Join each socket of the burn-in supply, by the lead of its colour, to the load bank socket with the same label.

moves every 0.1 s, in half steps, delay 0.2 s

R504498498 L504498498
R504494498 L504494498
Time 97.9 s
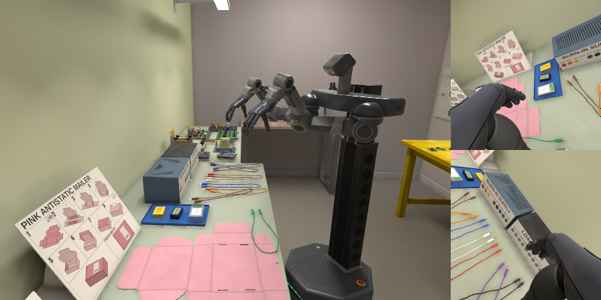C517 R520584679500600500407500462096t515488623i521606624m504606625r487607622l472604602e584584732 L535575560500600500593500538096t515512623i521394624m504394625r487393622l472396602e597573611

R502482498e498484500 L502484500e498484500
R502466500e498470500 L502468500e498468500
R504454500e498460498 L504454498e498458498
R504448498e496454498 L506448498e498454496
R504454498e498456498 L504454498e498458498
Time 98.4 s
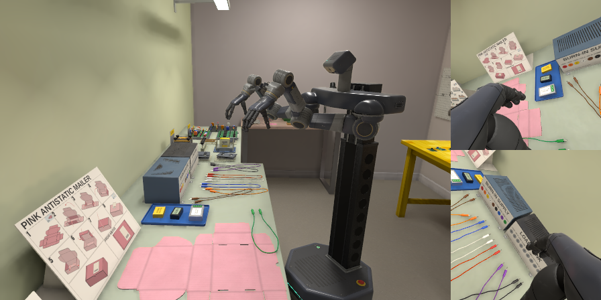C517 R520578679500600500407500462096t515488623i521606624m504606625r487607622l472604602e583577732 L535568560500600500593500538096t515512623i521394624m504394625r487393622l472396602e597567611

R504458500e500460500 L502460498e500460500
R502460500e500462500 L502462500e500462500
R502460500e498462500 L504460500e498462502
R504460498e500462500 L504460500e500462500
R504460498e500462500 L504460498e500462500
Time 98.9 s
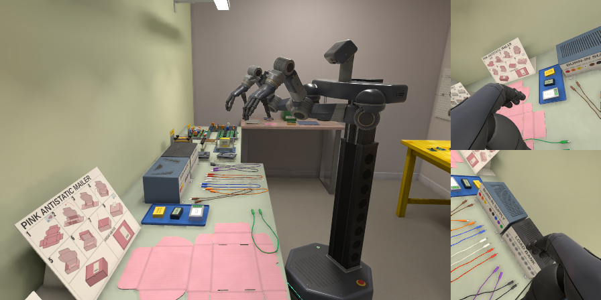C517 R520566679500600500407500462096t515488623i521606624m504606625r487607622l472604602e583566732 L535556560500600500593500538096t515512623i521394624m504394625r487393622l472396602e597555611

R504462498e500464500 L504464498e500464500
R502472498e502472500 L504472498e500470502
R502486500 Le502484504
hold
hold
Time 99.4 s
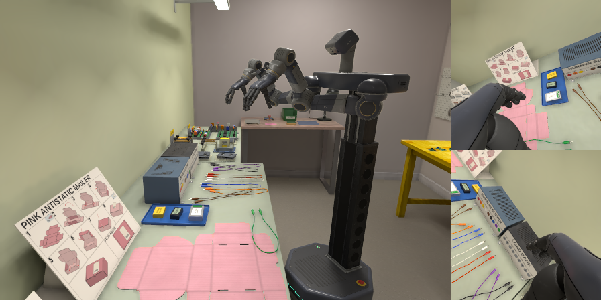C517 R520558679500600500407500462096t515488623i521606624m504606625r487607622l472604602e584557732 L535548560500600500593500538096t515512623i521394624m504394625r487393622l472396602e597547612

hold
hold
hold
Ri499500500m500495500r500499500
Ri497500500m500471496r500482501l500495503
R504498498i495500500m501447477r501452490l503467506
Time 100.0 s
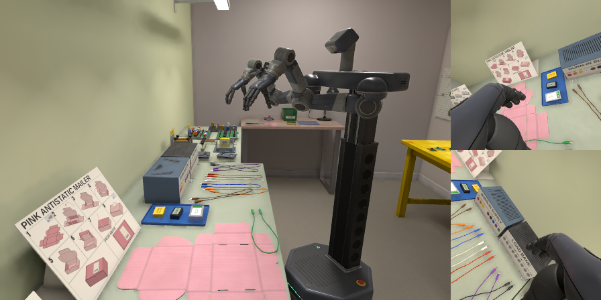C517 R520558679500600500407500462096t515488623i521606624m504605625r487606622l472604602e584557732 L535549560500600500593500538096t515512623i521394624m504394625r487393622l472396602e597547612

Ri495500500m502448460r502438461l507440489
Rm502469456r502457449l507443460
Rr501483462l502471455
Rm501498488r501498481l500496471
Rl500501489
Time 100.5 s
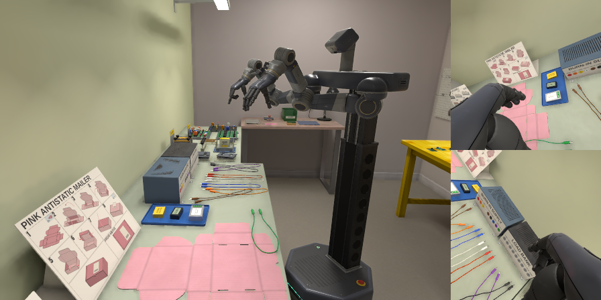C517 R520558679500600500407500462072t515488623i515605624m506544578r489541574l478537571e584557732 L535548560500600500593500538096t515512623i521394624m504394625r487393622l472396602e597547612

Rr500500495l501500496
Rm500500499r500500498
hold
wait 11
R504492498t500505502i500490502
R504486498t500512501i500483498
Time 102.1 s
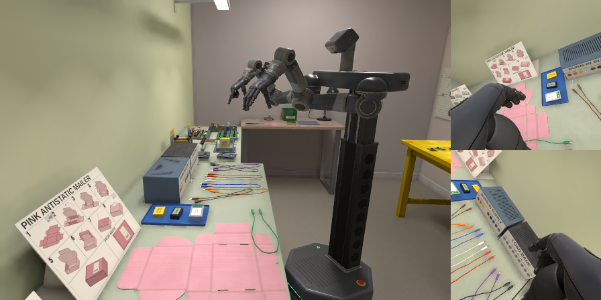C517 R520558679500600500407500462072t515488623i515605624m507544574r490540566l479539560e584557732 L535548560500600500593500538096t515512623i521394624m504394625r487393622l472396602e597547612

Ri500484497
Rt500511499i500487488
Rt500510494i501488485
Rt500512487i501490487
Rt500511484i501490494
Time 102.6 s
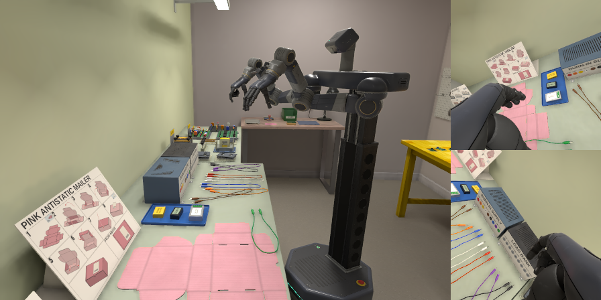C517 R520556679500600500407500462039t515507621i516578611m507544574r490540566l479539560e583556732 L535548560500600500593500538096t515512623i521394624m504394625r487393622l472396602e597547612

Rt501511488i501491499
R504496498t501512494i501488500
R506496498t501510498i501490500
Rt501510499i501495500
Rt501507500i500497500
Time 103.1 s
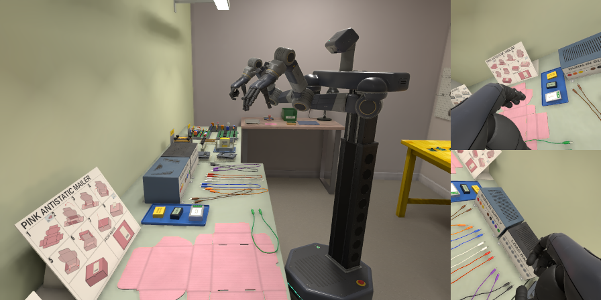C517 R520556679500600500407500462016t517523607i518564608m507544574r490540566l479539560e583556732 L535548560500600500593500538096t515512623i521394624m504394625r487393622l472396602e597547612

Rt501507500i500498500
Rt500498500i501496499r500500499l500500499
Rt500505496i502489495m500500498r500500497l500500498
Rt500502500i500501500m499500500r500501500l500500499
Ri499503501m500500501r500500501 B502502499
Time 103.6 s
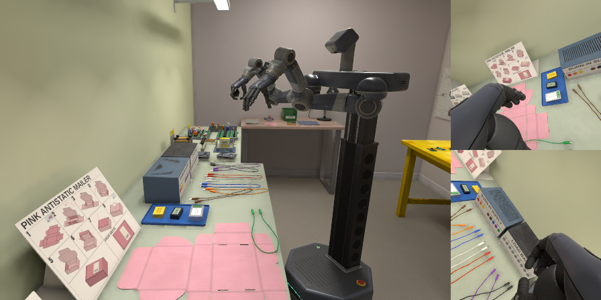C517 R520556679500600500407500462006t517530606i519557606m507544574r490540565l479539559e584556732 L535548560500600500593500538096t515512623i521394624m504394625r487393622l472396602e597547612

Rt500500501l500500501 B507507496
B514514491
B522522486
R500498490 B529529481
B535535478
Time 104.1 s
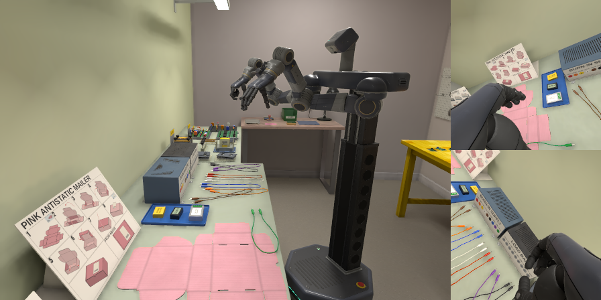C517 R518556674500600499406500465004t517533606i518560607m507544575r490540566l478539560e583556726 L529548556500600500594500535096t515512623i521394624m504394625r487393622l472396602e594547605

B539539475
B543542473
B546544471
B547546470
B547546470
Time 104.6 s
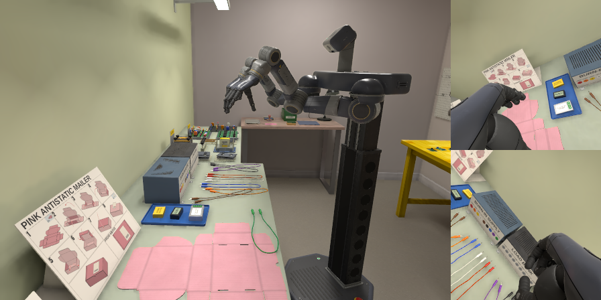C517 R510556658500600500403500475004t517533606i518560607m507544575r490540566l478539560e580556705 L509548539500600500597500525096t515512623i521394624m504394625r487393622l472396602e579547584

B546544471
B543542473
B539539475
B534534478
B529528482
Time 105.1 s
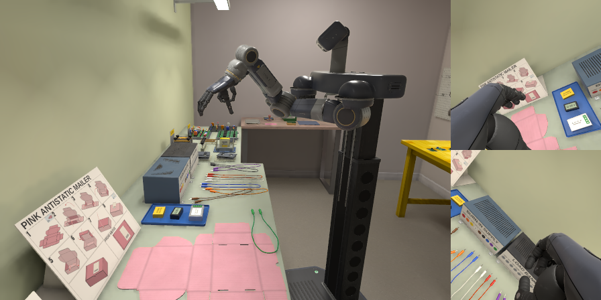C517 R501556644500600500401500485004t517533606i518560607m507544575r490540566l478539560e575556681 L488549525500600500599500515096t515512623i521394624m504394625r487393622l472396602e561547561

B522522486
B515515490
B507507495
hold
hold
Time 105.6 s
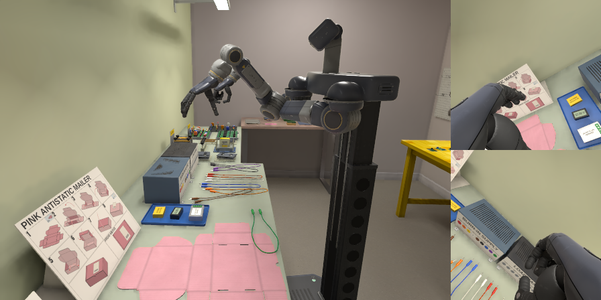C517 R496556637500600500401500489004t517533606i518560607m507544575r490540566l478539560e572556671 L477549520500600500599500511096t515512623i521394624m504394625r487393622l472396602e552547552

hold
hold
hold
hold
hold
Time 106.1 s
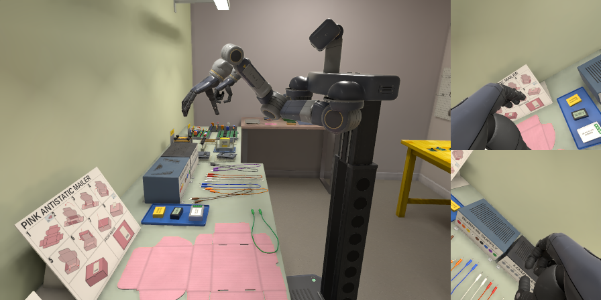C517 R496556638500600500401500489004t517533606i518560607m507544575r490540566l478539560e572556672 L477549520500600500599500511096t515512623i521394624m504394625r487393622l472396602e552547552

hold
hold
hold
E490503
E469508
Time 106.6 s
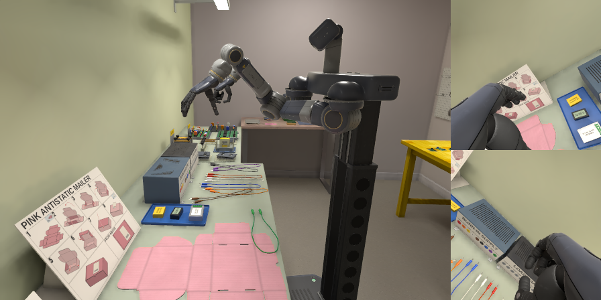C517 R496556638500600500401500489004t517533606i518560607m507544575r490540566l478539560e572556672 L478548521500600500599500511096t515512623i521394624m504394625r487393622l472396602e552547552

E446514
E437517
E450513
hold
hold
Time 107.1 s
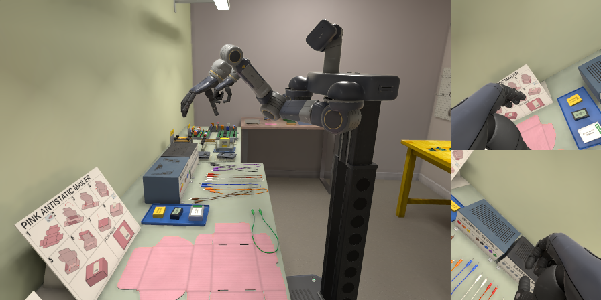C517 R496556638500600500401500489004t517533606i518560607m507544575r490540566l478539560e572556672 L478548520500600500599500511096t515512623i521394624m504394625r487393622l472396602e552547552

hold
hold
hold
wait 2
Le486516490
Le469540472
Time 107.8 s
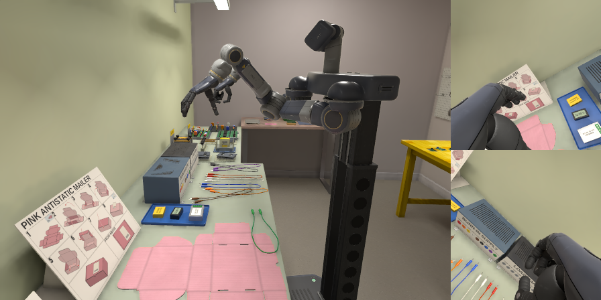C517 R496556638500600500401500489004t517533606i518560607m507544575r490540566l478539560e572556672 L478548520500600500599500511096t515512623i521394624m504394625r487393622l472396602e552547552

Le464550464
Le462544458
Le466542456
L503498498e465534451
Le464530447
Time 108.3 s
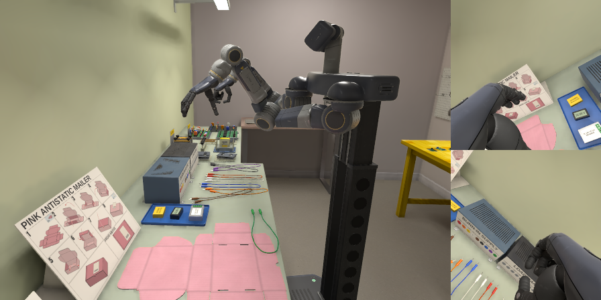C517 R496556638500600500401500489004t517533606i518560607m507544575r490540566l478539560e572556672 L477548520500600499599500511096t515512623i521394624m504394625r487393622l472396602e543558543

Le476522461
hold
hold
hold
R498524504498504501500
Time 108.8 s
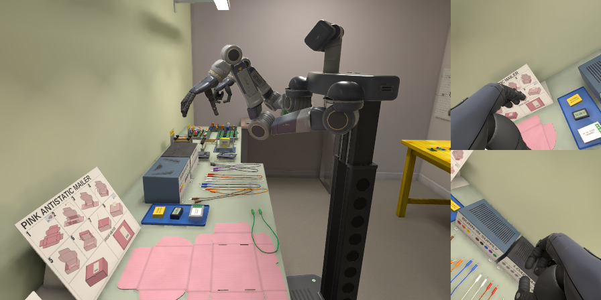C517 R496556638500600500401500489004t517533606i518560607m507544575r490540566l478539560e572556672 L477549520500600500599500511096t515512623i521394624m504394625r487393622l472396602e538563535

R493552507498510501500
R492564510496520505500
R495564511494530506500
R496562512493536507500e529548493
R496562512494536509500e529548490
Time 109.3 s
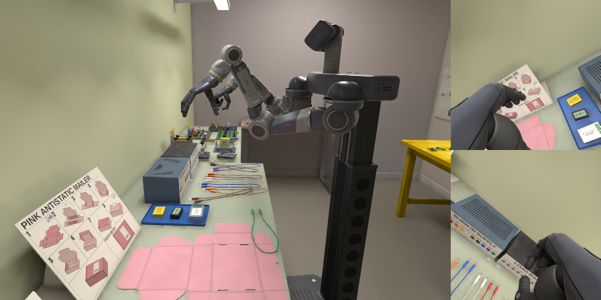C517 R494569641497600497400498504004t517533606i518560607m507544575r490540566l478539560e576567670 L477548520500600500599500511096t515512623i521394624m504394625r487393622l472396602e538563535

R499564513494536509500e526552485
R499564513493536507500e524554482
R496564512493534507500e520552479
R496564512493534507500e518552476
R496564512493536507500e515552473
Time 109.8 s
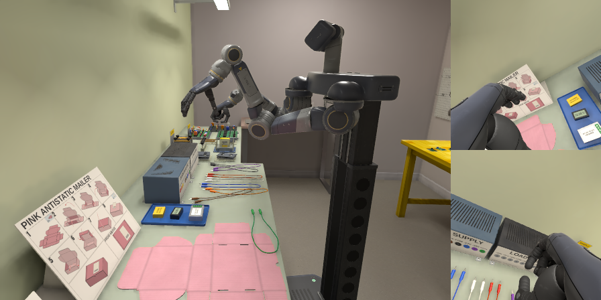C517 R492587645488599492408492538004t517533606i518560607m507544575r490540566l478539560e583581666 L478548520500600500599500511096t515512623i521394624m504394625r487393622l472396602e538563535

R497564514494536506500e513550469
R496564512494534506500e512550468 L503500498
R498564511493536507500e510550464
R496564512494536509500e509548463
R497564514496534508500
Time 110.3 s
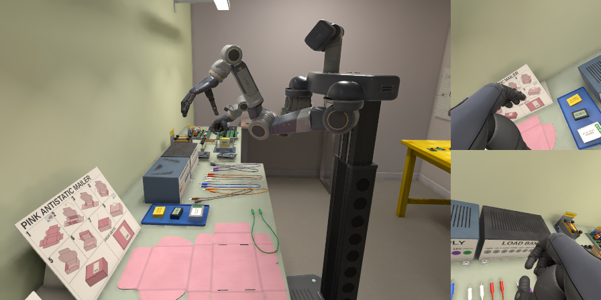C517 R490608649478597490429490570004t517533606i518560607m507544575r490540566l478539560e588595657 L478549520500600500599500511096t515512623i521394624m504394625r487393622l472396602e538563535

R497564514494536506500
R498564511493536507500
R498564511493534507500e501534458
R496564512493536507500e497528463
R496564512493536507500
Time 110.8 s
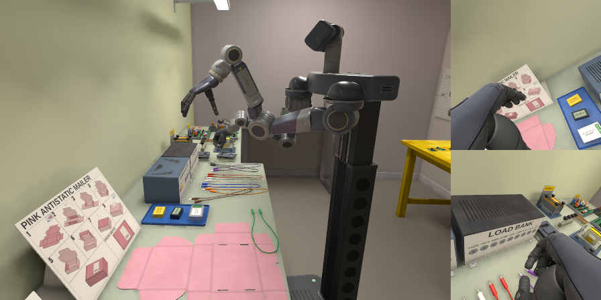C517 R488626653468595493457492590004t517533606i518560607m507544575r490540566l478539560e589607646 L477548520500600500599500511096t515512623i521394624m504394625r487393622l472396602e538563535

R496564512494534506500
R496564512494534506500
R497564509493536507500e486518471
R497564509493536507500e483512478
R496562512494534509500e481510482
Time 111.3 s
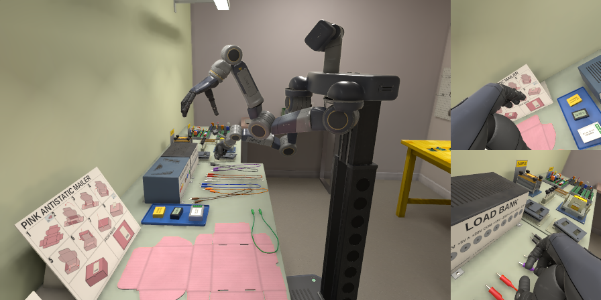C517 R486644657461592499490497599004t517533606i518560607m507544575r490540566l478539560e587614635 L477549520500600500599500511096t515512623i521394624m504394625r487393622l472396602e538563535

R497562509496524505500e484508484
R499558506497514502500e488504489
R501534504
R503510501501502502500
hold
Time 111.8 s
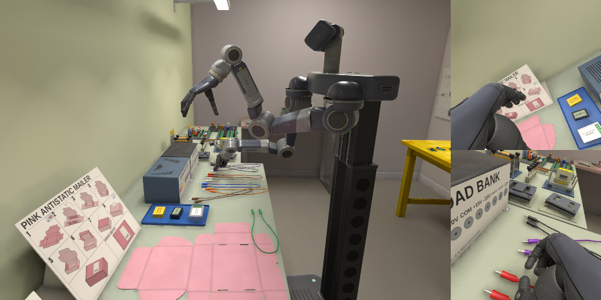C517 R485658659458591502506500600004t517533606i518560607m507544575r490540566l478539560e584616631 L477548520500600500599500511096t515512623i521394624m504394625r487393622l472396602e538563535

hold
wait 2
R502496499
R500496500
hold
hold
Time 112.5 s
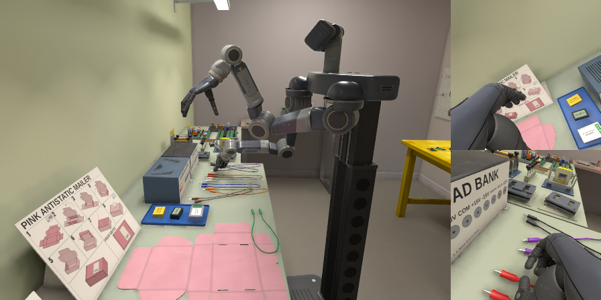C517 R485658659458591503506500600004t517533606i518560607m507544575r490540566l478539560e584616631 L477548520500600500599500511096t515512623i521394624m504394625r487393622l472396602e538563535

hold
R498514497
R495528496
R498530497
R499524498
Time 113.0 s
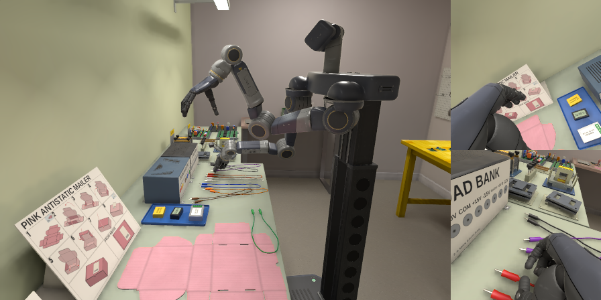C517 R484662659458591503506500600004t517533606i518560607m507544575r490540566l478539560e583616631 L478548520500600500599500511096t515512623i521394624m504394625r487393622l472396602e538563535

R502518499
R502512499500500500500
R502506499
Rt500500501
hold
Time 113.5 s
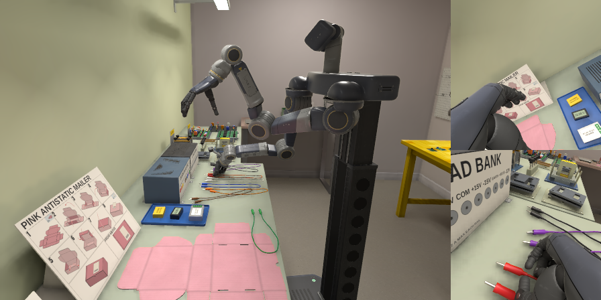C517 R484666659458591503506500600004t518533606i518560607m507544575r490540566l478539560e583616630 L478548520500600500599500511096t515512623i521394624m504394625r487393622l472396602e538563535

hold
Rt500505500i501496500
hold
Ri501496500
Ri500496500
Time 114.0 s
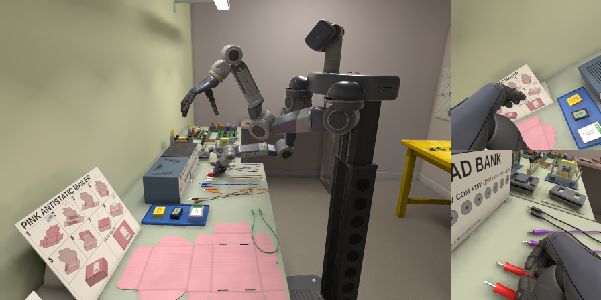C517 R483666659458591502506500600000t518536606i519557607m507544575r490540566l478539560e583616630 L478548520500600500599500511096t515512623i521394624m504394625r487393622l472396602e538563535

Rt500502500i500496500
Rt500497500i499500500
Rt500502498i500497498m500500499r500500499l501500499
Rt500507496i501493496m500500497r500500497l501500497
Rt501510495i502491495
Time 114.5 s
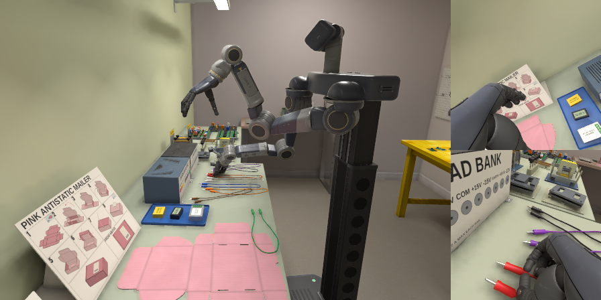C517 R484666659458591503506500600000t518536606i519555607m507544574r490540566l478539559e583616630 L478548520500600500599500511096t515512623i521394624m504394625r487393622l472396602e538563535

Rm500500497r500500497l501500497
Rt501508496m500500497r500500497l501501497
Rm500500497r500500497
Ri500492496m500500497r500500497l500500498
Rm500500497r500500497l500500498
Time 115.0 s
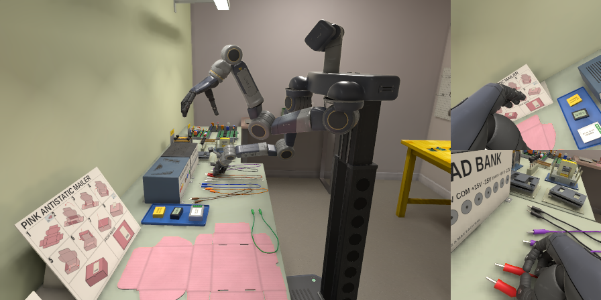C517 R483666659458591503506500600000t518538605i520553607m507544569r490540561l479540554e583616630 L478548520500600500599500511096t515512623i521394624m504394625r487393622l472396602e538563535

R502494499
R502484499t501509496m500500497r500501498l500501498
R497468499e493492514
R491450501m500500497r500501499l500501499e485488524
R473444506e466480532
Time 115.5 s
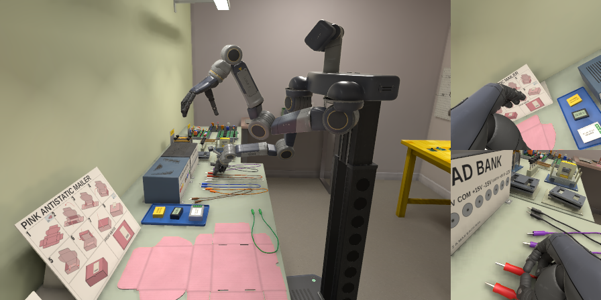C517 R483663659458591503506500600000t518538606i519552607m507544565r490540558l479540552e582616631 L477548520500600500599500511096t515512623i521394624m504394625r487393622l472396602e538563535

R447446514t501509495i502491495m500501498r499501499l500501499e440468540
R435460515e430462535
R443480512
R463492506r500502499
hold
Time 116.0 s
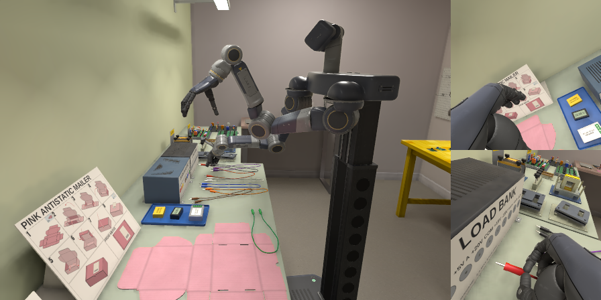C517 R469652663458591503506500600000t517538606i519552608m507545562r490541557l478542551e569608640 L477549520500600500599500511096t515512623i521394624m504394625r487393622l472396602e538563535

R502496499
hold
hold
hold
hold
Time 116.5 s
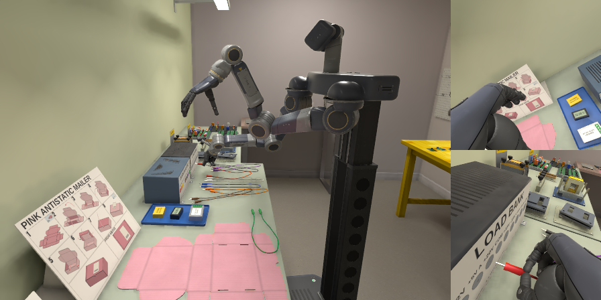C517 R468652663458591503506500600000t517538606i519552608m507545562r490543556l478542551e567607640 L478548520500600500599500511096t515512623i521394624m504394625r487393622l472396602e538563535

hold
R503500498
hold
hold
hold
R494502499
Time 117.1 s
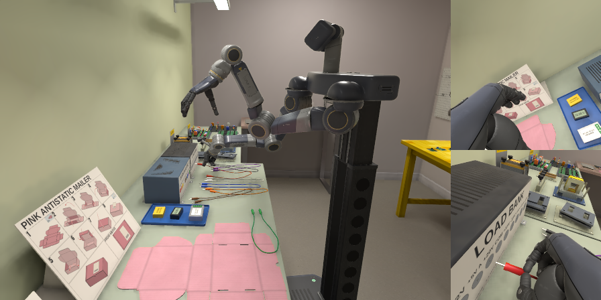C517 R468652663458591503506500600000t517538606i519552608m507545562r490543556l478542551e567607640 L478548520500600500599500511096t515512623i521394624m504394625r487393622l472396602e538563535

R488508501
R489506502
R491500501
R492494498
R493494497
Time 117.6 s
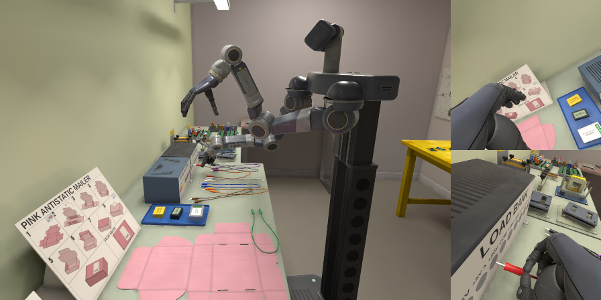C517 R465653663458591503506500600000t517538606i519552608m507545562r490543556l478542551e564606640 L477549520500600500599500511096t515512623i521394624m504394625r487393622l472396602e538563535

R496496498
hold
hold
R499492496
R497488492
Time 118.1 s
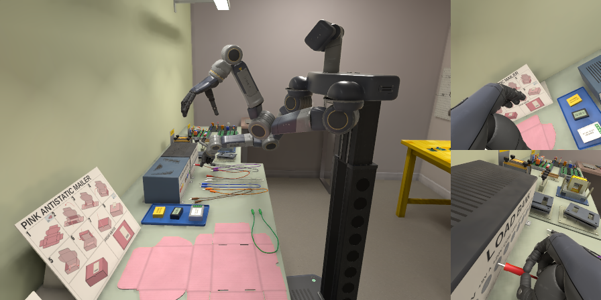C517 R464653663458591503506500600000t517538606i519552608m507545562r490543556l478542551e563606640 L478548520500600500599500511096t515512623i521394624m504394625r487393622l472396602e538563535

R490490492
R484494494
R482496495
R479494494
R476494492
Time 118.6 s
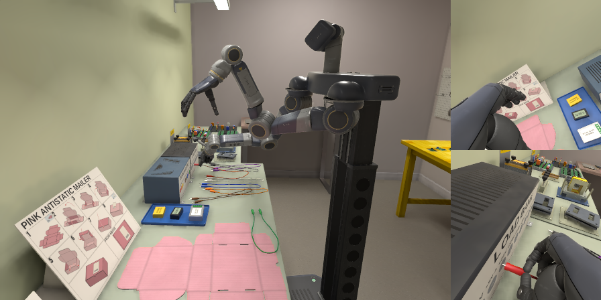C517 R462652662458591503507500600000t517538606i519553608m507545562r490543556l478542551e560605640 L478548520500600500599500511096t515512623i521394624m504394625r487393622l472396602e538563535

R474496491
R474494491
R478494493
R492496496e503498508
R509496499
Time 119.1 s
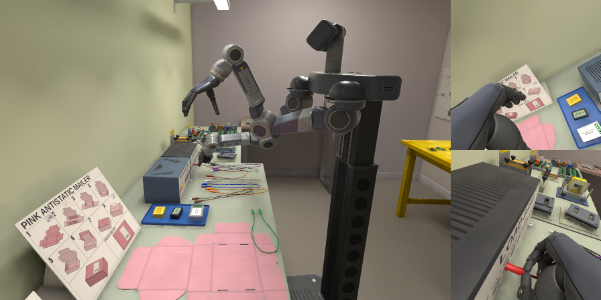C517 R461652662458591503508500600000t517538605i519553608m507545562r490543556l478542551e558604639 L478548521500600500599500511096t515512623i521394624m504394625r487393622l472396602e538563535

R509498499
R508498497
hold
hold
R502498499
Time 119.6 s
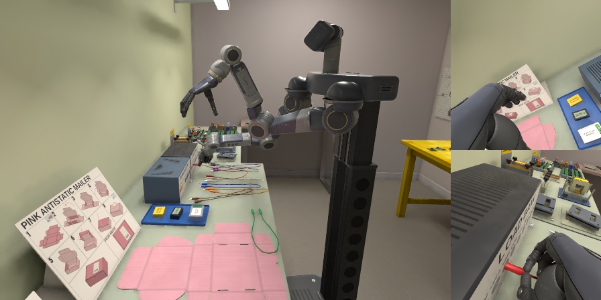C517 R461652662458591503506500600000t517538606i519553608m507545562r490543556l478542551e560605640 L477548520500600500599500511096t515512623i521394624m504394625r487393622l472396602e538563535

R500498500t501506497i501495496m500500503r500499502l500499501
R503492501t501500499i500502498m500499506r500499504l501498506
R508488497t500495501i499507500m499499510r500497507l501498505
R523492480i499507500r500498507
R537500458498498501500t500495501i499506501m500500505r500499505l500500502
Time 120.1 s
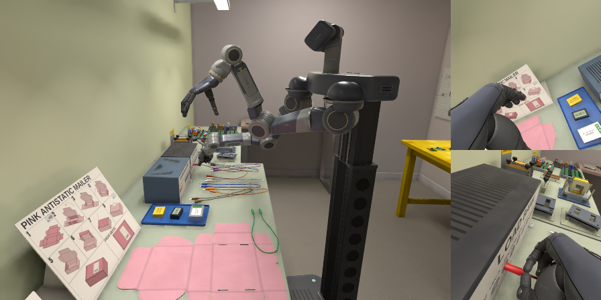C517 R462650662458591503506500600000t517536606i518557607m506543570r490541562l479539556e561605640 L477549520500600500599500511096t515512623i521394624m504394625r487393622l472396602e538563535

R540504437497496499500t500498500i500502500m500500502r500500502l500500502e531524482
R537504418497496499500r500500502e524522479
R534506410497494499500m500500501l500500502e519522475
R531508410496494501500e517522472
R532506411496494501500e516520470
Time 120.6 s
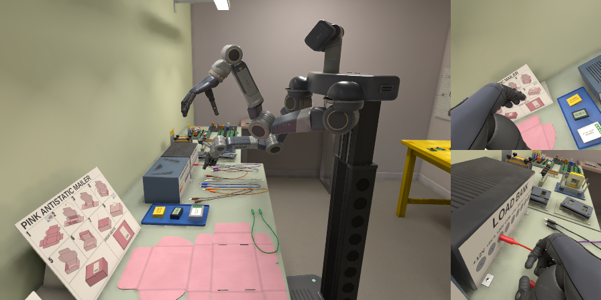C517 R471652644458591499503502600004t517533606i518561608m506543574r490540566l478539558e569611635 L478548520500600500599500511096t515512623i521394624m504394625r487393622l472396602e538563535

R532506411496494501500l501500501e514518471
R532506411496494501500e510516472
R532506411496494498500e507514471
R532510411496496498500e506512469
R530516415496496501500e506512472
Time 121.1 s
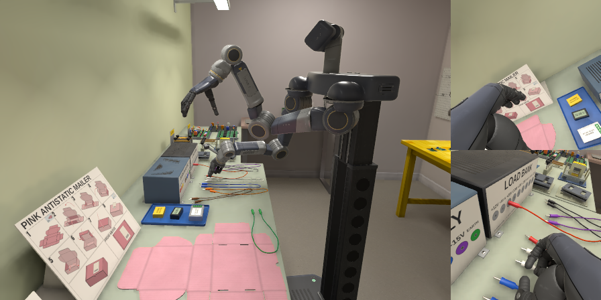C517 R480654617458591493497507600004t517533606i518561608m506543574r490540566l479539559e573617627 L478548520500600500599500511096t515512623i521394624m504394625r487393622l472396602e538563535

R523528437497496502500
R515538461
R509528482499498498500
hold
hold
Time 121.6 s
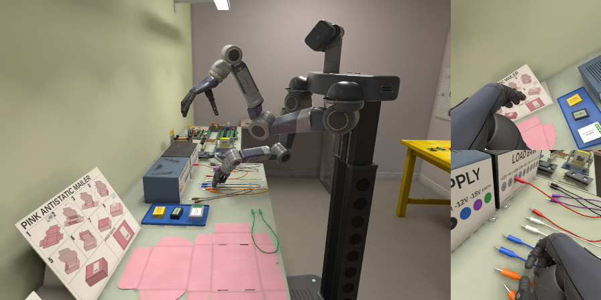C517 R485661605458590490494508599004t517533606i518561608m506543574r490540566l479539559e576619621 L478548520500600500599500511096t515512623i521394624m504394625r487393622l472396602e538563535

hold
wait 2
R496510498
R492522498
R494522499
R500516500
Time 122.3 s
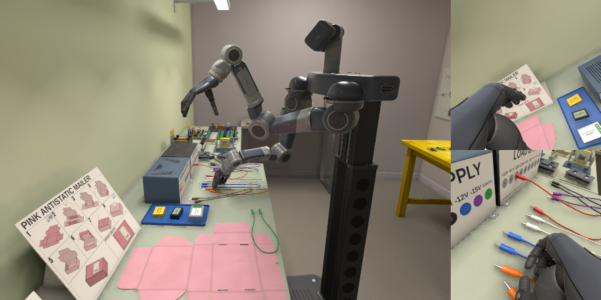C517 R484663605459590490494509599004t517533606i518561608m506543574r490540566l479539559e575619621 L478548520500600500599500511096t515512623i521394624m504394625r487393622l472396602e538563535

hold
hold
Rt499500501
hold
Rt498500501
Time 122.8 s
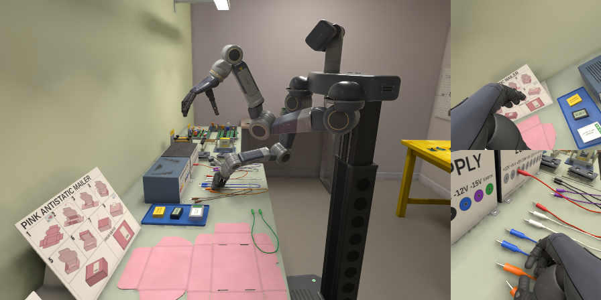C517 R483665605458590489494509599004t519534606i518561608m506543574r490540566l479539559e575619620 L478548520500600500599500511096t515512623i521394624m504394625r487393622l472396602e538563535

Rt499503501i500496500
Rt499504500i500495500
Rt499504500i500495500
Ri501495500
Ri501495500
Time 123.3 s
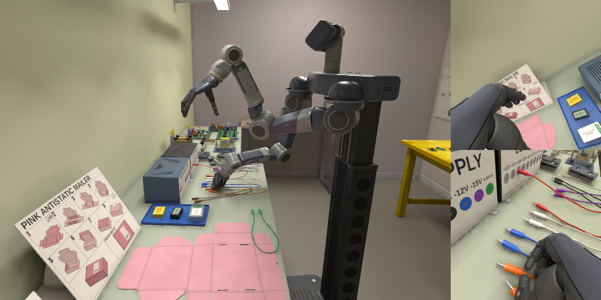C517 R483665605458590489494510599000t519536606i518557608m506543574r490540566l479539559e575619620 L478548520500600500599500511096t515512623i521394624m504394625r487393622l472396602e538563535

Rt499503500i501495499
Ri500495499
Rt499501499i500497498r500500499
Rt500506497i501494496m500500497r500500497l500500498
Rt500510495i502491494
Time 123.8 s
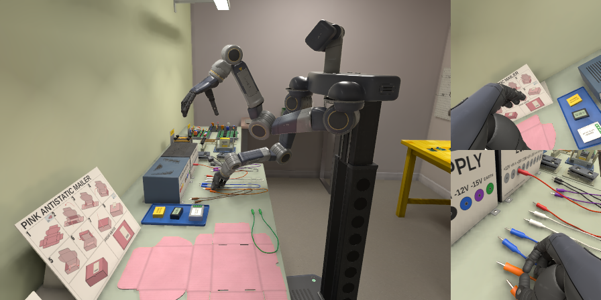C517 R483665605458590489494509599000t518537607i519552608m506543574r490540566l479539559e575619620 L478548520500600500599500511096t515512623i521394624m504394625r487393622l472396602e538563535

Ri502490494m500500497r500500497l500500497
Rm500500497r500500497
Rt500510495m500500497r500500497l501501498
Rm500500497r500500497l501501498
Rm500500497r500500497l500501498
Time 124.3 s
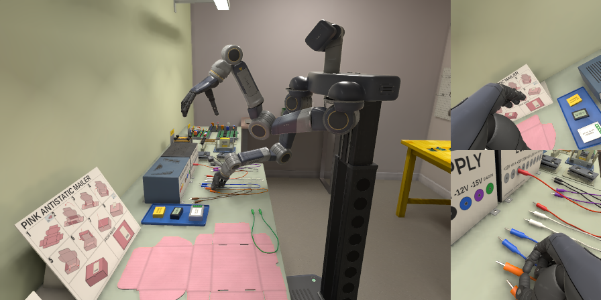C517 R483665605458590489494509599000t518537606i519552608m507544570r490540562l479540556e575619620 L478548520500600500599500511096t515512623i521394624m504394625r487393622l472396602e538563535

hold
Rm500500497r500501497l500500498
hold
Rm500500497l500501498
hold
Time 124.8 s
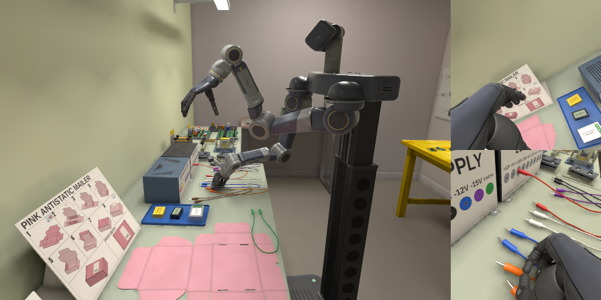C517 R483665605458590489494509599000t518537606i519552608m507544564r490541557l479541552e575619620 L478548520500600500599500511096t515512623i521394624m504394625r487393622l472396602e538563535

R502496499m500501498r499501499l500501499
R503482501
R501460509503502501500t500509496i501492495r500502499l500500499e492494513
R499446524t500506497i501494497e491492518
R497452550503502501500t500505498i500495497e500492522
R495464575503504501500m500500501e508492523
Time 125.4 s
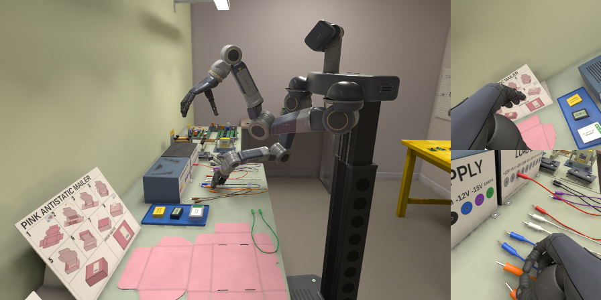C517 R483660607458590490495508600000t518537607i521552608m507545562r490542556l478542551e574618623 L477549520500600500599500511096t515512623i521394624m504394625r487393622l472396602e538563535

R492474589503504501500e509492525
R490482593503504501500l501500501e508490526
R490486593504504499500e504488528
R492486592504504499500e500486529
R492484592504506502500e498486530
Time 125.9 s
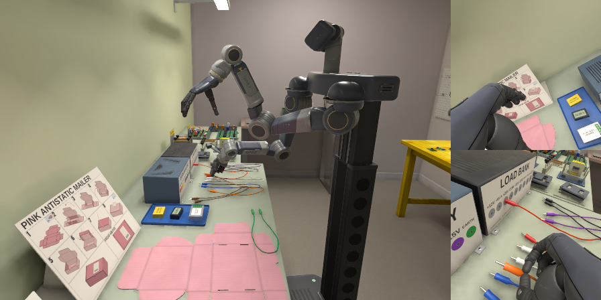C517 R480652632458591494498506600000t517537607i520552608m507545563r490543556l478542551e577616629 L477548520500600500599500511096t515512623i521394624m504394625r487393622l472396602e538563535

R492484592504506502500e497484531
R492486592504504499500e494482531
R491486590504504499500e491478533
R492484592503504501500e489476534
R489484592503504501500e486476533
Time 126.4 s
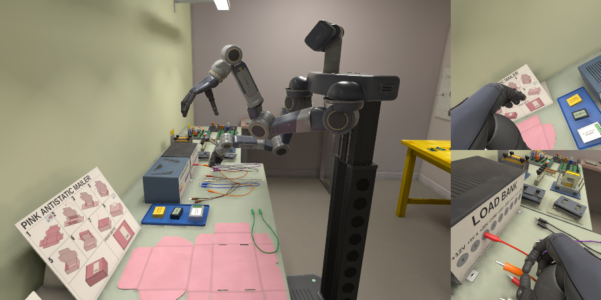C517 R477649655458591499502503600000t517537607i520552608m507545563r490543556l479542551e576611638 L478548520500600500599500511096t515512623i521394624m504394625r487393622l472396602e538563535

R480490581504504502500e474472529
R471500568504504502500t501506497r499500500
R471516539t501507496i501493496
R478528510t501508496i501493495
R489520498t501509495i501492494l500500499
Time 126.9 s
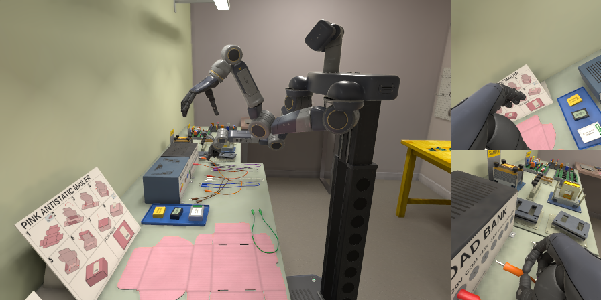C517 R471648678458591502506500600000t517537607i520552609m507545563r490543556l479542552e570605645 L477548520500600500599500511096t515512623i521394624m504394625r487393622l472396602e538563535

Rt501508496i499493495m500500499
Rt501505497i500495497
R503498498
R501500497501500497500m500500501
R496504493499500488500l500500501
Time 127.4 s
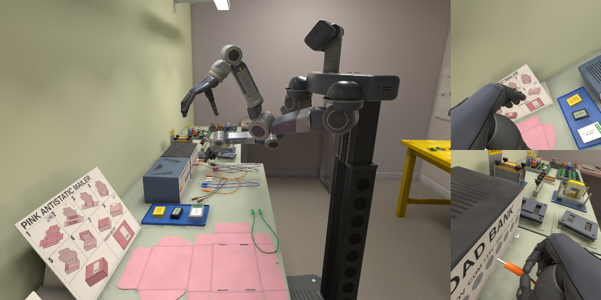C517 R469651678458590503506500600000t517537607i519552608m507545563r490543556l478542551e568605644 L478548520500600500599500511096t515512623i521394624m504394625r487393622l472396602e538563535

R492506491498500482500
R496504493498500487500
hold
hold
hold
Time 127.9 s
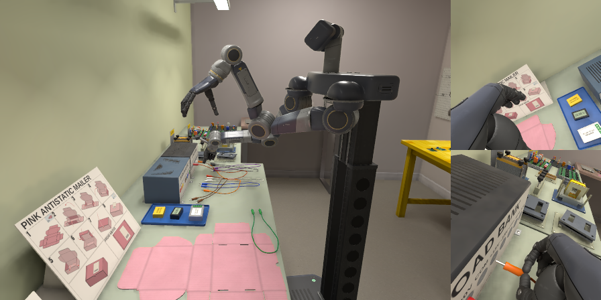C517 R468653677467594502506500600000t518537607i520552608m507545564r489543556l478542551e562602644 L477549520500600500599500511096t515512623i521394624m504394625r487393622l472396602e538563535

hold
R499498503
R497498507
R496498505
R496498501
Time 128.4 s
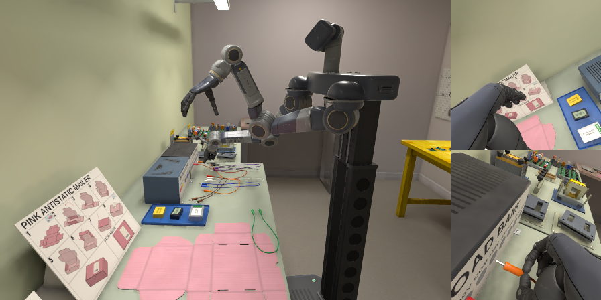C517 R467653678467594502506500600000t518537607i520552608m507545564r489543556l478542552e562602645 L477548520500600500599500511096t515512623i521394624m504394625r487393622l472396602e538563535

R493496497
R492496498
R494496499
hold
hold
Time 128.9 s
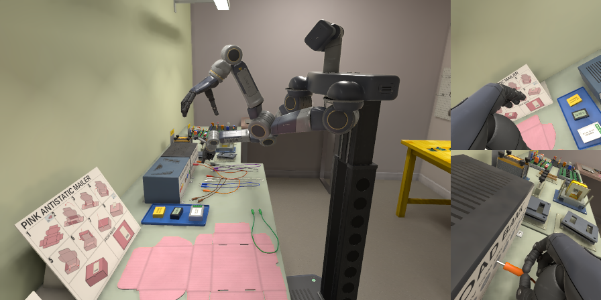C517 R465653678467594502506501600000t517537607i520552608m507545564r489543556l478542552e560601645 L478548520500600500599500511096t515512623i521394624m504394625r487393622l472396602e538563535

hold
hold
Rl501500500
hold
Rt500506497
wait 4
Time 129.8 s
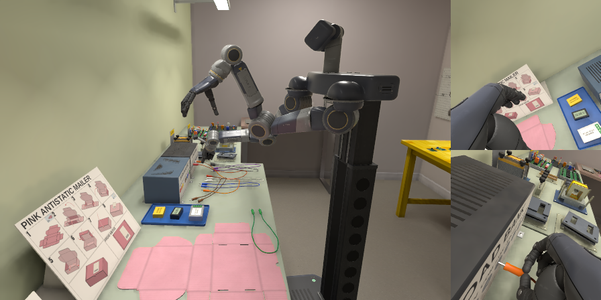C517 R465653678467594502506500600000t517537607i520552608m507545564r489543556l478542551e560601644 L477548520500600500599500511096t515512623i521394624m504394625r487393622l472396602e538563535

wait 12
R502494496502500511500
R499490496503500519500
R493492497500500514500e508504502
R486494497t501506497i500494496e489492505
R481496496501500502500i501493496e479488502
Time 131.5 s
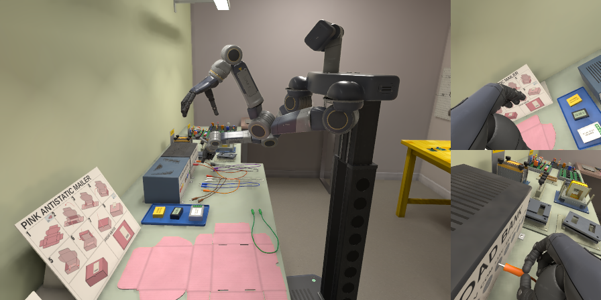C517 R464652678458591502506500600000t517537607i520552609m507545564r489543556l478542551e563602644 L478548520500600500599500511096t515512623i521394624m504394625r487393622l472396602e538563535

R478496493t502508496i502492495m500500499
R474494491i502491495
R472494490t501510495i499490494
R471494488t501512494i498491494
Rl500500499
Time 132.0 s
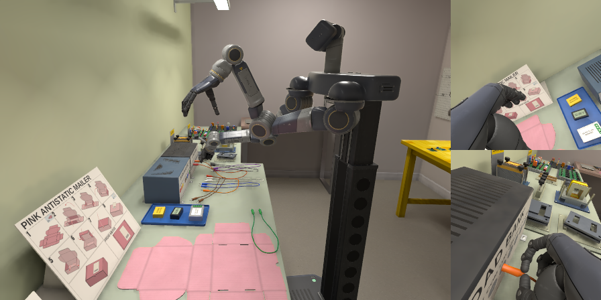C517 R462651678458591503508500600000t515536606i519551608m507545563r489543556l478542551e559600644 L478548521500600500599500510096t515512623i521394624m504394625r487393622l472396602e538563535

R494498494
R509498499
R512500499
hold
hold
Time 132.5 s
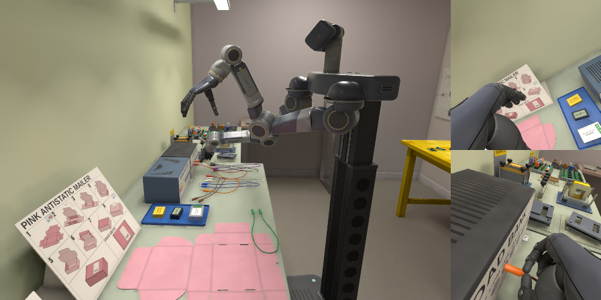C517 R462652678457590503506500600000t516538606i520552608m507545563r490543556l478542551e562602644 L477549520501600500599499511096t515512623i521394624m504394625r487393622l472396602e538563535

hold
R502498499
R500496500t502506496i501494495m500500503r500500502l500499501
R502492499t502500499i500502498m500499506r501497504l501499503
R509490499500498500500t501496500i499508499m500499510r500498508l501498507
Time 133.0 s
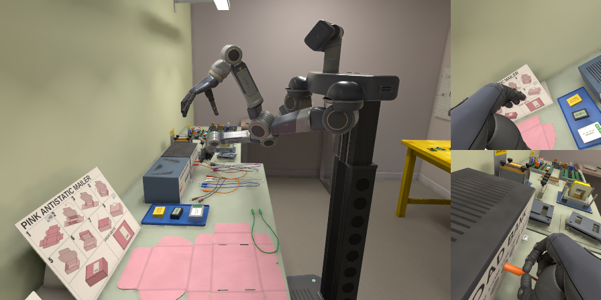C517 R462652678458591503506500600000t516538606i520553608m507545564r490542557l478541551e561602644 L478548520500600500599500511096t515512623i521394624m504394625r487393622l472396602e538563535

R528492503500492500500t501495501i499508500m500499508l501499505
R550500507500484500500i498506501m500500505r500500505e558518507
R561506512500476500500i499502500l500500502e575520505
R564508517500470500500r500500502e579520500
R562510521500468500500l500500502e578516498
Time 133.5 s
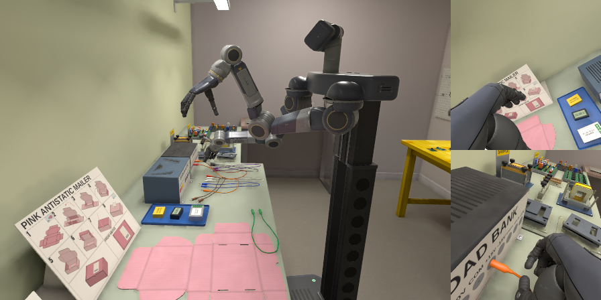C517 R473652680458591497492500600004t518533607i518561608m507543574r490540565l478540558e573605645 L478548520500600500599500511096t515512623i521394624m504394625r487393622l472396602e538563535

R562512521500470500500e573510497
R560514522500470500500e567502499
R557520520500470500500l501499501e560494503
R543532514500474500500
R528538510500480500500
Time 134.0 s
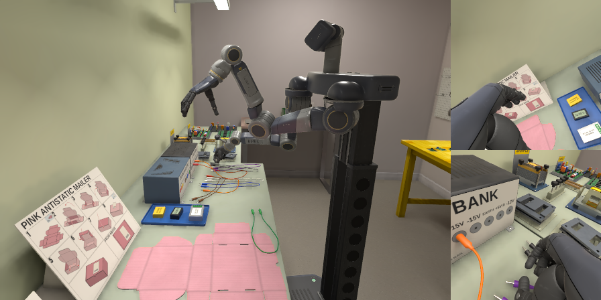C517 R488656685461591486466500594005t518533607i518561608m507543574r490540566l478539559e593607645 L478548520500600500599500511096t515512623i521394624m504394625r487393622l472396602e538563535

R515526504500488500500
R506508501
hold
hold
hold
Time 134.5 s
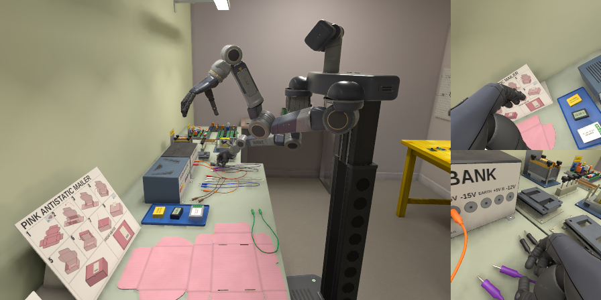C517 R491662687462591482457500590005t518533607i518561608m507543574r490540566l479539560e597607645 L477549520500600500599500511096t515512623i521394624m504394625r487393622l472396602e538563535

hold
R502496499
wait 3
R498508497500498500500
R494518494
R497520495
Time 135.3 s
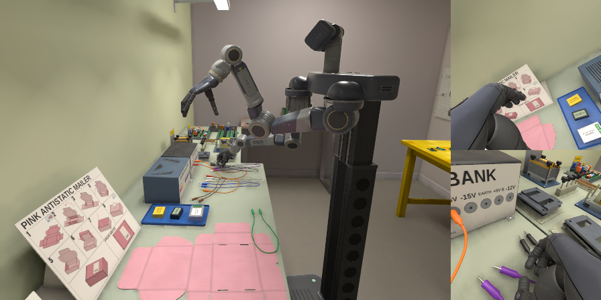C517 R491663687462591482456500590005t518533607i518561608m507543574r490540566l479539560e596606646 L478548520500600500599500511096t515512623i521394624m504394625r487393622l472396602e538563535

R501516497
hold
hold
hold
R501500497t500505499i501495500
Rt500505500
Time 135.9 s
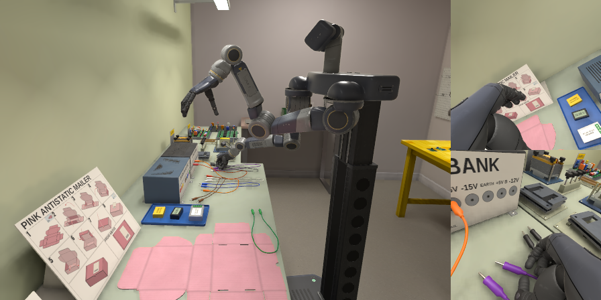C517 R490666686462591482456500590005t518533607i518561608m507543574r490540566l479539560e595607645 L478548520500600500599500511096t515512623i521394624m504394625r487393622l472396602e538563535

hold
Ri500495500
hold
R502498499t500497500i499500500
R502490499t500502498i501496498r500500499l500501499
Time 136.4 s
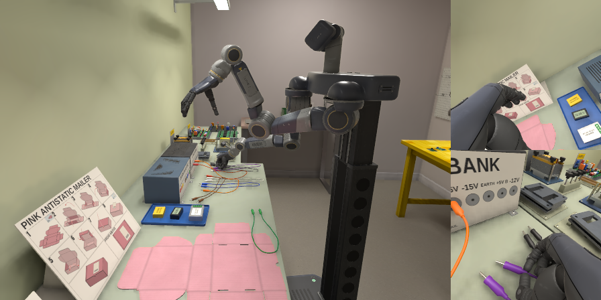C517 R490666686462591482456500590000t518537607i519554608m507543574r490540566l479539560e595607645 L478548520500600500599500511096t515512623i521394624m504394625r487393622l472396602e538563535

R501478497t500507496i501492496m500500497r500500497l500500497
R497460499498508501500i501493497l501500497e499496506
R492448498498518501500t500506497i501494497m500500497r500500497l501500497e489500502
R476446497498526501500t501507497i501494497m500500497r500500497l501501497e469502501
R462452494497532499500t501508496i501493496m500500497r500500497e450498507
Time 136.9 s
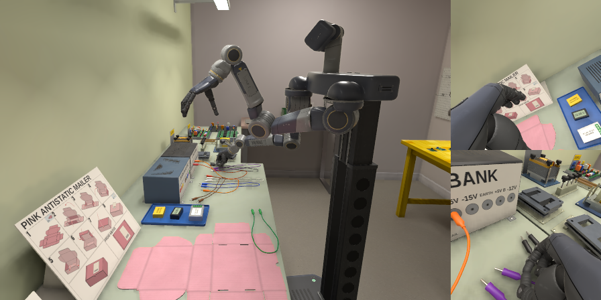C517 R489659686461591483462501593000t518539605i519550606m507544571r490540563l479539557e594607645 L478548520500600500599500511096t515512623i521394624m504394625r487393622l472396602e538563535

R471472496499522498500m500500497r500500497l500500498
R489490498500508500500t501509496i501493496m500500497r500500497l500500498
Rm500500497l500500498
Rt501503499i499498499m500500497r500501497l500501498
R506500498500498500500t501501500i500499500r500500498
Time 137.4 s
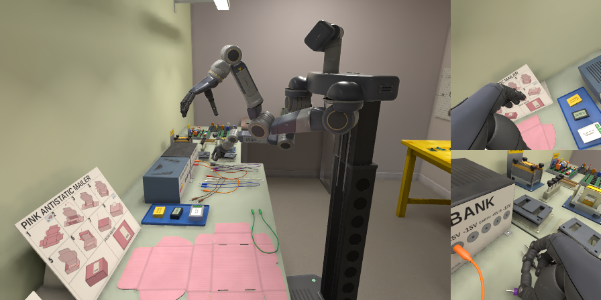C517 R483652686459590489478502597000t517540606i520550607m507544565r490540559l479540553e587607646 L477548520500600500599500511096t515512623i521394624m504394625r487393622l472396602e538563535

R521514498503486501500t501498500i500503501m500500501r500500501l500500501
R536530500503474501500t500495500i499508501m500500506l501498503
R542540501503470501500t500493500i499510500m499501508r500500505l500499505
R536538503503472501500i498508500m499500506r500500505
R520522501m500500505l500500503
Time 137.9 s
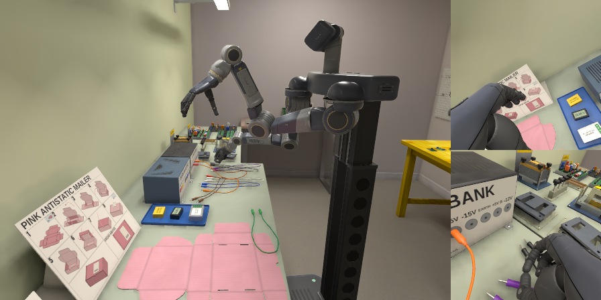C517 R489658686461591484462500593000t517536606i520557608m507544570r490540560l479539555e595608645 L477548520500600500599500511096t515512623i521394624m504394625r487393622l472396602e538563535

R507504500500496500500r500500502l501499502
Rr500500502l500500502
R501498497r500500502l500500502
hold
Rt500501500
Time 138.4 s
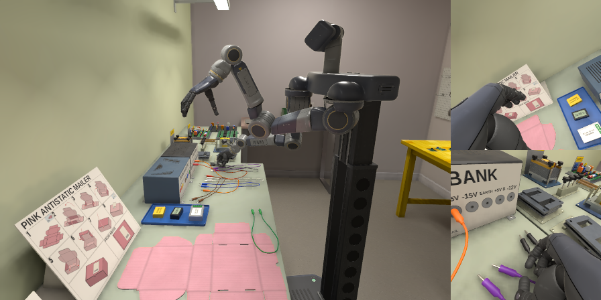C517 R492662686462591481456500590005t517532606i518562608m507543574r490540566l478539559e597607645 L477549520500600500599500511096t515512623i521394624m504394625r487393622l472396602e538563535

R498504497
R492514491
R492520491
R497518495e492500503
R501510497
hold
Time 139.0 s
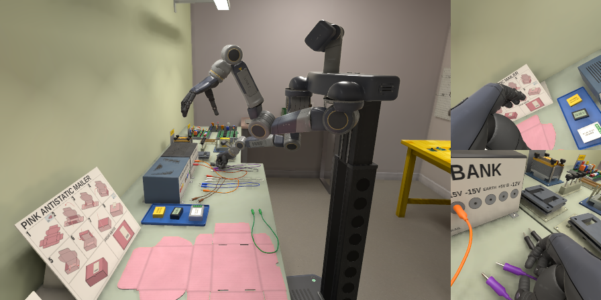C517 R490666685462591481456500590004t518533606i518562608m507543574r490540566l478539560e595608645 L477549520500600500599500511096t515512623i521394624m504394625r487393622l472396602e538563535

hold
Rt500501499i500498499m500500499
Rt500502499i500497499m500500497r500500498l501501498
R502500499t500503499i500496499r500500497
Rt501504499i501496499m500500497r500500497l501500497
Rt500503499m500500497r500500497l500500497
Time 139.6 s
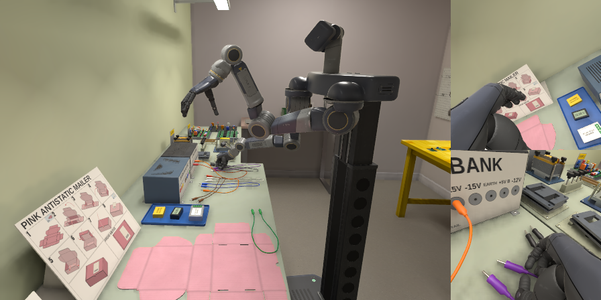C517 R490666685462591481456500590000t518536605i518558607m507543572r490540564l479540558e595608645 L477548520500600500599500511096t515512623i521394624m504394625r487393622l472396602e538563535

Rm500500497r500500497
Rt500502499i500498499m500500497r500500497l500500498
Rt500503499i500497499m500500497r500500497l501501498
Rm500500497l501501498
Rm500500497r500501498l500501498
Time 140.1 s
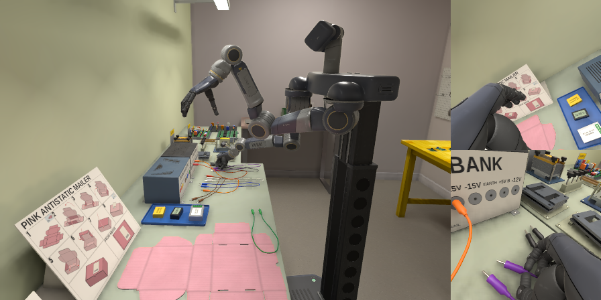C517 R490666685462591481456500590000t518538604i519556606m507544567r490540560l479540554e595608645 L477548520500600500599500511096t515512623i521394624m504394625r487393622l472396602e538563535

R502492499t500503499i500497499m500500497r500501498l500500498
R502482499m500501498l500501498
R499468498500506500500t500504499r499501499l500501499
R494452499498516501500t500502500i500498500r499502499
R483446497498524501500
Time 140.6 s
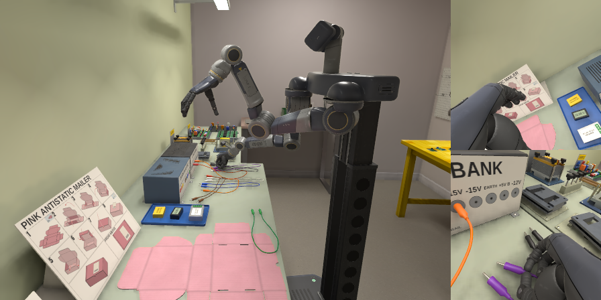C517 R490663685462591482458500591000t517539604i519555606m507544563r490541557l479541551e595608645 L477548520500600500599500511096t515512623i521394624m504394625r487393622l472396602e538563535

R469450497497528499500t501502499e460496508
R456458496496532498500i501497499m500500501r500500501e441488516
R449464496497534499500t501503499l500500501e429484516
R446472495497534499500e423480515
R445474496497532499500r500501500e418474511
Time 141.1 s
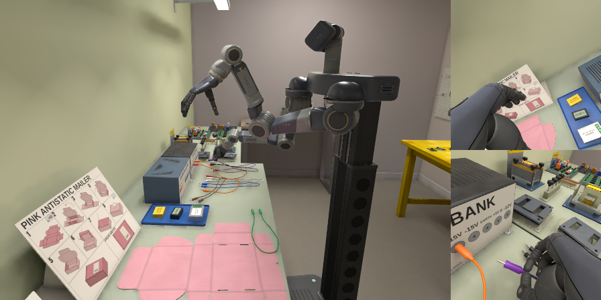C517 R478650685458590491487503599000t518539605i519555607m507544564r490542557l478542552e583606646 L477549520500600500599500511096t515512623i521394624m504394625r487393622l472396602e538563535

R456490496497528499500e430478503
R475518495498520501500i500497498m500500499l500500499e453490495
R491524497500510500500
R499510498
hold
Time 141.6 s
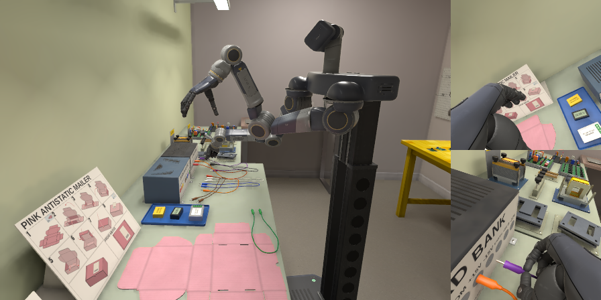C517 R469652685458591498506505600000t518539605i519555607m507544563r490543557l478542551e568603647 L477549520500600500599500511096t515512623i521394624m504394625r487393622l472396602e538563535

hold
hold
R501498497
R496500498
R491502497
R491502497
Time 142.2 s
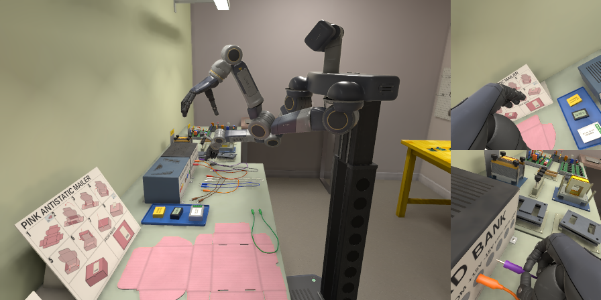C517 R469652685458591498506505600000t518539605i519555607m507544563r490543557l478542551e568602647 L478548520500600500599500511096t515512623i521394624m504394625r487393622l472396602e538563535

R492498498
R492496498
R490496499
R488496501
R482494498t501504498i501496498r500500499
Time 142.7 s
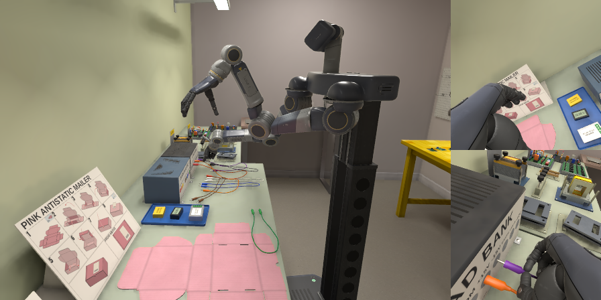C517 R466652685458591498506505600000t517539605i519555607m507544563r490543557l478542551e564601647 L478548520500600500599500511096t515512623i521394624m504394625r487393622l472396602e538563535

R478494496t501505498
R474492493t501506497i501494497
R474494491t501507497
R468492488i502493496
R469492490t502508496i502492496m500501499
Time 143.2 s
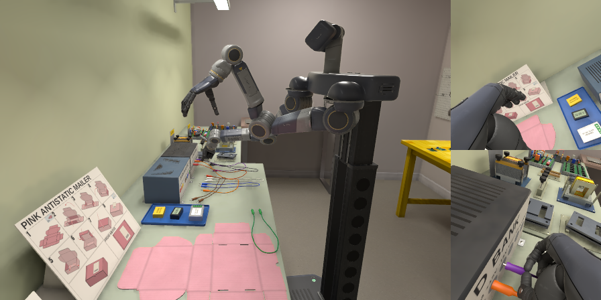C517 R463652685459591498507505600000t517540605i519555607m507544563r490543556l478542551e560599646 L478548521500600500599500511096t515512623i521394624m504394625r487393622l472396602e538563535

R472492490
R487494495
R503494498
R503494498
hold
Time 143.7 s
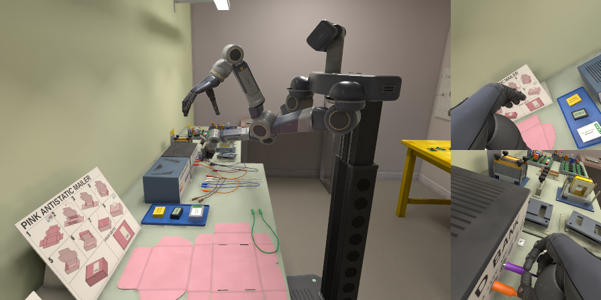C517 R464652685458591498507505600000t518540605i520556608m507545562r490543556l478542551e561600646 L478548520500600500599500511096t515512623i521394624m504394625r487393622l472396602e538563535

R498494494
hold
R497496495
R491496494
R484494491
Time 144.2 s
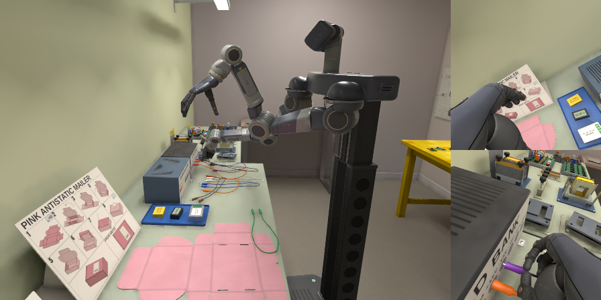C517 R464652685458591498506505600000t518540606i520556608m507545562r490543556l478542551e562600646 L478548520500600500599500511096t515512623i521394624m504394625r487393622l472396602e538563535

R477494491
R472494490e475484502
R465492487
R461492488
R459492486
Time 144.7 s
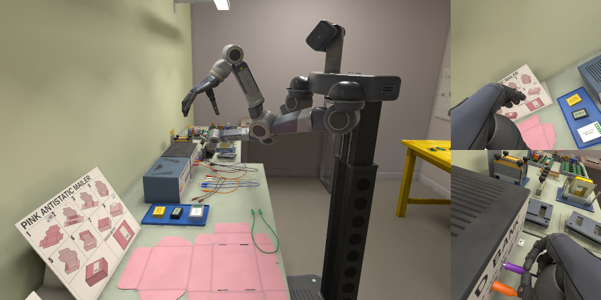C517 R463652685459591498508505600000t517540605i520555607m507545562r490543556l478542551e559599647 L479548521500600500599500510096t515512623i521394624m504394625r487393622l472396602e538563535

R469494490
R489496495
R509498499
R512498499
hold
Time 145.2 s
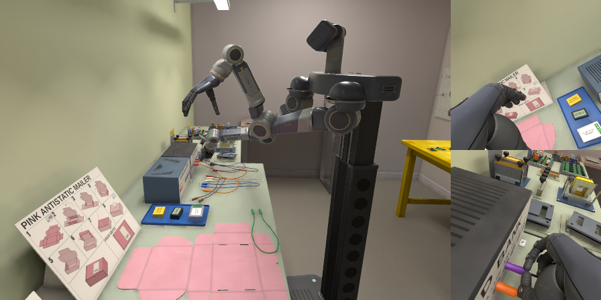C517 R463652685457590498506505600000t518540605i520555608m507545562r490543556l478542551e561600646 L478548520500600500599500511096t515512623i521394624m504394625r487393622l472396602e538563535

hold
hold
R502498496i500491495
R501496497t500504497i500494496m500499503r500499501l501500501
R503492498t500495501i499502498m500499506r500498505l501497503
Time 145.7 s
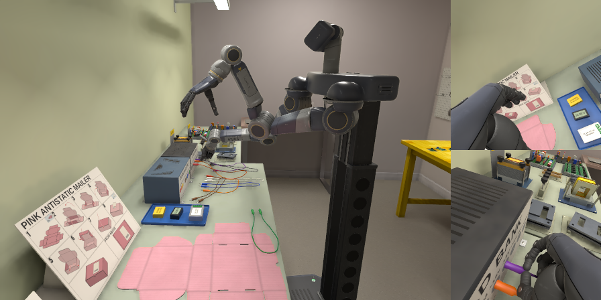C517 R463652685458591498506505600000t518540605i520555608m507545562r490543556l478542551e561600647 L477548520500600500599500511096t515512623i521394624m504394625r487393622l472396602e538563535

R511488495t500490502i499509500m500498508r500499506l501498507
R524490479500502500500t499488502i498510500m499500506r500499504
R535498455501504497500t499492502m499500506r500500502l500500504e524516493
R530502430500506493500t500497499i499502500r500500502
R518504408501506490500t500500499m500500502r500500502l500500502
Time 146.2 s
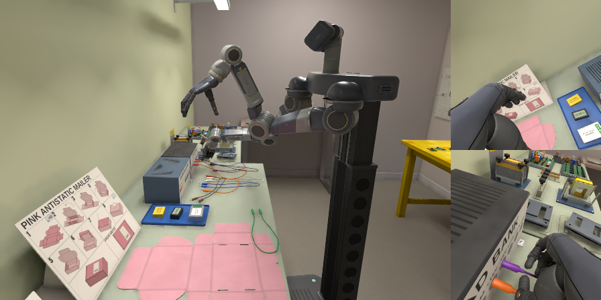C517 R467651680459591498508505600010t517529607i518565608m506544572r490541562l479539558e565602646 L478548520500600500599500511096t515512623i521394624m504394625r487393622l472396602e538563535

R512504398501506490500m500500501r500500502
R509504398501508490500r500500502e474508476
R509502398499508488500r500499501e466502477
R510502400499508488500r500499501e464502471
R510504400499508488500e462502468
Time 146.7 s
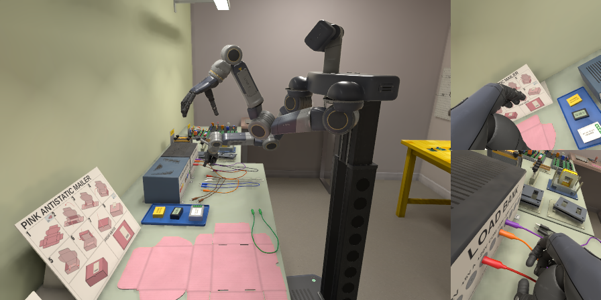C517 R471652657466594501514504599010t517529606i517565608m506544574r490541565l478539560e561606639 L477549520500600500599500511096t515512623i521394624m504394625r487393622l472396602e538563535

R510504400499508488500e458500466
R510504400499506491500e458498463
R510502400499506491500e456494460
R510504400499508488500
R510504400499508488500
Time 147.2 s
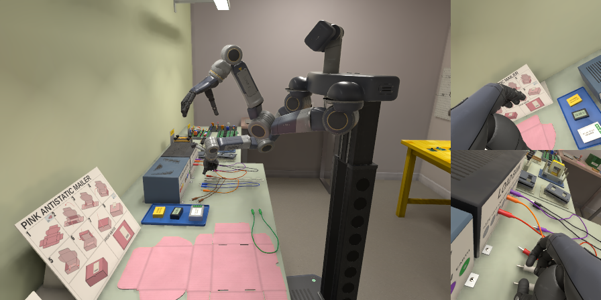C517 R473654629476597503521503598010t517529606i517565608m506544574r490540566l478539560e551606629 L477548520500600500599500511096t515512623i521394624m504394625r487393622l472396602e538563535

R510506400501508490500
R510512407499506491500
R507524431498504494500
R505536458499502496500
R504538481e491496482
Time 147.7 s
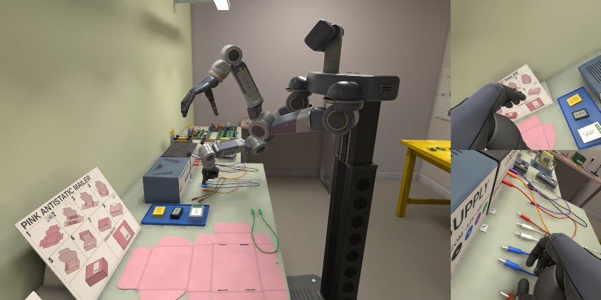C517 R476658602486599504529500596010t517529606i517565608m506544574r490540566l478539560e541605614 L477549520500600500599500511096t515512623i521394624m504394625r487393622l472396602e538563535

R503532493
R502524499
R503516501
R503508501
hold
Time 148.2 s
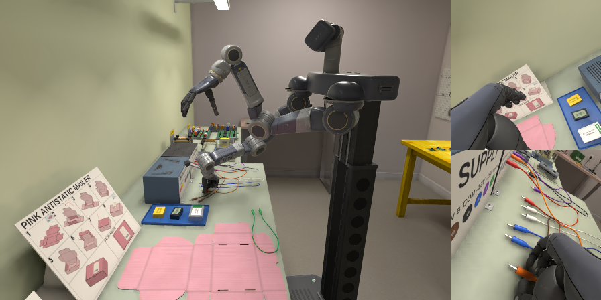C517 R476666599487599504529500596010t517529606i517565608m506544574r490540566l478539560e540605611 L477548520500600500599500511096t515512623i521394624m504394625r487393622l472396602e538563535

hold
Rt500504500i500496500
Rt500505500i500495500
hold
Ri500495500
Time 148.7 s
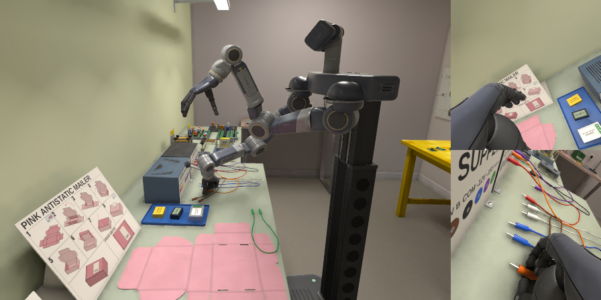C517 R476666599487599504529500596005t517533606i518562608m506544574r490540566l478539560e540605611 L478548520500600500599500511096t515512623i521394624m504394625r487393622l472396602e538563535

Ri501495500
Rt500501500i501495500
Rt500498500i500499500
Rt500501499i500498499m500500499r500500499l501500499
Rt501504497i501497497m500500497r500500497l501500497
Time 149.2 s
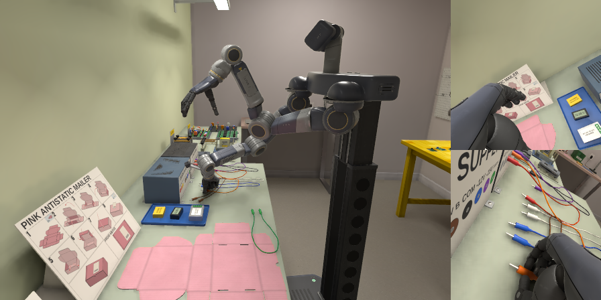C517 R476666599487599504529500596003t517533606i519558608m506544574r490540566l478539560e540605611 L478548520500600500599500511096t515512623i521394624m504394625r487393622l472396602e538563535

Rt501505497i501496497
Rt501505498i501495498m500500497r500500497l501500497
Rt500505499m500500497r500500497l501500497
Rm500500497
Ri500494498m500500497r500500497l500500498
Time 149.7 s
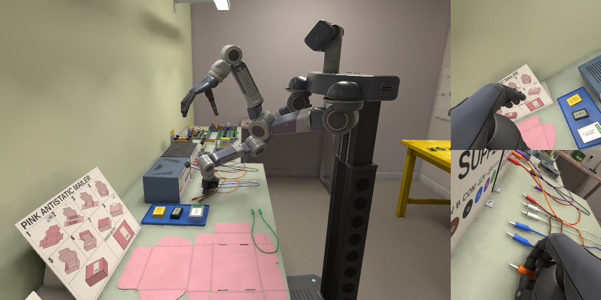C517 R476666599487599504529500596000t518535605i519557607m506544569r490540561l479539555e540605611 L478548520500600500599500511096t515512623i521394624m504394625r487393622l472396602e538563535

R502496499t501506498m500500497l500500498
R503484498m500500497r500501497l500500498
R507470496
R523472487500496500500i501494497m500500497l500501498
R540480478500488500500
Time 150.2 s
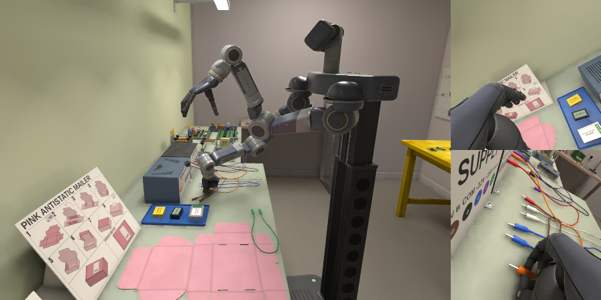C517 R476663599487599504529500596000t518535606i518557608m506544565r491541558l479540553e540605612 L477549520500600500599500511096t515512623i521394624m504394625r487393622l472396602e538563535

R547490476500478500500m500501498r499501499
R544496476500468500500
R542500477500462500500r499501499l500501499e538520525
R540500478501462502500e538516525
R539498476501462502500
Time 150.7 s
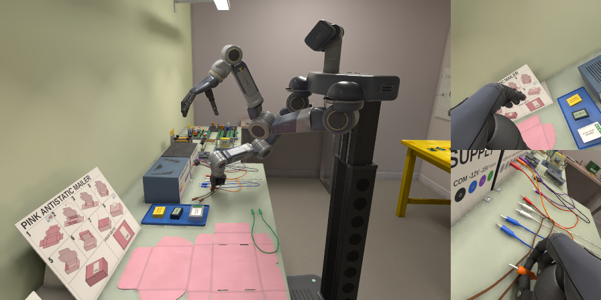C517 R487661592486599500505500600001t518535606i518557608m506545563r490542556l478541551e551611617 L478548520500600500599500511096t515512623i521394624m504394625r487393622l472396602e538563535

R539498472500462500500r500501499
R537500468500462500500
R533500466500464500500
R530500466502464499500e520504516
R528500467500462500500e515500519
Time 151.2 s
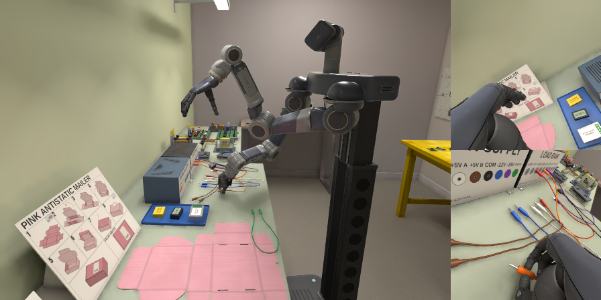C517 R498661584487599495466500594001t518535606i518557608m506545563r490543556l478541551e562615621 L478548520500600500599500511096t515512623i521394624m504394625r487393622l472396602e538563535

R528502467500462500500e518500519
R528508467500464500500e514498517
R519518478500474500500
R511526491500484500500
R505518497
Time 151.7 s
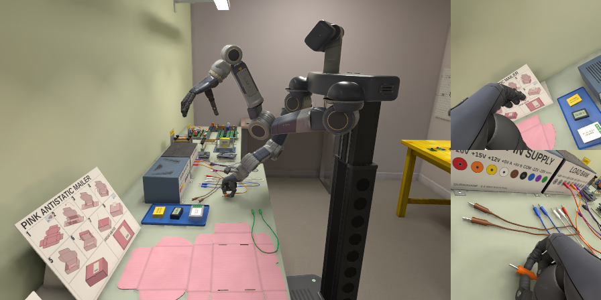C517 R504663576489599492440500580001t518535606i518557608m506545563r490543555l478541551e566615626 L478548520500600500599500511096t515512623i521394624m504394625r487393622l472396602e538563535

hold
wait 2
Rt500503499i500497498
R502500499t500500499i500499500
Rt500498500i500501500
Rt500497501i500503500
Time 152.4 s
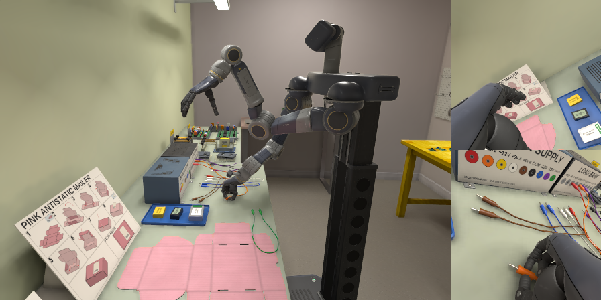C517 R504666576489599491438500578002t518534606i518557608m506545563r490543555l478541551e567615626 L478548520500600500599500511096t515512623i521394624m504394625r487393622l472396602e538563535

Rt500496500i500504499
Rt500495500i499507499m500499503r500499502l500499501
Rt500498500i499505500m500499506r500498506l501498505
Rm500500506r500499505l500499504
Rm500500506r500499503l500499503
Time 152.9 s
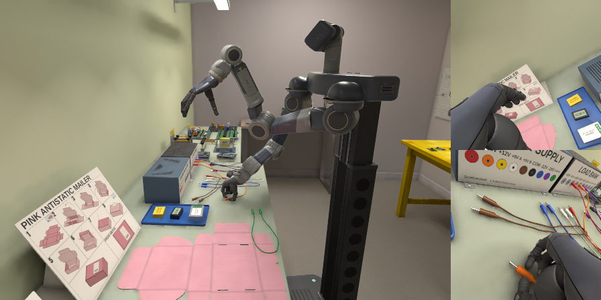C517 R504666576489599491438500578010t517529606i518564608m506544566r490541558l478540552e567615626 L478548520500600500599500511096t515512623i521394624m504394625r487393622l472396602e538563535

Rm500500506r500500502l500499504
R502490499r500500502l501499504
R502476499r500500502l501500504
R503474501r500500502l501500502
R503486501r500500502
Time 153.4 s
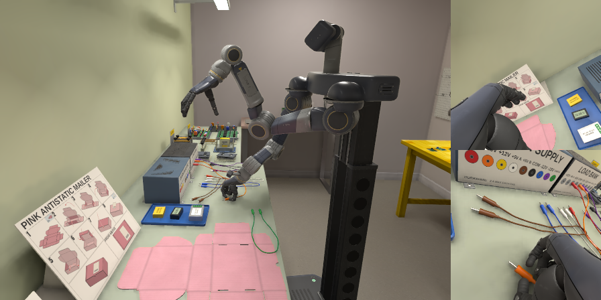C517 R504664576489599491438500578010t518529606i517565608m506543573r490541562l478539558e566615626 L477548520500600500599500511096t515512623i521394624m504394625r487393622l472396602e538563535

Rr500500502
Rr500500502
hold
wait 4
R489480498497498502500t500501499i500499499
R473462499493498504500t500503499i501496499m500500499r500500499l500501499
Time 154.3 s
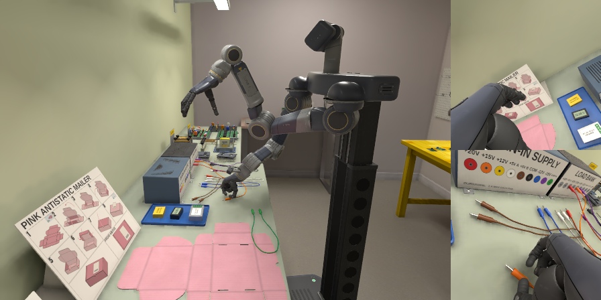C517 R504662576489599491438500578010t518530606i517565608m506544574r490541566l479539560e566615627 L478548520500600500599500511096t515512623i521394624m504394625r487393622l472396602e538563535

R447466504488500508500t500501500i500499500m500500501r500499500l500501500e478488507
R426480508483500511500t500502499i500498499m500500499r500500499l500500499e476486511
R414492512484500513500t500501501i500498501m500500501r500500501l500500501e478486510
R413498515484500513500t500500499i500498500e478486507
R415504513482500512500t500502499i500496499m500500499r500500499l500500499e478486507
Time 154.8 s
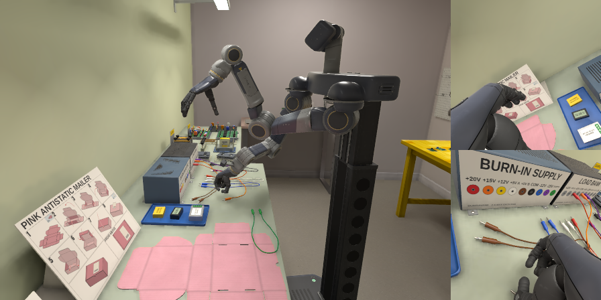C517 R490655577483597481437504578006t518532606i518563607m506543573r490540565l479539559e561612629 L478549520500600500599500511096t515512623i521394624m504394625r487393622l472396602e538563535

R420510513482500512500t500499500i500499499m500500501r500500501l501500500e479488504
R439524510486500512500t500502500i500497499m500500499r500500499l501500499e487494499
R463534506491500508500t500499501i500500501m500500501r500500501l500500501
R485524503t500502499i500497499m500500499r500500499l500500499
Rt500500501i500501501m500500501r500500501l500500501
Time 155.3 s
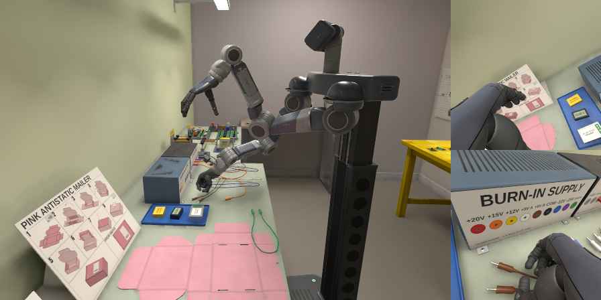C517 R469659580474591468437509577004t518533605i518560607m506543573r490540566l479539559e557610629 L477548520500600500599500511096t515512623i521394624m504394625r487393622l472396602e538563535

hold
hold
R497512495500494500500
R493524493500490500500
R495524496501492502500
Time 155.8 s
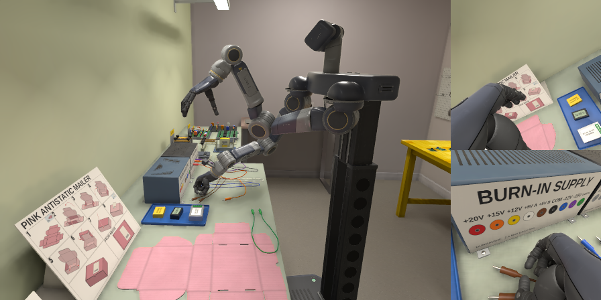C517 R467662579473590466435509576004t518533606i518560608m506543574r490540566l479539560e557610629 L478548520500600500599500511096t515512623i521394624m504394625r487393622l472396602e538563535

R501518497
R504512499
R503512498
hold
Rt498499501
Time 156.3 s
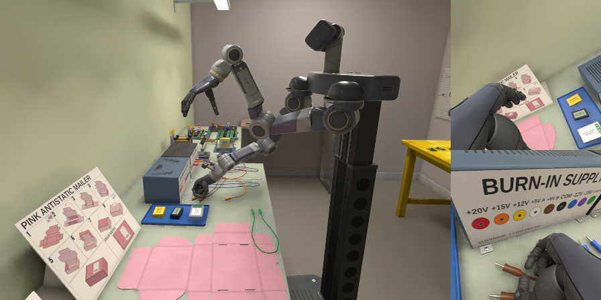C517 R467665579474590465433509573003t519534606i518560608m506543574r490540566l479539560e557610629 L478548520500600500599500511096t515512623i521394624m504394625r487393622l472396602e538563535

hold
Rt497499501
Rt498504501i501496500
Ri500495500
R502510496i500495500
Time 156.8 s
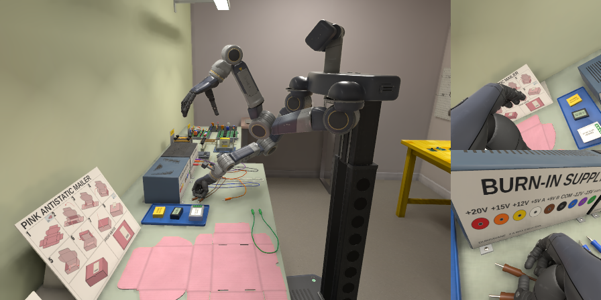C517 R466665579474590465432509573002t519534606i519559608m506543574r490540566l479539560e557610629 L478548520500600500599500511096t515512623i521394624m504394625r487393622l472396602e538563535

Rt499504500i500495500
Ri501495500
hold
Rt499504499
Rt499501499i500499499
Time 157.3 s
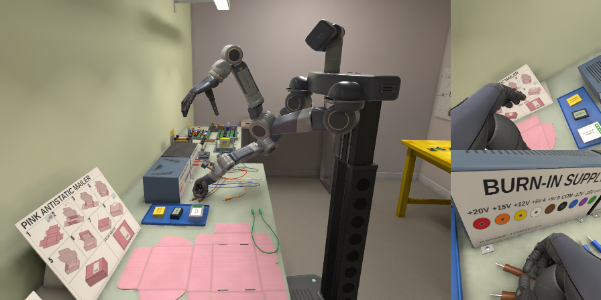C517 R466665579474590465432509573000t518536607i519552609m506543574r490540566l479539560e557610629 L478548520500600500599500511096t515512623i521394624m504394625r487393622l472396602e538563535

Rt500504497i501495497m500500499r500500498l500500499
Rt500508496i501492495m500500497r500500497l500500497
Rt500510495i501491494l501500497
R503508498i502491494m500500497r500500497
R503496498t500511495m500500497r500500497l501501497
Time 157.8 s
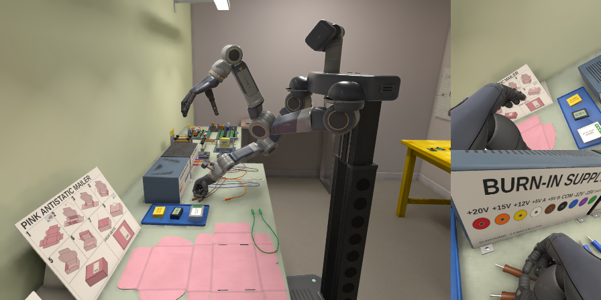C517 R466665579474590465432509573000t519536606i520551608m506543571r490540564l479539557e557610629 L478548520500600500599500511096t515512623i521394624m504394625r487393622l472396602e538563535

R502480499m500500497e492494506
R502456506t501510495i502492495m500500497r500500497l500500498e493490514
R503440519500502500500t500507497i501495497m500500497r500500497l500500498e499488520
R505442547501510502500t500506497m500500497l500500498e511492524
R508454574503518501500m500500497r500501498l500501498e522496526
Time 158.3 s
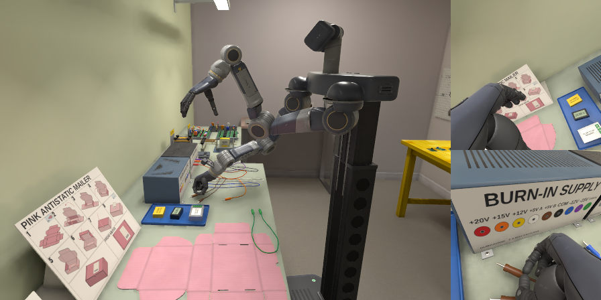C517 R466657581474590466433509574000t518536607i519551608m507543567r490540560l479540554e557608632 L477548520500600500599500511096t515512623i521394624m504394625r487393622l472396602e538563535

R512474590503520501500m500501498e532498527
R511488596503518501500r500501499l500501499e538500528
R510494597503518501500m500501499r499501499l500501499e537500523
R511494599503520501500e535500520
R512492598501520502500r500501499e532498519
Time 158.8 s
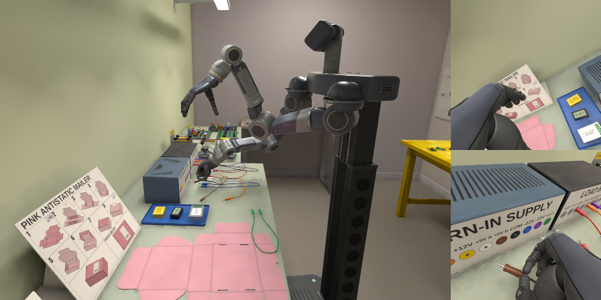C517 R468650609468591473448507585000t518536607i519551608m507544564r490541557l478541552e566608639 L477548520500600500599500511096t515512623i521394624m504394625r487393622l472396602e538563535

R511492596501520502500r500501499e527496518
R511492596503520501500e523494516
R512494598504520499500e520492516
R511494599503520501500e516490516
R510492597503520501500e513490516
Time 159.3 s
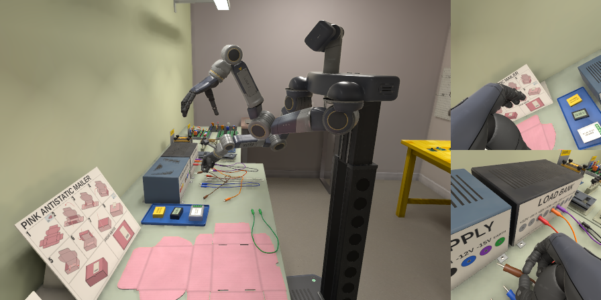C517 R471649636463591482466505594000t518536607i519551608m507545563r490542556l478542551e574607644 L478548520500600500599500511096t515512623i521394624m504394625r487393622l472396602e538563535

R511492596503520501500e510490515
R512492598504520502500e507488517
R512492598503520501500e504486517
R511492596503520501500e498484516
R511492596503520501500e495482518
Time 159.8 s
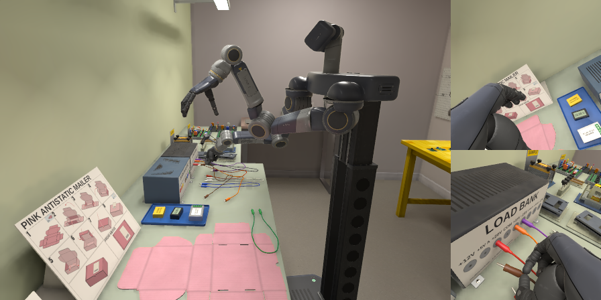C517 R473648662460591490482503598000t518536607i519551608m507545563r490542556l478542551e578604648 L478548520500600500599500511096t515512623i521394624m504394625r487393622l472396602e538563535

R510492597503520501500e492482517
R510492597504520502500e488480518
R508492595504518502500
R500496589503516501500
R488502575500512500500t500507497
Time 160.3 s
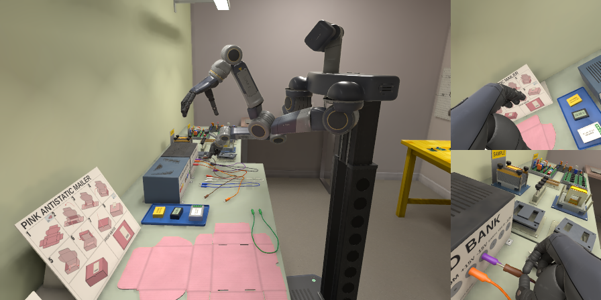C517 R475646690458591500501500600000t518536607i519551608m507545563r490542556l478542551e576599653 L477548520500600500599500511096t515512623i521394624m504394625r487393622l472396602e538563535

R480518545t500508496i501494496r500501500
R478530514t500509496i501493496
R487522499503500501500t501510495i502492495
Rt501509495i502493495m500501499r500500499
R502498496t500506497i501495497
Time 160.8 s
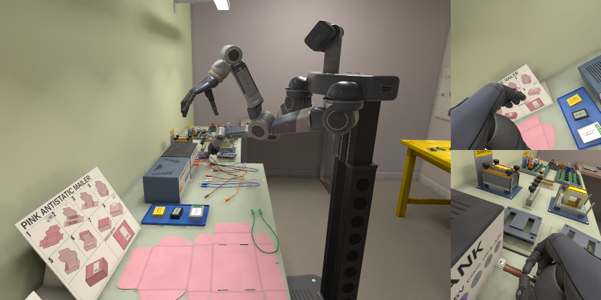C517 R470651701458591503506500600000t518536607i519551608m507545563r490543556l478542551e567596653 L477549520500600500599500511096t515512623i521394624m504394625r487393622l472396602e538563535

Re496494505
Rm500500501
hold
hold
hold
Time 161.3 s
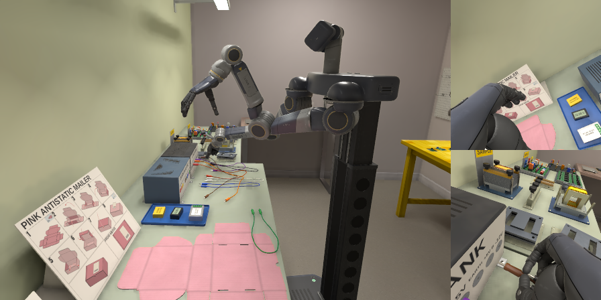C517 R470651701458591503506500600000t518536608i519551608m507545563r490543556l478542551e567595654 L477548520500600500599500511096t515512623i521394624m504394625r487393622l472396602e538563535

hold
R503496498
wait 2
R494494494
R486490493
R487490494
R492494498
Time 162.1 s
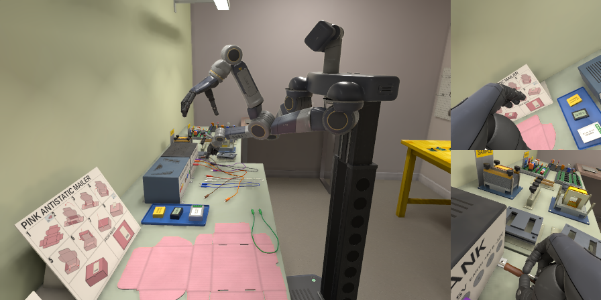C517 R469651700458591503506500600000t518536608i519551608m507545563r490543556l478542551e565594654 L478548520500600500599500511096t515512623i521394624m504394625r487393622l472396602e538563535

R493498500
R493500500
hold
hold
hold
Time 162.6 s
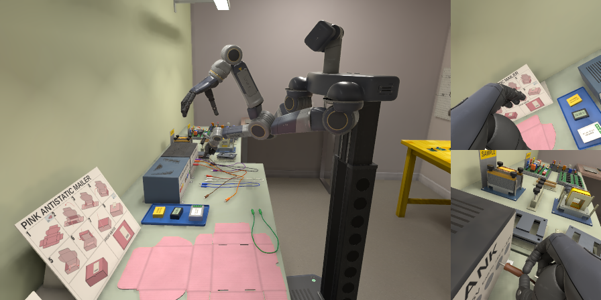C517 R466650700458591503506500600000t517536608i519551608m507545563r490543556l478542551e563593653 L478548520500600500599500511096t515512623i521394624m504394625r487393622l472396602e538563535

hold
hold
hold
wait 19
R494502506
R488506511
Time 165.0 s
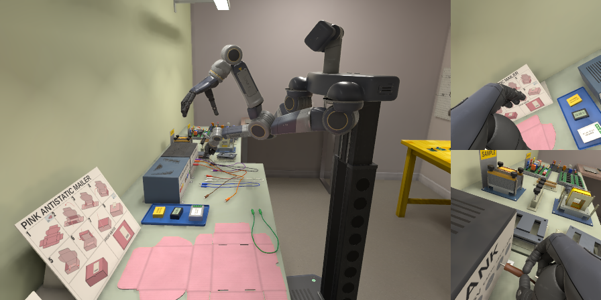C517 R466650700458591503506500600000t517536608i519552608m507545563r490543556l478542551e563593653 L478548520500600500599500511096t515512623i521394624m504394625r487393622l472396602e538563535

R483502504t501507496i501494496r500500501
R482498495t501508496i501493496
R477496491t502509495i502492495m500500499r499500500
R472496490t502510495
R466496489499498503500t502511494i502491494
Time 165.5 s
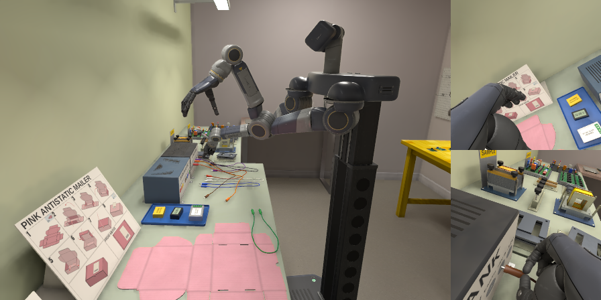C517 R465652702459591503507500600000t517536607i519552608m507545563r490543557l478542551e559592652 L478548520500600500599500511096t515512623i521394624m504394625r487393622l472396602e538563535

R461494488t502512494i502490494r500501499
R461494488
R463494488
R481494493
R498496497
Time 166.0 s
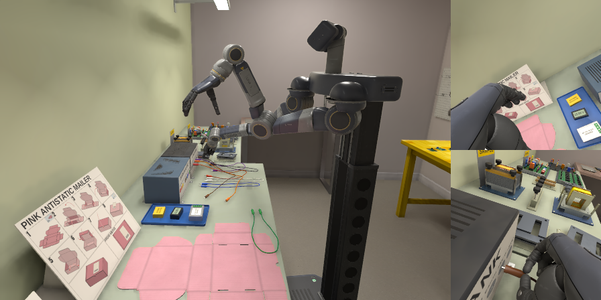C517 R465652702459591503508500600000t517536607i519552608m507545563r490543556l478542551e557591652 L479548521500600500599500510096t515512623i521394624m504394625r487393622l472396602e538563535

R509502499
R505502497
hold
hold
R502498496
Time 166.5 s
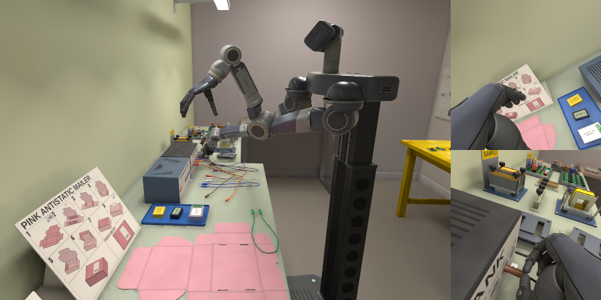C517 R464651702457590503506500600000t517536607i520552608m507545563r490543556l478542551e560593652 L477548520500600500599500511096t515512623i521394624m504394625r487393622l472396602e538563535

R502496496t501508495i501494496m500499503r500499502l500499501
R503492498t501502498i500503499m500498507r500499503l501497503e498490504
R508488494t500497499i499508500m500499507r500498508l501498507
R522490476i499509500m500499508r500499505
R532498450i498507500l500500504
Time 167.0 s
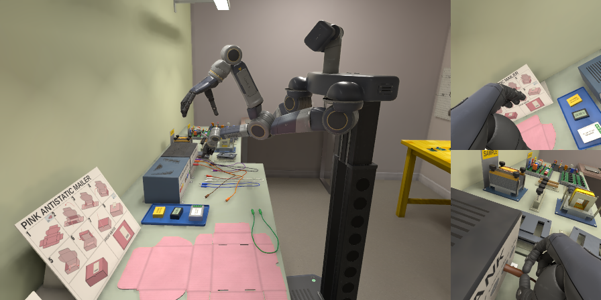C517 R464650701458591503506500600000t518537606i520555607m507543569r490542560l479539555e560592653 L477548520500600500599500511096t515512623i521394624m504394625r487393622l472396602e538563535

R529502425i499502500r500500502l500500502
R520504405500498500500e528530484
R515504396r500500502e519528482
R513504397500498500500e512528478
R514504399500498500500r500499501e507526474
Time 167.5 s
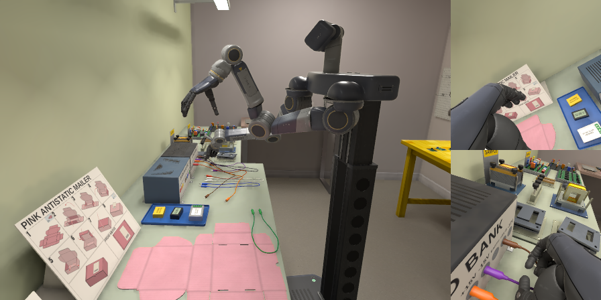C517 R470651683458591502505500600004t517533606i518561608m507543574r490541564l478539559e570600650 L478548520500600500599500511096t515512623i521394624m504394625r487393622l472396602e538563535

R513504397e504524473
R513506397500498500500r500499501e498522472
R513506397500496500500e496520472
R515504396e493518471
R516504398499498498500e487518470
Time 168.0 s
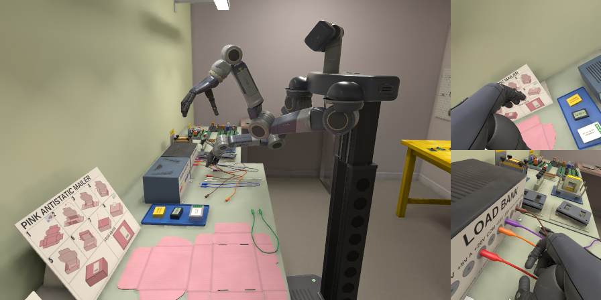C517 R474653652457590502503500600004t517533606i518561608m507543574r490540566l478539559e571607642 L478548520500600500599500511096t515512623i521394624m504394625r487393622l472396602e538563535

R513506397e482516469
R513506397500498500500e479514468
R513508397e478512467
R515512403500498500500e475510466
R512528427e481508472
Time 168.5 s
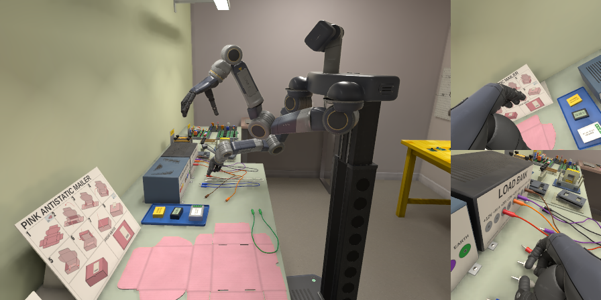C517 R477654627458591501502500600004t517533606i518561608m507543574r490540566l478539559e567612633 L477548520500600500599500511096t515512623i521394624m504394625r487393622l472396602e538563535

R507540452
R505528475
hold
hold
hold
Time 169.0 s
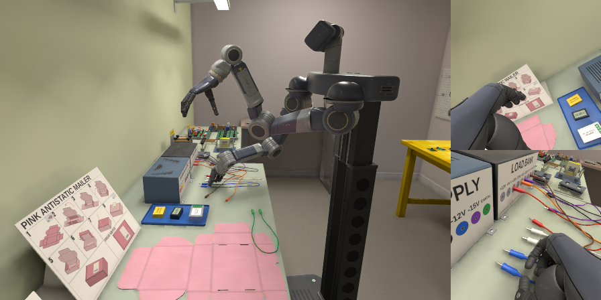C517 R479661612458591501501500600004t517533606i518561608m507543574r490540566l478539559e565614628 L477549520500600500599500511096t515512623i521394624m504394625r487393622l472396602e538563535

R496510501500512500500
R489522502500524500500
R493522500500520500500
R499516498
hold
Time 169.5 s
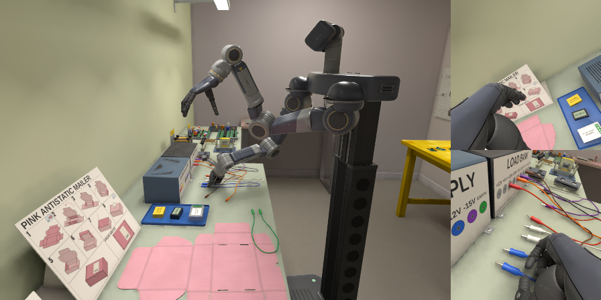C517 R477665613458591505512500599004t517533606i518561608m507543574r490540566l478539559e560613625 L478548520500600500599500511096t515512623i521394624m504394625r487393622l472396602e538563535

hold
R502500499500500500500
R502500499
Rt500503500i500496500
Rt500504500i500495500
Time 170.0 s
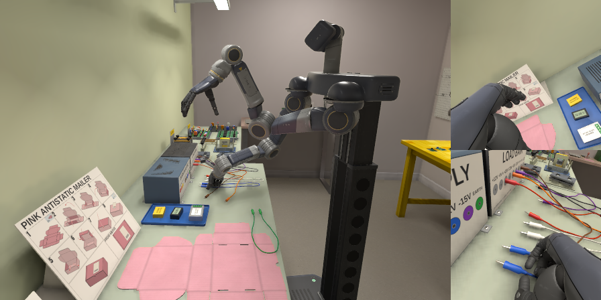C517 R477666613458591506514500599003t518533606i518561608m507543574r490540566l478539559e560613624 L478548520500600500599500511096t515512623i521394624m504394625r487393622l472396602e538563535

R500502500
Ri501495500
hold
Rt500499500i500501500
R501500497t500501499i500497499r500500499
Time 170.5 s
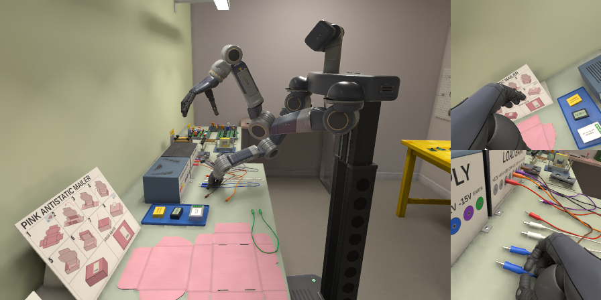C517 R477666613458591506514500599000t518537606i519554608m507543574r490540566l478539559e560613624 L478548520500600500599500511096t515512623i521394624m504394625r487393622l472396602e538563535

R501490497t500505497i501494497m500500497r500500497l501500498
R502478499t501508496i502491496
R497462502500498500500t500506498i501494497m500500497r500500497l501501497e491490511
R487450502500494500500t500503499i500497498m500500497r500500497e484486516
R471446503500492500500m500500497l500500498e473480513
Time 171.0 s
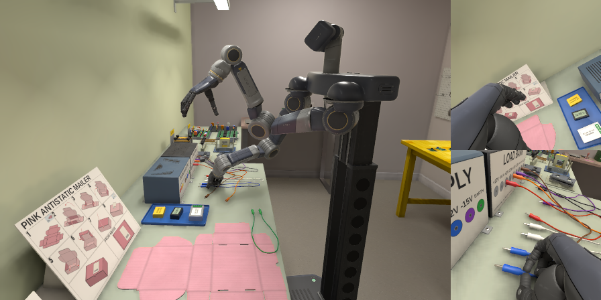C517 R477663613458591506514500599000t518538605i521553607m507543571r490540563l479539557e559612626 L477549520500600500599500511096t515512623i521394624m504394625r487393622l472396602e538563535

R455448508501492502500t501504499m500500497r500500497l500500498e463474513
R456466506501492502500t501503499m500500497l500500498
R465484504500494500500
R481494501t501504498i501496498m500501498r500501498l500501498
R496496498
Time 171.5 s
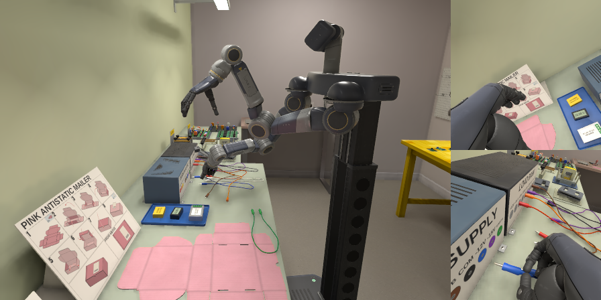C517 R466652615458591503506500600000t517538606i519553607m507543566r490540559l479540554e551607628 L477549520500600500599500511096t515512623i521394624m504394625r487393622l472396602e538563535

hold
Ri500496498m500501499r500501499l500501499
hold
hold
R503500501r500501499
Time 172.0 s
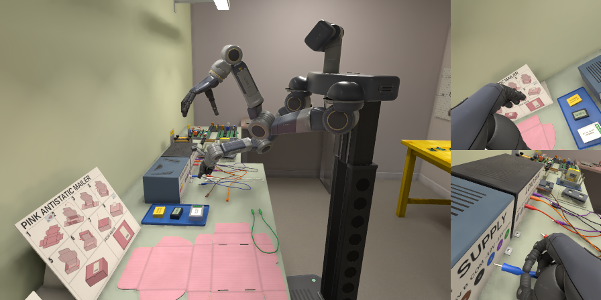C517 R465651615458591502506500600000t517538606i519553607m507545564r490541557l478542552e551607628 L478548520500600500599500511096t515512623i521394624m504394625r487393622l472396602e538563535

hold
R504500499
hold
hold
hold
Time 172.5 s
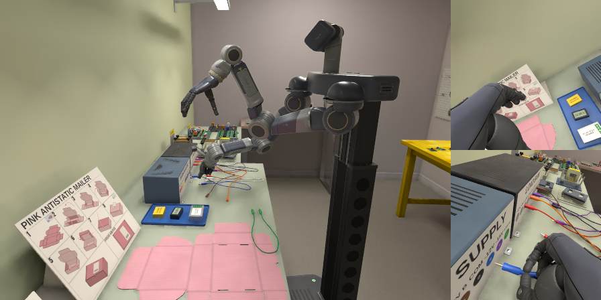C517 R465652615458591502506500600000t517538606i519553607m507545564r490542557l478542552e551607628 L478548520500600500599500511096t515512623i521394624m504394625r487393622l472396602e538563535

R497496502
R492496506
R491496504
R491498501
R492498498
R491498497
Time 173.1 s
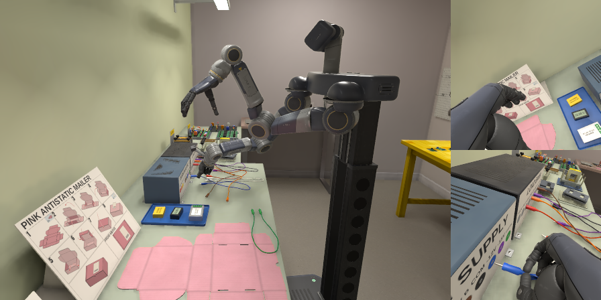C517 R463652616458591502506500600000t517538606i519553607m507545564r490542557l478542552e550606628 L477548520500600500599500511096t515512623i521394624m504394625r487393622l472396602e538563535

R486498497
R483498497
R479498494t501505498i501495498m500500499
R478498496t501506497i501494497r499501499
R475496495i501493496l500500499
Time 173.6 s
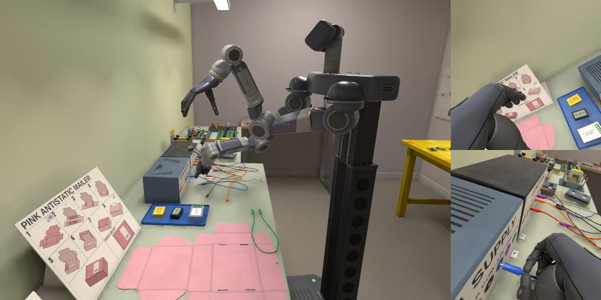C517 R460652615458591503506500600000t516538606i519553608m507545564r490542557l478542552e546604626 L478548520500600500599500511096t515512623i521394624m504394625r487393622l472396602e538563535

R472492495t502507497i501492496
R475496495t503508496i502491495
hold
R494498499
R510498501m500500499e513504513
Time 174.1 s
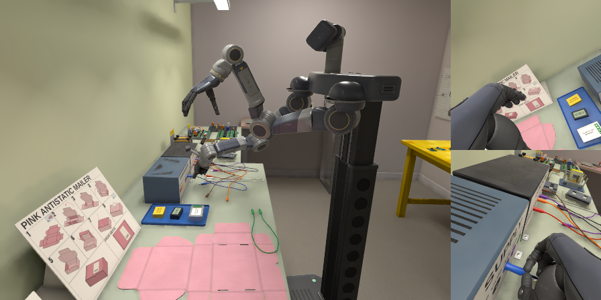C517 R458652615459591503507500600000t516539605i519554608m507545563r490543556l478542551e544603625 L478548521500600500599500511096t515512623i521394624m504394625r487393622l472396602e538563535

R512500499t502508496
hold
hold
hold
R503498498
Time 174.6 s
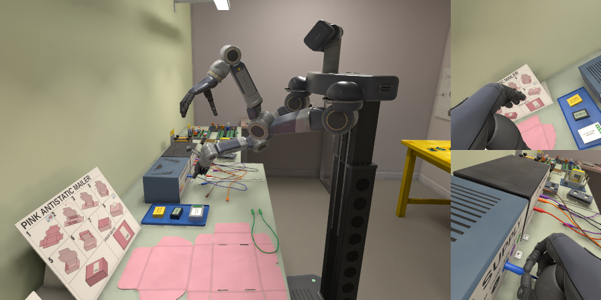C517 R458652615458591502506500600000t517538605i519553608m507545562r490543556l478542551e546604627 L477549520500600500599500511096t515512623i521394624m504394625r487393622l472396602e538563535

Rt501505497i501495496m500500503r500499502l501500501
R503494498t501500499i500502498m500499506r500499504l501499503
R508490497500498500500t500495501i499507500r501497507l501498507
R521492491500490500500i499508500m499499509r500498508l500498504
R530498484500478500500t500495501r500499505
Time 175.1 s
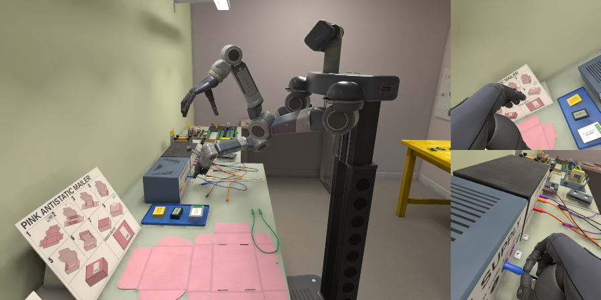C517 R459651615458591502505500600000t518537605i519556607m507544567r490541560l478540554e546604627 L477549520500600500599500511096t515512623i521394624m504394625r487393622l472396602e538563535

R530502480500470500500t500498500i500502500r500500502l500500502
R526502478501466502500r500500501
R523502477501462502500r500500501e543510524
R520502477500462500500l501500501e539506527
R522504476500462500500l501500501e539506522
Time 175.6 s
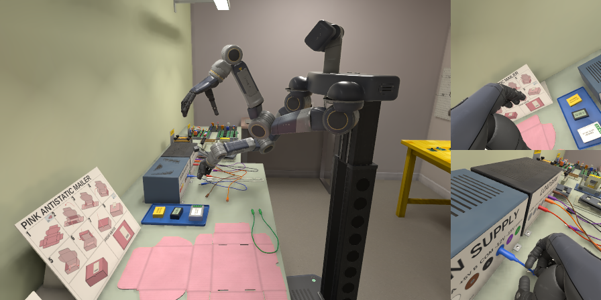C517 R466652610458591492481500598004t517533606i518561608m506543574r490540565l478540558e558608633 L478548520500600500599500511096t515512623i521394624m504394625r487393622l472396602e538563535

R521504474500462500500e538504520
R519502475500464500500e533500521
R519502475500464500500e530496523
R519504475500462500500e527492525
R518504476500462500500e523488528
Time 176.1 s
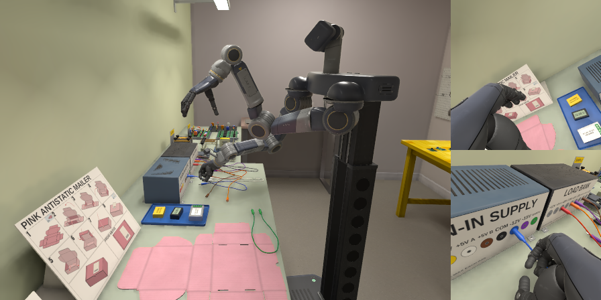C517 R471653603465591477444500583004t517533606i518561608m506543574r490540566l479540559e568609639 L478548520500600500599500511096t515512623i521394624m504394625r487393622l472396602e538563535

R519504478500464500500e517482529
R519504475500464500500
R519506475500462500500
R518508476500462500500
R516512477500464500500
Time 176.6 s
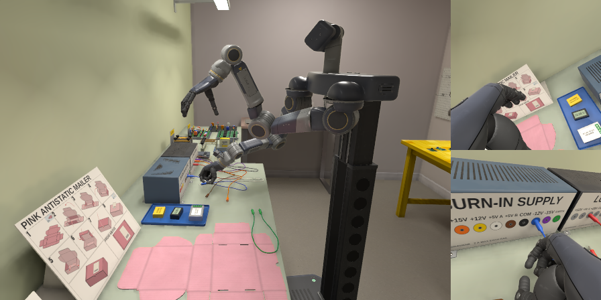C517 R477655596475591466419500558004t517533606i518561608m506543574r490540566l479540559e573604646 L478548520500600500599500511096t515512623i521394624m504394625r487393622l472396602e538563535

R516518480499464498500
R512524485499468498500e480464528
R508528490500474500500e477470520
R503518493498484501500
hold
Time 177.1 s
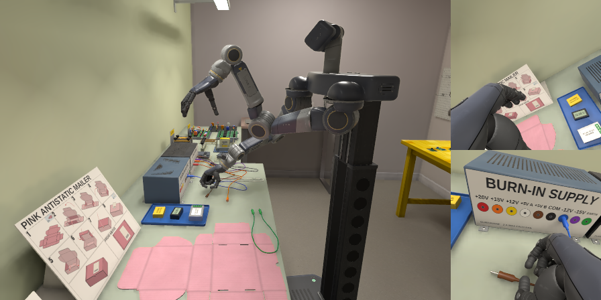C517 R480661591488591460405500530004t517533606i518561608m506543574r490540566l479540559e570596654 L477548520500600500599500511096t515512623i521394624m504394625r487393622l472396602e538563535

hold
R504498499
hold
R502500499
R500510493500502500500
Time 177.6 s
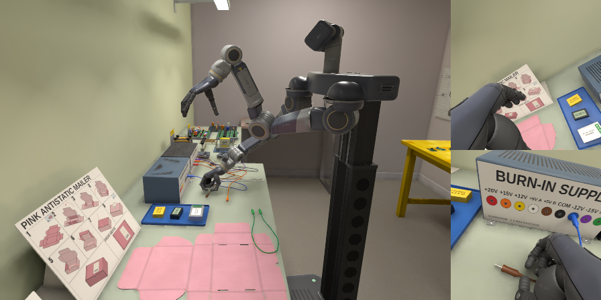C517 R480662591488590459404500528004t517533606i518561608m506543574r490540566l479540559e570596654 L478548520500600500599500511096t515512623i521394624m504394625r487393622l472396602e538563535

R499520488
R502522492501502502500
R501516497
R502508499
hold
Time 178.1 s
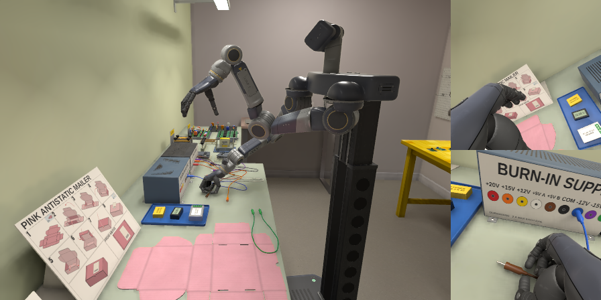C517 R480666589488591459404500529004t517533606i518561608m506543574r490540566l479540559e571599651 L477549520500600500599500511096t515512623i521394624m504394625r487393622l472396602e538563535

Rt500500501
hold
Rt500503501i500496501
Rt500504501
R503504501i500495500
R503504501i500495500
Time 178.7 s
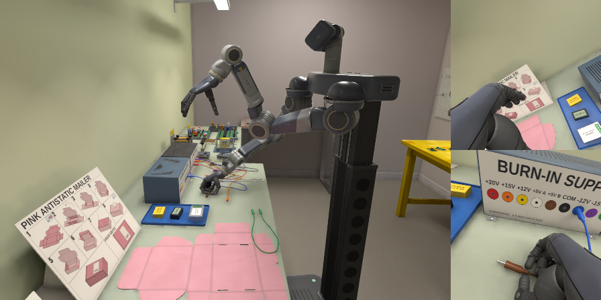C517 R480666589487590459404499529000t518536606i518558608m506543574r490540566l479540559e571600651 L478548520500600500599500511096t515512623i521394624m504394625r487393622l472396602e538563535

Rt499501500i500495500
Rt499502500i501495500
Rt499501498i500497498
Rt500506496i501493496m500500497r500500497l500500498
Rt500509495i502491494
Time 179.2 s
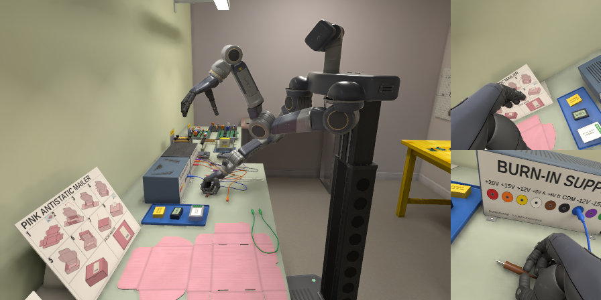C517 R480666589487590459404499529000t518537606i519554608m506543574r490540566l479540559e571600651 L478548520500600500599500511096t515512623i521394624m504394625r487393622l472396602e538563535

Rm500500497r500500497l501500497
Rm500500497r500500497
Rm500500497r500500497l501501498
R503500501m500500497r500500497l500500498
R503492501m500500497r500500497l500500498
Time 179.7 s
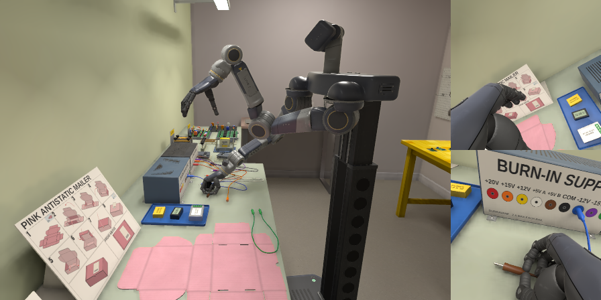C517 R480666589487590459404499529000t518538605i521553607m506543568r490540561l479540555e571600651 L478548520500600500599500511096t515512623i521394624m504394625r487393622l472396602e538563535

R502482499502502499500
R500470500500512500500t500505497i499494497m500500497r500501497l500501498
R501466502500524500500t501503499i499496499l500501498e512518485
R501470504500532500500m500501498
R496472505500536500500r500502499l500501499
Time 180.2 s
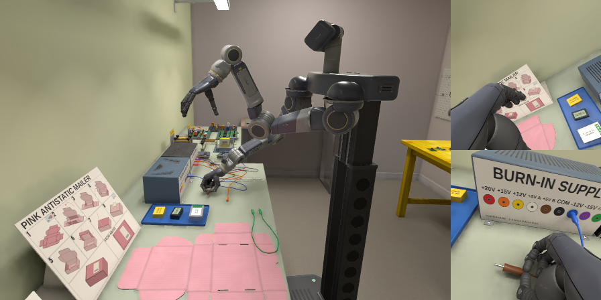C517 R480661590484591461407500538000t517538606i519553607m506543565r490540557l479541552e573601650 L477548520500600500599500511096t515512623i521394624m504394625r487393622l472396602e538563535

R493476504500538500500
R492478506500536500500t500505498r499502500
R490480507500536500500i501495497e487524463
R488480508501538502500e478520464
R488482508501538502500t501505498e471516464
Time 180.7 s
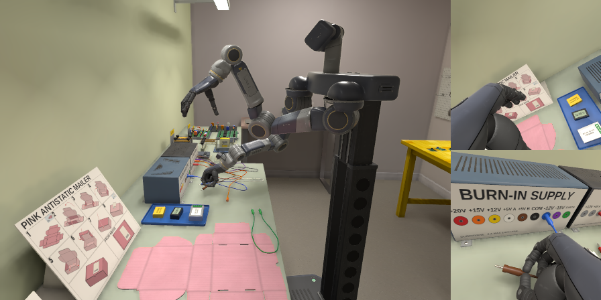C517 R476654593471591469429500570000t517537606i520552608m506544564r490543557l478542551e574610639 L477549520500600500599500511096t515512623i521394624m504394625r487393622l472396602e538563535

R486484507500538500500
R484486508500538500500
R484486508502538499500
R484486508502538499500
R482486509501536502500e448488480
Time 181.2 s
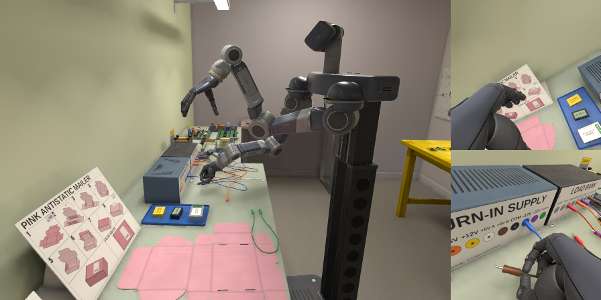C517 R472651596463591481455500589000t517537607i520552608m506544564r490543557l478542551e565613630 L477548520500600500599500511096t515512623i521394624m504394625r487393622l472396602e538563535

R482486509501536502500e448484480
R482486509500538500500e447482475
R482492505500538500500e447482471
R482500502500536500500e450482468
R488512501500528500500
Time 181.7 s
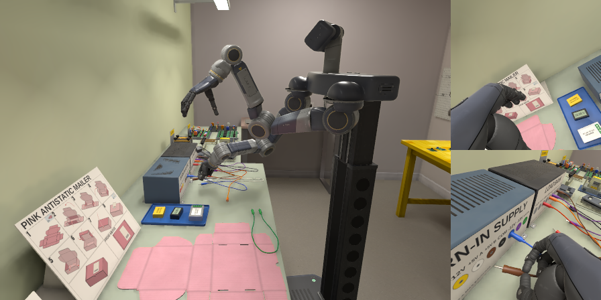C517 R466648599458591496490500599000t517537607i520552608m506544564r490543557l478542551e551609623 L478549520500600500599500511096t515512623i521394624m504394625r487393622l472396602e538563535

R497522499500520500500
R502518499500510500500
hold
hold
hold
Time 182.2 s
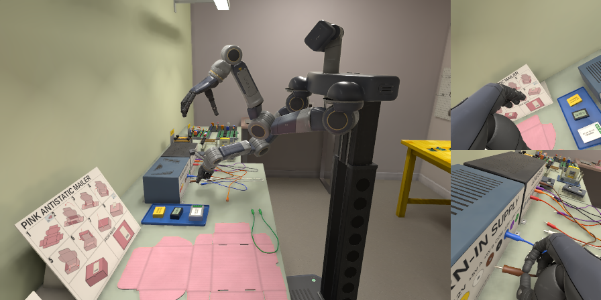C517 R464652600458591502506500600000t517537607i520552608m506544564r490543557l478542551e546607618 L478548520500600500599500511096t515512623i521394624m504394625r487393622l472396602e538563535

R496496505
R492492510
R491492508
R491496501
R492498498
R492498498
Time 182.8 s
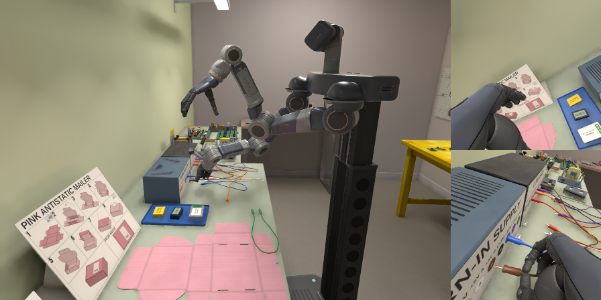C517 R462651601458591502506500600000t517537607i520552608m506544564r490543557l478542551e545606619 L477548520500600500599500511096t515512623i521394624m504394625r487393622l472396602e538563535

R496498498
hold
hold
R492502496
R484506491
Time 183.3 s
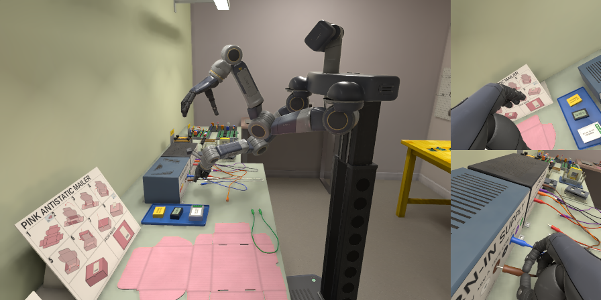C517 R461651601458591502506500600000t517537607i520552608m506544564r490543557l478542551e544606618 L478548520500600500599500511096t515512623i521394624m504394625r487393622l472396602e538563535

R482502491t501506497m500501500
R481498493t501507496i500494496m500501499r500500499
R477496494t502508496i501493496
R475496495t502508496i501492495
R479496494t502509496i501491495
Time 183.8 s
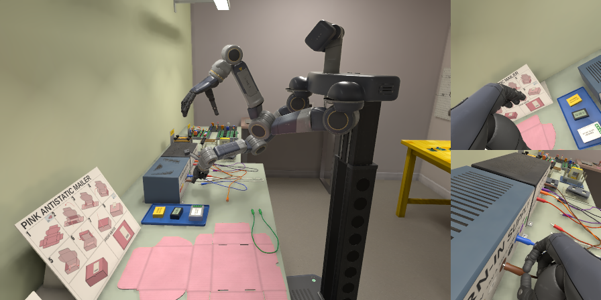C517 R458652600458591502506500600000t516538606i519553608m506545563r490543556l478542551e540604616 L478548520500600500599500511096t515512623i521394624m504394625r487393622l472396602e538563535

R481496496t502509496i501490495
R494496499
R504496499
R510500501
hold
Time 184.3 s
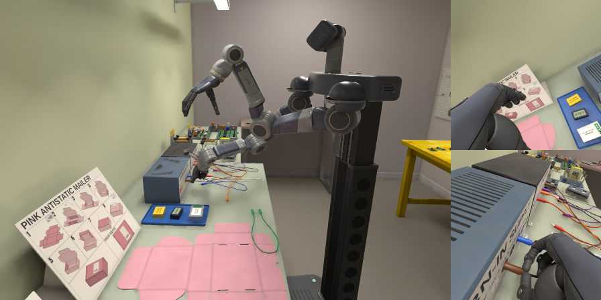C517 R457652600458591502506500600000t516539606i519553608m506545563r490543556l478542551e541605616 L477549520500600500599500511096t515512623i521394624m504394625r487393622l472396602e538563535

hold
Rt502507496i501491494
Rt502508496
R503498498t501505497i499495495m500499502r500500502l500499501
R498494497t500500499i494502498m500498507r500498506l501497503
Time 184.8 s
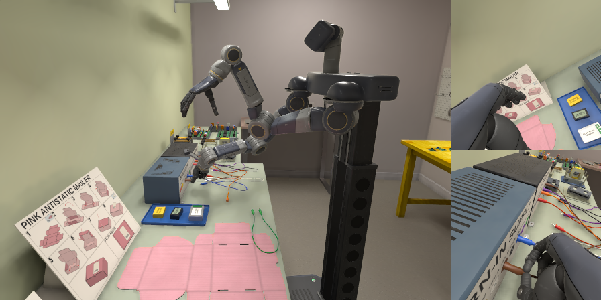C517 R458652600458591502506500600000t518538606i523553609m506545563r490543556l478542551e542605616 L477548520500600500599500511096t515512623i521394624m504394625r487393622l472396602e538563535

R499492498t500495500i494507499m500500508r500498505l501498507e489492502
R507488500t501495501i498508501m500501507r500498507
R529494514i499506500m500500505l500500504
R548502533m500499504r500500502
R557506553500498500500m500500502r500500502l500500501
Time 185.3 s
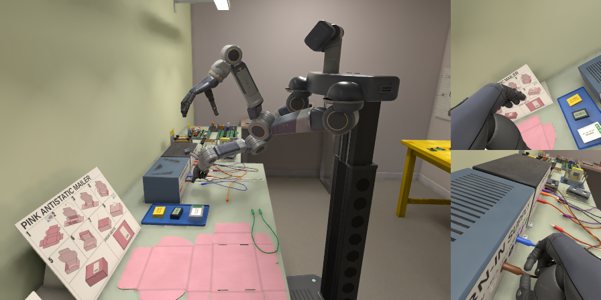C517 R459651600458591502506500600003t518534606i518560608m506545571r490540564l479539558e544606619 L477549520500600500599500511096t515512623i521394624m504394625r487393622l472396602e538563535

R558508569500496500500m500500501e577528543
R558510576500496500500r500500501e583526538
R557512578500496500500e589526525
R557514578503496501500e593524513
R554518574503498501500e588520502
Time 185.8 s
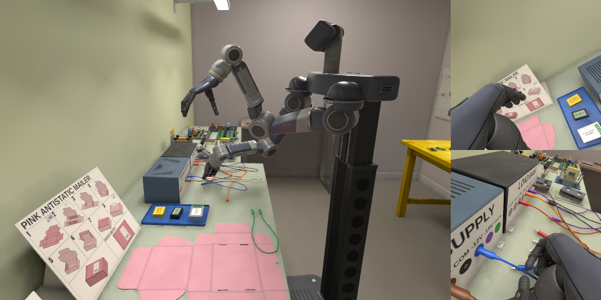C517 R476654620458591500502501600004t518533607i518561607m506544574r490540566l478539559e566614628 L478548521500600500599500511096t515512623i521394624m504394625r487393622l472396602e538563535

R541532554500498500500e568516493
R527540533e542510491
R514528514
R505508504
hold
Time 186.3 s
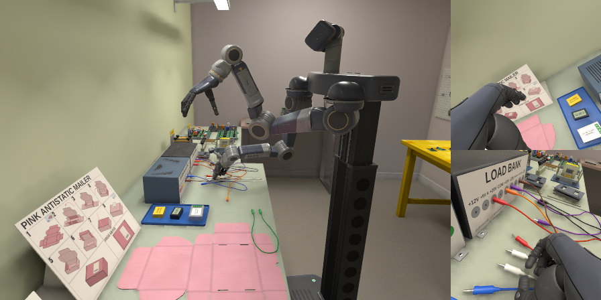C517 R485662632458591500500500600004t518533607i518561607m506544574r490540566l478539559e582618627 L478548520500600500599500511096t515512623i521394624m504394625r487393622l472396602e538563535

R503498501
R503500501
R497510499
R493520500500498500500
R496520498
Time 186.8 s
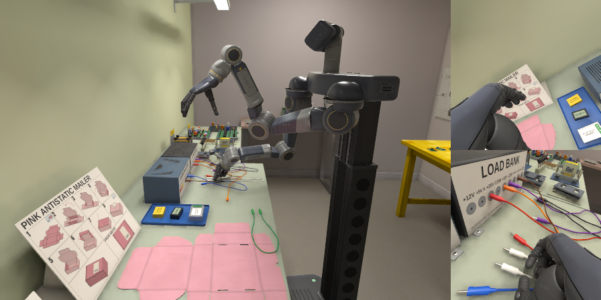C517 R485663633458591500501500600004t518533607i518561607m506544574r490540566l478539559e582618627 L478548520500600500599500511096t515512623i521394624m504394625r487393622l472396602e538563535

R501516497
R503508498
hold
Rt499500500i500499501
hold
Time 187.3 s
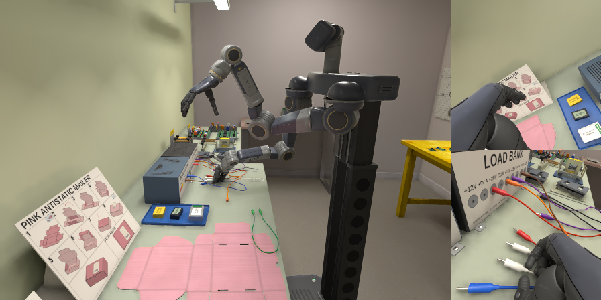C517 R484666633458591499500500600004t518534606i518561607m506544574r490540566l478539559e582618626 L478548520500600500599500511096t515512623i521394624m504394625r487393622l472396602e538563535

Rt499502499i500499499
R500504500t500506498i501496498m500500497r500501498l501500499
R499504498t500509496i501493496r500500497l501500497
Rt500508496i501493497m500500497r500500497
Ri501495498m500500497r500500497
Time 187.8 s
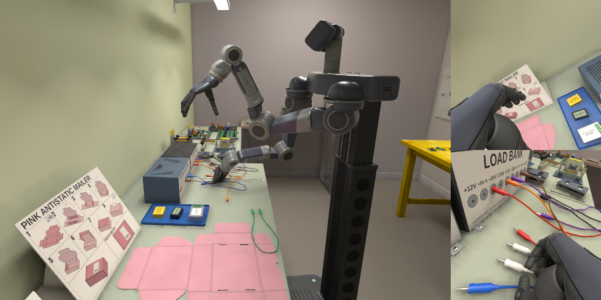C517 R483666633458591499500500600000t519538604i519557606m506544572r490540564l479539558e581618627 L478549520500600500599500511096t515512623i521394624m504394625r487393622l472396602e538563535

Rt500503499i501497499m500500497r500500497l500500498
R503498501t499501501i500500501m500500497r500500497l500500498
R503490501t499500501m500500497r500501498l500501498
R503476501t499501501m500500499
R501454497503502501500i500498500l500501500e491494511
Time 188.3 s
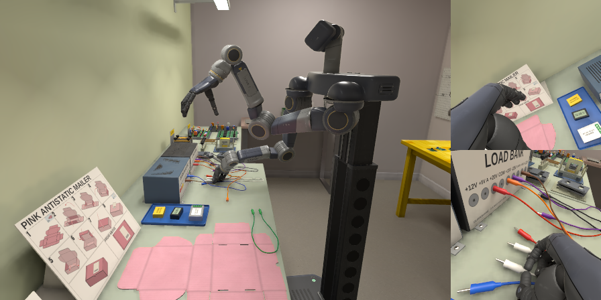C517 R483666633458591499500500600000t518539604i519556606m506544568r490540560l479539555e581618627 L478548520500600500599500511096t515512623i521394624m504394625r487393622l472396602e538563535

R497438488506502501500t500502500r500501499e478490514
R488438457507502500500t500503499i500497499m500501498r500501498l500501499e456490510
R479448430507502500500t500501502i500499502m500500507r500499506l500498505e431486501
R473466410509504499500t500502502i500497502e415484487
R470480402509504499500e407480476
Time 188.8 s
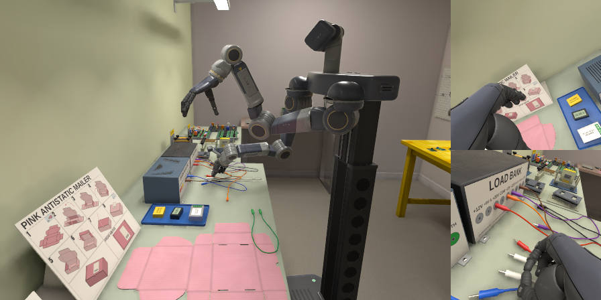C517 R481652625458591504501496600000t518541605i519554606m506544568r490541560l478540555e572616628 L478548520500600500599500511096t515512623i521394624m504394625r487393622l472396602e538563535

R470486397510504501500t500503498i500497498m500500501l501500501e407478461
R479490425t501505497i501496497m500500497r500500497l501501498e433482465
R492496467t500503498i500497498
R501498494m500500497r500500497l500500497
Rm500500497r500501498l500500498
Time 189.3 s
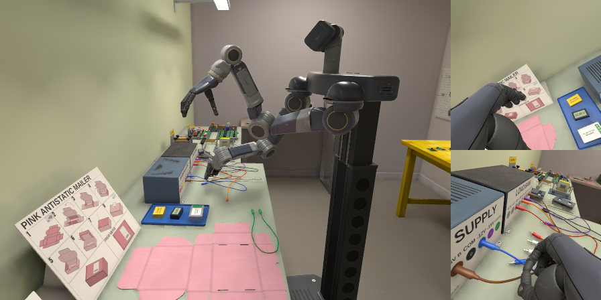C517 R474649605458590512505489599000t518542606i519553608m507543571r490540563l479539557e554611621 L477549520500600500599500511096t515512623i521394624m504394625r487393622l472396602e538563535

Rl500501498
Rt500502499i500498499r500501499
R503500501
R511504519498498501500t500499499i500500499m500500501l500500501
R520510544496496501500t500495500i499505500m500500502r500500502l500499502
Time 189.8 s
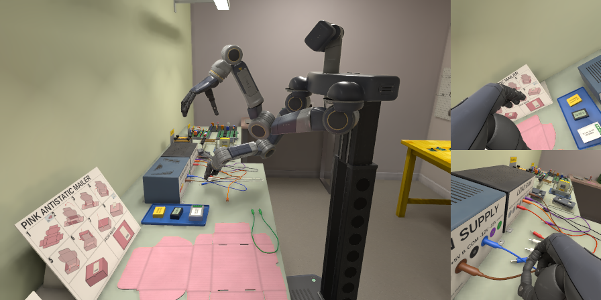C517 R474649605458590511504490599000t517542606i519553608m507543568r490541561l479540555e554611622 L477548520500600500599500511096t515512623i521394624m504394625r487393622l472396602e538563535

R528514568494492499500t500492501i499508500r500499505l500498503
R533518582493490500500t500493501m500500502l501499503e585518530
R533522586491490501500m500500502r500500502l500500502e589516522
R531526583491490501500m500500502r500500501e584512511
R524536561493490500500m500500502l500500501
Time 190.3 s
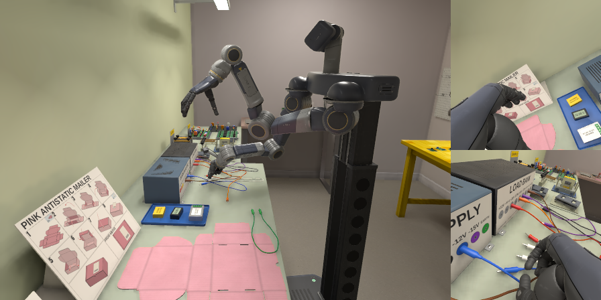C517 R480653621458591504498495600003t517534607i518560608m507543571r490540565l479539558e574616628 L478548520500600500599500511096t515512623i521394624m504394625r487393622l472396602e538563535

R517544537494494499500m500500502
R509530518
R505510504500500500500
hold
hold
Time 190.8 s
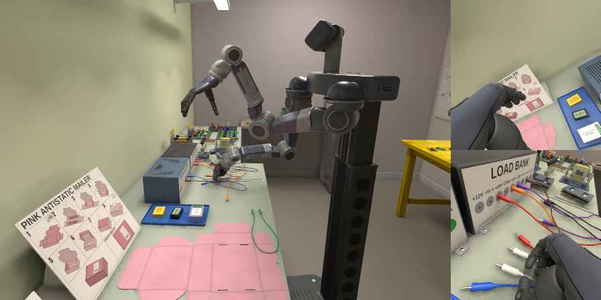C517 R484662633458591496492500600004t517533607i518561608m507543574r490540566l479539559e584618627 L477548520500600500599500511096t515512623i521394624m504394625r487393622l472396602e538563535

hold
hold
R495510503
R490520507
R493522504
R498518501
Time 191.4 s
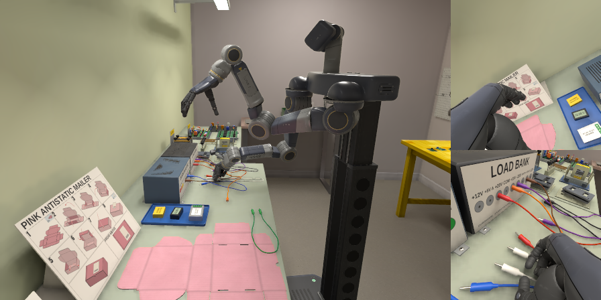C517 R483664633458591496492500600004t517533607i518561608m507543574r490540566l479539559e583618628 L478548520500600500599500511096t515512623i521394624m504394625r487393622l472396602e538563535

hold
hold
hold
Ri500499500
Rt500504500i501496500
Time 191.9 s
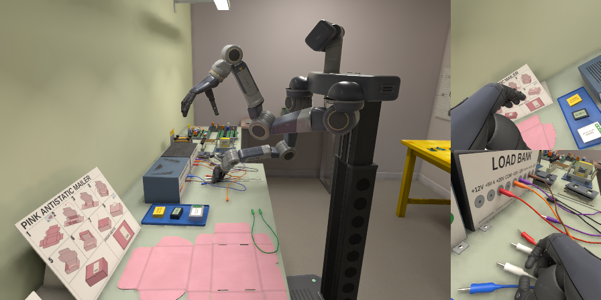C517 R482666634458591496492500600004t518533606i518561608m507543574r490540566l479539559e583618627 L478548520500600500599500511096t515512623i521394624m504394625r487393622l472396602e538563535

R503506498i501495500
hold
Ri500496500
Ri500496500
Rt499502500i500496500
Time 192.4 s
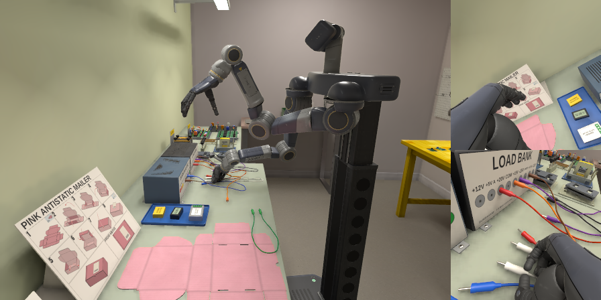C517 R483666633458590496492500600000t518536606i519556607m507543574r490540566l479539559e583618627 L478548520500600500599500511096t515512623i521394624m504394625r487393622l472396602e538563535

Rt499501499i500498499
Rt500505497i501495497m500500498r500500498l500501498
Rt500509496i501492496m500500497r500500497l501500497
Rt500509496m500500497l501501497
Rm500500497r500500497l501501498
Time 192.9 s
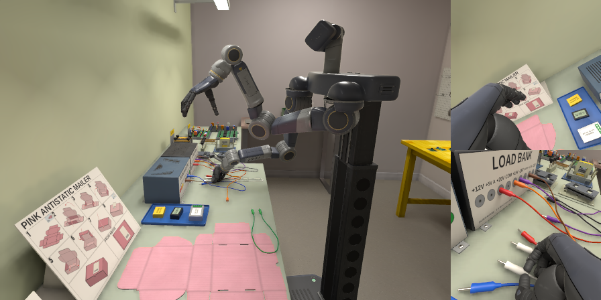C517 R482666633458591496492500600000t519536605i519553606m507543573r490540565l478539558e583618627 L478549520500600500599500511096t515512623i521394624m504394625r487393622l472396602e538563535

Rt500509496m500500497r500500497l500500498
Rm500500497l500500498
Ri501493496m500500497r500500497l500500498
hold
Rm500500497r499500497l500501498
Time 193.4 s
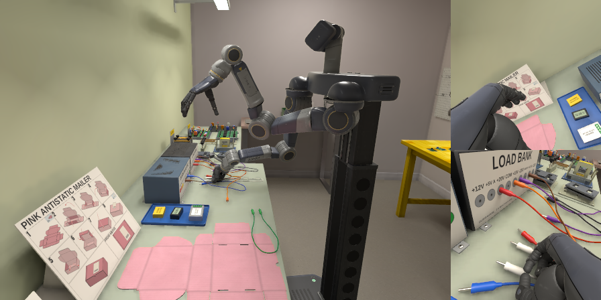C517 R482666633458591496492500600000t518537605i519552607m507543566r491540559l479540554e583618627 L478548520500600500599500511096t515512623i521394624m504394625r487393622l472396602e538563535

R503502501
R503492501
R503478501m500501498r500501499l500501498e495496511
R501454497503502501500t500508497i501494497e490494514
R498436487504504499500t500505498i501496498r500501499e479492512
R490436456507506500500t500504499i501497499r500502499e456490506
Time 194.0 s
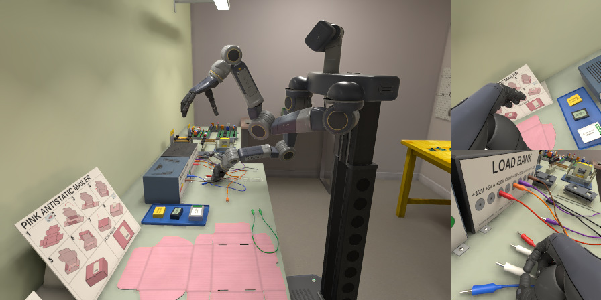C517 R482661634458591497492500600000t518538606i519552607m507544563r490541557l478542551e582617629 L477549521500600500599500511096t515512623i521394624m504394625r487393622l472396602e538563535

R480448427508506502500i501496498e430488499
R474466407510508501500t501505497i501495497e412486487
R469482400509508499500t501507497i501494497e403482474
R470488397509508499500t501506497i501495497e401478460
R470488397510508501500i500494497e403474449
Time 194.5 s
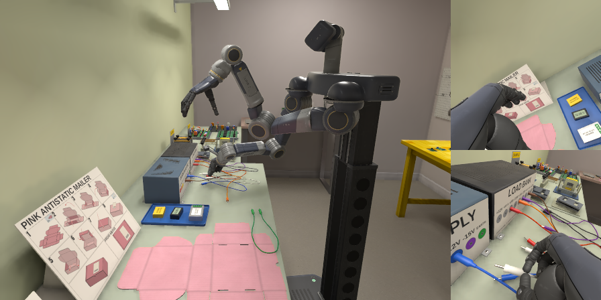C517 R475650612458591508500491600000t518538606i520552608m507544563r490542556l478542551e563614626 L477549520500600500599500511096t515512623i521394624m504394625r487393622l472396602e538563535

R463488402508506502500t501508496i500493496e407468437
R458492412507506500500i501492496e417464430
R462508446t501510495i502492495e444472446
R471526481i501491495e473484470
R486522500500500500500
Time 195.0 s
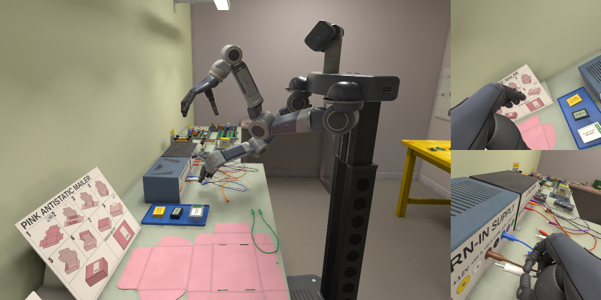C517 R465650592459590517506484599000t517538606i521552608m507544563r490542556l478542551e541606611 L477549520500600500599500511096t515512623i521394624m504394625r487393622l472396602e538563535

Rt502510495
Rt502509496i498493496
Rt502506497i498496497m500501499
Rt502505498i497496498m499501500
R500498500500502500500l500500501
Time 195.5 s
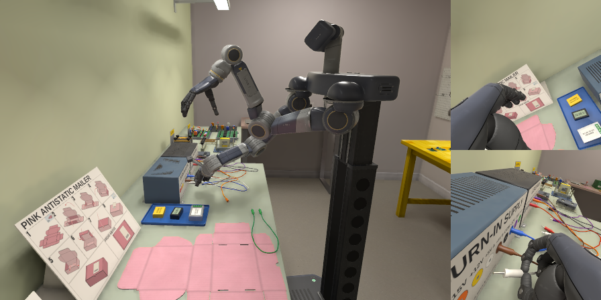C517 R464652593459590517506484599000t516539607i521552608m507545562r490542556l478542551e540605609 L478548520500600500599500511096t515512623i521394624m504394625r487393622l472396602e538563535

R498500504499512498500m500500501
R496504508498524494500
R494504509499530491500
R494502509497530492500
R499500506499518496500
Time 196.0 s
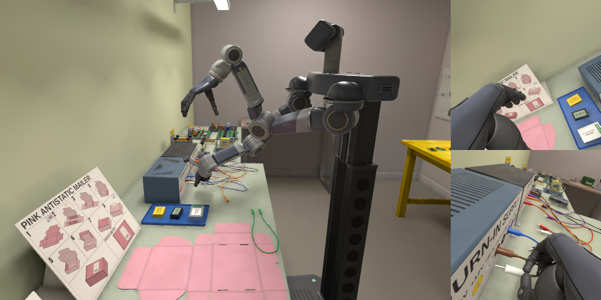C517 R462653595467592522523485596000t516538607i519552609m507545563r490543556l478542551e535602604 L477548520500600500599500511096t515512623i521394624m504394625r487393622l472396602e538563535

R503500501501506497500
hold
R503498501
hold
hold
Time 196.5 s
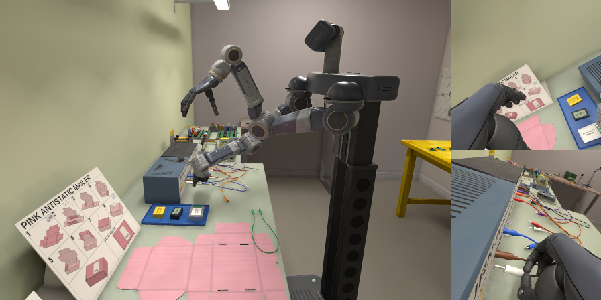C517 R462653595470592524528485595000t516538607i519552609m507545563r490543556l478542551e533599600 L478548520500600500599500511096t515512623i521394624m504394625r487393622l472396602e538563535

hold
R501498494
R502498489
R501500487
R502500489
R498498494
R493498497
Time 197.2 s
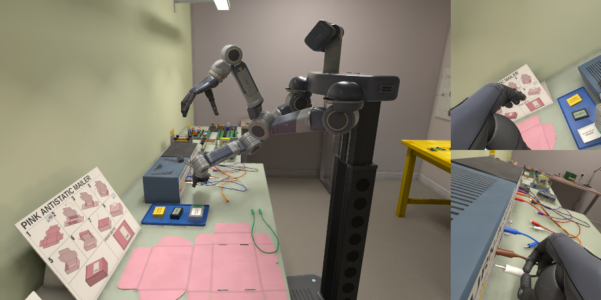C517 R462654593470592524528485595000t516538607i519552609m507545563r490543556l478542551e532599599 L478548520500600500599500511096t515512623i521394624m504394625r487393622l472396602e538563535

R492498498
R493496500
hold
R500496500
hold
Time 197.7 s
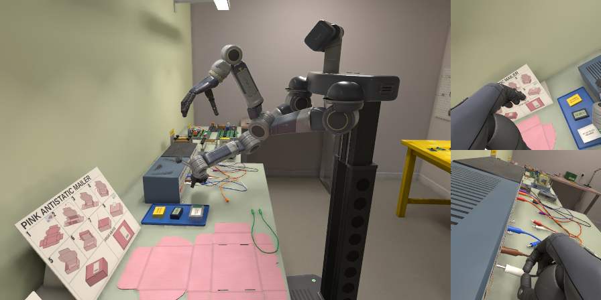C517 R460653593470592524528485595000t516538607i519552609m507545563r490543556l478542551e531597597 L478548520500600500599500511096t515512623i521394624m504394625r487393622l472396602e538563535

hold
R500492500503486508500t502507496i501493496
R499488498504474514500t502508495i501492495
R494490499502482511500t503509495i502491495
R487494499t503510494i502491494
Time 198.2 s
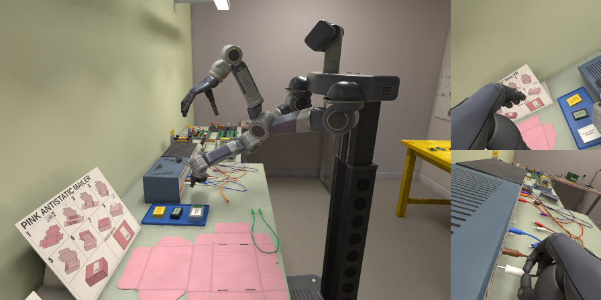C517 R460653593465591523522484596000t516538607i519552609m507545563r490543556l478542551e534600601 L477549520500600500599500511096t515512623i521394624m504394625r487393622l472396602e538563535

R482496498i502490493l500500499
R481496496m500500499
R478494496499498503500t503511494
R476496497
R476496497
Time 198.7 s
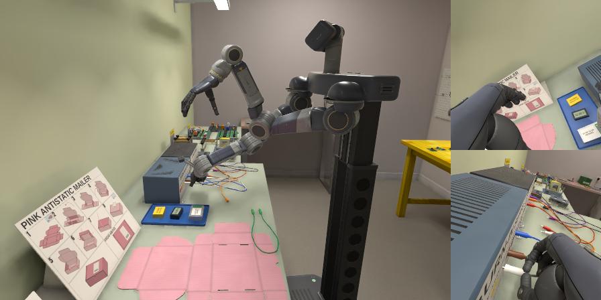C517 R457652593462590522518484597000t517538607i520553608m507545563r490543556l478542551e533599600 L478548520500600500599500511096t515512623i521394624m504394625r487393622l472396602e538563535

R479496497
R492496498
R506498501
R508498502
R507498500
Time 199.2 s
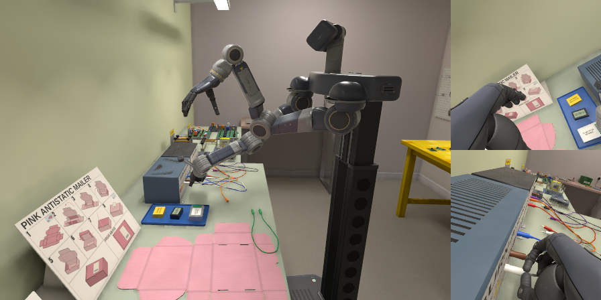C517 R457652592461590521518485597000t517539607i520553608m507545562r490543556l478542551e533600601 L478548520500600500599500511096t515512623i521394624m504394625r487393622l472396602e538563535

hold
Rt502509495i501490494
Rt501507496i500492495
R503498498t501504497i500495497m500499503r500500502l501500501
R503498498t501499499i500503499m500499507r500498506l501498505
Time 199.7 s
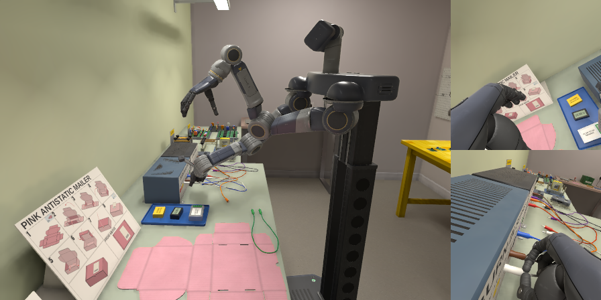C517 R457652593461590521517485597000t517539607i519553608m507545562r490543556l478542551e534600602 L477548520500600500599500511096t515512623i521394624m504394625r487393622l472396602e538563535

R503494498t500495500i499507500m499500507l500499506
R508490497500498500500t500495500i499508500m499500508r500498507l501498507
R520492494500490500500t500496500e509508521
R533498488499482498500i500502500m500499504r500500502
R534502489499472498500r500500501l500500501
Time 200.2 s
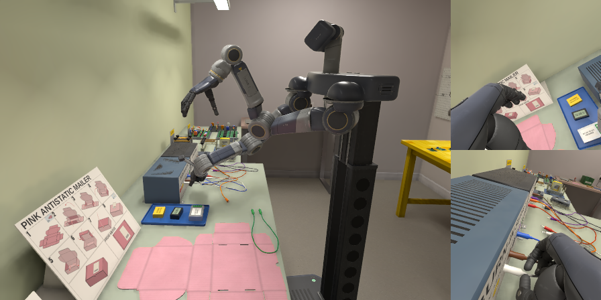C517 R458650592461590520516485598003t517534607i518560608m506544572r490540564l479539558e535601604 L478548520500600500599500511096t515512623i521394624m504394625r487393622l472396602e538563535

R530502492499466498500r500500501
R529502493498462497500
R529500493498462497500
R529500493499464498500e545520542
R529502493499464498500e547516541
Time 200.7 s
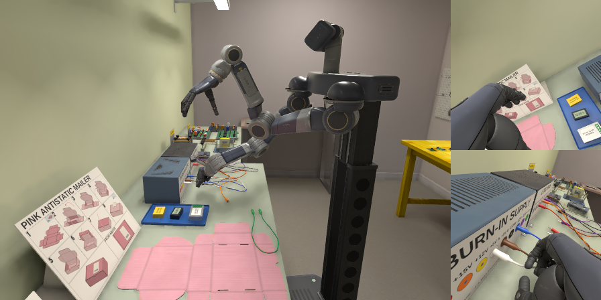C517 R466651589459591507486486598004t517533606i518561608m506543574r490540566l479539559e547609616 L478548520500600500599500511096t515512623i521394624m504394625r487393622l472396602e538563535

R528502491498462497500e550516539
R528502491496462498500e552514535
R529502493496464498500e554510534
R529502493499464498500e551506533
R528502491499462498500e547500534
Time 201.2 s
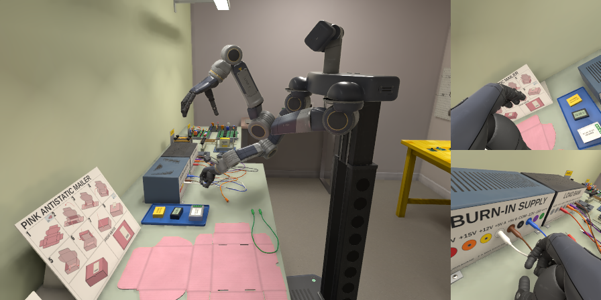C517 R475652586462592488449490585004t517533606i518561608m506543574r490540566l479539559e562613626 L478548520500600500599500511096t515512623i521394624m504394625r487393622l472396602e538563535

R526502492498462497500e540494538
R526502492498464497500e532486544
R526502492496464498500e525480548
R526502492496462498500e517474551
R527502494498462497500e511468553
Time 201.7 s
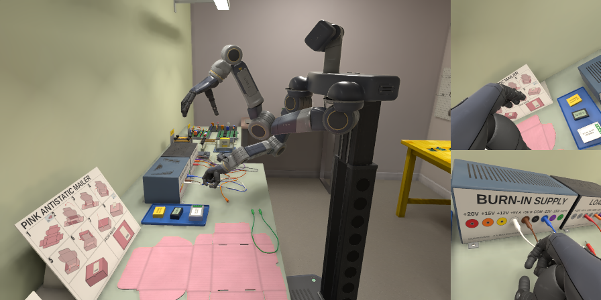C517 R481653584470592476424492565004t517533606i518561608m506543574r490540566l479539559e572611637 L478548520500600500599500511096t515512623i521394624m504394625r487393622l472396602e538563535

R529502493498464497500e506462552 L503498498
R528502491498464497500
R525500491498462497500
R525500491499462498500
R525502491497462499500
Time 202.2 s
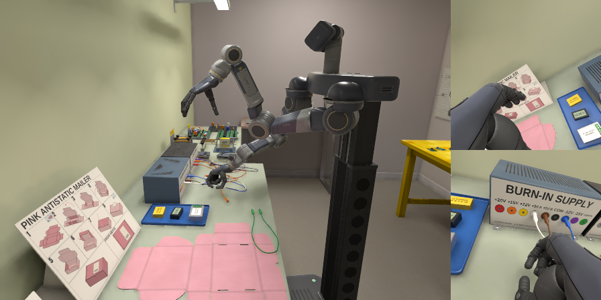C517 R489654581483592465406496534004t517533606i518561608m506543574r490540566l479539559e574600651 L478548520500600500599500511096t515512623i521394624m504394625r487393622l472396602e538563535

R525504491496464498500
R526506492498464497500e458430535
R525508491498462497500e447424528
R522510490498462497500
R521514491498464497500
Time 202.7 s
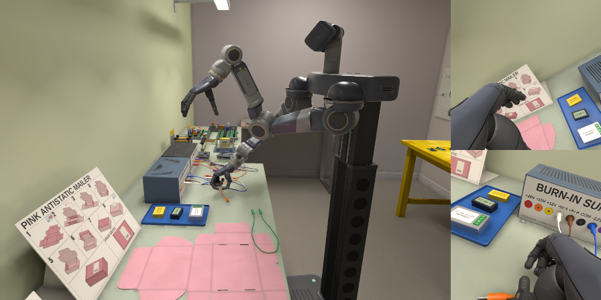C517 R496655579499592460400498499004t517533606i518561608m506543574r490540566l479539559e566583661 L478548520500600500599500511096t515512623i521394624m504394625r487393622l472396602e538563535

R516524492498470497500
R513528494499476498500
R508518497500486500500
hold
hold
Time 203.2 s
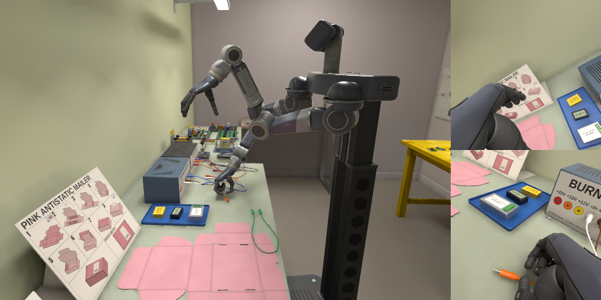C517 R500661577513591460405500470004t517533606i518561608m506543574r490540566l479539559e553571661 L477549520500600500599500511096t515512623i521394624m504394625r487393622l472396602e538563535

hold
R504512492500498500500
R506524487500496500500
R503522491
R502516496
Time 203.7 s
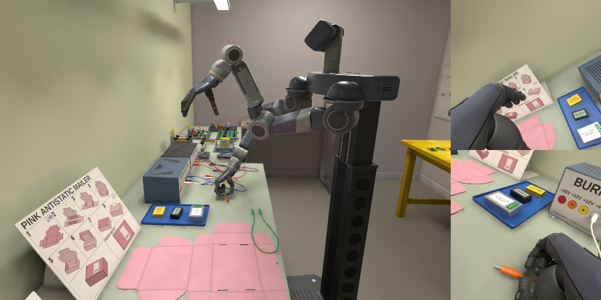C517 R501664576513591460405500469004t517533606i518561608m506543574r490540566l479539559e552573660 L478548520500600500599500511096t515512623i521394624m504394625r487393622l472396602e538563535

R503508498
R504504499500500500500
hold
hold
R503504501t500503500i500496500
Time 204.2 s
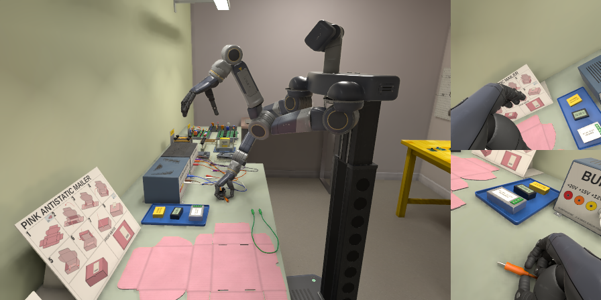C517 R501666576513591460405500468004t518533606i518561608m506543574r490540566l479539559e552575659 L478548520500600500599500511096t515512623i521394624m504394625r487393622l472396602e538563535

R501504502t500504500i500495500
hold
Ri500496501
Ri500496501
Rt499502501i500498501
Rt500500499i501498499
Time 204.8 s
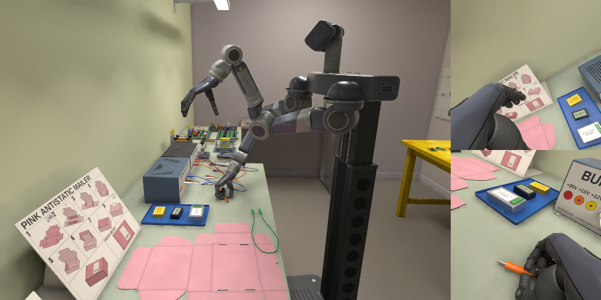C517 R501666576513591460405500468000t518537606i519555608m506543574r490540566l479539559e552575659 L478548520500600500599500511096t515512623i521394624m504394625r487393622l472396602e538563535

R506504501t500506497i501493497m500500497r500500497l500500498
R506494501t501509495i502490495l501500497
R503482501m500500497r500500497
R498470501500510500500t501507497i501493496m500500497r500500497l501501497
R497464502500520500500t500505498i498496498m500500497r500500497
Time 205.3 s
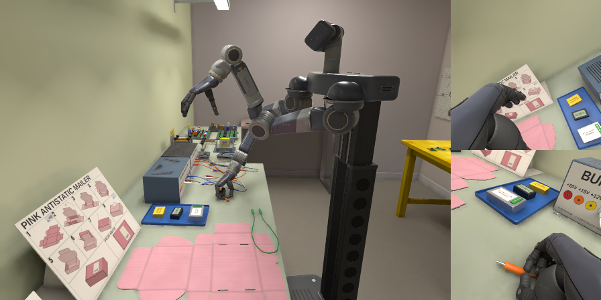C517 R501665576514591460405500468000t518538606i522552608m506543571r490540563l479539557e552573660 L477548520500600500599500511096t515512623i521394624m504394625r487393622l472396602e538563535

R496466501500528500500t500504498m500500497r500500497l500500498
R491472501500534500500m500500497r500500497l500500498e558556500
R487478502500536500500m500500497l500500498e554564488
R483480499501536502500m500500497r500501498l500501498e548564478
R482482498501536502500
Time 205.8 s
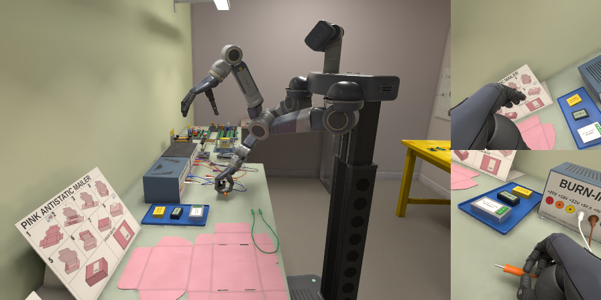C517 R498657577503591458400501495000t517537606i519552608m506543566r490540559l479540553e566585661 L478548520500600500599500511096t515512623i521394624m504394625r487393622l472396602e538563535

R482486498500536500500m500501499l500501499
R480488499500536500500m500502499r499501499
R480490499500538500500
R479492497500538500500
R478492496501536502500t501505498r500502499e495544450
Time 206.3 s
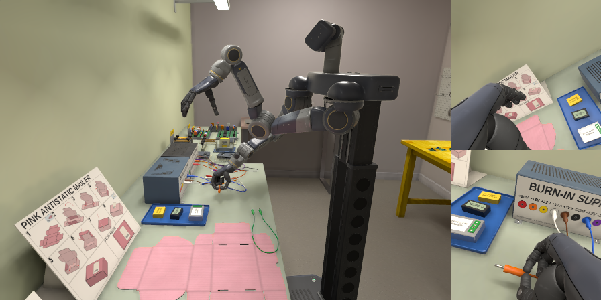C517 R491653577488591459405501530000t517537606i519552608m506545564r490541557l478541552e575601650 L478548520500600500599500511096t515512623i521394624m504394625r487393622l472396602e538563535

R478492496501536502500
R478492496501536502500
R478492496500536500500
R478492496500536500500
R479494497502536499500e467516450
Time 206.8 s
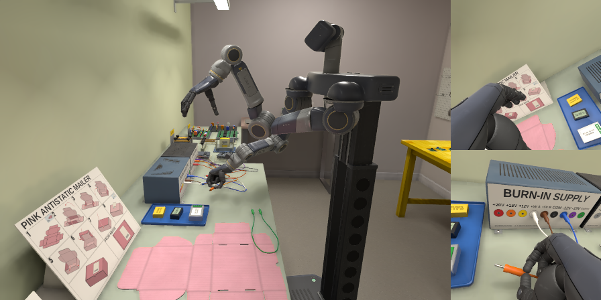C517 R485651577475590465419500558000t517538606i519552608m506545564r490543556l478541552e573613635 L477548520500600500599500511096t515512623i521394624m504394625r487393622l472396602e538563535

R479492497501536502500e458508458
R478492496501536502500e451500463
R476492497500538500500e445494465
R476492497500538500500e442488467
R478492496501536502500
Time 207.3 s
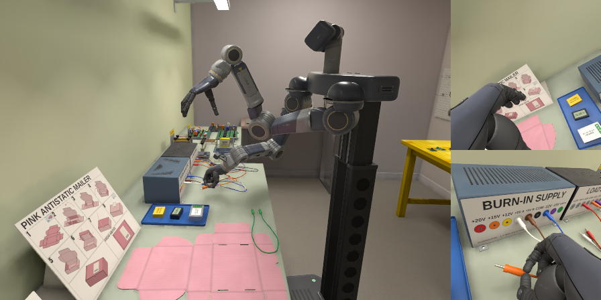C517 R477650577465591477447500585000t517538606i519553608m506545564r490543556l478541552e562614623 L478548520500600500599500511096t515512623i521394624m504394625r487393622l472396602e538563535

R478492496501536502500
R475492495500536500500
R475492495500536500500
R476492497500536500500
R476496497500536500500
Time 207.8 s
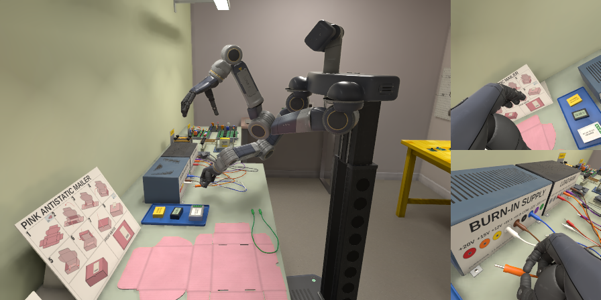C517 R469648577459591491480500598000t517538606i519553608m506545564r490543556l478541552e547610613 L478548520500600500599500511096t515512623i521394624m504394625r487393622l472396602e538563535

R477502498500534500500
R480516499500524500500
R484526498500512500500
R493518500500506500500
R498504501
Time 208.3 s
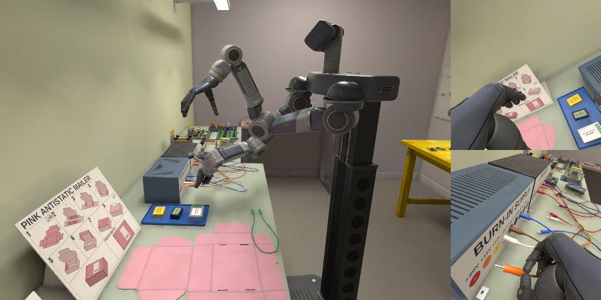C517 R463650577458591502505500600000t517538606i519552608m506545564r490543556l478541552e538605602 L477548520500600500599500511096t515512623i521394624m504394625r487393622l472396602e538563535

hold
hold
hold
hold
R496502505
R489504509
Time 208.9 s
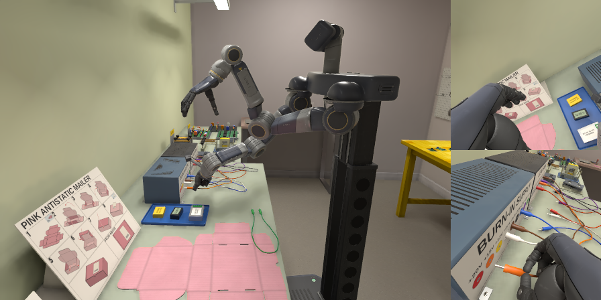C517 R463652577458591503506500600000t517538606i519552608m506545564r490543556l478541552e538604602 L478548520500600500599500511096t515512623i521394624m504394625r487393622l472396602e538563535

R488502508e489490502
R492500503
R492498498
R492496496
R496496498
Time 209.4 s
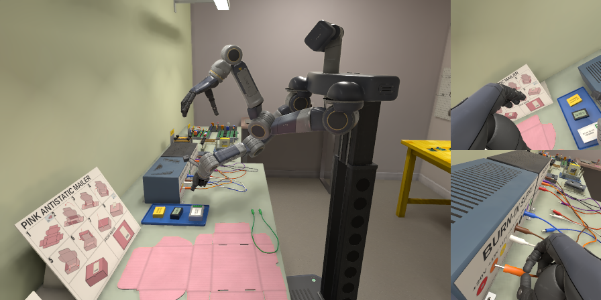C517 R459653578458591503506500600000t517538606i519552608m506545564r490543556l478541552e536603602 L478548520500600500599500511096t515512623i521394624m504394625r487393622l472396602e538563535

hold
Rt501506497i501495497
Ri501494497
R499498498t502508496i502493496m500500499l500501499
R494496494t502509495i502492495
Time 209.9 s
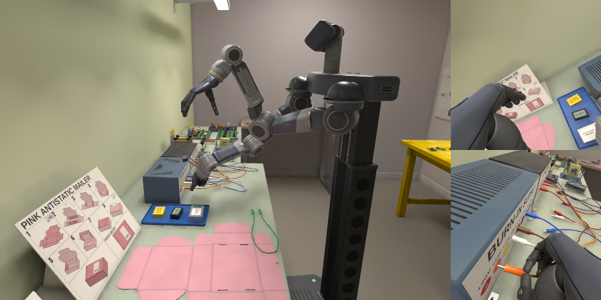C517 R459653578458591502506500600000t516538606i519552608m506545564r490543556l478541552e536602601 L478548520500600500599500511096t515512623i521394624m504394625r487393622l472396602e538563535

R486494490t502510495i501491494
R479492490
R474492491i497491494
R471492493
R467492493
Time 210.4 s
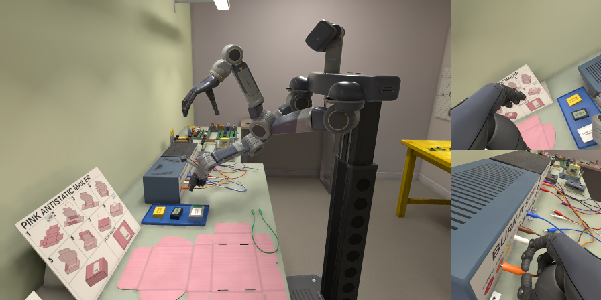C517 R457652577459591503507500600000t515539605i521553608m506545563r490543556l478542551e534601599 L478548521500600500599500511096t515512623i521394624m504394625r487393622l472396602e538563535

R476496497
R479496497
R493496500
R506498501
R507498500
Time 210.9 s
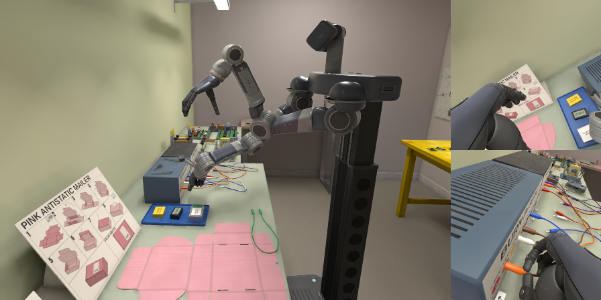C517 R456652577458591503507500600000t514539605i520554608m506545563r490543556l478542551e533600598 L478548520500600500599500511096t515512623i521394624m504394625r487393622l472396602e538563535

hold
hold
R502498499t504508496i501490494
R501498497t503505497i500493495m500499503r500499502l500499501
R501494497t503499499i500502498m500498507r500496504l501498505
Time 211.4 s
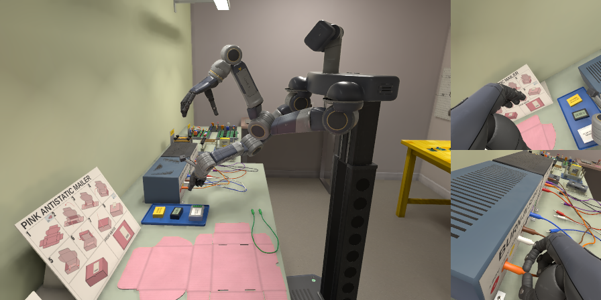C517 R456652577458591503506500600000t515539606i519553608m506545563r490543556l478542551e534601599 L478548520500600500599500511096t515512623i521394624m504394625r487393622l472396602e538563535

R507492500t503495501i499507500m500499506r500498508
R524492518t502494501i499507500m500500508r500499507l500499504
R539498541498504501500i499506501m500500506
R540504567497508502500i500502500r500500502l500500502e538528557
R536506586496510501500r500500501
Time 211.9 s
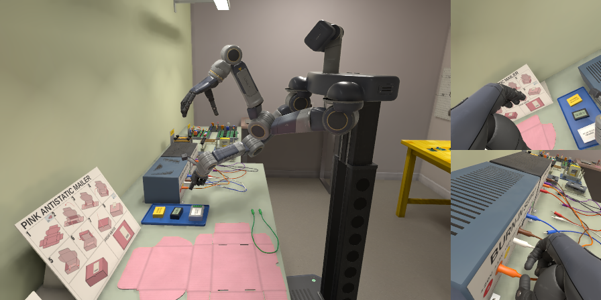C517 R462651582458591502508501600004t518533606i518561608m506543573r490540565l478540556e538604604 L478549520500600500599500511096t515512623i521394624m504394625r487393622l472396602e538563535

R532506594494512502500r500500501l500500502
R532506594494512502500
R533504593496512501500
R533504593496512501500l501499501e552516538
R531504593494512502500e549514534
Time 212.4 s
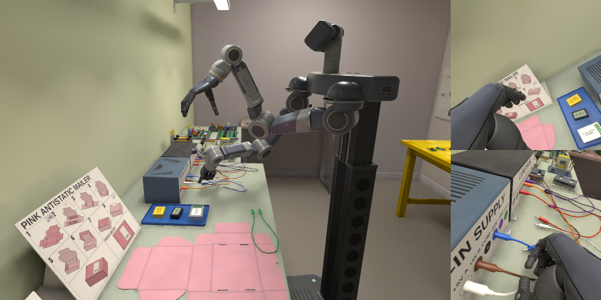C517 R470653609457590502519507598005t517533606i518561608m506543574r490540566l478540559e553612618 L478548520500600500599500511096t515512623i521394624m504394625r487393622l472396602e538563535

R531504593494512502500e550514524
R533504593496512501500e548512518
R532504591496512501500
R531508590496512501500
R530512588496512501500
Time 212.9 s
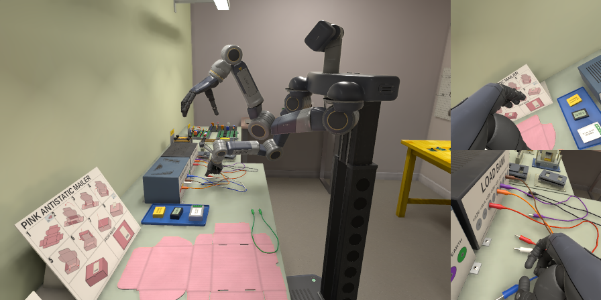C517 R478654632456590501528513595005t517533606i518561608m506543574r490540566l479539559e567616625 L478548520500600500599500511096t515512623i521394624m504394625r487393622l472396602e538563535

R524526568497508502500
R516538542498506501500
R508526519e505500504
Re500498507
R503498498
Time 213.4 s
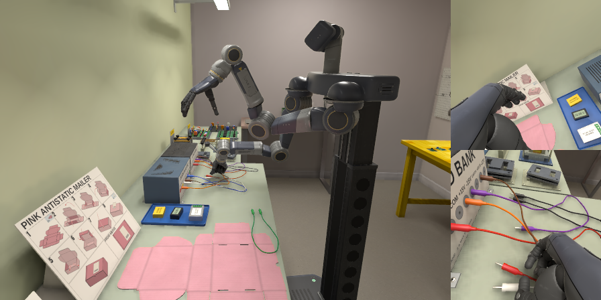C517 R483661648456590501535516592005t517533606i518561608m506543574r490540566l479539559e574618625 L478548520500600500599500511096t515512623i521394624m504394625r487393622l472396602e538563535

hold
hold
hold
R497504502501486502500
R493510504503472501500
R495514503502468499500
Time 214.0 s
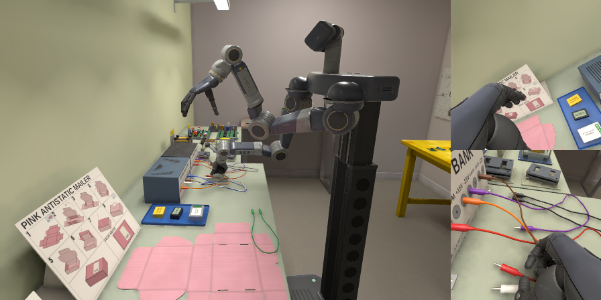C517 R482662649455590500531515594005t517533606i518561608m506543574r490540566l479539559e575618625 L478548520500600500599500511096t515512623i521394624m504394625r487393622l472396602e538563535

R497514502502472499500
R500516500503482501500
R503514498
R503508498500498500500
Rt500500501
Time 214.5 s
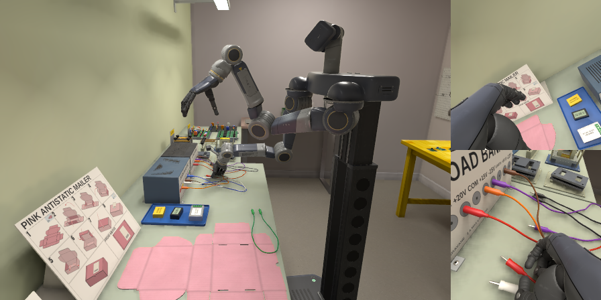C517 R481666649456590493511513599004t518533606i519560607m506543574r490540566l479539559e580619624 L478548520500600500599500511096t515512623i521394624m504394625r487393622l472396602e538563535

hold
hold
Ri499501502
hold
Rt500505500i500496501
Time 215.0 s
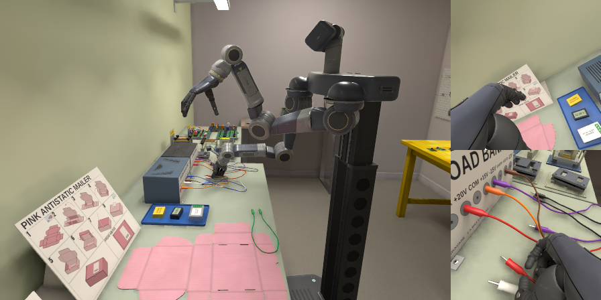C517 R481666649457590493511513599003t518533606i519560607m506543574r490540566l479539559e580619624 L478548520500600500599500511096t515512623i521394624m504394625r487393622l472396602e538563535

R502508496
Ri500496501
Ri500496501
Rt500501500i500496501
Rt500499499i500499500
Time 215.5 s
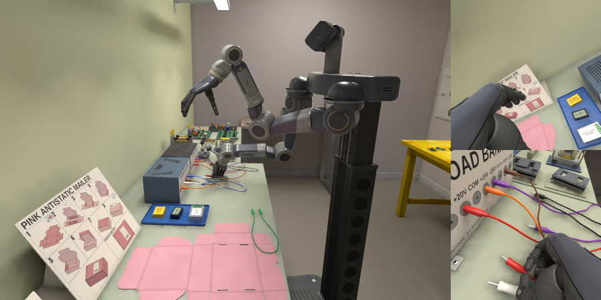C517 R481666650457590493511513599000t518538607i519555607m506543574r490540566l479539559e579619624 L478548520500600500599500511096t515512623i521394624m504394625r487393622l472396602e538563535

Rt501504497i501495498m500500498r500500498l500500499
Rt501508495i502492496m500500497r500500497l501500497
Rt501509495i502491496m500500497
Rm500500497r500500497l501501497
Rm500500497r500500497
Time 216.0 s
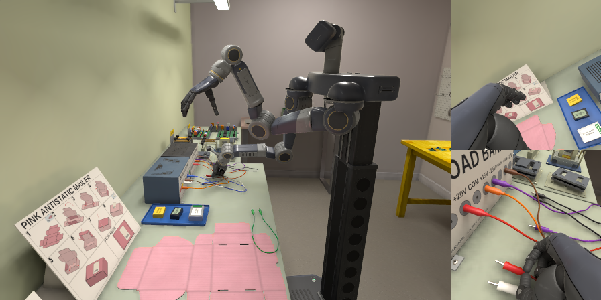C517 R481666649457590493511513599000t518538606i523552607m506543571r490540563l479539557e579619624 L478548520500600500599500511096t515512623i521394624m504394625r487393622l472396602e538563535

Rt501509496m500500497l500500498
R502502499m500500497r500500497l500500498
Rt501507497i497496497m500500497l500500498
R502496499t500503499i496498499r500501498l500501498
R502484499
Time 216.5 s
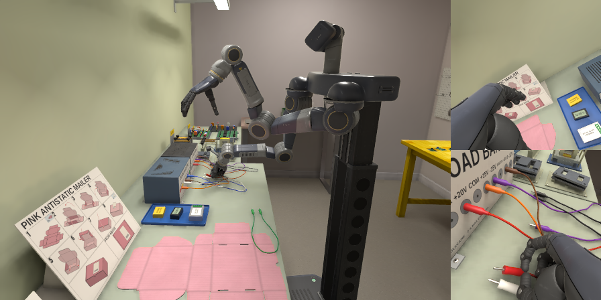C517 R481666649457590492511514598000t517538605i523552607m507543567r490540559l479540554e579619624 L478548520500600500599500511096t515512623i521394624m504394625r487393622l472396602e538563535

R502464496m500501501r500501501l500500501e496494512
R501440494t501504498i500496498
R498434472506500501500r499501500l500500501
R492444433509498499500m500500499l500501499
R487462408511498498500t501505498r500501498
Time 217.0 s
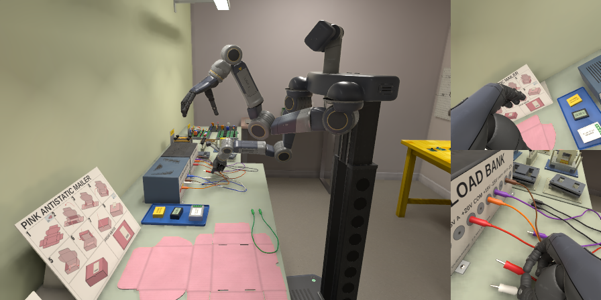C517 R481654645457590494511511599000t517538606i519553608m507544567r490541559l478540554e578618626 L478548521500600500599500511096t515512623i521394624m504394625r487393622l472396602e538563535

R483478396512498499500t501504498m500500498r500501498e453490498
R484488393510498501500m500501498l500500499e446488495
R485490395510498501500e439486488
R485490392512498499500
R485490392511498498500r500500499
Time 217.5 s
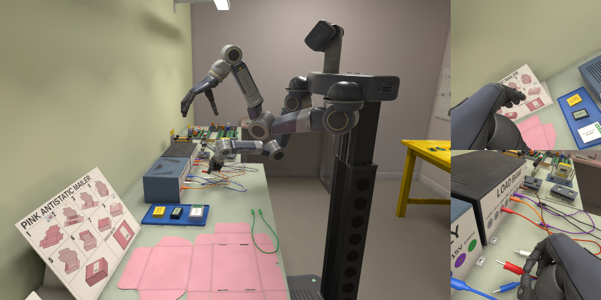C517 R476649619458591502509502600000t517538606i519553608m507545564r490542557l478541552e566616624 L477548520500600500599500511096t515512623i521394624m504394625r487393622l472396602e538563535

R485490392509498499500
R485490392509498499500e426474451
R484490390511498498500e425468442
R484490390512496499500t501505498e432466430
R480492395510496501500t501504498
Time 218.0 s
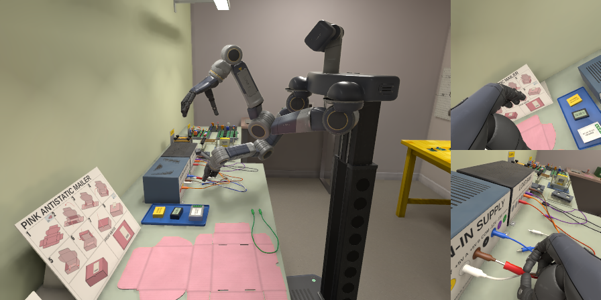C517 R471647587459590512508490599000t517538606i519553608m507545564r490542557l478541552e546609611 L477548520500600500599500511096t515512623i521394624m504394625r487393622l472396602e538563535

R472496404507498500500
R468510427506498498500t501505498l501501499
R471530467m500500499
R478532496t501506497i501495497r500501499
R491516504t501507497i501494496
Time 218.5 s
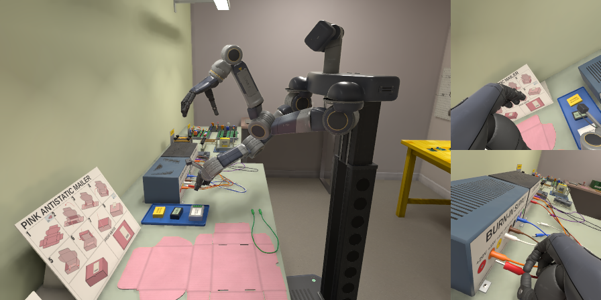C517 R463651569459590518506484598000t517538606i519553608m507545564r490542557l479542551e534600591 L478548520500600500599500511096t515512623i521394624m504394625r487393622l472396602e538563535

Rt501506497i501494497
Rt501504498i501496498
hold
R502500499
R498504501
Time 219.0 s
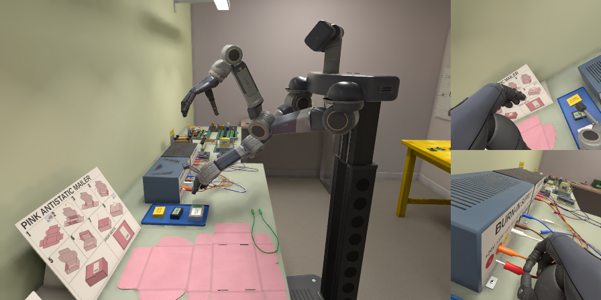C517 R462652570459590517506484599000t517539606i519553608m507545563r490543556l479542551e534600590 L478548520500600500599500511096t515512623i521394624m504394625r487393622l472396602e538563535

R497508502
R496508501
R496506501
R494502502
R493498500
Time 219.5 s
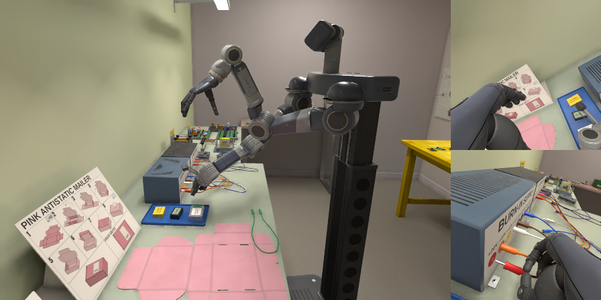C517 R461654570459590517506484599000t517539606i519553608m507545563r490543556l479542551e534599588 L478548520500600500599500511096t515512623i521394624m504394625r487393622l472396602e538563535

R492496498
R493496500
hold
Rt502505498i501495497
Rt502506497i501494496
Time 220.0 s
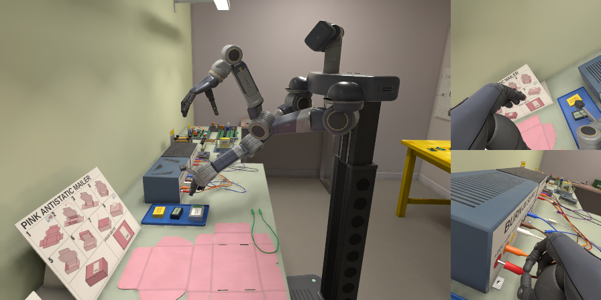C517 R459654570459590517506484599000t517539606i519553608m507545563r490543556l479542551e533598587 L478548520500600500599500511096t515512623i521394624m504394625r487393622l472396602e538563535

Rt501507497i501493496
R500494500t502509496i502492495
R501488497t502510495i502491494
R495486496
R486490497
R484494498
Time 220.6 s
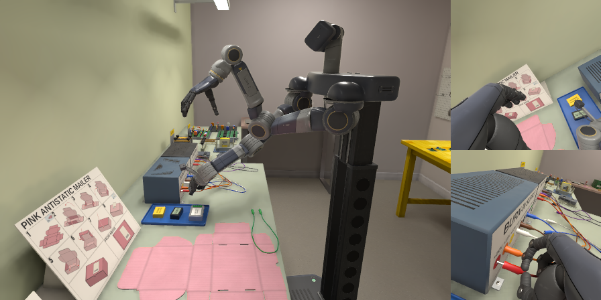C517 R458652570459590517506484599000t515540606i519554609m507545563r490543556l479542551e532598587 L478548520500600500599500511096t515512623i521394624m504394625r487393622l472396602e538563535

R484496498
R482496498
R477494498
R477494498
R483498499
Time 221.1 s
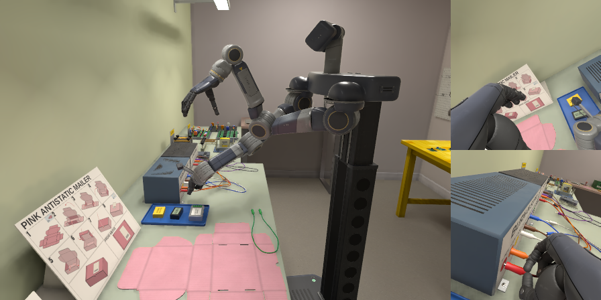C517 R455652569460590517506484598000t515540605i519554608m507545563r490543556l479542551e531595584 L478548520500600500599500511096t515512623i521394624m504394625r487393622l472396602e538563535

R490498499
R506498501
R512500504
R511500502
Rt503508496i502491495
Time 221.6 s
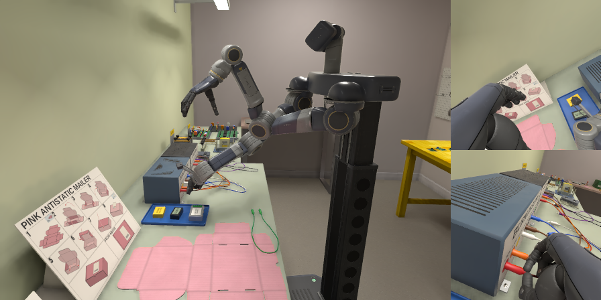C517 R456652569459590517506484599000t515539606i519554608m507545563r490543556l479542551e531596585 L477549520501600500599500511096t515512623i521394624m504394625r487393622l472396602e538563535

Rt503507496
Rt502506497i500492496
Rt501504498i498494496
Ri499495497
Rt501502499i501498498m500500502r500499502l500499501
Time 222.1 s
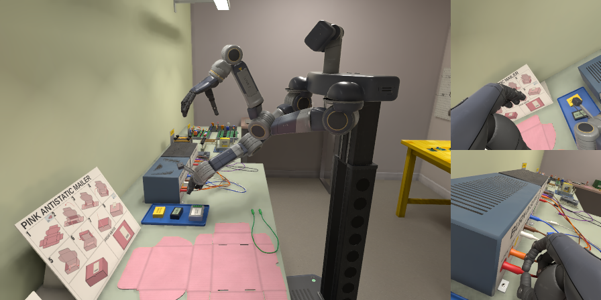C517 R456652569459590517506484599000t517539606i519553609m507545563r490543556l479542551e532597586 L478548520500600500599500511096t515512623i521394624m504394625r487393622l472396602e538563535

R502498499t501498499i500504499m500498504r500499504l500499503
R503494498t500495500i499507499m500499506r500497507l501497506
R507488503t500495500i499507500m500500506r500498507l501498507
R521486524m500500506r500499505l500499505
R535486549498500501500m500500505e519530572
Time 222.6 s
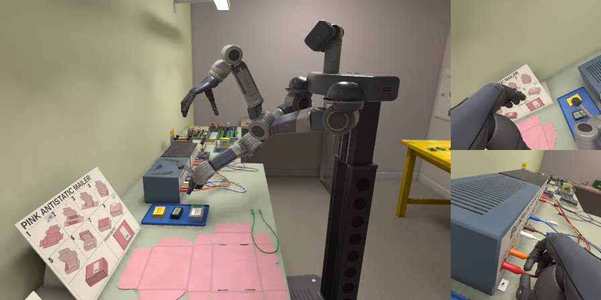C517 R457651569459590517506484599002t518535606i518559607m507544569r490540563l479539557e532597587 L478548520500600500599500511096t515512623i521394624m504394625r487393622l472396602e538563535

R538490578496498501500r500500502l500500501
R534496598494498499500
R531498604494498502500
R531498604494498502500
R532498601496498501500e566526569
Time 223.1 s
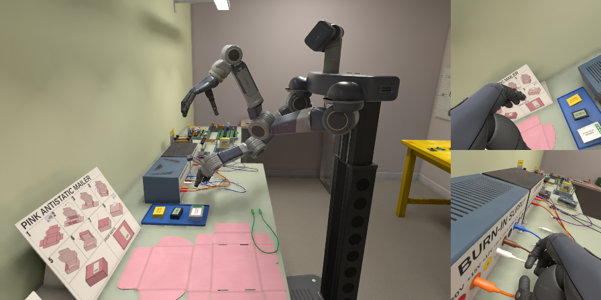C517 R466649594458590511504489599004t518533606i518561608m507544574r490540566l479539559e543608610 L478548520500600500599500511096t515512623i521394624m504394625r487393622l472396602e538563535

R530498603496500501500
R531500604494500499500
R531500604496498501500
R531498604494498502500e574516528
R532500601494498502500e568512522
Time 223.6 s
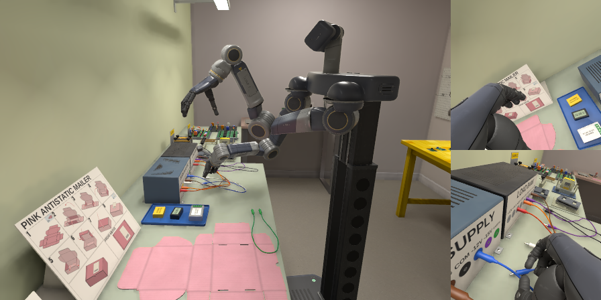C517 R474649622458591505502495600004t518533606i518561608m507544574r490540566l479539559e564615624 L478548520500600500599500511096t515512623i521394624m504394625r487393622l472396602e538563535

R530516598496498501500e562510509
R526534586496500501500e552510499
R518552555497500499500e533508492
R510562522497500499500e516506492
R505540504
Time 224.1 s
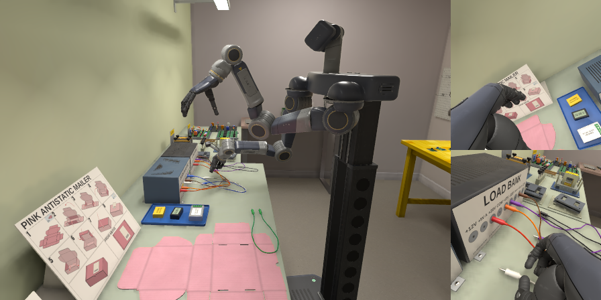C517 R480656643458591501500500600004t518533606i518561608m507544574r490540566l479539559e580618626 L478548521500600500599500511096t515512623i521394624m504394625r487393622l472396602e538563535

R503512501
hold
hold
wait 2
R502496499
hold
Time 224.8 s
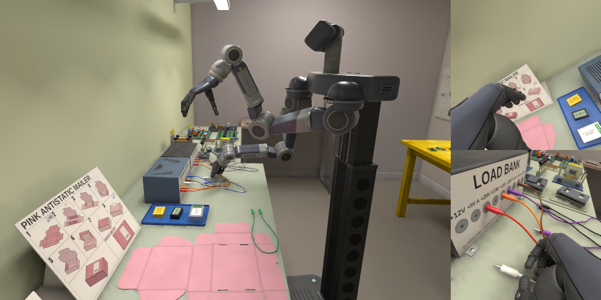C517 R481662644458591500501500600004t518533606i518561608m507544574r490540566l479539559e581619625 L478548520500600500599500511096t515512623i521394624m504394625r487393622l472396602e538563535

R502496499
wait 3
R496510498
R492522498
R494522499
R499516498
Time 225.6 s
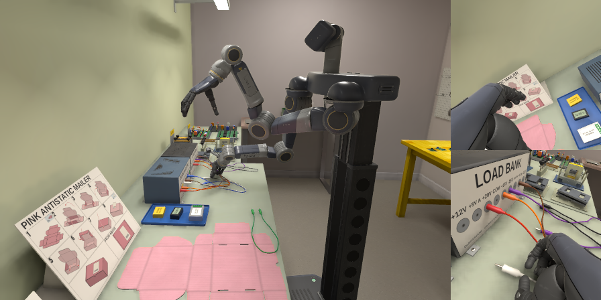C517 R479664644458591500501500600004t518533606i518561608m507544574r490540566l479539559e579618625 L478548520500600500599500511096t515512623i521394624m504394625r487393622l472396602e538563535

R503508498
hold
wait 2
Rt500504500i500496500
R503502498i500495500
hold
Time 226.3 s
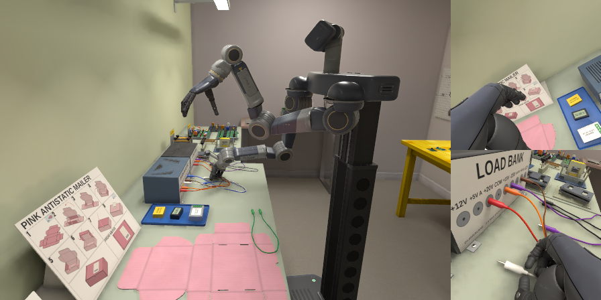C517 R479666644458591500500500600004t518533606i518561608m507544574r490540566l479539559e579618625 L478548520500600500599500511096t515512623i521394624m504394625r487393622l472396602e538563535

Ri501495500
Rt499501500
Rt500497500i500500501
Rt500502498i500497498r500500499l500500499
Rt500506497i501494496m500500497r500500497l500500497
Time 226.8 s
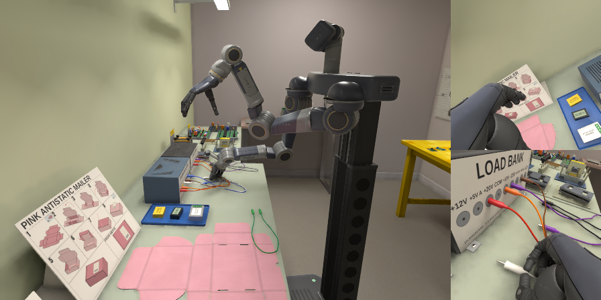C517 R479666644458591500501500600000t518537606i519554608m507544574r490540566l479539559e579618625 L478548520500600500599500511096t515512623i521394624m504394625r487393622l472396602e538563535

R504496499t501509495i502491495l501500497
R508490497t501508496m500500497r500500497
R513486498t500507497i500494497m500500497r500500497l501501498
R517482501t500504499i498497499m500500497r500500497l501501498
R509466503504500499500m500500497r500500497l500500498
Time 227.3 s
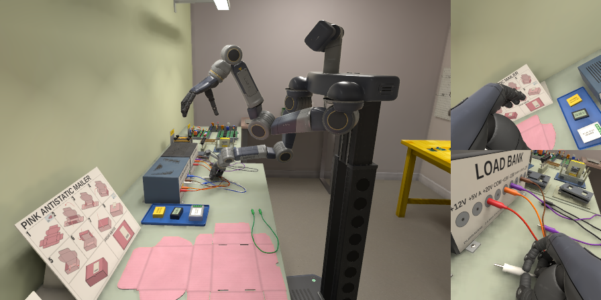C517 R480665644458591500501500600000t518538605i522552607m507544571r490540563l479539556e580619624 L477548520500600500599500511096t515512623i521394624m504394625r487393622l472396602e538563535

R496448508507502500500t501503499m500500497r500500497l500500498
R475440524511504502500m500500497e461480538
R460442537514506500500t501504498r500501498l500501499
R448450542516506499500
R445464539514504500500
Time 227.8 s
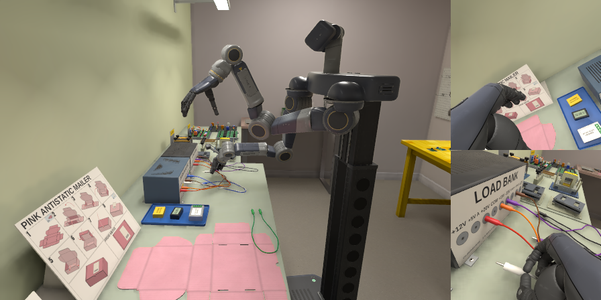C517 R478654648458590507503494600000t517537606i519553608m507544566r490540559l479540553e574615630 L478548520500600500599500511096t515512623i521394624m504394625r487393622l472396602e538563535

R462494523510502501500m500501500r499502499
R484520506506502501500
R497518499
R502506499
hold
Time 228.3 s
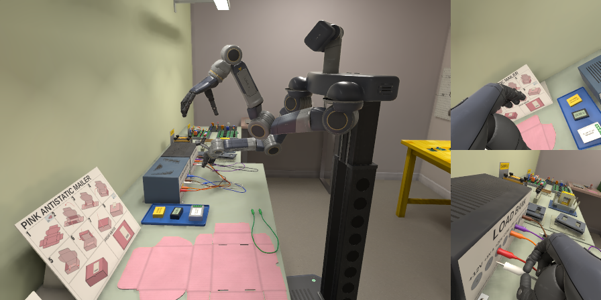C517 R467651656459590517506484599000t517537606i519553608m507545565r490542558l479541553e565611633 L477548520500600500599500511096t515512623i521394624m504394625r487393622l472396602e538563535

hold
hold
hold
R497498495
R493498493
R492498496
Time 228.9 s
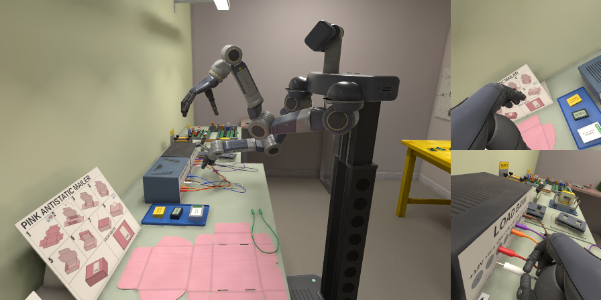C517 R467652655459589517506484599000t517537606i519553608m507545565r490542558l479541553e564611633 L478548520500600500599500511096t515512623i521394624m504394625r487393622l472396602e538563535

R493498497
R492498498
R491498501i501496498m500500499l500501499
R488498501
R482498498
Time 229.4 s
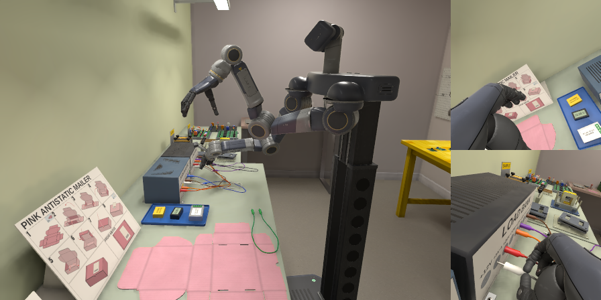C517 R464652655459590517506484599000t517537606i519553608m507545565r490542557l478541552e561610633 L478548520500600500599500511096t515512623i521394624m504394625r487393622l472396602e538563535

R478496496e472482504
R476496492t501505498
R472494490i501495497
R469492490t502506497i501494497
R474496491t502507497
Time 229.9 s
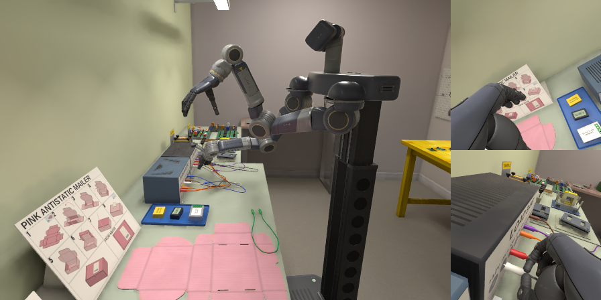C517 R460652655459590517507484598000t517538605i519553607m507545564r490543557l478542552e556607634 L478548521500600500599500511096t515512623i521394624m504394625r487393622l472396602e538563535

R477496491i501492497
R495496496t502507497i502492496
R510498501t502508497i502491496r500500499
R512500499t502508496i502490495m500500499l500500499
hold
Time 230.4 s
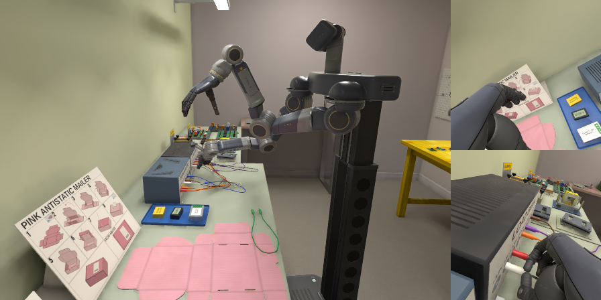C517 R461652655458589517507484599000t518539606i522554608m507545564r490543557l478542552e558608633 L477549520500600500599500511096t515512623i521394624m504394625r487393622l472396602e538563535

R502496496r500501499
hold
hold
R501498497t500506497i498493495m500500502r500499502l501500501
R501496497t500500499i497500497m499500506r500499503l501498505
R503492498t500495501i497506499m499501508r500498508
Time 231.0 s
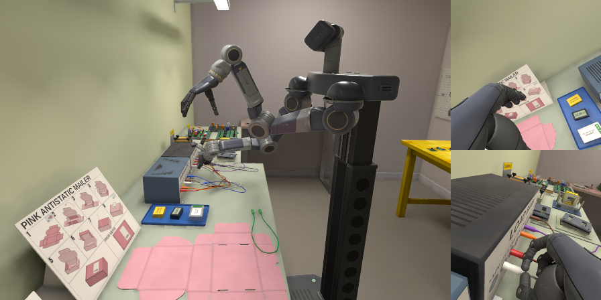C517 R461652655459589517506484599000t518538606i522554609m507545563r490543556l478542551e559608633 L477548520500600500599500511096t515512623i521394624m504394625r487393622l472396602e538563535

R508490494500498500500t500494501i498507500m500500506r500498507l501498506
R523494480497490499500i498506501m500499505
R534502461494482499500r500499503
R538506448493474497500l500500502e554524495
R535508441492468498500t500501500m500500501r500500501l500500501e558522493
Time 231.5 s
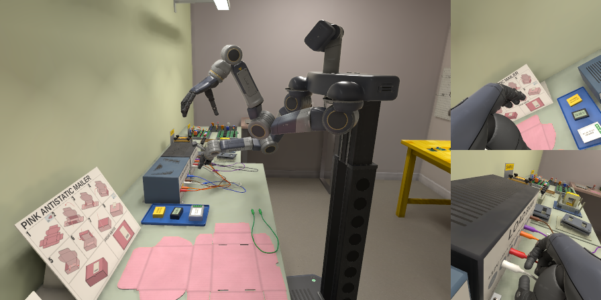C517 R465651650458590512499486599005t518533607i518561608m506544573r490540565l479539558e565611633 L478548520500600500599500511096t515512623i521394624m504394625r487393622l472396602e538563535

R531510438490466499500e556522487
R530510437491466497500
R528512438491466497500
R526518442490466499500
R522530454492470498500e540510481
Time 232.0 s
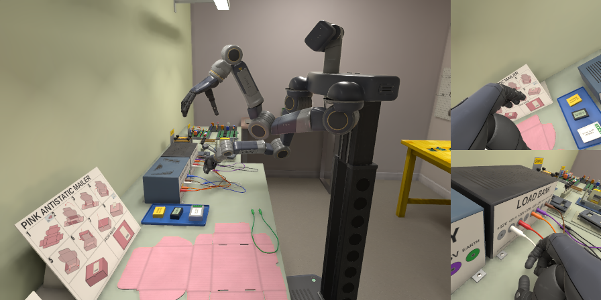C517 R474654633460591491468495594004t518534607i518561608m506544574r490540566l479539560e580617628 L478548520500600500599500511096t515512623i521394624m504394625r487393622l472396602e538563535

R515540468494478499500e527504489
R509528484497488499500
hold
hold
hold
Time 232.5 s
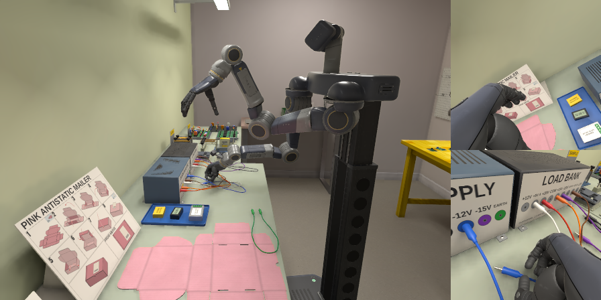C517 R477661625463591480452500588004t518534607i518561608m506544574r490540566l479539560e587619624 L478548520500600500599500511096t515512623i521394624m504394625r487393622l472396602e538563535

R497510499500494500500
R493522497500488500500
R496522498
R499516498500496500500t500499500
R502508499
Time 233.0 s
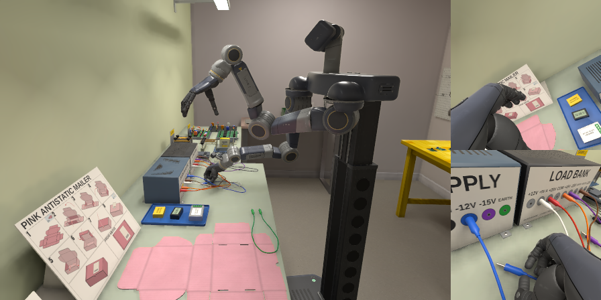C517 R476666625465591478447500585004t518534607i518561608m506544574r490540566l479539560e587619626 L478548520500600500599500511096t515512623i521394624m504394625r487393622l472396602e538563535

hold
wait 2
R504502499t499504500i500495500
hold
hold
R504502499i501495500
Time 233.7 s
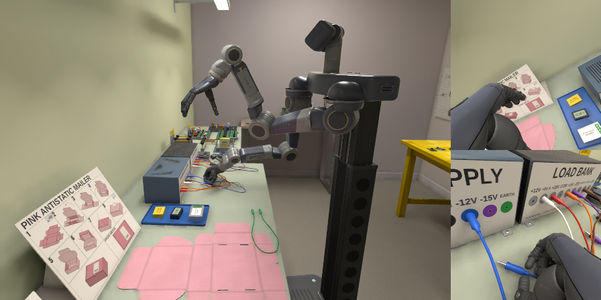C517 R475666625465591478446500584001t518535606i518559608m506544574r490540566l479539560e587619626 L478548520500600500599500511096t515512623i521394624m504394625r487393622l472396602e538563535

Rt500501500
Rt500497500i500499500
Rt500502498i500497498m500500499r500500499l500500499
Rt500506497i501493496m500500497r500500497l501500497
R503492498t501509496i502491496
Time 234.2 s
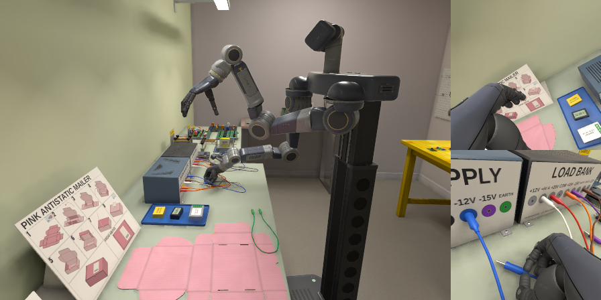C517 R476666625465591477446500584000t518536606i519554607m506544574r490540566l479539559e587619626 L478548520500600500599500511096t515512623i521394624m504394625r487393622l472396602e538563535

R503476498m500500497r500500497l501501497
R503454501498502501500t500506497i500495497m500500497r500500497l501501497
R503436505498506501500t500504498i498497498m500500497e492494517
R503430527500512500500m500500497r500500497l500500498e487488528
R503436551500516500500m500500497l500500498e482486531
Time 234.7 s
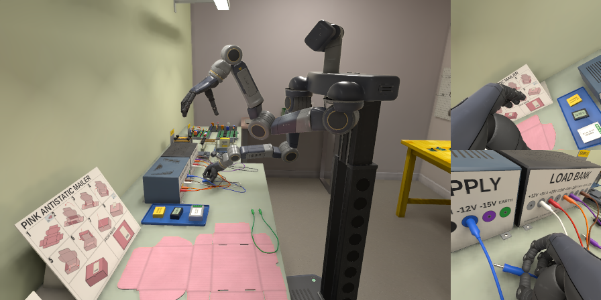C517 R476659626464591477447501585000t517537606i520552607m506544569r490540561l479540555e587618627 L477548520500600500599500511096t515512623i521394624m504394625r487393622l472396602e538563535

R502458575497520499500m500500497r500501497e488486529
R503482592497520499500m500500497l500501499e492486527
R503494599500520500500m500501498l500501499e493484529
R503496599500520500500r500501499e490482528
R503496599500522500500e487482528
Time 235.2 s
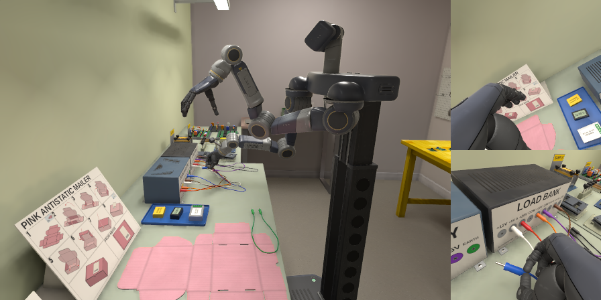C517 R476648648461591483464502593000t517537606i519553607m507544564r490541558l479541552e584614635 L478548520500600500599500511096t515512623i521394624m504394625r487393622l472396602e538563535

R504496596500522500500e484480530
R504496596497520499500e482478531
R504496596497520499500e480476531
R504496596500520500500e477474530
R502494597500520500500e474472529
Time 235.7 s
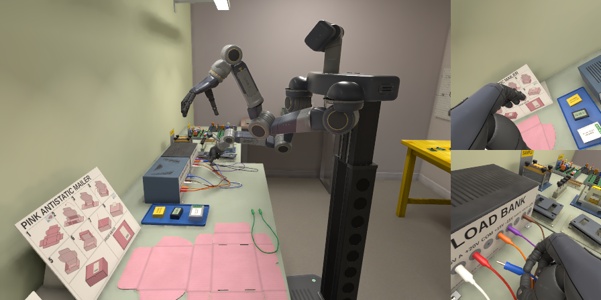C517 R476648673459591489481504598000t517537606i519553607m507545564r490541557l479541552e580609643 L478548520500600500599500511096t515512623i521394624m504394625r487393622l472396602e538563535

R502494597500520500500e470470530
R500496594500520500500e467466529
R492496589500518500500m500500501r499501501l500500501
R483498579500516500500t501505498i501496498
R478512546500510500500i501495498
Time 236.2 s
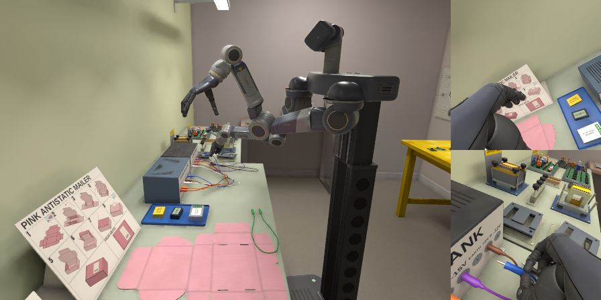C517 R475647703458591496502505600000t517537606i519553607m507545564r490542558l478541552e572600651 L478548520500600500599500511096t515512623i521394624m504394625r487393622l472396602e538563535

R477526513t501506497i501495497
R487520499t501507497i501494497
R498504497m500500499r500500499l500500499
Rt501504498i501496498r500501498l500501499
hold
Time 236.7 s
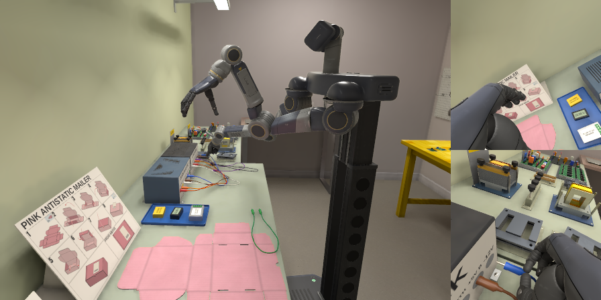C517 R470652709458591498506505600000t517538606i519553608m507545565r490542558l478541553e563596652 L477549520500600500599500511096t515512623i521394624m504394625r487393622l472396602e538563535

hold
hold
R496500498
R491502497
R489500498
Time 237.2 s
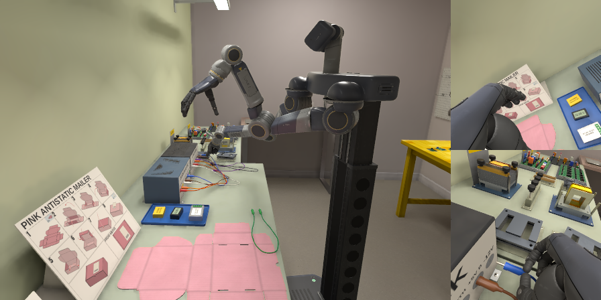C517 R470652709458591498506505600000t518538606i519553608m507545564r490543557l478542552e563596651 L478548520500600500599500511096t515512623i521394624m504394625r487393622l472396602e538563535

R493498500
R492496498
R492496498
R489496498
R486494497t501505498
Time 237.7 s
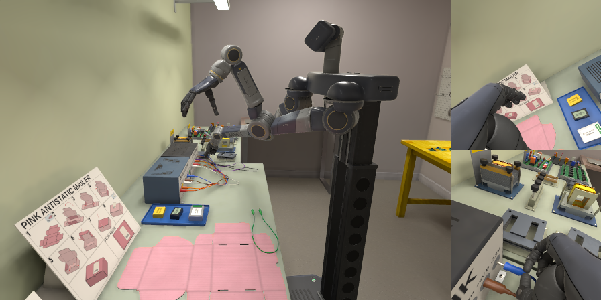C517 R467652709458591498506505600000t518538606i519553608m507545564r490543557l478542552e559594651 L478548520500600500599500511096t515512623i521394624m504394625r487393622l472396602e538563535

R482494495t501506498i501495497m500500499l501500499
R477494491t501507497i501494496r500500499
R477494491i501493496
R472492490t502508496i501492496
R465492487t502509495i501491495
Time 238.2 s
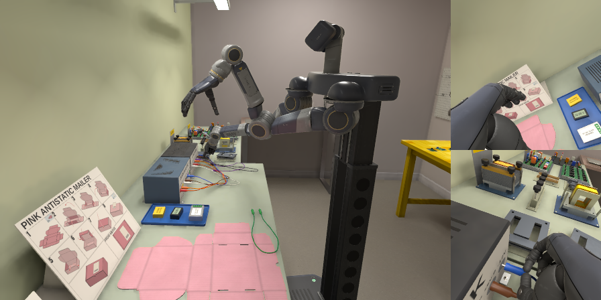C517 R465653709459591498507505600000t517538606i520553607m507545563r490543556l478542551e555592650 L478548521500600500599500511096t515512623i521394624m504394625r487393622l472396602e538563535

R461490485
R459490486
R465492487
R483492490
R503492493
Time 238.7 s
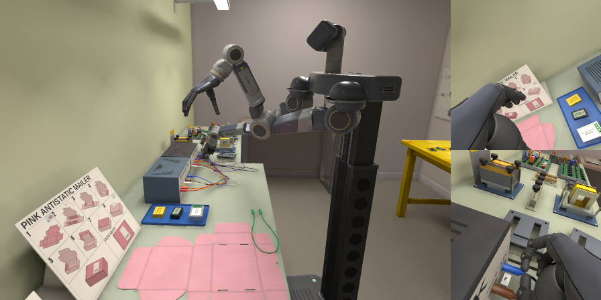C517 R465653710459591498509506599000t516536605i524551607m507545563r490543556l478542551e553591650 L479548521500600500599500510096t515512623i521394624m504394625r487393622l472396602e538563535

R503494493e518504509
Re503496505
R496494491
hold
Ri496493495l499500500
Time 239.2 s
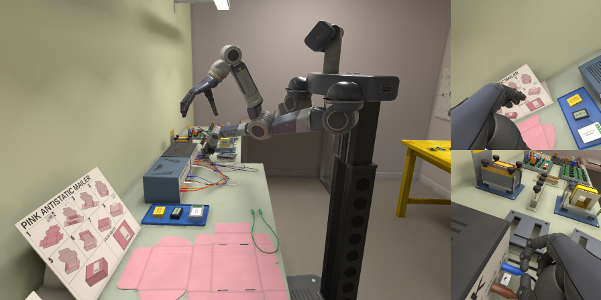C517 R465652709458591498507505600000t517537606i525552608m507545563r490543556l478542551e557592651 L477548520500600500599500511096t515512623i521394624m504394625r487393622l472396602e538563535

R497496495t501507497i496495496m500500502r500499502l500499501
R501496497t501500499i496502498m500499507r500499504l501498506
R504492499t501495501i498507500m500499509r500497507l501498505
R511490498i498508501m500500506r500498507l501499506
R529496483t501496501m500500505r500499505
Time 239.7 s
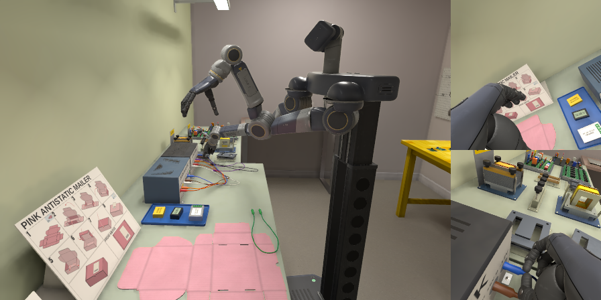C517 R465652709458591498506505600000t517537606i519555607m507544569r490541560l479540555e557592651 L477548520500600500599500511096t515512623i521394624m504394625r487393622l472396602e538563535

R548502463502498499500m500500502r500500502l501499502
R559506441503496501500m500500502r500500502l500500502
R561506426503494501500r500500501l500500501
R561508418503494501500e572550464
R559510419503494501500e569546456
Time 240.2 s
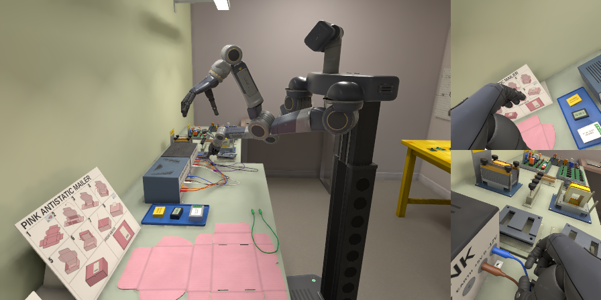C517 R477652698458591498504503600005t518533607i518561608m507544574r490540566l479539559e574604647 L478548521500600500599500511096t515512623i521394624m504394625r487393622l472396602e538563535

R559514419503494501500e563546443
R557518423503496498500t500501500e556544433
R543530442502496499500e539534440
R528540462e523522456
R514530481502498499500e510510479
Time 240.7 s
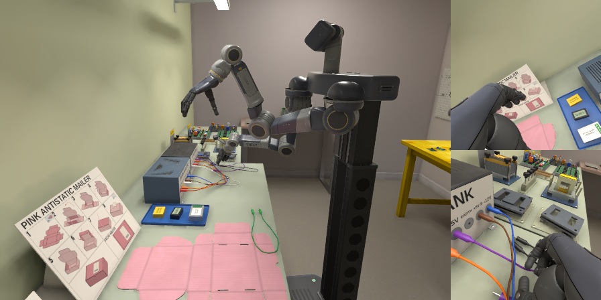C517 R491657678458591499499500600004t518533607i518561608m507544574r490540566l479539560e590616632 L478548520500600500599500511096t515512623i521394624m504394625r487393622l472396602e538563535

hold
R502500499500500500500
hold
R501500497
R493510493500506500500
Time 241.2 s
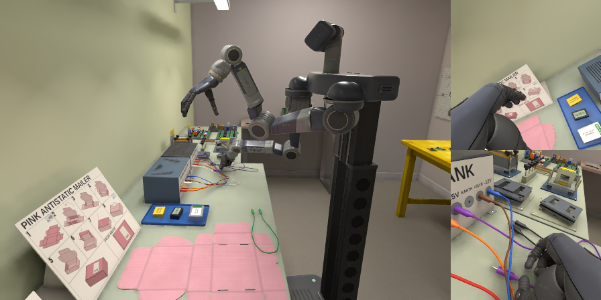C517 R493662676458591499498500600004t518534607i518561608m507544574r490540566l479539560e592617629 L477548521500600500599500511096t515512623i521394624m504394625r487393622l472396602e538563535

R488520489500512500500
R487520492
R491516494500504500500
R498508497
hold
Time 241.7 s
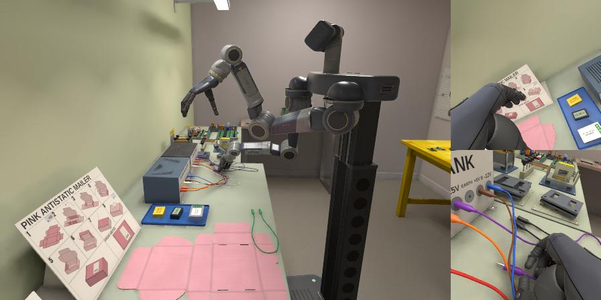C517 R490666674458591502505500600004t518534606i518561608m507544574r490540566l479539560e588617629 L477548520500600500599500511096t515512623i521394624m504394625r487393622l472396602e538563535

hold
Rt499499500
Rt499503500i500496500
Rt499504500i500495500
R505504497t500504500i501495500
Ri501495500
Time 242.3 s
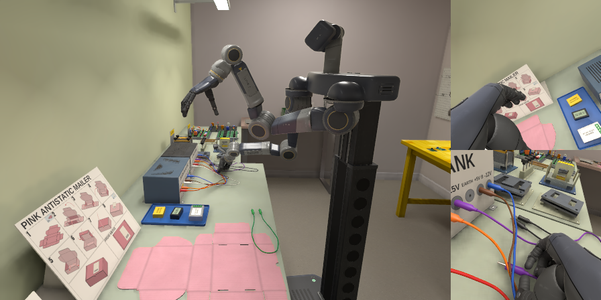C517 R490666674458591502505500600000t518536606i518558608m507544574r490540566l479539560e588617629 L478548520500600500599500511096t515512623i521394624m504394625r487393622l472396602e538563535

Rt500497500i500499500
Rt500501498i501496498m500500499r500500499l500500499
Rt500506496i501493495m500500497r500500497l501500497
Rt501509496i502491495
R505500497m500500497r500500497l501501497
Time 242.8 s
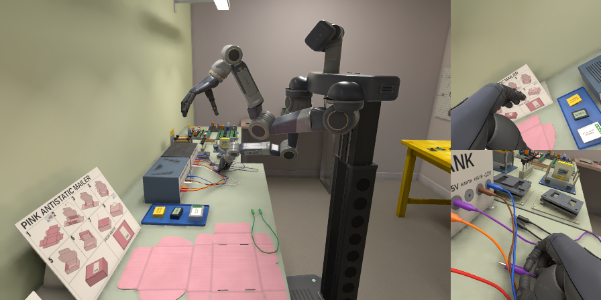C517 R490666674458591502505500600000t518536605i519554607m507544572r490540564l479539558e588617629 L478548520500600500599500511096t515512623i521394624m504394625r487393622l472396602e538563535

R511492498m500500497r500500497l501500497
R519484497t500506497i499494497m500500497l500500498
R534486497t500503499i498496499m500500497r500500497l500500498
R548492497i499497499m500500497l500500498
R555494497m500500497r500501497l500501498e526522420
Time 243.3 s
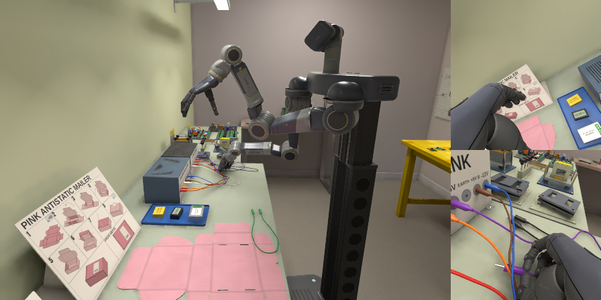C517 R494665674458591502505500600000t518538605i519553607m507544568r490540560l479539554e591619625 L477548521500600500599500511096t515512623i521394624m504394625r487393622l472396602e538563535

R552490494m500500497e512522406
R530468492i500496498l500501499e498512436
R507446488m500501498r500501499l500501499e490504478
R483442468e484502501
R465450444498500501500r499502499e481500511
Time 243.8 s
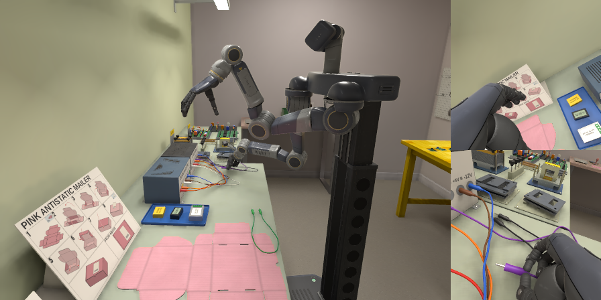C517 R503656671458591502505500600000t518537606i519553608m507545564r490541557l478541552e593623608 L478548520500600500599500511096t515512623i521394624m504394625r487393622l472396602e538563535

R455466429e478498522
R452482421497502499500
R450490418
R450492418498500501500t501505498i501495497
R450492418497500502500i501494497
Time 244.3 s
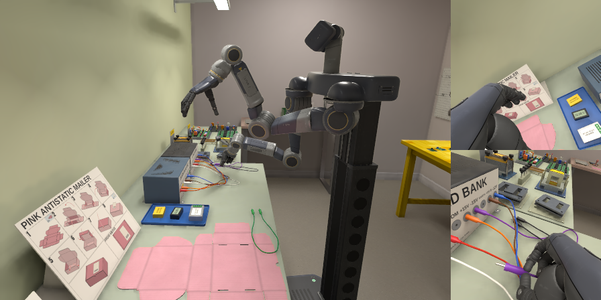C517 R489650651458591501506502600000t518537606i519553608m507545563r490542557l478541552e587622614 L478548520500600500599500511096t515512623i521394624m504394625r487393622l472396602e538563535

R450492418496500501500t501507497i502493496r500501499
R450490418t501506498i501494497
R448490419497500499500t501507497i501493496e425476528
R445492429t501506498i500494497m500500499l500501499e420470520
R442496442t501507497i501493496e422470509
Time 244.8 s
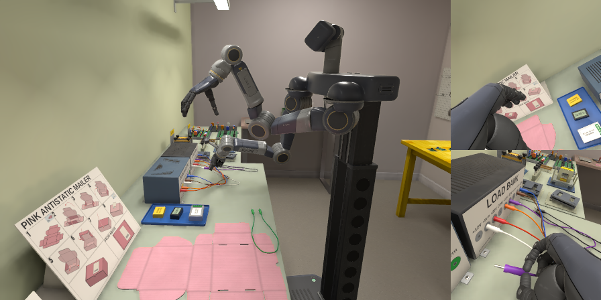C517 R475648629458591499506504600000t517538606i519553608m507545563r490543556l478541551e571618623 L478548520500600500599500511096t515512623i521394624m504394625r487393622l472396602e538563535

R453512466498500501500t501508496i501492495
R471526488t501509495i502491494
R487518499t502508496i502492495
Rt501507497i501493496
Rt501504498i500496498
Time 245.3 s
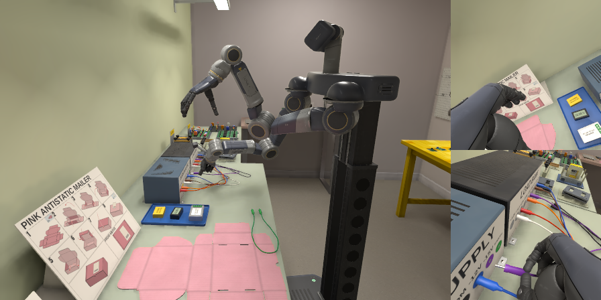C517 R465652623458591498506505600000t517538606i520553608m507545562r490543556l478542551e559613623 L477548520500600500599500511096t515512623i521394624m504394625r487393622l472396602e538563535

hold
Rm500500501l501499501
R502500499r500500501
hold
R499502503
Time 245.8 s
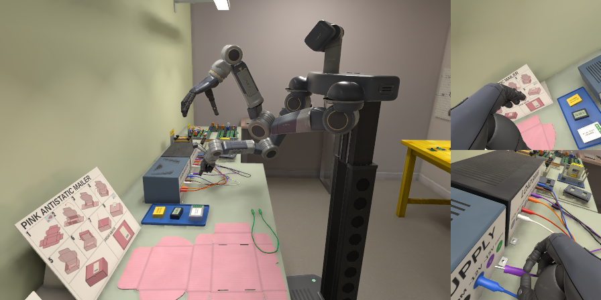C517 R465652623458591498506505600000t517538606i519553608m507545563r490543556l478541551e559613623 L477548520500600500599500511096t515512623i521394624m504394625r487393622l472396602e538563535

R496504505
R493504507
R493504507
R493500504
R493498500
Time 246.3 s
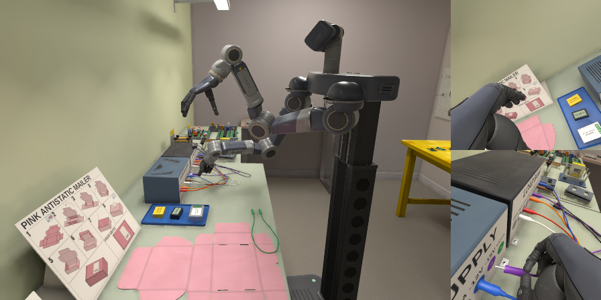C517 R463653625458591498506505600000t517538606i519553608m507545563r490543557l478541552e558613624 L478548520500600500599500511096t515512623i521394624m504394625r487393622l472396602e538563535

R493498497
R493496497
R496496498
hold
Rt501505498i501494497
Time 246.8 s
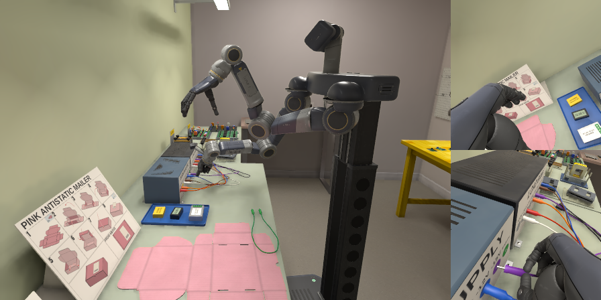C517 R461653625458591498506505600000t517538606i519553608m507545563r490543557l478541552e556612624 L478548520500600500599500511096t515512623i521394624m504394625r487393622l472396602e538563535

Rt502506497r500500499
R501498497t502508496i502492495
R500496493t502509496i502491495l500500499
R499494491t502510495i501491494
R498492489m500500499
R495492489
R487494487
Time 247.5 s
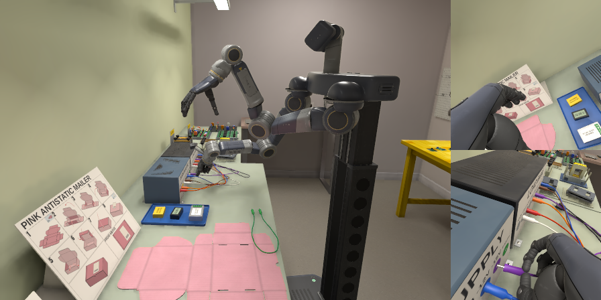C517 R462653624458591498507505600000t518538606i524553608m507545563r490543556l478541551e556612623 L478548521500600500599500511096t515512623i521394624m504394625r487393622l472396602e538563535

R480496492
R477494494
R471492493
R471496493
R466492489
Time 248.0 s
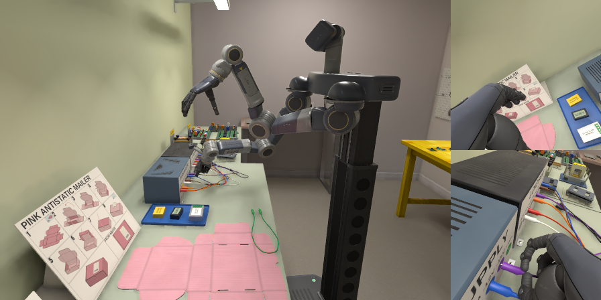C517 R460653624458591498507505600000t516539605i524552608m507545562r490543556l478541551e552610623 L478548521500600500599500511096t515512623i521394624m504394625r487393622l472396602e538563535

R466492489
R467492491
R484492494
R499494496e511502509
R499494496e506500508
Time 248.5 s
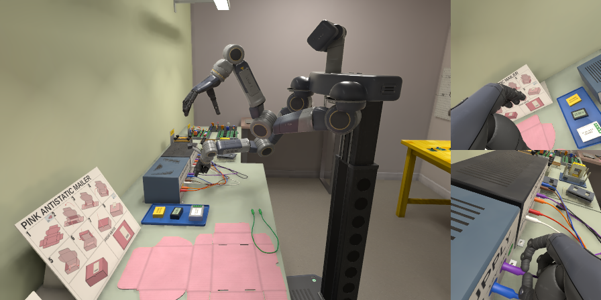C517 R460653624458591498508505600000t516539605i524552607m507545562r490543556l478541551e552610622 L479548521500600500599500511096t515512623i521394624m504394625r487393622l472396602e538563535

hold
hold
hold
R497496495i497492495
R499496496t502505498i496495496m500500503r500499502l500499501
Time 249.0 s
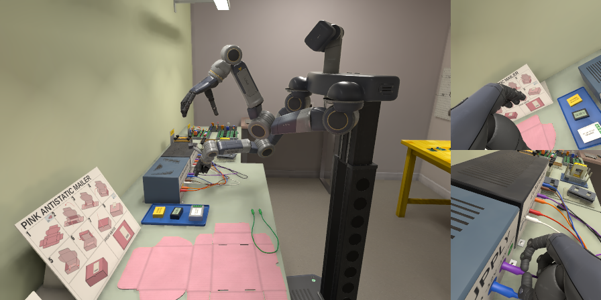C517 R460653623458591498507505600000t516539605i524552608m507545562r490543556l478541551e553610623 L478548520500600500599500511096t515512623i521394624m504394625r487393622l472396602e538563535

R501492497t501499500i495502499m500499506r500499504l501499503
R506488501t501494501i495507499m500498509r500497507l501498507
R522488522502502499500t502494501i498508500m499499509r500498507l501499505
R537492545502504499500t501495501r500499505
R539494570503510498500r500500502l500500502
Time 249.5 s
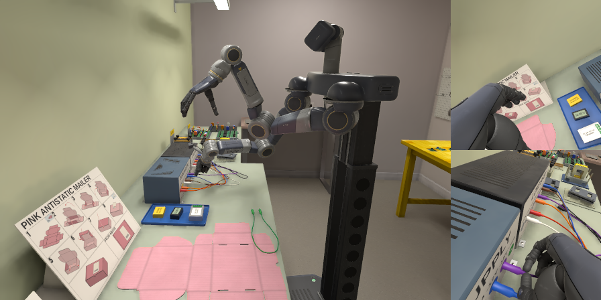C517 R460651624458591498506505600000t517536606i519557607m507543570r490540562l479539556e555611624 L477549520500600500599500511096t515512623i521394624m504394625r487393622l472396602e538563535

R535492585506516498500t499500499i499500500r500500502
R529492591506520498500l500500502e514496522
R528490589508520497500t500501500
R528490589508518497500t500501500
R530490591508518497500
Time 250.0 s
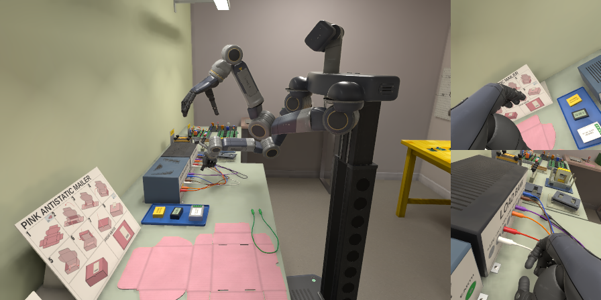C517 R470649648460591509521500598005t517533606i518561608m506543574r490540566l478539559e562612629 L478548521500600500599500511096t515512623i521394624m504394625r487393622l472396602e538563535

R530490591509520499500
R530490591509518499500e501486526
R528490592508518497500
R528490592506520498500
R528492589506520498500
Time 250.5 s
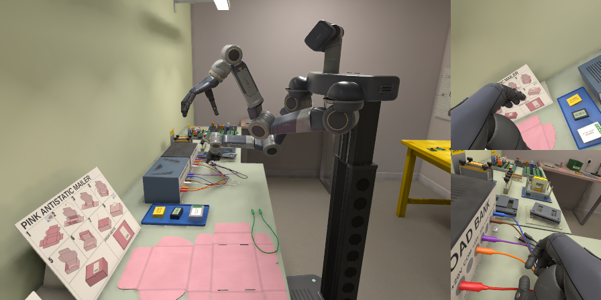C517 R477647672464591521536493593004t518533606i518561608m506543574r490540566l478539559e564610634 L478548520500600500599500511096t515512623i521394624m504394625r487393622l472396602e538563535

R529498586508518497500
R523522574508518497500
R518550555508518497500
R510564529506512498500
R504560507504508499500
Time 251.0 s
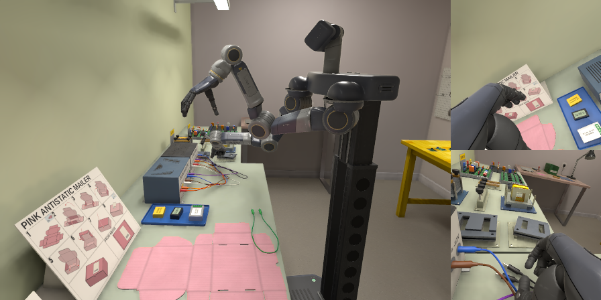C517 R484650696471590532552486584004t518533606i518561608m506543574r490540566l478539559e560606638 L478548520500600500599500511096t515512623i521394624m504394625r487393622l472396602e538563535

R503536498
hold
hold
hold
hold
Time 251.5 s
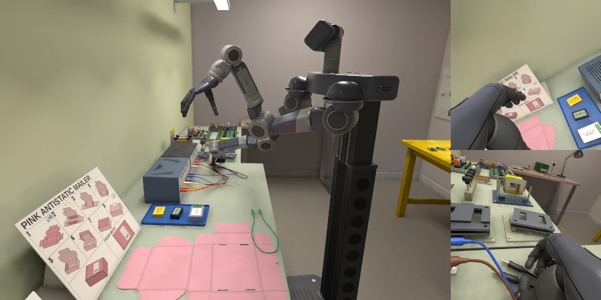C517 R485661699474590536556484581004t518533606i518561608m506543574r490540566l478539559e557605637 L477548520500600500599500511096t515512623i521394624m504394625r487393622l472396602e538563535

hold
R495512489498500501500
R490522485497500502500
R492522488e486492500
R498518494t499499501e489494502
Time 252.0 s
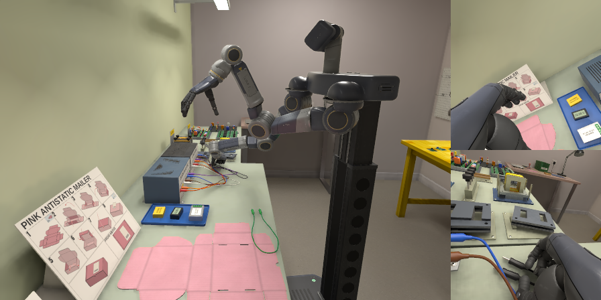C517 R483664697473590534556486581003t518534606i518561608m506543574r490540566l478539559e556605636 L478548520500600500599500511096t515512623i521394624m504394625r487393622l472396602e538563535

R503512498e493496497
hold
Rt498498501
hold
Rt497497501
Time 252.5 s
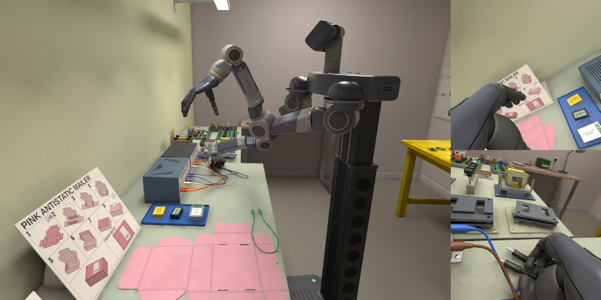C517 R483665697472590534556486582003t519534606i518561608m506543574r490540566l478539559e555604636 L478548520500600500599500511096t515512623i521394624m504394625r487393622l472396602e538563535

hold
Rt498502501i501496500
Rt499503501i501495500
R502508499t499503500
R503508501502500499500t499503500i500495500
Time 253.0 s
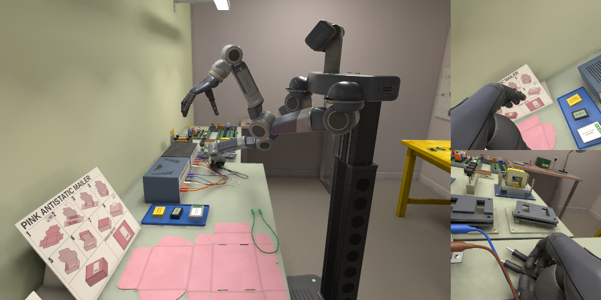C517 R483665697472590534556487582000t519535607i519558608m506543574r490540566l478539559e555604636 L478548520500600500599500511096t515512623i521394624m504394625r487393622l472396602e538563535

Ri500495500
Rt499503500i500495500
Ri500499500
Rt499502499i500498499
Rt500504497i501495497m500500498r500500498l501500499
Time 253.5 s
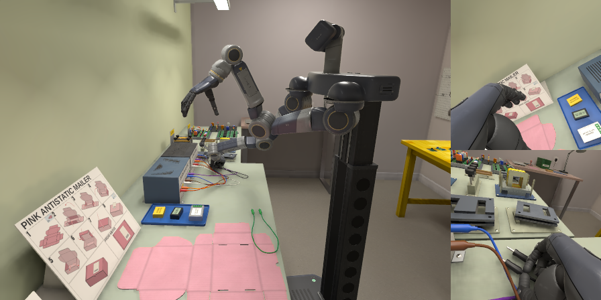C517 R482665696472590534556486582000t519537607i519553608m506543574r490540566l478539559e555604636 L478548520500600500599500511096t515512623i521394624m504394625r487393622l472396602e538563535

Rm500500497r500500497l501500498
Rl500500497
Rt500505498m500500497r500500497
R504506499i501496498l500501498
Rt500507497i501495497m500500497r500501498l500501498
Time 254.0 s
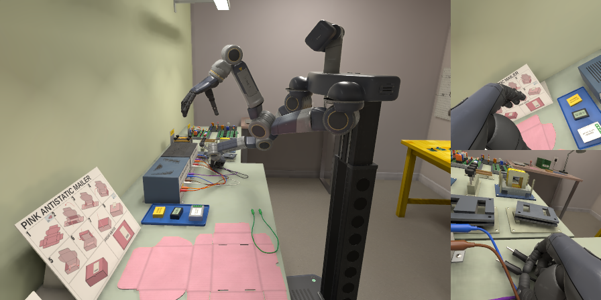C517 R482666697472590534556486582000t519536606i519552607m506543570r490540562l478539556e555604636 L478548520500600500599500511096t515512623i521394624m504394625r487393622l472396602e538563535

R504504499i501494497m500500497r500501498
R506496501
R507486500t500509496i502493496m500501498r500501498l500501498
R518478495
R532476491t500510495i501491495m500501498r500501497l500501498
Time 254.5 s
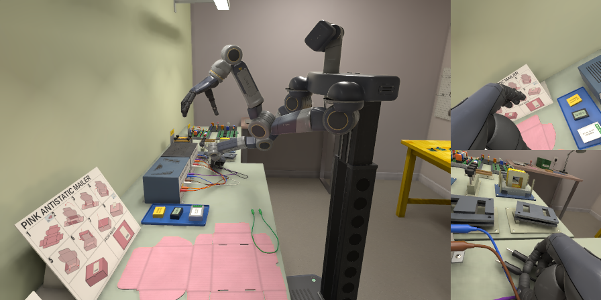C517 R483664697472590534556486582000t518537607i521552608m506544566r490541560l478541554e556605636 L477549521500600500599500511096t515512623i521394624m504394625r487393622l472396602e538563535

R543484488
R544486487t502511494i499491494m500501498l500500498
R527464489500498500500i502490493m500500498r500501498
R507438488500496500500t502508496i502492495
R493428468498490501500t501505498i501495497m500500501r500501500l501500501e512500507
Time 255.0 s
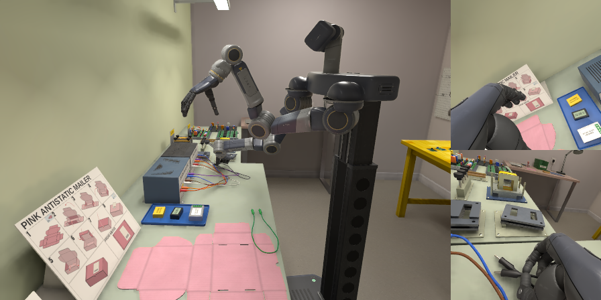C517 R492656694472590534555486582000t517538606i519551608m506545563r490542556l478541551e567611635 L478548520500600500599500511096t515512623i521394624m504394625r487393622l472396602e538563535

R487434441498484501500t501504498i501496497m500500503r500499502l501499502
R483458417498484501500m500499504r500499503l501499503
R479486404497484499500r500499503
R477498397497482499500m500500502l500500502
R477502397497482502500e497510481
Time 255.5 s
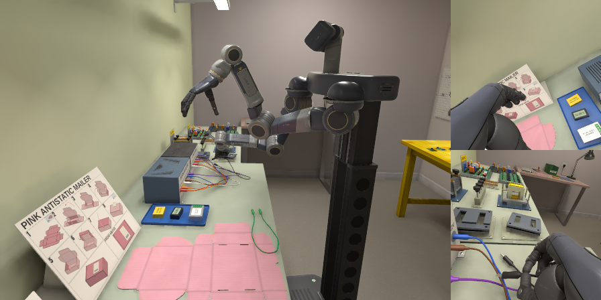C517 R487645674467590528543488590000t517538606i519552608m506544567r490542560l479540554e569613632 L478548520500600500599500511096t515512623i521394624m504394625r487393622l472396602e538563535

R477502397497482502500m500500501r500500501e493506483
R478500399498482501500m500500501e488504482
R479500396498482501500e483502482
R477500397497482502500
R478502399496482501500i501495497
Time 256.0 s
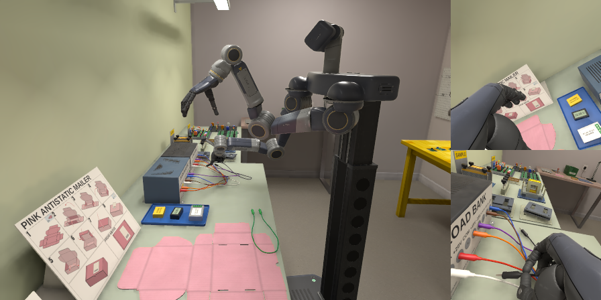C517 R480646645462590519527491596000t517538606i519552608m506544568r490542561l479541555e568615627 L478548520500600500599500511096t515512623i521394624m504394625r487393622l472396602e538563535

R477502397496482501500
R477500397497482502500t501505498e466494485
R477500400498484501500i501494496m500500499r499500499e459490486
R470500405497484499500l500500499e452486482
R464502414497486499500t501506497e448482477
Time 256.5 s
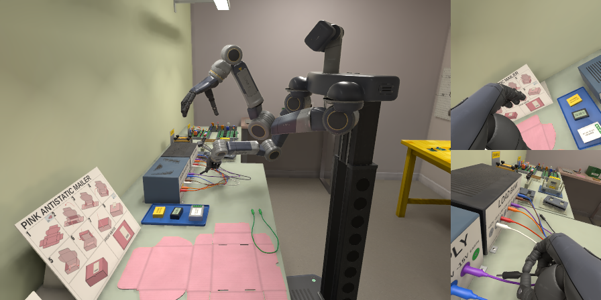C517 R472647617459591511511493599000t517538606i519552608m506544568r490542560l478541555e560614622 L478548520500600500599500511096t515512623i521394624m504394625r487393622l472396602e538563535

R464516450498492501500i501493496m500500499r500500499e459484482
R470528484498496501500t501507496m500500498
R483520499t501508496i502492495r500501498l501500499
R496506501t501509495m500501498
Rt500506496i501494496m500501498r500501498l500501498
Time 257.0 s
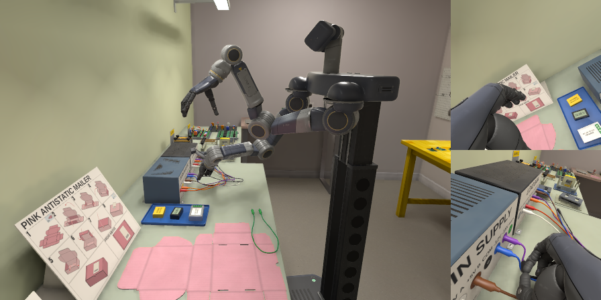C517 R464651608459591507506495600000t519538607i520552608m506544566r490542559l478541553e551611618 L478548520500600500599500511096t515512623i521394624m504394625r487393622l472396602e538563535

Rt499505497i499495497r500501498
hold
hold
hold
R506474498
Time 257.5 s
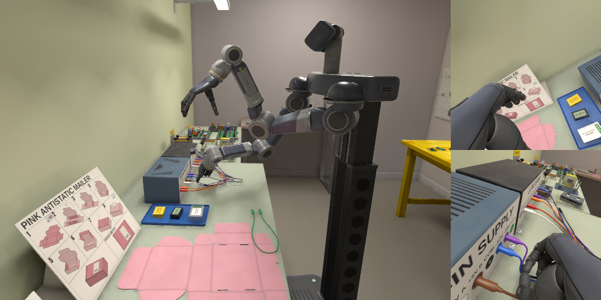C517 R464651608458591507506495600000t518538607i519552608m506545564r490543557l478542552e551611618 L478548520500600500599500511096t515512623i521394624m504394625r487393622l472396602e538563535

R514452496
R528446481
R543454467500496500500t500506497i501493496m500500499
R550474452498488501500t500507496
R554494444496480501500t500508496i502492495l500500499e535518498
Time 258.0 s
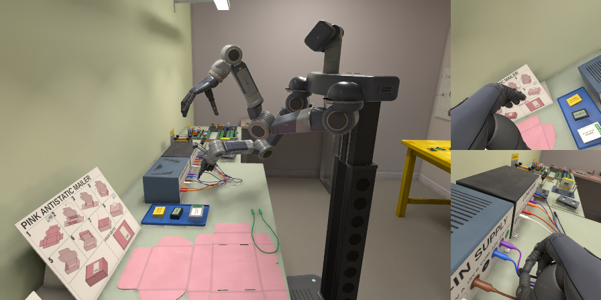C517 R470641604458591506504495600000t518538607i519552608m506545564r490543557l478542552e553612618 L477548520500600500599500511096t515512623i521394624m504394625r487393622l472396602e538563535

R555502442497474499500t500509495r500500499e540518499
R554506444497474499500e544520494
R552520444497474499500i502491494e548520489
R547530447497476499500t500509495
R534538458497480499500
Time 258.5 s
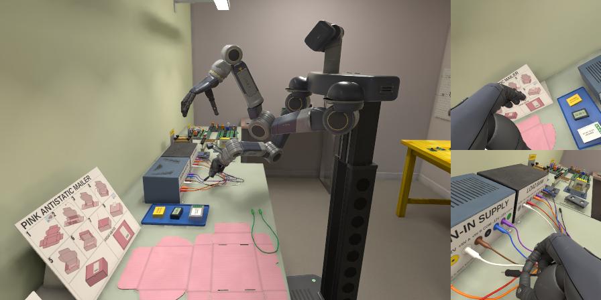C517 R486644587459591493479498598000t518538607i519552608m506545563r490543556l478542551e565618616 L478548520500600500599500511096t515512623i521394624m504394625r487393622l472396602e538563535

R524538467497486499500t500510495
R514524481
Rt500510494i502490494
hold
hold
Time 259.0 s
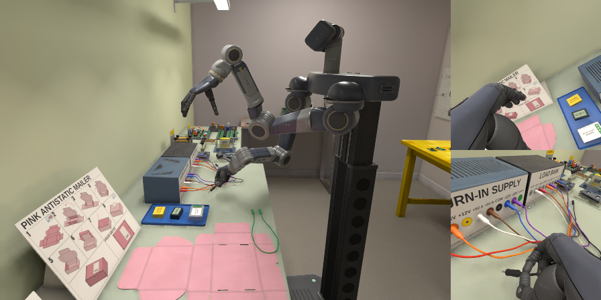C517 R490650581460591488471500596000t518539607i519552608m506545563r490543556l478542551e574621614 L478548520500600500599500511096t515512623i521394624m504394625r487393622l472396602e538563535

hold
hold
R503500501
hold
R503500501
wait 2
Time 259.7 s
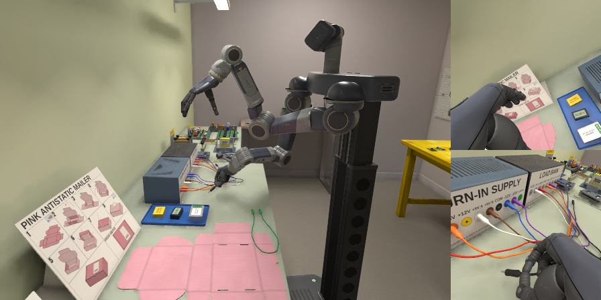C517 R490650582460591488472500596000t519539607i519551608m506545563r490543556l478542551e574621614 L478548520500600500599500511096t515512623i521394624m504394625r487393622l472396602e538563535

hold
R509514503500496500500
R516530506500492500500
R519530507500492500500e558510478
R518526505500494500500e567510456
R515522504501494502500e591506398
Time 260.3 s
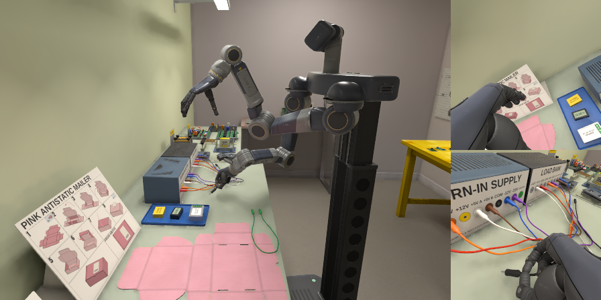C517 R492655583461591486467500594000t519539607i519551608m506545563r490543556l478542551e583623610 L478548520500600500599500511096t515512623i521394624m504394625r487393622l472396602e538563535

R517522503501494502500e592496376
R521524506501492502500
R526530509501490502500
R525528512500492500500
R517518508500496500500
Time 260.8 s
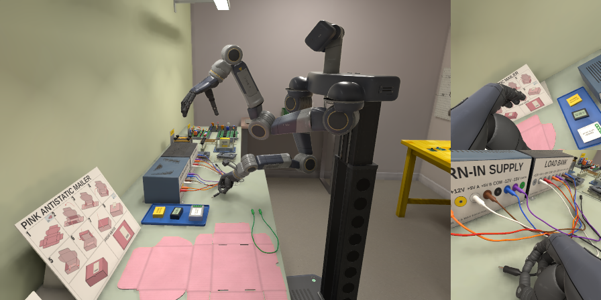C517 R496661584461591484461500592000t519539607i519551608m506545563r490543556l478542551e605621586 L478548520500600500599500511096t515512623i521394624m504394625r487393622l472396602e538563535

Rt500507496i501493496r500500501l501500501
R503502501t500505498i501495497m500499502r500499502l501499502
Rm500499503r500499503l501499503
Rt500505497m500499504r500499503l501499503
R502500499
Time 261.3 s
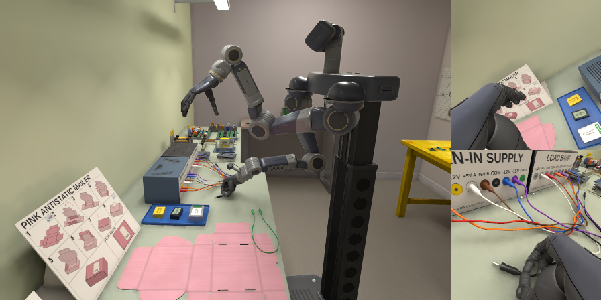C517 R499665585462591482458500591000t518538607i520551608m506544565r490542558l478541553e608620583 L478548520500600500599500511096t515512623i521394624m504394625r487393622l472396602e538563535

hold
hold
hold
Rm500500501r500500501l500500501
Rt499503498i500497498m500500502r500500502
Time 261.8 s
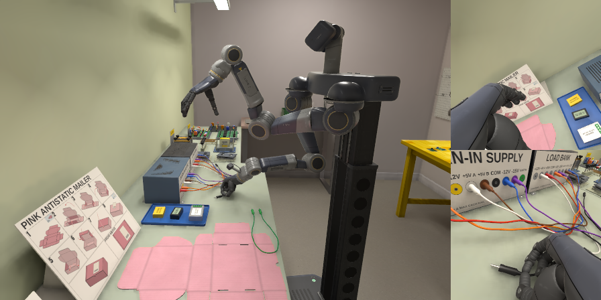C517 R499665585462591483459500591000t518538607i520551608m506544568r490541561l478540555e608620583 L478548520500600500599500511096t515512623i521394624m504394625r487393622l472396602e538563535

Rt499499499i499503499m500500504r500499503l500500502
Rt499496500i499508500m500500506r500498504
Rt500495501i499509500m500500502l500500502
Rt500496500m500500502r500500502
Rt500498500m500500502r500500502l500500502
Rm500500502
Rr500500501
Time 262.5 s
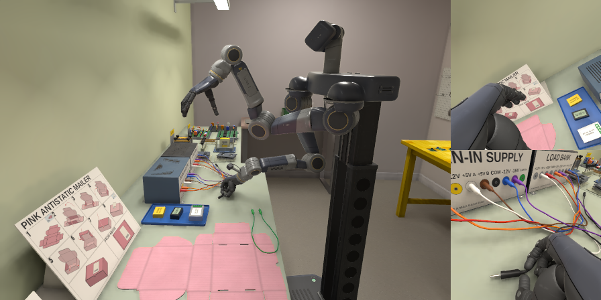C517 R499665585462591483459500591003t518534606i519560608m506543573r490540565l478540557e608620583 L478548520500600500599500511096t515512623i521394624m504394625r487393622l472396602e538563535

Rl500499501
Rl501499501
R503492501
R503486501
R502488499
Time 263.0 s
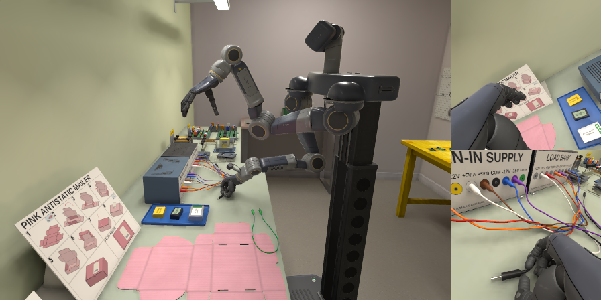C517 R499664585462591483459500591004t517533607i518561608m506543574r490540566l479539560e608620583 L478548520500600500599500511096t515512623i521394624m504394625r487393622l472396602e538563535

hold
hold
R500498500500484500500
R500498500500468500500
R501498502500462500500
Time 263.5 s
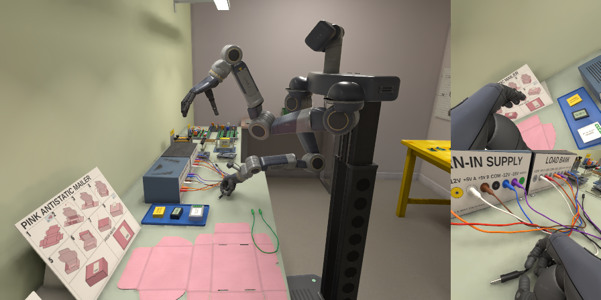C517 R498663585463591481454500589004t517533607i518561608m506543574r490540566l479539560e609619583 L478548520500600500599500511096t515512623i521394624m504394625r487393622l472396602e538563535

R499500503500462500500
R497498502500462500500
R497498502500462500500
R498500501501464502500
R498500501501464502500
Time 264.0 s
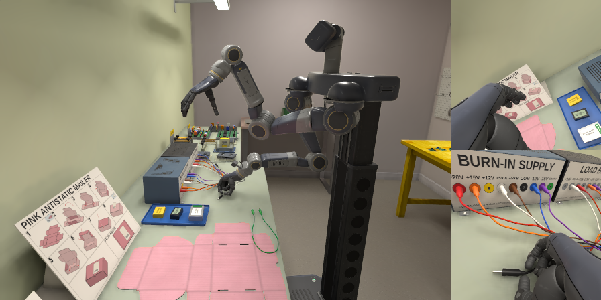C517 R498663585472591468426501567004t517533607i518561608m506543574r490540566l479539560e611619585 L478548520500600500599500511096t515512623i521394624m504394625r487393622l472396602e538563535

R497502499500466500500
R494506499500472500500
R496514498500484500500
R499516498
R503512498
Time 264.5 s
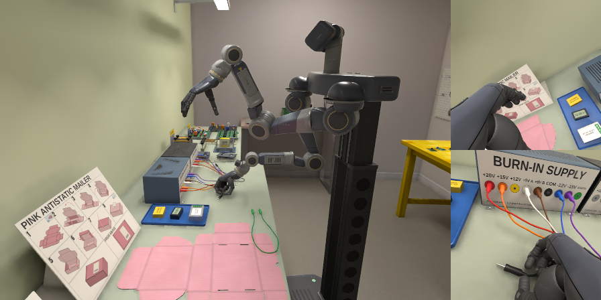C517 R497666585481591462411500545004t517533607i518561608m506543574r490540566l479539560e609620589 L478548520500600500599500511096t515512623i521394624m504394625r487393622l472396602e538563535

hold
hold
hold
Rt500503500i500496500
R503504501t500504500i500495500
Ri500495500
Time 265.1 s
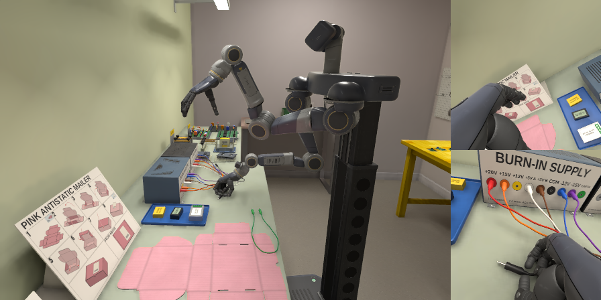C517 R497666585481591462411500545003t518534606i518560608m506543574r490540566l479539560e609620589 L478548520500600500599500511096t515512623i521394624m504394625r487393622l472396602e538563535

Ri500495500
R504504499t499497500i500495500
Rt499499499i500499499
Rt500504497i501495497m500500498r500501498l500500498
R506502498t501509496i502493495m500500497r500500497
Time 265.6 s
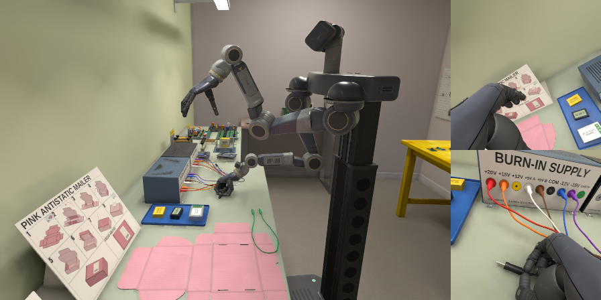C517 R497666585481591462411500545000t518536605i519554607m507543574r490540566l479539559e609620589 L478548520500600500599500511096t515512623i521394624m504394625r487393622l472396602e538563535

R504492499t501509496i502492496m500500497r500500497l501500497
R503478501500502500500t501507497i501494497m500500497r500500497
R499464503500508500500t500504499i499496499m500500497r500500497l501500498
R496458508500516500500t500503499i498497499m500500497r500500497l500500498
R489458512501526502500m500500497r500500497l500500498
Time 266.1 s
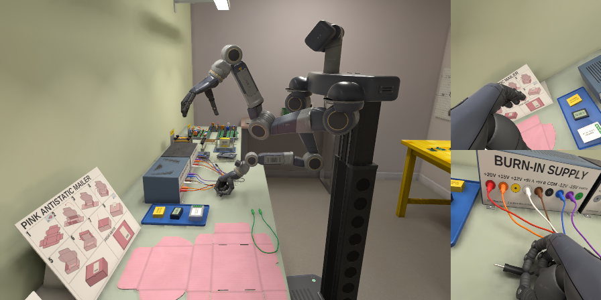C517 R497661586480591463413500549000t518537606i520553607m507544569r490540562l479539556e609620589 L478548520500600500599500511096t515512623i521394624m504394625r487393622l472396602e538563535

R482464517501532502500t501504498m500500497r500500497l500500498
R477472520503534501500i501496498m500500497l500501498
R473478525503534501500
R472484526501534502500m500501498r499501499l500501499
R471488524501536502500
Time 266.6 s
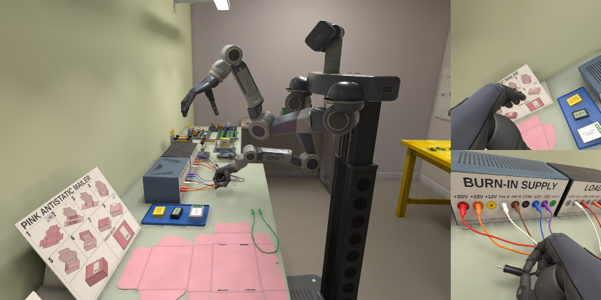C517 R491654591470591472429499570000t518537606i519553607m507544565r491540558l479540553e603622592 L478548520500600500599500511096t515512623i521394624m504394625r487393622l472396602e538563535

R470490523501536502500
R469488526501534502500r500501499l500501499
R469488526500534500500
R470488523502534499500
R470488523503534501500r500502499
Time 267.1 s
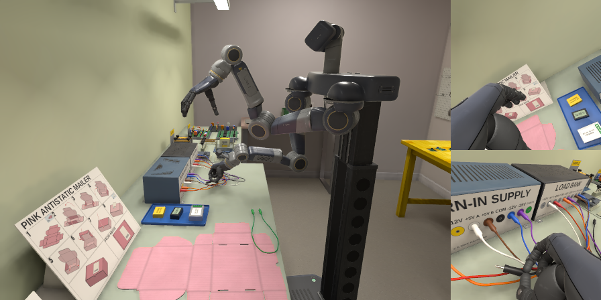C517 R482651599462591484456497590000t518537606i519553608m507545564r490541557l478541552e588624603 L478548520500600500599500511096t515512623i521394624m504394625r487393622l472396602e538563535

R470488523501534502500
R468488524501534502500e422482528
R467490522503534501500e419476523
R466492518503534501500
R465498512500532500500
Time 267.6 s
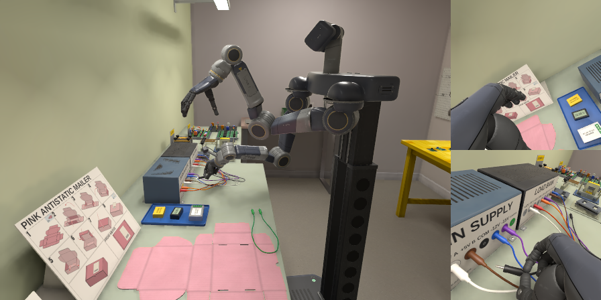C517 R472648606458591499488495599000t518537606i519553608m507545564r490543556l478542551e567620611 L478548520500600500599500511096t515512623i521394624m504394625r487393622l472396602e538563535

R469512504500524500500
R478524500500512500500
R490518499
hold
R502500499501500502500
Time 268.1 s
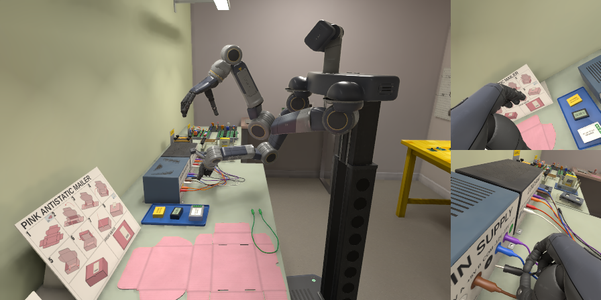C517 R464652608459591507506495600000t518537606i519553608m507545564r490543556l478542551e555615610 L477549520500600500599500511096t515512623i521394624m504394625r487393622l472396602e538563535

hold
R503498498500500500500
hold
R502498499
R497498502
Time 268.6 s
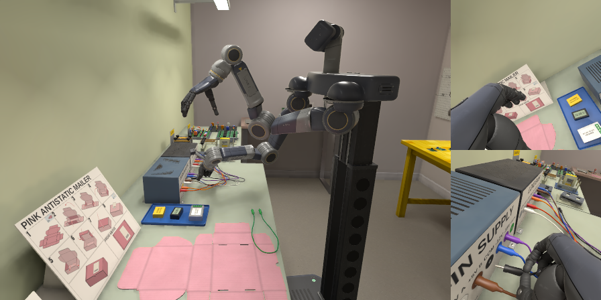C517 R464652608458591507506495600000t518537606i519553608m507545564r490543556l478542551e555615610 L477548520500600500599500511096t515512623i521394624m504394625r487393622l472396602e538563535

R491496504
R489496502
R493496500
R492496498
R492498498
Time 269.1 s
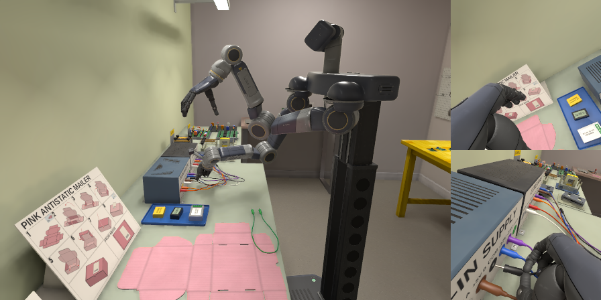C517 R462652609458591507506495600000t518537606i519553608m507545564r490543556l478542551e553614610 L477548520500600500599500511096t515512623i521394624m504394625r487393622l472396602e538563535

R496500498
hold
hold
R494498494
R484500491
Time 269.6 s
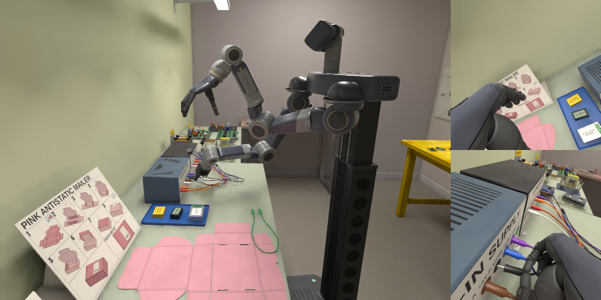C517 R461652609458591507506495600000t517537606i519553607m507545564r490543556l478542551e552614609 L478548520500600500599500511096t515512623i521394624m504394625r487393622l472396602e538563535

R479498490t501505498i501495498m500500499
R478498493t501506497i501495497
R476496492t502507497i501493496
R471496493t502507497i501492496
R475498495t502508496i501491495
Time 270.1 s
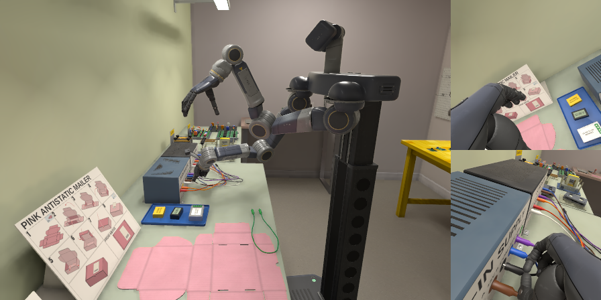C517 R458652608459591508507495600000t516539605i519554608m507545563r490543556l478542551e548611608 L478548521500600500599500511096t515512623i521394624m504394625r487393622l472396602e538563535

hold
R493498497r500500499l500500499
R507500500
R510500501
R509500499
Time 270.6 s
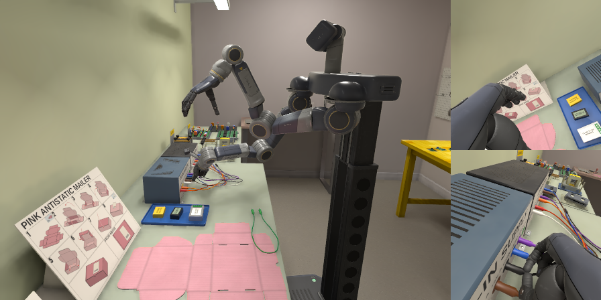C517 R458652608458590507506495600000t516539605i519554608m507545563r490543556l478542551e549612608 L477549520500600500599500511096t515512623i521394624m504394625r487393622l472396602e538563535

hold
hold
R502500499i502490494
R499498498t502505497i501494496m500500502r500499502l500499501
R501492497t501499499i500502498m500499507r500498506l501499503
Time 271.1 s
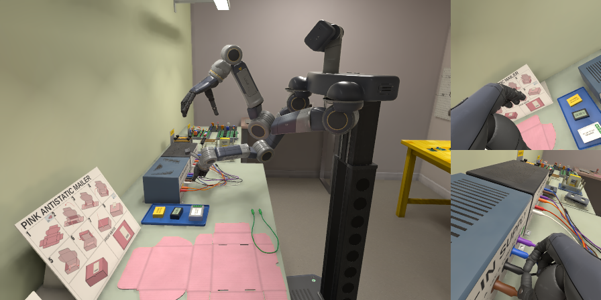C517 R458652608458591507506495600000t516539605i519553608m507545563r490543556l478542551e550612608 L478548520500600500599500511096t515512623i521394624m504394625r487393622l472396602e538563535

R507490503t501495501i499507500r500497507l501498507
R525492519500504500500t501494501i499507500r500499507l501499505
R543496543500510500500m500500502e532516519
R547500570498522501500m500500502r500500502l500500502e531512520
R540500589499532503500r500500502e518506517
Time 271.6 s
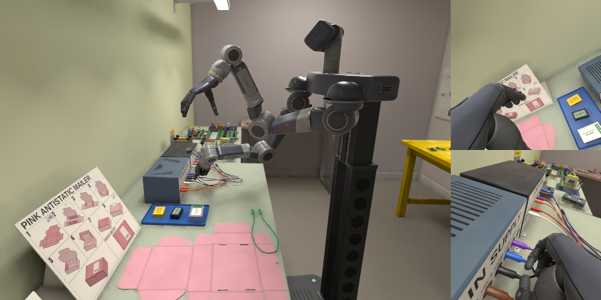C517 R463651612459591508509495599004t518533606i518560608m507543570r490540564l479540557e554614611 L477549520500600500599500511096t515512623i521394624m504394625r487393622l472396602e538563535

R534500598501534502500m500500502l500500502
R534502598500534500500t500501500m499500502
R533500596498536501500m499500502
R533500596498536501500m500500502
R534498598498536501500
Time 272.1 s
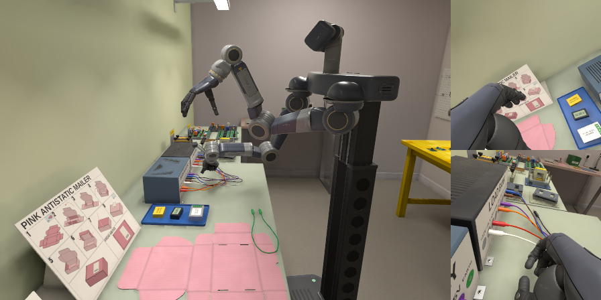C517 R473651642463590521543497590004t518533606i518561608m506543573r490540566l479540559e558615615 L477548520500600500599500511096t515512623i521394624m504394625r487393622l472396602e538563535

R534500598498536501500
R531500597500536500500e483482528
R531500597500536500500e481480532
R534498598499536503500e478476532
R533500596499534503500e475472531
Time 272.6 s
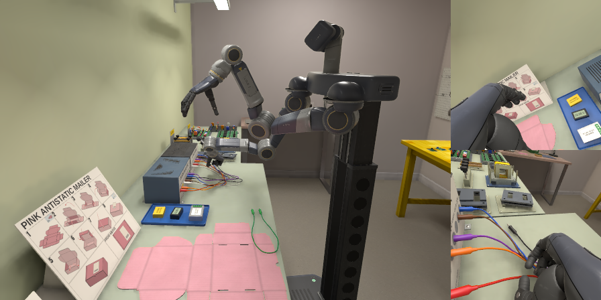C517 R482652670471591531571499570004t518534606i518561608m507543574r490540566l479540559e555612621 L477548520500600500599500511096t515512623i521394624m504394625r487393622l472396602e538563535

R532506594498534501500e467466534
R530516588498534501500
R522536562500524500500
R512550533500514500500
R507534510
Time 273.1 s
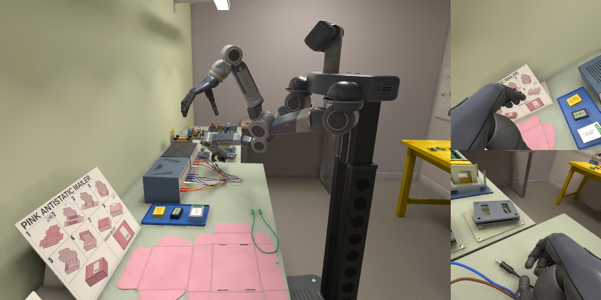C517 R489657692480591537587500548004t518534606i518561608m507543574r490540566l479540559e547604630 L478548521500600500599500511096t515512623i521394624m504394625r487393622l472396602e538563535

R504510499
hold
hold
hold
hold
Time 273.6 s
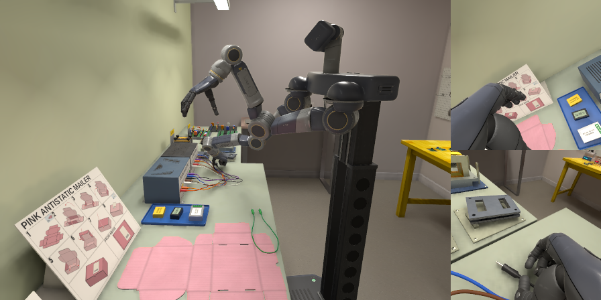C517 R490662693480591537589500546004t518534606i518561608m507543574r490540566l479540559e546602630 L478548520500600500599500511096t515512623i521394624m504394625r487393622l472396602e538563535

R501496497
R502496496
hold
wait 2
R497510502500508500500
R492522506500516500500
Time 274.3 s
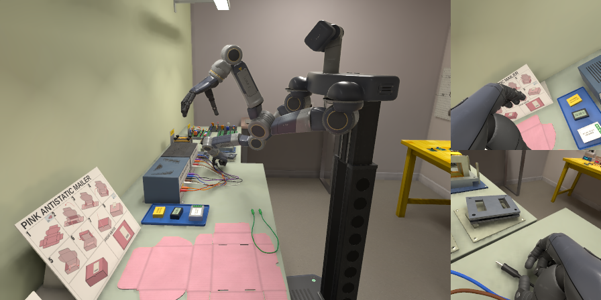C517 R490662693480591537589500546004t518534606i518561608m507543574r490540566l479540559e546602630 L478548520500600500599500511096t515512623i521394624m504394625r487393622l472396602e538563535

R494520502
R501514497500504500500
hold
hold
Rt500499501
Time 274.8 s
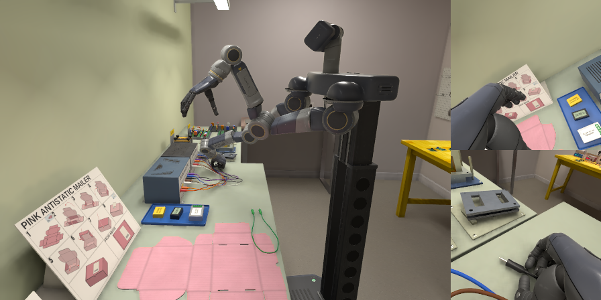C517 R488666694484591539592500539003t518534606i518561607m507543574r490540566l479540559e536592630 L477548520500600500599500511096t515512623i521394624m504394625r487393622l472396602e538563535

Rt499499501
Rt499502501i500496501
R508502497t500504500
Ri501495500
Ri501495500
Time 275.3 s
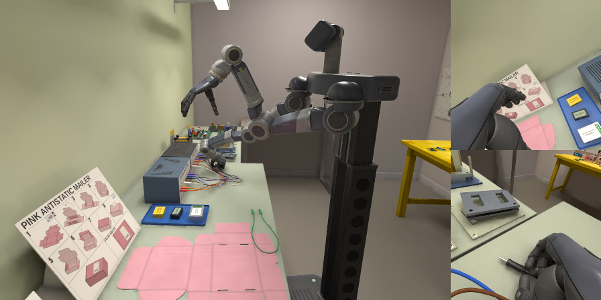C517 R488666694483591539592500539000t518537606i518557608m507543574r490540566l479540559e536592630 L478548520500600500599500511096t515512623i521394624m504394625r487393622l472396602e538563535

Ri500495500
Rt500499499i500498499
Rt500504497i501495497m500500498r500500498l500500499
Rt501508495i502492495m500500497r500500497l501500497
Rt501509496i502492496m500500497
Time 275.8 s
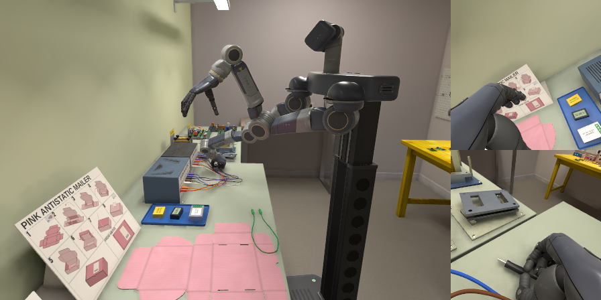C517 R488666694483591539592500539000t518537605i519554607m507543574r490540566l478540559e536592630 L478548520500600500599500511096t515512623i521394624m504394625r487393622l472396602e538563535

Rm500500497r500500497
R507500496t500508497m500500497r500500497l500500498
Rm500500497l500500498
Rt500508496m500500497r500500497l500500498
Ri498492496m500500497l500501498
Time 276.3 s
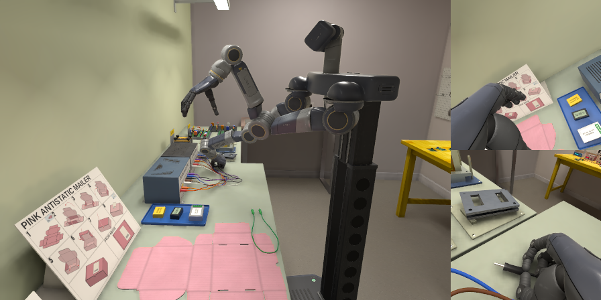C517 R488666694483591539592500539000t519538605i522553607m507543569r490540561l479540555e536593630 L478548520500600500599500511096t515512623i521394624m504394625r487393622l472396602e538563535

R506498498m500500497r500501497l500501498
R506490498
R505480497m500501498r500501498l500501498
R505464497502492499500t501506498i501494497m500501498
R503452498503482501500t501504499i501496498r499501499
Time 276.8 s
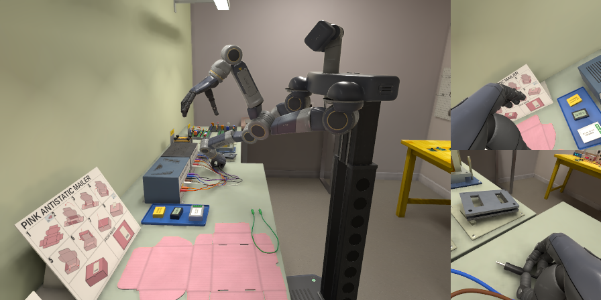C517 R488665694484591538592500539000t518538605i519553608m507544565r491541558l479541552e538594630 L477549520500600500599500511096t515512623i521394624m504394625r487393622l472396602e538563535

R505450497502474499500m500501499
R505450497502468499500t501506497i501494497r499501499
R501454494502466499500r500502499
R495458489502464499500t501508496i502493496
R489464481503464501500t501507496
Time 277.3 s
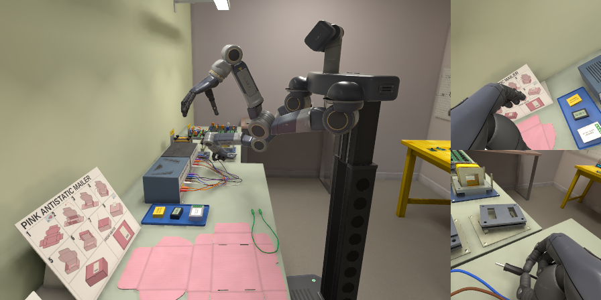C517 R488651693474591533577499564000t518538606i519553608m507545563r490543556l478542551e552607630 L478548520500600500599500511096t515512623i521394624m504394625r487393622l472396602e538563535

R486472471503466501500t500504498i500496498
R482482466502466499500
R481490465502464499500
R478498464502466499500t501505498e524512496
R478502464500466500500
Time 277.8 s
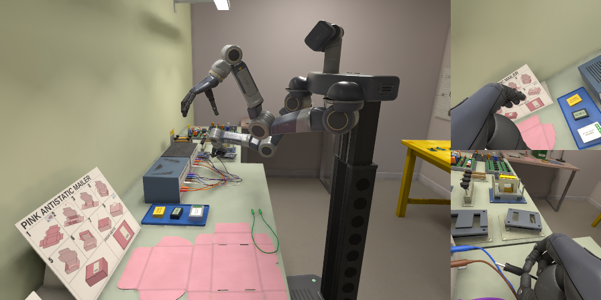C517 R483646686466590525554497584000t517538606i519553608m507545563r490543556l478541551e561613627 L478548520500600500599500511096t515512623i521394624m504394625r487393622l472396602e538563535

R478502464500466500500
R478500464503466501500
R478500464503464501500
R477500465500464500500
R473502470500466500500
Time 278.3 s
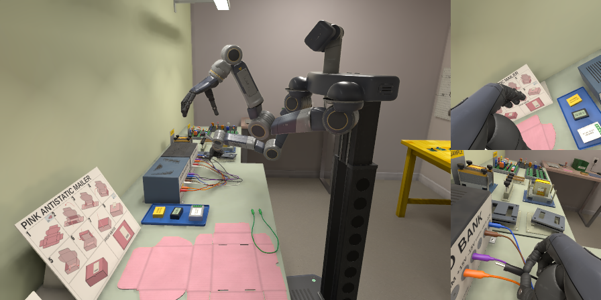C517 R475647675459590513520496598000t517538606i519553608m507545563r490543556l478541551e567616625 L478548520500600500599500511096t515512623i521394624m504394625r487393622l472396602e538563535

R470504477503468501500
R475518488502478499500
R482528495500488500500
R492518498
R499504498
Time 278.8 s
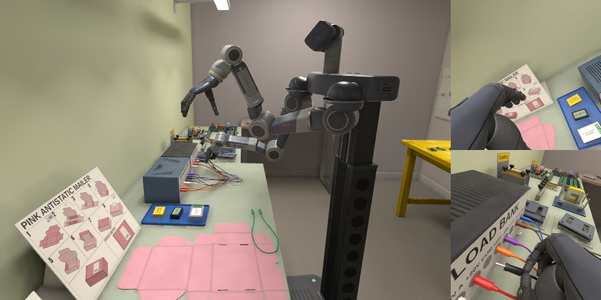C517 R468652670458591504499495600000t517538606i519553608m507545563r490543556l478541551e568616624 L477548520500600500599500511096t515512623i521394624m504394625r487393622l472396602e538563535

hold
hold
R499500503
R496502505
R494502506
R494502506
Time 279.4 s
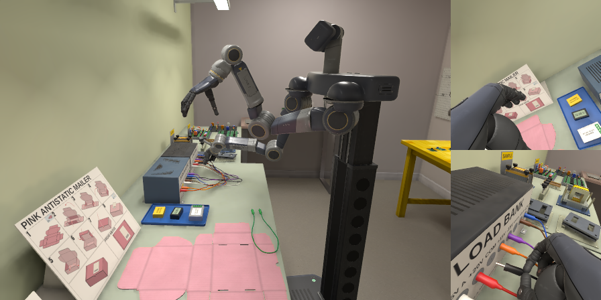C517 R468652671458591504499495600000t517538606i519553608m507545563r490543556l478541551e567616625 L478548520500600500599500511096t515512623i521394624m504394625r487393622l472396602e538563535

R492500503
R493498500
R492496498i501495497
R489496498500498500500t501506497i501494496
Rt501507496i501493496
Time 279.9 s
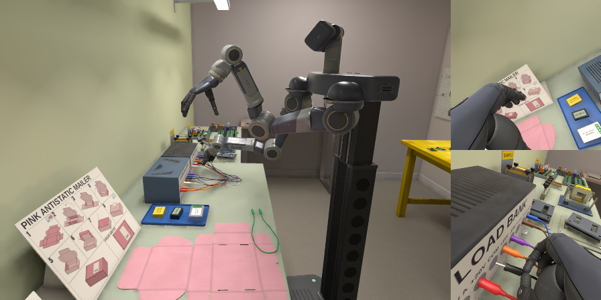C517 R466653672458591505500495600000t517538606i519553608m507545563r490543556l478541551e565615626 L478548520500600500599500511096t515512623i521394624m504394625r487393622l472396602e538563535

R495496496t502508496
Rt502509495i502492495
Rt502510494i502491494
Rt502510495
R494492492501500502500
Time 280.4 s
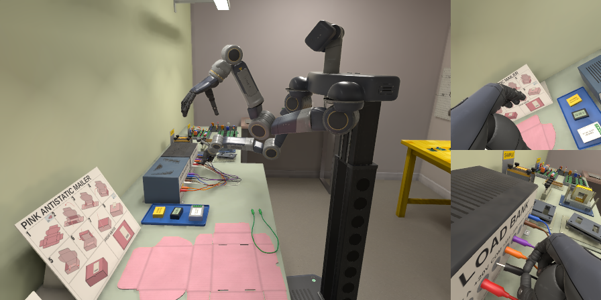C517 R465653672458591504499495600000t517538606i520553608m507545563r490543556l478541551e564614626 L478548520500600500599500511096t515512623i521394624m504394625r487393622l472396602e538563535

R495492489501502502500
R495492489500504500500
R495492489
R489494491
R483494492500500500500
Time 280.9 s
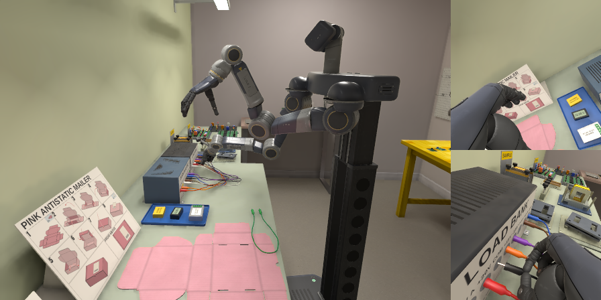C517 R464652671458591505502495600000t517539606i519553608m507545563r490543556l478541551e563614626 L478548520500600500599500511096t515512623i521394624m504394625r487393622l472396602e538563535

R478494493
R476494492
R469494490
R467496491501498502500e476484511
R469496490
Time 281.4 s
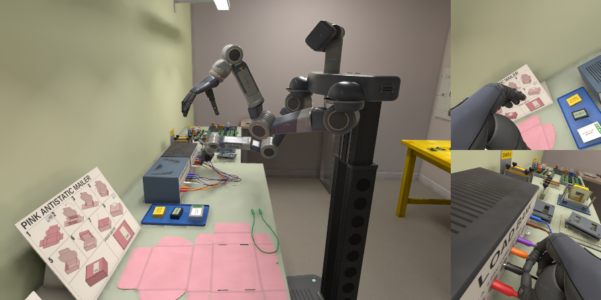C517 R462652670459591506504495600000t516539606i519554608m507545563r490543556l478541551e559612627 L478548520500600500599500511096t515512623i521394624m504394625r487393622l472396602e538563535

R473496492
R491496497
R507498500
R510498501
hold
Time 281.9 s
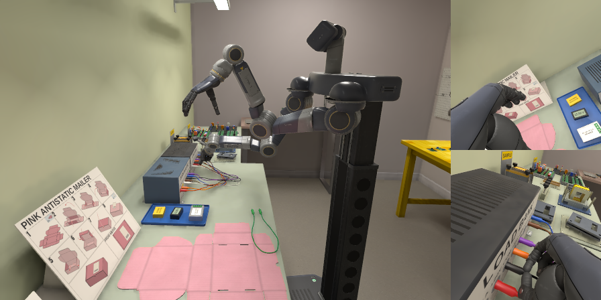C517 R462652670458591506503495600000t517539606i519554609m507545563r490543556l478541551e561613627 L477548520500600500599500511096t515512623i521394624m504394625r487393622l472396602e538563535

hold
R505498497
Rt501505497i501493496m500500499
Ri501492496
Rt501507496i501491495e496502486
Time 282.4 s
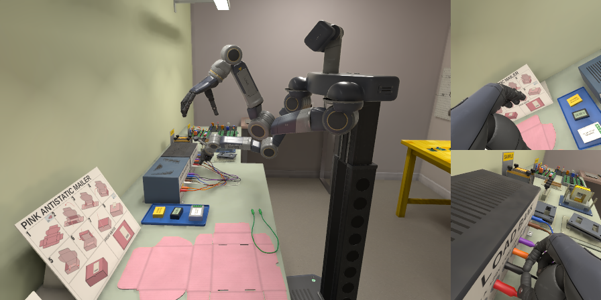C517 R462652670458591506502495600000t517539606i519554609m507545563r490543556l478541551e561613627 L477548520500600500599500511096t515512623i521394624m504394625r487393622l472396602e538563535

Re494506477
R503500498i502492495m500500501
R502498496t501502498i501498497m500500503r500498503l501499503e491502487
R502494496t501497500i500504499m500498508r500498507e492502488
R502490496t500494501i499507499m500499507r500498506l501498507e497500495
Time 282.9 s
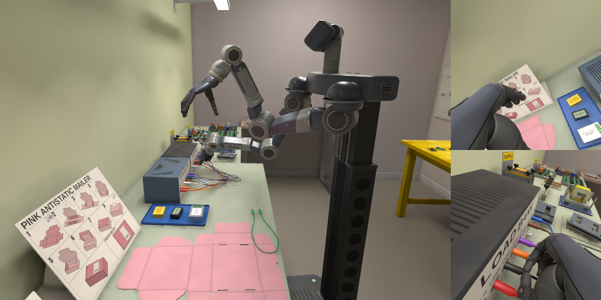C517 R462652670458591506502495600000t518539606i520554609m507545563r490543557l478541552e560614623 L478548520500600500599500511096t515512623i521394624m504394625r487393622l472396602e538563535

R515490490500498500500t500494501i499507500m500500506
R537496473502494499500i499504500m499500505r500500502
R550500449503486498500t500499500r500500502l500500502
R552500427503476498500r500500502
R552500412504468495500m500500501r500500502
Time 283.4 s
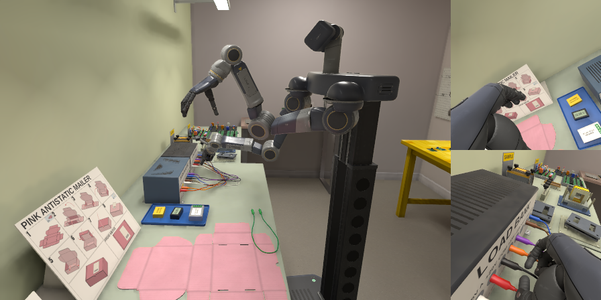C517 R467651666459591505499494600004t518533607i518561608m506544573r490541563l479539558e567618618 L477548520500600500599500511096t515512623i521394624m504394625r487393622l472396602e538563535

R549502407504466495500
R546502407504466495500r500499501
R545502405504466492500
R546502407504466492500
R546502407504466495500
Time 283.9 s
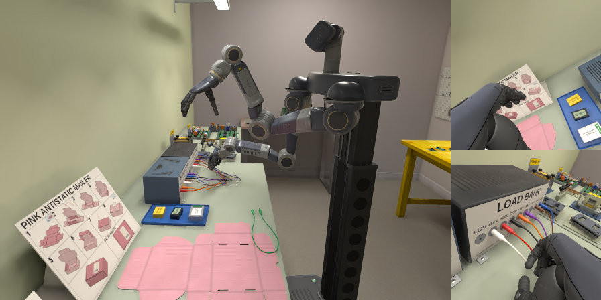C517 R482651639464593496466491594004t518533607i518561608m506543574r490540566l479539559e586624604 L478548520500600500599500511096t515512623i521394624m504394625r487393622l472396602e538563535

R546502407504466495500
R546502407503466493500
R546502407503466493500
R546502407504466495500e556484458
R546502407504466495500
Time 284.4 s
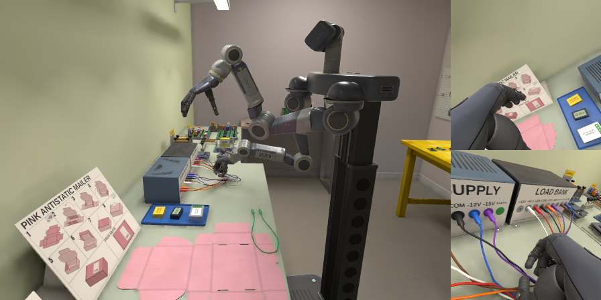C517 R493652615471595489440491579004t518533607i518561608m506543574r490540566l479539559e603622591 L478548520500600500599500511096t515512623i521394624m504394625r487393622l472396602e538563535

R546504407503466493500
R548504406503464493500
R546502407504466495500
R546502407504466495500
R546504407503466493500
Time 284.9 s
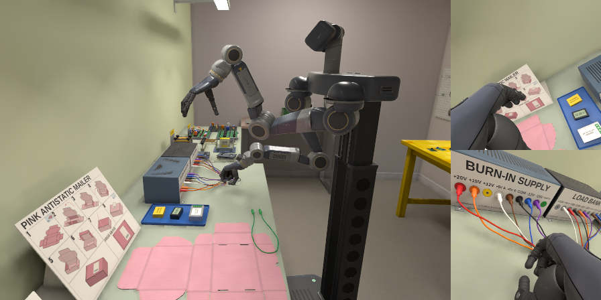C517 R506653589481597485417492554004t518533607i518561608m506543574r490540566l479539559e617616584 L478548520500600500599500511096t515512623i521394624m504394625r487393622l472396602e538563535

R545502405503466493500
R545502405504466495500
R546504407504466495500e512494511
R546504407503466493500e505500511
R546504407503466493500
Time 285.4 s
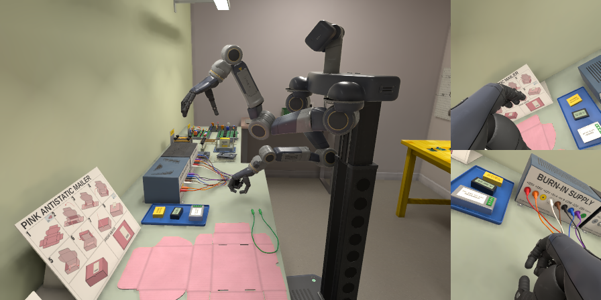C517 R520654561492598484402496521004t518533607i518561608m506543574r490540566l479539559e624614587 L478548520500600500599500511096t515512623i521394624m504394625r487393622l472396602e538563535

R546506407504466495500
R539514418502474496500
R529530442501488497500
R518540469
R508538487
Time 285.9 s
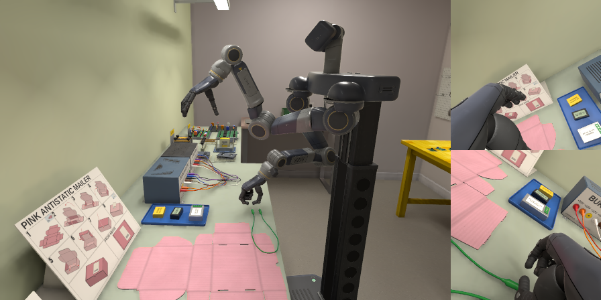C517 R531658538501599486400500496004t518533607i518561608m506543574r490540566l479539559e622615590 L478548520500600500599500511096t515512623i521394624m504394625r487393622l472396602e538563535

R503530498
R501522502
R501514502
hold
R501504502
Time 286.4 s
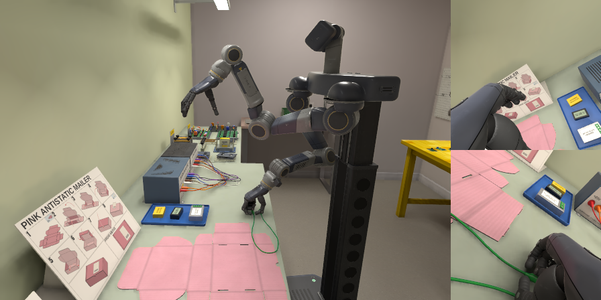C517 R532666537501599486400500496004t518533606i518561608m506543574r490540566l479539559e622615590 L478548520500600500599500511096t515512623i521394624m504394625r487393622l472396602e538563535

Rt499500500
R501504502
hold
Rt499504500i500495500
hold
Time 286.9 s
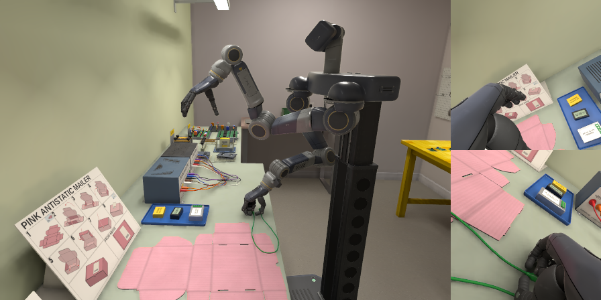C517 R532666537501599486400500497004t518533606i518561608m506543574r490540566l479539559e622615590 L478548520500600500599500511096t515512623i521394624m504394625r487393622l472396602e538563535

Ri500495500
Ri501495500
Ri501495500
Rt500503500i501495500
Rt499503500i500495499
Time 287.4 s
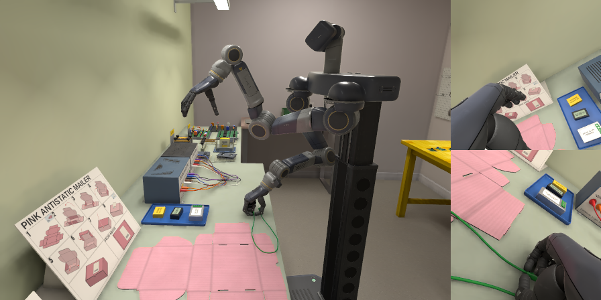C517 R532666537501599486400500497000t518537607i519554608m506543574r490540566l479539559e622615590 L478548520500600500599500511096t515512623i521394624m504394625r487393622l472396602e538563535

Rt499500499i500498499
Rt500503498i501495497m500500499r500500499l500500499
Rt500506497i501493496m500500497r500500497l500500497
Rt500507497i501493496l501500497
Rm500500497r500500497
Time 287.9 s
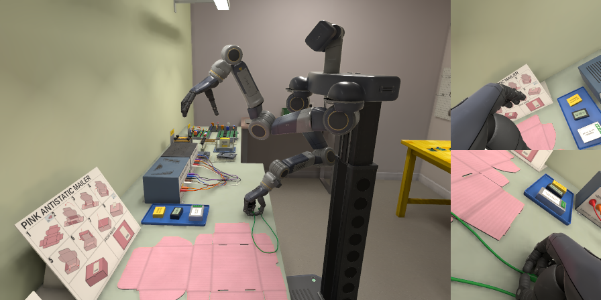C517 R532666537501599486400500497000t518537606i519551608m506543573r490540565l479539558e622615590 L478548520500600500599500511096t515512623i521394624m504394625r487393622l472396602e538563535

Rm500500497r500500497l501501498
Rm500500497l500500498
Rm500500497r500500497l500500498
Rm500500497r500500497l500500498
R501496504m500500497l500501498
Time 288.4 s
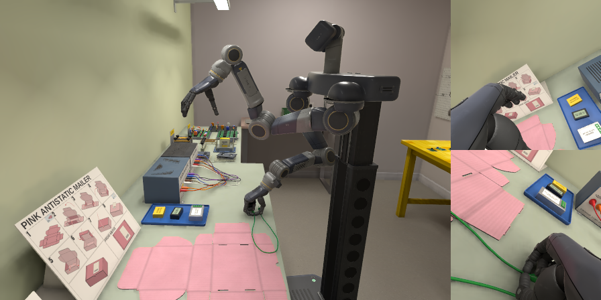C517 R532666537501599486400500497000t518537606i519551608m506543568r490540561l479540555e622615590 L478548520500600500599500511096t515512623i521394624m504394625r487393622l472396602e538563535

R501486512m500500497r500501498l500501498
R503480527t500506497l500501498
R504484545t500504498i501496498m500501498
R503492558500494500500t500503498i501497498m500501500r499502500l500501500
R502498557500482500500m500501501l500500501
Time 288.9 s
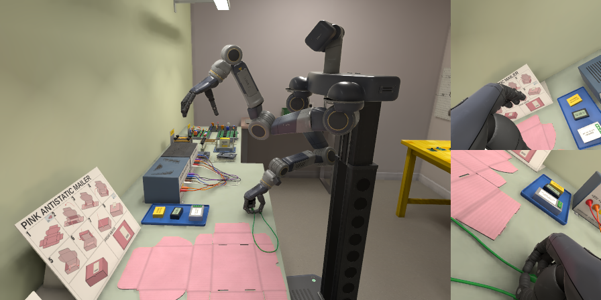C517 R532663541501599486400500497000t518537606i519551608m506544564r491541558l479541552e626613591 L477549520500600500599500511096t515512623i521394624m504394625r487393622l472396602e538563535

R501498552500472500500m500500502r499501501l500500502
R501498548502468499500t499504498i500496497r500500501
R500498543503464501500i500496498
R502500542500462500500
R502500542500464500500
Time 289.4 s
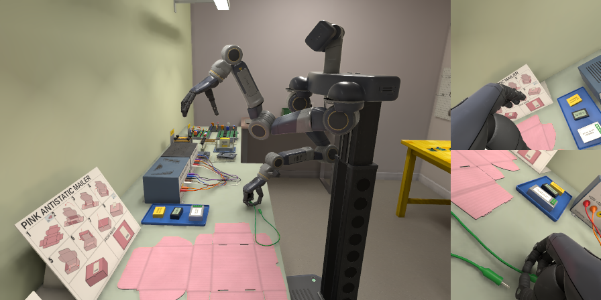C517 R532663556504599487403501475000t518537606i519551608m506544565r490542559l478541553e627613599 L478548520500600500599500511096t515512623i521394624m504394625r487393622l472396602e538563535

R500498543500464500500m500500501
R500498543500464500500t500503499
R500500543500462500500
R499500542500462500500
R498498540500464500500r500500501
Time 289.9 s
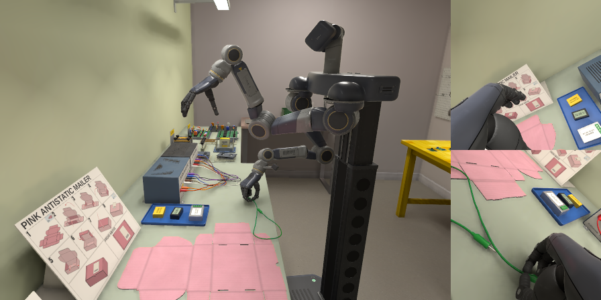C517 R532663569509599489420500440000t518537606i519551608m506544566r490542559l478541553e623615603 L478548520500600500599500511096t515512623i521394624m504394625r487393622l472396602e538563535

R497498543500464500500
R495500542500462500500m500500501
R491500540500462500500
R487500538500464500500
R480498535502464499500
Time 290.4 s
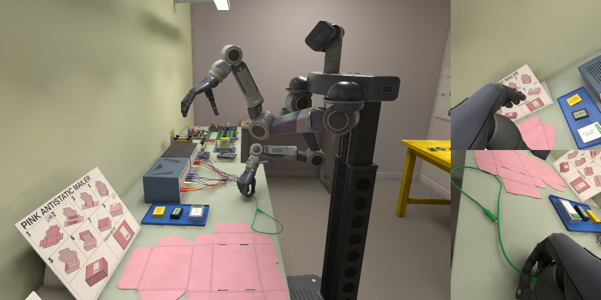C517 R530663581512599492446500416000t518537607i519551608m506544567r490542559l478541553e611620601 L478548520500600500599500511096t515512623i521394624m504394625r487393622l472396602e538563535

R473498528502464499500
R465500519500464500500
R461502509500464500500
R463504503503470501500
R471512500503484501500
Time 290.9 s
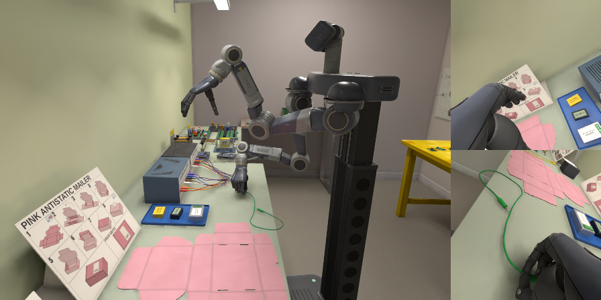C517 R522663588514599496474499403000t518537607i519551608m506544567r490542560l478541553e588624596 L478548520500600500599500511096t515512623i521394624m504394625r487393622l472396602e538563535

R483514499500494500500
R494508499
R502502499501500502500
hold
hold
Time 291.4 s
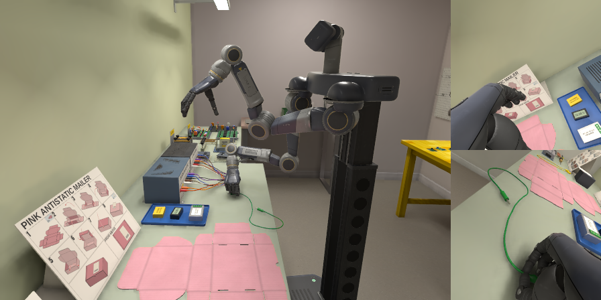C517 R517666588514599498485500401000t518537607i519551608m506544567r490542560l478541553e582624596 L478548520500600500599500511096t515512623i521394624m504394625r487393622l472396602e538563535

R502498499
Ri501497498l501499501
Rt499501499i500502499m500500502r500500502l500500502
Rt499498500i499507500m500498504r500498504l501498503
Rt499496500i499508500m500498505r500499503l501498503
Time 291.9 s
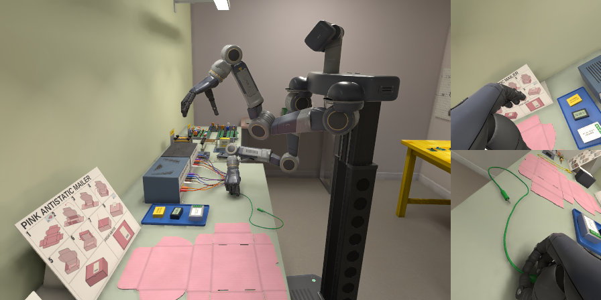C517 R517666588514599498485500401000t518537607i519552608m506544567r490542560l478540554e582624596 L478548520500600500599500511096t515512623i521394624m504394625r487393622l472396602e538563535

Ri499507500r500500502l500499504
Rm500500502r500500502
Ri500501500m500501502r500500502l500500502
Rr500500502
hold
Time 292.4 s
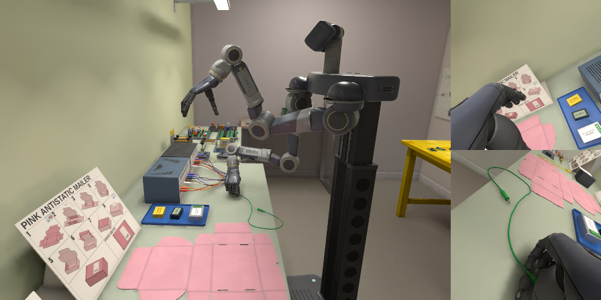C517 R517666588514599498485500401004t517533606i518561608m507542573r490541565l478539559e582624596 L478548520500600500599500511096t515512623i521394624m504394625r487393622l472396602e538563535

Rm500501501r500500501
R502492499
R502478499
R502472499
hold
hold
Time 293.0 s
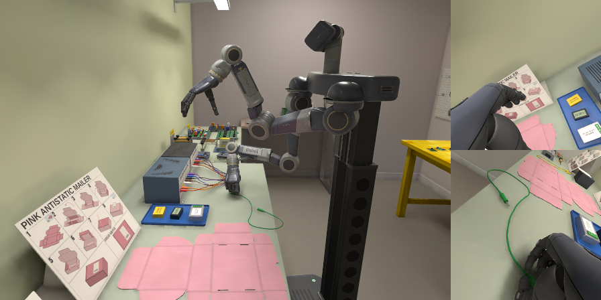C517 R517662588514599498485500401004t517533606i518561608m507544574r490541566l479539560e582624596 L478548520500600500599500511096t515512623i521394624m504394625r487393622l472396602e538563535

hold
hold
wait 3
R500492500499516498500
R500484500497532499500
R503480501497538499500
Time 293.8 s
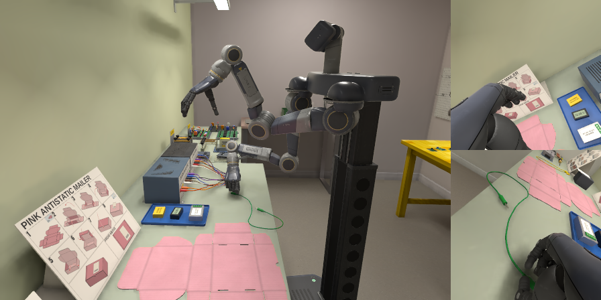C517 R517661589514599496477500403004t517533606i518561608m507544574r490541566l479539560e582624596 L477548520500600500599500511096t515512623i521394624m504394625r487393622l472396602e538563535

R504482499497538499500
R502482499497538499500
R502484499497538499500
R503484501498536501500
R503484501498536501500
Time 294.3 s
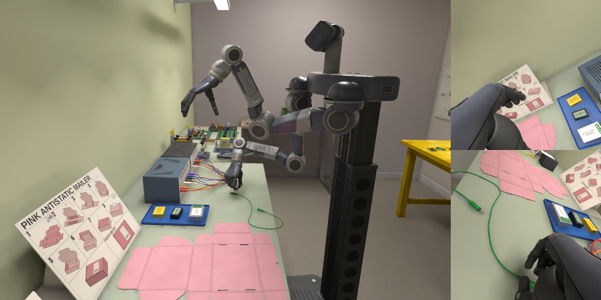C517 R517656588512599489444498417004t517533606i518561608m507544574r490541566l479539560e592624597 L478548520500600500599500511096t515512623i521394624m504394625r487393622l472396602e538563535

R502486499497538499500
R503486501497538499500
R503488501497538499500
R503490501499538498500
R502490499499538498500
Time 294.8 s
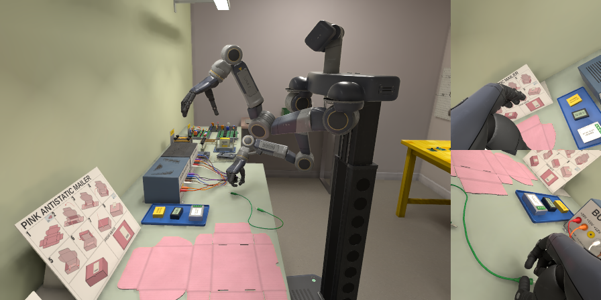C517 R517653589508598483420496440004t517533606i518561608m507544574r490541566l479539560e604622599 L478548520500600500599500511096t515512623i521394624m504394625r487393622l472396602e538563535

R503490498497536499500
R504492499497536499500
R503496501497538499500
R502496499498538501500
R503496498498538501500
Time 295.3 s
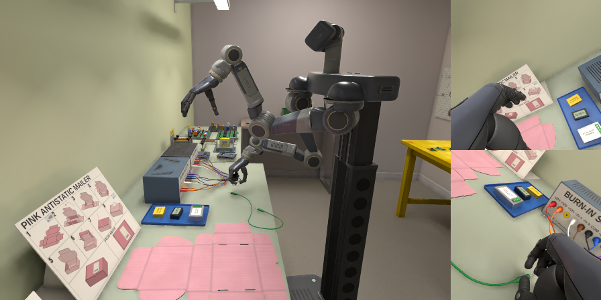C517 R517651589502598479403497476004t517533606i518561608m507544574r490541566l479539560e614619600 L478548520500600500599500511096t515512623i521394624m504394625r487393622l472396602e538563535

R504498499497538499500
R503500501497538499500
R503500498499538498500
R503498498499538498500
R502498499497538499500
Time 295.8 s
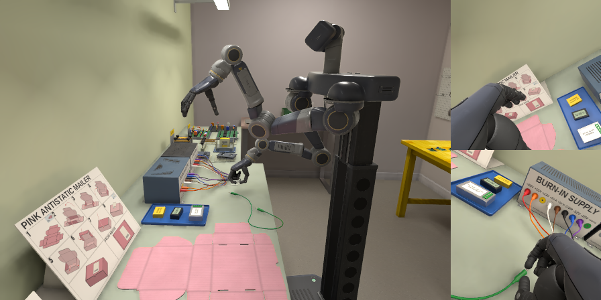C517 R517650589495597478401497512004t517533606i518561608m507544574r490541566l479539560e622616600 L478548520500600500599500511096t515512623i521394624m504394625r487393622l472396602e538563535

R503500501497538499500
R504500499497536499500
R503498498497536499500
R502498499497538499500
R503500501497538499500
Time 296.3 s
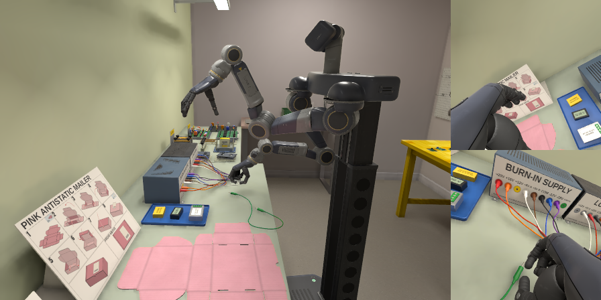C517 R517650588487597478411499546004t517533606i518561608m507544574r490541566l479539560e624615598 L478548520500600500599500511096t515512623i521394624m504394625r487393622l472396602e538563535

R504500499497538499500
R502500499499536498500
R502498499500522500500
R502498499
hold
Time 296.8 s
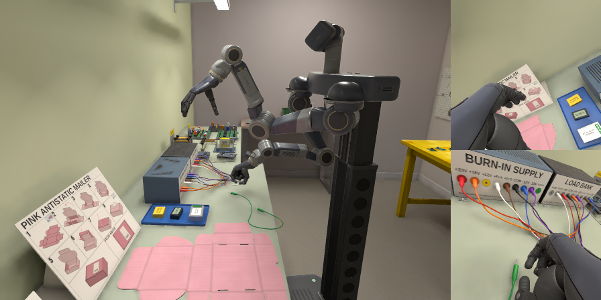C517 R517650589482597481427500569004t517533606i518561608m507544574r490541566l479539560e622616596 L478548520500600500599500511096t515512623i521394624m504394625r487393622l472396602e538563535

hold
R502500499499502498500
R502504496497504499500
R503510493495510496500
R503516491491518494500e478510507
R502522489491526494500e472512512
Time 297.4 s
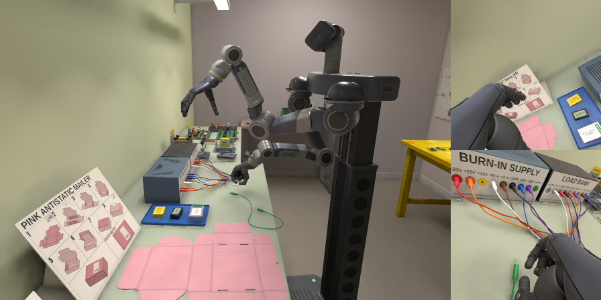C517 R517652588483596479432504573004t517533606i518561608m507544574r490541566l479539560e621616596 L478548520500600500599500511096t515512623i521394624m504394625r487393622l472396602e538563535

R503526486490534492500e465514512
R503526486490542492500e457516512
R503524491492546496500e453518512
R504522495496550498500e450516512
R504516499500554500500
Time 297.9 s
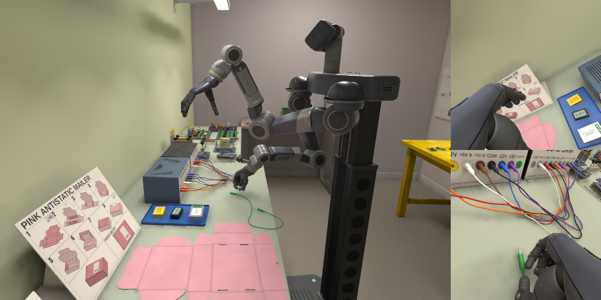C517 R517659585480595478463513592004t517533606i518561608m507544574r490541566l479539560e611620599 L478549520500600500599500511096t515512623i521394624m504394625r487393622l472396602e538563535

R503508505505554504500
R503502508509554506500
R503496508512550511500
R502492511513544513500
R502490511512538514500
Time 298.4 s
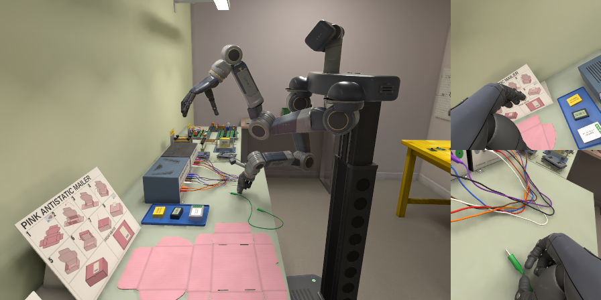C517 R517660587467594498511506599004t517533606i518561608m507544574r490541566l479539560e597623601 L478548520500600500599500511096t515512623i521394624m504394625r487393622l472396602e538563535

R503488508511530512500
R502490506508520509500
R501494502504510507500
R502496499502504503500
hold
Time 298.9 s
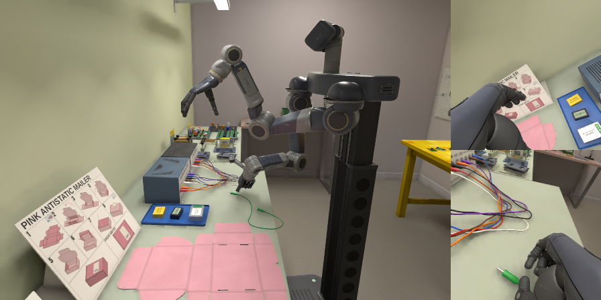C517 R517658590460591513531500595004t517533606i518561608m507544574r490541566l479539560e590624602 L478548520500600500599500511096t515512623i521394624m504394625r487393622l472396602e538563535

hold
hold
R498514497500512500500
R496528493500524500500
R496530491500524500500e462500487
R498526494500520500500e477500484
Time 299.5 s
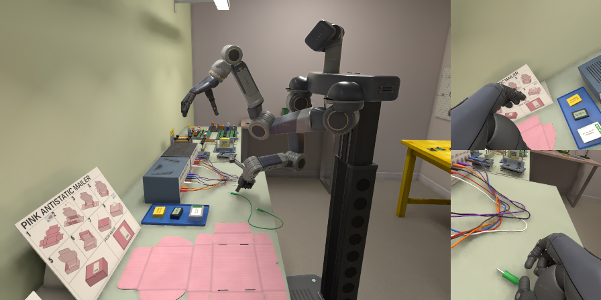C517 R516660589461591516538500593004t517533606i518561608m507544574r490541566l479539560e585624602 L478548520500600500599500511096t515512623i521394624m504394625r487393622l472396602e538563535

R501520494
R502514499500504500500
R503508501
hold
hold
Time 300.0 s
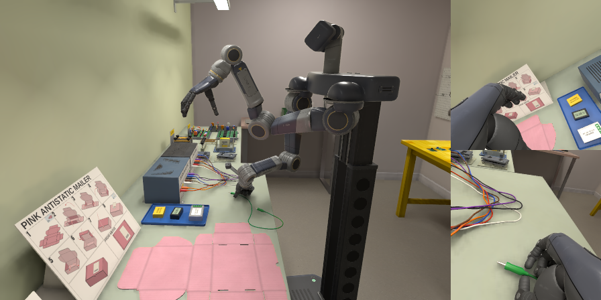C517 R516666588463590521549500587004t518533606i518561608m507544574r490541566l479539560e582624599 L478548520500600500599500511096t515512623i521394624m504394625r487393622l472396602e538563535

R503504501t500504500i500496500
Ri500495500
R504506499
Rt499502500i500496500
Ri500496501
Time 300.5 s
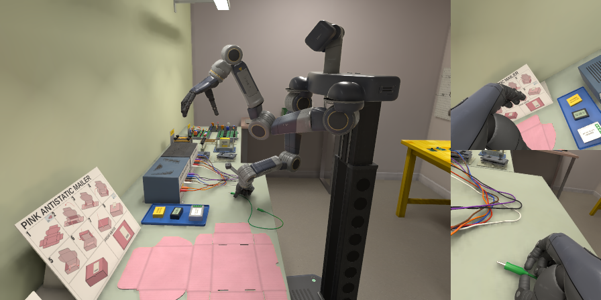C517 R516666588463590521549500587000t518536606i519556607m507544574r490541566l479539560e582624599 L478548520500600500599500511096t515512623i521394624m504394625r487393622l472396602e538563535

R503504501t499497501i500500501
Rt500501499i501497499m500500499r500500499l500500499
R502502499t500506497i501494497m500500497r500500497l501500497
R502494499t500509496i501492496
R500482500m500500497r500500497l501501497e507500488
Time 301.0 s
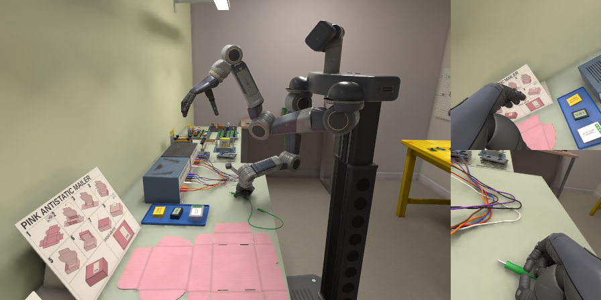C517 R516666588463590521549500587000t518536605i519554607m507544574r490541565l478539559e582624599 L478548520500600500599500511096t515512623i521394624m504394625r487393622l472396602e538563535

R498474501t500505498i501495498m500500497r500500497l501501497e513500479
R498474501t500503499i501497499m500500497e513500477
R497474502m500500497r500500497l500500498e511500476
R497474502i500496498m500500497l500500498e509498474
R497474502t500504498i500496498m500500497r500501497e509498474
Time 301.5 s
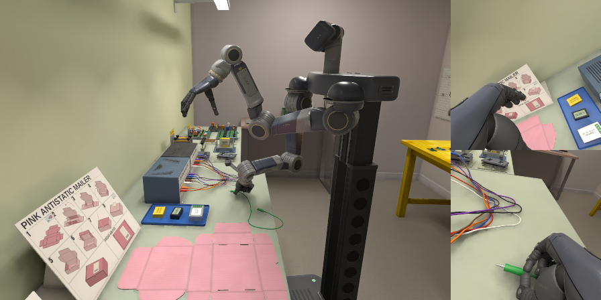C517 R515661589463591521548500588000t518537606i519553608m507544569r490541561l479540555e585624595 L478548520500600500599500511096t515512623i521394624m504394625r487393622l472396602e538563535

R483466511500496500500e503498472
R458452528500492500500m500501498l500501499e488496467
R438446541502490499500
R430452549503490501500m500501498r499501499
R432464560503490501500t501505497i501495497l500501499
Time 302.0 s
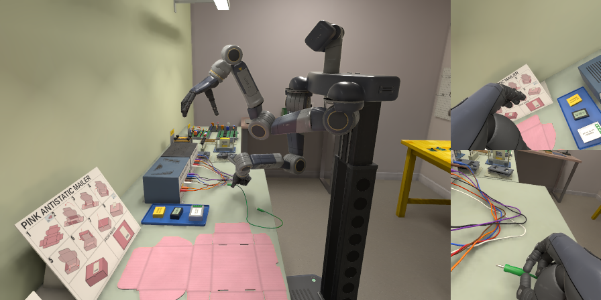C517 R508651593463591519545500589000t517537606i519553608m507544565r490541558l479540552e583623586 L478548520500600500599500511096t515512623i521394624m504394625r487393622l472396602e538563535

R441474573501490502500t501506497i501494497
R454482586501488502500t501507496i501493496r500501499
R469490593504488502500t501508496i502492496
R479498598504490502500t501509495i502492495
R483500600501490502500i501491495m500500499
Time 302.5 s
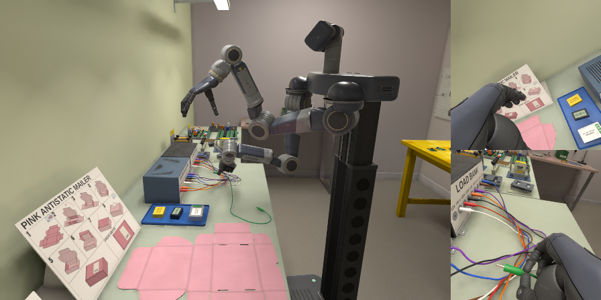C517 R491643615461591516534498594000t518537606i520552608m507545563r490543556l478541551e576622584 L478548520500600500599500511096t515512623i521394624m504394625r487393622l472396602e538563535

R483502600501488502500t501510495
R483502600503488501500i497493496
R483502598503488501500
R483502598501490502500t502507497i499494497m500500501
R485502599501490502500
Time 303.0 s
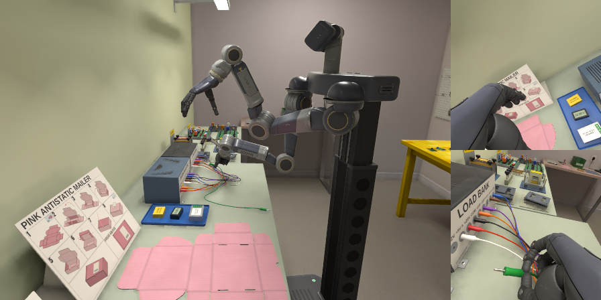C517 R486644640460591513525497597000t516538606i522551607m507545562r490543556l478541551e572621587 L478548520500600500599500511096t515512623i521394624m504394625r487393622l472396602e538563535

R485502599501490502500m500500502r500500501l500500501
R483502598501488502500
R482500599503488501500t503508496i501493495
R483500600503490501500
R483500600501490502500t503509495i501491494
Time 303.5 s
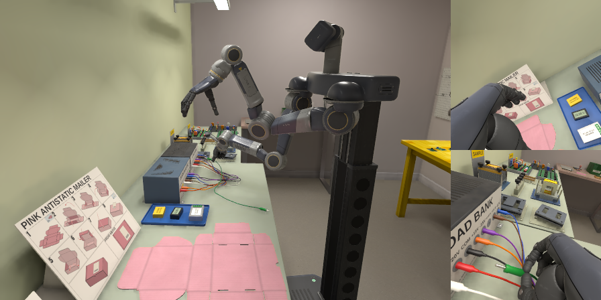C517 R481644668459591509515496599000t516538606i520552608m507545564r490543557l478542552e559618592 L478548520500600500599500511096t515512623i521394624m504394625r487393622l472396602e538563535

R477504592501490502500
R465512581501492502500t502510495m500500499r500500499l501500499
R461522557
R469532526
R481530503501500502500t502507497i500494496
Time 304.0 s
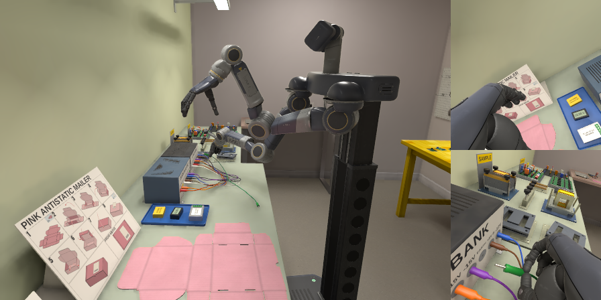C517 R473647693459591506506496600000t516538606i520552608m507545564r490543557l478542552e545610605 L478548521500600500599500511096t515512623i521394624m504394625r487393622l472396602e538563535

R492514496t502504498i500496498m500499501r500500501l500500501
Rm500499503r500499502l500499502
Rt502505498i501495497
Rm500500501
R500504500500504493500r500501499
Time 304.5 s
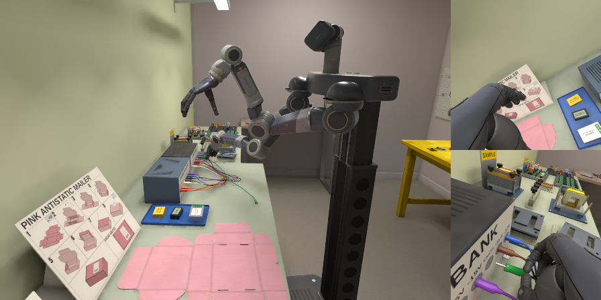C517 R470652694458591507506495600000t516538607i519552608m507544566r490542558l478541553e544609606 L478548520500600500599500511096t515512623i521394624m504394625r487393622l472396602e538563535

R494512502499512481500m500500499l500501499
R491508501499512481500
R497502499501506490500
hold
hold
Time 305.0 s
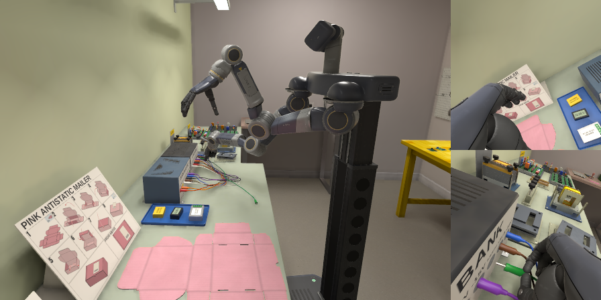C517 R469654695469595509512494599000t516538607i519552608m507544565r490543557l478541552e539605609 L477548520500600500599500511096t515512623i521394624m504394625r487393622l472396602e538563535

hold
R502498499
R501496497
R498494497
R497494495
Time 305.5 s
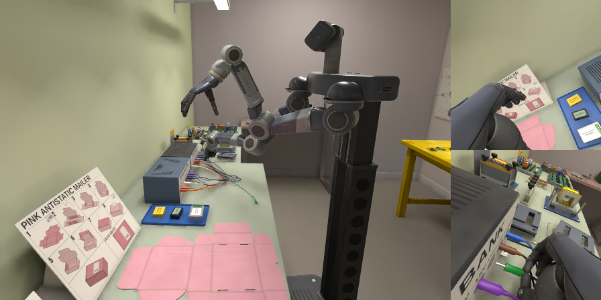C517 R468654695469595509512494599000t516538607i519552608m507544565r490543557l478541552e539605609 L478548520500600500599500511096t515512623i521394624m504394625r487393622l472396602e538563535

R493494497
R491496497
R491494497r500499501l501499501
R492494498m500500501
Rr500499502l501499502
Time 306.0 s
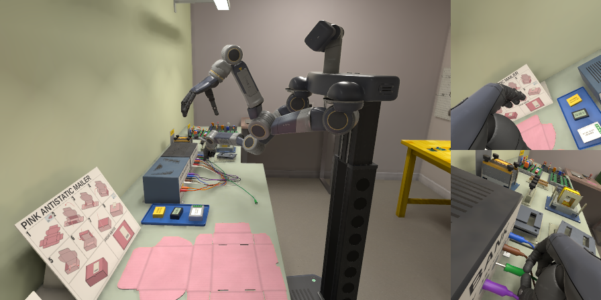C517 R467654694469595509512494599000t516538607i519552608m507544565r490542558l478541552e538604609 L478548520500600500599500511096t515512623i521394624m504394625r487393622l472396602e538563535

Rm499500502
Rt502506497i501494497
Rt502507496i501494496
R497494495500498507500i501493496m500500499r500500499l500500499
R497490492501494519500t502508496l500501499
R494488492502492521500i502492495m500501498r500501498
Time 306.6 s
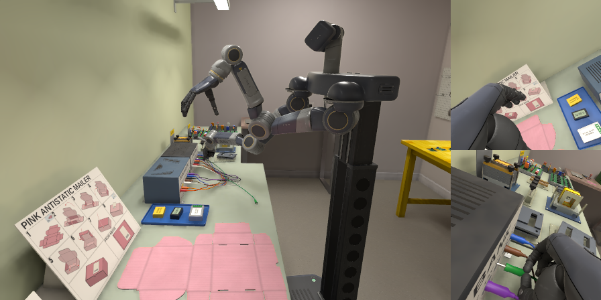C517 R466653694466594509511495599000t516538606i519552608m506544566r490541559l479540554e538604609 L478548520500600500599500511096t515512623i521394624m504394625r487393622l472396602e538563535

R488490493t503509495l500501499
R482492495t503510495i502491494m500501498
R477492494502500503500
R476494492i501490493r499501498l500500499
R472492490
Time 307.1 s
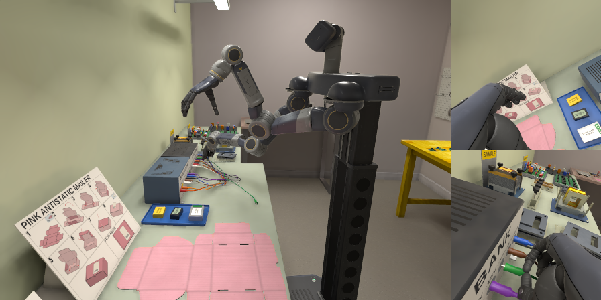C517 R464652694459591509510495599000t516539606i519553609m506545564r490542558l478541553e540605608 L478548521500600500599500511096t515512623i521394624m504394625r487393622l472396602e538563535

R467492491
R463492491
R459490489
hold
R471492493
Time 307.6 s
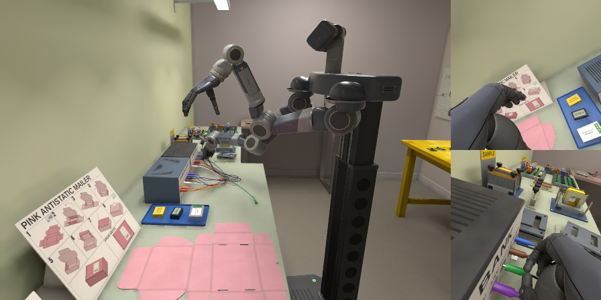C517 R463652693459591509510495599000t514540606i519554608m506545564r490543556l478541552e539604609 L479548521500600500599500511096t515512623i521394624m504394625r487393622l472396602e538563535

R499498498
R509498499501498502500
R506498498
hold
hold
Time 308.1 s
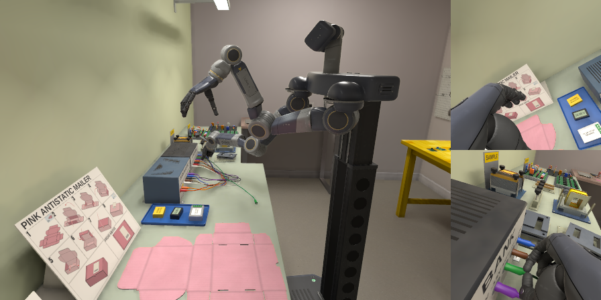C517 R463652693458590508509495599000t515540606i519554609m506545564r490543556l478541552e540606607 L477549520500600500599500511096t515512623i521394624m504394625r487393622l472396602e538563535

hold
R501498497t504508495i502490494
R500498500t503502498i500497497m500499504r500498504l500500502
R501494502t503496500i500505499m500498507r501496506l501498506
R507490496t503494501i499507500m500499505r500499505l501498507
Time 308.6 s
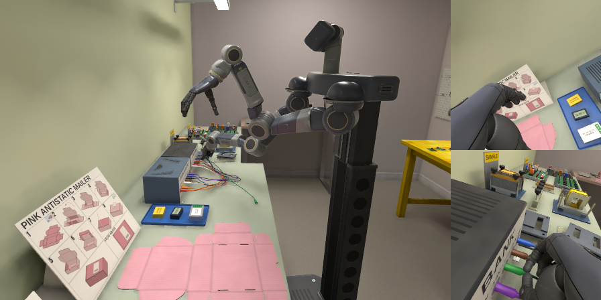C517 R463652694458590509509495599000t515539606i519553608m506545565r490542557l478541552e540606608 L478548520500600500599500511096t515512623i521394624m504394625r487393622l472396602e538563535

R527492479500500500500t502494501i499508500r500500503
R549498458500496500500i499504500m500500502r500500502
R557500438500482500500t500499500i500501500r500499503l500500501
R557500423499468498500m500500502r500500502
R554500418499462498500m500500502r500500502
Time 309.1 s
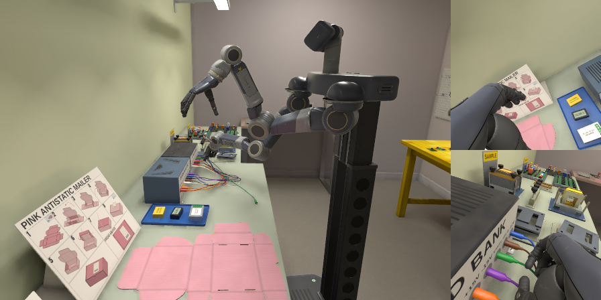C517 R473651683458591505500495600004t517533607i518561608m506543571r490540564l478539559e549613600 L478548520500600500599500511096t515512623i521394624m504394625r487393622l472396602e538563535

R549502419497462499500m500500502
R548504417497462499500m500500502r500500501
R548502417499460498500
R548502417499460498500
R548502417497460499500
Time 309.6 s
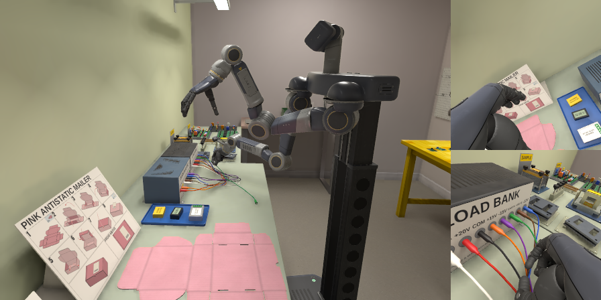C517 R485652663460591491468496595004t518533607i518561608m506543574r490540566l478539559e576623595 L478548520500600500599500511096t515512623i521394624m504394625r487393622l472396602e538563535

R550504416497462499500
R550504416497462499500
R549504419497462499500
R548504417497460499500
R548504417499460498500
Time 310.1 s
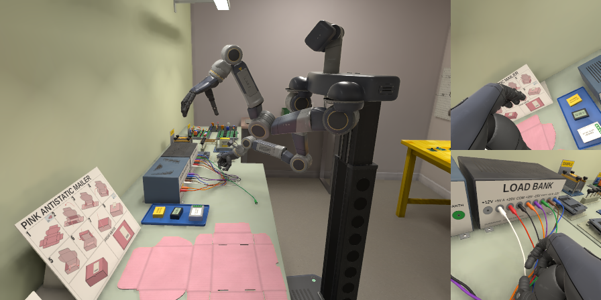C517 R500653637468591475433497574004t518533607i518561608m506543574r490540566l478539559e601623597 L478548520500600500599500511096t515512623i521394624m504394625r487393622l472396602e538563535

R548502417499462498500e573476523
R548502417497462499500
R548502417497462499500
R548502417498462501500
R547504416500462500500
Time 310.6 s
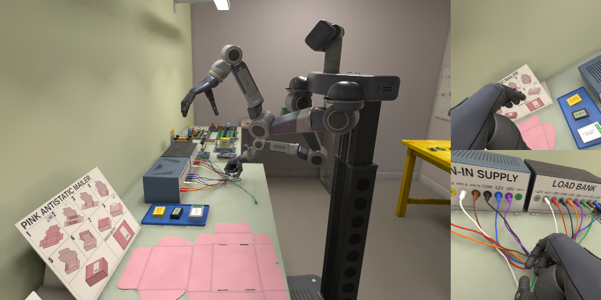C517 R512654616479591465413498548004t518533607i518561608m506543574r490540566l478539559e622616603 L478548520500600500599500511096t515512623i521394624m504394625r487393622l472396602e538563535

R547504416499462498500
R547502416497462499500
R546502418497462499500
R546504418499462498500
R547504416499462498500
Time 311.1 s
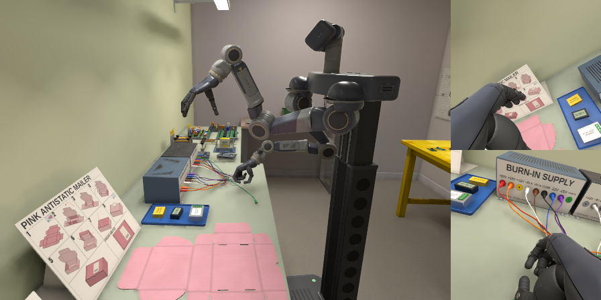C517 R526655591495591459401499510004t518533607i518561608m506543574r490540566l478539559e633608611 L478548520500600500599500511096t515512623i521394624m504394625r487393622l472396602e538563535

R545508420499466498500
R537526437499478498500
R526540456500490500500
R515530476498496501500
hold
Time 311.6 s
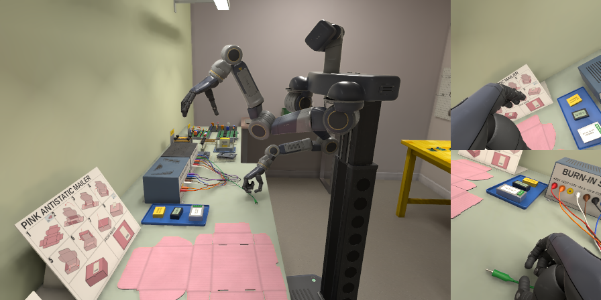C517 R536660575505591458401500489004t518533607i518561608m506543574r490540566l478539559e635605617 L478548520500600500599500511096t515512623i521394624m504394625r487393622l472396602e538563535

hold
hold
R504510495500502500500
R505522489500504500500
R503524491
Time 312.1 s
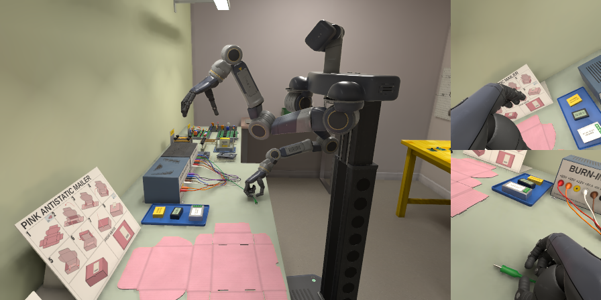C517 R537663573505590458401500489004t518533607i518561608m506543574r490540566l478539559e635604617 L478548520500600500599500511096t515512623i521394624m504394625r487393622l472396602e538563535

R501518497
hold
R503504501
hold
hold
R503504498t499504500i500495500
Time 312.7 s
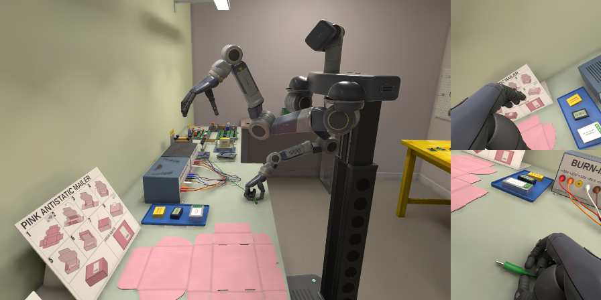C517 R537666572504590457400500490004t518533606i518561608m506543574r490540566l478539559e634605616 L478548520500600500599500511096t515512623i521394624m504394625r487393622l472396602e538563535

hold
hold
Rt500502500i501495500
hold
Rt500497500i500500501
Rt500502499i500497498r500500499
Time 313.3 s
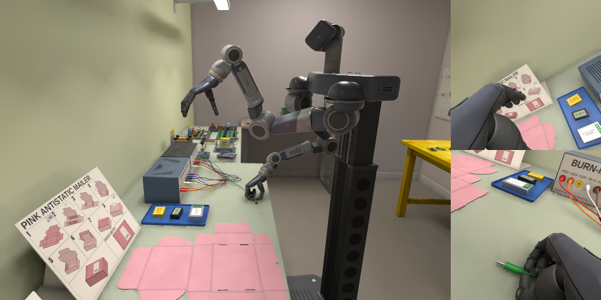C517 R536666572504590458400499490000t518537606i519554608m506543574r490540566l478539559e634605616 L478548520500600500599500511096t515512623i521394624m504394625r487393622l472396602e538563535

Rt500506497i501494496m500500497r500500497l501500497
R504494499t501509496i502491495
R503480501m500500497r500500497
R494460506500504500500t500507497i500494497m500500497r500500497l501500498
R485448517500512500500t500504498i497497499m500500497l501500498
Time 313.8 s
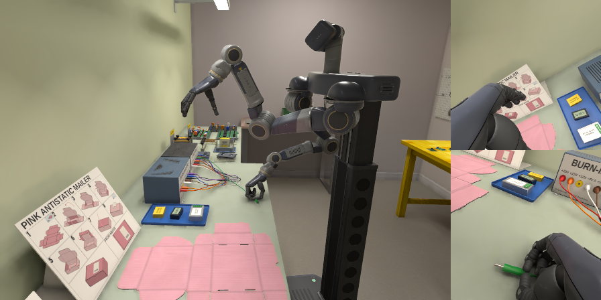C517 R536663572504590457400500490000t518537605i523551607m506543570r490540562l479539556e635605616 L478548520500600500599500511096t515512623i521394624m504394625r487393622l472396602e538563535

R475454527500522500500t500503499m500500497r500500497l500500498
R464468536500532500500m500500497l500500498
R457480541499536498500t501504498m500500497r500501498l500501498
R456488542499538498500r500501498
R456492542500538500500m500501498l500501499
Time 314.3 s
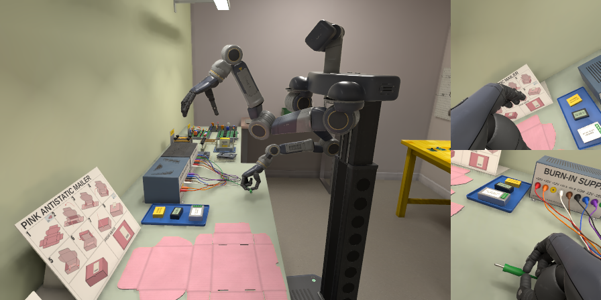C517 R528654581495590457401501513000t517537606i519552608m507543566r490540559l479540553e635607607 L478548520500600500599500511096t515512623i521394624m504394625r487393622l472396602e538563535

R456494542500536500500
R456492542500536500500m500501499r499501499l500501499
R456492542499536498500
R456494542499538498500
R456494542500538500500r500502499
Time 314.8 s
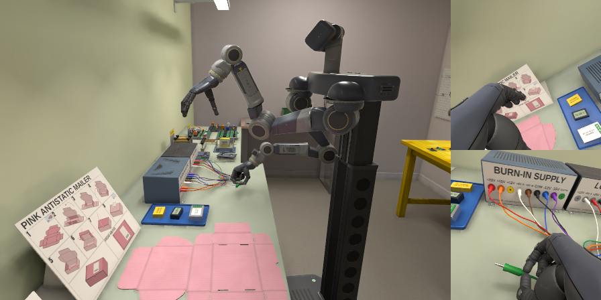C517 R515653593481590461412502547000t517537606i519552608m507544564r490541557l478541552e626613597 L478548520500600500599500511096t515512623i521394624m504394625r487393622l472396602e538563535

R456492542500536500500
R456492542500536500500
R456492542500538500500
R456492542499538498500
R455492540499536498500
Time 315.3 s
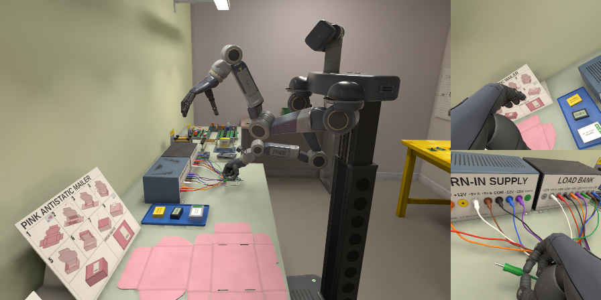C517 R500651606468590470437503577000t517537606i519552608m507544564r490543556l478542552e613620595 L478548520500600500599500511096t515512623i521394624m504394625r487393622l472396602e538563535

R455492540500536500500
R455492540500538500500
R455492540499538498500
R455492540499536498500
R455492540500536500500
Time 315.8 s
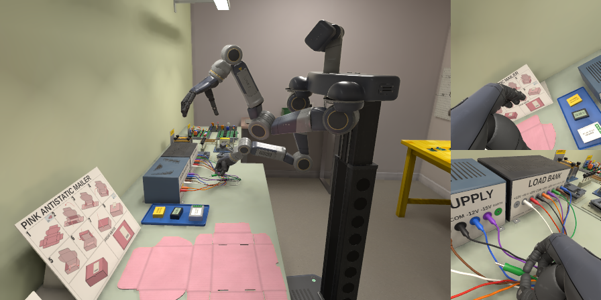C517 R488649617461590481464505593000t517537606i519552608m507544564r490543556l478542552e594623598 L478548520500600500599500511096t515512623i521394624m504394625r487393622l472396602e538563535

R456492539502538499500
R453492538501536497500
R450492536499534498500
R447496533500530500500
R456512520500518500500
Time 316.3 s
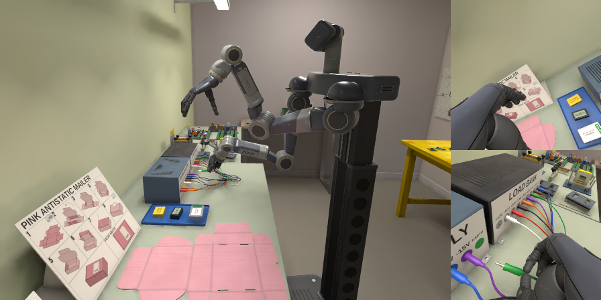C517 R474648629458591494498505600000t517537606i519552608m507544564r490543556l478542552e572622602 L478548520500600500599500511096t515512623i521394624m504394625r487393622l472396602e538563535

R467528505
R484520498
R496504498
hold
hold
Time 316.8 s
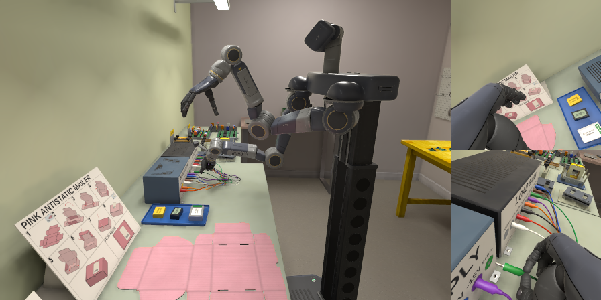C517 R466652632458591498506505600000t517537606i519552608m507544564r490543556l478542552e564619603 L478548520500600500599500511096t515512623i521394624m504394625r487393622l472396602e538563535

R498498497
R492500496
R492498496
R493498497
R492498498
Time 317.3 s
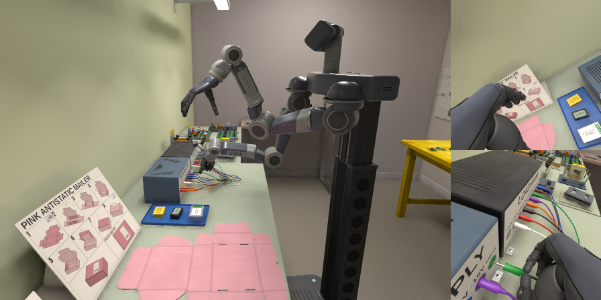C517 R464652631458591498506505600000t517537606i519552608m507544564r490543556l478542552e562619603 L477548520500600500599500511096t515512623i521394624m504394625r487393622l472396602e538563535

R490496499
R487496499
R483496497
R479496494t501505498i501495497
R479496494t501506498i501494497m500500499
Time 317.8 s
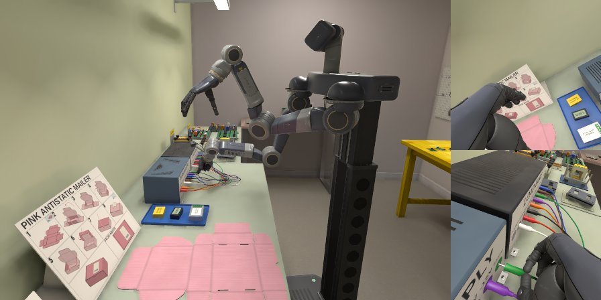C517 R461652631458591498506505600000t517537606i519552608m507544564r490543556l478542552e559618603 L478548520500600500599500511096t515512623i521394624m504394625r487393622l472396602e538563535

R474494493t502507497i501493496l500500499
R468492492t502508497
R468492492t503509496i502491495
R479498495m500501500
R495498496
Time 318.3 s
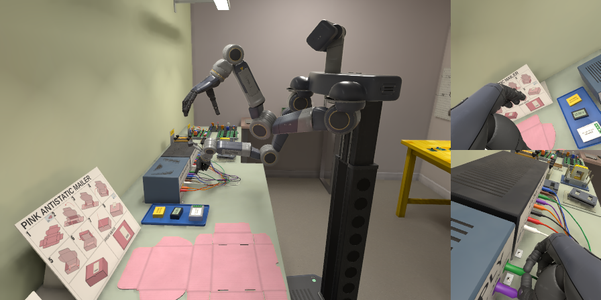C517 R459652631459591498507505600000t516538605i519553607m507544563r490543556l478542551e555616603 L479548520500600500599500511096t515512623i521394624m504394625r487393622l472396602e538563535

R510498501
R513500501
hold
hold
hold
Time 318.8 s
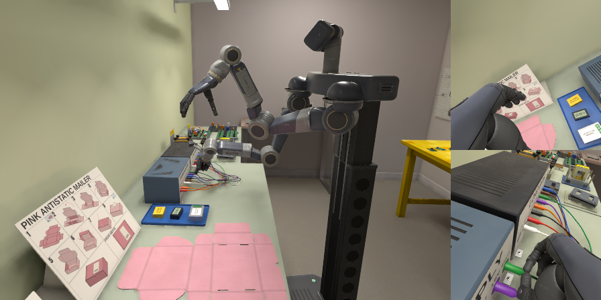C517 R459652631458591498506505600000t517538606i519553608m507545563r490543556l478542551e558617603 L477549520500600500599500511096t515512623i521394624m504394625r487393622l472396602e538563535

E502501
E517502
E546504
E579506
E608509
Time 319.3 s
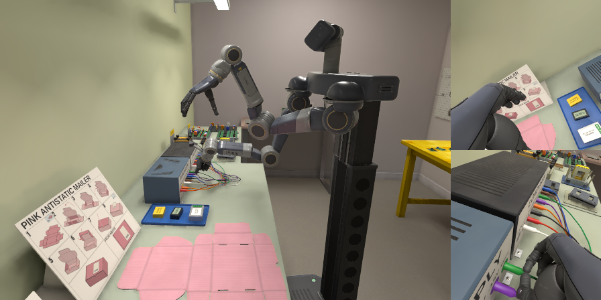C517 R460652631458591498506505600000t518538606i519552608m507545563r490543556l478542551e558617603 L477548520500600500599500511096t515512623i521394624m504394625r487393622l472396602e538563535

E625511
E628511
E614509
E587507
E551504
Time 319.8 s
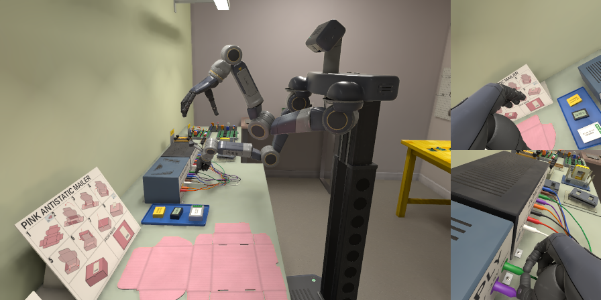C517 R460652631458591498506505600000t518538606i519552608m507545563r490543556l478542551e558617603 L477548520500600500599500511096t515512623i521394624m504394625r487393622l472396602e538563535

hold
hold
hold
hold
hold
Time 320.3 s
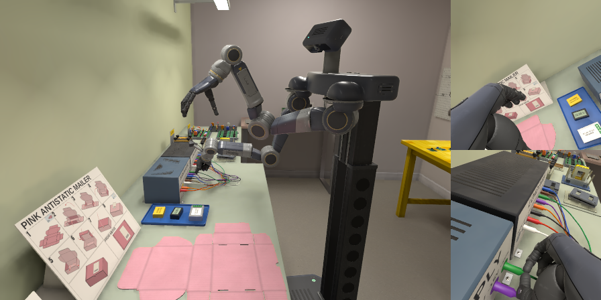C517 R460652631458591498506505600000t518538606i519552608m507545563r490543556l478542551e558617603 L477548520500600500599500511096t515512623i521394624m504394625r487393622l472396602e538563535

hold
R504498501
Rt500506497i501495496m500500502r500499502l500499501
R504494501t500500499i500503498m500498507r500499503l501499503
R509490498t500496500i499508499m500499506r500498508l501498507
R524488482t500495500i499508500m500499508r500498507
R539490461
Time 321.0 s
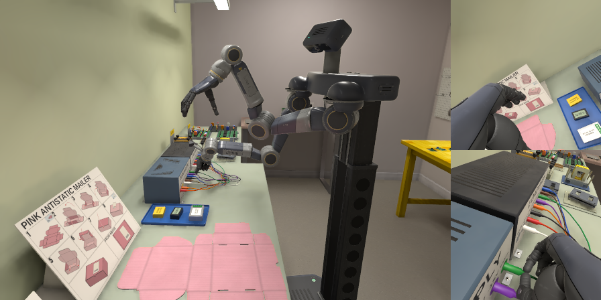C517 R461651631458591498506505600000t518536606i519558607m507544569r490541562l479540556e558617603 L477548520500600500599500511096t515512623i521394624m504394625r487393622l472396602e538563535

R545490438502492501500r500500502l500500502
R546486422502486501500m500500502r500500502l500500502
R545486413502484501500r500500501
R544486415502482501500i500499500
R542486414502482501500
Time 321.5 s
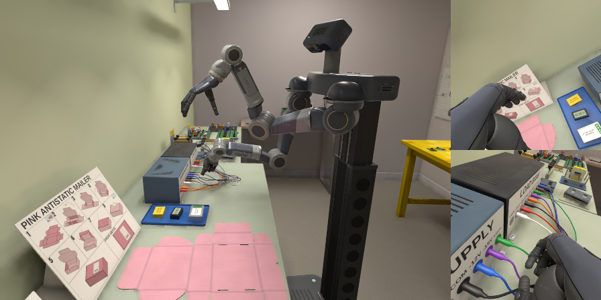C517 R473648612458590495496504600004t518533606i518561608m507543574r490540566l478539560e570621600 L478548520500600500599500511096t515512623i521394624m504394625r487393622l472396602e538563535

R542486414502482501500
R544486415502482501500
R543486417502482501500
R542486416502484499500
R542486414502484499500
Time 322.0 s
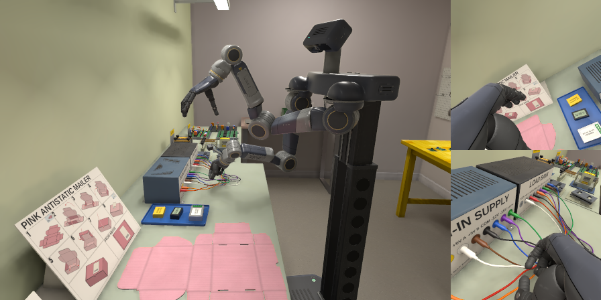C517 R484644588458590490479502598004t518533606i518560608m507543574r490540566l478539560e579623599 L478548520500600500599500511096t515512623i521394624m504394625r487393622l472396602e538563535

R542486414502482501500
R541488418502482501500
R538488428500488500500
R530490442500492500500
R516494467
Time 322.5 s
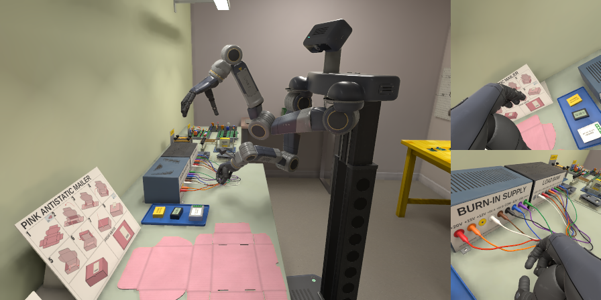C517 R494641568460591486467500594004t518533606i518560608m507543574r490540566l478539560e579623598 L478548520500600500599500511096t515512623i521394624m504394625r487393622l472396602e538563535

hold
hold
hold
hold
hold
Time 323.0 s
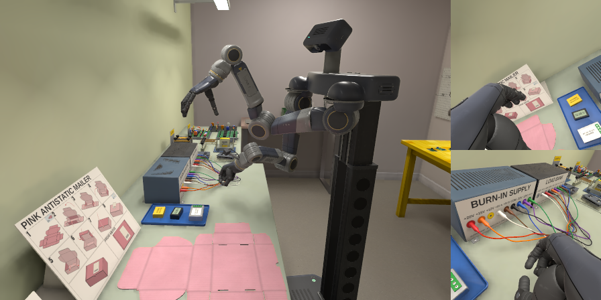C517 R496640564460591485465500594004t518533606i518560608m507543574r490540566l478539560e578623597 L478548520500600500599500511096t515512623i521394624m504394625r487393622l472396602e538563535

B500501500
B501505500
B502511500
B503517500
R502498492 B504522500
B505528500
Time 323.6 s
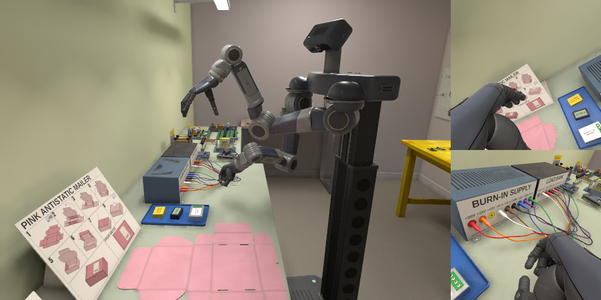C517 R496640561460591485465500594004t518533606i518560608m507543574r490540566l478539560e578623593 L477548518500600499599500511096t515512623i521394624m504394625r487393622l472396602e538563531

B506533501
B506538501
B507542500
B508547500
B509551501
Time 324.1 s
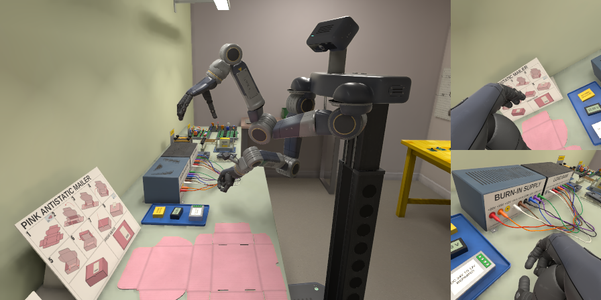C517 R495640540460591485465500594004t518533606i518560608m507543574r490540566l478539560e576623573 L476548497500600500599500511096t515512623i521394624m504394625r487393622l472396602e537563511

B510555501
B510558500
B511561500
B511564501
B511566501
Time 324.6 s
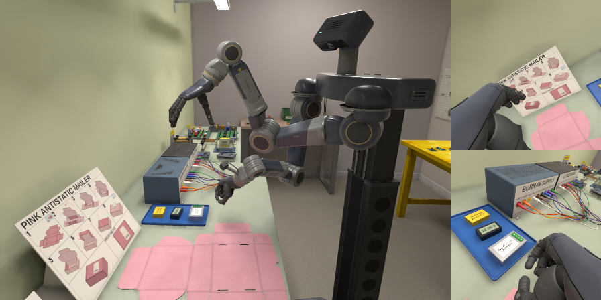C517 R493640512460591485465500594004t518533606i518560608m507543574r490540566l478539560e574623542 L474549468500600500599500511096t515512623i521394624m504394625r487393622l472396602e535563480

B512568501
B512570501
B512571501
B512571500
B513571500
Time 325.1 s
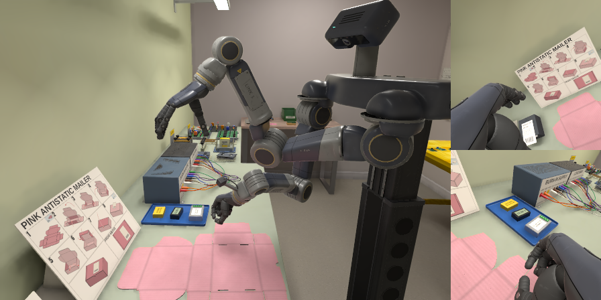C517 R490640469461591485464500593004t518533606i518560608m507543574r490540566l478539560e572623503 L472548426500600500599500511096t515512623i521394624m504394625r487393622l472396602e532563441

B513571501
R502500501 B512570501
B512569501
B512567501
B511565501
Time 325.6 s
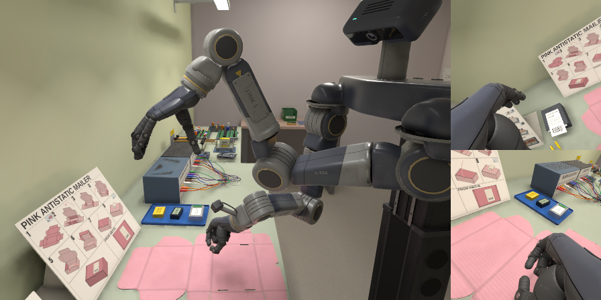C517 R488641433461591485464500593004t518533606i518560608m507543574r490540566l478539560e570623463 L470549389500600500599500512096t515512623i521394624m504394625r487393622l472396602e530563401

B511563500
B510560500
B510556501
B509552501
B509549500
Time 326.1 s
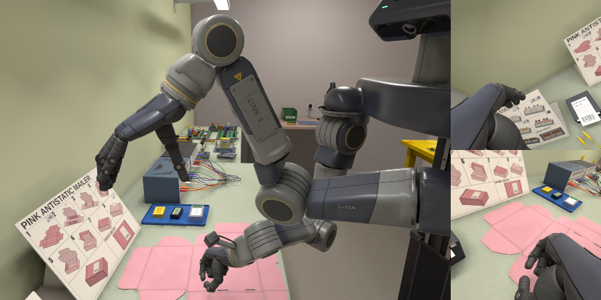C517 R486640394461591485464500593004t518533606i518560608m507543574r490540566l478539560e568623428 L468548350500600500599500512096t515512623i521394624m504394625r487393622l472396602e528563366

B508544500
B507540500
B506535501
B505530500
B504524500
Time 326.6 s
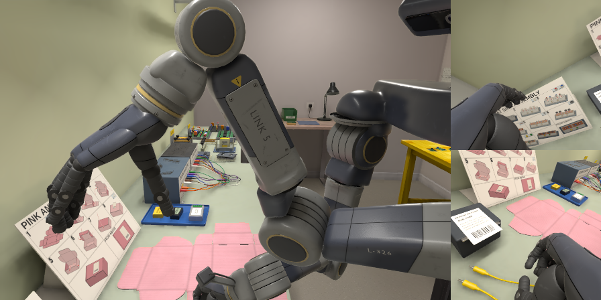C517 R485640370461591485464500593004t518533606i518560608m507543574r490540566l478539560e566623404 L467549326500600500599500512096t515512623i521394624m504394625r487393622l472396602e527563342

B503519500
B502513500
B501508500
hold
hold
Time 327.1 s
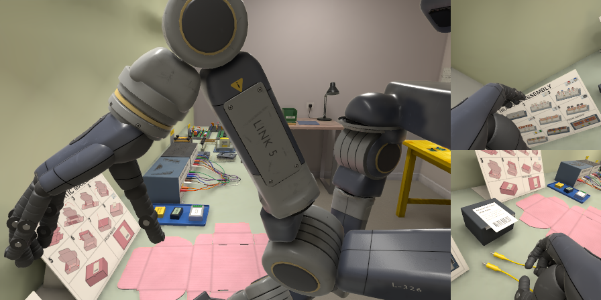C517 R484640360461591485464500593004t518533606i518560608m507543574r490540566l478539560e566623394 L466548316500600500599500512096t515512623i521394624m504394625r487393622l472396602e527563332

R482522505
R462544507500502500500
R448560507
R443568507500502500500
R456568507
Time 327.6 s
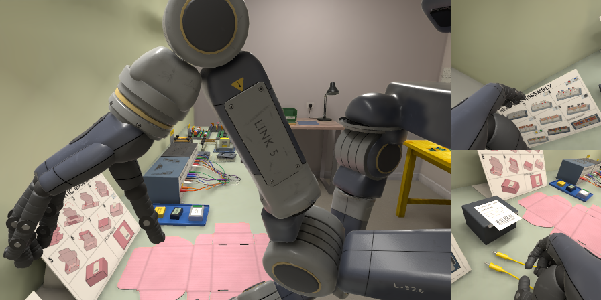C517 R477649361461591485465500593004t518533606i518560608m507543574r490540566l478539560e564623394 L466548317500600500599500512096t515512623i521394624m504394625r487393622l472396602e527563332

R474560504
R491534501499502502500
R500508500
hold
hold
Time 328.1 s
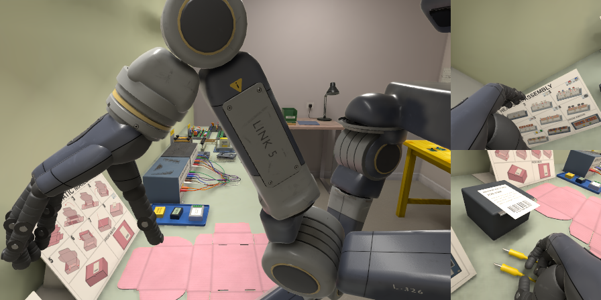C517 R470662363460591486466500594004t518533606i518560608m507543574r490540566l478539560e561622393 L466548316500600500599500512096t515512623i521394624m504394625r487393622l472396602e527563332

R502500501
hold
R498506499
R495516496
R493520496
R497520497
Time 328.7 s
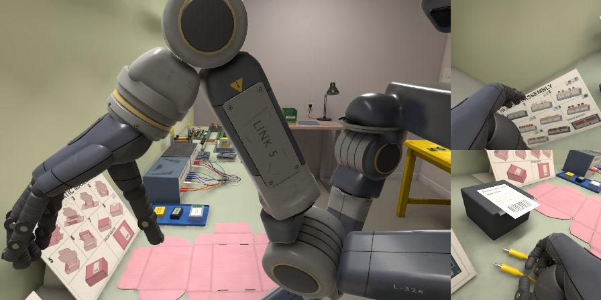C517 R469663363460591486466500594004t518533606i518560608m507543574r490540566l478539560e560622393 L466548316500600500599500512096t515512623i521394624m504394625r487393622l472396602e527563332

R503514499
hold
hold
Rt499500501
Ri500501501
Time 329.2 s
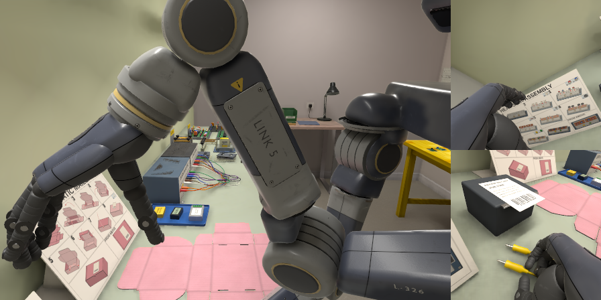C517 R468666362460590486466500594004t518533606i518560607m507543574r490540566l478539560e560622392 L466548316500600500599500512096t515512623i521394624m504394625r487393622l472396602e527563332

Rt499504501i500496501
R502504501
Rt500504500i501495500
R502506501i501495500
Ri501495500
Rt500498500i500499500
Rt500503498i501495497m500500498r500500498l501500498
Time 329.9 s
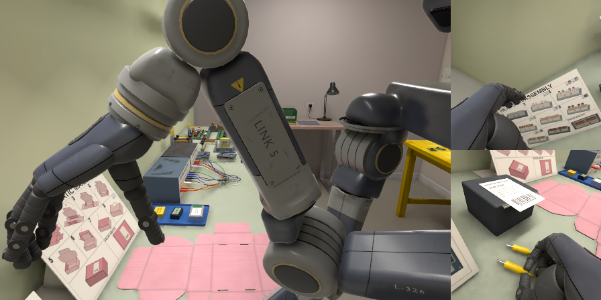C517 R468666362460590486466500594000t518537606i519554608m507543574r490540566l478539560e560622392 L466548316500600500599500512096t515512623i521394624m504394625r487393622l472396602e527563332

Rt500508496i501492495m500500497r500500497
Rt500509496i501491496m500500497r500500497l501500497
Rm500500497r500500497
Rm500500497r500500497l501500498
Rt501509496i502492496m500500497r500500497l500500498
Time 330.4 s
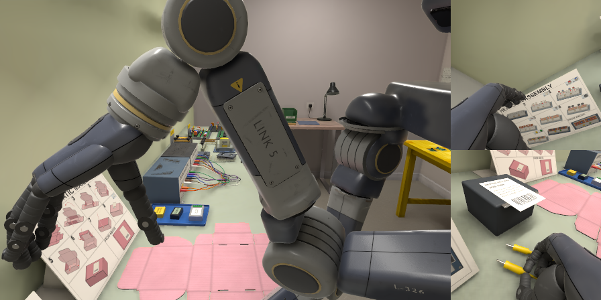C517 R468666362460590486466500594000t518538605i519552607m507544571r490540563l479539557e560622392 L466548316500600500599500512096t515512623i521394624m504394625r487393622l472396602e527563332

Rm500500497r500500497l500500498
hold
R502498501m500500497r500501497l500501498
R502488501
R504468501t501508496i497494496m500500497l500501498
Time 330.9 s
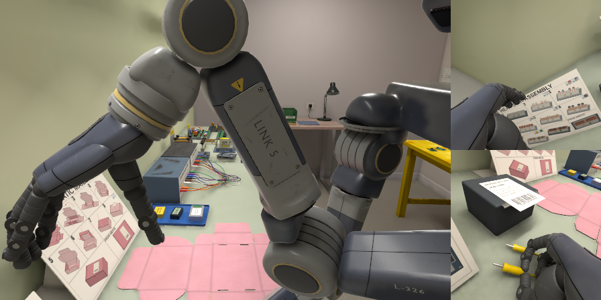C517 R468666362460591486466500594000t518538606i524551607m507544567r490540559l479540554e560622392 L466548316500600500599500512096t515512623i521394624m504394625r487393622l472396602e527563332

R504444501t501505498i496497498r500501498l500501498
R504446501t501504498m500501498
R502472501t501504499r499502499
R502494501m500501501r499501501l500500501
R502498501500500500500
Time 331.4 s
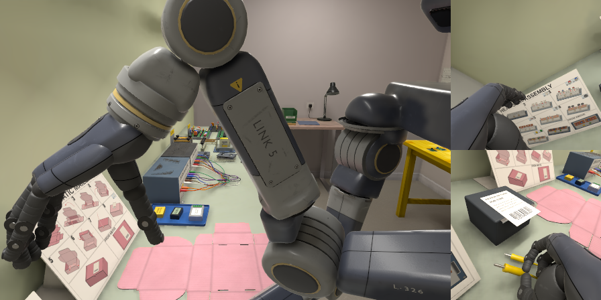C517 R469656362460591486466500594000t517538606i519552608m507544563r490542556l478541551e559622392 L466548316500600500599500512096t515512623i521394624m504394625r487393622l472396602e527563332

hold
hold
R507458504503496503500
R511414512506492508500
R516400517507488511500
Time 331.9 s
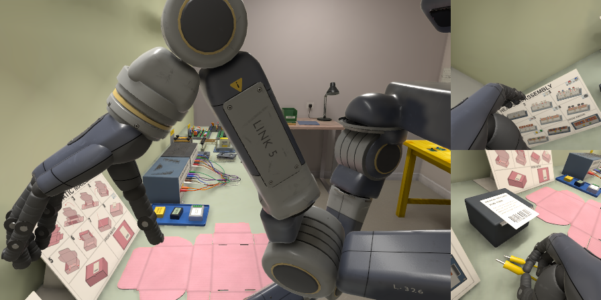C517 R469655363460591486466500594000t517538606i519552608m507545564r490542557l478541552e560622393 L466548316500600500599500512096t515512623i521394624m504394625r487393622l472396602e527563332

R517402518510486514500t501505497i501495497
R519404521512484516500t501506497i501494497m500500499r500500499l501500499
R520406523512484516500i501494496
R522406524514484517500t501507496i501493496
R522406524514484517500t502508496
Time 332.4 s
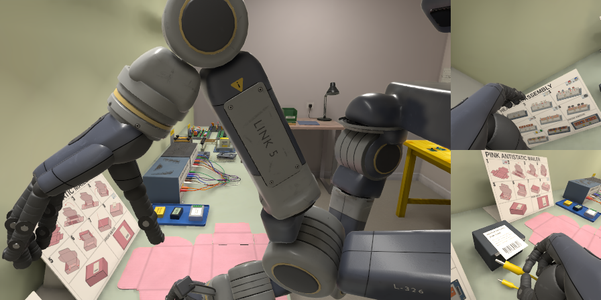C517 R473625368450586488453485587000t517538606i519552608m507545564r490542557l478541551e565623395 L466548316500600500599500512096t515512623i521394624m504394625r487393622l472396602e527563332

R521406526512484516500t502509495i502492495
R521404526512484516500i502491495
R520404523512484516500t502510495i502491494
R519404521512486516500
R517404518512486516500
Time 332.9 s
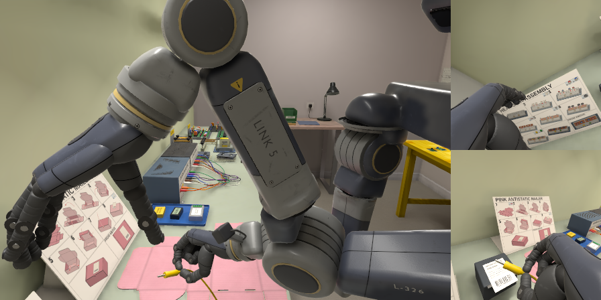C517 R478599375439579489444468576000t517538606i519552608m507545563r490542556l478541551e568623396 L466548316500600500599500512096t515512623i521394624m504394625r487393622l472396602e527563332

R516404515512484516500
R515402513512484516500t502507496i502493496m500500499r500501499l500501500
R513402512512484516500t501505498i501495498e428482494
R512402510512484516500i500495497
R510402509512484516500m500500501
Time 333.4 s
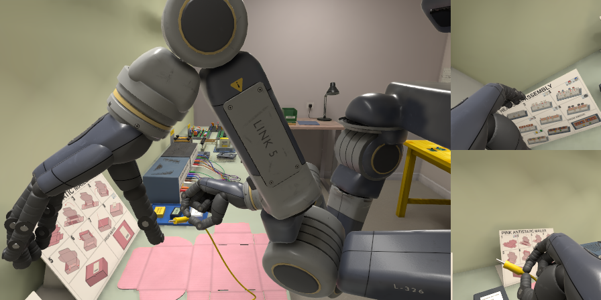C517 R481574380431571487440453565000t517538606i521552608m507545563r490543556l478542551e555621394 L466548316500600500599500512096t515512623i521394624m504394625r487393622l472396602e527563332

R508400507512484516500r500500501
R508400507514484517500
R509400505514484517500
R509400505512484516500
R507400504512484516500
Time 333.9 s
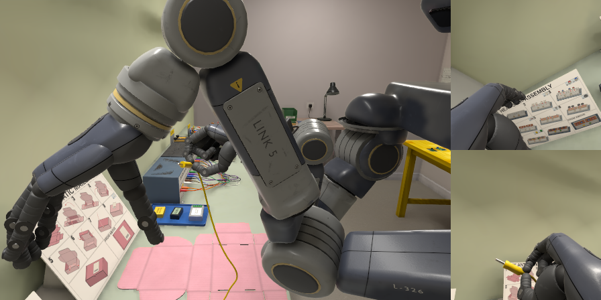C517 R483547382423561484440437548000t516538607i519552608m507545564r490543557l478542551e527606391 L466548316500600500599500512096t515512623i521394624m504394625r487393622l472396602e527563332

R507400504512484516500e425406506
R508400502512484516500m500500501r500499501l501499501e436404509
R507398504510484516500e450406507
R507400504510486516500
R508404502508488513500
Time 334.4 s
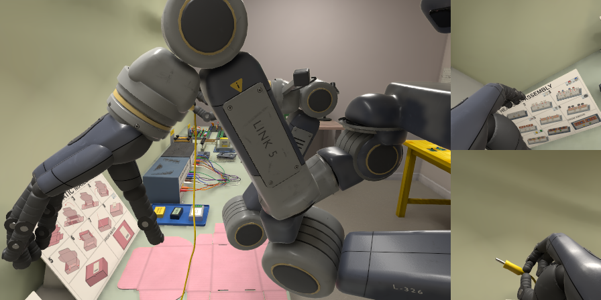C517 R484519383417552478444423531000t516538607i519552608m507545564r490542557l478541552e507579392 L466548316500600500599500512096t515512623i521394624m504394625r487393622l472396602e527563332

R508420502504492508500
R506440502m500500501l500500501
R504468499m500499502r500500501
hold
Rm499499502r500499502l501499501
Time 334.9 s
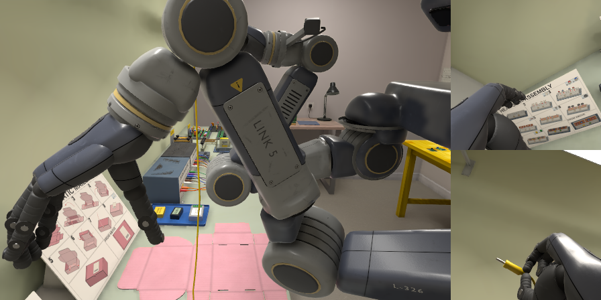C517 R484498384416547474447418523000t516538607i519552608m507545565r490542558l478541553e502560392 L466548316500600500599500512096t515512623i521394624m504394625r487393622l472396602e527563332

hold
Rr499500500
Rm500501499r500501499l500501499
R503498497
Rr500501499
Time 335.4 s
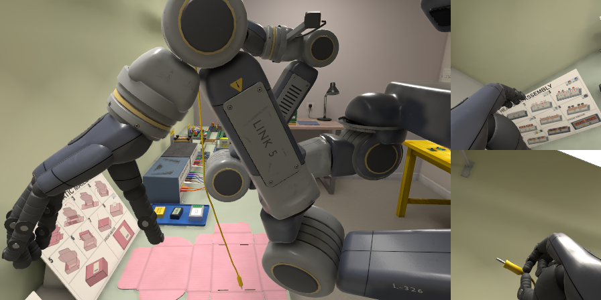C517 R484498384416547474447418523000t516538607i519552608m506543567r490541559l479540554e502560392 L466548317500600500599500512096t515512623i521394624m504394625r487393622l472396602e527563332

hold
hold
hold
R505498497
hold
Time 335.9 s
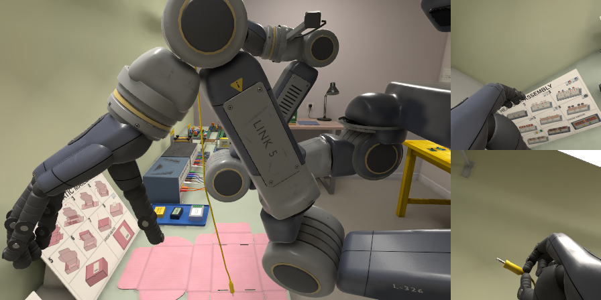C517 R484498384416547474447418524000t516538607i519552608m506544566r490542558l478541553e502560392 L466548316500600500599500512096t515512623i521394624m504394625r487393622l472396602e527563332

hold
hold
hold
hold
hold
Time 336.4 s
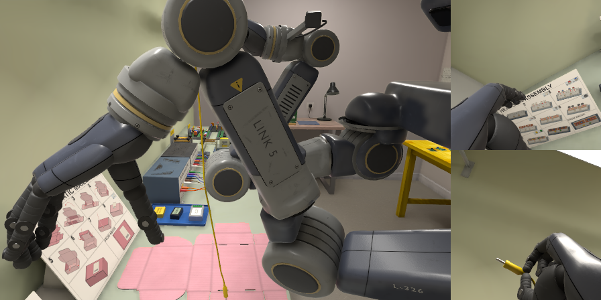C517 R485498384416547474447418524000t516538607i519552608m506544566r490542558l478541553e502560392 L466548316500600500599500512096t515512623i521394624m504394625r487393622l472396602e527563332

hold
hold
hold
hold
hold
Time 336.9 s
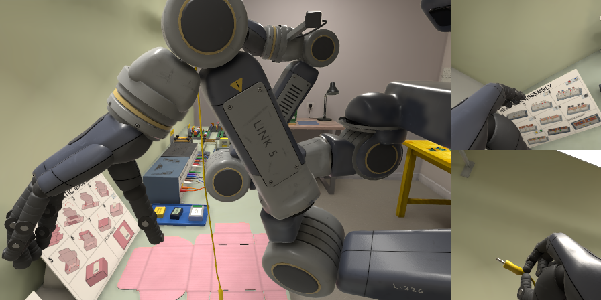C517 R485498384416547474447418524000t516538607i519552608m506544566r490542558l478541553e502560392 L466548316500600500599500512096t515512623i521394624m504394625r487393622l472396602e527563332

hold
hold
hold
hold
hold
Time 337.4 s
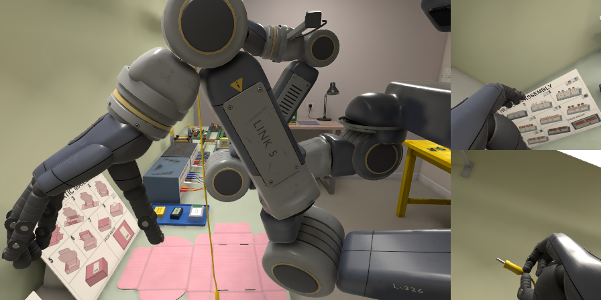C517 R485498384416547474447418524000t516538607i519552608m506544566r490542558l478541553e502560392 L466548316500600500599500512096t515512623i521394624m504394625r487393622l472396602e527563332

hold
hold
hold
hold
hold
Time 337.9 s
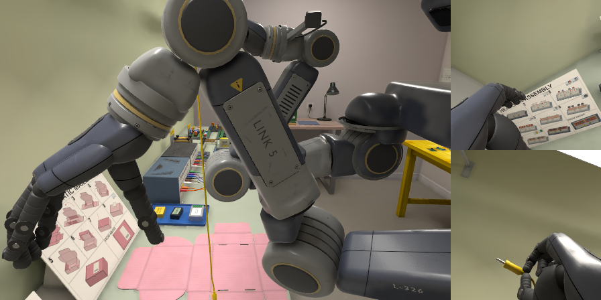C517 R485498384416547474447418524000t516538607i519552608m506544566r490542558l478541553e502560392 L466548316500600500599500512096t515512623i521394624m504394625r487393622l472396602e527563332

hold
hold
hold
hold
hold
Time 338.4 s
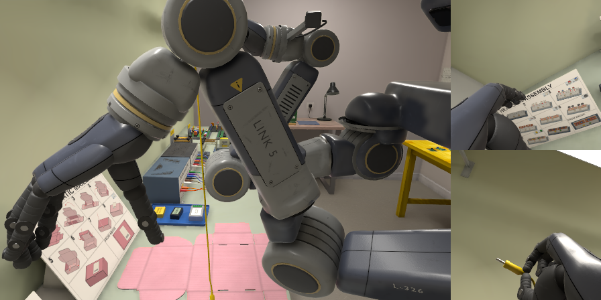C517 R485498384416547474447418524000t516538607i519552608m506544566r490542558l478541553e502560392 L466548316500600500599500512096t515512623i521394624m504394625r487393622l472396602e527563332

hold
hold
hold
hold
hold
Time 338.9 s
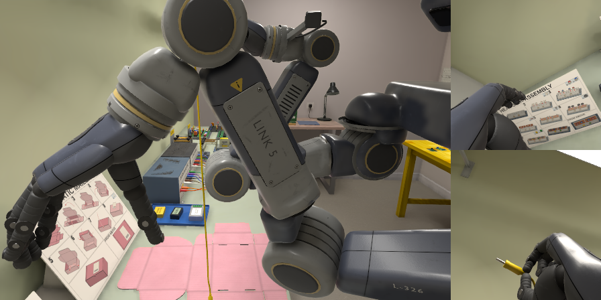C517 R485498384416547474447418524000t516538607i519552608m506544566r490542558l478541553e502560392 L466548316500600500599500512096t515512623i521394624m504394625r487393622l472396602e527563332

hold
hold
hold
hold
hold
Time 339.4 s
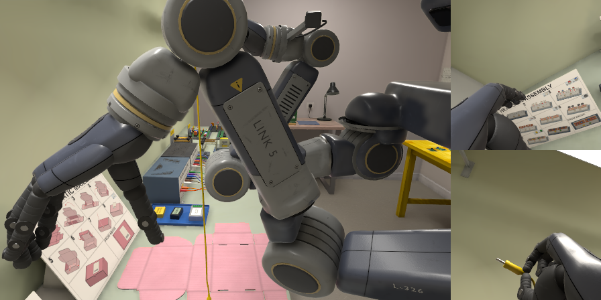C517 R485498384416547474447418524000t516538607i519552608m506544566r490542558l478541553e502560392 L466548316500600500599500512096t515512623i521394624m504394625r487393622l472396602e527563332

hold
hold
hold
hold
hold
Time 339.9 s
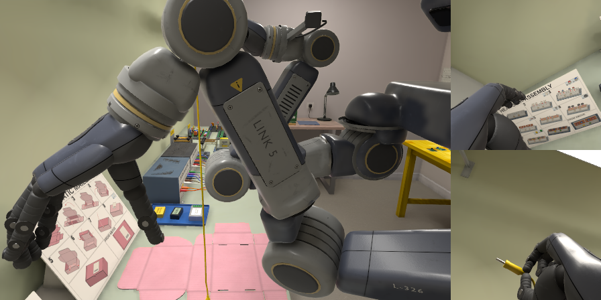C517 R485498384416547474447418524000t516538607i519552608m506544566r490542558l478541553e502560392 L466548316500600500599500512096t515512623i521394624m504394625r487393622l472396602e527563332

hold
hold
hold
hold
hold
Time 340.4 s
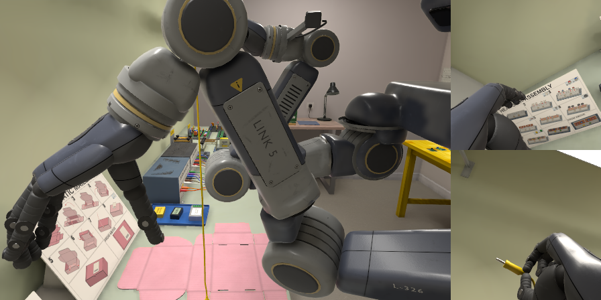C517 R485498384416547474447418524000t516538607i519552608m506544566r490542558l478541553e502560392 L466548316500600500599500512096t515512623i521394624m504394625r487393622l472396602e527563332

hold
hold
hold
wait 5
B500498500
B499493500
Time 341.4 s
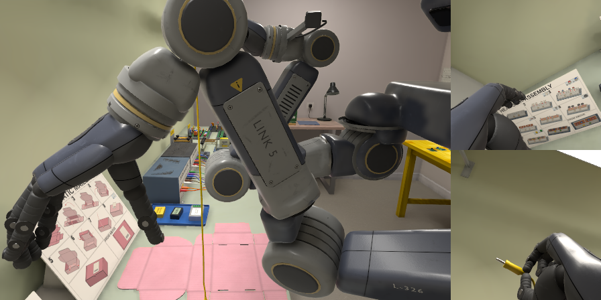C517 R485498384416547474447418524000t516538607i519552608m506544566r490542558l478541553e502560392 L466548316500600500599500512096t515512623i521394624m504394625r487393622l472396602e527563332

B498488500
B497483500
R504500508500500500500 B496478500
B495473500
B494469500
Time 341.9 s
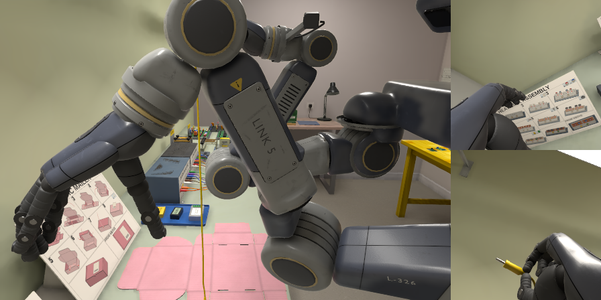C517 R485498389416547474447418523000t516538607i519552608m506544566r490542558l478541553e502560399 L466549322500600500599500512096t515512623i521394624m504394625r487393622l472396602e527563340

B494465500
B493461500
B492457499
B492453499
B491450500
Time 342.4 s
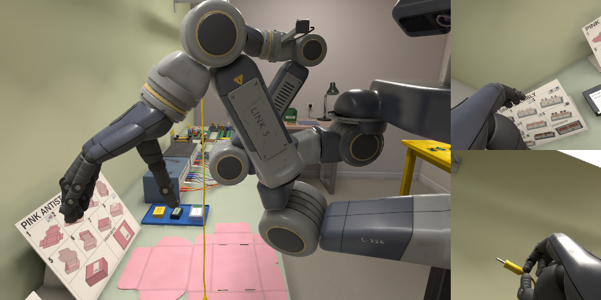C517 R486498409416547474447418523000t516538607i519552608m506544566r490542558l478541553e503560420 L468549341500600500599500512096t515512623i521394624m504394625r487393622l472396602e528563360

B490447500
B490444500
B490441500
B490439499
B489438499
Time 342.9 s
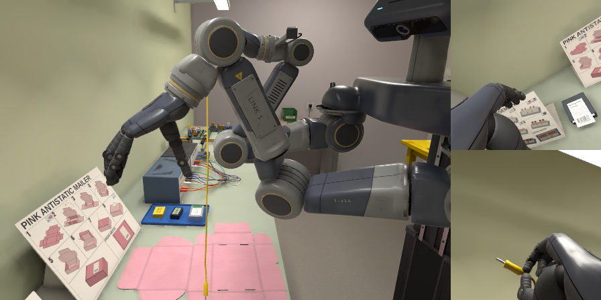C517 R488498442416547474447418523000t516538607i519552608m506544566r490542558l478541553e505560451 L470548375500600500599500512096t515512623i521394624m504394625r487393622l472396602e530563391

B488436500
B488435500
B488434500
B488433499
B488433499
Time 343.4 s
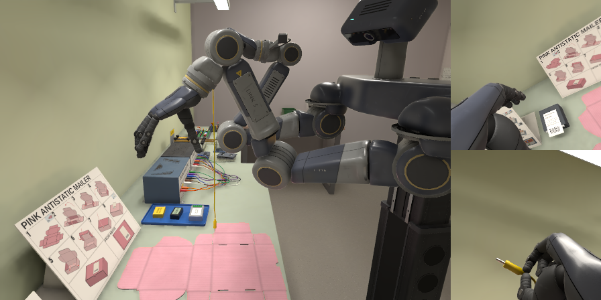C517 R490498475416547474447418523000t516538607i519552608m506544566r490542558l478541553e507560487 L471548408500600500599500512096t515512623i521394624m504394625r487393622l472396602e532563427

B489433500
B489434500
B488435500
B488436500
B489437500
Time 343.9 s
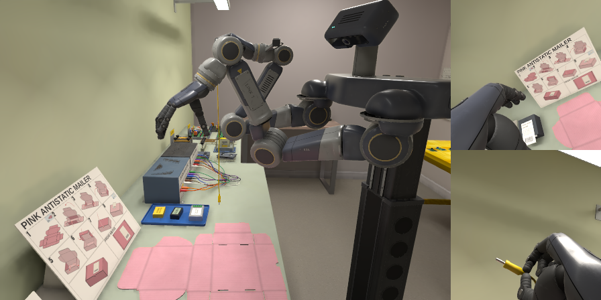C517 R492498517416547474447418524000t516538607i519552608m506544566r490542558l478541553e509560525 L473549450500600500599500512096t515512623i521394624m504394625r487393622l472396602e534563465

B490439499
B490442499
B490445500
B490447500
B491450500
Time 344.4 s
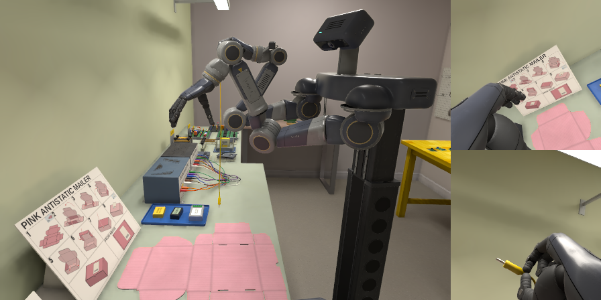C517 R494498548416547475447418524000t516538607i519552608m506544566r490542558l478541553e511560559 L475548481500600500599500511096t515512623i521394624m504394625r487393622l472396602e536563499

B492454500
B493457499
B493461499
B494465500
B494470500
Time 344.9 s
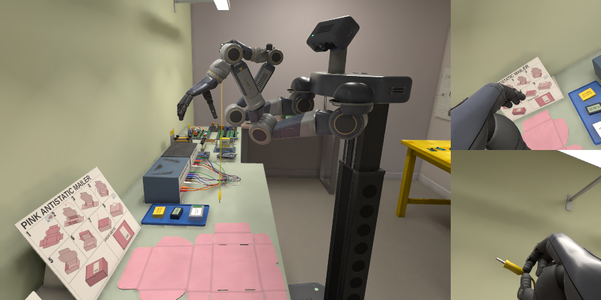C517 R496498577415547475447418524000t516538607i519552608m506544566r490542558l478541553e513560584 L477548509500600500599500511096t515512623i521394624m504394625r487393622l472396602e538563524

B495474500
B496479500
B497483500
B498488500
B499493500
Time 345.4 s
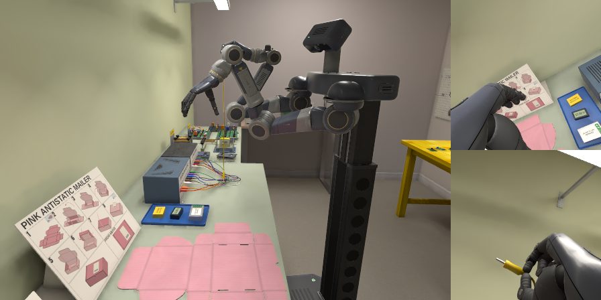C517 R497498590415547475447418524000t516538607i519552608m506544566r490542558l478541553e514560598 L478548522500600500599500511096t515512623i521394624m504394625r487393622l472396602e538563538

hold
hold
hold
hold
hold
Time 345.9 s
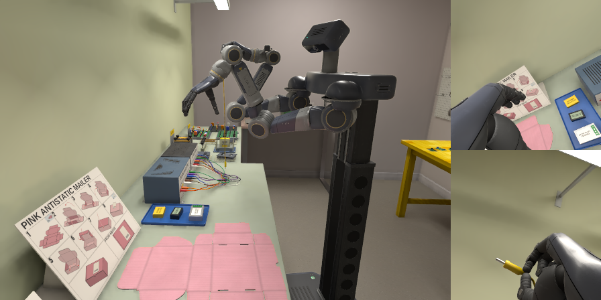C517 R497498591416547475447418524000t516538607i519552608m506544566r490542558l478541553e514560600 L478549524500600500599500511096t515512623i521394624m504394625r487393622l472396602e539563540

hold
hold
hold
hold
hold
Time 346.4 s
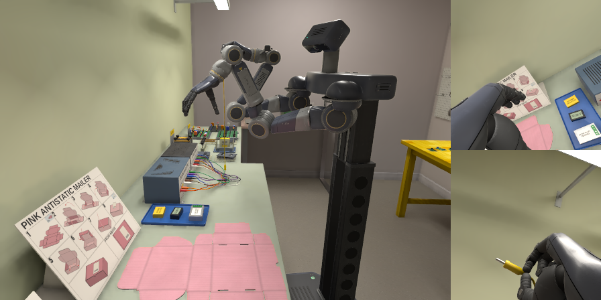C517 R497498592415547475447418524000t516538607i519552608m506544566r490542558l478541553e514560600 L478548525500600500599500511096t515512623i521394624m504394625r487393622l472396602e539563540

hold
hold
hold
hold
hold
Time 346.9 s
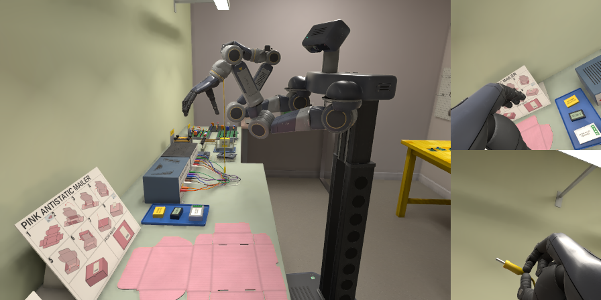C517 R497498592415547475447418524000t516538607i519552608m506544566r490542558l478541553e514560600 L478548525500600500599500511096t515512623i521394624m504394625r487393622l472396602e539563540

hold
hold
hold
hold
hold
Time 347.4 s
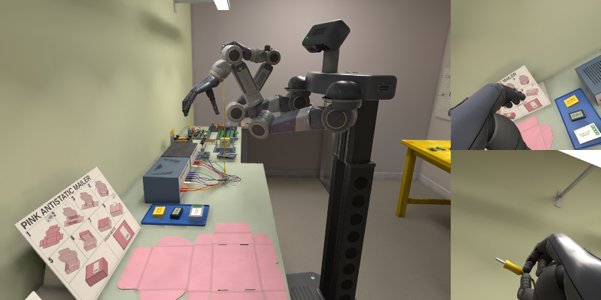C517 R497498592415547475447418524000t516538607i519552608m506544566r490542558l478541553e514560600 L478548525500600500599500511096t515512623i521394624m504394625r487393622l472396602e539563540

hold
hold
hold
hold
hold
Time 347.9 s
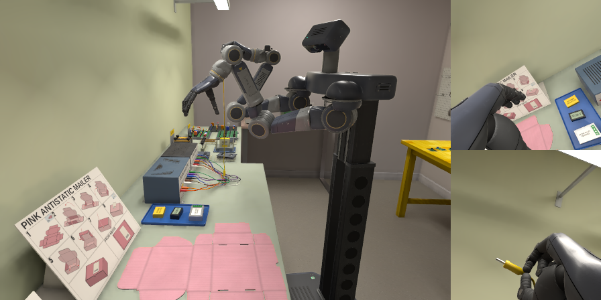C517 R497498592415547475447418524000t516538607i519552608m506544566r490542558l478541553e514560600 L478548525500600500599500511096t515512623i521394624m504394625r487393622l472396602e539563540

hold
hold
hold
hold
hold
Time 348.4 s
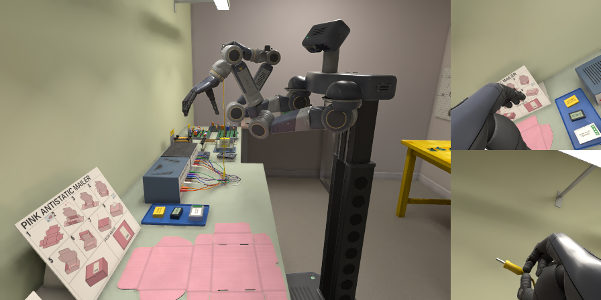C517 R497498592415547475447418524000t516538607i519552608m506544566r490542558l478541553e514560600 L478548525500600500599500511096t515512623i521394624m504394625r487393622l472396602e539563540

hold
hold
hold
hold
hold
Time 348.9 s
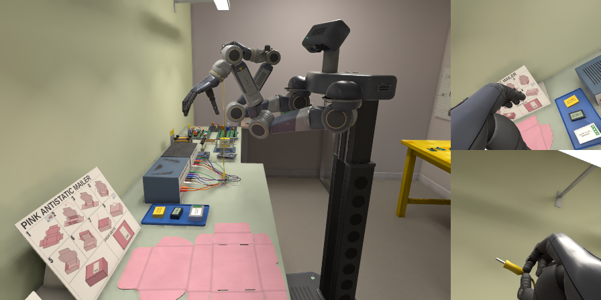C517 R497498592415547475447418524000t516538607i519552608m506544566r490542558l478541553e514560600 L478548525500600500599500511096t515512623i521394624m504394625r487393622l472396602e539563540

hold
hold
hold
E489499
E464498
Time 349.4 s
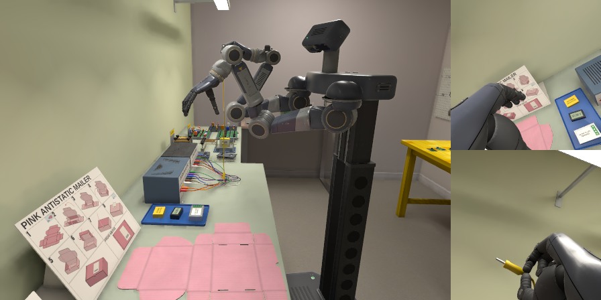C517 R497498592415547475447418524000t516538607i519552608m506544566r490542558l478541553e514560600 L478548525500600500599500511096t515512623i521394624m504394625r487393622l472396602e539563540

E430495
E399493
E378491
E372490
E381491
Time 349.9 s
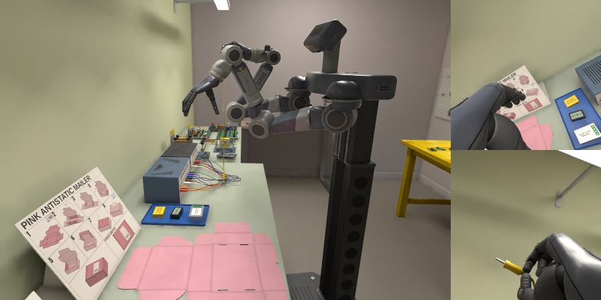C517 R497498592415547475447418524000t516538607i519552608m506544566r490542558l478541553e514560600 L478548525500600500599500511096t515512623i521394624m504394625r487393622l472396602e539563540

E406493
E441496
hold
hold
hold
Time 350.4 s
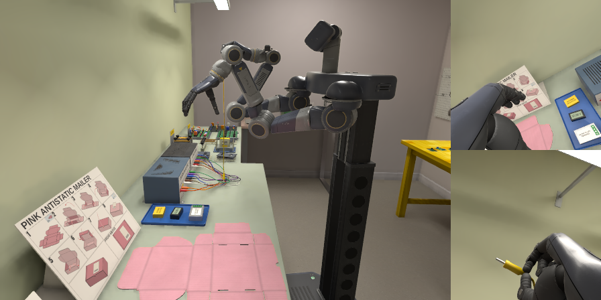C517 R497498592415547475447418524000t516538607i519552608m506544566r490542558l478541553e514560600 L478548525500600500599500511096t515512623i521394624m504394625r487393622l472396602e539563540

hold
hold
hold
hold
hold
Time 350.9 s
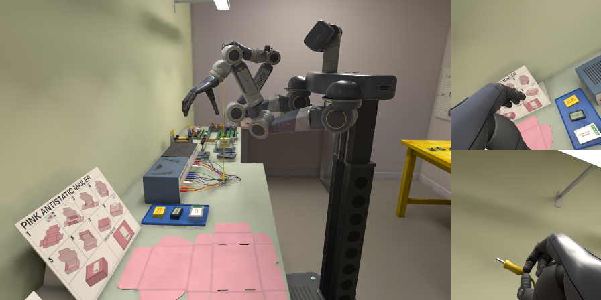C517 R497498592415547475447418524000t516538607i519552608m506544566r490542558l478541553e514560600 L478548525500600500599500511096t515512623i521394624m504394625r487393622l472396602e539563540

hold
hold
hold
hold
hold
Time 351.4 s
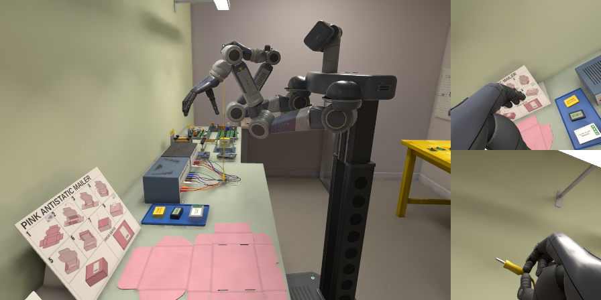C517 R497498592415547475447418524000t516538607i519552608m506544566r490542558l478541553e514560600 L478548525500600500599500511096t515512623i521394624m504394625r487393622l472396602e539563540

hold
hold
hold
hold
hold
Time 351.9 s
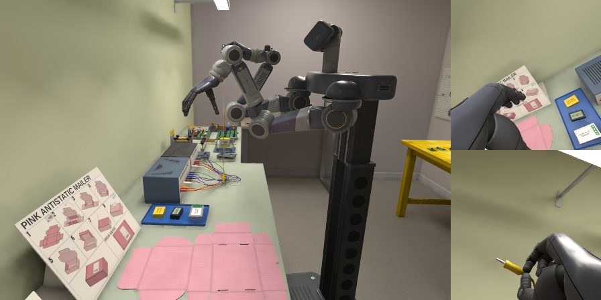C517 R497498592415547475447418524000t516538607i519552608m506544566r490542558l478541553e514560600 L478548525500600500599500511096t515512623i521394624m504394625r487393622l472396602e539563540

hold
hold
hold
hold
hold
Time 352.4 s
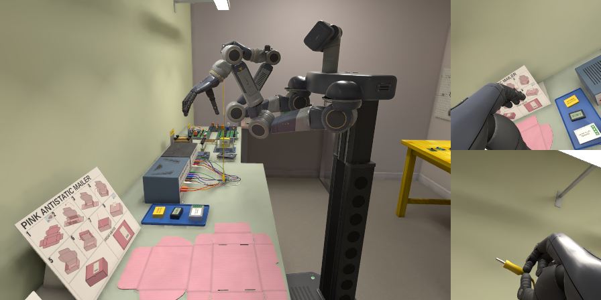C517 R497498592415547475447418524000t516538607i519552608m506544566r490542558l478541553e514560600 L478548525500600500599500511096t515512623i521394624m504394625r487393622l472396602e539563540

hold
R514502467
R524506434e503500457
R530512414e515510409
R532522406m500500499e528528389
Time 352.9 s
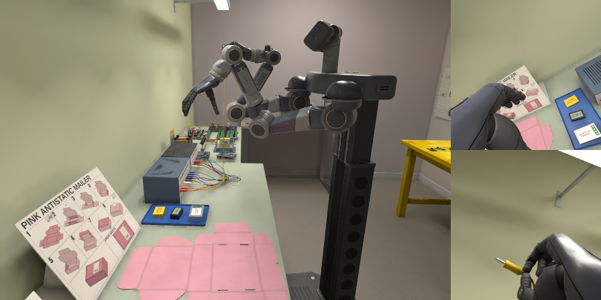C517 R498498588415547475447418524000t516538607i519552608m506544566r490542558l478541553e514559596 L478548525500600500599500511096t515512623i521394624m504394625r487393622l472396602e539563540

R529548417r500500499e542566403
R522574443e559604426
R511592476e573634458
R500600504e574642511
R493598526498506497500
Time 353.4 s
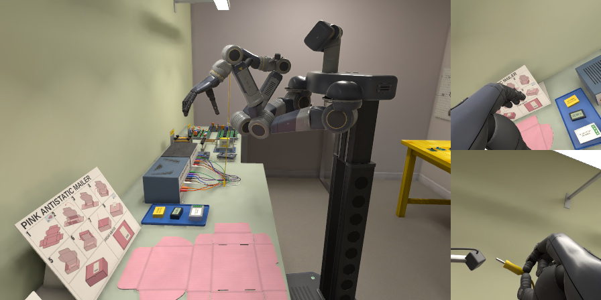C517 R505515567415547475448418523000t516538607i519552608m506544565r490542558l478541553e528580573 L478548524500600500599500511096t515512623i521394624m504394625r487393622l472396602e539563540

R486594538494512494500
R483590544490518492500
R481586551488524489500
R480584554487526487500
R478582555486528485500
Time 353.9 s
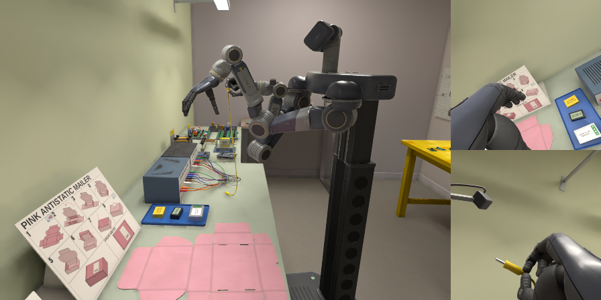C517 R500541578415550482447423536000t516538607i519552608m506544565r490542558l478541553e550612589 L478548525500600500599500511096t515512623i521394624m504394625r487393622l472396602e539563540

R477582556486528485500
R477582556487528487500
R478582555487528487500
R478580555487528487500
R478580555487528487500
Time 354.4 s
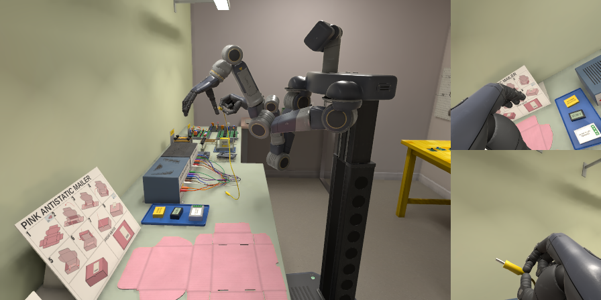C517 R494562593419559495450435557000t516538607i519552608m506544565r490542558l478541553e574622600 L478548525500600500599500511096t515512623i521394624m504394625r487393622l472396602e539563540

R475580554485528488500
R477582556484528486500
R477580556486528485500
R477580556487526487500
R477580556487526487500m500500501r500500501
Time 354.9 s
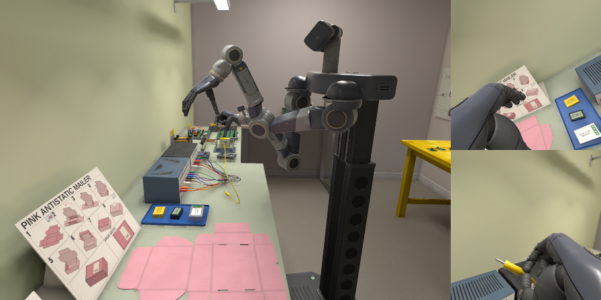C517 R487587611429570508462452579000t516538607i519552608m506544565r490542558l478541553e584623603 L478548525500600500599500511096t515512623i521394624m504394625r487393622l472396602e539563540

R478580555487528487500r500499501l500499501
R478578555487528487500m500500502r500499502
R477578556485528488500m500500502l501499502
R475580557485528488500
R477580556486526485500m500500502r500500501
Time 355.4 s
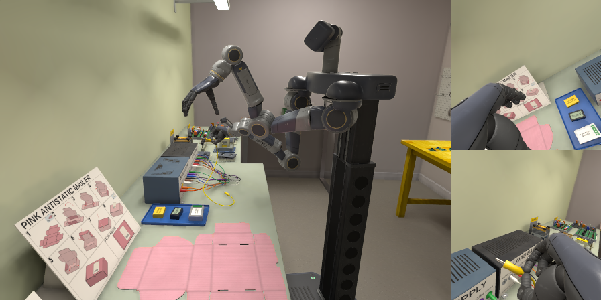C517 R481608625440578515477466591000t516538607i519552608m506544566r490541559l478540554e581623602 L478548525500600500599500511096t515512623i521394624m504394625r487393622l472396602e539563540

R477578556486526485500
R475580554487528487500
R476582551488526489500
R475586542490520492500
R476586532494512494500
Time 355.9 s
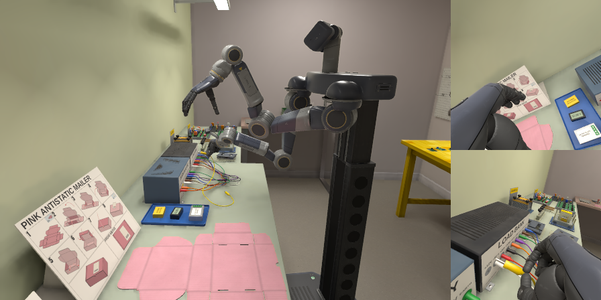C517 R473634642456588517501481598000t516538607i519552608m506544568r490541561l479540555e570621602 L478548525500600500599500511096t515512623i521394624m504394625r487393622l472396602e539563540

R480572518
R487554506
R493528500
R499506498
hold
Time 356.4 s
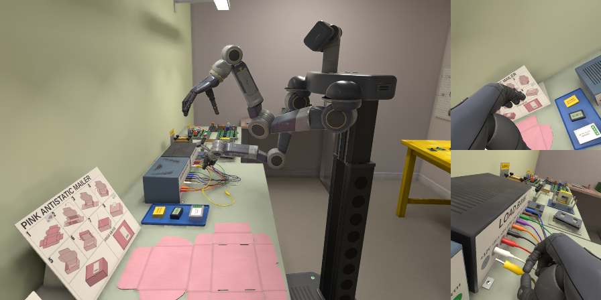C517 R468652648459590517506484599000t516538607i519552608m506544568r490541561l479540555e566620602 L478548525500600500599500511096t515512623i521394624m504394625r487393622l472396602e539563540

Rm500500498r500500499l500501499
Rr500501498
Rm500500498l500501498
Rm500500498
R502496499
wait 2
R502498499
hold
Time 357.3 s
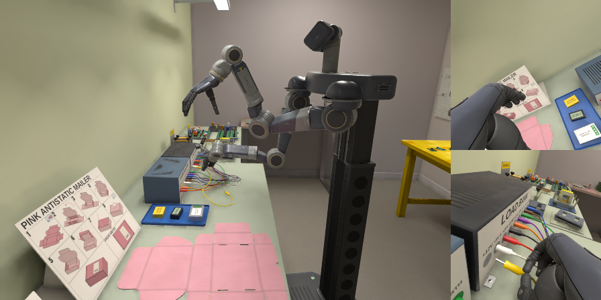C517 R468652648459590517506484599000t516538607i519552608m507544565r490542559l478541553e566620602 L478548525500600500599500511096t515512623i521394624m504394625r487393622l472396602e539563540

R499500498
R494504499
R493508500
R492508498
R492504498
R492500498
R493498500
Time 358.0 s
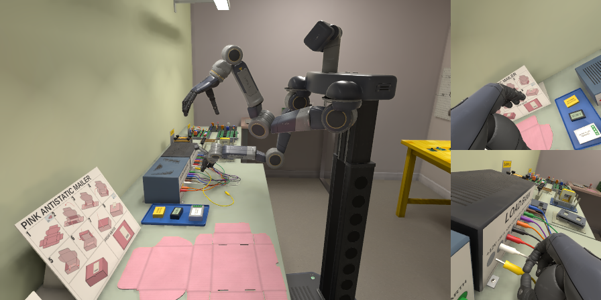C517 R466654648459590517506484599000t516538607i519552608m507544565r490542559l478541553e564619602 L478548525500600500599500511096t515512623i521394624m504394625r487393622l472396602e539563540

R493496500m500501499r500500498l500500499
R494496499
hold
hold
R499490498t502506497
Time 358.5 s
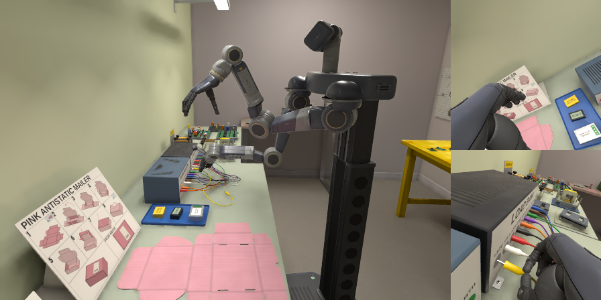C517 R464654648459590517506484599000t516538607i519552608m507545564r490542557l478541552e562619602 L478548525500600500599500511096t515512623i521394624m504394625r487393622l472396602e539563540

R496484498t502507497i501494496
R492488498i501493496
R484494498t502508496
R481496496i502492495
R478496495t503509495i502491494
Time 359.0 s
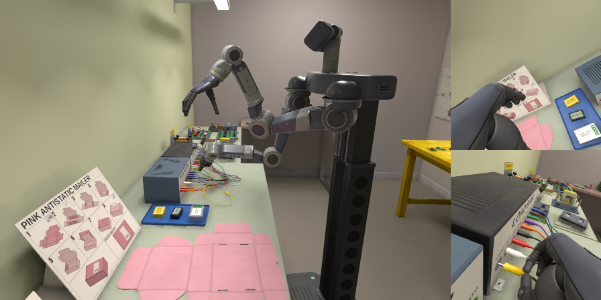C517 R462652648459590517506484599000t516538607i519552609m507545564r490542557l478541552e560618602 L478548525500600500599500511096t515512623i521394624m504394625r487393622l472396602e539563540

R474494493t504509495
R466492491499498503500
R468494492
R480498494
R494498499
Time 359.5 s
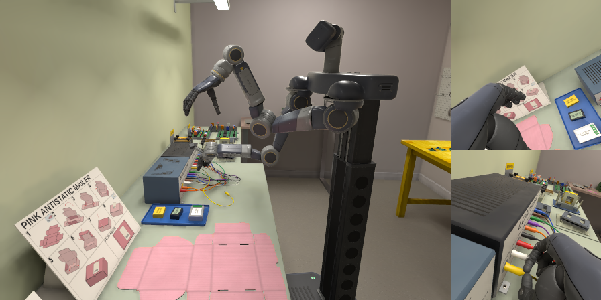C517 R460652647460590517507484598000t515538605i519553608m507545564r490542557l478541552e556616602 L479548525500600500599500511096t515512623i521394624m504394625r487393622l472396602e539563540

R511500502t504510496i502490494m500500499r500501499l500501499
R513500501
R510500501
Rt502509496i502491495m500500499
Rt502506497i501493496
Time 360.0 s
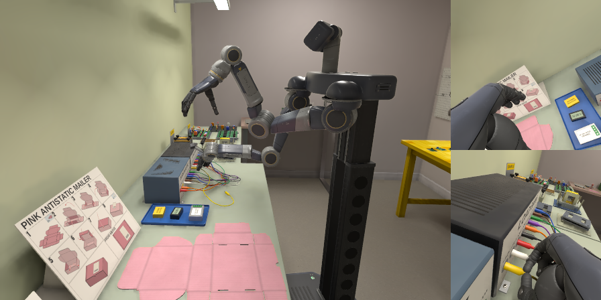C517 R460652647459589517506484599000t516538606i519553608m507545563r490543556l478542551e559618602 L477549524501600500599499511096t515512623i521394624m504394625r487393622l472396602e538563540

Rt502507497
R503498501t501504498i501497497m500500502r500499502l500499501
R500498500t501499499i500503499m500499504r500496504l501499503
R503494501t500496500i499508500m500499509r500498508l501497506
R509490499t501495500i499508500m500499506r500499507l501498507
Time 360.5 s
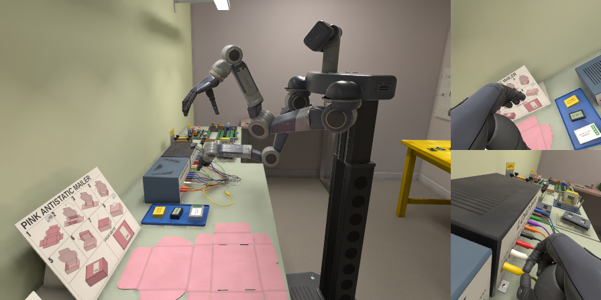C517 R461652648459590517506484599000t517538606i519552608m507545564r490542557l478541551e559618602 L478548525500600500599500511096t515512623i521394624m504394625r487393622l472396602e539563540

R526492485500506500500
R546498468498512501500t500498500m500500502r500500502
R553502449497520502500r500500501l500500501
R553502435497528502500m500500502
R550502427497532502500m499500502
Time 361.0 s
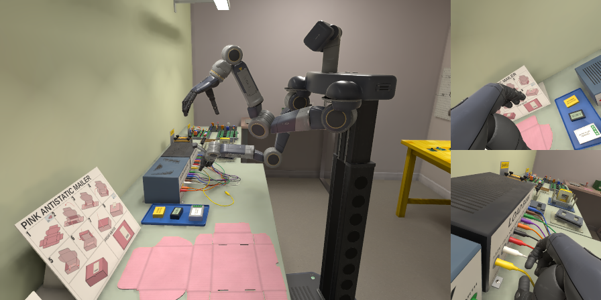C517 R468651643460590518512485598004t518533606i518561608m507544571r490540565l479539559e564620601 L478548525500600500599500511096t515512623i521394624m504394625r487393622l472396602e539563540

R548504423495534503500
R548506423495536503500m500500502
R549504425495534503500
R549504425494534502500
R548504423494534502500
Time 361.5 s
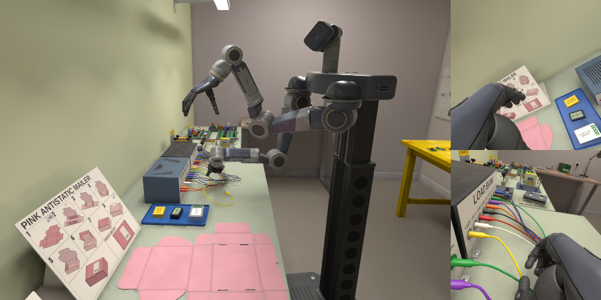C517 R481652624464589527542490590005t518533606i518561608m506543574r490540566l479539559e566620595 L478548525500600500599500511096t515512623i521394624m504394625r487393622l472396602e539563540

R546504425494534502500
R546504427494534502500
R541502435495530503500e497486444
R535504444497526502500e509482422
R535504444496524500500e512478419
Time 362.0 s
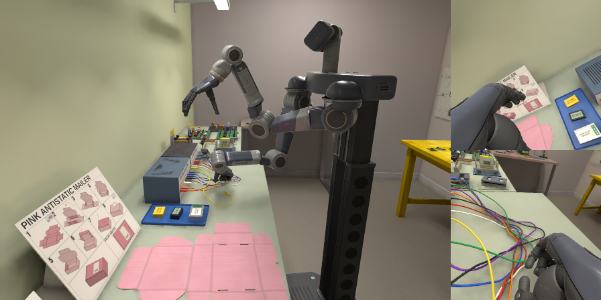C517 R495654603471590534570496571005t518533606i518561608m506543574r490540566l479539559e564617586 L478548525500600500599500511096t515512623i521394624m504394625r487393622l472396602e539563540

R541508438496528500500e512472419
R544514436497530502500e512466423
R536530448497524502500e510470441
R524540468497514499500e504478462
R513526487497506499500e500488481
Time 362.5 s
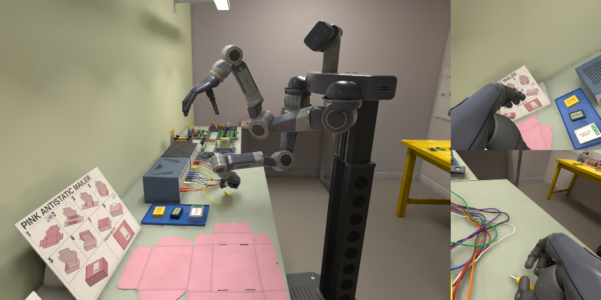C517 R505657588477590537585499553005t518533606i518561608m506543574r490540566l479539559e568610566 L478548524500600500599500511096t515512623i521394624m504394625r487393622l472396602e539563540

hold
hold
R503498501500500500500
R501502502
R498512504500502500500e488492493
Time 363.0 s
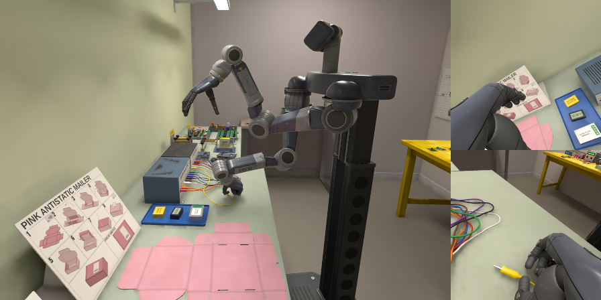C517 R507661586479591537587500550005t518533606i518561608m506543574r490540566l479539559e569609564 L478548525500600500599500511096t515512623i521394624m504394625r487393622l472396602e539563540

R495522508500504500500e485488488
R499522506e488488489
R501516502e493492493
hold
R502502499
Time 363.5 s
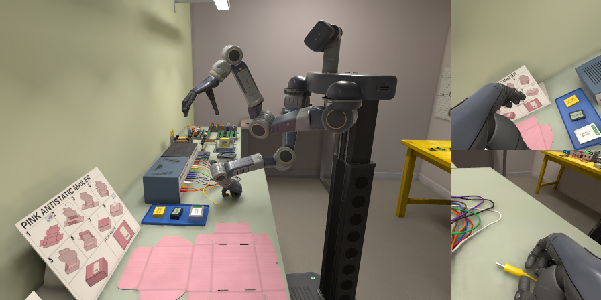C517 R506666587480591537588500548005t518533606i518561608m506543574r490540566l479539559e567607562 L478548524500600500599500511096t515512623i521394624m504394625r487393622l472396602e539563540

Rt500500501
hold
Rt499504501i500496501
hold
R503504501i500495500e497494495
Rt500502500i501495500
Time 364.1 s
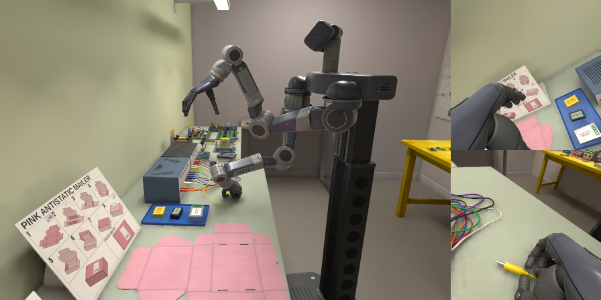C517 R506666586480591537588500548000t518536606i518558608m507543574r490540566l479539559e567607561 L478548524500600500599500511096t515512623i521394624m504394625r487393622l472396602e539563540

Ri501495500
Rt500497500i500500501
Rt499502498i500497498m500500499
Rt500506497i501494497m500500497r500500497l501500498
Rt501509496i502492496
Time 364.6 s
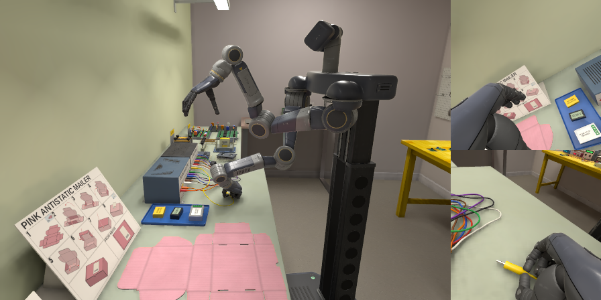C517 R506666586480591537588500548000t518536606i519554608m507543574r490540566l479539559e567606561 L478548524500600500599500511096t515512623i521394624m504394625r487393622l472396602e539563540

Rm500500497r500500497l501500497
Ri500492496m500500497r500500497l501500497
Rm500500497
Rt500508496m500500497r500500497l500500498
Rt500506498i501495498m500500497r500500497l500500498
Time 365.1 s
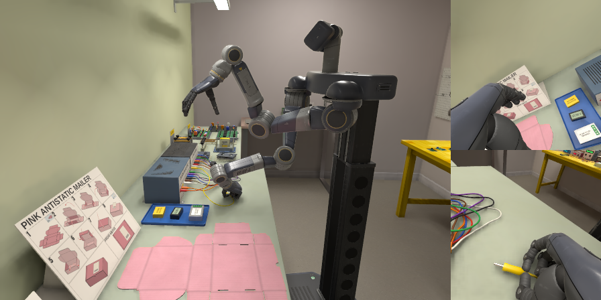C517 R506666586480591537588500548000t518538605i519552607m507544570r491540561l480539556e567606561 L478548524500600500599500511096t515512623i521394624m504394625r487393622l472396602e539563540

R503500501t500503499i500497499m500500497r499501498l500501499
R503490501
R503478501500498500500m500500501r499501501l500501501e503492486
R500460500500492500500i501496498e512488478
R496448498500484500500t501504499e516488477
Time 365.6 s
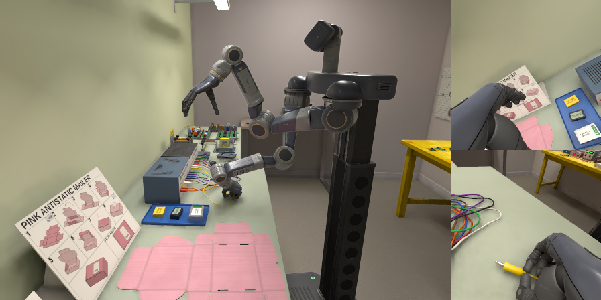C517 R506664587480591537587500548000t518537606i519553608m507544566r490541559l479540554e567606559 L478549525500600500599500511096t515512623i521394624m504394625r487393622l472396602e539563540

R489446498503474501500m500501499r500501499l500501499e519488478
R480452499504468500500t500504498m500501498r500501498l500501498e514488481
R467460500502466499500e503492491
R457470499502466499500m500500498r500501498
R451480501502466499500
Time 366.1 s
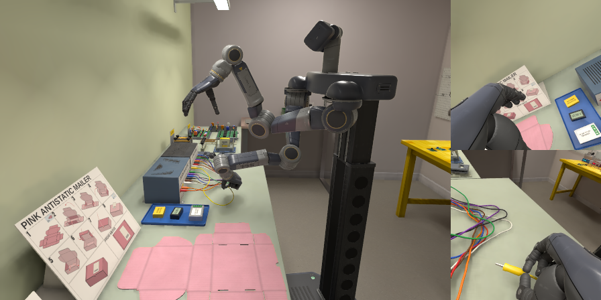C517 R500651586472591532573499569000t517537606i519553608m507545566r490542558l478541553e572603554 L478548524500600500599500511096t515512623i521394624m504394625r487393622l472396602e539563540

R448488500502466499500
R448492500503466501500
R448492500503466501500
R448490500501466502500
R448492500500466500500
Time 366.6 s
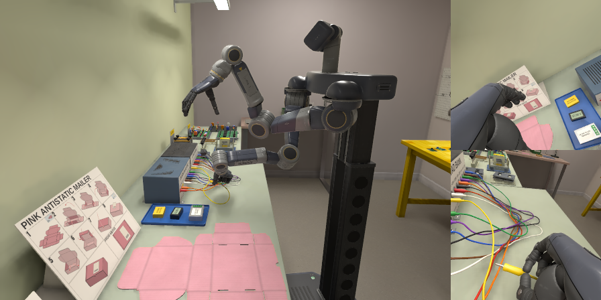C517 R485648586464590523547496588000t517537606i519553608m507544564r490543557l478541552e569604557 L478548524500600500599500511096t515512623i521394624m504394625r487393622l472396602e539563540

R448492500502466499500t501504498l500500499
R446494502503466501500t501505498i501495498m500501499
R446500502501466502500i501496498
R452508503500468500500i501495497
R463522502500480500500t501507497i501494496r500501499
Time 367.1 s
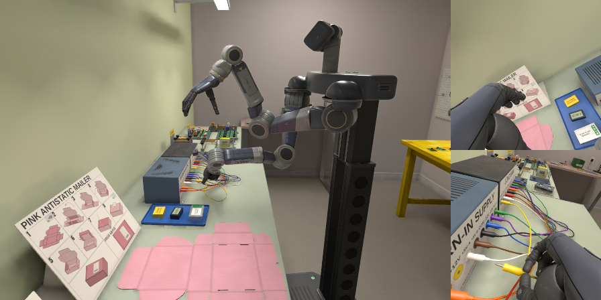C517 R470647585459590511516495599000t518537606i520552608m507545563r490543557l478541552e565605560 L478548524500600500599500511096t515512623i521394624m504394625r487393622l472396602e539563540

R477530501500490500500t501508496i501493495
R491520501t501507497i500494496l500501499
Rt501506497i499495497m500500499
Rt501505498
Ri500496498m500499500l501500501
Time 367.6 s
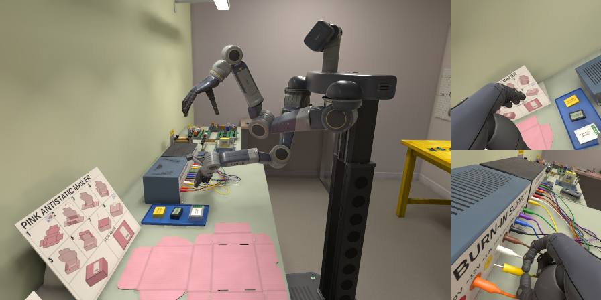C517 R463652586459591507506495600000t517538606i520552608m507545563r490543556l478542551e562605562 L478548524500600500599500511096t515512623i521394624m504394625r487393622l472396602e539563540

hold
Rm500500501r500499500
R501500502
hold
hold
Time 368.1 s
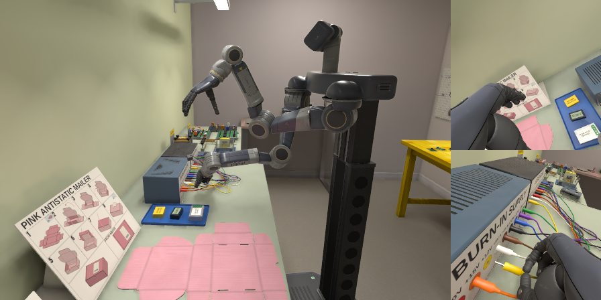C517 R464652586459591507506495600000t517538607i519552608m507545563r490543556l478542551e562605562 L478548524500600500599500511096t515512623i521394624m504394625r487393622l472396602e539563540

R500498500
R494504499
R491508497
R489504498
R490500499
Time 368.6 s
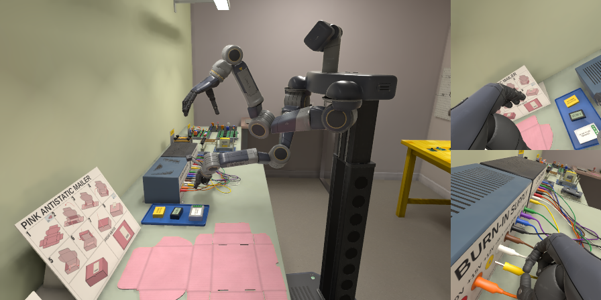C517 R462653586459591507506495600000t517538607i519552608m507545564r490543556l478542552e560605562 L478548524500600500599500511096t515512623i521394624m504394625r487393622l472396602e539563540

R490498499
R491496501
Rt501506497i501494497
R497498499501500502500i501493496
Rt502508496m500500499r500501500l500500499
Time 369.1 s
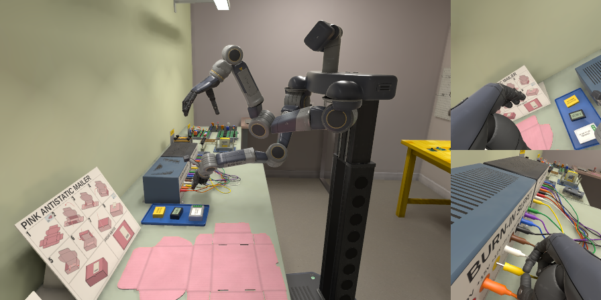C517 R460653586459591507506495600000t517538607i519552608m507545564r490543556l478542552e558603562 L478548524500600500599500511096t515512623i521394624m504394625r487393622l472396602e539563540

Rt502509495i502492495
R500498500t502510494i502490494
R498494497
R497490495
R491492497
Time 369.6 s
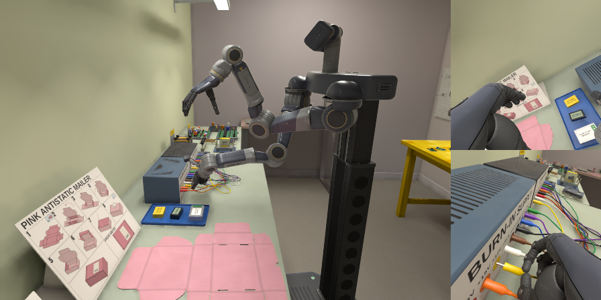C517 R460653585458591508506494600000t516538606i520552609m507545563r490543556l478542551e558603562 L478548524500600500599500511096t515512623i521394624m504394625r487393622l472396602e539563540

R486494497
R482494498
R482496498
R478494495
R473494496
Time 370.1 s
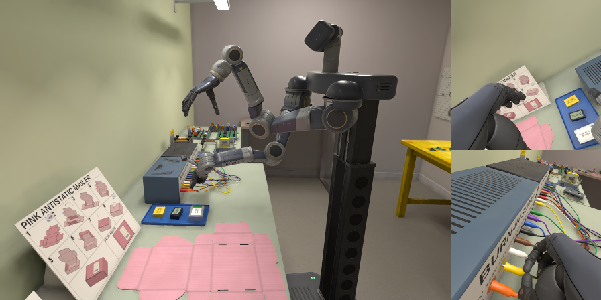C517 R457652585459591508507494600000t515539606i519553609m507545563r490543556l478542551e555601562 L479548525500600500599500511096t515512623i521394624m504394625r487393622l472396602e539563540

R477498498
R482498498
R494498499
R508500502
R510500501
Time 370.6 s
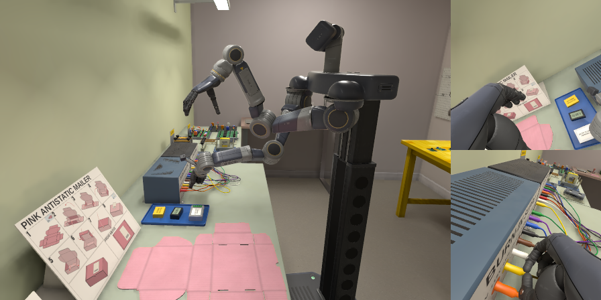C517 R456651585458590508506494600000t515539606i519553609m507545563r490543556l478542551e554601563 L479548524500600500599500511096t515512623i521394624m504394625r487393622l472396602e539563540

hold
hold
R507500500
hold
R503498501t502506497i501495495m500499503r500499501l500499501
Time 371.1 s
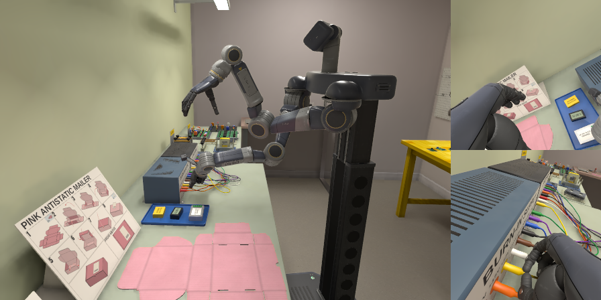C517 R457652585458590507506495600000t516538606i520553609m507545563r490543556l478542551e556602562 L478548525500600500599500511096t515512623i521394624m504394625r487393622l472396602e539563540

R499498503t501498500i499504498m500499506r500499504l501498505
R502494503t501493501i499510499m500498508r500498505l500499506
R507484503t501491501i498511500m500499508r500498508l501498507
R512462500t501491501m499500506e509494485
R521436499t500496500i499503500r500499503
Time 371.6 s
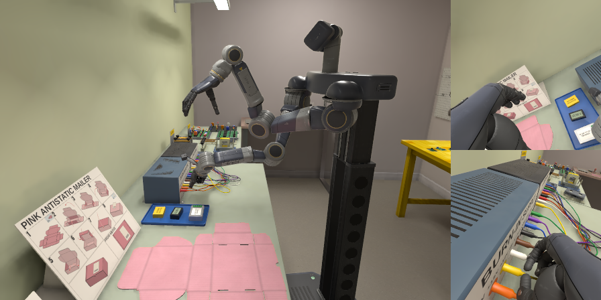C517 R457650585458590507506495600004t517533607i519561608m507543571r490541562l478540557e556602562 L478548524500600500599500511096t515512623i521394624m504394625r487393622l472396602e539563540

R541420497t500500499r500500502
R560418497i500499500r500500501
R578428495t500501500
R588438496e563516490
R592446495
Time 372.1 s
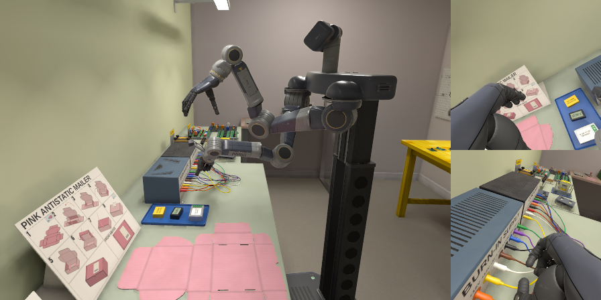C517 R470631584458590507506495600009t518530606i518564608m506543574r490540566l479539559e567604558 L478548524500600500599500511096t515512623i521394624m504394625r487393622l472396602e539563540

R589450494
R576460496
R557470496
R531484499
hold
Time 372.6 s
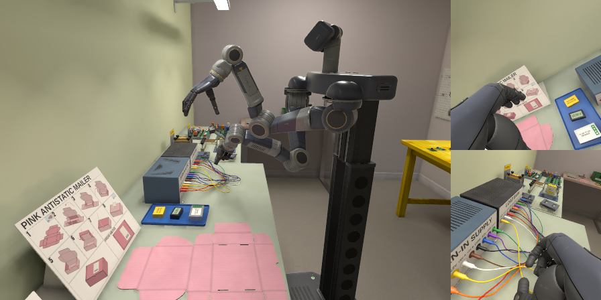C517 R492618583458590507506495600008t518530607i518564608m506543574r490540566l479539559e582609559 L478548524500600500599500511096t515512623i521394624m504394625r487393622l472396602e539563540

hold
hold
hold
hold
hold
hold
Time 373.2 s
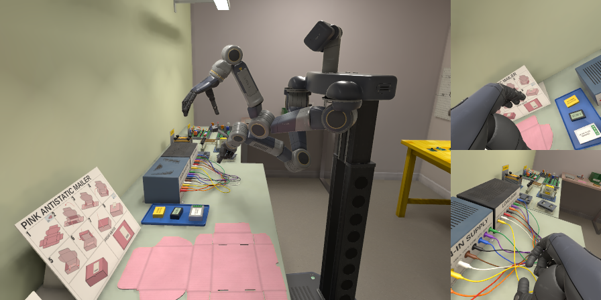C517 R492618583458590508506494600008t518530607i518564608m506543574r490540566l479539559e582609559 L478548524500600500599500511096t515512623i521394624m504394625r487393622l472396602e539563540

hold
hold
hold
hold
hold
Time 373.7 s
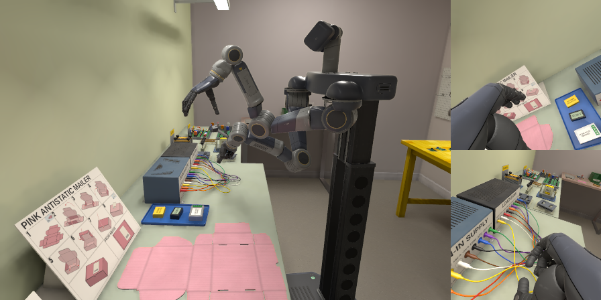C517 R492618583458590508506494600008t518530607i518564608m506543574r490540566l479539559e582609559 L478548524500600500599500511096t515512623i521394624m504394625r487393622l472396602e539563540

hold
hold
hold
hold
hold
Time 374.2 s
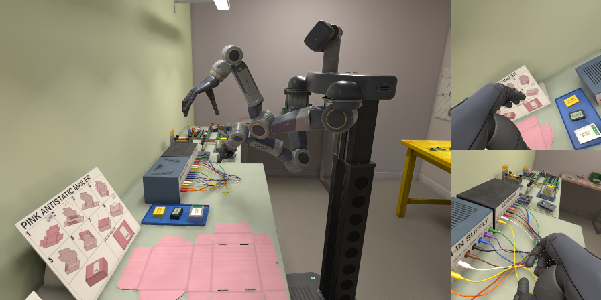C517 R492618583458590508506494600008t518530607i518564608m506543574r490540566l479539559e582609559 L478548524500600500599500511096t515512623i521394624m504394625r487393622l472396602e539563540

done
